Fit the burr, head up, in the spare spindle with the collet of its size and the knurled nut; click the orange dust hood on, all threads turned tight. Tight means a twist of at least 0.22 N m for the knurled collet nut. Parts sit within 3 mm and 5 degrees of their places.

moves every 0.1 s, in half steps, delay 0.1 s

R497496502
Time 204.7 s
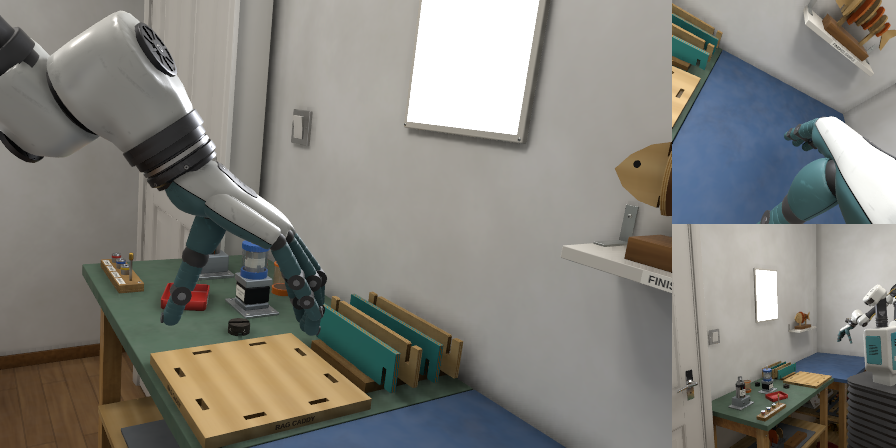C512 R483547370500600500597500524096t515488623i521606624m504606625r487607622l472604602e400458326

hold
Ri501500500r500489501l500498501
Ri502500500m501500500r500458494l502476507
Ri502500500m502500500r502437467l506446496
Rm502500500r503450448l507440468
Rl505462455
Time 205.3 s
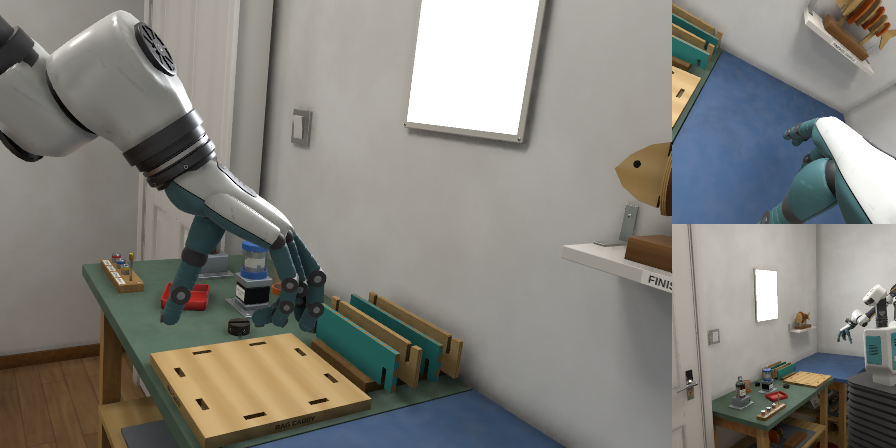C512 R483547370500600500597500524096t515488623i523605624m506606625r489543590l477549597e399458326

Rl501489465
Rl500500486
Rr500501495l500501494
B500501502
B501502508
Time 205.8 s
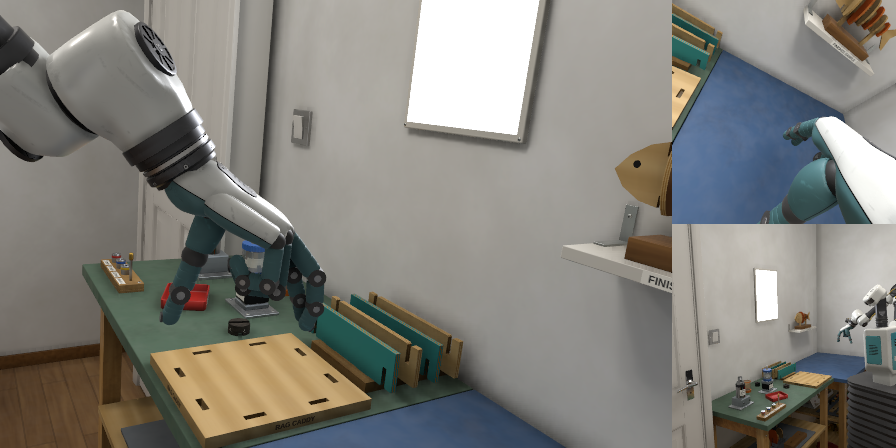C512 R483547370500600500597500524096t515488623i523606624m506606625r490540568l478538561e399458326

B503505517
B505508526
R501498506 B506511534
B507513542
B508515550
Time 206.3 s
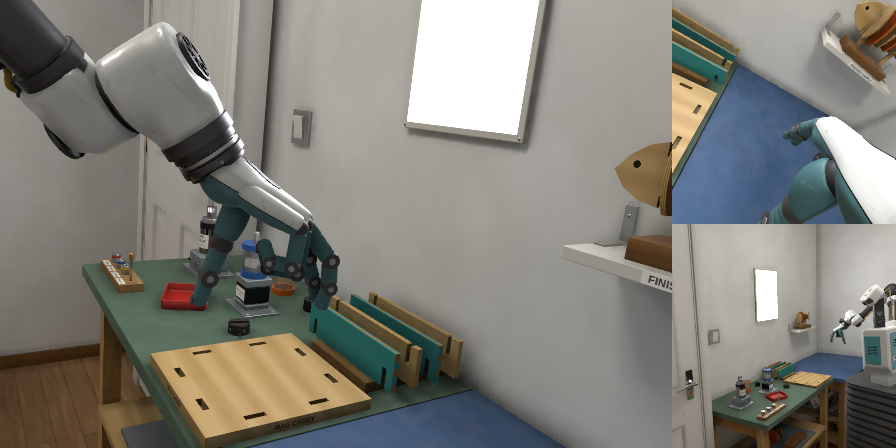C512 R487547387500600500595500533096t515488623i523606624m506606625r490540566l479539560e406458334

B509517556
B510519562
B511521568
B512522572
B513523576
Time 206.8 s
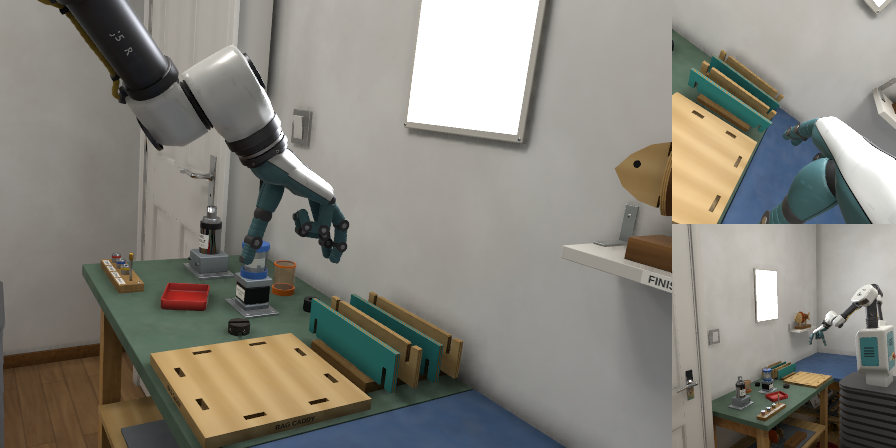C512 R490547430500600500585500553096t515488623i523606624m506606625r490540566l479539560e423458359

B513524579
B512525581
B513526583
B513526582
B513526581
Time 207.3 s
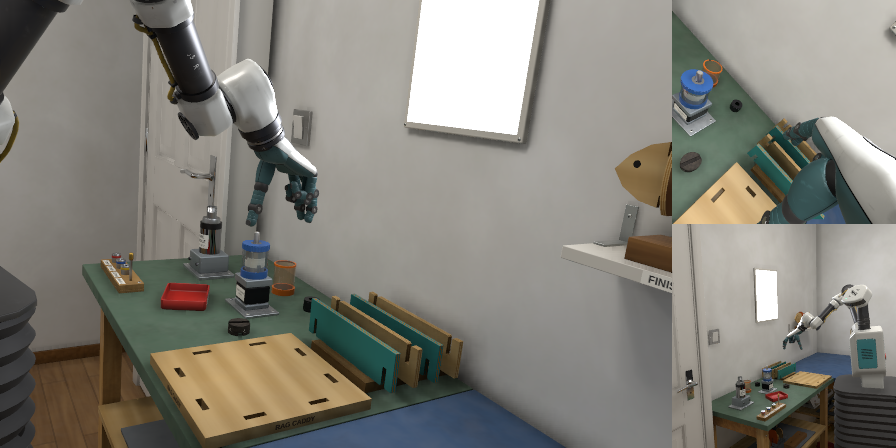C512 R477547492500600500562501578096t515488623i523606624m506606625r490540566l479539560e437458406

B513525581
B512524578
B512523575
R497496497 B511522571
B510520565
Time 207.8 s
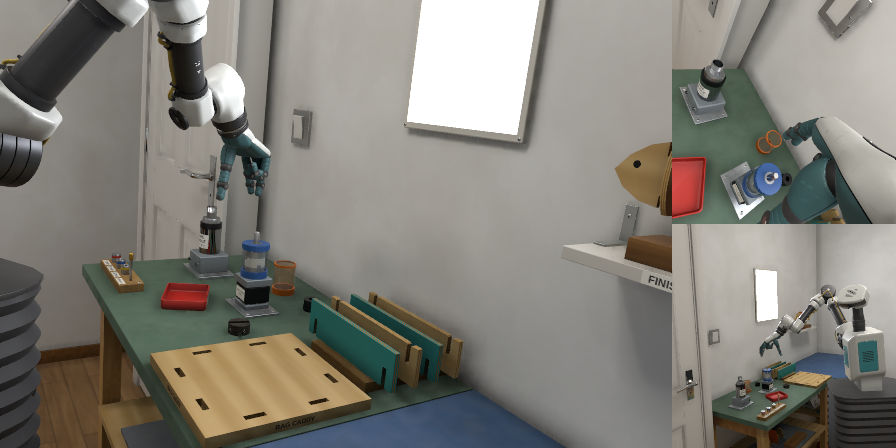C512 R449547540500600499537501593096t515488623i523606624m506606625r490540566l479539560e436458446

B510518560
B509516554
B508514547
B506512539
B505510532
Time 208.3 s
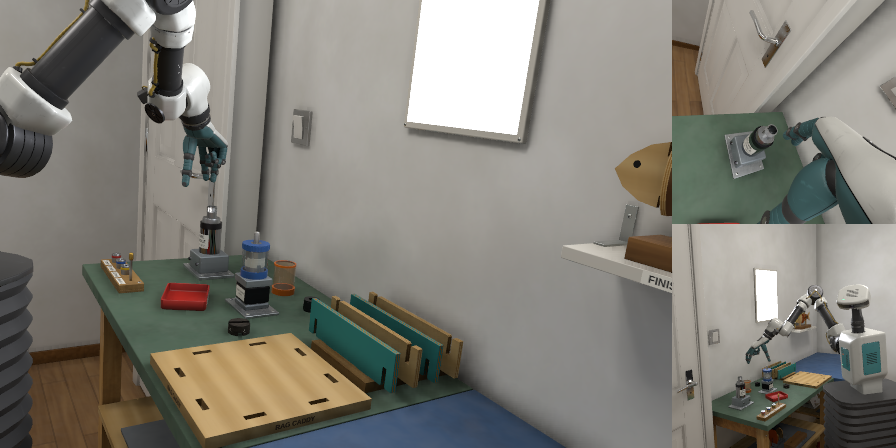C512 R426547565500600499520501598096t515488623i523606624m506606625r490540566l479539560e431458468

B504507524
B503504515
hold
hold
hold
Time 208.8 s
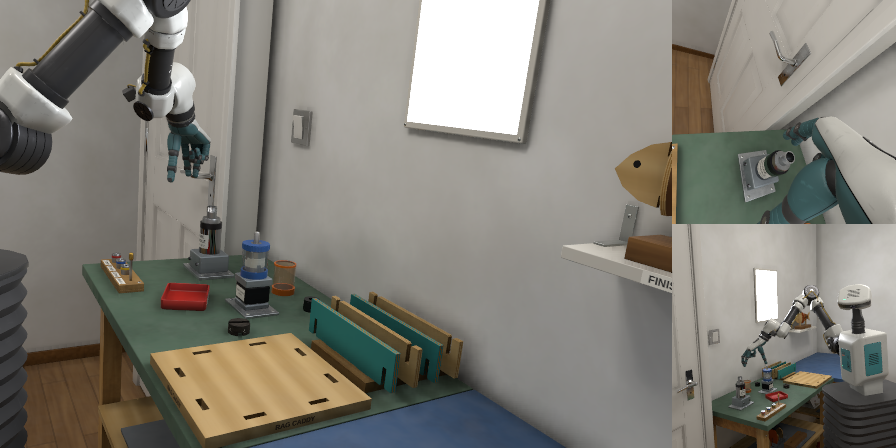C512 R417547572500600499514501599096t515488623i523606624m506606625r490540566l479539560e427459478

hold
hold
hold
hold
hold
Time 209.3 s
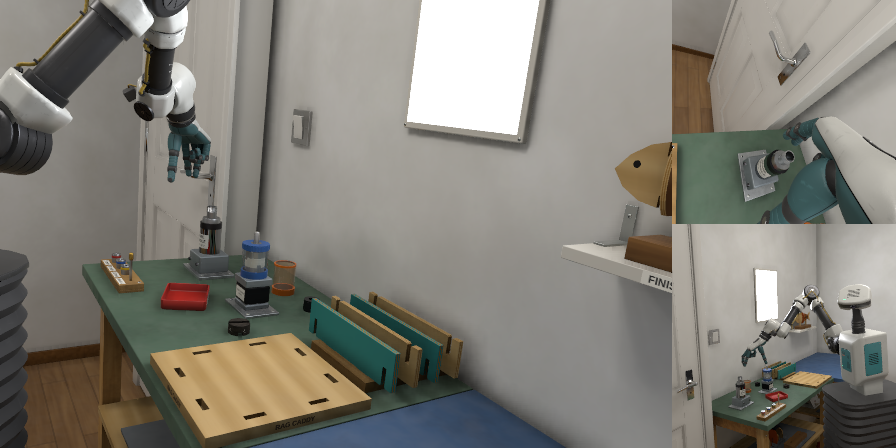C512 R416547572500600500514500599096t515488623i523606624m506606625r490540566l479539560e426458478

E499500
E488498
E467494
E437488
E407482
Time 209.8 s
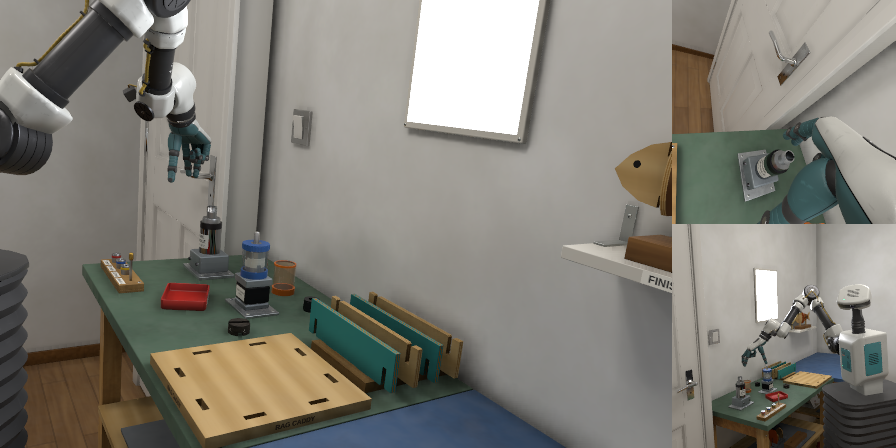C512 R416547572500600500514500599096t515488623i523606624m506606625r490540566l479539560e427458478

E379477
E358473
E344470
E338469
E339470
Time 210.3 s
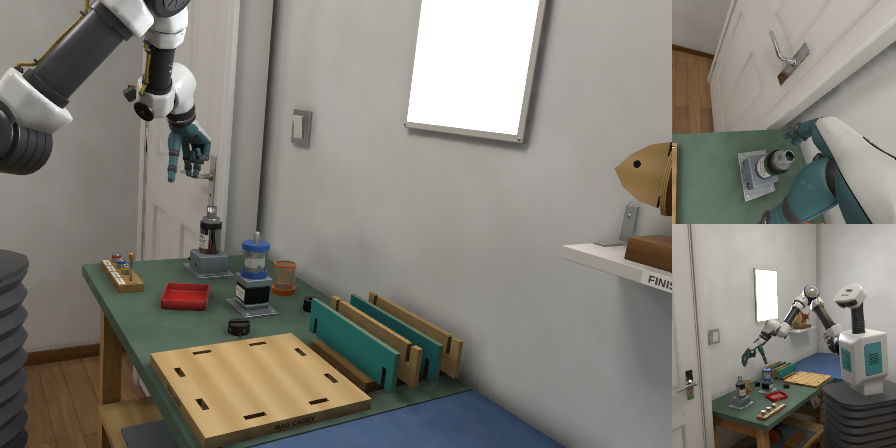C512 R417547572500600500514500599096t515488623i523606624m506606625r490540566l479539560e427458478

E350472
E368475
E394480
E424485
E456492
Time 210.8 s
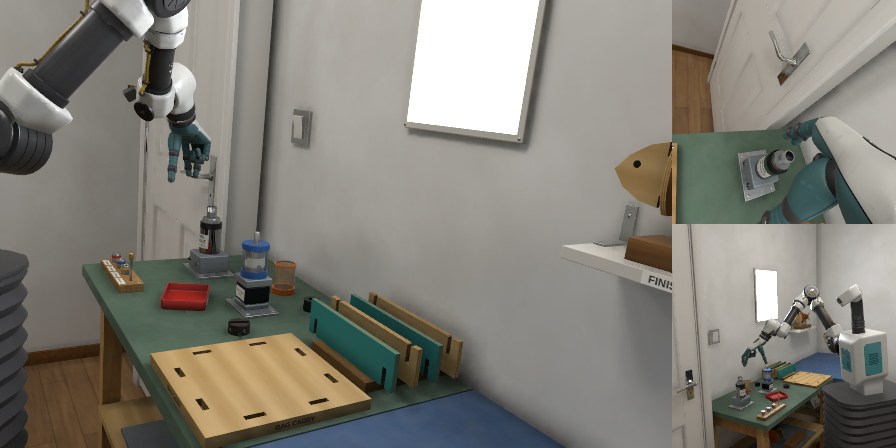C512 R417547572500600500514500599096t515488623i523606624m506606625r490540566l479539560e427458478

hold
hold
hold
hold
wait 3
R497488498e504496498
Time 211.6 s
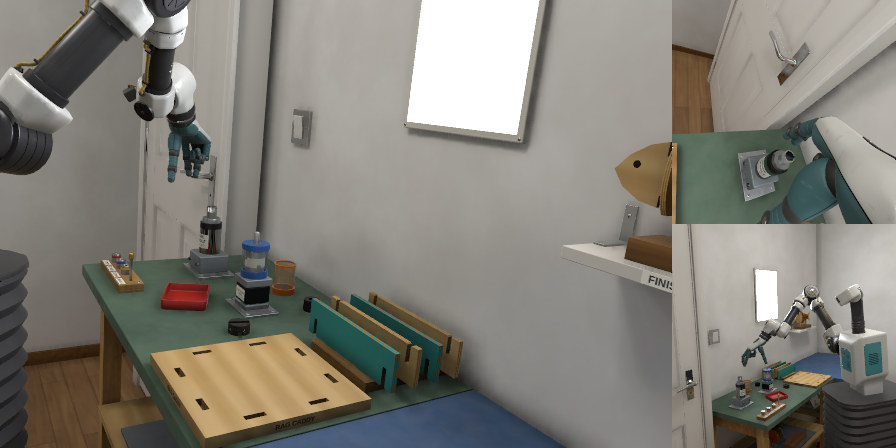C512 R417547572500600500514500599096t515488623i523606624m506606625r490540566l479539560e426458478

R497474498e502482497
R497460498e500466497
R497450498501500498500e500458497
R498442496e498452493
R499428494503500500500e495446484
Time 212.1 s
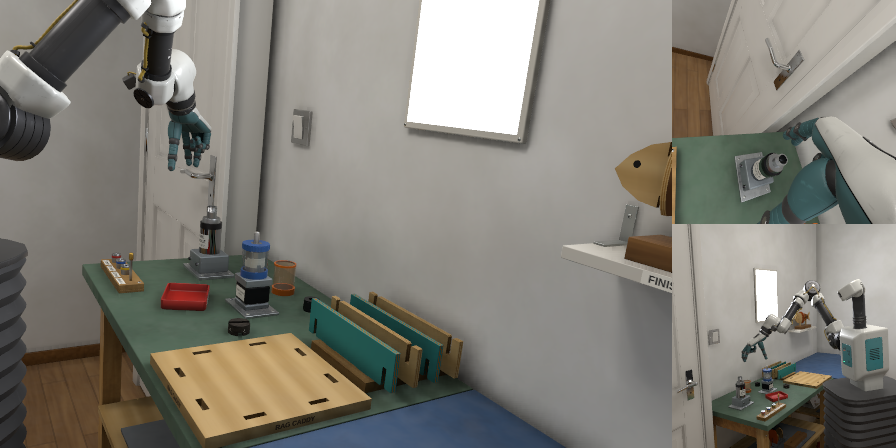C512 R416539572500600500514500599096t515488623i523606624m506606625r490540566l479539560e425452478

R498428493503500500500e499448482
R496434492503500500500e503452482
R495438494503500500500e506454485
R496434495503500500500e506452482
R496432495503500500500e505452484
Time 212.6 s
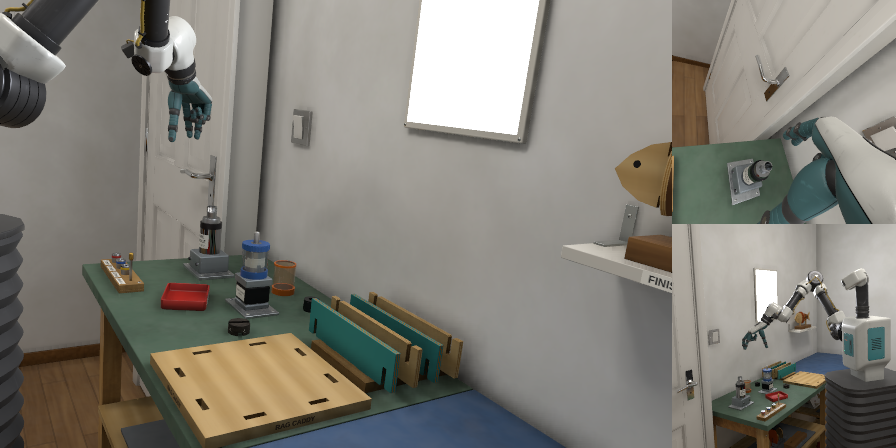C512 R416523571500600503514497599096t515488623i523606624m506606625r490540566l479539560e423438474

R496432495503500500500e505450484
R496438495503500500500e507452488
R496440495e507454488
R498442496e507454490
R497440498501500498500e505454489
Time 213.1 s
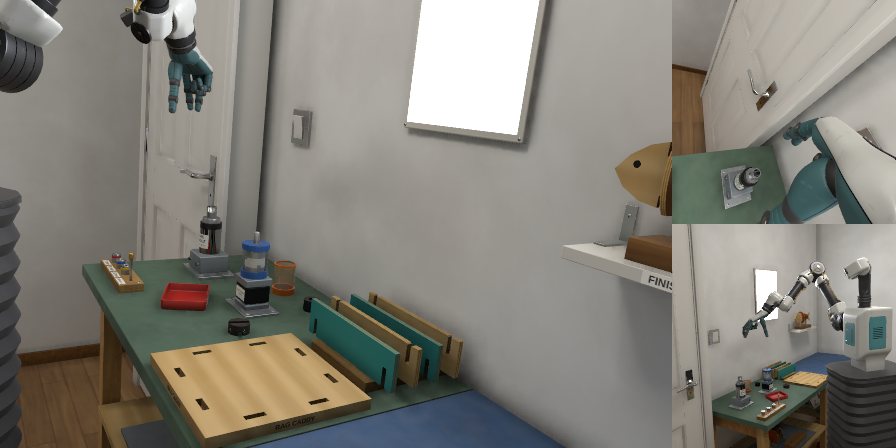C512 R416506569500600505514495599096t515488623i523606624m506606625r490540566l479539560e423423470

R497442498e506454492
R497450498e511458495
R497462498500500500500e518466499
R496476499e518482499
hold
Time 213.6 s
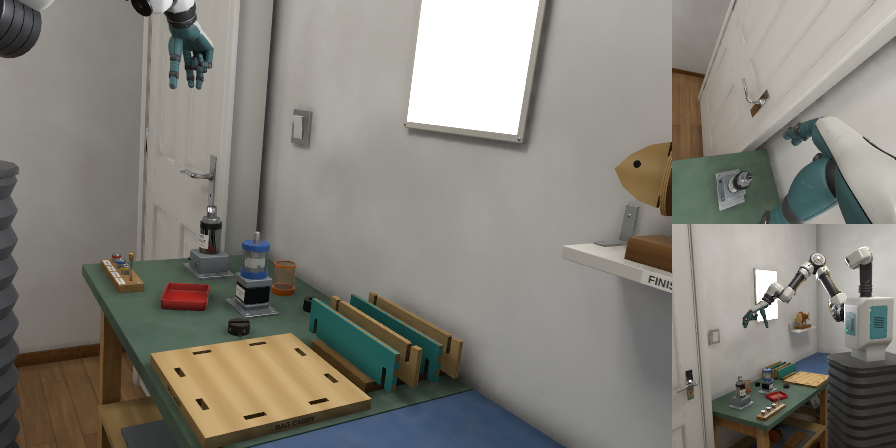C512 R416496569501600506514494599096t515488623i523606624m506606625r490540566l479539560e424412470

R497496500
hold
hold
hold
hold
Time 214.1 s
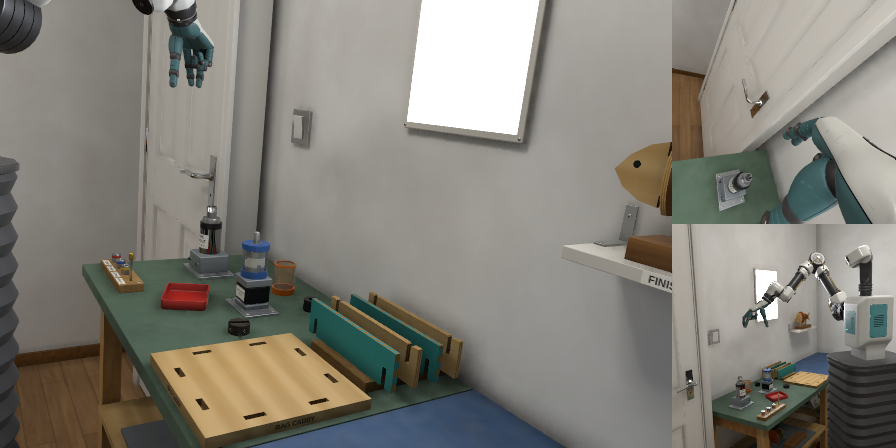C512 R416496569501600506514494599096t515488623i523606624m506606625r490540566l479539560e424412470

hold
R500496500
R503496500503498500500
R508496499
R514496498504496498500
R518494499502496497500
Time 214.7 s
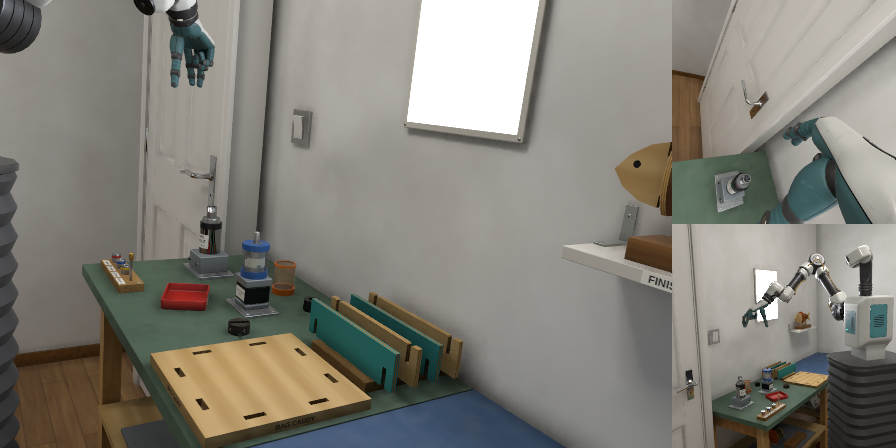C512 R417496569501600507513493599096t515488623i523606624m506606625r490540566l479539560e426414469

R520494500504494495500
R523496499505494496500
R527498497505492496500
R532500496505492496500
R535502496506492495500
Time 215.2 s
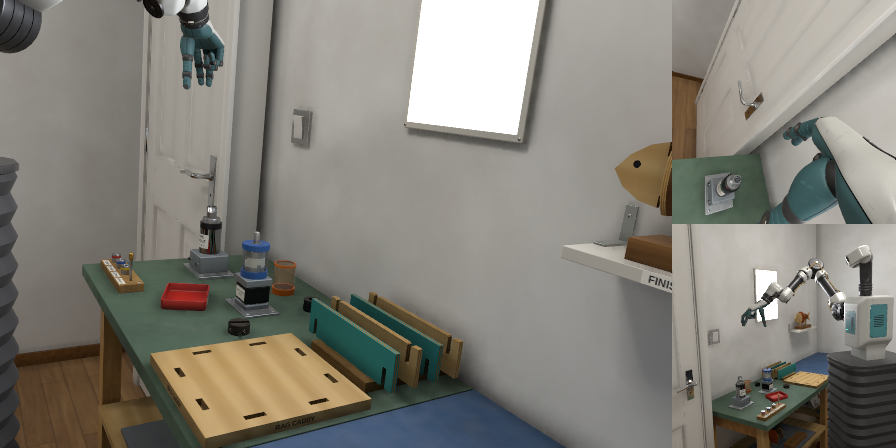C512 R423496569503599511508489599096t515488623i523606624m506606625r490540566l479539560e435420465

R537506497508492493500
R540508497508492493500
R540512497506490492500
R538516496506490492500
R538520496506490492500
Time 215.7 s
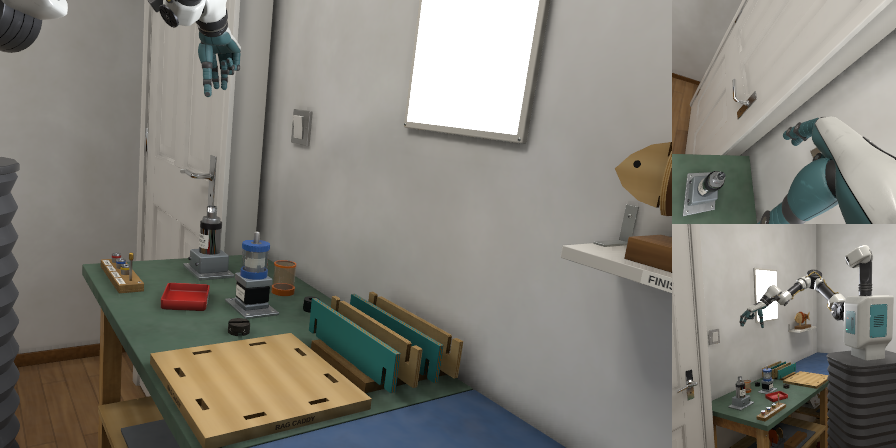C512 R434498568507598517500483599096t515488623i523606624m506606625r490540566l479539560e448436459

R537526497508492493500
R537530497506492492500
R534536498506492492500
R528538498506492492500
R524542500506490492500
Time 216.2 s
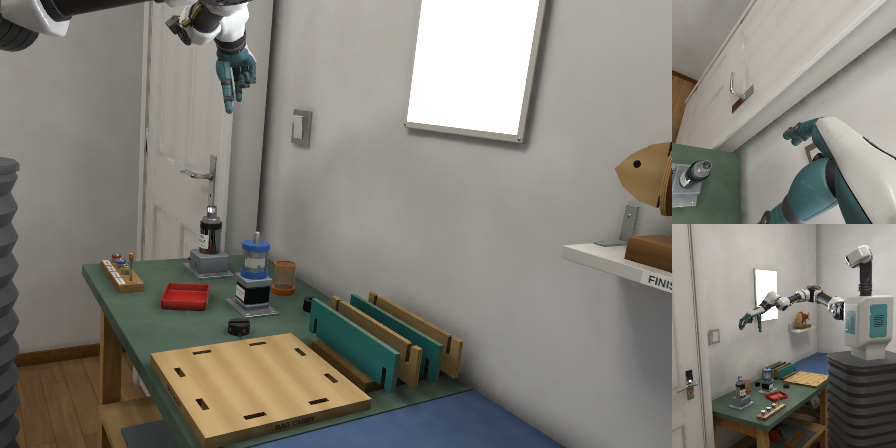C512 R444506567512597523490478597096t515488623i523606624m506606625r490540566l479539560e459465453

R520546500503490492500
R516550502502492494500
R509550504502492494500e496598502
R504552505500492493500e489594505
R498552506500490493500
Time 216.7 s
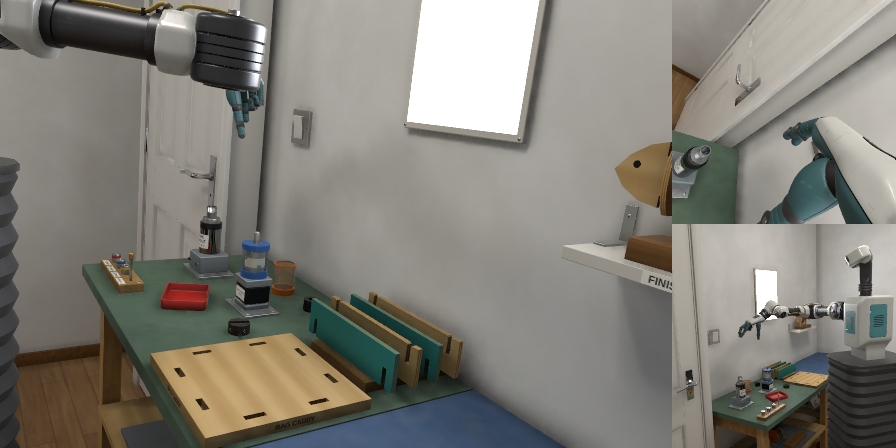C512 R449518568515595527481476595096t515488623i523606624m506606625r490540566l479539560e459492453

R492552507502490494500
R489548509501490496500
R486546509501492496500
R480544510500492497500
R480542510500492497500
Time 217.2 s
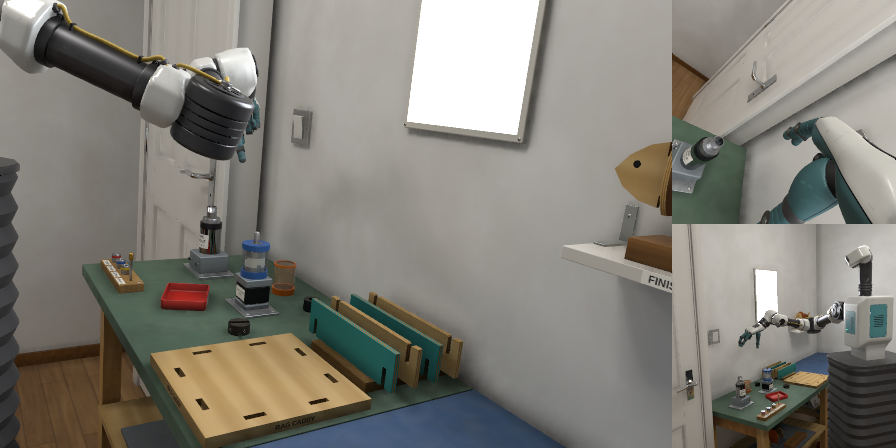C512 R448530569516594529473476593096t515488623i523606624m506606625r490540566l479539560e454511456

R479536509500492497500
R479532509500492497500
R478528506500492497500
R480524507500492497500
R482520504
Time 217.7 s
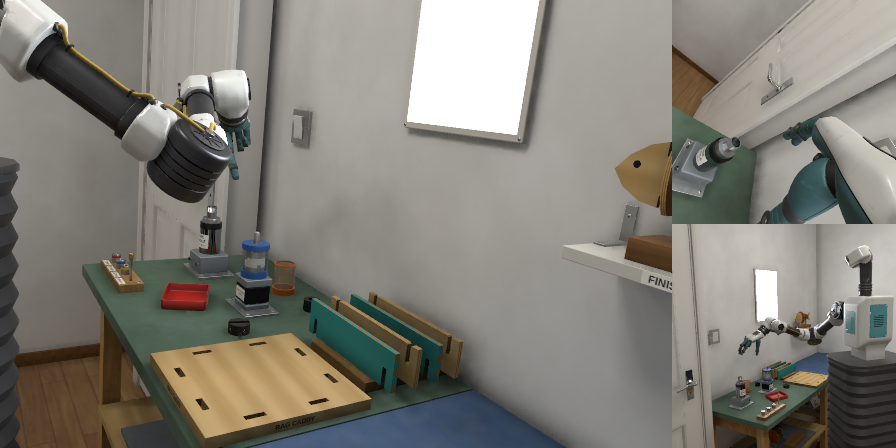C512 R444540571516594530466477591096t515488623i523606624m506606625r490540566l479539560e447526460

R485514504500496500500
R488508503
R490504503500498500500
hold
R497498500
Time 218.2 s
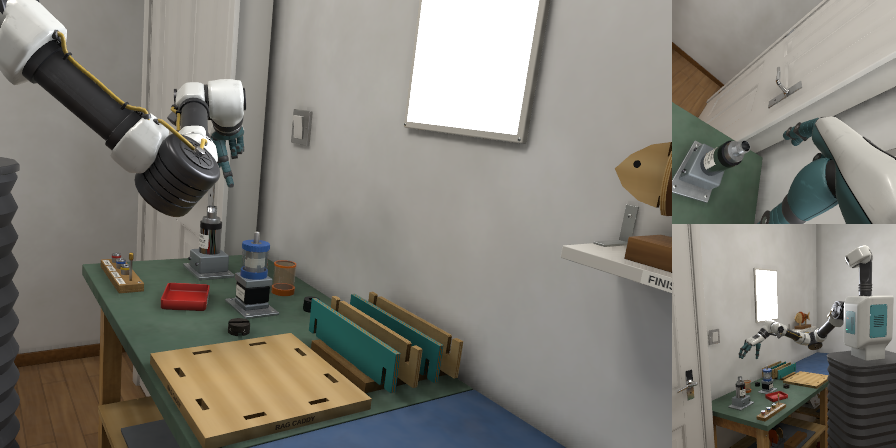C512 R441544572516594530463477590096t515488623i523606624m506606625r490540566l479539560e442531462

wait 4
R494494501
hold
hold
hold
R477514501498494499500t500509501i500488501m500491500
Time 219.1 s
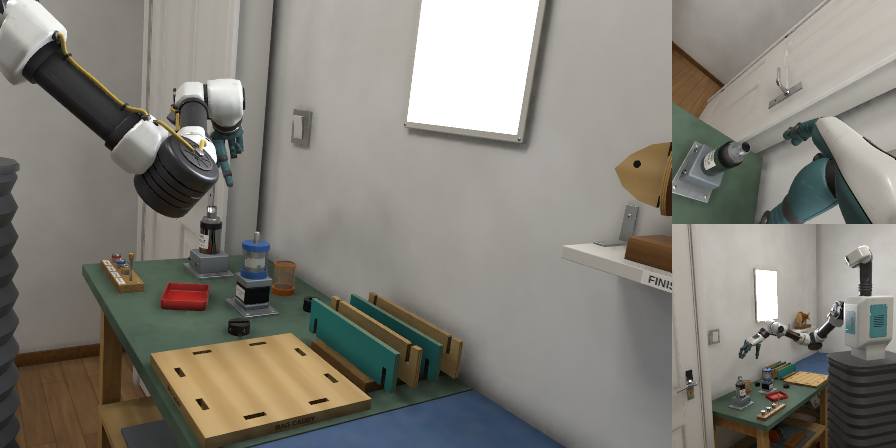C512 R440543572516594530463477590096t515488623i523606624m506606625r490540566l479539560e442531462

R454534501495486496500t500512501i500485501m500488500
R427556501495470494500t500514501i501487500m500488500
R407570502497456490500t500512500i501489500m500488500
R397580499498444489500t500513500i500488500m500488500
R394584497497440488500t500512500i500488500m500488500
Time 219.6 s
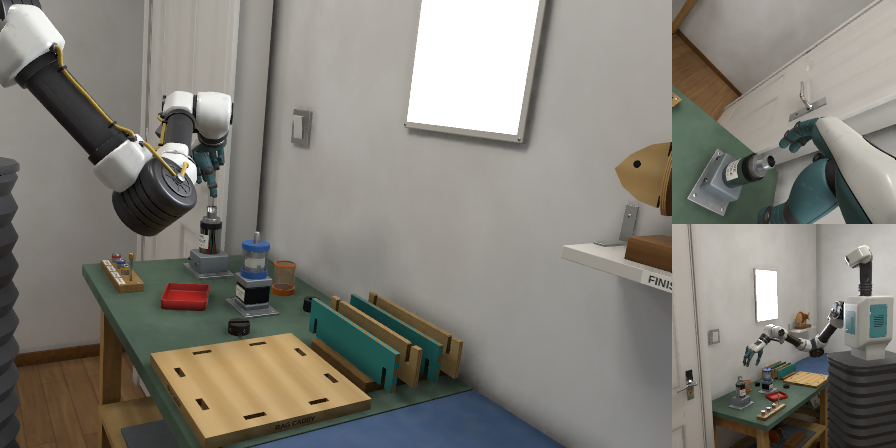C512 R426555572514594531443482580068t515505624i524586625m506589625r490540566l479539560e427546467

R395582495495438486500t500511500i500488500m500488500
R393582494495438486500t500510500i500488500m500488500
R393580494487440491500t500509500i500495500m500488500
R396580493478444493500t500509500i500495500m500495500
R406574496464454498500t500503500m500496500
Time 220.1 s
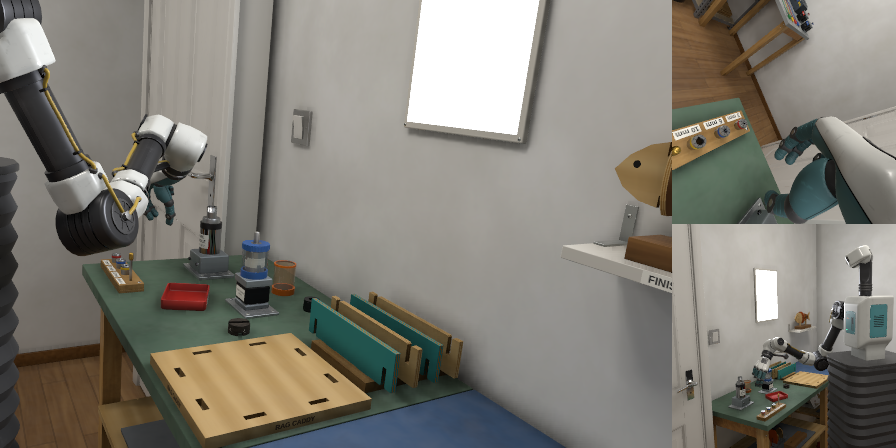C512 R400576571507595530410493542034t515522625i524570625m506570626r490540566l479539560e401557478

R416570496456466503500t500503500m500498500
R441554496459482505500t501508498i499495499m500494498r500500499l500501499
R465540497470494503500t500501500i500499500m500499500
R485522497483500503500t500499500i500501500r499500500
Rt499497501r500500501l501500501
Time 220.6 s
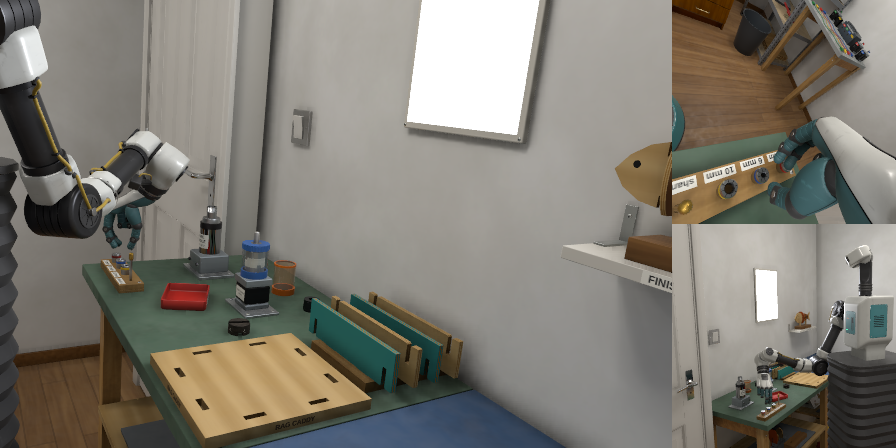C512 R384592569501600501403500524023t515528624i524565625m506566625r490540566l478539559e387554492

Rt500499500
R498496499501500498500
hold
R497496500
hold
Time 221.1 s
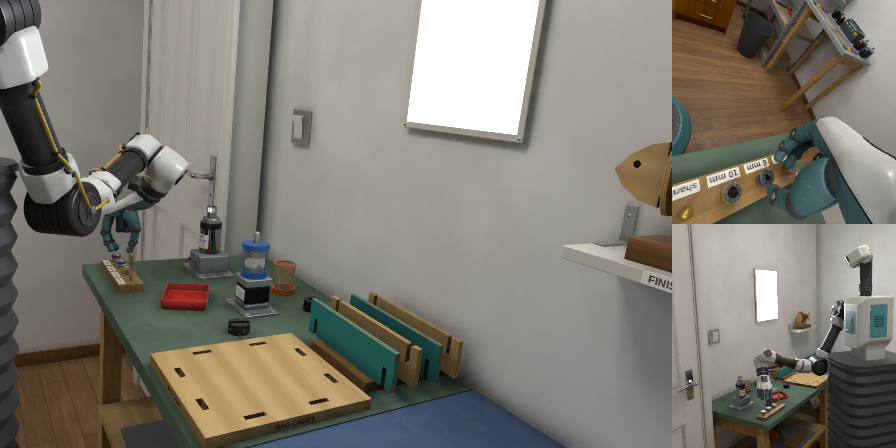C512 R384592569501600500403500524026t515526624i524567625m506567625r490540567l479539560e387554492

R498504499
R501516496
R499526494
R500526497
R498524496
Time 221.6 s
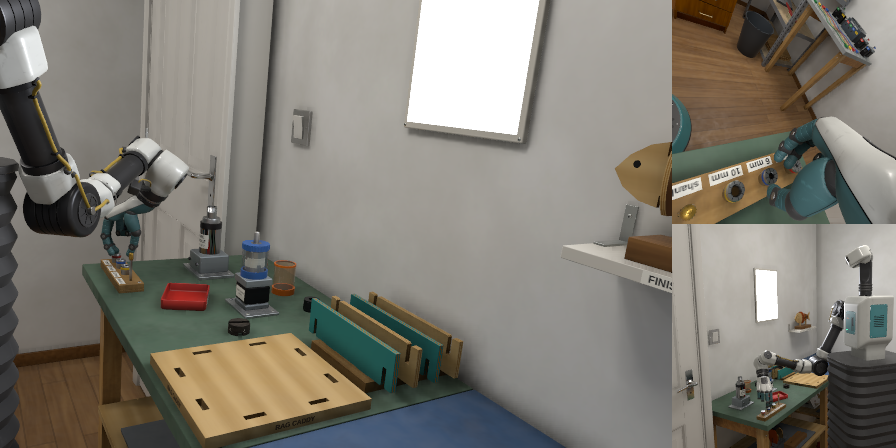C512 R384595569501600500403501524026t515526624i524567625m506567625r490540567l479539560e387555491

R498518499
R497514498
hold
hold
R498496499
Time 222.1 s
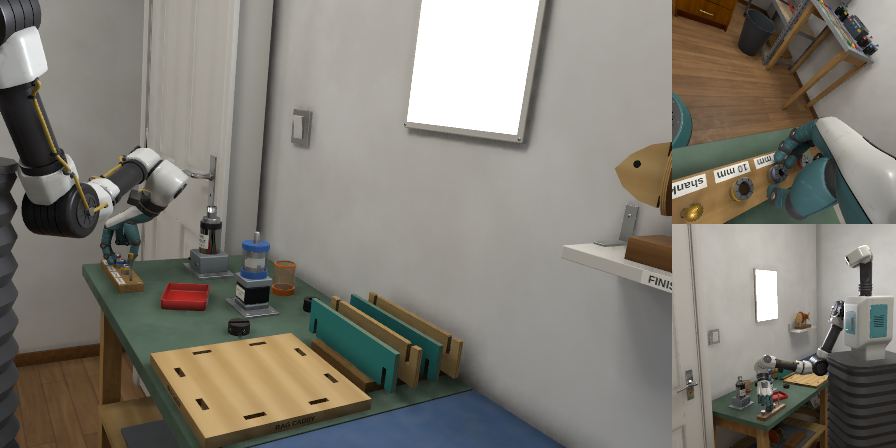C512 R384600568501600500403501524026t515526624i524567625m506567625r490540567l479539560e386555491

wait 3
Rt500504500i500495500m500495500
hold
Rt500504500i500495500m500495500
Rt500504500i500495500m500495500
Ri500495500m500495500
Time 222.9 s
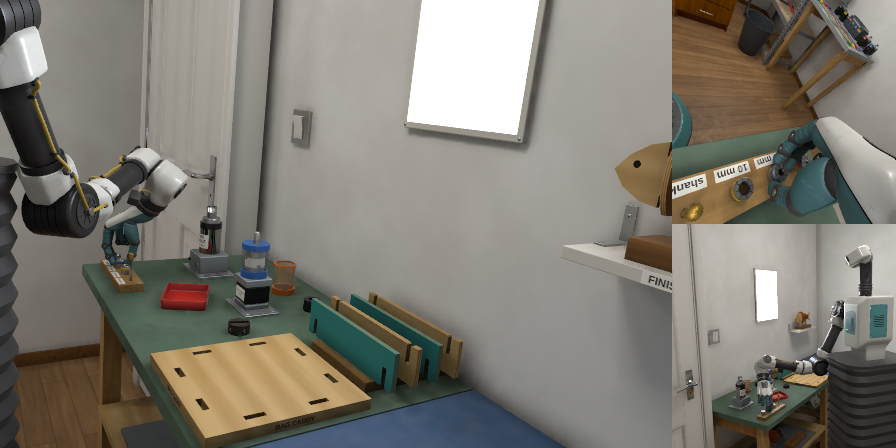C512 R384600568501600500403501524017t515530624i524562626m506562626r490540567l479539560e386555491

Rt500499500i500500499m500494500
Rt500502499i500498499m500499499r500500499
Rt501507498i499496499m500498498r500500498l500500498
Rt501508498r500500497
Rr500500497l500500497
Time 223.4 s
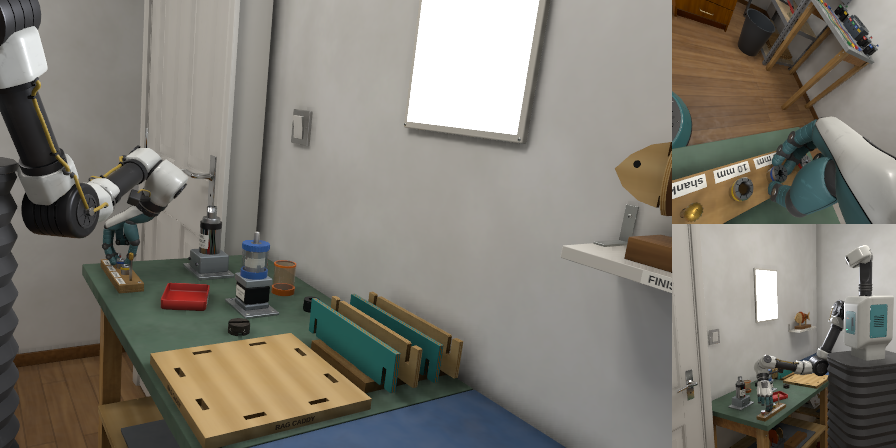C512 R384600569501600500403501524014t515530624i524560626m506559625r490540565l479539559e386555491

R498486499r500500497
R498464499r500500497l500500498
R508438506510500500500r500500497l500500498
R525416513527500497500r500500497l500501498
R547408524541502495500t500507498i499495498r500501498l501501498
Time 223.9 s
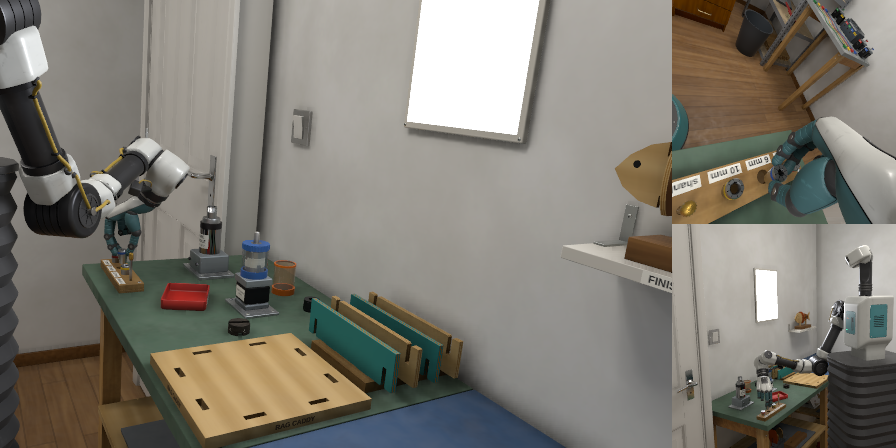C512 R386592570501600504403500524014t515531624i524561626m506559625r490540561l479540555e387555491

R564404532548502493500t500508498m500497499r500501498l500501498
R576408538538506493500r500501498l500501498
R583412543524514495500l500501498
R587414546510524500500r499501498l500501498
R593418546503530502500
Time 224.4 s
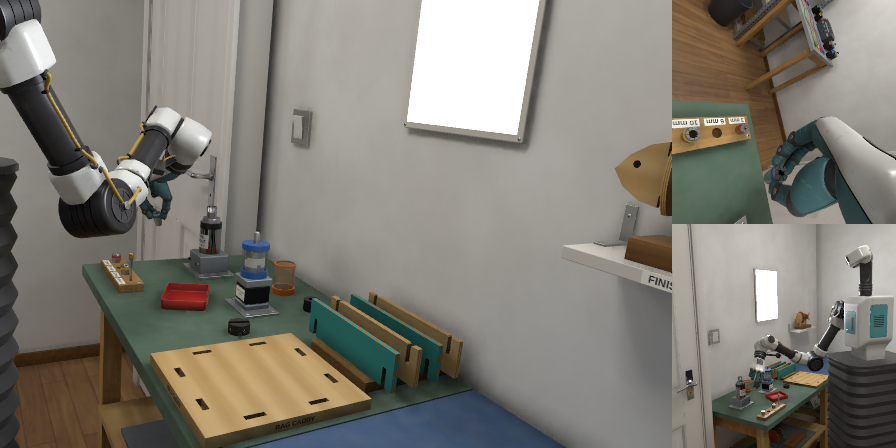C512 R406568581508594533405497532014t515531624i524560625m506559625r490541557l478542552e407550489

R595426542490528507500
R598432542473524510500r500501499
R589446538462516512500
R569466528461508513500
R543488516467502511500
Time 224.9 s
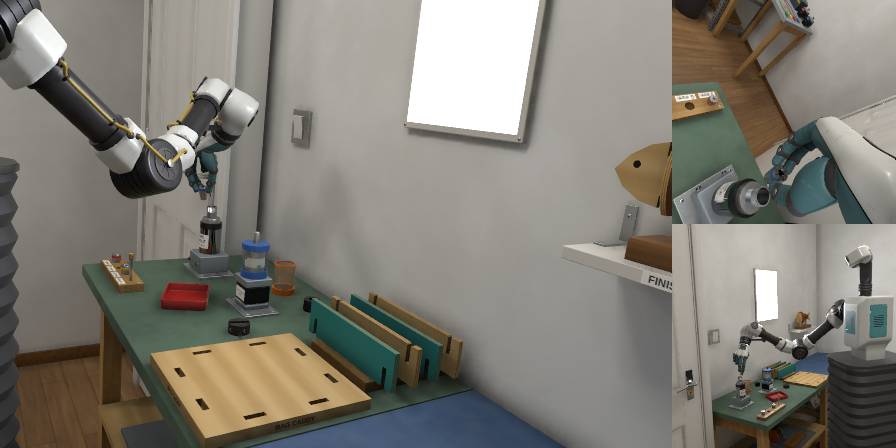C512 R428555590504599510413498549014t515531624i524560625m506559625r490542556l478542551e418531508

R521504505478500506500
R508510499489500502500
R501506496497500500500
R500500497500500500500
hold
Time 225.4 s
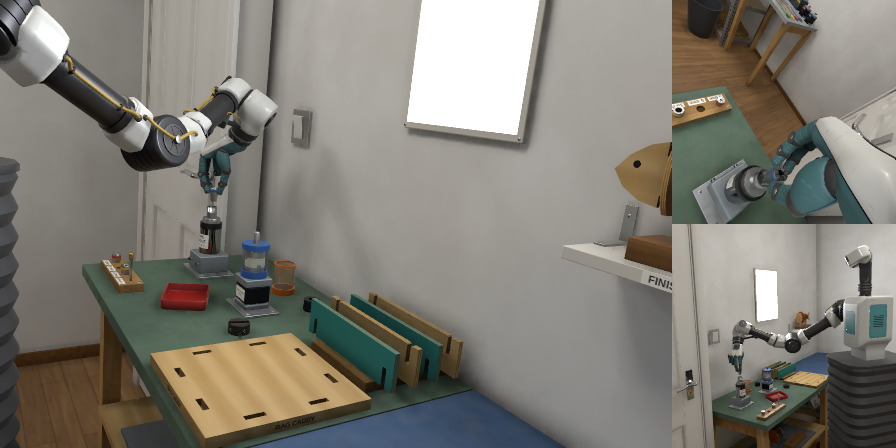C512 R431556590500600500413500549014t515531624i524560625m506559625r490542556l478542551e418525513

hold
R494506501
R493516500
R494522498
R497520498
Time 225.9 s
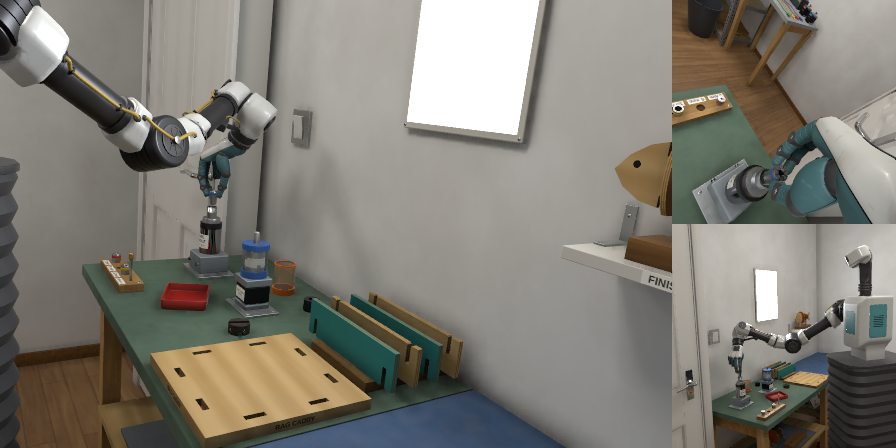C512 R431560591500600500413500548014t515531624i524560625m506559625r490542556l478542551e417526513

R498518499
R498518499
R497514498
R497510498
hold
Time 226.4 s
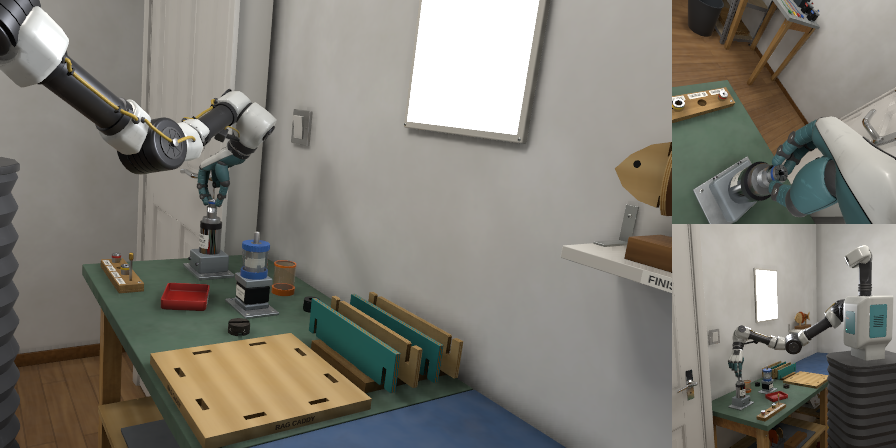C512 R431564591500600500413500549014t515531624i524560625m506559625r490542556l478542551e416526513

hold
Rt501507498i499496499
Rt500502500i500499500m500499500
Rt500499500i500501500m500501500
Rt500497500i500503500m500504500
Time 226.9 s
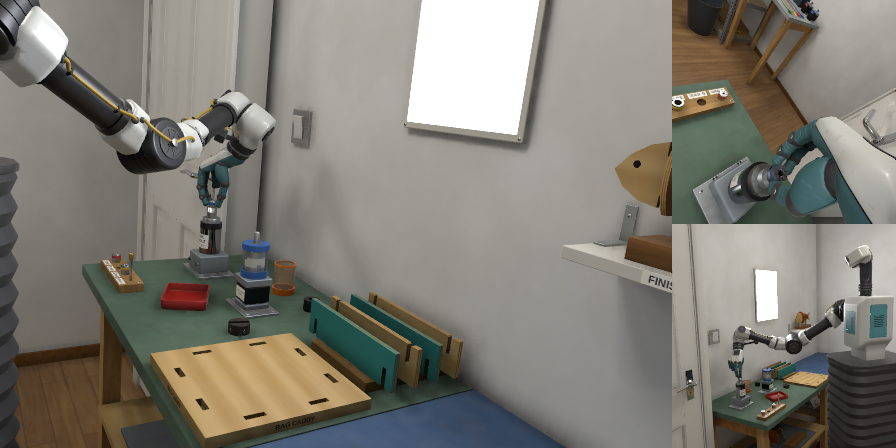C512 R431564591500600500413500549015t515530624i524561626m506558625r490542556l478542551e416526513

Rt500497500i500504500
Rm500504501
Rt500500499
Rt500501500m500504502
Rt500501500
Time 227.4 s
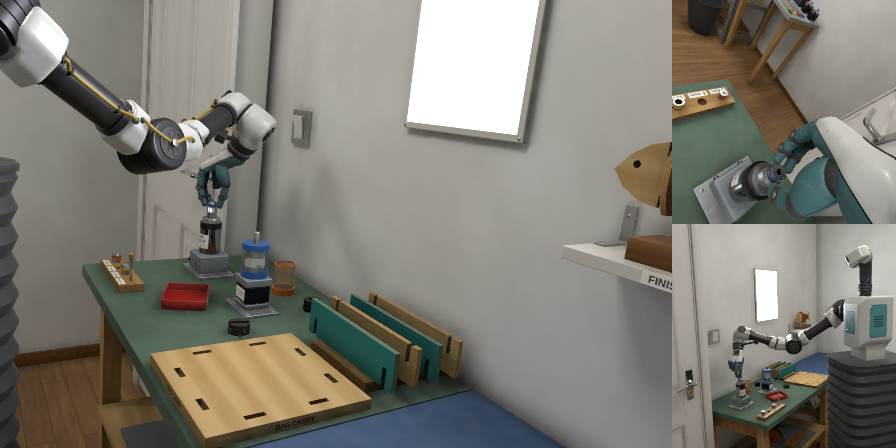C512 R431565591500600500413500549020t515528624i524565626m506560624r490542556l478542551e416526513

R497500498m500505502
R497496498
R495478496503500500500m500506502
R493460492506500499500
R486464482515500493500i500501500m500503500r500500503l501498502
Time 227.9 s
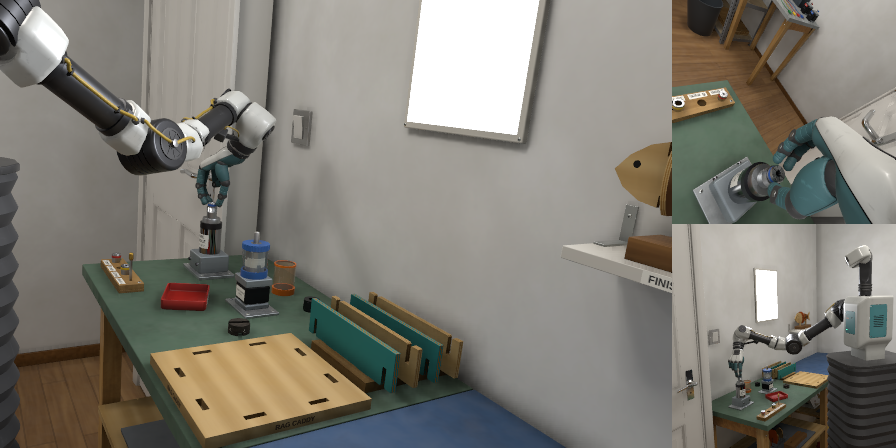C512 R431563591500600501413500549022t515528624i524565626m506565625r490542556l478542551e417527513

R476484468525500489500t500499500m500501500r500499504l500499503
R464506451532500486500i500501500r500497504l500498506
R453516436535500489500r500499505l500499504
R443526426534500490500
R431534415525498493500r500500504l501500502
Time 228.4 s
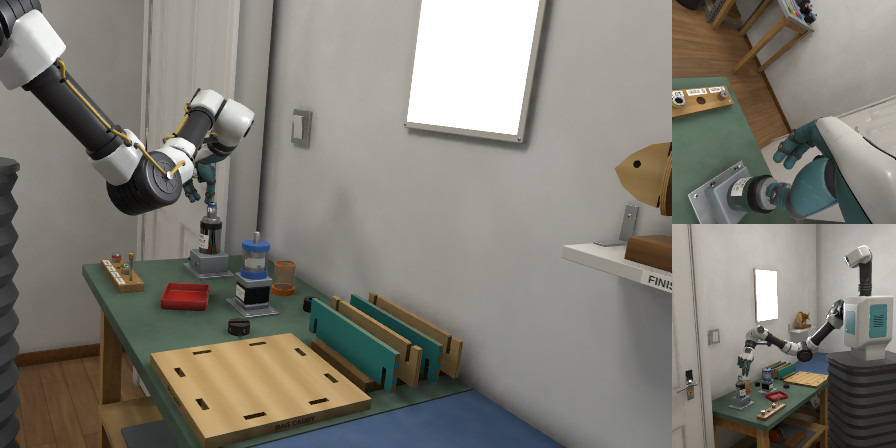C512 R422563579510596526413496549024t515527624i524566626m506567626r490541563l478539557e421544486

R422542406514498498500r500500502
R419548401499498504500r500500502l500500502
R419550401489498509500
R426546411472500512500l500500501
R434544424457500515500
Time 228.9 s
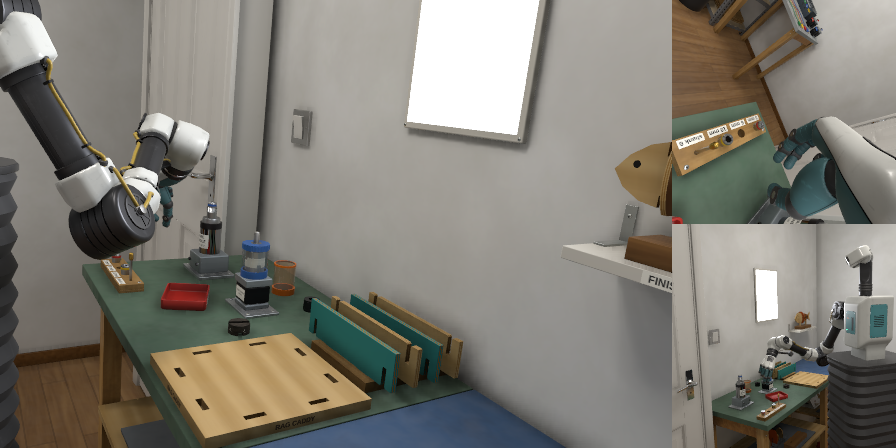C512 R406573558508596528412494547024t515527624i524566626m506567626r490541565l478539559e419551463

R452536447455500514500
R470528470464500508500
R484514488479500505500
hold
hold
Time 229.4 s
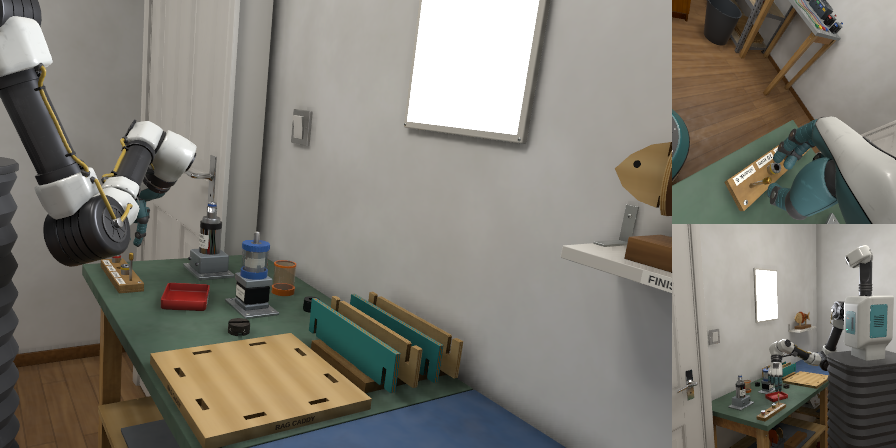C512 R397581547500600500413500549024t515527624i524566626m506567626r490541566l478539559e409556463

hold
R502512501
R503528502
R503536502
R502530501
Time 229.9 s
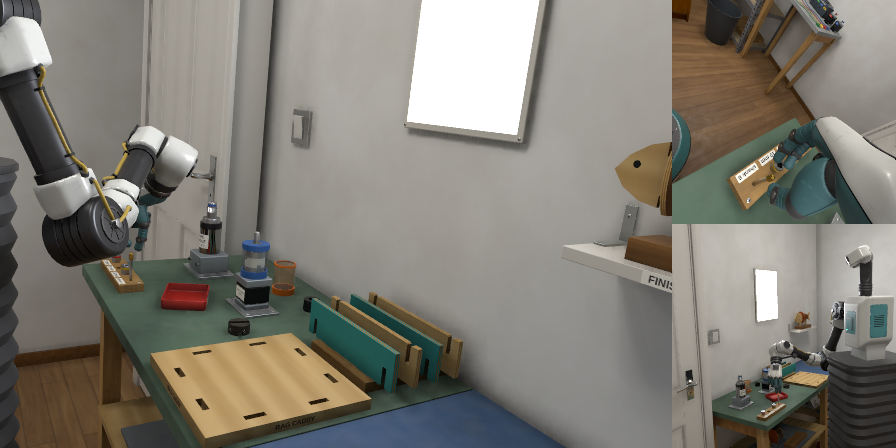C512 R397584548500600500413500549024t515527624i524566626m506567626r490541566l478539559e409556464

R500526500
R497520500
R497512500
hold
hold
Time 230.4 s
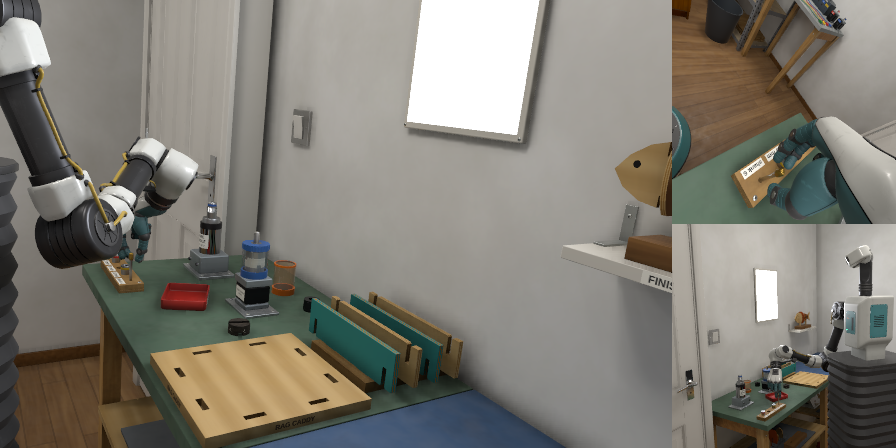C512 R398590548500600500413500549024t515527624i524566626m506567626r490541566l478539559e406557463

hold
Rt500504501i500494500m500495500
hold
Rt500505500i500494500m500494500
Rt500506500i500494500m500494500
Rt500506500i500494500m500494500
Rt500505500i500493500m500494500
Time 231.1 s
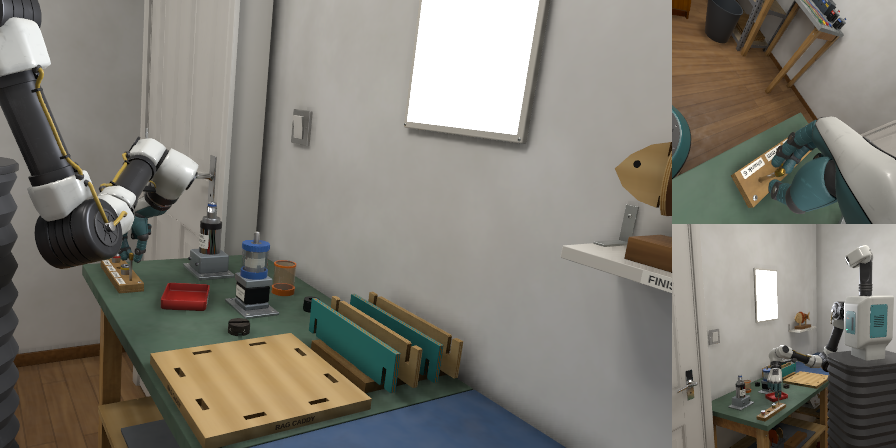C512 R398590548500600500413500549012t515533625i524559626m506560626r490541566l478539559e406557463

Rt500506500i500494500m500494500
Rm500494499
Rt500505498i499497498m500498498
Rt500507497i498496498m500498498r500500497l501500497
R498490499
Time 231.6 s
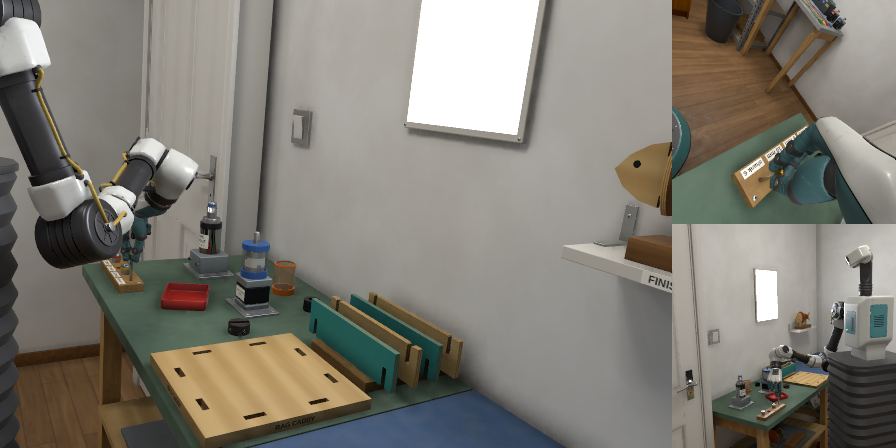C512 R398590548500600500413500549001t515537625i524553626m506553625r490541566l478539559e406557463

R498478499t501509498i498493499m500495499r500500497
R497468500t501509498r500500497l500500498
R497464500
R497470500r500500497l500500498
hold
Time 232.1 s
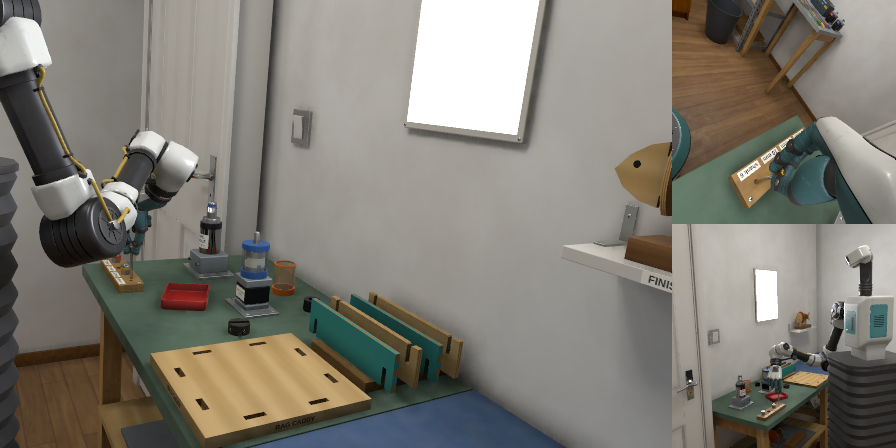C512 R398585548500600500413500549000t515538625i524552626m506553626r490540561l479539555e408557463

Rr500501498l500501498
hold
hold
R510482510512500497500
R522462521528500493500
R536438536538500488500
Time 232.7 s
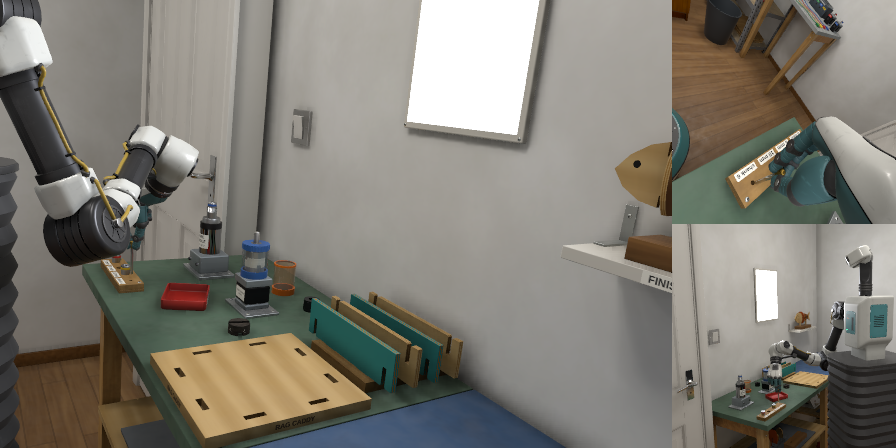C512 R398583548500600502413499549000t515538625i524552626m506553626r490541558l478540553e410556463

R545424547542502486500
R551416559535506489500
R553414563525510493500
R554412572514512498500
R555414575504514501500
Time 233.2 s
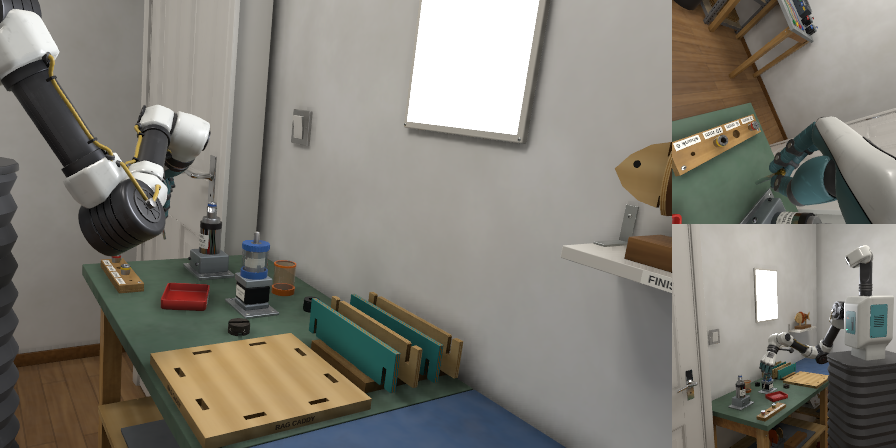C512 R410565561510595531414492551000t515538625i524552626m506553626r490541558l478540553e424548463

R555416577496516505500
R557420578491516506500
R555430580480516510500
R552442578469514515500
R539462566465508517500
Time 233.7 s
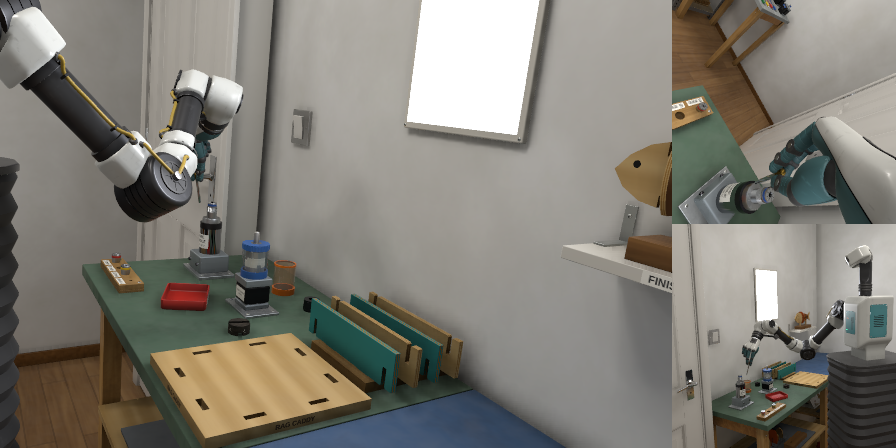C512 R424546580509596525421492561000t515538625i524552626m506553626r490541558l478540553e426539488

R526484549467502515500
R514506528477500511500
R506520512488500503500
R503518500
R500506497500500500500
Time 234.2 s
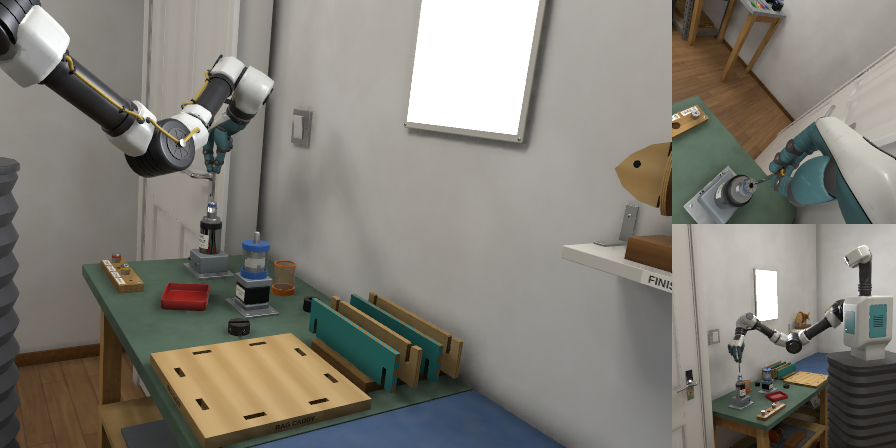C512 R431544591499600502424498565000t515538625i524552626m506553626r490541558l478540553e421527510

R497498498
hold
hold
R496502499
R495506496
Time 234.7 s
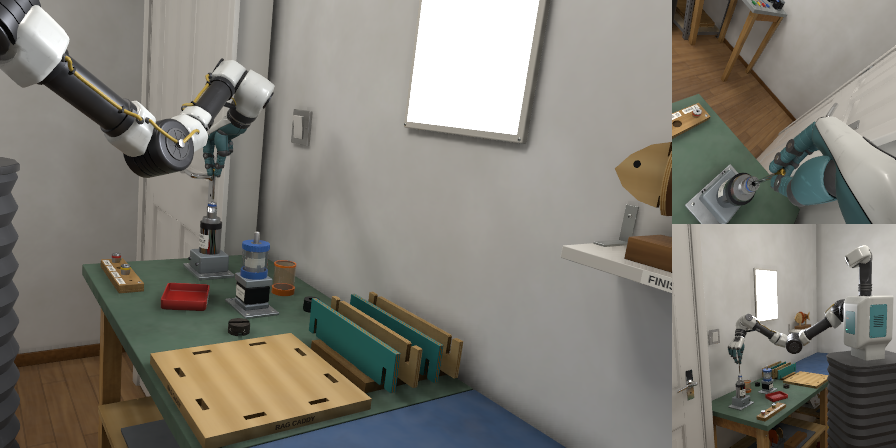C512 R431545591499600502424498565000t515538625i524552626m506553626r490541558l478540553e420527510

R495508496
R497506498
R498506499
R498506499
hold
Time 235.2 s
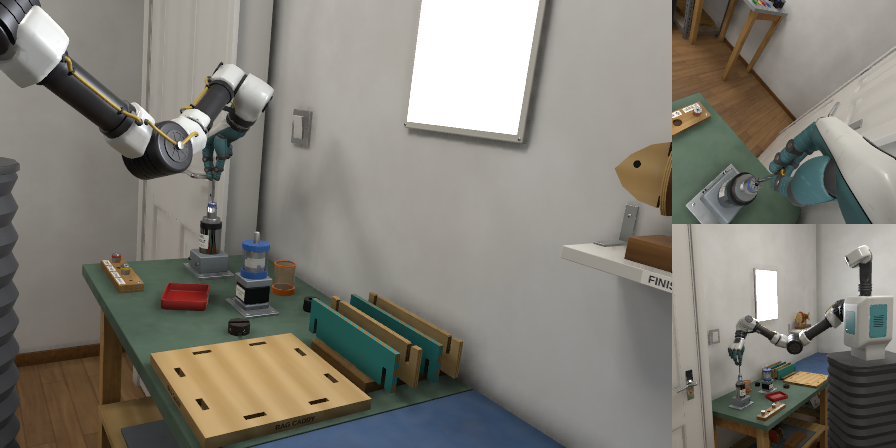C512 R431548590499600502424498565000t515538625i524552626m506553626r490541558l478540553e420528509

R497498498
hold
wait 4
R498494496
hold
hold
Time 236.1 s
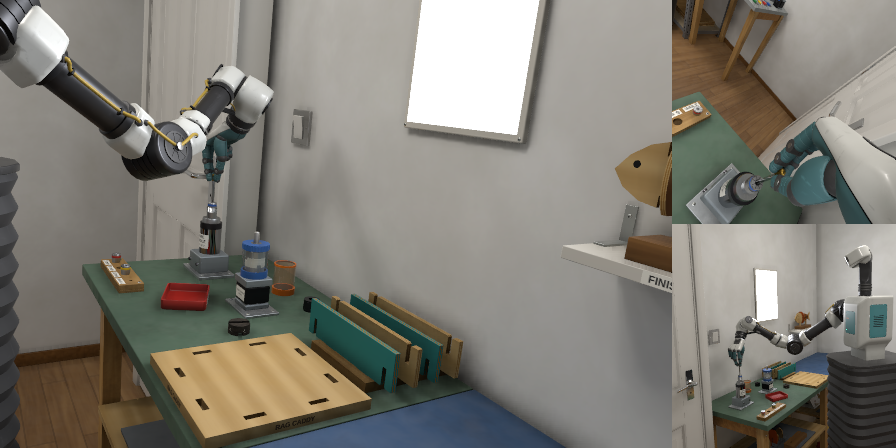C512 R431549590499600502424498565000t515538625i524552626m506553626r490541558l478540553e420528509

hold
R497508498
R497518498
R497524498
R497522498
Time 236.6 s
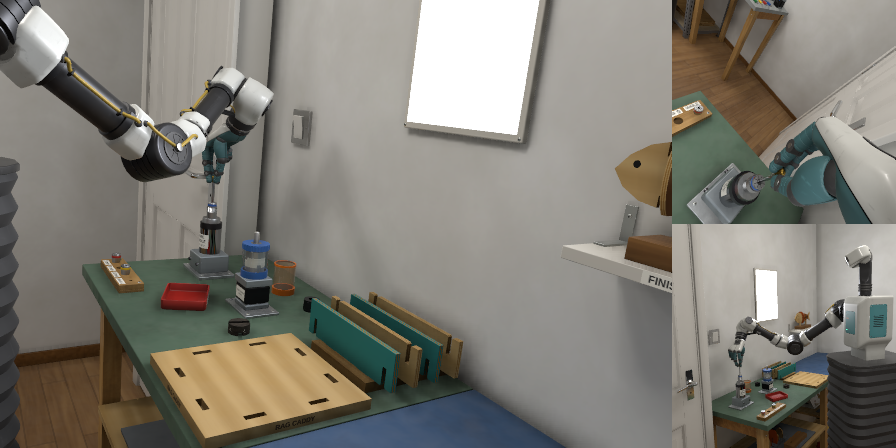C512 R431550590499600502424498565000t515538625i524552626m506553626r490541558l478540553e420529508

R497520498
R497514498
R498506499
hold
hold
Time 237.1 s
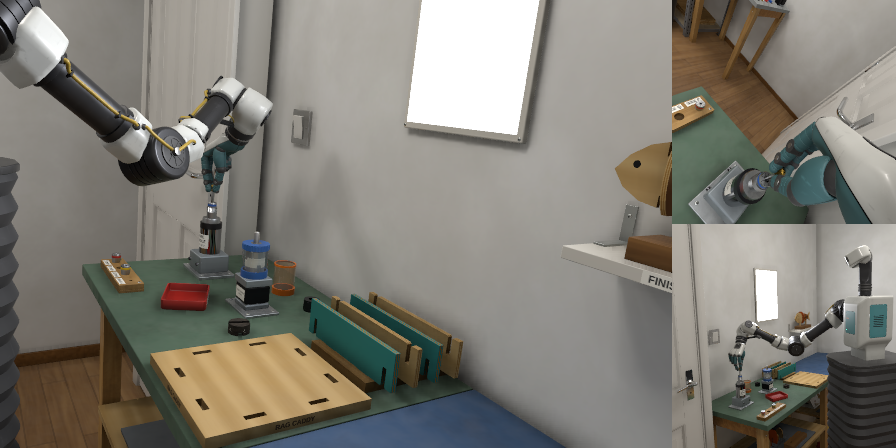C512 R431555590499600502424498565000t515538625i524552626m506553626r490541558l478540553e419530508

hold
Rt501507498i499497499m500498498
Rt501495500i501508501m500509500r500500502l500500502
Rt500483500i500520500m500520500r500499506l500499503
Rt500479500i501522500m500522500
Ri499517498r500499504
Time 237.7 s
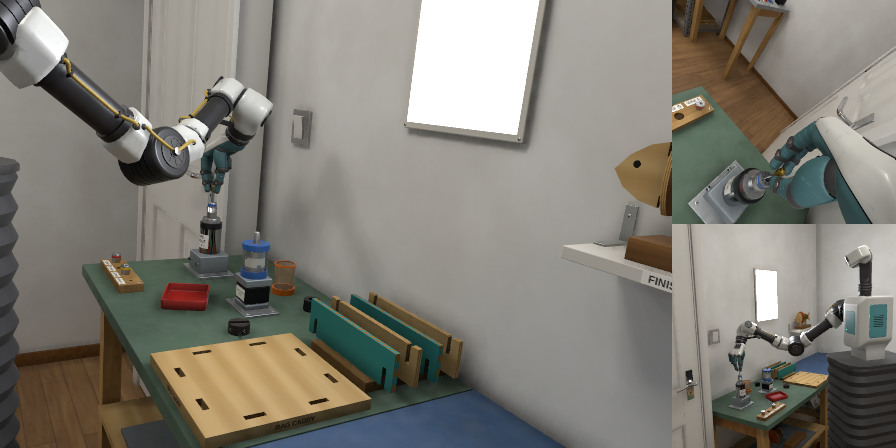C512 R431555590499600502424498565013t515533625i525560627m506562626r490541561l478540555e419530508

Rt500492499i499508499r500500502l500500502
Rr500500502
hold
Rl501500502
hold
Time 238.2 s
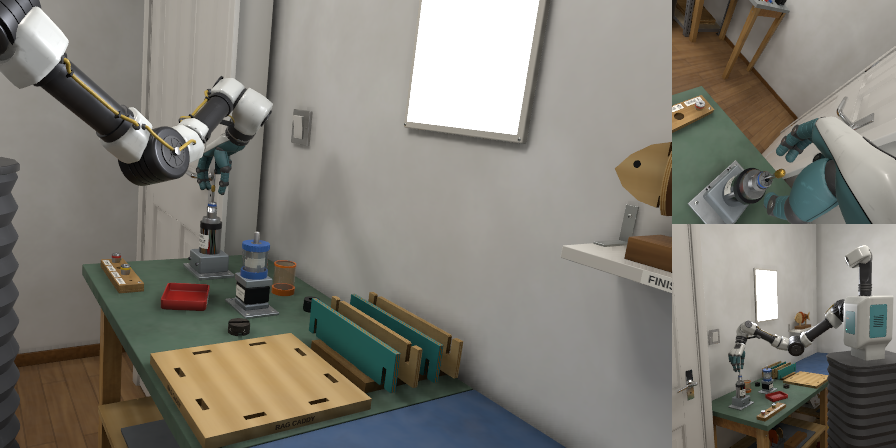C512 R431555590499600502424498565045t515517624i524577626m506577626r490540566l479539558e419530508

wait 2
R497484498
R497462498
R515448486510502493500
R548452465527504483500
R576476444538506476500
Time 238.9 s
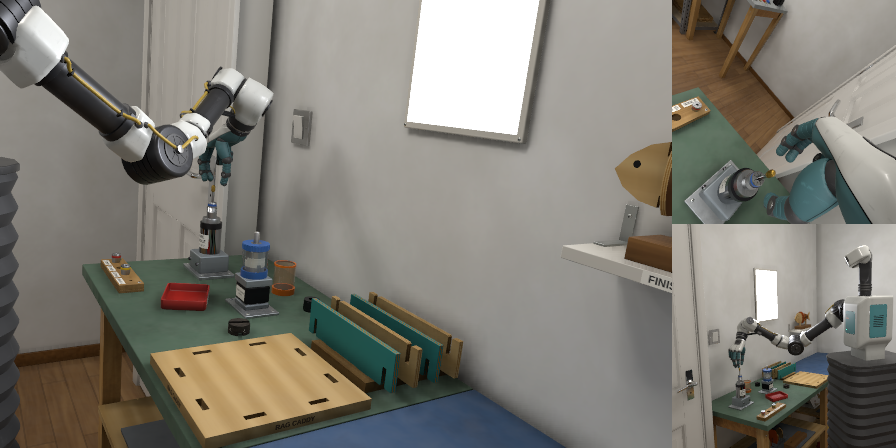C512 R433549589502600506425497566045t515517624i524577626m506577626r490540566l479540559e421529507

R592506431537510477500
R591532430527512483500
R590546432515516489500
R586554434508516493500
R584558435502518497500
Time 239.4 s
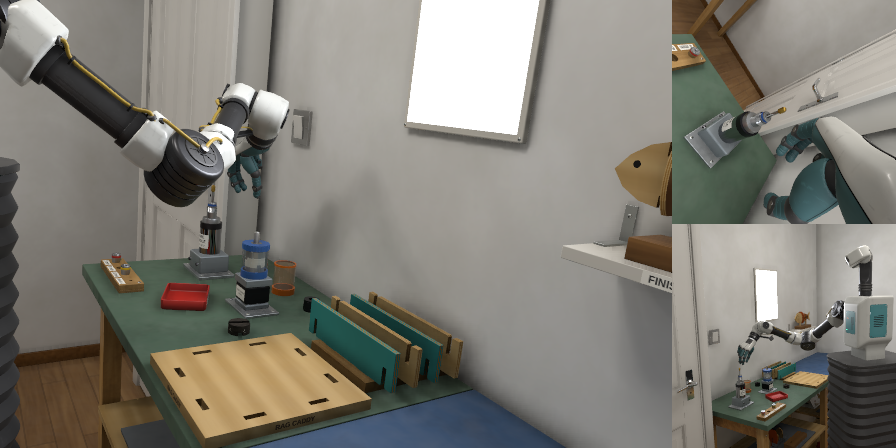C512 R456554574519594527431493572045t515517624i524577626m506577626r490540566l479540559e441530475

R583562434501518498500
R580564435501518498500
R578566433498518499500
R576568434496520499500
R571570433494520498500
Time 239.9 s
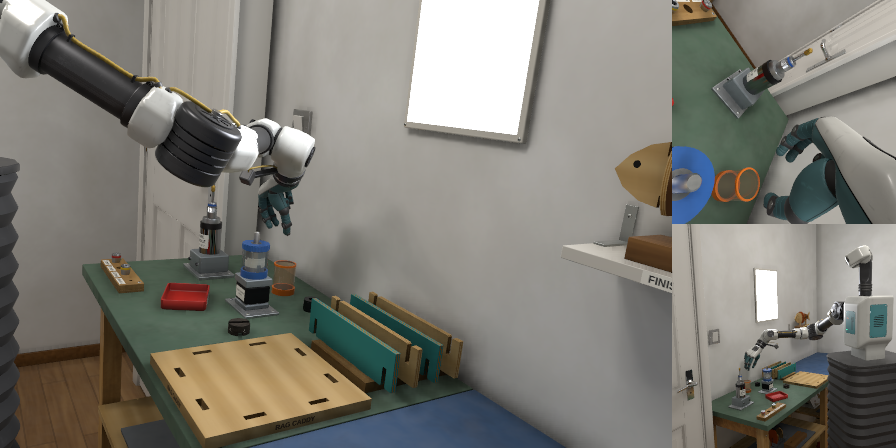C512 R476570558524594524442493581045t515517624i524577626m506577626r490540566l479540559e451518455

R570574432492520497500
R563572434492518497500
R552568442495516496500
R539556454496512495500
R526542467499508494500
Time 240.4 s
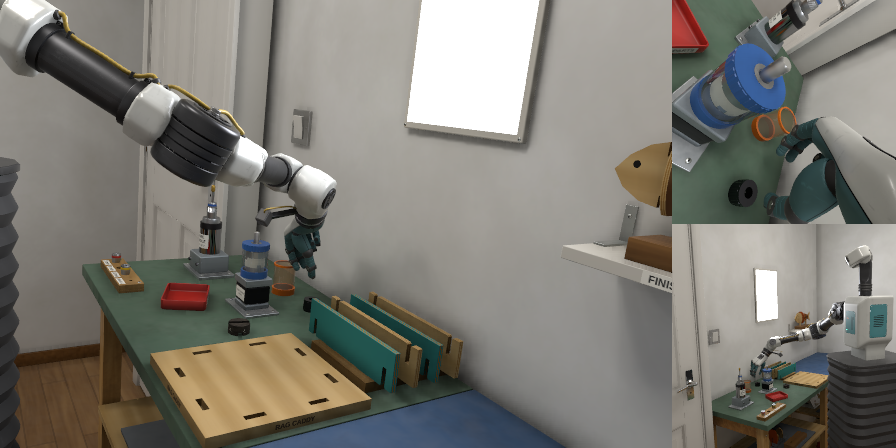C512 R493588542528595516456498590045t515517624i524577626m506577626r490540566l479540559e451517450

R514526481
R504510491500502497500
hold
R496496499
hold
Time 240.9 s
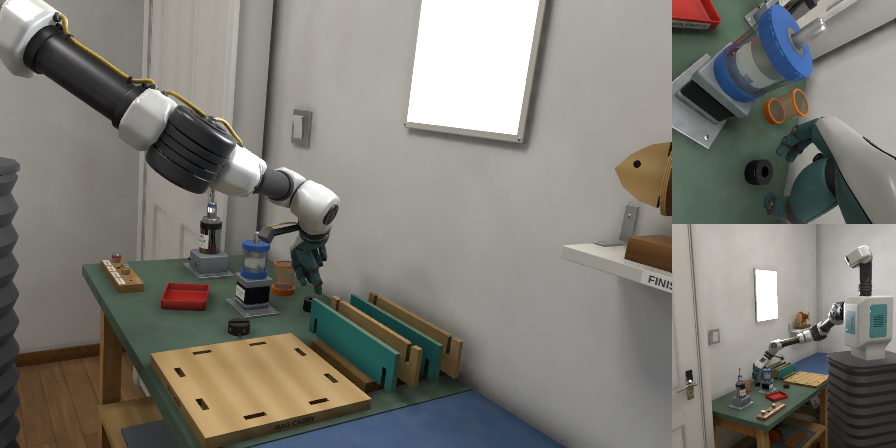C512 R496593539531594515458500591045t515517624i524577626m506577626r490540566l479540559e450519449

R497498500
R500510507
R501522513
R497530515
R498528513500498500500
R498526506
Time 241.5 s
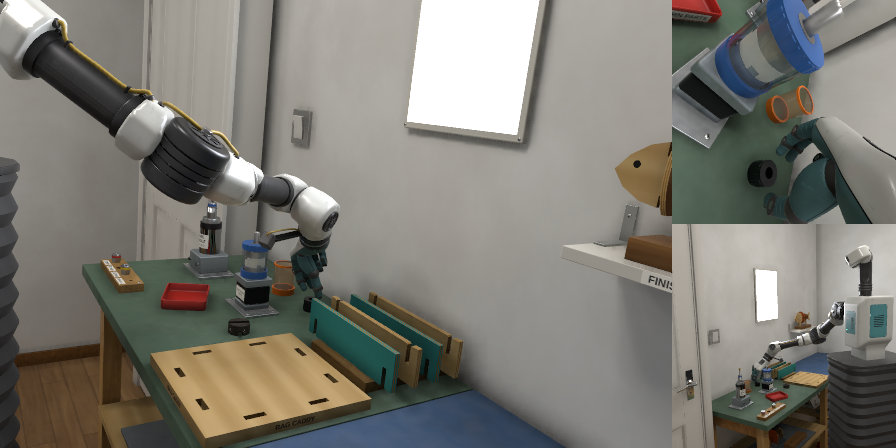C512 R496598541531594515458500591045t515517624i524577626m506577626r490540566l479540559e446526454

R499522502
R496518499
R496514499
R496508499
hold
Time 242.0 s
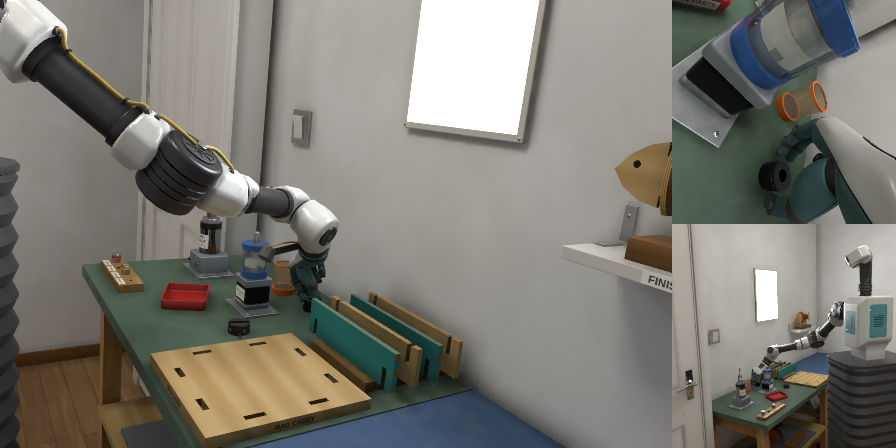C512 R496604541531594515457500590045t515517624i524577626m506577626r490540566l479540559e444530458

hold
hold
Rt500505500i500495500m500494500
hold
Rt500505500i500495500m500494500
Rt500504500i500495500m500494500
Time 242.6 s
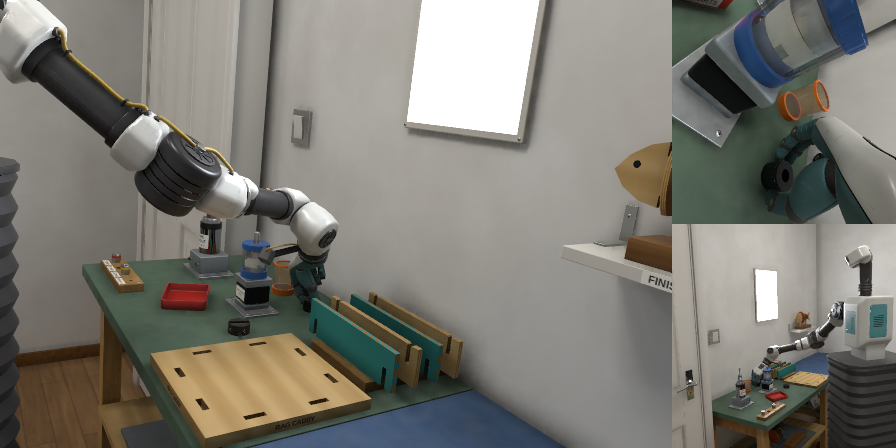C512 R496604541531594515457500590037t515521624i524572626m506572626r490540566l479540559e444530458

Rt500504500i500495500m500494500
Rt500504500i500494500m500494500
Rt500499500i500494500m500499499
Ri500497500m500500499
Rt501506499i500499499m500497499r500500499
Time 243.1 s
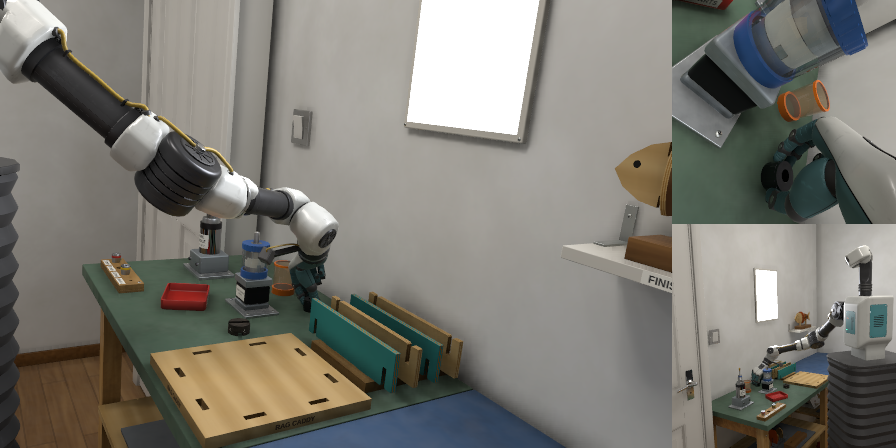C512 R496604542531594515457500590030t515521625i524565626m506567625r490540566l479540559e444530458

Rt501512498i499498499m500494499r500500497l500500498
Rt501509498i499499499m500496499
Rt501509498i499497499m500495498r500500497l500500497
R496482502i500496499r500500497
R495460504l501501498
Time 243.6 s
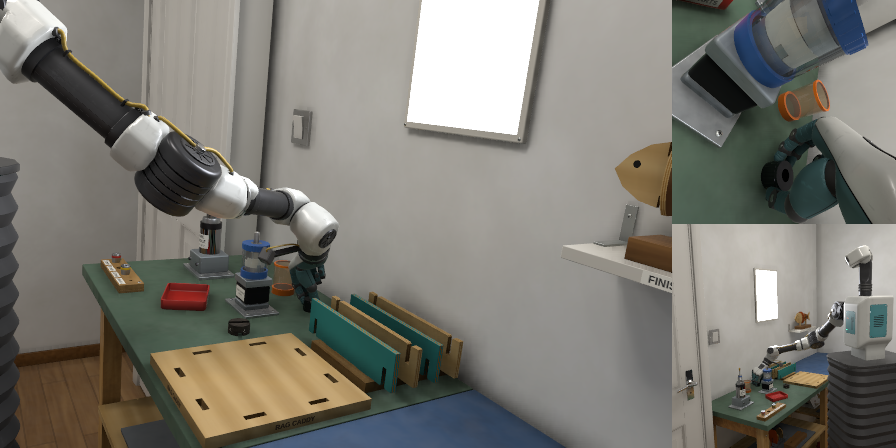C512 R496604541531594515457500590028t516523624i523566625m507566625r490540563l479540556e444530458

R485432511500494500500r500500497l501501498
R467410525500484503500
R449396539502476504500t500510498m499494498r500500497l500500498
R439396550502472504500t500511498i499496499l500500498
R431404554502470501500t500512498i499495499m499493498r499501498l500500498
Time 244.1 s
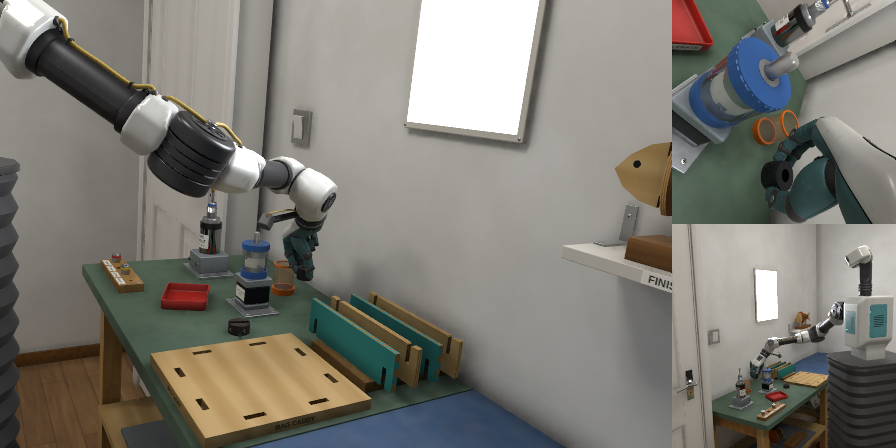C512 R488583549527594520445498584028t516523624i524566625m506566625r491540558l479541553e450519454

R425410559500468500500l500501498
R421416561500466497500r500501499
R418420561498466496500r500501499
R417426563498464496500
R414428564495464496500
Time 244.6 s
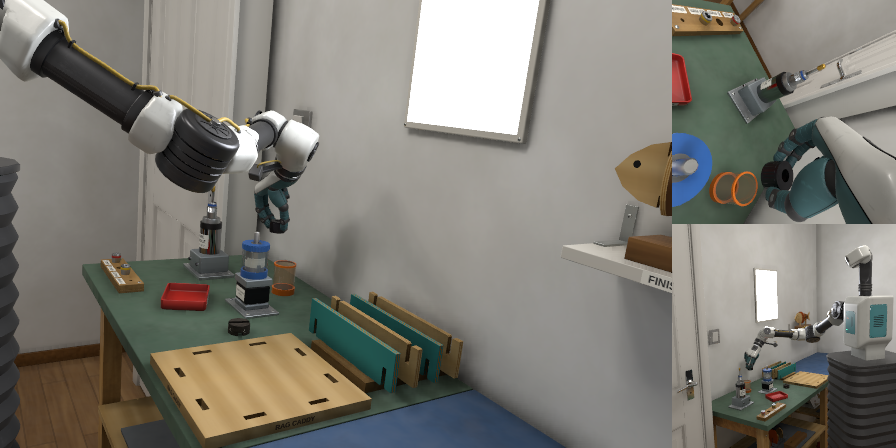C512 R469564564522594526424500565027t515523624i524566625m506566626r490541557l479541551e448523464

R410434566495462496500r500501499
R406438568495462496500
R404444566497462498500
R403450565498460499500
R406458560499460502500
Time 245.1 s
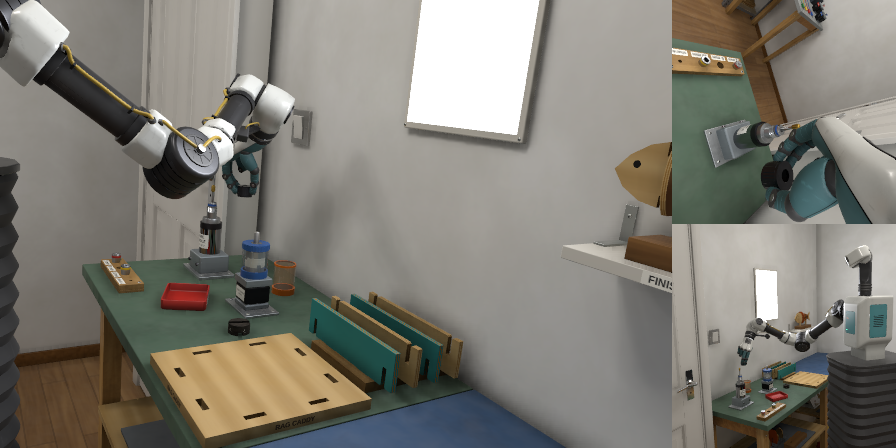C512 R446550580516594530407504537027t515523624i524566625m506566626r490542556l479541551e434530492

R413468555500462503500
R429482543502470504500t499512497r499501500
R450498528504480505500
R472506514502488504500
R488504503
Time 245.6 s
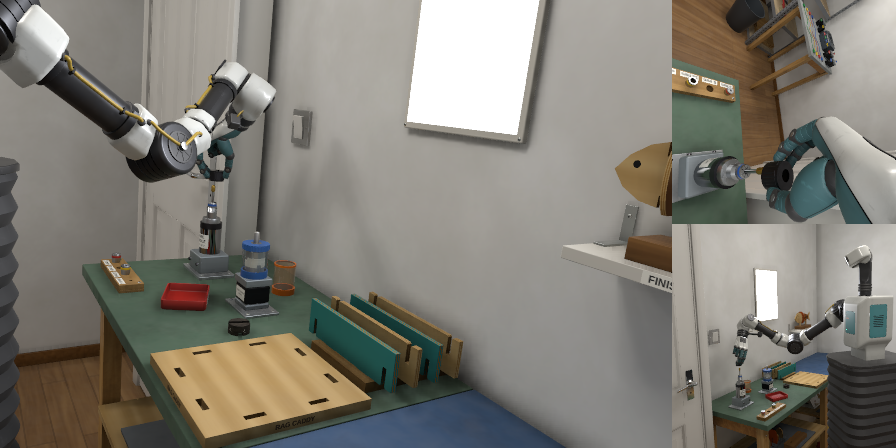C512 R431547590506594533401501515027t514524624i524566625m506566626r490543556l478542551e423528506

hold
hold
hold
R496514495502492501500
R496532492503482502500
R498542493503476502500
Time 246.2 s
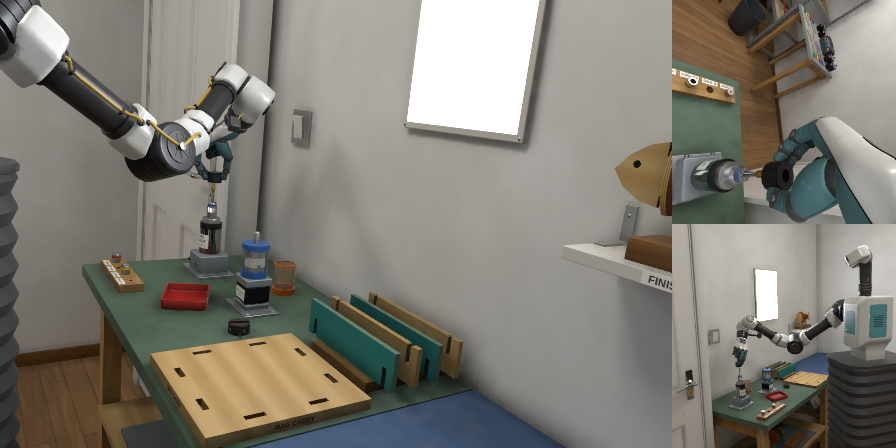C512 R430548591504594534401500512027t514524624i524565625m506566626r490543556l478541551e422528507

R499538494502474501500
R500534497500472500500
R500532497498474499500
R500526500500478500500
R498520499500480500500
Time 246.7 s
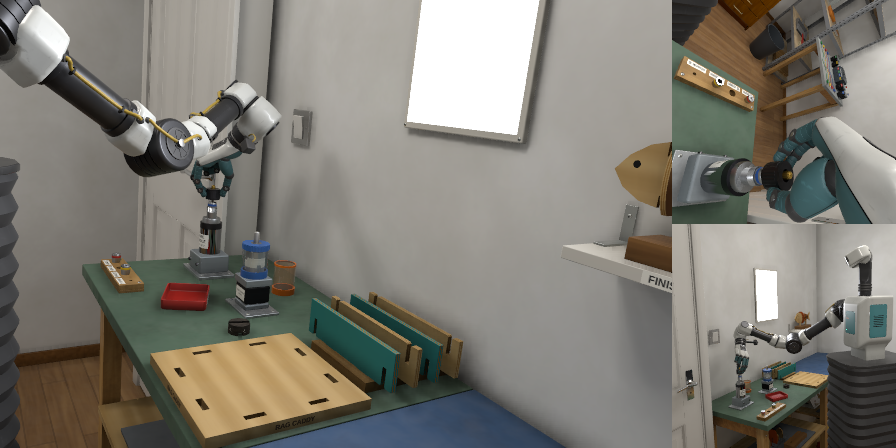C512 R430559590495594535400499490027t514524624i524565625m506566626r490543556l478541551e420526511

R500514497500482500500
R498512496501486498500
R498508496501490498500m500492497
R497504498
R498500499500498500500
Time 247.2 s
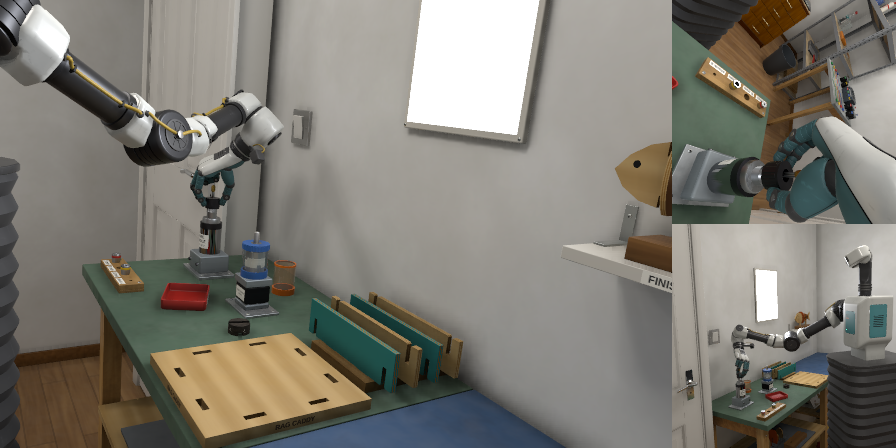C512 R430564590490594534403499476027t515524624i524566625m506566626r490543556l478541551e418522515

hold
hold
hold
R496500499498520499500
R496500499498542499500
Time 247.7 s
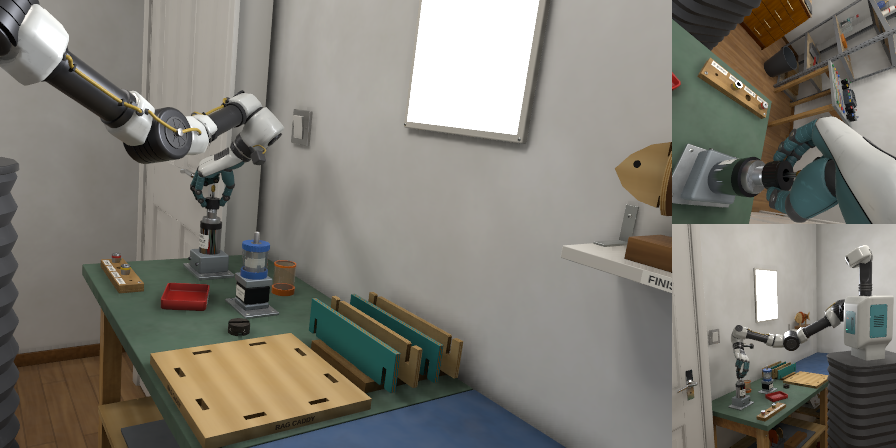C512 R430564590490594534403498476027t515524624i524566625m506566626r490543556l478541551e418522516

R494500498500564500500
R491500499500580500500
R490500500500594500500
R489500502501608498500t502511498m500492497
R488498503503612500500
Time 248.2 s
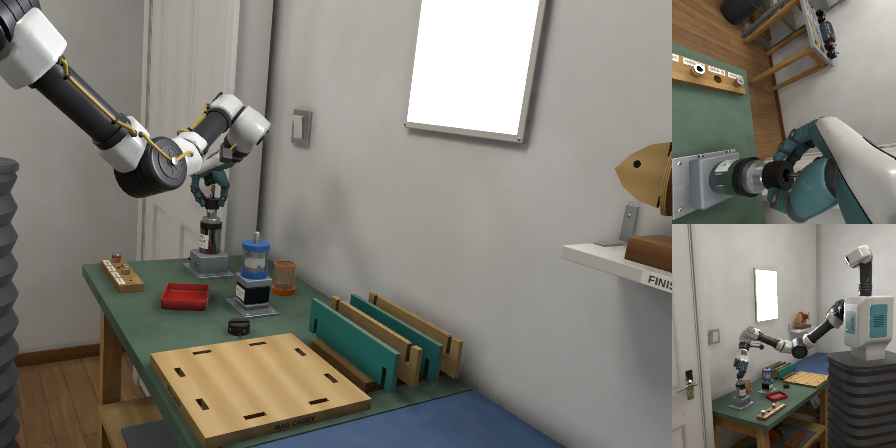C512 R430564590509594533404499529027t513524624i524565625m506566625r490543556l478541551e420536500

R489498505503612500500
R491498506502608501500
R491498506502608501500
R492498507501606498500
R495498506501608498500t504512498i499497499
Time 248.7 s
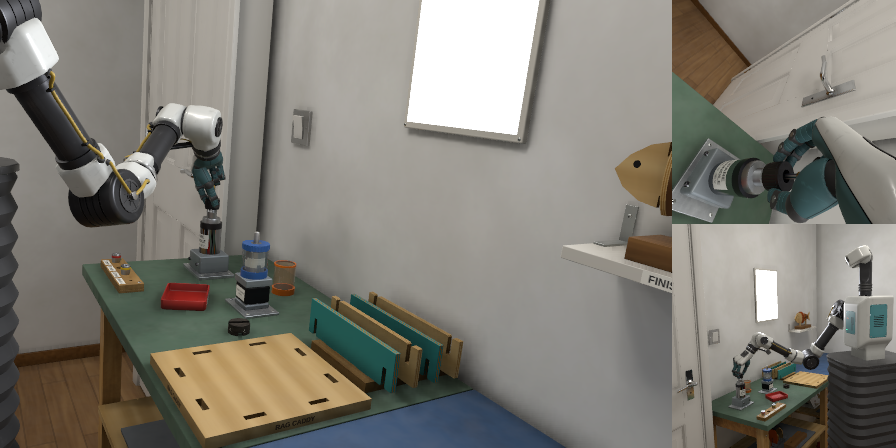C512 R430564591533594510473499596027t512523624i524564625m506565625r490543556l478541551e396550497

R495498506501610498500
R497498508500614500500
R497498508498618499500
R500498507500616497500t505512498
R499498504500612497500
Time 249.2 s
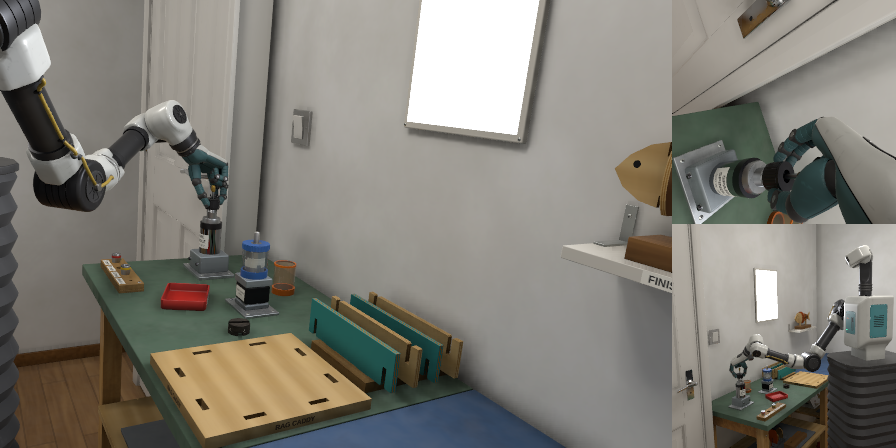C512 R430564591527594479562500579027t513523624i523565625m506566625r490543556l478541551e381542512

R499496504501600498500
R500496503501582498500
R499498502501570498500
R499498502501564498500
R499496502502550501500
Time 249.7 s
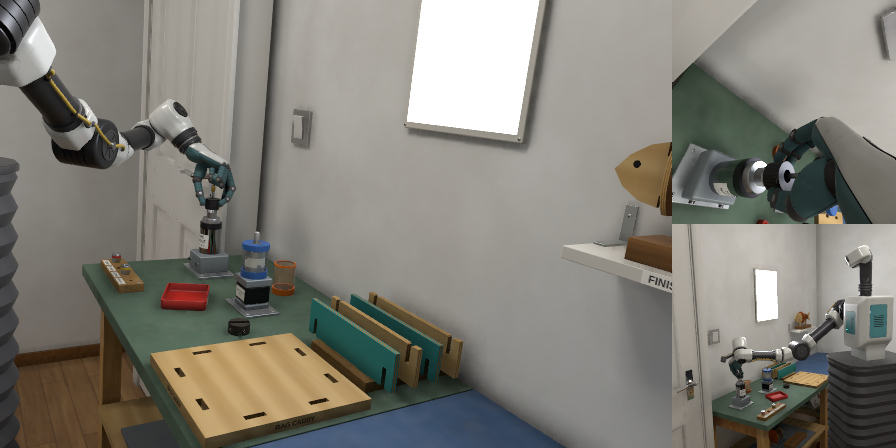C512 R431564592508593465598499517027t513524624i523565625m506567626r490543556l478541551e383522528

R497496500502526501500
Rt506511498i499496499m500490496
hold
hold
R493498502500496500500t503508498i500497499m500493497
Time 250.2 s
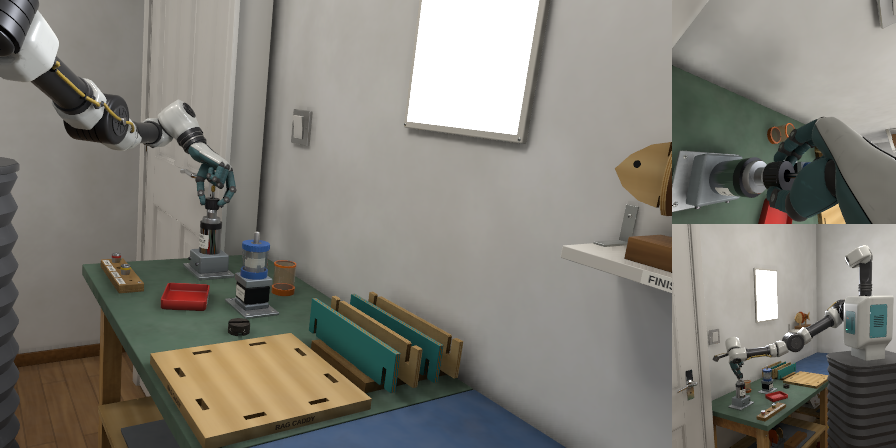C512 R431564592501594465600499501027t515524624i523565625m506567626r490543556l478541551e384517531

R492498501500488500500t500502500i500499500m500498500
R492498501503474500500t499499500i500501500m500501500
R491496499504460501500t499496500i500503500m500503500
R491498496508446503500t500494500i500506500m500505499
R493496492510436503500t500496500i500507500m500506499r500500503l501498503
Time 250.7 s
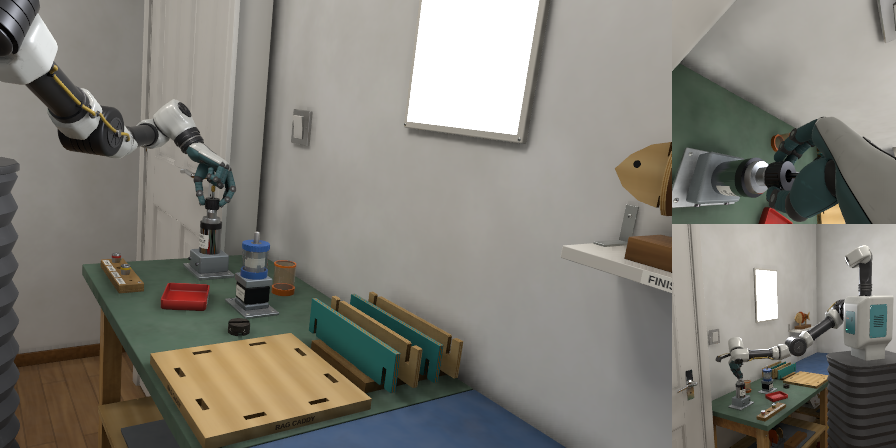C512 R430564592507594466599499517031t514523624i523567625m506570626r490543556l478541551e382525527

R494494491514430505500t501499500i500505500r500499504l500498505
R497494490515420511500i500502500m500501500r500498507l500499504
R500496490518408516500l500500502
R500496490516404519500r500500503l500500502
R499494492515408521500r500500502
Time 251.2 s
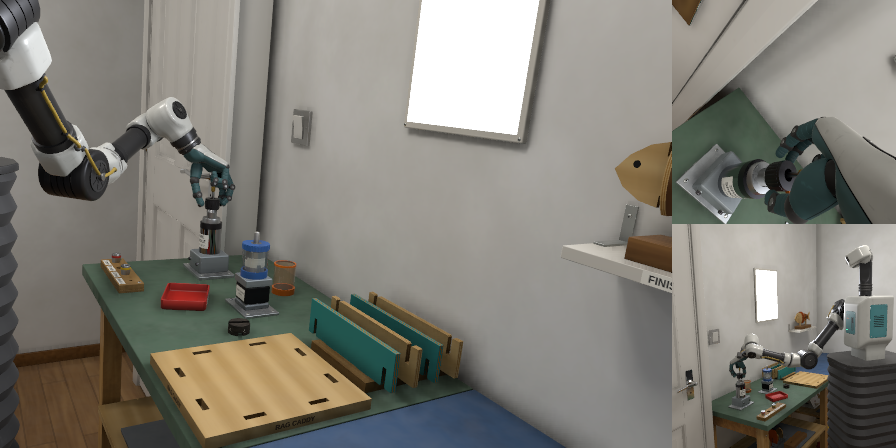C512 R430565591515598485570501572040t515520624i523574625m506575625r490541563l478540556e384544510

R501492496509410521500r500500502
R501494496505408521500l501500502
R501496496501406518500r500499501
R500496497499400514500
R501494498499394509500l500500501
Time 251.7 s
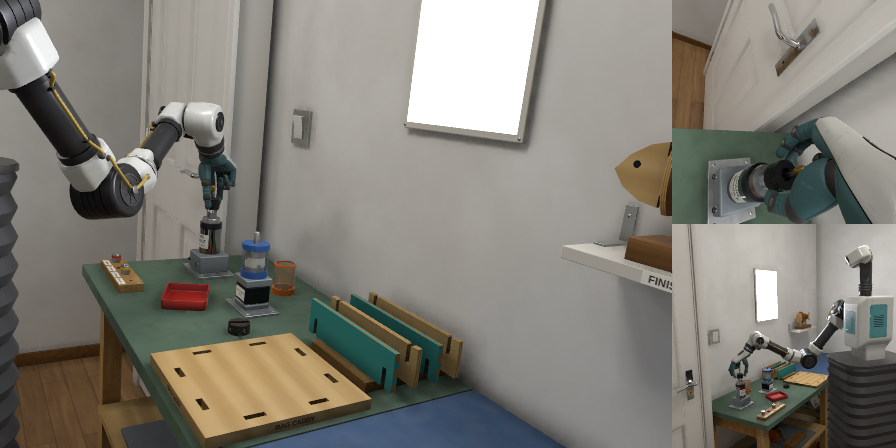C512 R430565591503600500490501600040t515520624i523574625m506574625r490540566l479539559e409544498

R501494498499390504500
R501494498498392503500
R498494499499400502500
R500494500500412503500
R498496499502426501500
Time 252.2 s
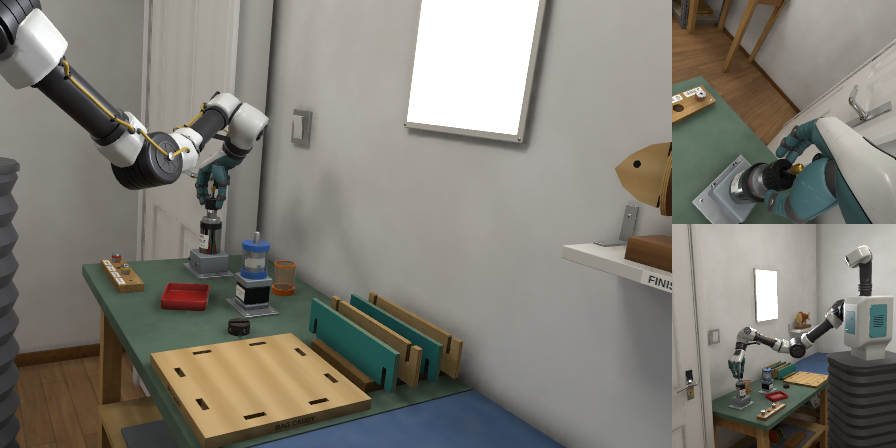C512 R430564591501600499421501562040t515520624i523574625m506574625r490540566l478539559e416531509

R498494496500452500500
R496494495
hold
hold
Rt500501500i500499500m500499500
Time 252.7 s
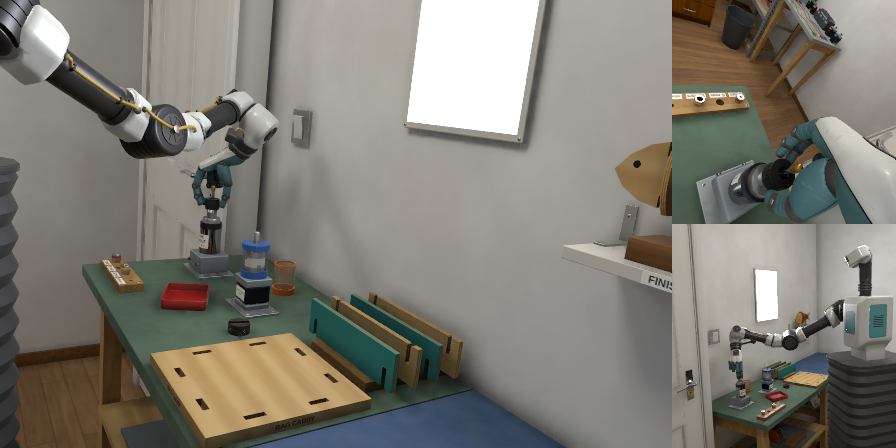C512 R430564591500600500405500530040t515520624i523574625m506574625r490540566l478539559e415520519

R497496498500502500500t500505500i500495500m500495500
R496496499500504500500
R497496498500506500500t500505500i500495500m500495500
R497496498500508500500t500499500i500495500m500495500
R497496498500510500500i500495500m500495500
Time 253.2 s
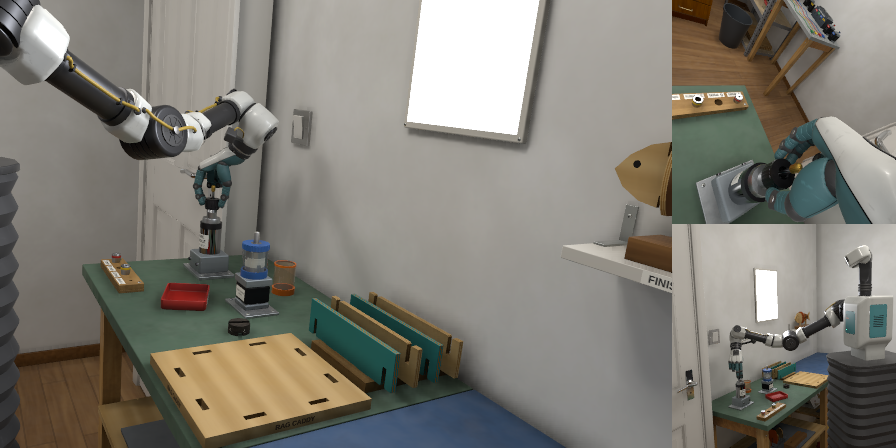C512 R430564591500600499406500533032t515523625i523569625m506569625r490540566l478539559e415521518

R497496498500514500500i500499500m500495500
R500498497501524498500t500506499i500499499m500499499
R500498497501538498500t501515497i499495499m500496498r500501498l501500499
R500498497500564500500t501517496i499492498m500494497r500500497l501500497
R497496498502586501500t502514497m500493497
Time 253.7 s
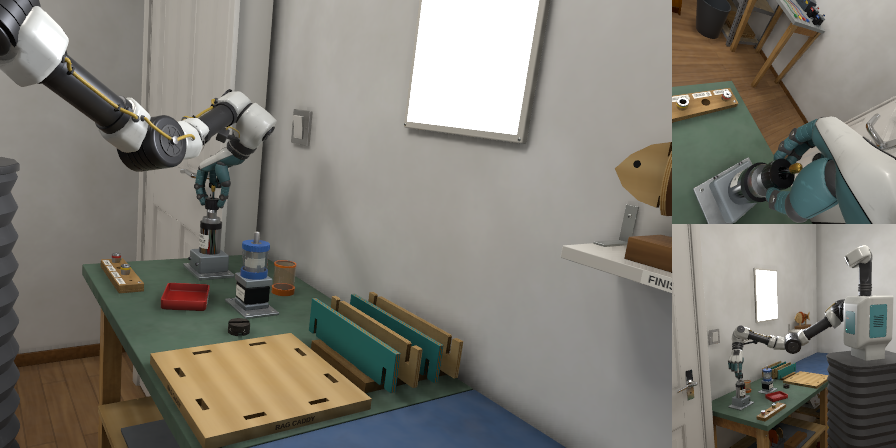C512 R431564591500600500415501553027t514524624i524567625m506566625r490540565l479539559e417530510

R497496498502604501500t502515497i499490498m500492497r500500497l501500497
R497496498500614500500t503517496i498490497m500491497r500500497
R496496499500620500500t504519495i498489496m500490496l500501498
R496496499501620498500t504520494i498488496m500489496r500500497l500500498
R496496499501622498500l500500498
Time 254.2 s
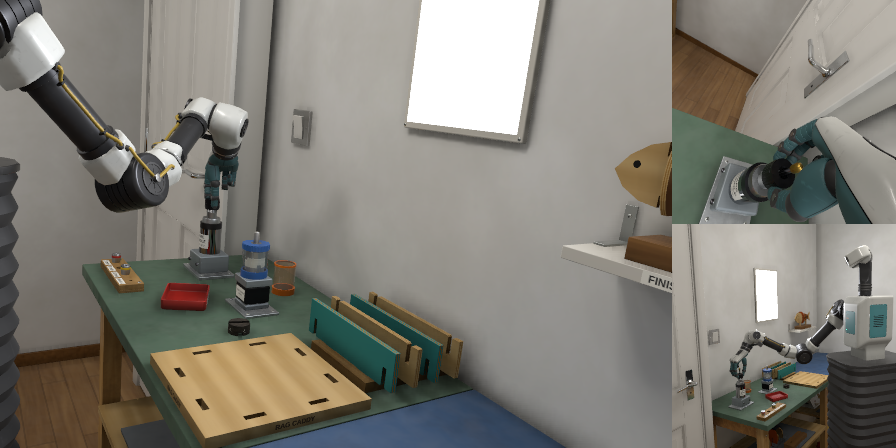C512 R431564591500600499479500598026t513525624i524566625m506565625r490540561l479540555e411543498

R496496499500622500500r500501497l500501498
R496496499500620500500l500501498
R496496499498620499500
R496496499498622499500t505521494m499490496r500501499l500501499
R496496499498622499500
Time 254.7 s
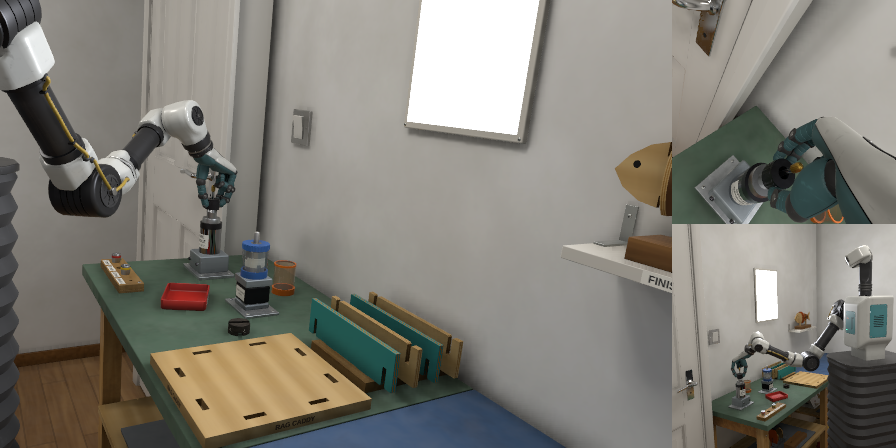C512 R431564591499600501572500569026t513525624i524565625m507565625r490541557l478541552e390547504

R496496499498622499500
R494496501498622499500r500501499
R494496501498610499500
R494496501497598500500
R494496501499586502500
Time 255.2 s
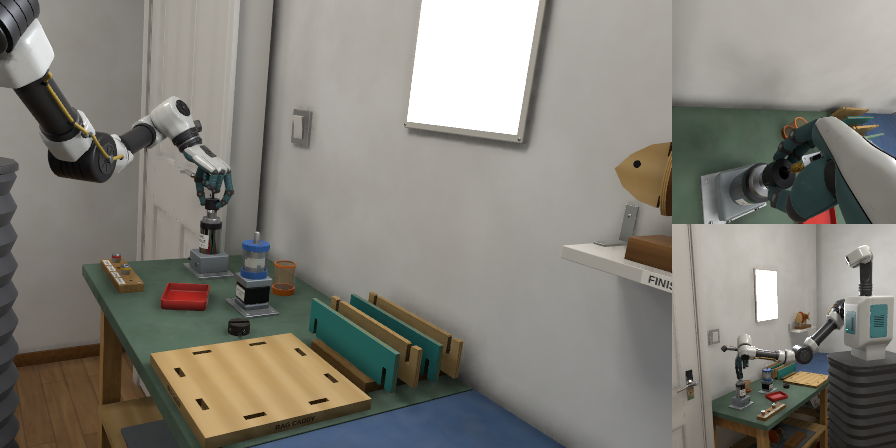C512 R431565590501600501595500468025t513525624i524565625m506565625r490542556l478542551e384528524

R496494499499558502500t507520495r499501500
R496494499499528502500
hold
hold
R497494500500494500500t505517495i498490497m500491497
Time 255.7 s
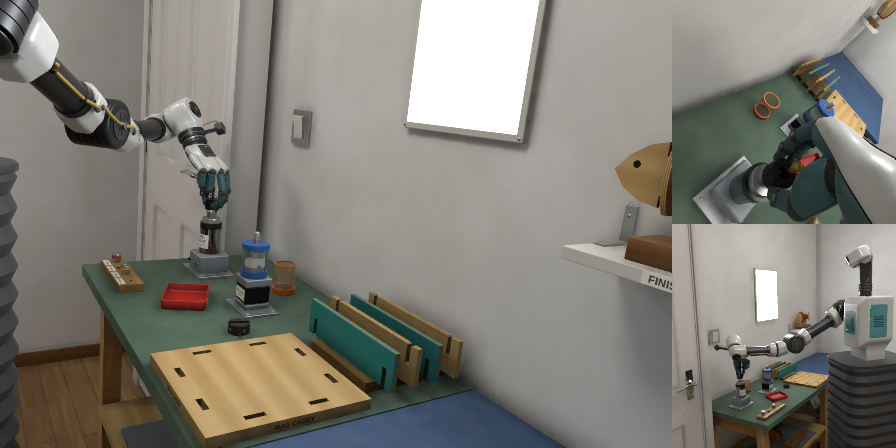C512 R431564590500600500579500439025t514525624i524566625m506565625r490543556l478542551e385519529

R497494500500486500500t502507499i499496499m500496499
R497496500500472500500t500499500i500501500m500501500
R496496502497458500500t499497500i500503500m500503500
R496496502497432500500t500496500i500504500m500505500
R496496499499410502500t500495500i500506500m500507500r500498503l501498502
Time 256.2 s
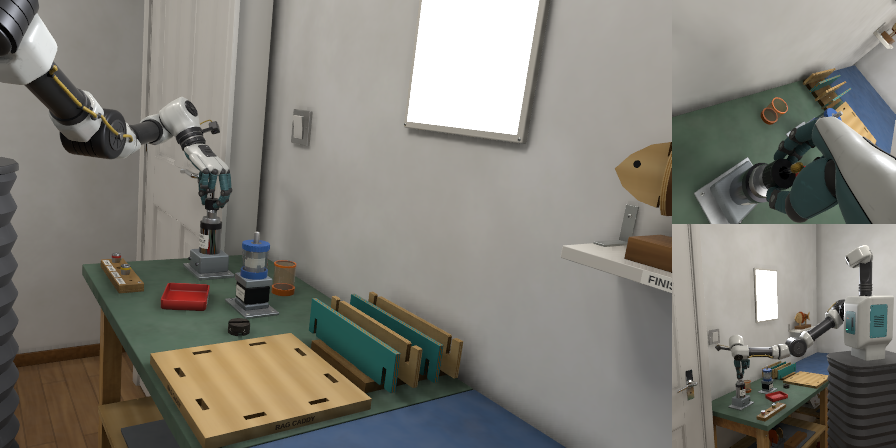C512 R431564591500600500590500457031t514522624i524568625m505568625r489543556l478542551e384528524

R495496496500394500500t501498500m501506500r501497504l500499503
R496494495501386498500m501503500r500498506l501498506
R497494498501380498500r500500505
R497496498501378498500r500499503l500500503
R498496499500378500500r500500502l500500502
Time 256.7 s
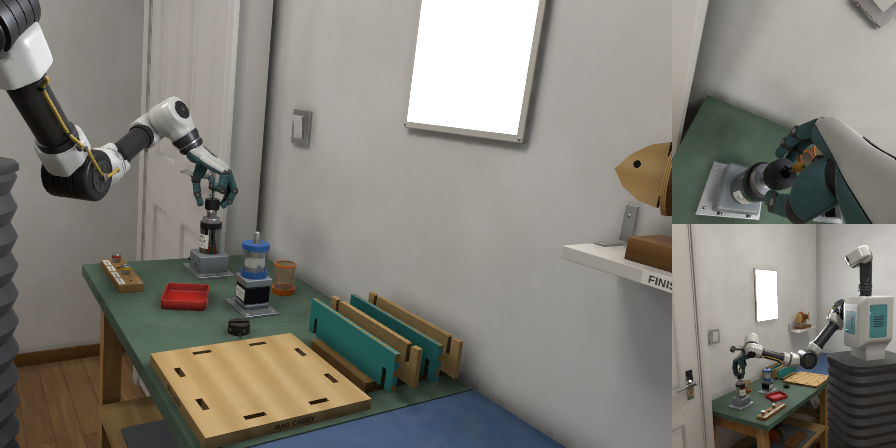C512 R430564591500600500589500546039t515520624i524573625m506574625r490540563l479539557e387546506

R498496499500380500500r500500502
R498494499500378500500
R496496499500378500500r500500502l501500501
R497496498500378500500r500500501
R498494499500380503500
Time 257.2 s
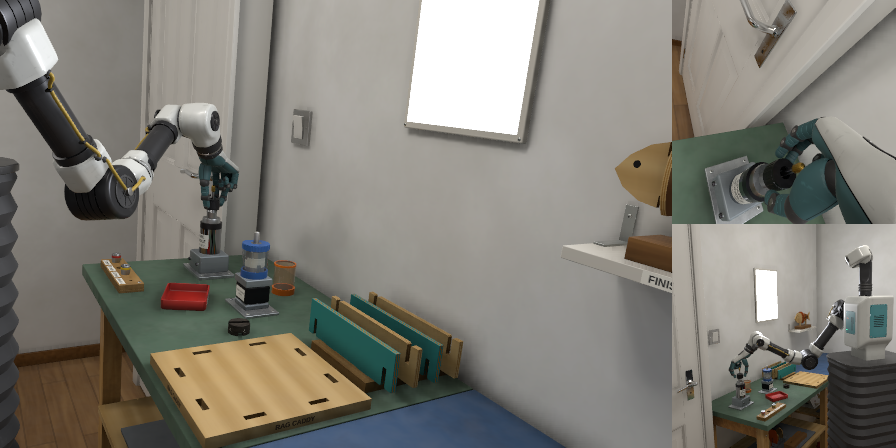C512 R430565591501600499516501599039t515520624i524573625m506574625r490540565l479539559e403547498

R498494499500380503500
R498494499500382503500
R498494499499392502500
R498492499499404502500
R498494499500414500500
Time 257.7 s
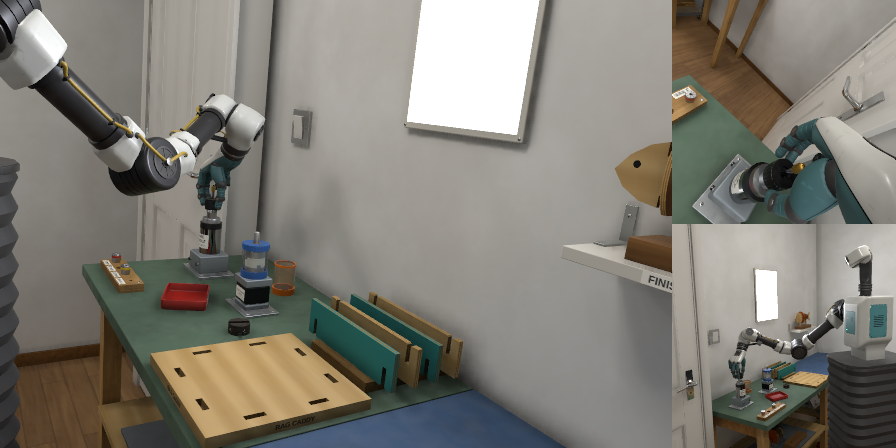C512 R431565591501600500422501562039t515520624i524573625m506574625r490540566l479539559e416529511

R497494498502438501500
R495494496500468500500
hold
hold
hold
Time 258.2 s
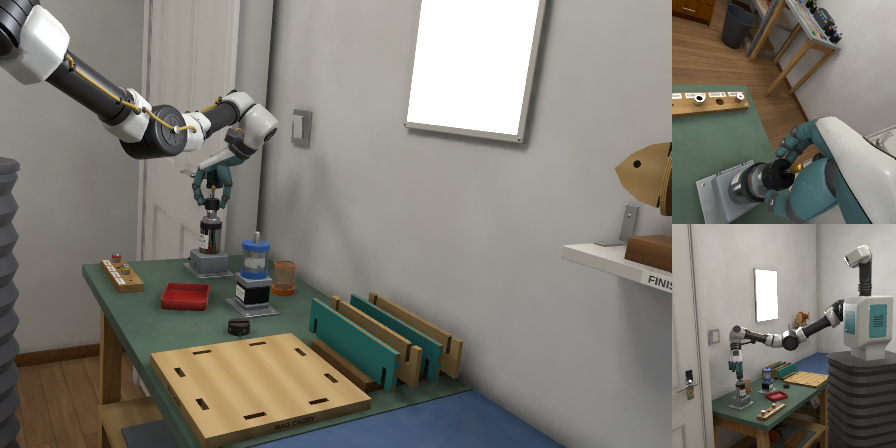C512 R430564591500600500405500531039t515520624i524573625m506574625r490540566l479539559e415520519

R498496499500502500500t500505500i500495500m500495500
R497496498500504500500
R497496498500506500500i500495500m500495500
R497496498500508500500t500499500i500495500m500495500
R497496498500510500500i500495500m500495500
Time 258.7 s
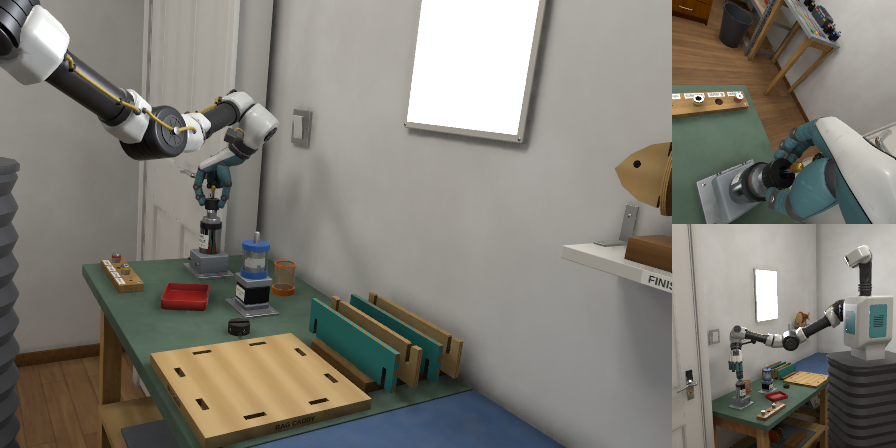C512 R431564591500600500406500533031t515523624i524568625m506569625r490540566l479539559e415521518

R497496498500514500500i499500500m500495500
R500496497501524498500t501504499i499498499m500499499
R500496497501538498500t501513498i499495499m500496498r500500498l500500498
R498498496500564500500t502520495i499490497m500492496r500500497
R498496496502586501500t502521495i499489497m499489496r500500497l500500497
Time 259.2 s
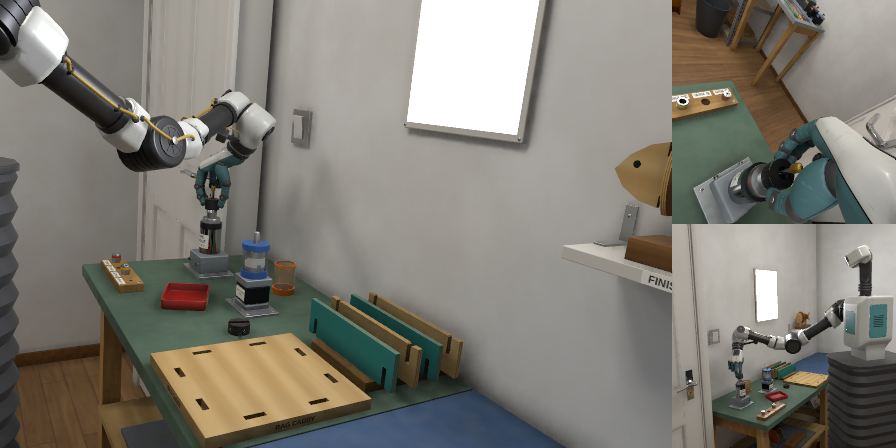C512 R431564591501600500415501553028t514524624i524566625m506566625r490540565l479539558e417530510

R498496496502604501500i499488497m499489496r500500497
R497496498500614500500t504520495r500500497l501501498
R496496499500620500500i498488497m500489496r500500497l501501498
R496496499500620500500r500500497l500501498
R496498499501622498500
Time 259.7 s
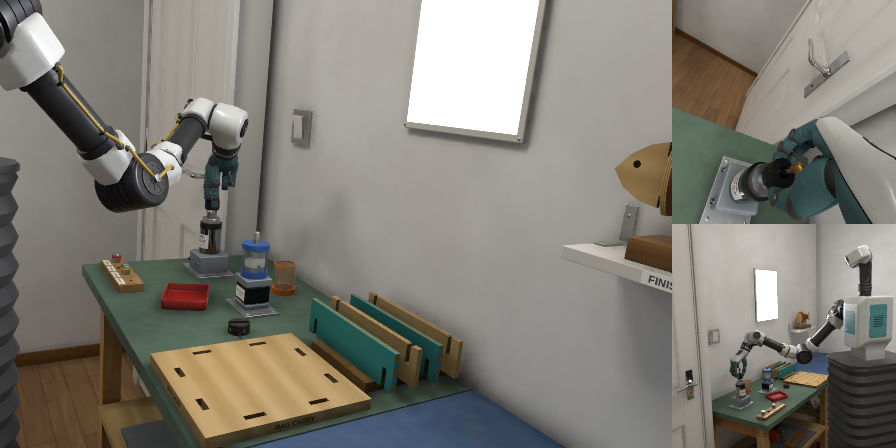C512 R431564591500600499479501598026t513525624i525566625m506566625r490540561l479540555e411543498

R494498498501622498500r500501497l500500498
R494496498500622500500
R496496499498620499500t505520494l500501498
R496498499498620499500
R494496498498622499500r500501499l500501499
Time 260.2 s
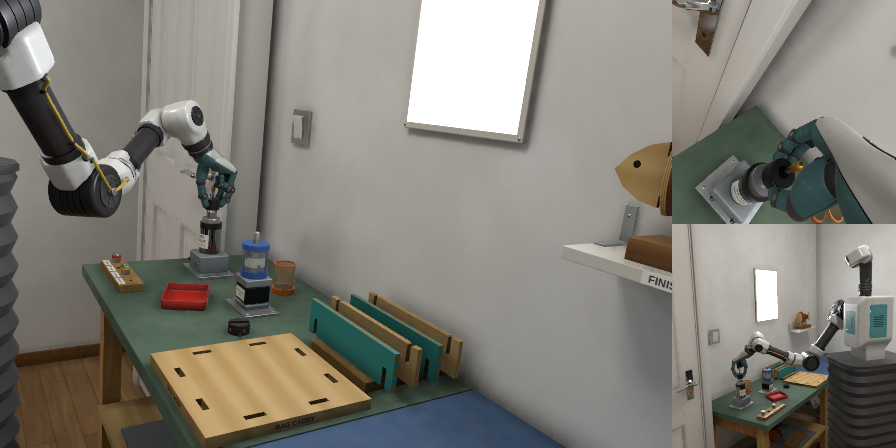C512 R431564590499600501573500569026t513525624i525566626m506565625r490541557l478541552e390547503

R494496501497620500500
R494496501497622500500
R494496501498612499500r499502499
R494496501498598499500
R494496501499586502500
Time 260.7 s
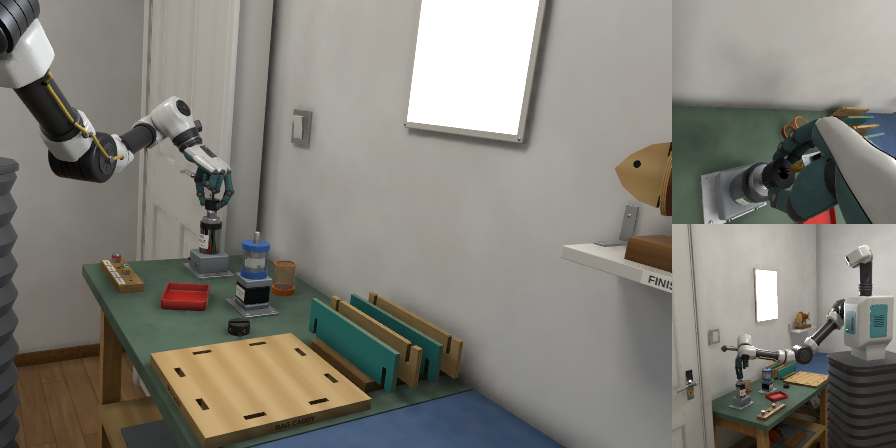C512 R431565590500600501595500468026t513525624i525565626m506565625r490543556l478542551e384528524

R496496499499558502500t507520495
R496496499499528502500
hold
hold
R496496502499494502500t505517496i498490497m500491497
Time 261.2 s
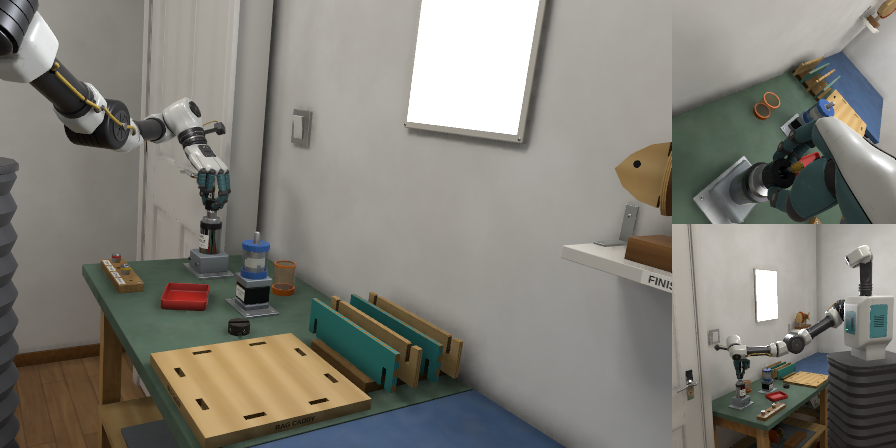C512 R431565590500600501579500438026t514525624i525565626m506565625r490543556l478542551e385519529

R496496502500486500500t502507499i499496499m500496499
R494496501500472500500t500499500i500501500m500501500
R494496501500458500500t500497500i500503500m500503500
R496496502497432500500t500496500i500504500m500505500
R496496499497410500500t500494500i500508500m500507500r500498504l501498502
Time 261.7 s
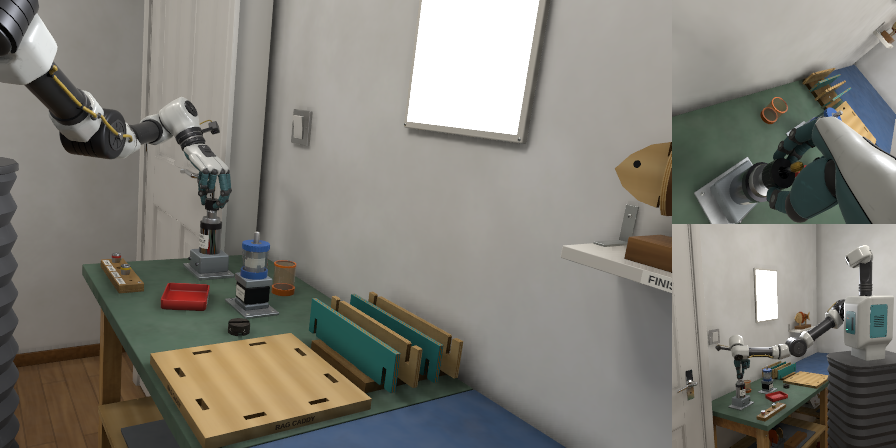C512 R431565590500600501588500452030t514523624i524568626m506568626r490543556l478542551e384525526

R495498496498392499500t501498500i500506500m500506500r500499504l500499503
R496496495500384500500i499503500m500503500r500498507l501498505
R498494496501382498500l500499504
R500494497501380498500r500500503l500500503
R498496499501380498500r500500502l500500502
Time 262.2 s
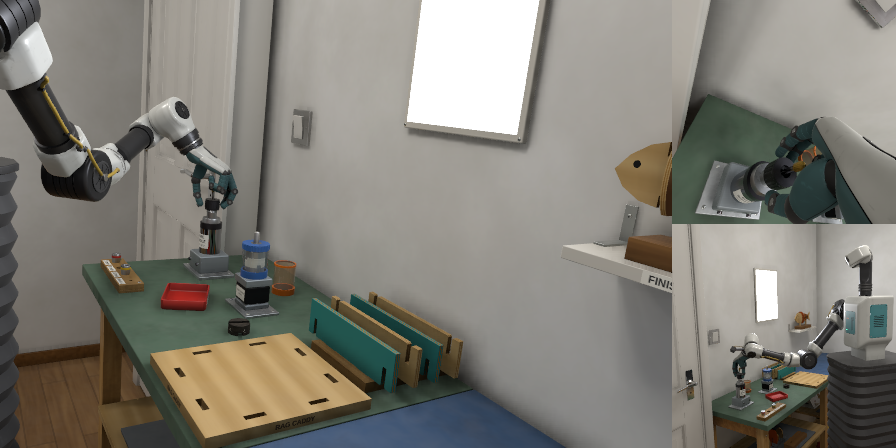C512 R430565590500600500589500546040t515520624i524574626m506575626r490541563l478539557e386546506

R498496499500378500500r500500502l501499502
R497496500500378500500l501499502
R498494499500378500500r500500502
R498494499500378500500
R498494499499378502500
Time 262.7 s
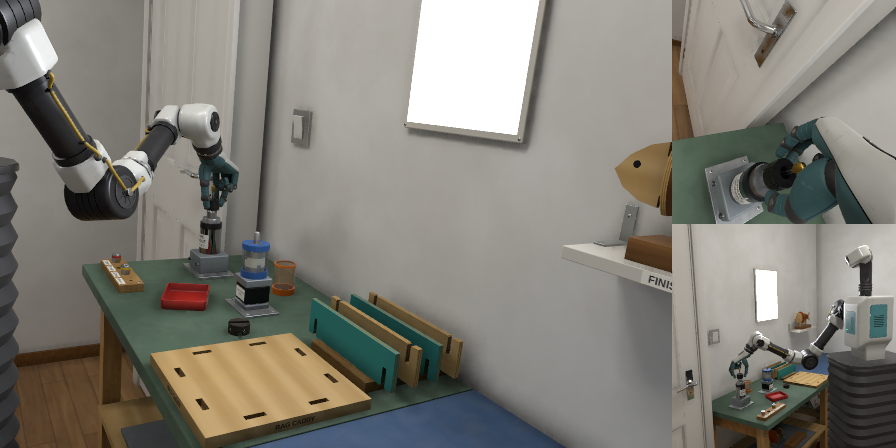C512 R430565591501600500506500600040t515520624i523574626m506575626r490541566l479539559e407545498

R498496499500382503500
R498494499500384503500
R497494498500392503500
R498492499499404502500
R497494498500414500500
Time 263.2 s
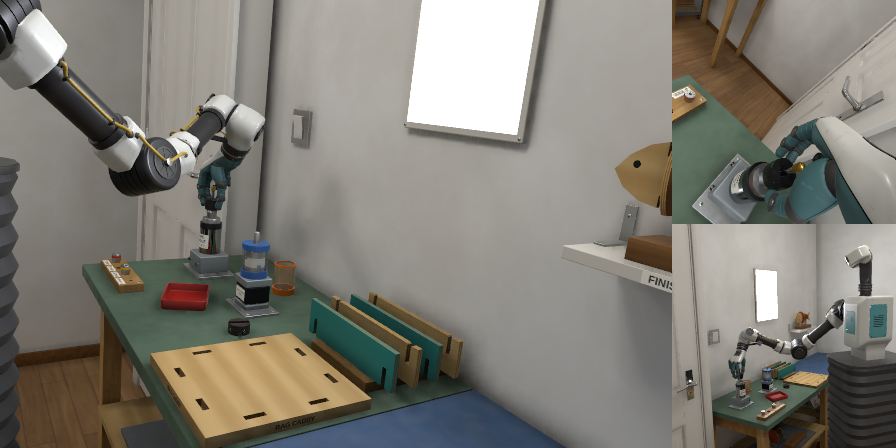C512 R431565591500600500422500562040t515520624i523574626m506575626r490541566l479539560e417529510

R497494498500436500500
R495494496500466500500
hold
hold
hold
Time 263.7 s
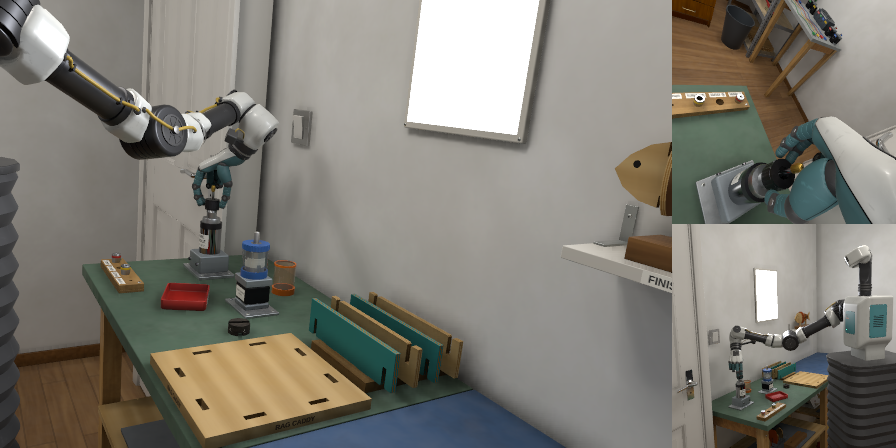C512 R430564591500600500405500530040t515520624i523574626m506575626r490541566l479539560e415520518

R500496497500504500500t500505500i500494500m501494500
hold
R497498498500506500500i500494499m500494499
R497498498500508500500t500504500i500494499m500494499
R497496498500510500500t500499500i500497500m500495500
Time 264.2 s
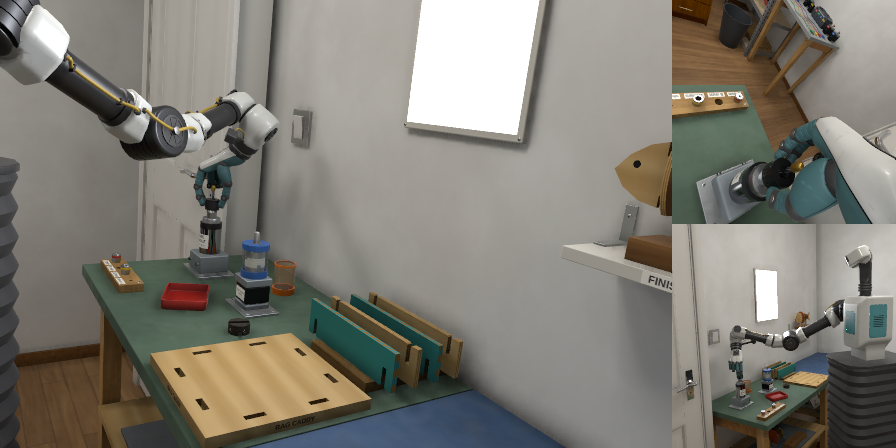C512 R431565591500600500406500533030t515523624i524568625m506568625r490541566l479539560e415522517

R497496498500514500500t500501500i500499500m500501500
R497496498501524498500t501509498i499497499m500497499r500500499l500500499
R498498496501538498500t502518496i499493498m499494497r500500497l501500497
R497496498500562500500t503522494i499491497m499490496
R497496498500586500500i499490497r500500497l501501497
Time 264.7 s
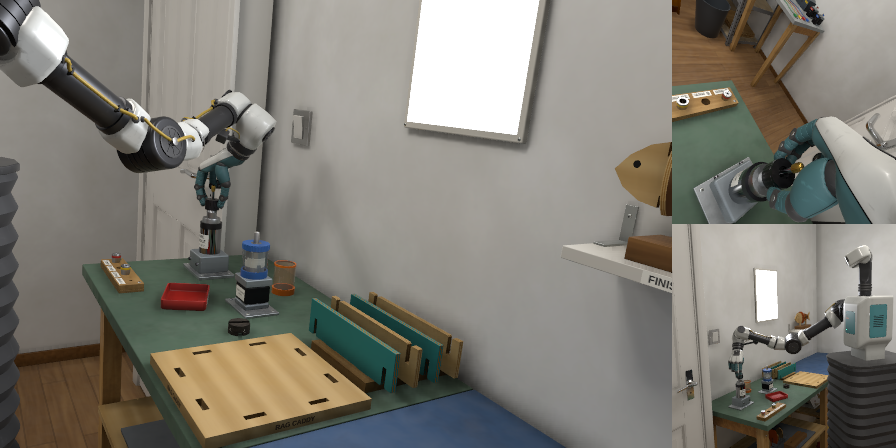C512 R431565591500600500413500549028t514524624i524567625m506567625r490541565l479539558e416527513

R497496498500604500500t504521494i499489497m500489496r500500497l501500497
R497496498502614501500l500500498
R496496499502620501500i498489497r500500497l500500498
R496496499500622500500
R496496499500622500500r500501497l500501498
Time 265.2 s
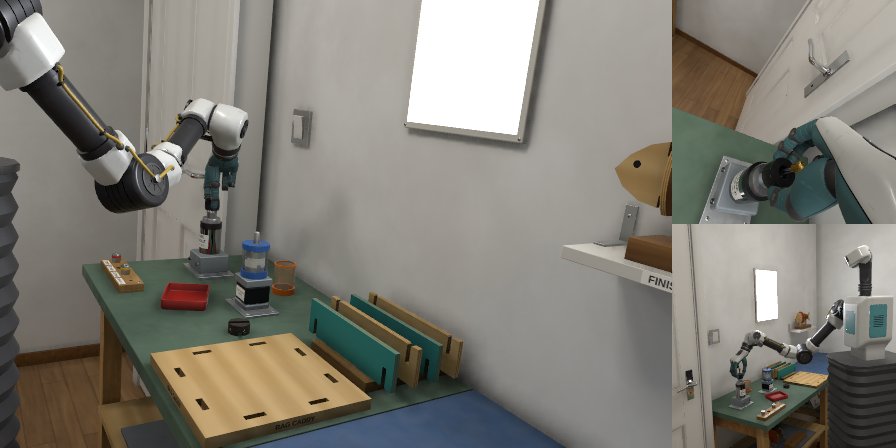C512 R431565591500600500479500598026t514525624i524566625m506567625r490540560l479539554e411543498

R496496499501620498500
R496496499500622497500
R496496499498622499500r500501498l500501499
R496496499498622499500
R496496499498622499500
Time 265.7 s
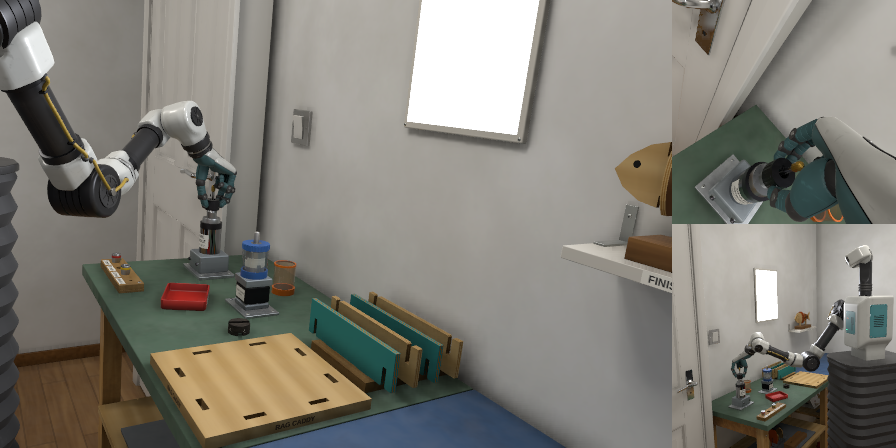C512 R431565590499600500573500569026t514525624i524566625m506566625r490542557l478540552e389547503

R494496501498622499500
R494496501498620499500
R494496501498610499500
R497496500497598500500
R497496500499586502500
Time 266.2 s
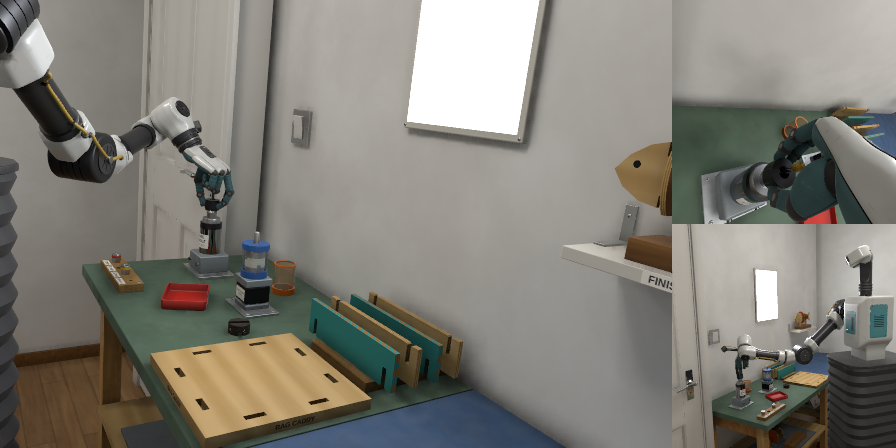C512 R431565590500600501597500476026t514525624i524566625m506567625r490542556l478541552e383533521

R496494499499560502500
Rt506521494r499501499l500501499
hold
hold
R496494499500494500500t503513497i499494499m500493498
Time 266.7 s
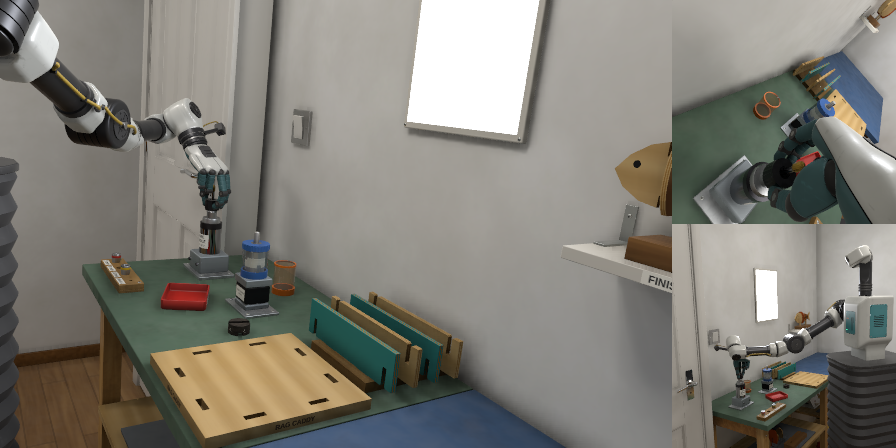C512 R431565590500600500579500438026t514525624i524566625m506567625r489543556l478542551e385519530

R496494499500486500500t500502500i500499500m500499500
R496496499500474500500t499498500i500501500m500502500
R497496500497458500500t499496500i500503500m500504500
R496496499497432500500t500495500i500505500m500506500r500499502l500499501
R497496498500410500500t501497500i500505500m500505500r501497503l501497503
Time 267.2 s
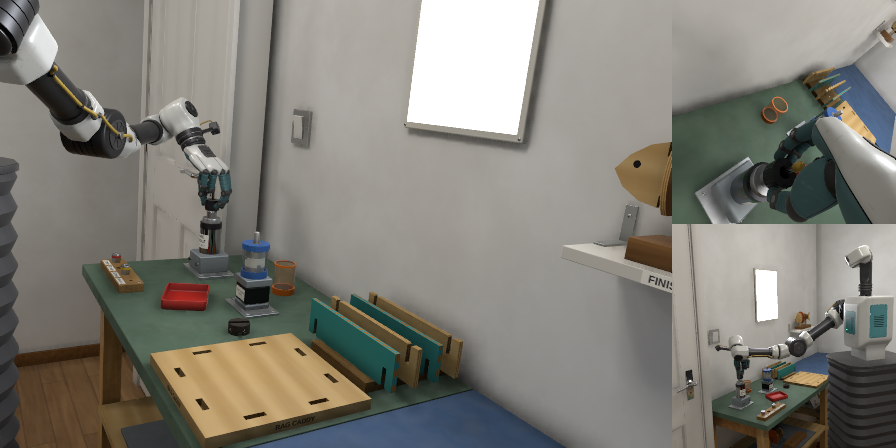C512 R431565591500600500590500457033t513522624i524569626m506570625r489543556l478542551e384528524

R496498495500394500500r501498506l500499504
R498496496500386500500t501500500r500499504l501498504
R497494498500380497500l501499505
R498494499501380498500r500501504
R498496499501378498500l500501503
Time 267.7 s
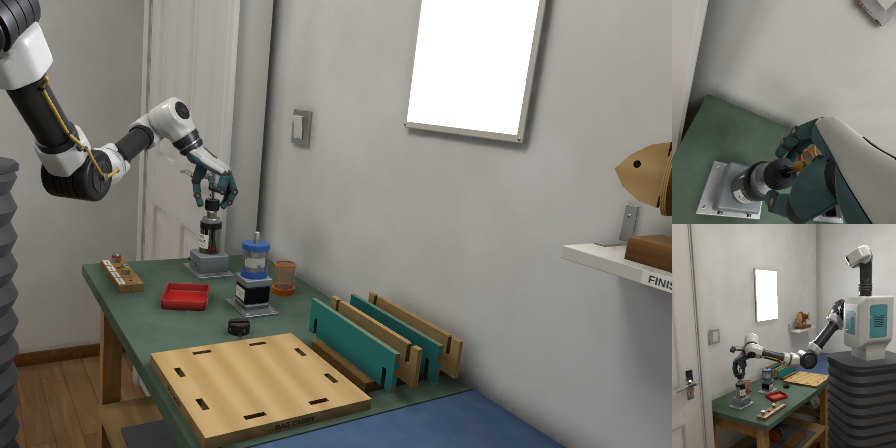C512 R430565591500600500589500546039t514520624i524574626m506574625r490540562l479539557e386546506

R498496499500378500500r500500502l500500502
R498496499500380500500r500500502
R498494499500380500500r500499501
R498494499500378500500
R497494498499378502500
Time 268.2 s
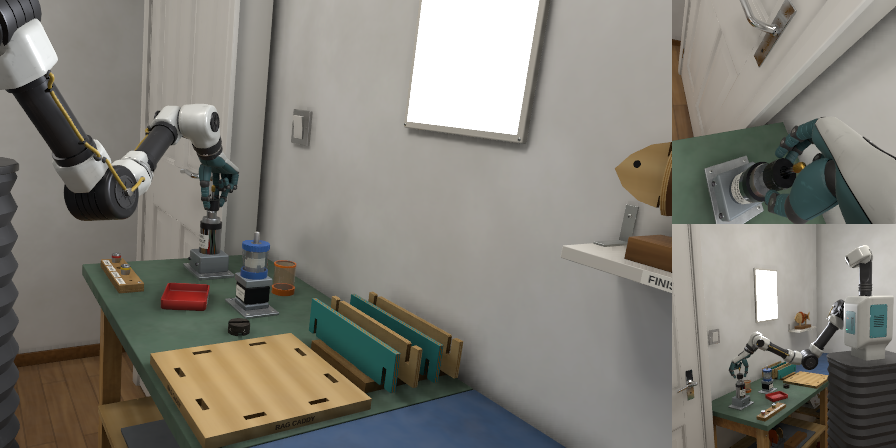C512 R431565591501600500507500600039t514520624i524574626m506574625r490540566l478539560e407546498

R498496499500380503500
R498494499500384503500
R498494499500392503500
R498494499499406502500
R497494498500416500500
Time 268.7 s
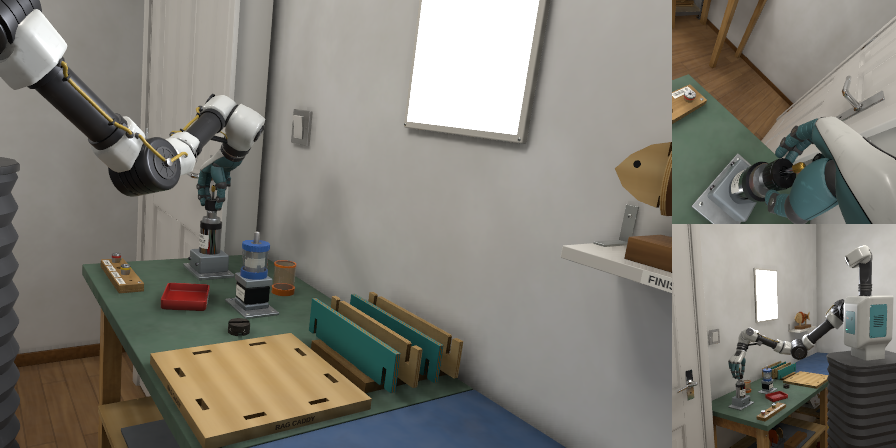C512 R431565591501600500427500568039t514520624i524574626m506574625r490540566l478539560e416533507

R497494498500436500500
R495494496
R498494496500490500500
R499496494
hold
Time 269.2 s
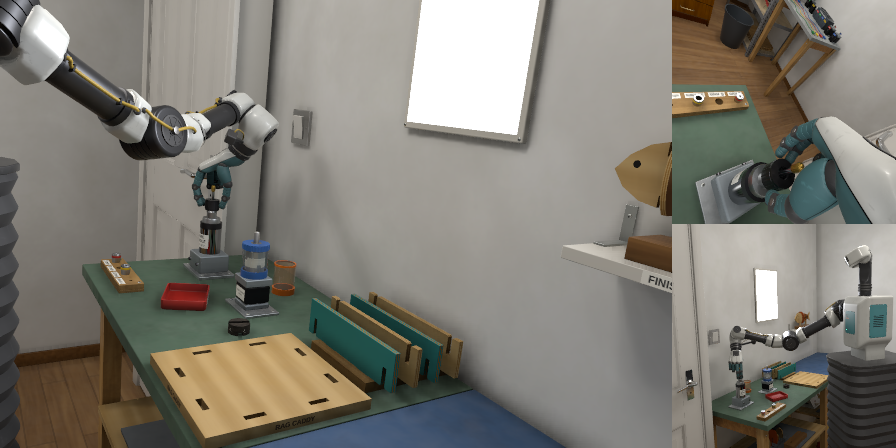C512 R430565591500600500405500531039t514520624i524574626m506574625r490540566l478539560e415521518

hold
Rt501501500i500498500m500499500
R496496499500502500500t501505500i500494500m500495500
R497496498500504500500t500505500
R497496498500506500500t500504500i500494500m500495500
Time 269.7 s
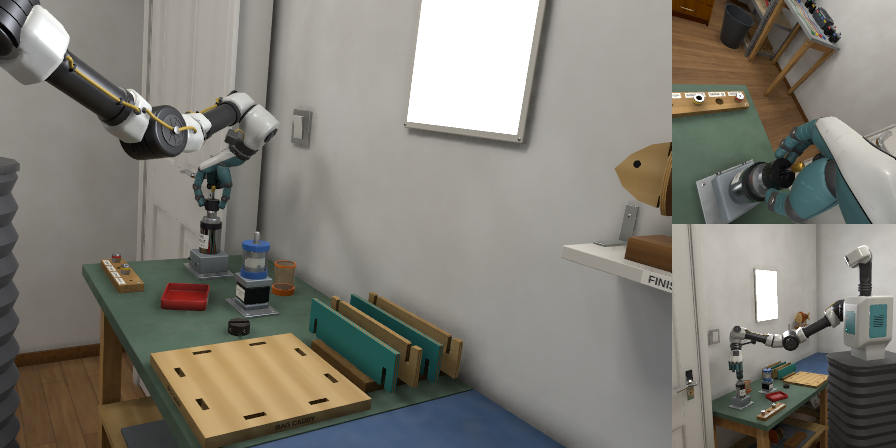C512 R430565591500600500405500531033t515522624i524570626m506571625r490540566l478539560e415521518

R498496496500508500500t500499500i500494500m500495500
R497496498500510500500i500499500m500495500
R497496498500514500500m500495500
R500496497500524500500t500506499i499495499m500498499
R500496497501538498500t501514498i499491498m500495498r500500498l501501498
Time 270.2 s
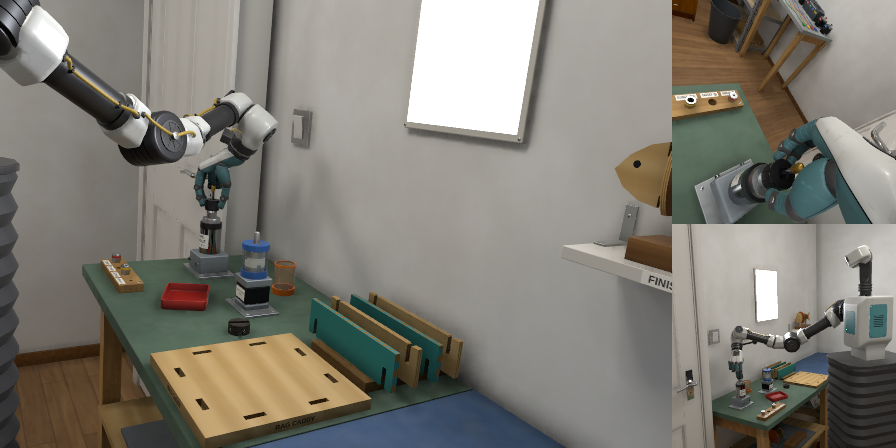C512 R430565591500600500409500542029t515522624i524567626m506566626r490540566l478539560e416525515

R500496497501564498500t502518496i499489497m499493496r500500497
R498496496500586500500i498489497m499492497r500500497l501501497
R498496496500604500500t502514496i498490497r500500497
R497496498500616500500t503516496i498489497m500492497r500500497l500500498
R497496498500620500500t503518495i498487496m500491496r500500497l500500498
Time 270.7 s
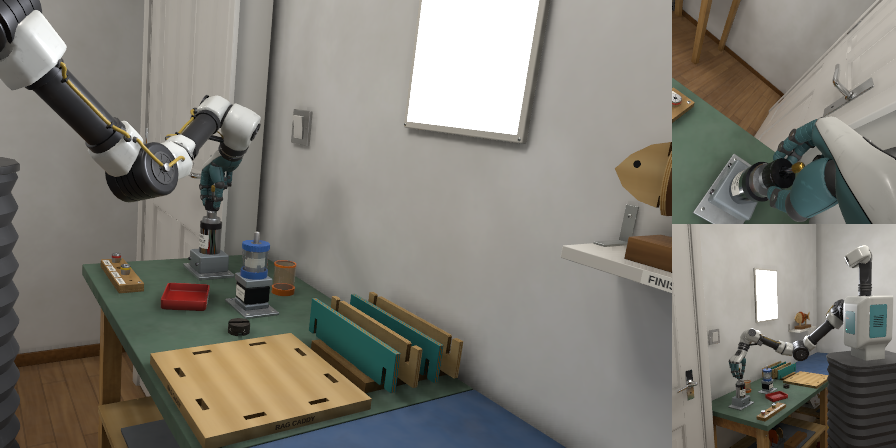C512 R431565591500600499460501592026t514525624i524566626m506566625r490540561l479540556e414541500

R497496498500622500500t503520495m500490496r500500497l500500498
R496496499501620498500l500501498
R494496498501622498500r500501498l500501498
R494496498498620499500t504520494r500501498l500501498
R496496499498622499500
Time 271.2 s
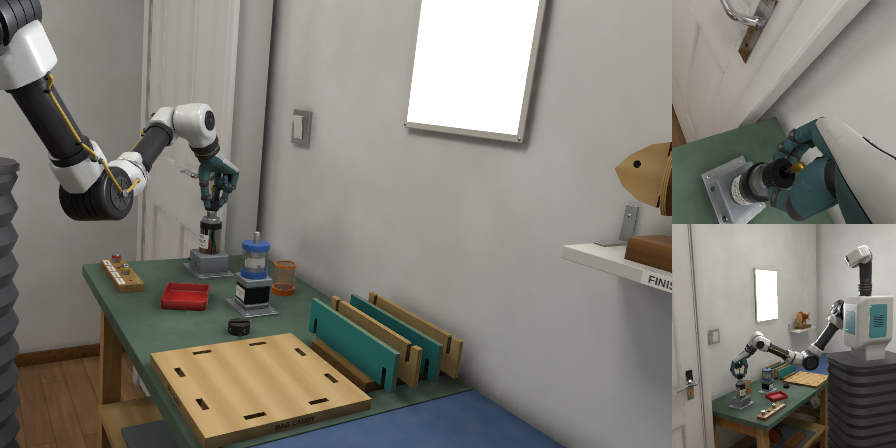C512 R431565591499600500558500582026t514525624i525566626m506566625r490541558l479541553e393548501

R496496499498622499500
R494496498498622499500r499501499l500501499
R494496501498622499500
R494496501498620499500
R494496501498610499500r500502499
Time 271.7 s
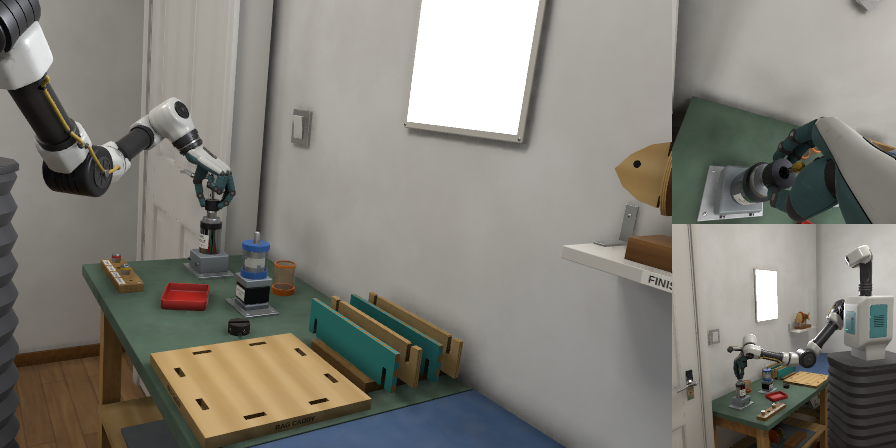C512 R431565590500600501600500494026t513525624i524566626m506565625r490542556l478542551e383537517

R494496501497596500500
R494496501499584502500
R494494501499560502500
Rt506520495i497487496
hold
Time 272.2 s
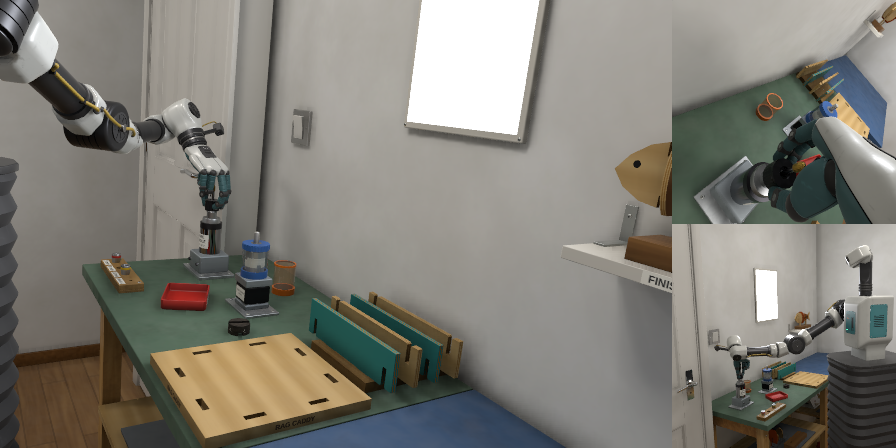C512 R431565591500600500579500439026t513525624i524566626m506566625r490543556l478542551e385520529

R496494499500500500500
hold
R494496501
R494496501499498502500t504513497i499491498m500494498
R494494501499492502500t501503500i500498500m500498500
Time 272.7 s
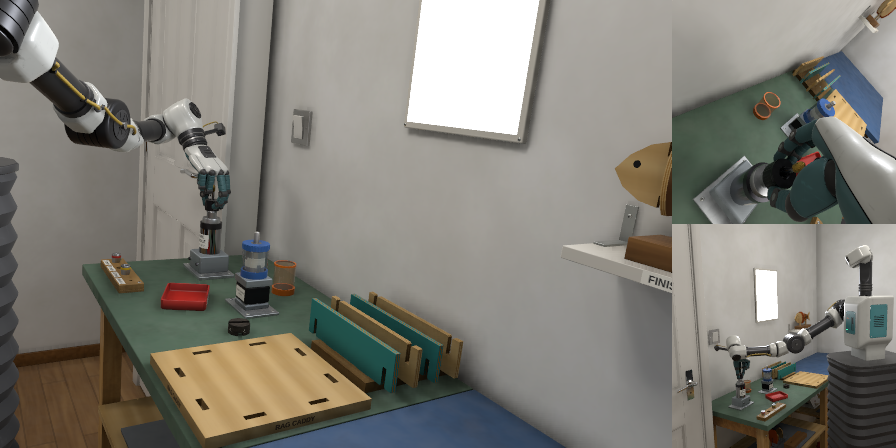C512 R431565590501600501579500438026t514525624i524566626m506566625r490543556l478542551e385519530

R494494501499484502500t500498500i500501500m500501500
R494496501500470500500t500496500i500503500m500503500
R494496501498454499500t500494499i499507499m500507499r500499501l500500501
R494496498497430500500t501496500i500507499m500507499r500498504l501498503
R495496496499410502500t501499500i500504499m501506499l501497504
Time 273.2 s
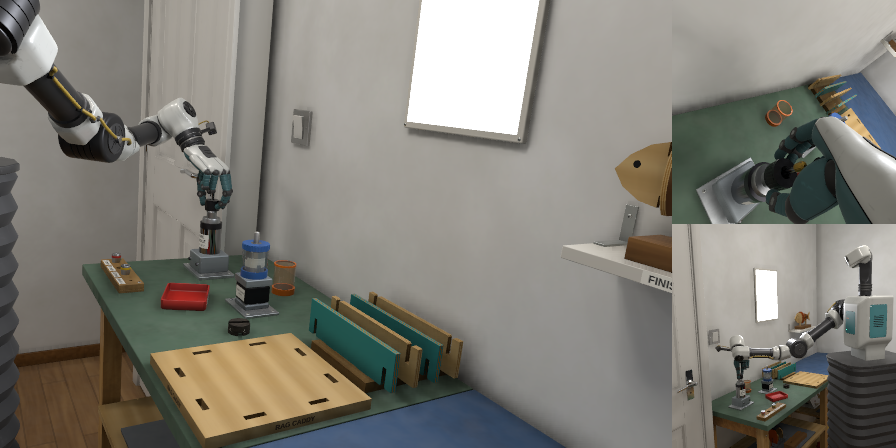C512 R431565591500600500591500459037t514520624i523572625m506572625r490543556l478542552e384525526

R496498495500394500500i500501500m501502500r500498506l500499504
R498496496501386498500m500499500r500500504l500500503
R500496497501380498500m500498501r500500504l500500503
R500494497500380500500r500500502
R498494499500380500500r500500502
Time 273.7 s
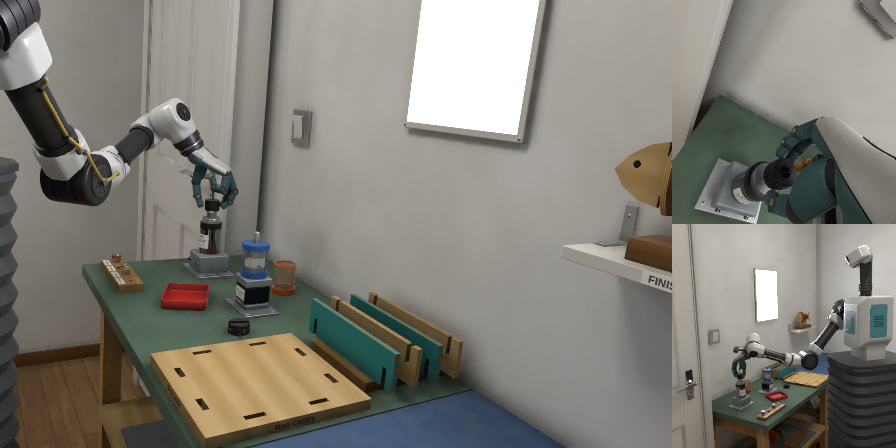C512 R430565591500600500588500548039t515520624i523574625m506574625r490541564l478540558e385544509

R498496499501380498500r500500502l501500501
R498496499500378500500
R497496498500378500500
R497494500502378501500l500499501
R498494499500380503500
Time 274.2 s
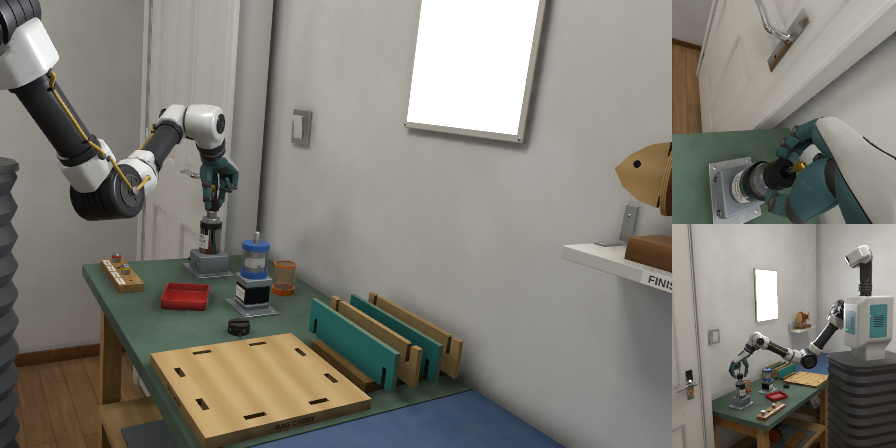C512 R430565591501600500494500600039t515520624i523574625m506574625r490541566l479539559e407546498

R498494499499380502500
R498494499499384502500
R498494499500392503500
R498494499500406503500
R498494499500416500500
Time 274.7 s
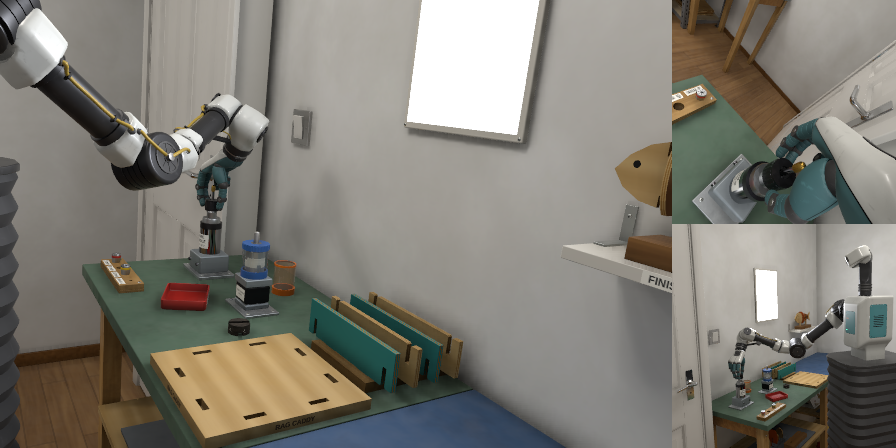C512 R431565591500600500421500561039t515520624i523574625m506574625r490541566l479539560e416533507

R495494496500440500500
R495494496500470500500
hold
hold
hold
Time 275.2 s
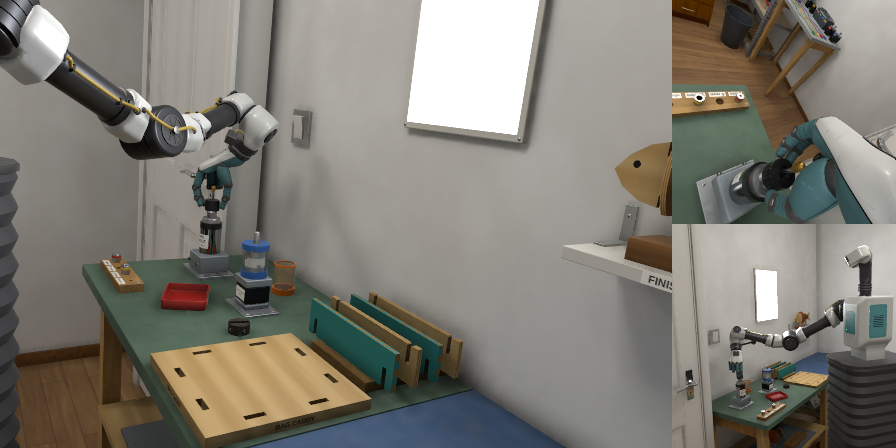C512 R430565591500600500405500531039t515520624i523574625m506574625r490541566l479539560e415521518

R498496499500502500500t500504500i500496500m500495500
R497496498500504500500
R497496498500506500500t500504500i500496500m500494500
R498496496500508500500t500504500i500496500m500494500
R497496498500510500500t500499500i500496500m500494500
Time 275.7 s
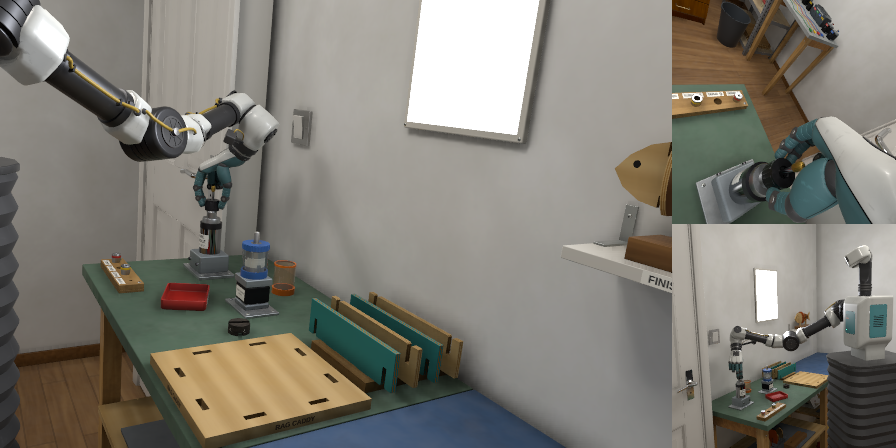C512 R431565591500600500406500534030t515523624i523569625m506568626r490541566l479539560e415522517

R497496498500514500500i500496500m500499499
R498496496501524498500t501502500i501500500m500498499
R500496497501536498500t502512498i500498499m500495498r500500499l500501499
R500496497500562500500t502518496i499493498m499490497r500500497l501500497
R497496498500588500500t502521494i498490497m499487495l501500497
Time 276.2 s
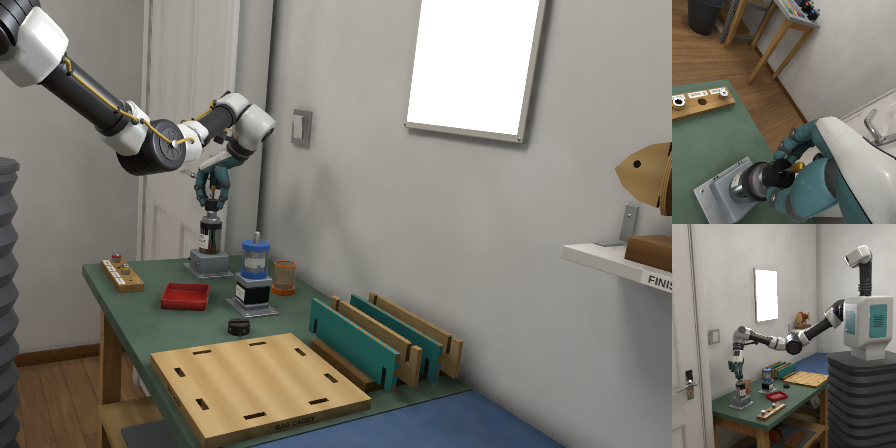C512 R431565591500600500415500553027t515524624i524567625m507566626r490541565l478539559e416527513

R497496498500606500500t501517496i498491498m499489496r500500497l501501497
R497496498500616500500t502519495i498490498m500489496r500500497l501500497
R497496498502618501500i499490497l500500498
R496496499503620500500r500500497l500500498
R496496499501622498500l500500498
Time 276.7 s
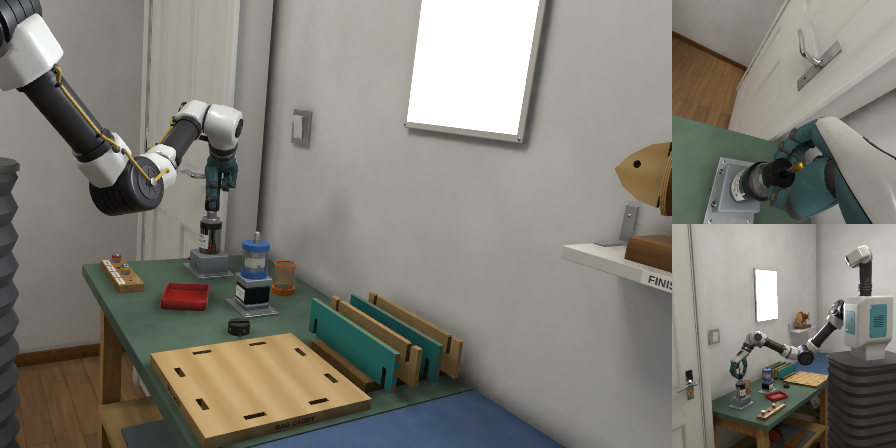C512 R431565591500600500500500600026t514525624i524566625m506566626r490540560l479539554e407546497

R496496499500622500500r500501497l500501498
R496496499500622500500
R496496499498620499500
R496496499498620499500r499501498l500501499
R496496499498620499500
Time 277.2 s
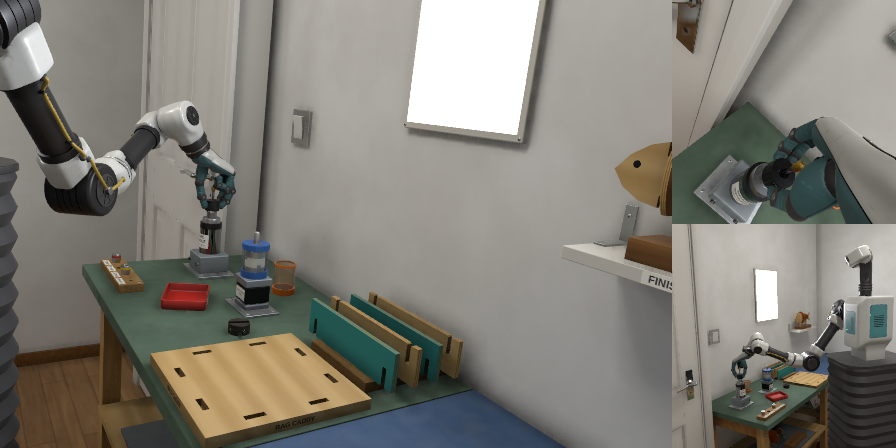C512 R431565590500600500585500553026t514525624i524566625m506566626r490542557l479541552e386546506

R496496499498622499500
R494496501500622500500
R496496499500610500500
R496496499499596502500
R497496500499586502500
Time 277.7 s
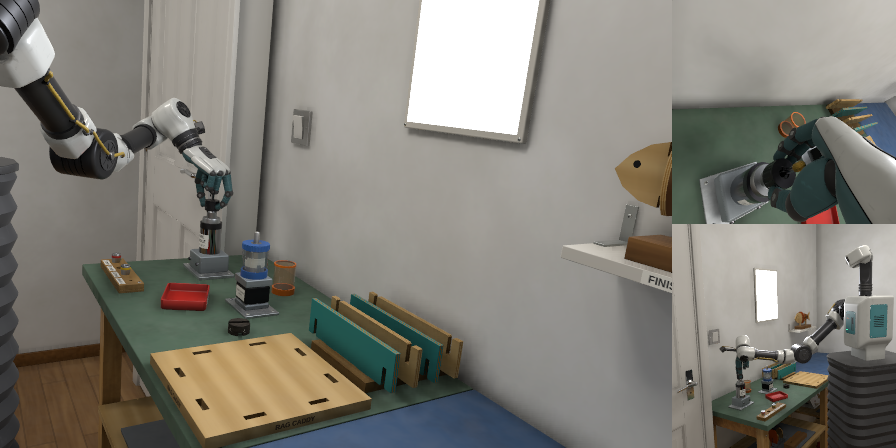C512 R431565590501600501595500469026t513525624i524566625m506566626r490542556l478541551e383533520

R497496500499562502500
R496494499
R496494499499508502500t506520495m500488495r500501499
hold
hold
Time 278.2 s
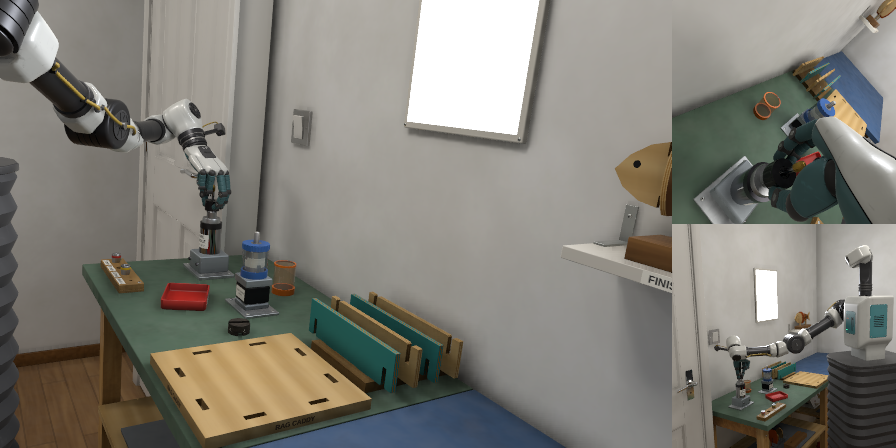C512 R431565590501600501579500438026t513525624i524566625m506566626r490543556l478541551e385519529

R496496499499494502500t503513497i499494499m500492497
R496496499499486502500t500503500i500499500m500498500
R497496500499472502500t499499500i500501500m500502500
R497496500499458502500t499497500i500503500m500503500
R496496499499432502500t500495500i500506500m500508500r500499501l500500501
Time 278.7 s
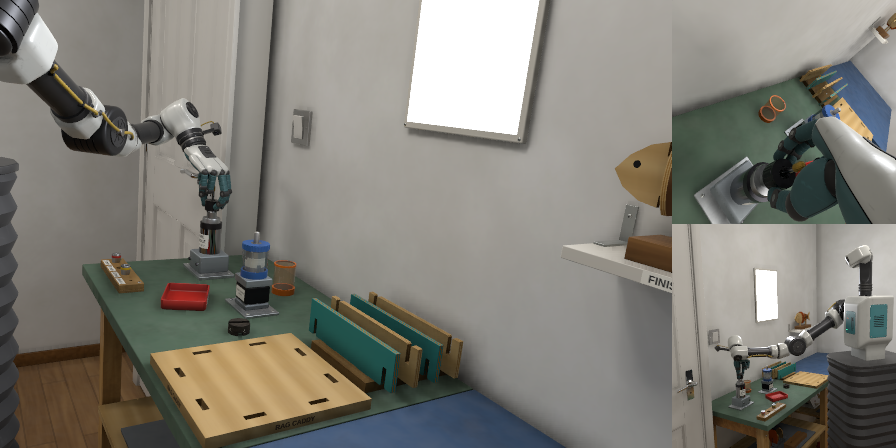C512 R431565591500600501588500452030t513523624i524568625m506569626r490543556l478541551e384525526

R495496496498410499500t501495500i500506500m500507499r500498504
R496498495498392499500t502498500m500504499r500497505l501498505
R498496496500384500500i499501500r500499506l500499503
R498496499500380500500m500499500
R498494499501380498500r500500502l501499503
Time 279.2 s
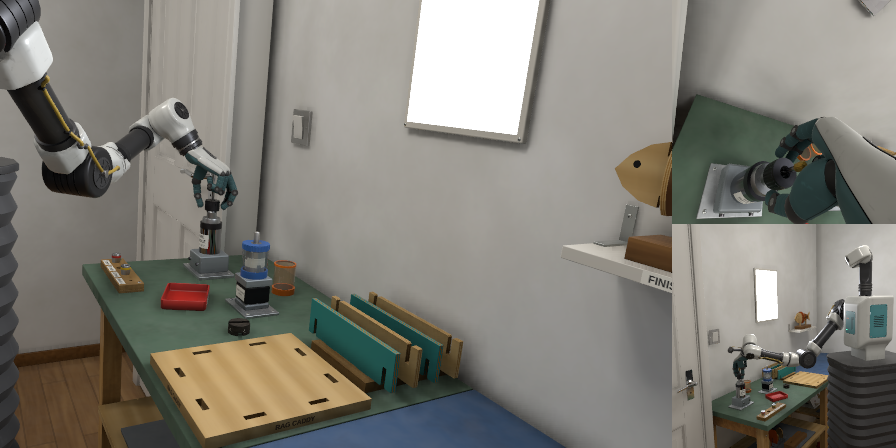C512 R431565591499600500593501537039t514520624i524573625m506575625r490540562l478540555e385544509

R498496499501380498500r500500502
R498496499500378500500r500500502l501499503
R497496498500378500500i500501500r500500502l500500502
R497494498500378500500r500500502
R497494498500378500500
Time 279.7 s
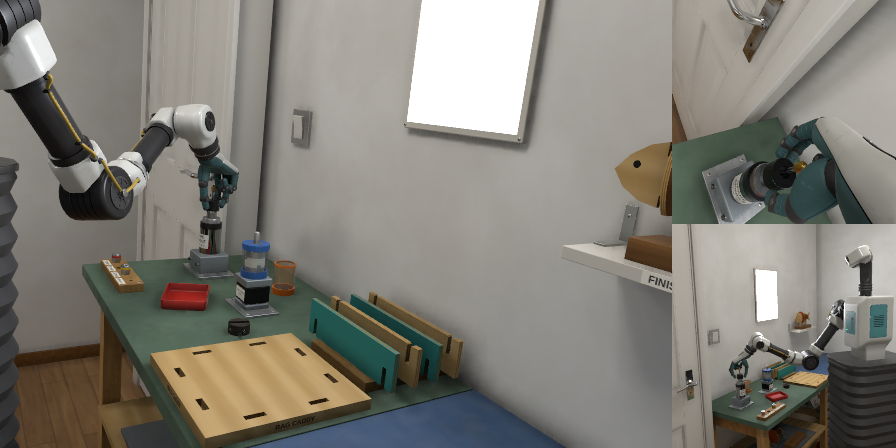C512 R431565590501600500517500599039t514520624i524574625m506574625r490540566l479539559e403547498

R498494499499380502500
R498496499499380502500
R498494499499382502500
R498494499500392503500
R498492499500406503500
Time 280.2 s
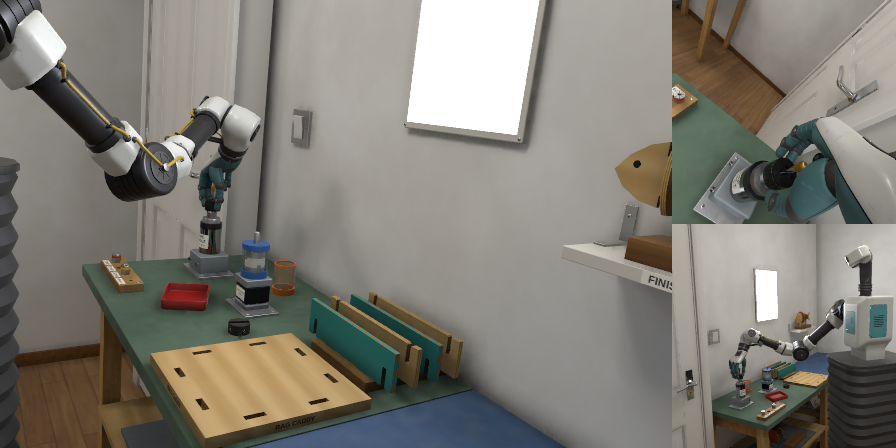C512 R431565591501600500427501568039t514520624i524574625m506574625r490540566l479539559e416533507

R498494499499418502500
R497494498499438502500
R495494496500464500500
hold
hold
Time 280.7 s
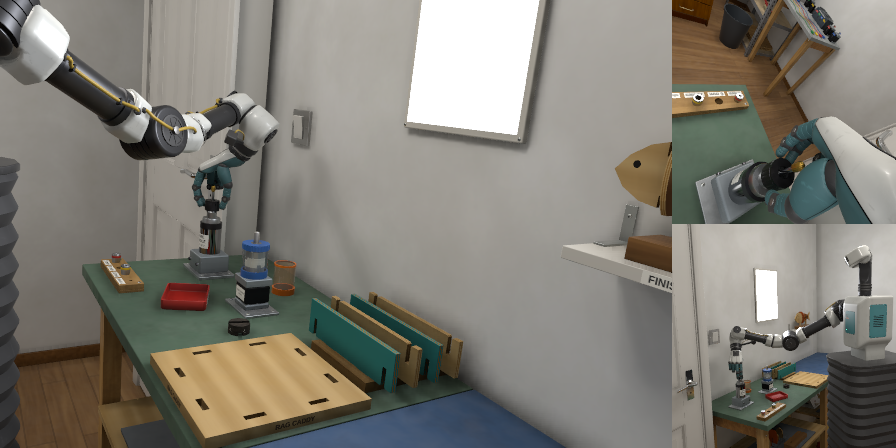C512 R430565591500600500405500530039t514520624i524574625m506574625r490540566l479539559e415521518

hold
R498496499500504500500t501505500i500496500m500495500
R498496499500506500500
R497496498500506500500t500505500i500496500m500495500
R497496498500508500500t500499500i500496500m500495500
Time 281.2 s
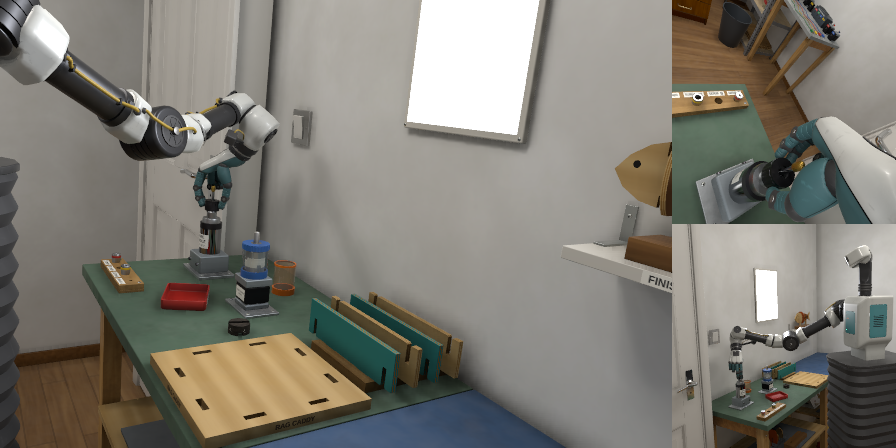C512 R431565591500600500406500533031t515523624i524570625m506569625r490540566l479539559e415521518

R497496498500510500500i500496500m500495500
R497496498500514500500i500496500m500499500
R498496496500522500500i500498500m500501500
R498498496500536500500t501508498i500498499m500496498r500500499
R500498497500564500500t501515497i499494498m500492497r500500497l501500498
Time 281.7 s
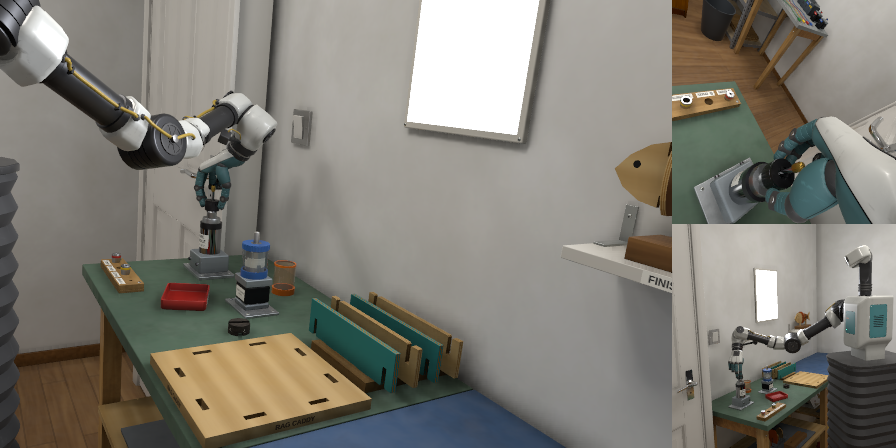C512 R430565591500600500412500548029t515523624i524567625m506568625r490540566l479539559e416527513

R500498497501588498500t501517496i499493498m499491497
R497496498501604498500i499492498r500500497l501500497
R497496498500614500500t502517496i498491498m499490497r500500497
R496496499502620501500t503519495i498490497m500489496r500500497l501500497
R497496500502622501500r500500497
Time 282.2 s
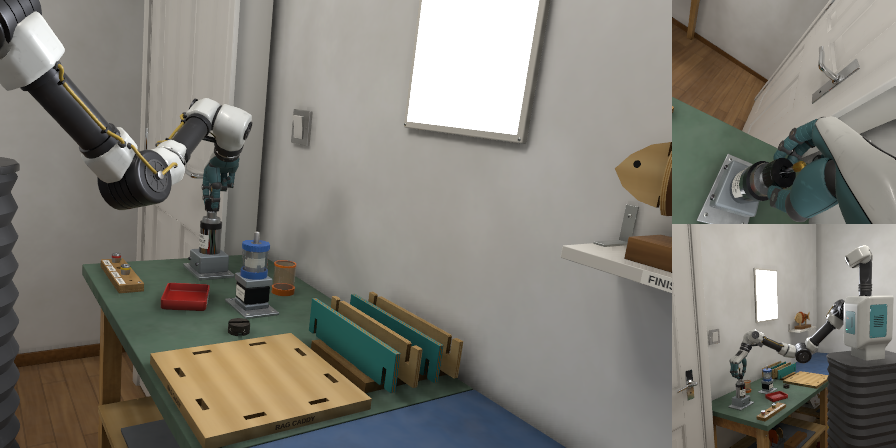C512 R431565591500600500480500598026t514525624i524567625m506566625r490540561l479539555e411544498

R497496498500622500500r500500497l500500498
R497496498500620500500r500501497l500500498
R497496498498620499500
R496496499498620499500
R496496499498622499500r500501498l500501499
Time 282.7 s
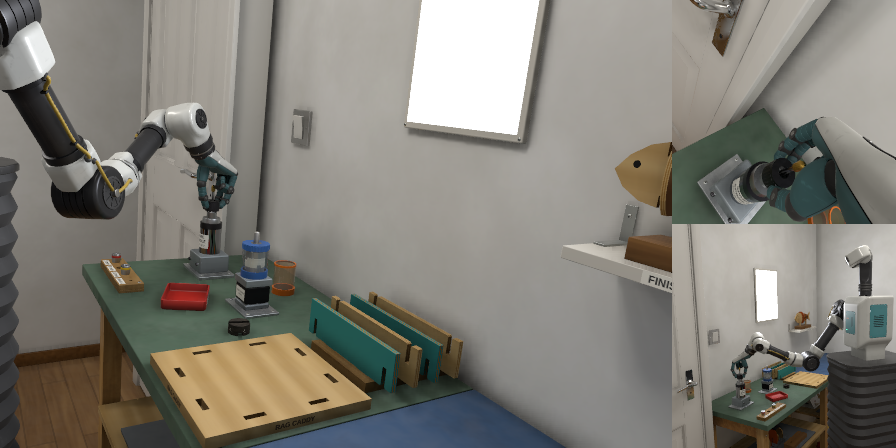C512 R431565590499600500573501569026t515525624i524566625m506566625r490541558l479539553e390547503

R496496499498622499500
R496496499498622499500
R496496499498622499500r499501499l500501499
R496496499498610499500
R497496500498596499500
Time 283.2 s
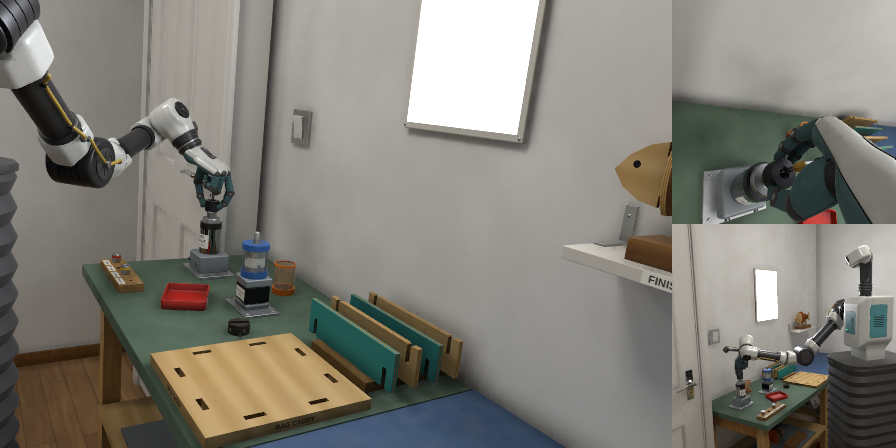C512 R431565590500600501597500476026t514525624i524566625m506566625r490542556l478541551e383533521

R497496500499584502500
R497496498499560502500
R497494498499530502500
hold
hold
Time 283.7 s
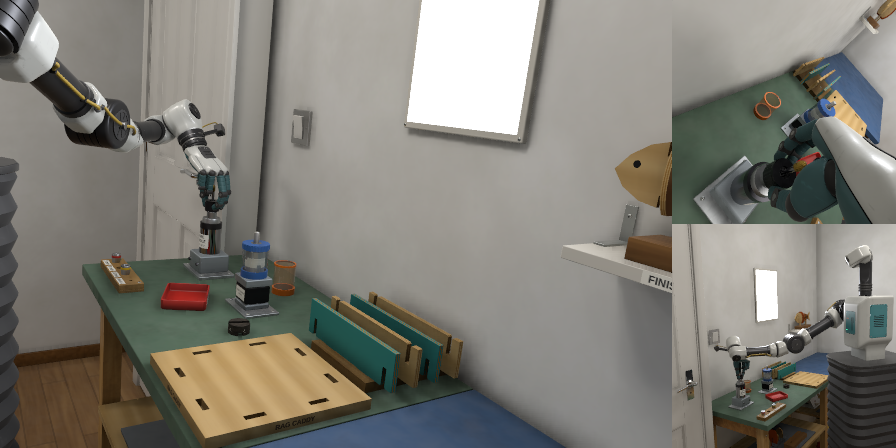C512 R431565591501600500579499438026t513526624i524566625m506566625r490542556l478541551e385519530

R497496498499494502500t504517496i499492498m500491497r500501500l500501500
R497496498499486502500t502508498i499496499m500496498
R497496498499474502500t500499500i500501500m500501500r500499500l500499500
R496496499499458502500t499498500i500502500m500503500r500499500l500499500
R496496499500432500500t499496500i500504500m500504500
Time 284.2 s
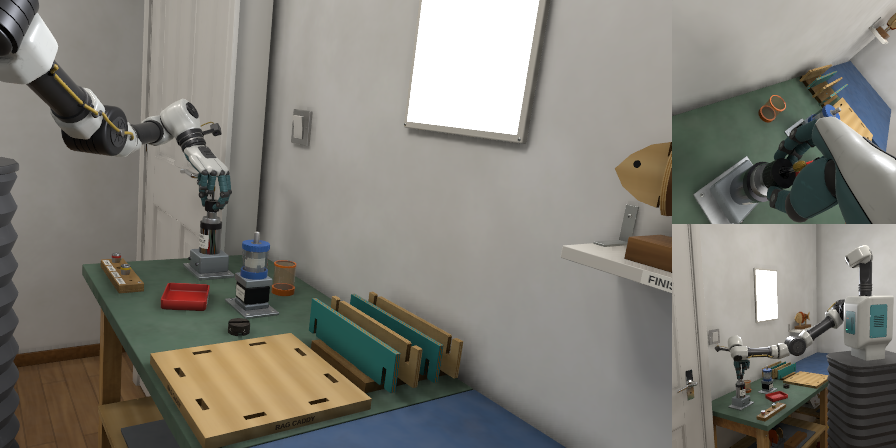C512 R431565591500600500588500452030t514524624i524568625m506568625r490542556l478541551e384525526

R497496498500410500500t499496500i500504500m500504500
R498498496500394500500
R498496496500384500500t501499500i500502500m500503500r500499502l501500502
R498496496498382499500r500499506l501499503
R498494499501380498500t501500500i500501500r500500505l501499506
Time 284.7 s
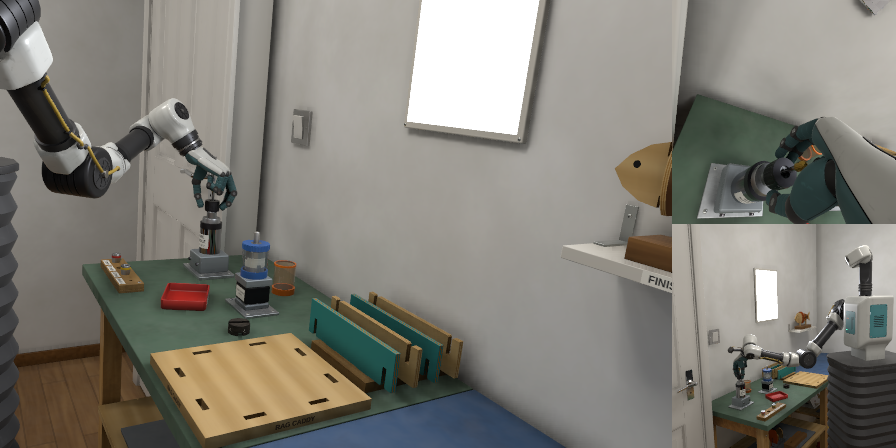C512 R430566590499600500593501537038t514520624i524572625m506573625r490541558l478540553e385544509

R498496499501380498500r500500503
R498496499501378498500i500501500r500500502
R498496499500378500500r500500502l500500502
R498496499500378500500t501500500r500500502
R498494499499380502500r500500502l500500502
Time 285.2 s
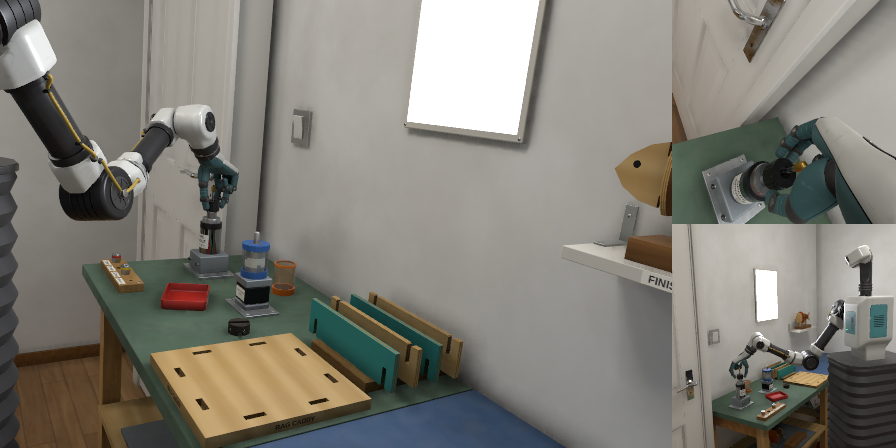C512 R431566591501600500517500599039t514520624i524574625m506574625r490541563l478539558e403547498

R497496498499380502500r500500502
R497494498499380502500r500500502l501500501
R498496499499382502500
R498494499500392503500
R498494499500404503500
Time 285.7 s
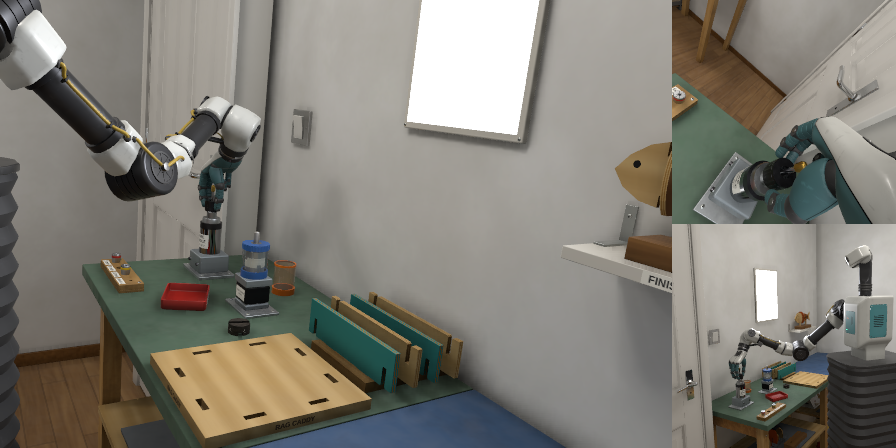C512 R431566591501600500433501574039t515520624i524574625m506574625r490541566l479539560e415537503

R500494497500416500500
R497494498500438500500
R495494496500466500500
R496496495500490500500
hold
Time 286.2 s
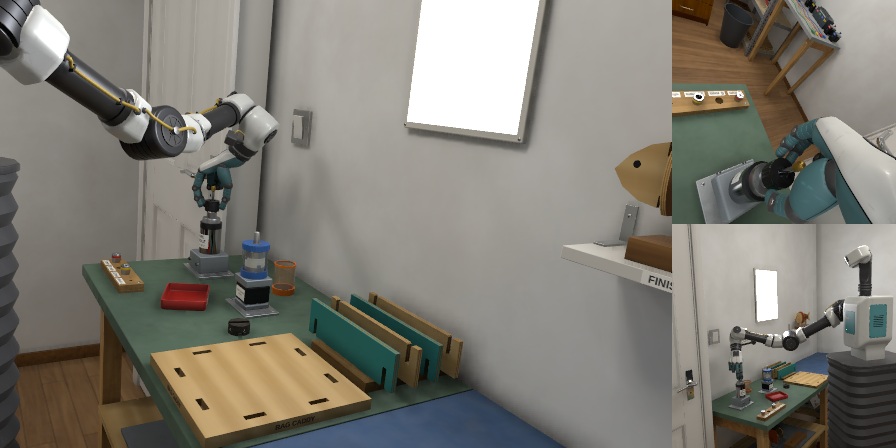C512 R430565591500600500405500531039t515520624i524574625m506574625r490541566l479539560e415521518

hold
R498496499500502500500t500504500i500496500m500495500
R498496499500504500500
R497496498500506500500t500504500i500496500m500495500
R497496498500508500500t500503500i500496500m500495500
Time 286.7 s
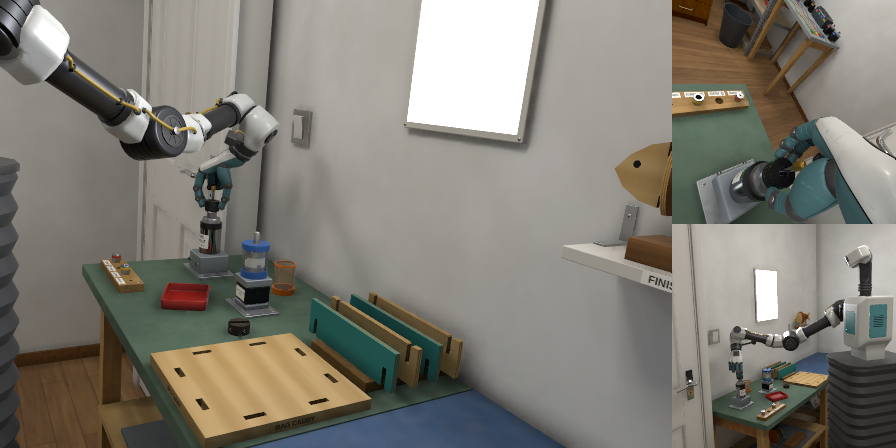C512 R431565591500600500405500532032t515523624i524570625m506569625r490541566l479539560e415521518

R497496498500510500500t500498500i500496500m500495500
R497496498500514500500i500496500m501500500
R498496496501524498500t501507499i499498500m500497499
R500496497501538498500t502522495i499492498m500491496r500500498l500500498
R500496497500562500500t503533489i498486495m499484493r500500497
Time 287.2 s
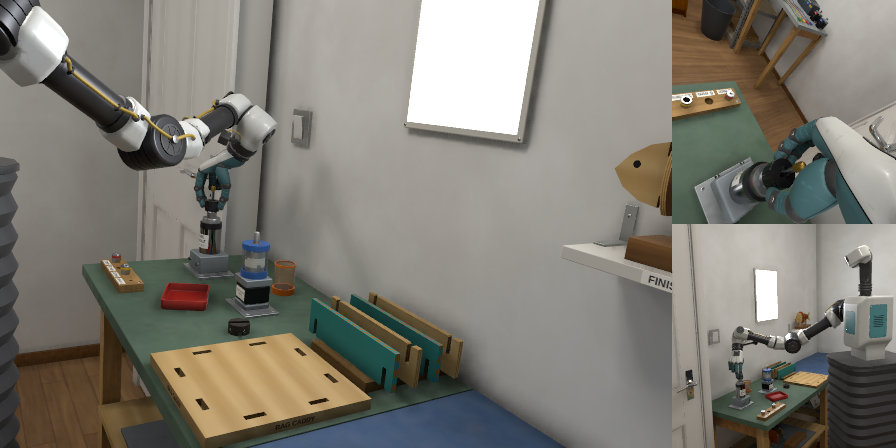C512 R431565591500600500413500549027t515525624i524567625m506567625r490541565l479539559e416527513

R497496498500584500500t502525492i498488496m499486494l501500497
R497496498500602500500t502521493m500488495r500500497
R497496498500612500500i498489497r500500497l501500498
R497496498500616500500t503524492i498487496m500487495l500500498
R497496498500616500500t503527490i498486495m499485494r500500497l500500498
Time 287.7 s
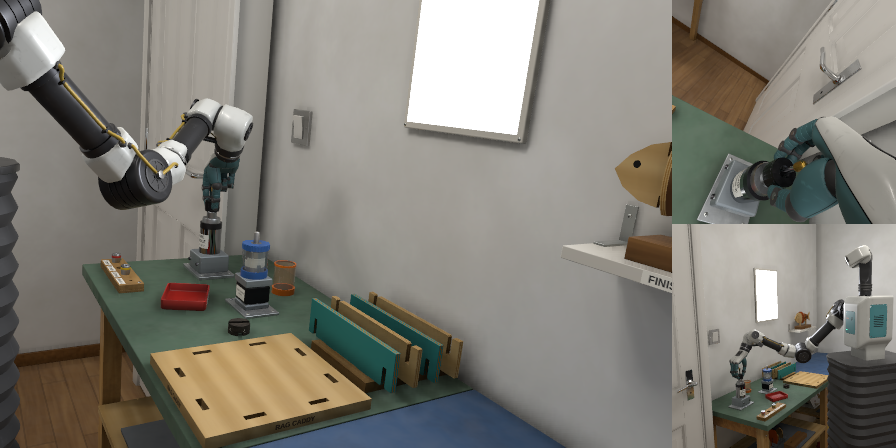C512 R431566590500600499478501598026t514526624i524567625m506567625r490540561l479539555e411543498

R497496498501616498500t504531489i498484495m499483493l500500498
R496496499501618498500t504531488r500501497l500501498
R497494498501606498500l500501498
R497494498500588500500l500501498
R498494499498572499500
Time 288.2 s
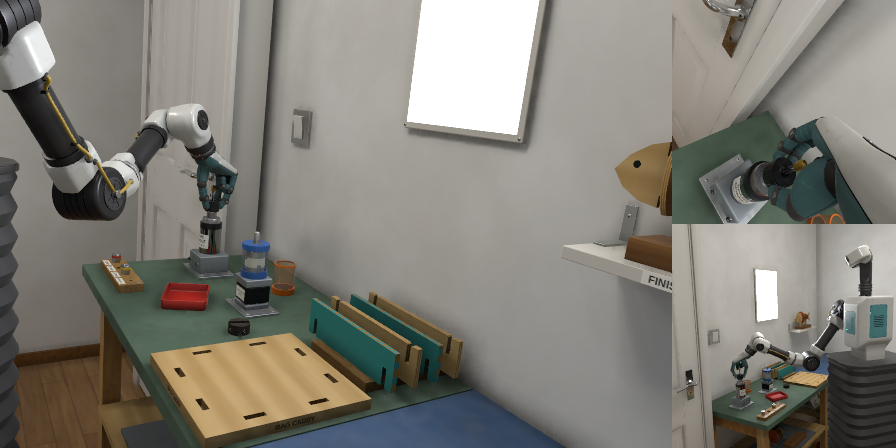C512 R431566590500600501557500582025t514527624i525566625m506567625r490541557l479540552e394549500

R498494499498568499500r499501499l500501499
R498494499498568499500
R497494498500568500500t504526491i497487496m500486494r500501499l500501499
R497494498500568500500r500501499
R497494498500568500500t505526491
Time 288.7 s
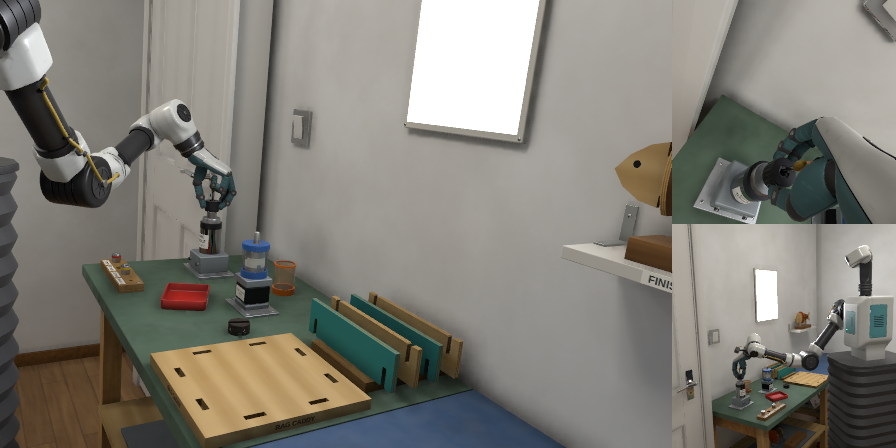C512 R431566590500600500593500537025t514527624i524566625m506567625r490542556l478542551e385545508

R497494498500568500500
R497494498500566500500
R497494498500566500500
R497494498500568500500t504521493i498489496m500488495
R497494498500568500500
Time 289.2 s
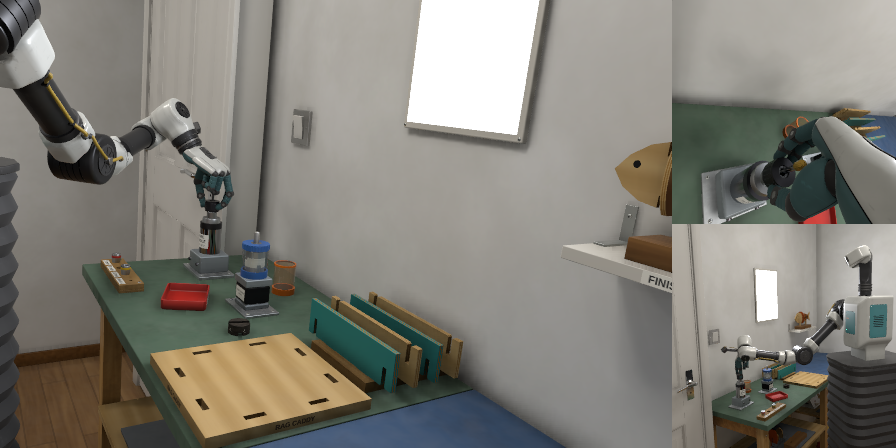C512 R430566590500600500598500481025t515526624i524567625m506566625r490543556l478542551e383535518

R497494498500568500500t503522493i498488496
R497494498500550500500t504526491i497486496m499486494
Rt506529489i497485495m499484493
R496494495500506500500t508531488i497484495m499483493
hold
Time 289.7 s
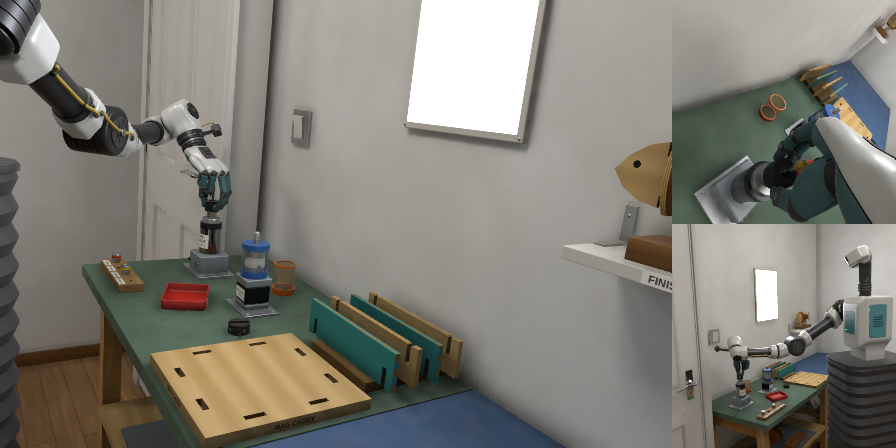C512 R431566591500600500583500445025t512527623i524566625m506567625r490543556l478542551e385522528

Rt509531488
Rt506521494i498490497m499489496
R497494498500498500500t501505499i499498499m500497499
R497494498500496500500t500499500i500502500m500502500
R497494498500490500500t500497500i500503500m500504500
R497496498501484498500t500494500i500506500m500506500r500500501l500500501
R497496498500470500500t502494500i499507500m500505500r500500503l500498504
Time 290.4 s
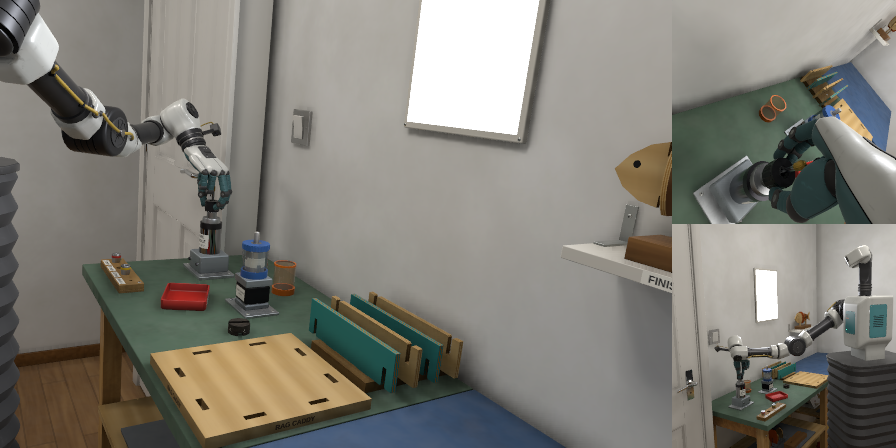C512 R430565590500600500586500448031t512524624i525569625m506570625r490543556l478542551e384524527

R497498498500452500500t502496500i499504500r500499504l500499503
R498498499500426500500t502499501r500498507l500499504
R500498497500404500500r500499504l500500503
R498496496500392500500r500501503l500500503
R498496496501402498500t501501500r500500502l501500502
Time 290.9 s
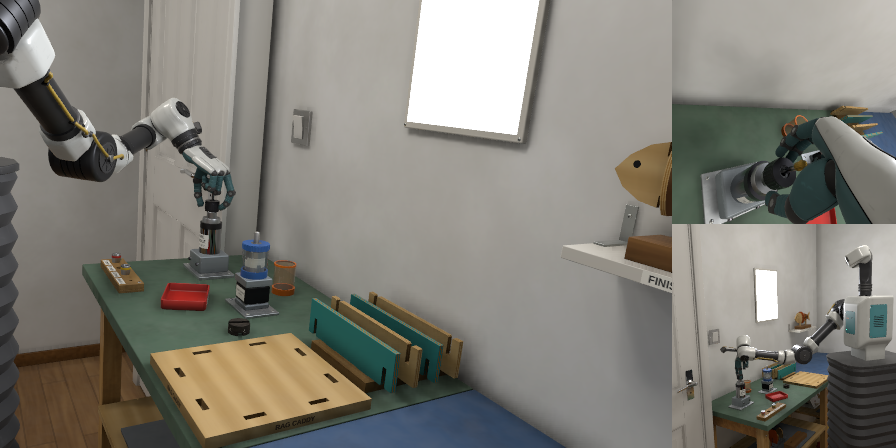C512 R430565591499600500600501502040t514519625i524574625m506574625r490541563l478540556e383540514

R497496498501440498500r500500502
R498496499l501500501
R497496500500496500500r500499501
Rr500499501l500499501
Rt500503500i500499500m500497500r500499501l500499502
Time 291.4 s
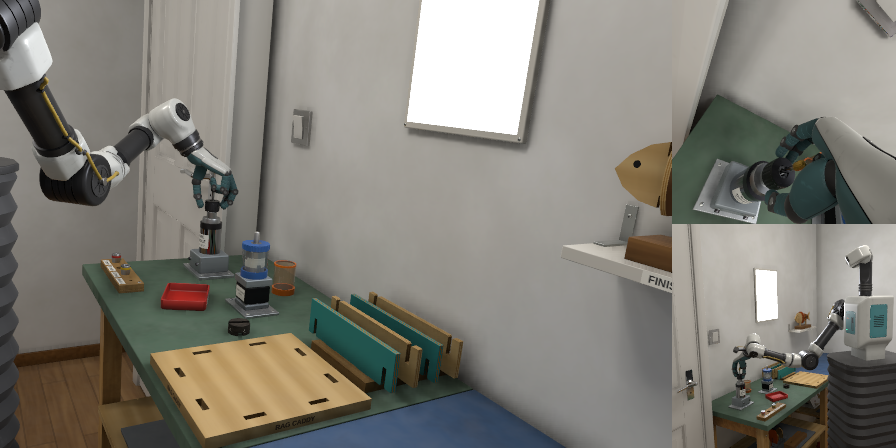C512 R430565590500600500593500537039t515520625i524574625m506574625r490541565l479540558e384544509

R498496496500502500500t500505500i500496500m500495500
R498496496500504500500t500505500m500495500
R497496498500506500500t500505500i500496500m500495500
R497496500500508500500t500505500i500496500m500495500
R498498499500510500500t500499500m500499500
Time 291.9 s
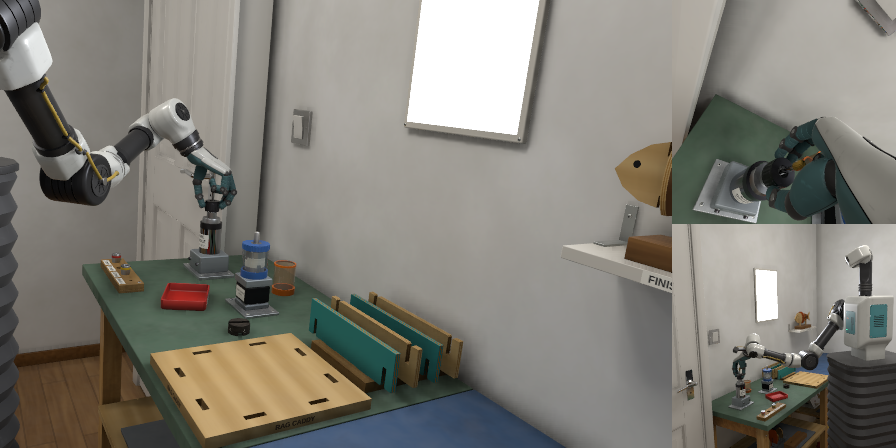C512 R430565590500600500593500536030t515525625i524570625m506569625r490540566l478539560e384544509

R497498498500510500500t501509498i499498500m500496499l501500499
R497498498500520500500t503523493i498492498m500490496r500500498l501500498
R497496498500530500500t504534487i498486496m499484493r500500497l501500497
R498496499500544500500t505534486i498484495m499482492r500500497
R498496499500554500500t507534486i498484495m499481492r500500497l500500497
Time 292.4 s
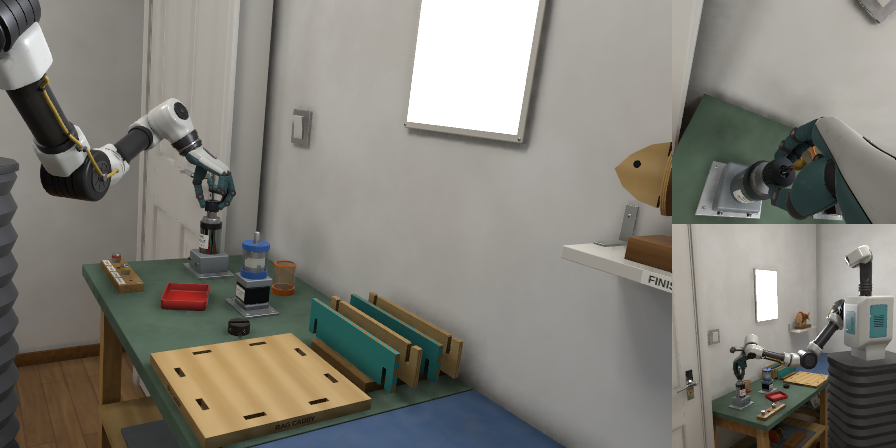C512 R430565590500600500598500519026t512528624i524568625m506568625r490540564l479539557e383540513

R498496499500560500500r500500497
R498494499500562500500t511534486r500500497l500500498
R500494497500562500500t513534486m499481492r500500497l501501498
R500494497500562500500
R498496496500562500500t515534486r500501498l500501498
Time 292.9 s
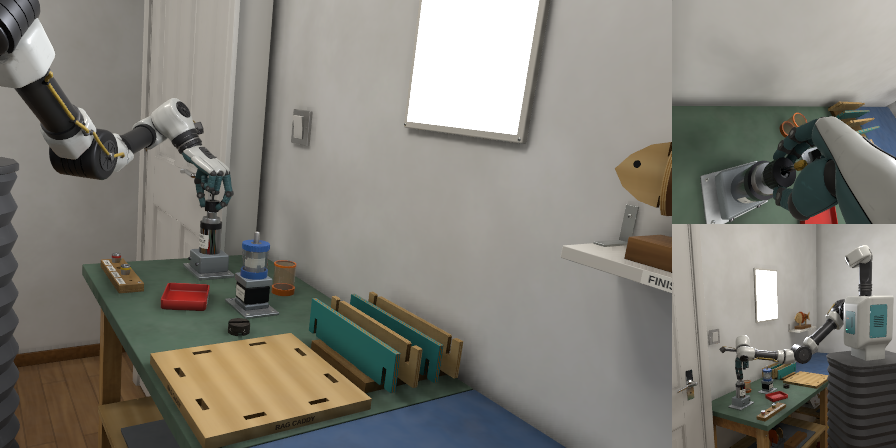C512 R430565591500600500597500475024t508528623i525566625m507568625r490540560l479540554e383532521

R498496496500560500500
R496496495500546500500t517534486r500501498l500501498
hold
Rt519534485m499480491r499501499l500501499
Rt520535485
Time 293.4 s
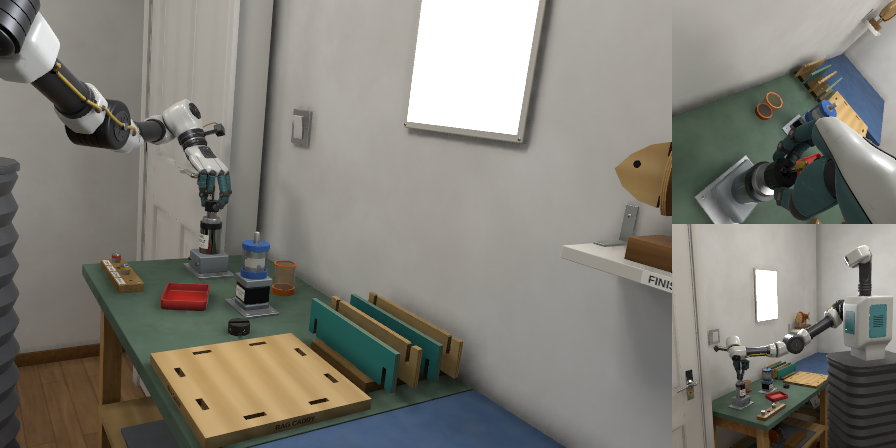C512 R431565591500600500580500439023t507528623i525565624m507568625r491541557l479541551e385519529

R496496495
R498496499500508500500t519535485i496484495r500502499
R502496501501520498500m498483493
R502496501500530500500
hold
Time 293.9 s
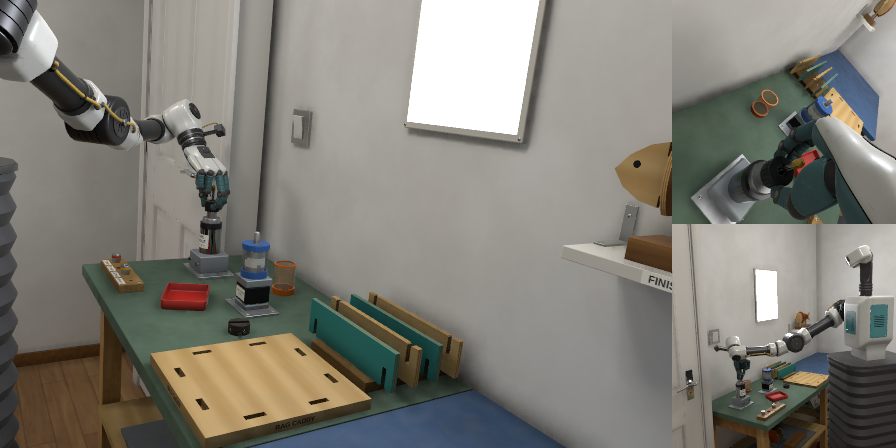C512 R430565590500600499576499435023t511528624i524568625m506565625r490543556l478542551e385517531

R502496501503510500500t518535485i497482494m500486494
R502496501503504500500
Rt520534484
hold
Rt517532487i496483495m500488495
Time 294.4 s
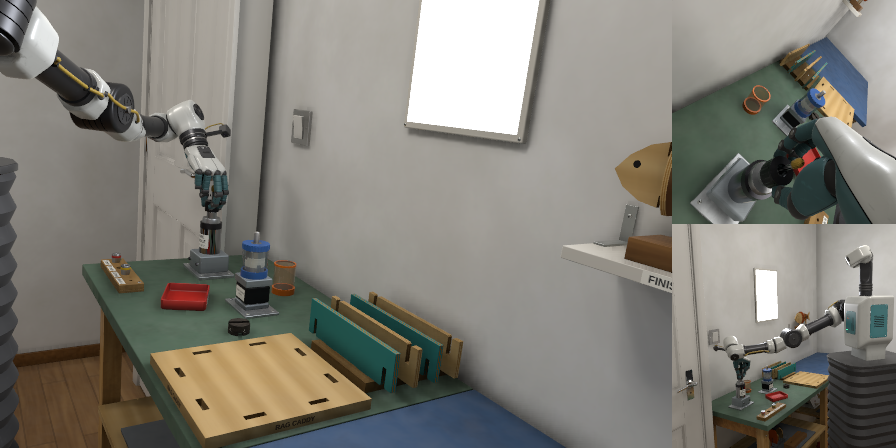C512 R430565590500600499570499429022t510529624i525568625m505564624r490543556l478542551e386511533

Rt509515496i498492498m500494498
R503496502503498500500t500499500i500501500m500501500
R502496501503494500500t501497500i500502500m500502500
R502496501502488501500t502496500i500505500m500504500
R500496500500478500500t504491500i500508500m500508500r500499502l500499501
R498494499500464500500t506492500i500505500m501508500r500498506l501498505
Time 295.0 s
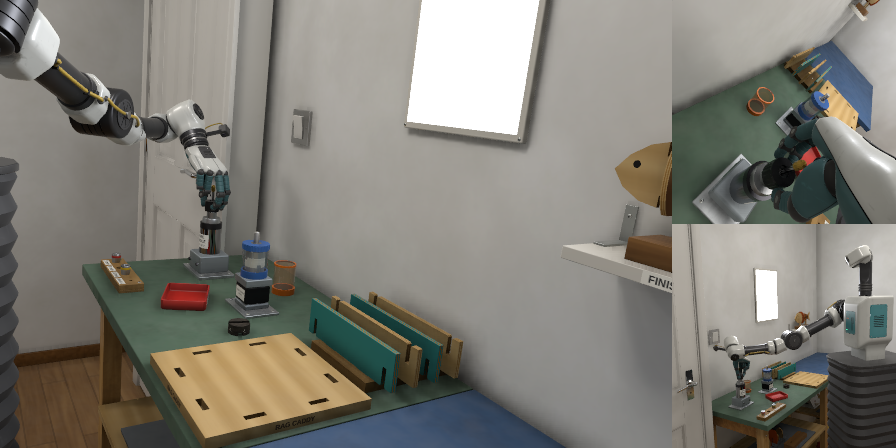C512 R431565591500600500574500432031t509524624i525572625m505569625r490543556l478542551e386514532

R495496496500444500500i499500500r500499505l500499503
R495496496500426500500t503500500i499498500m501501500r500499503l501498505
R495498496500410500500t501502501m501499500r500500502l500499504
R497498498501398498500r500500502
R500496497501402498500r500500502
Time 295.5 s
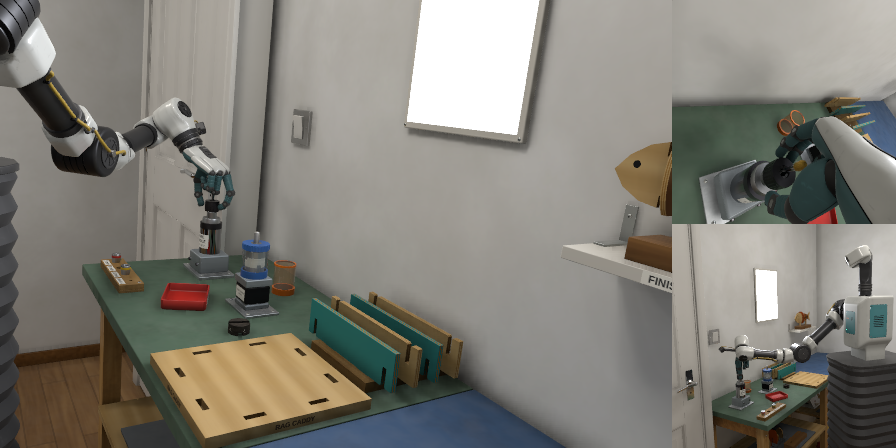C512 R430565591500600500600500493040t515519624i524574625m506574625r490541562l478539558e383536518

R500496497501436498500r500500502l501500501
Rr500500502
Rr500500502
hold
Rt500503500i500498500m500498500r500499501
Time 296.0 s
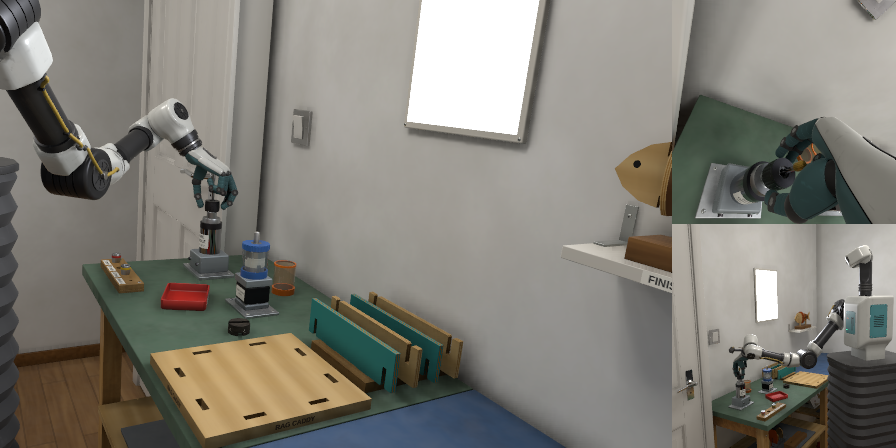C512 R430565591500600500598500521039t515520625i524574625m507574625r490541565l479539559e383541512

R497494498500502500500t500506500i500495500m500496500
R498496496500504500500m500496500
R497496498500506500500t500505500i500495500m500496500
R498496499500506500500t500500499i500495500m500496500
R498496499500508500500i500501500m500496501
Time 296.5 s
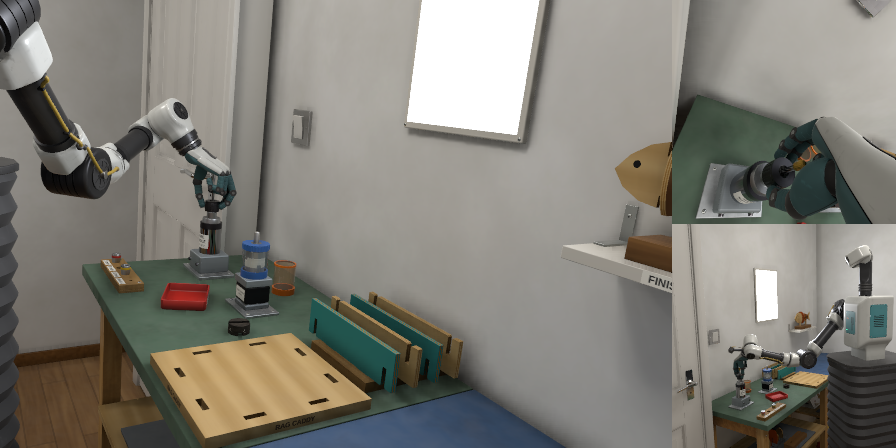C512 R430565590500600500598500518029t515525625i524569626m507569625r490540566l479539559e383541513

R498496499500512500500t501512497i499495499m500496499
R497496498500520500500t503531490i498487496m499489495r500500497l500500498
R497496498500530500500t505541483i497480493m499484492
R498496499500542500500t505534487i498483495m499485494r500500497l501500497
R500496497500550500500t508537484i497481494m499483493r500500497
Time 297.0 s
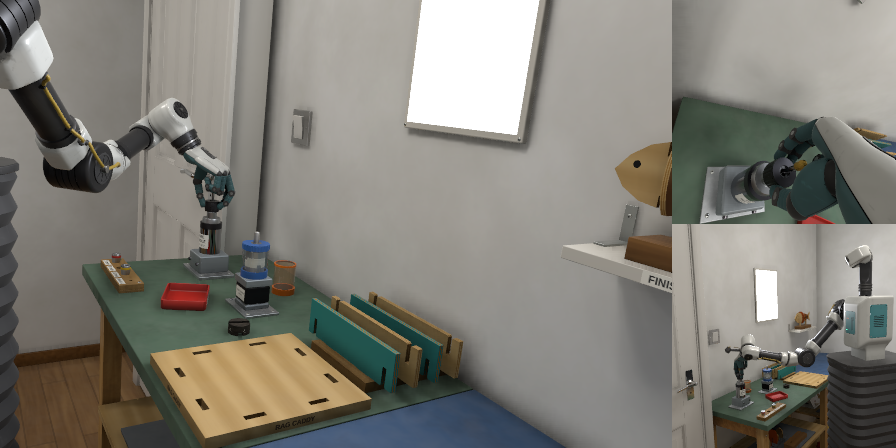C512 R430565591500600500600500502025t512528624i524567625m506568625r490540563l479539557e383539515

R498496496500554500500t511541481i497479493m499480491r500500497l501501498
R498496496500554500500t513544478i496479492m499479490r500500497l500500498
R496496495498554499500t516544478r500500497l500500498
R498496496500554500500l500500498
R498494496500540500500t519542478r500501498l500501498
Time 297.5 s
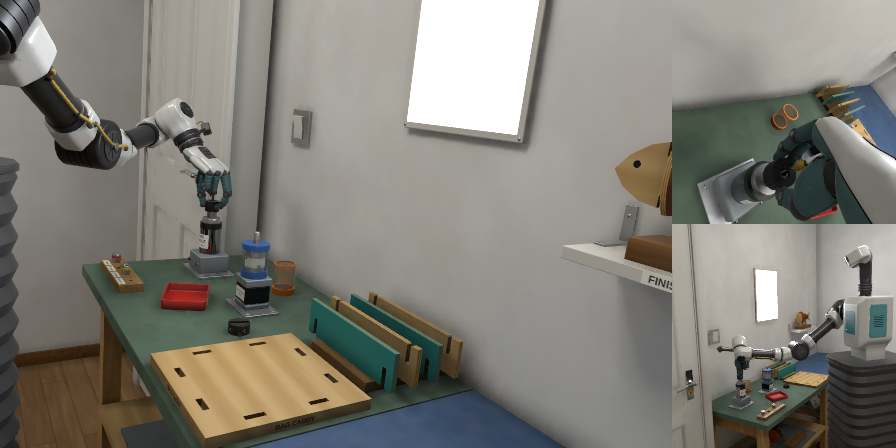C512 R430566591500600500589500455022t504530623i524566625m506567624r490540559l479540553e384526525

R498494496500522500500t521542478i496478491l500501498
Rt524542478r499501498
hold
Rt525542477m499479490r500501499l500501499
Rt518529489i496485495m499486494
Rt505507499i499496499m500497499l500500501
Rt500498500i500501500m500501500r500499501l500499501
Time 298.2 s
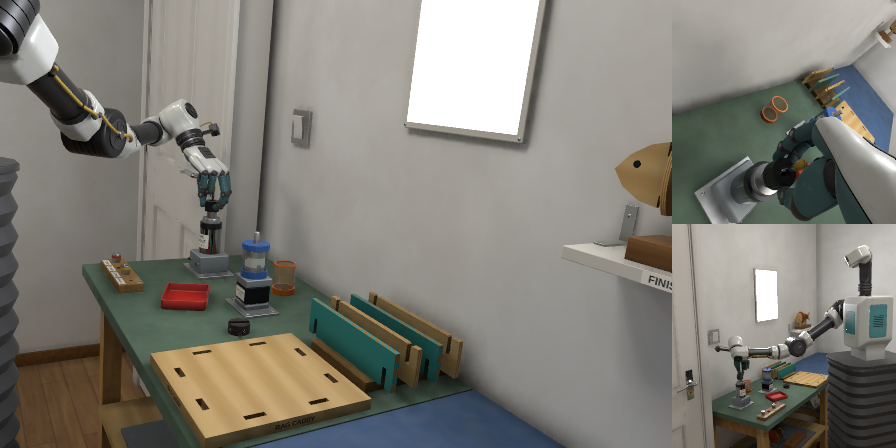C512 R431566591501600500585499448021t503530622i525566625m506567624r490542556l478541551e384523527

Rt500497500i500504500m500504500
Rt502492500i500506500m500507500r500499501
Rt508490501i499509500m500508501r500500503l500500503
Rt510493502i499505501m500503501r500500503l501499503
Rt508498501i499501500r500500506
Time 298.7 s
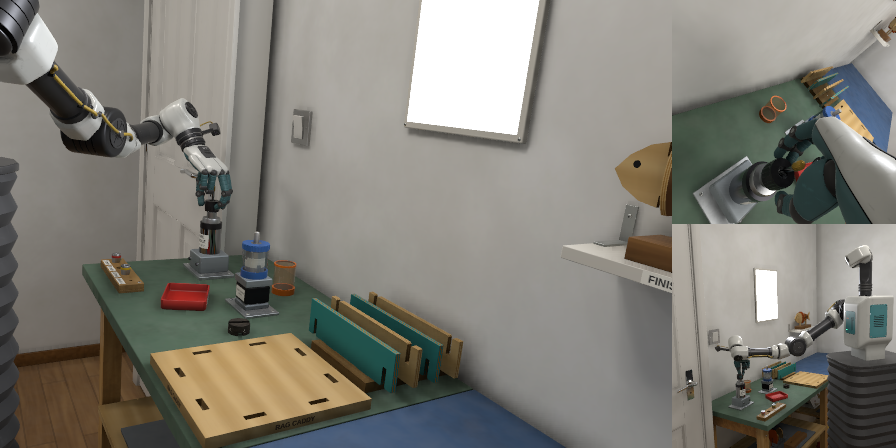C512 R430565590500600500585500447037t505521623i525573625m506574625r490540558l478540553e385523527

Rt505501501i499499500m500498500l501498503
Ri499499500r500500504
Rl500500502
Rr500500502l500500502
Rt501500500
Rt501498500i500502500m500502500
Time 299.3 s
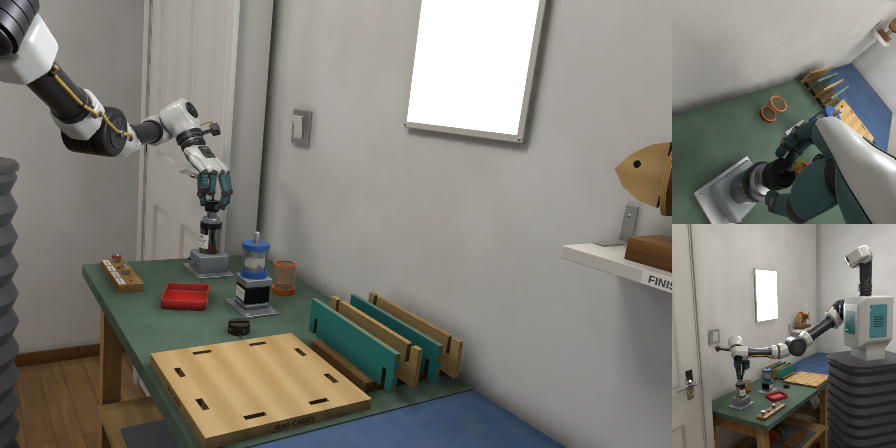C512 R430565590500600500585500447039t514520624i524574626m506574625r491540566l479538558e385523527

Rt501486500i500513500m500514500l500501501
Rt500487500i500513500
hold
hold
hold
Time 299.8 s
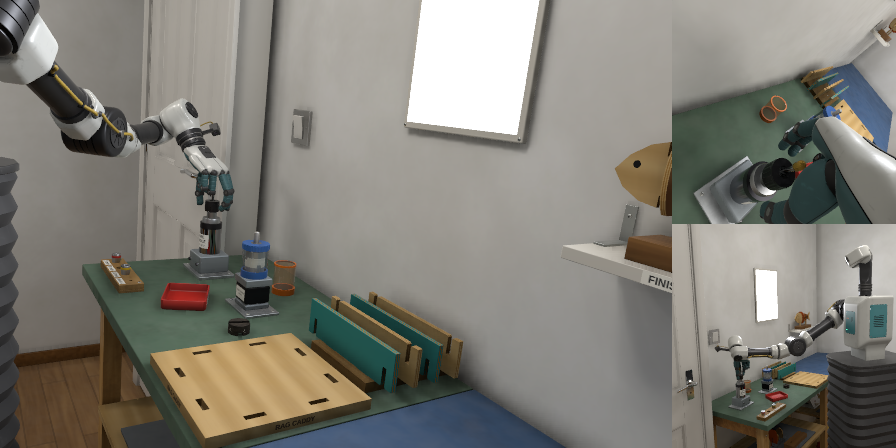C512 R430565590500600500585500447066t515507624i524587626m506587625r491540566l479539559e385523527

hold
R497482498500492500500
R497462498500480500500
R497442498500460500500
R498430496500444500500
R504424488509448494500
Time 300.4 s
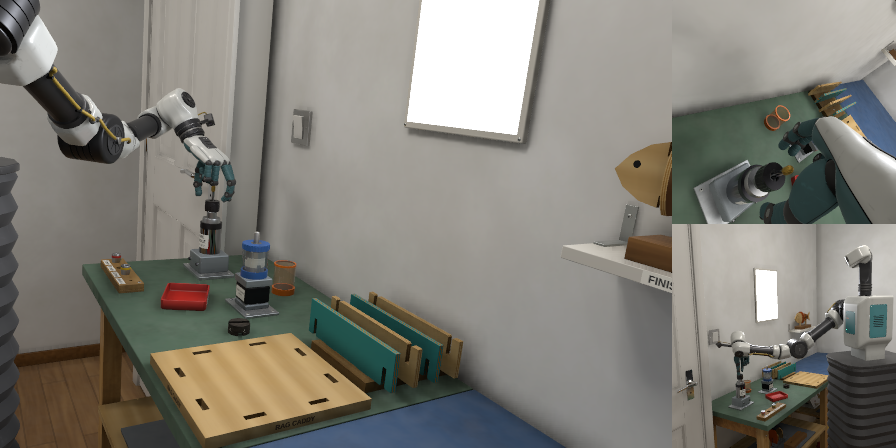C512 R430556591500600500595500468066t515506624i524587626m506587625r491540566l479539559e384528524

R514424473521468488500
R537452450536498482500
R562492429545524479500
R582530419541542485500
R591548426526550494500
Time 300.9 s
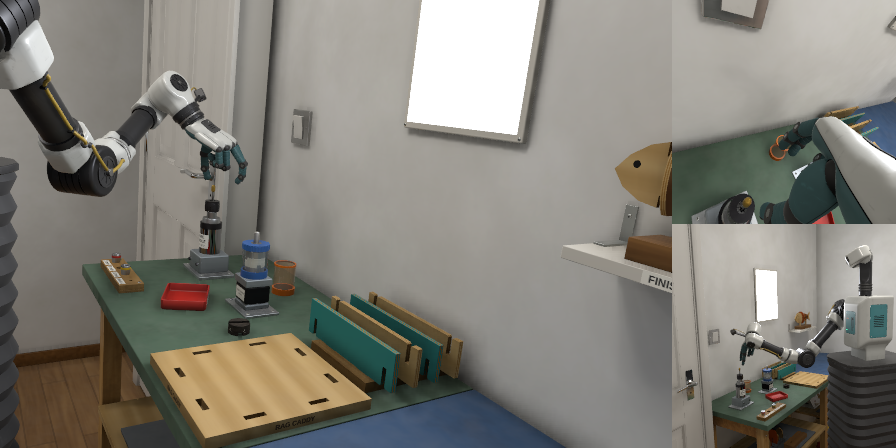C512 R440548581512596524595495471066t515506624i524587626m506587625r491540566l479539559e386540513

R595560441512542501500
R595568451503528500500
R594574460498516499500
R594578467496506499500
R586578474499502502500
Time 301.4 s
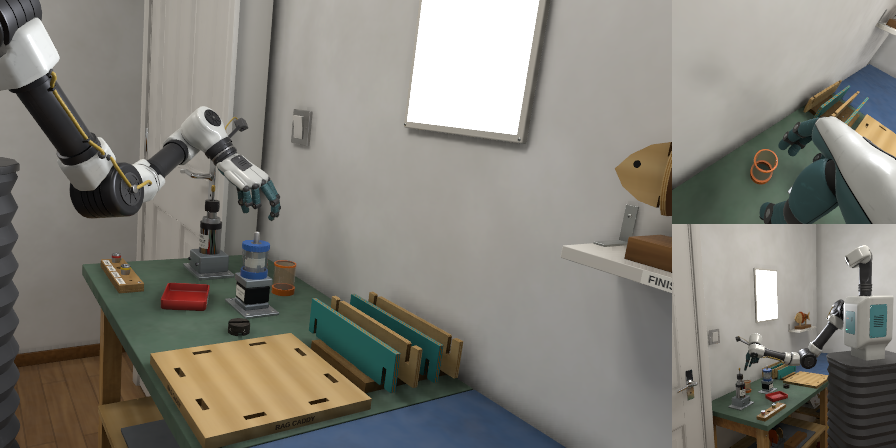C512 R466567568520594526584497446066t515506624i524587626m506587625r491540566l479539559e405546498

R577576479502500504500
R554562487505498504500
R532550494504498501500
R511530498
hold
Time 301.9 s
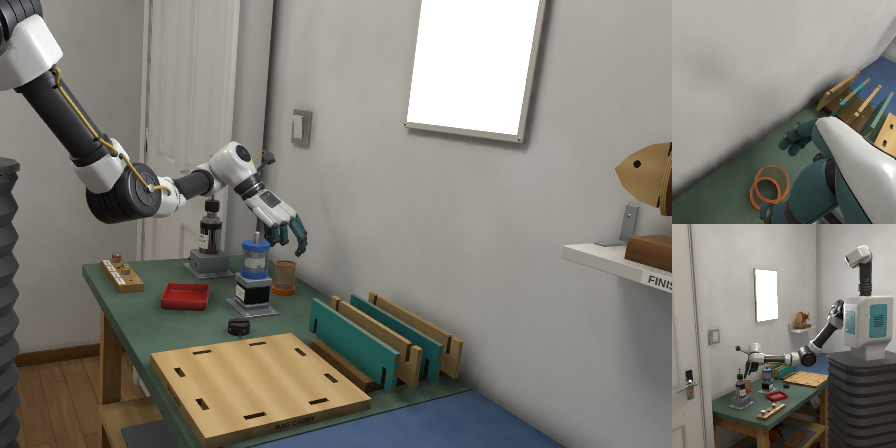C512 R479582565518594529585500447066t515506624i524587626m506587625r491540566l479539559e411546494

hold
hold
hold
R498510499
R498522496
R498530496
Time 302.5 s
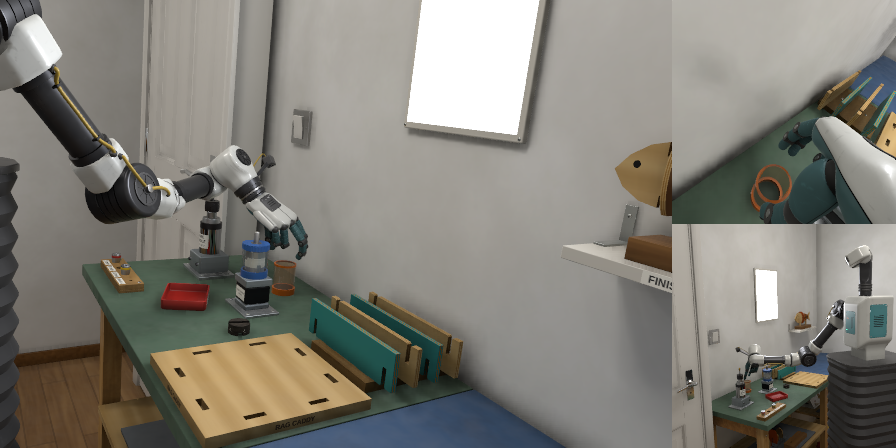C512 R479584565518594529585500447066t515506624i524587626m506587625r491540566l479539559e411546493

R497528498
R497526498
R497522498
R497518498
R498512499
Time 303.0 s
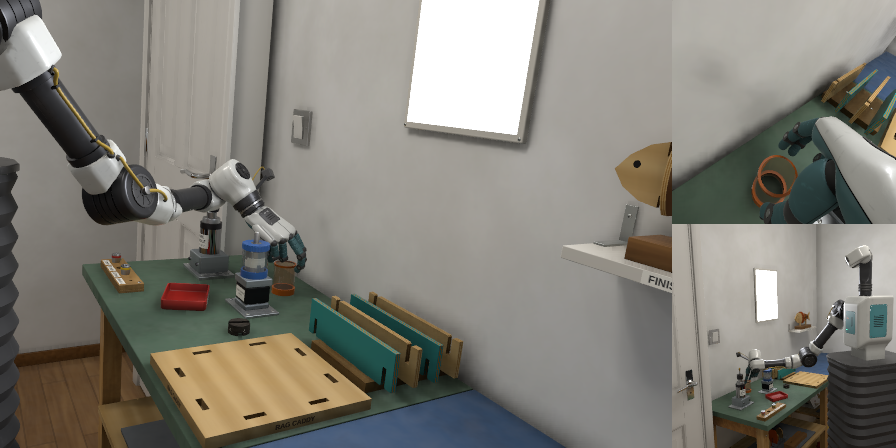C512 R479591565518594529585500447066t515506624i524587626m506587625r491540566l479539559e410547493

R498506499
hold
hold
hold
Rt500505500i500496500m500495500
hold
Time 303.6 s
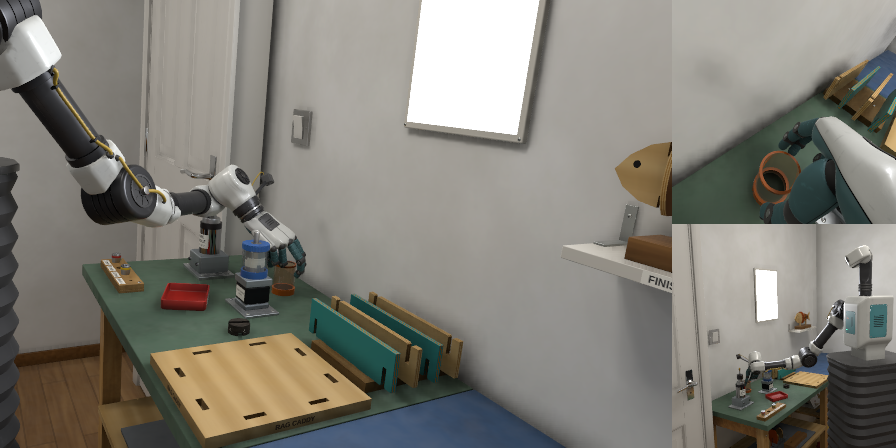C512 R479593565518594529585500447066t515506624i524587626m506587625r491540566l479539559e409547494

Rt500505500i500496500m500495500
Rt500504500i500495500m500495500
Rt500504500i500495500m500495500
Rt500504500i500495500m500495500
Rt500504500i500495500m500495500
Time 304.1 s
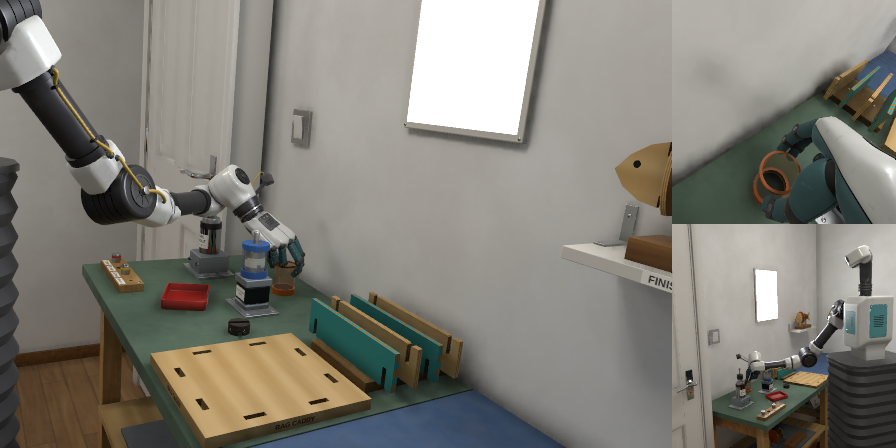C512 R479593565518594529585500447049t515514624i524578626m506578625r491540566l479539559e409547494

Rt500504500i500495500m500495500
Rt500499500i500495500m500495500
Rt500503500i500498500m500499500
Rt501510499i500497499m500498499r500500498l500500498
Rt501517498i499495499m500496499r500500497
R496482499i499494499m500494498l501500497
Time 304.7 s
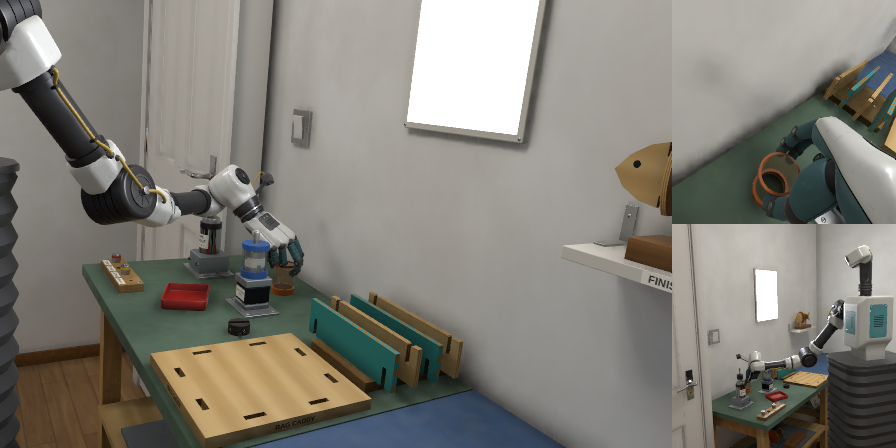C512 R479593565518594529585500447045t515515625i524575626m506575626r491540566l479539559e410547494

R492460501t501515498i499491499m500492498r500500497
R480430510r500500497l501501498
R462406522498500499500t501515497l500500498
R445392534498500496500r499500497l500500498
R434390539498498496500
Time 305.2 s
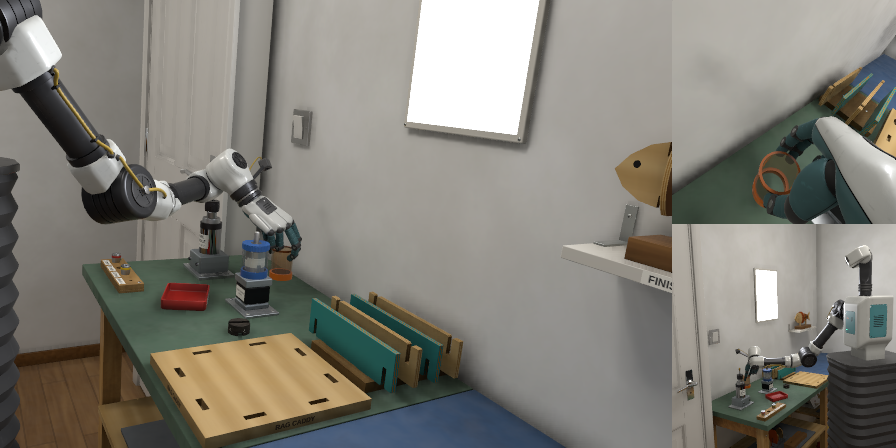C512 R475579568519594528585499447043t515517625i524575626m506574625r491540561l479540555e408546497

R426392540498490496500r500501497l500501498
R423396541496480495500
R421400541495470494500
R418404541496462492500r499501498l500501498
R413408541498456493500
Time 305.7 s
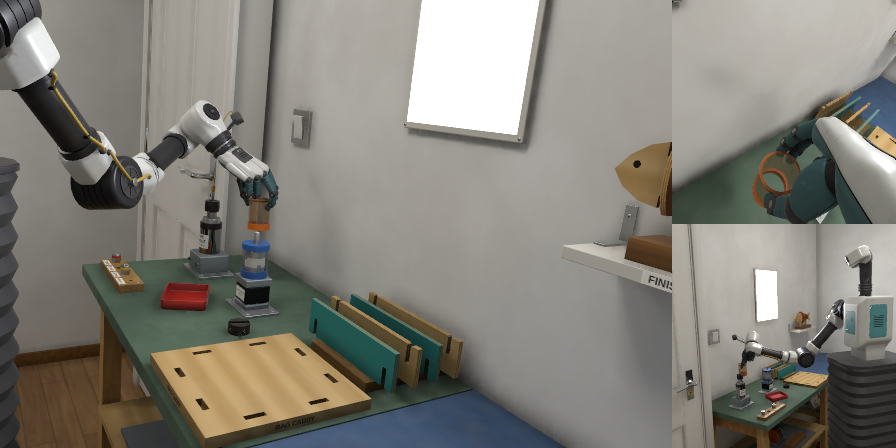C512 R457555578519594528592494460043t515517624i524575626m506574625r490541558l479541552e396543507

R409412540498454496500
R409420540499462502500r500502499
R408432537503474512500
R424466529504486515500
R453510517503494512500
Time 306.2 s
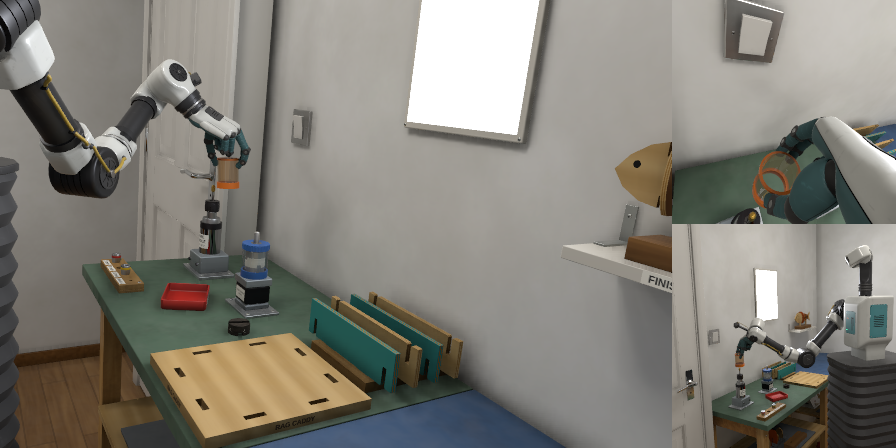C512 R435536588508594533599496489043t515517624i524575626m506574625r490543556l478541551e383539515

R478542506502498507500
R493548500
R497534498
hold
hold
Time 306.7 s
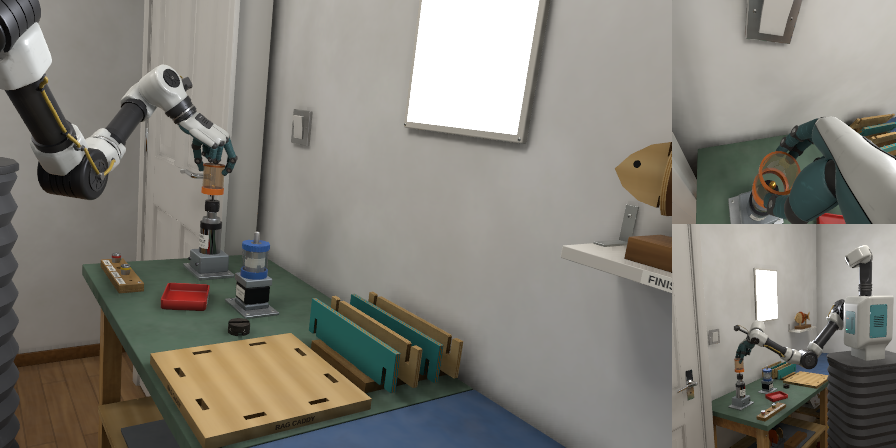C512 R431544590503594534600500491043t515517624i524575626m506574625r490543556l478541551e382542512

hold
R498514496
R499530494
R499540494501500498500
R500536497
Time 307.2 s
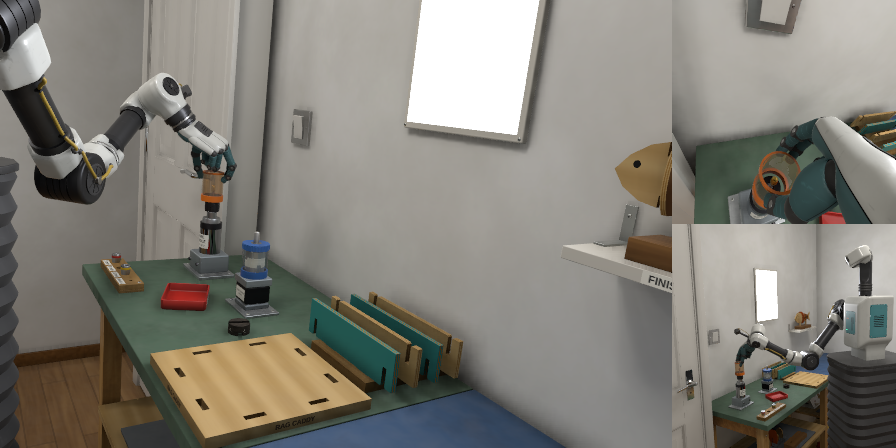C512 R430549590503594534600500491043t515517624i524575626m506574625r490543556l478541551e381543510

R497534498
R497530498
R497530498
R498526499
R498522499
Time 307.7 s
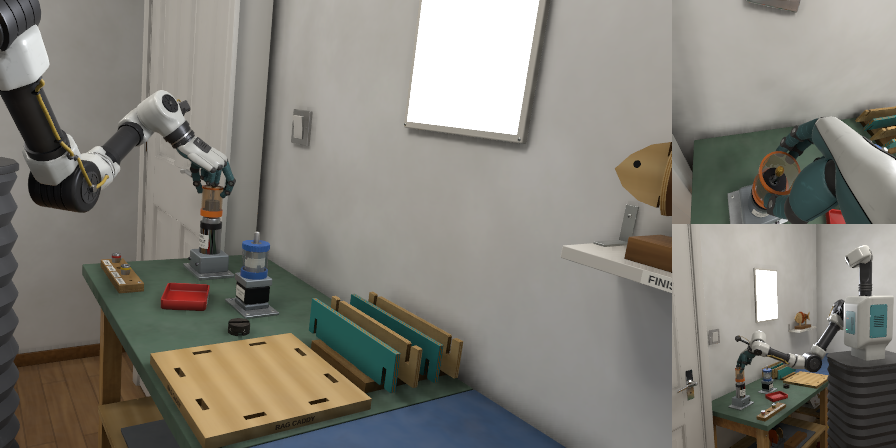C512 R431558590503594535600500491043t515517624i524575626m506574625r490543556l478541551e381547506

R498516499
R497508498
hold
R497498498
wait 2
Rt503529493i498485497m500486496r500499501l500500501
Rt505545483i497476493m499478492r500499502
R498504499t507553476i497471491m499474489r500500501
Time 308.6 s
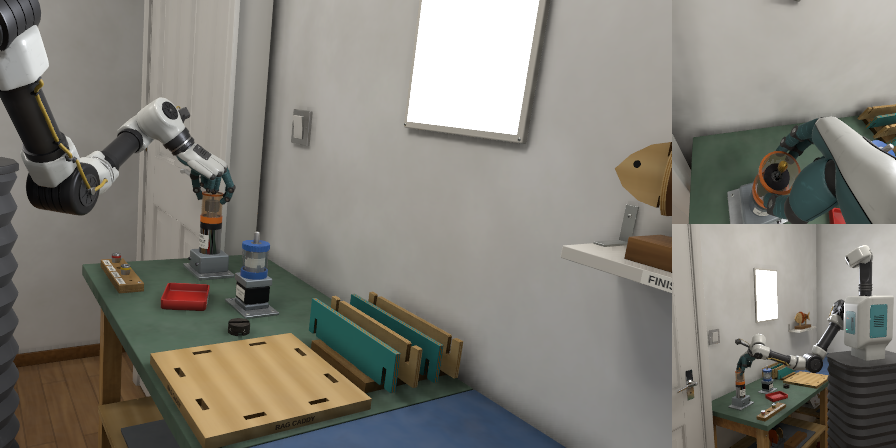C512 R431561590504594535600500491042t515517624i524575626m506574625r490543556l478541551e381548505

R498508499t507553475i497470490m499473489r500501500
R498512499r500501499l501500499
R498518499i497469490m500473489
R498522499
R498528499
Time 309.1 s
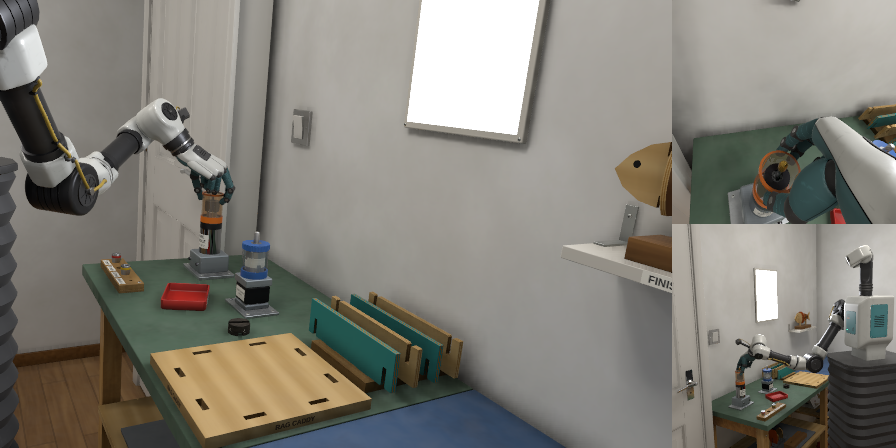C512 R431561590504593536600499491040t517519624i524575626m504573625r490543556l478541551e381548504

R497532500
R497536500
hold
hold
hold
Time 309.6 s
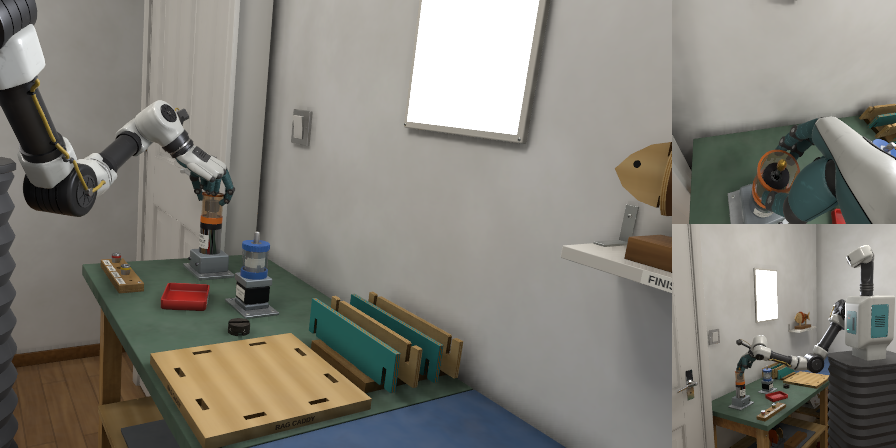C512 R431562589505593537600499491040t518518624i526574626m505573625r490543556l479541551e381548504

R498522503
R498512503
R499500502
R497492500
R497490500
Rt504554474i495470490
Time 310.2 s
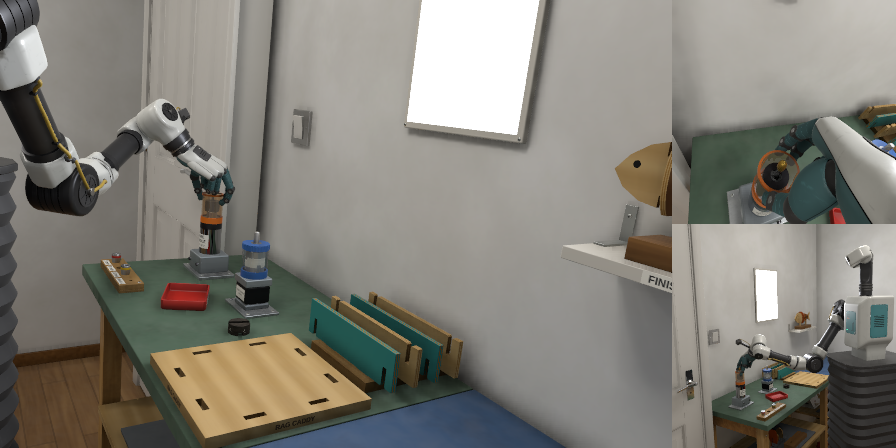C512 R431561589503594535600500491040t517518624i525574626m504572625r490543556l479541551e381548504

hold
hold
Rt502530492i499484497m501486495
R498494499t501500500i501500500m501500500
Rt501498500i501502500m500502500
Rt501496500i500504500m500504500
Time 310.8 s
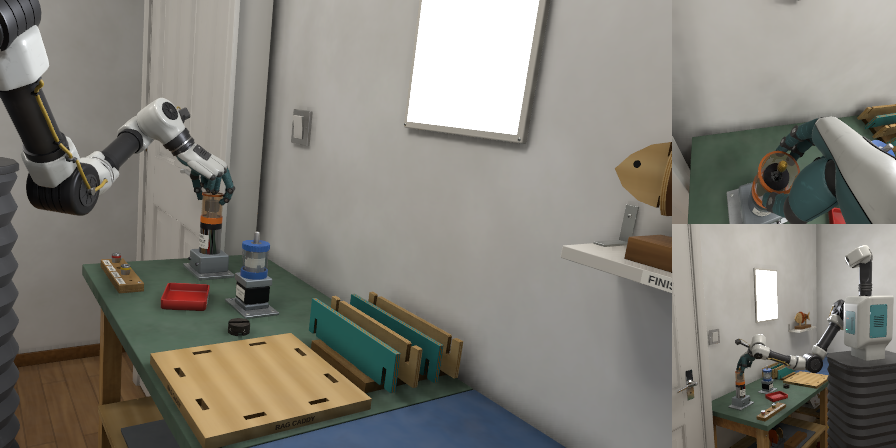C512 R431561589504594535600500491045t517516625i524576626m504574626r490543556l479541551e381548504

Rt500491499i500510500m500510500r500499502l500499501
Rt499479498i500520499m501522499r500500504l500498505
Rt499474498i499523499m501529499r500499504l500499504
Rt499481498m502521499l500499503
Rt499491499i500509499m501510500r500497504l500500502
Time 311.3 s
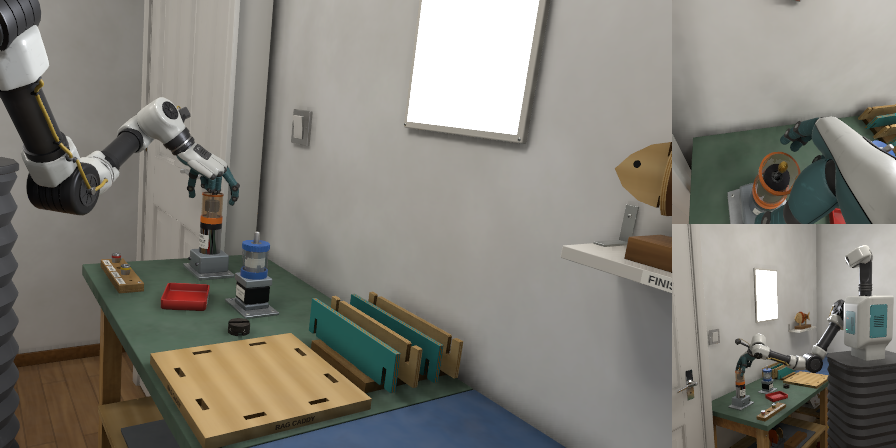C512 R431561590503594535600500491094t516492623i524600625m505601625r490542560l478540555e381548505

Rt499498500i500504499r500498504
Rr500499505l501500502
Rr500500502
Rr500500502l500500502
Rl500500502
hold
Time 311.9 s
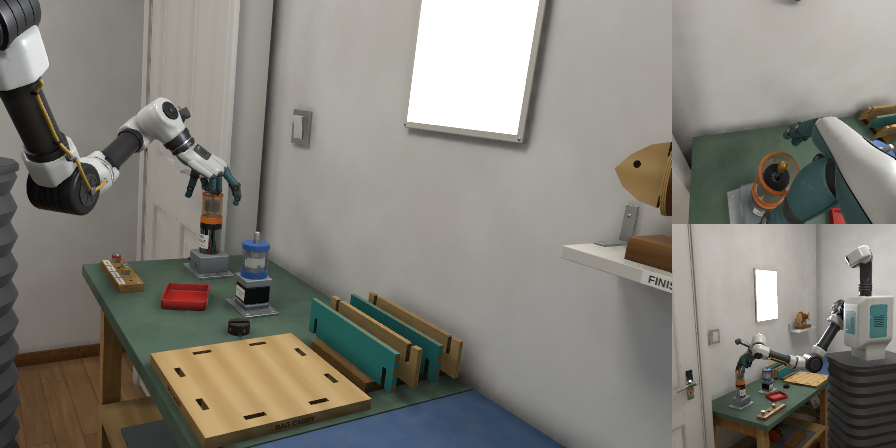C512 R431561590503594535600500491096t515487623i524606624m506606625r490540566l479539559e381548505

R497498498
R497484498
R497460498
R495434494498498496500
R490418483497494488500
R484424468494478478500
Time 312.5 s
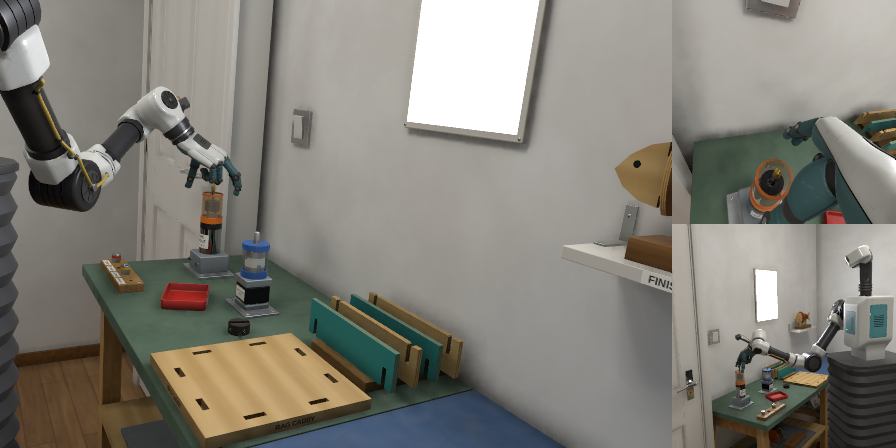C512 R430551588506594534600496493096t515487623i524606624m506606625r490540566l479539559e380546507

R480446453492454470500
R477470443489436467500
R476480441488426469500
R476482445488424472500
R478484449490422473500
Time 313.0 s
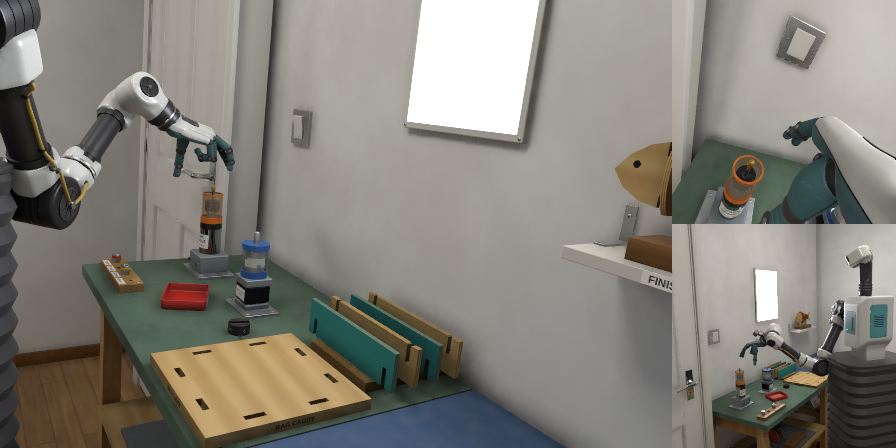C512 R426543577512594532590476537096t515487623i524606624m506606625r490540566l479539559e376553497

R478486452490426476500
R479486455492432477500
R479488460491444481500
R482488467493460485500
R485492479496476492500
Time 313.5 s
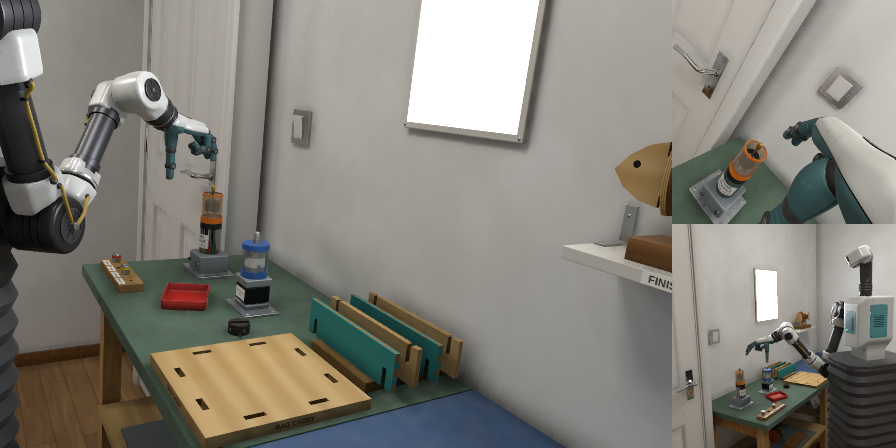C512 R422540566513594532550466580096t515487623i524606624m506606625r490540566l479539559e385559480

R490496490
hold
R497496500500500500500
hold
hold
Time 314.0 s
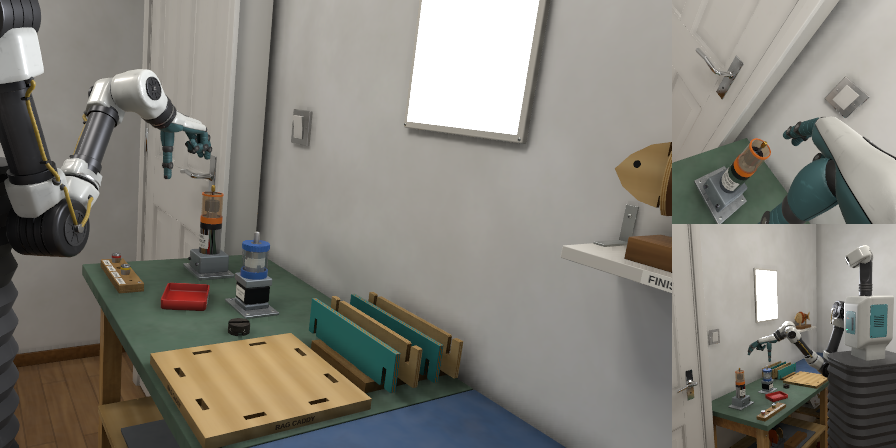C512 R420540564513594532543466583096t515487623i524606624m506606625r490540566l479539559e388560477

hold
hold
R497498500
hold
hold
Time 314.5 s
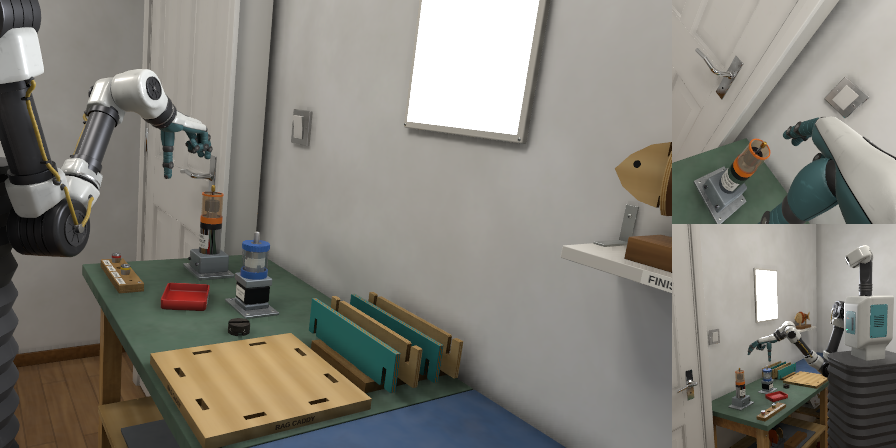C512 R420539564513594532543466583096t515487623i524606624m506606625r490540566l479539559e388560477

hold
hold
hold
hold
hold
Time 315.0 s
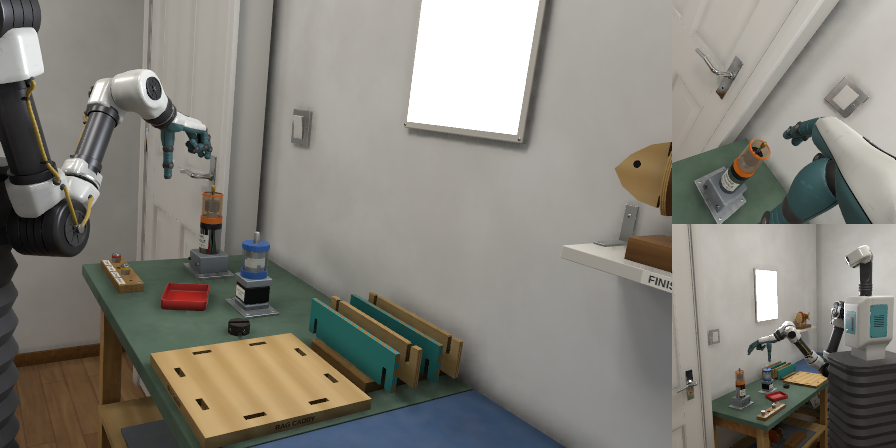C512 R420540565513594532543466583096t515487623i524606624m506606625r490540566l479539559e388560477

done
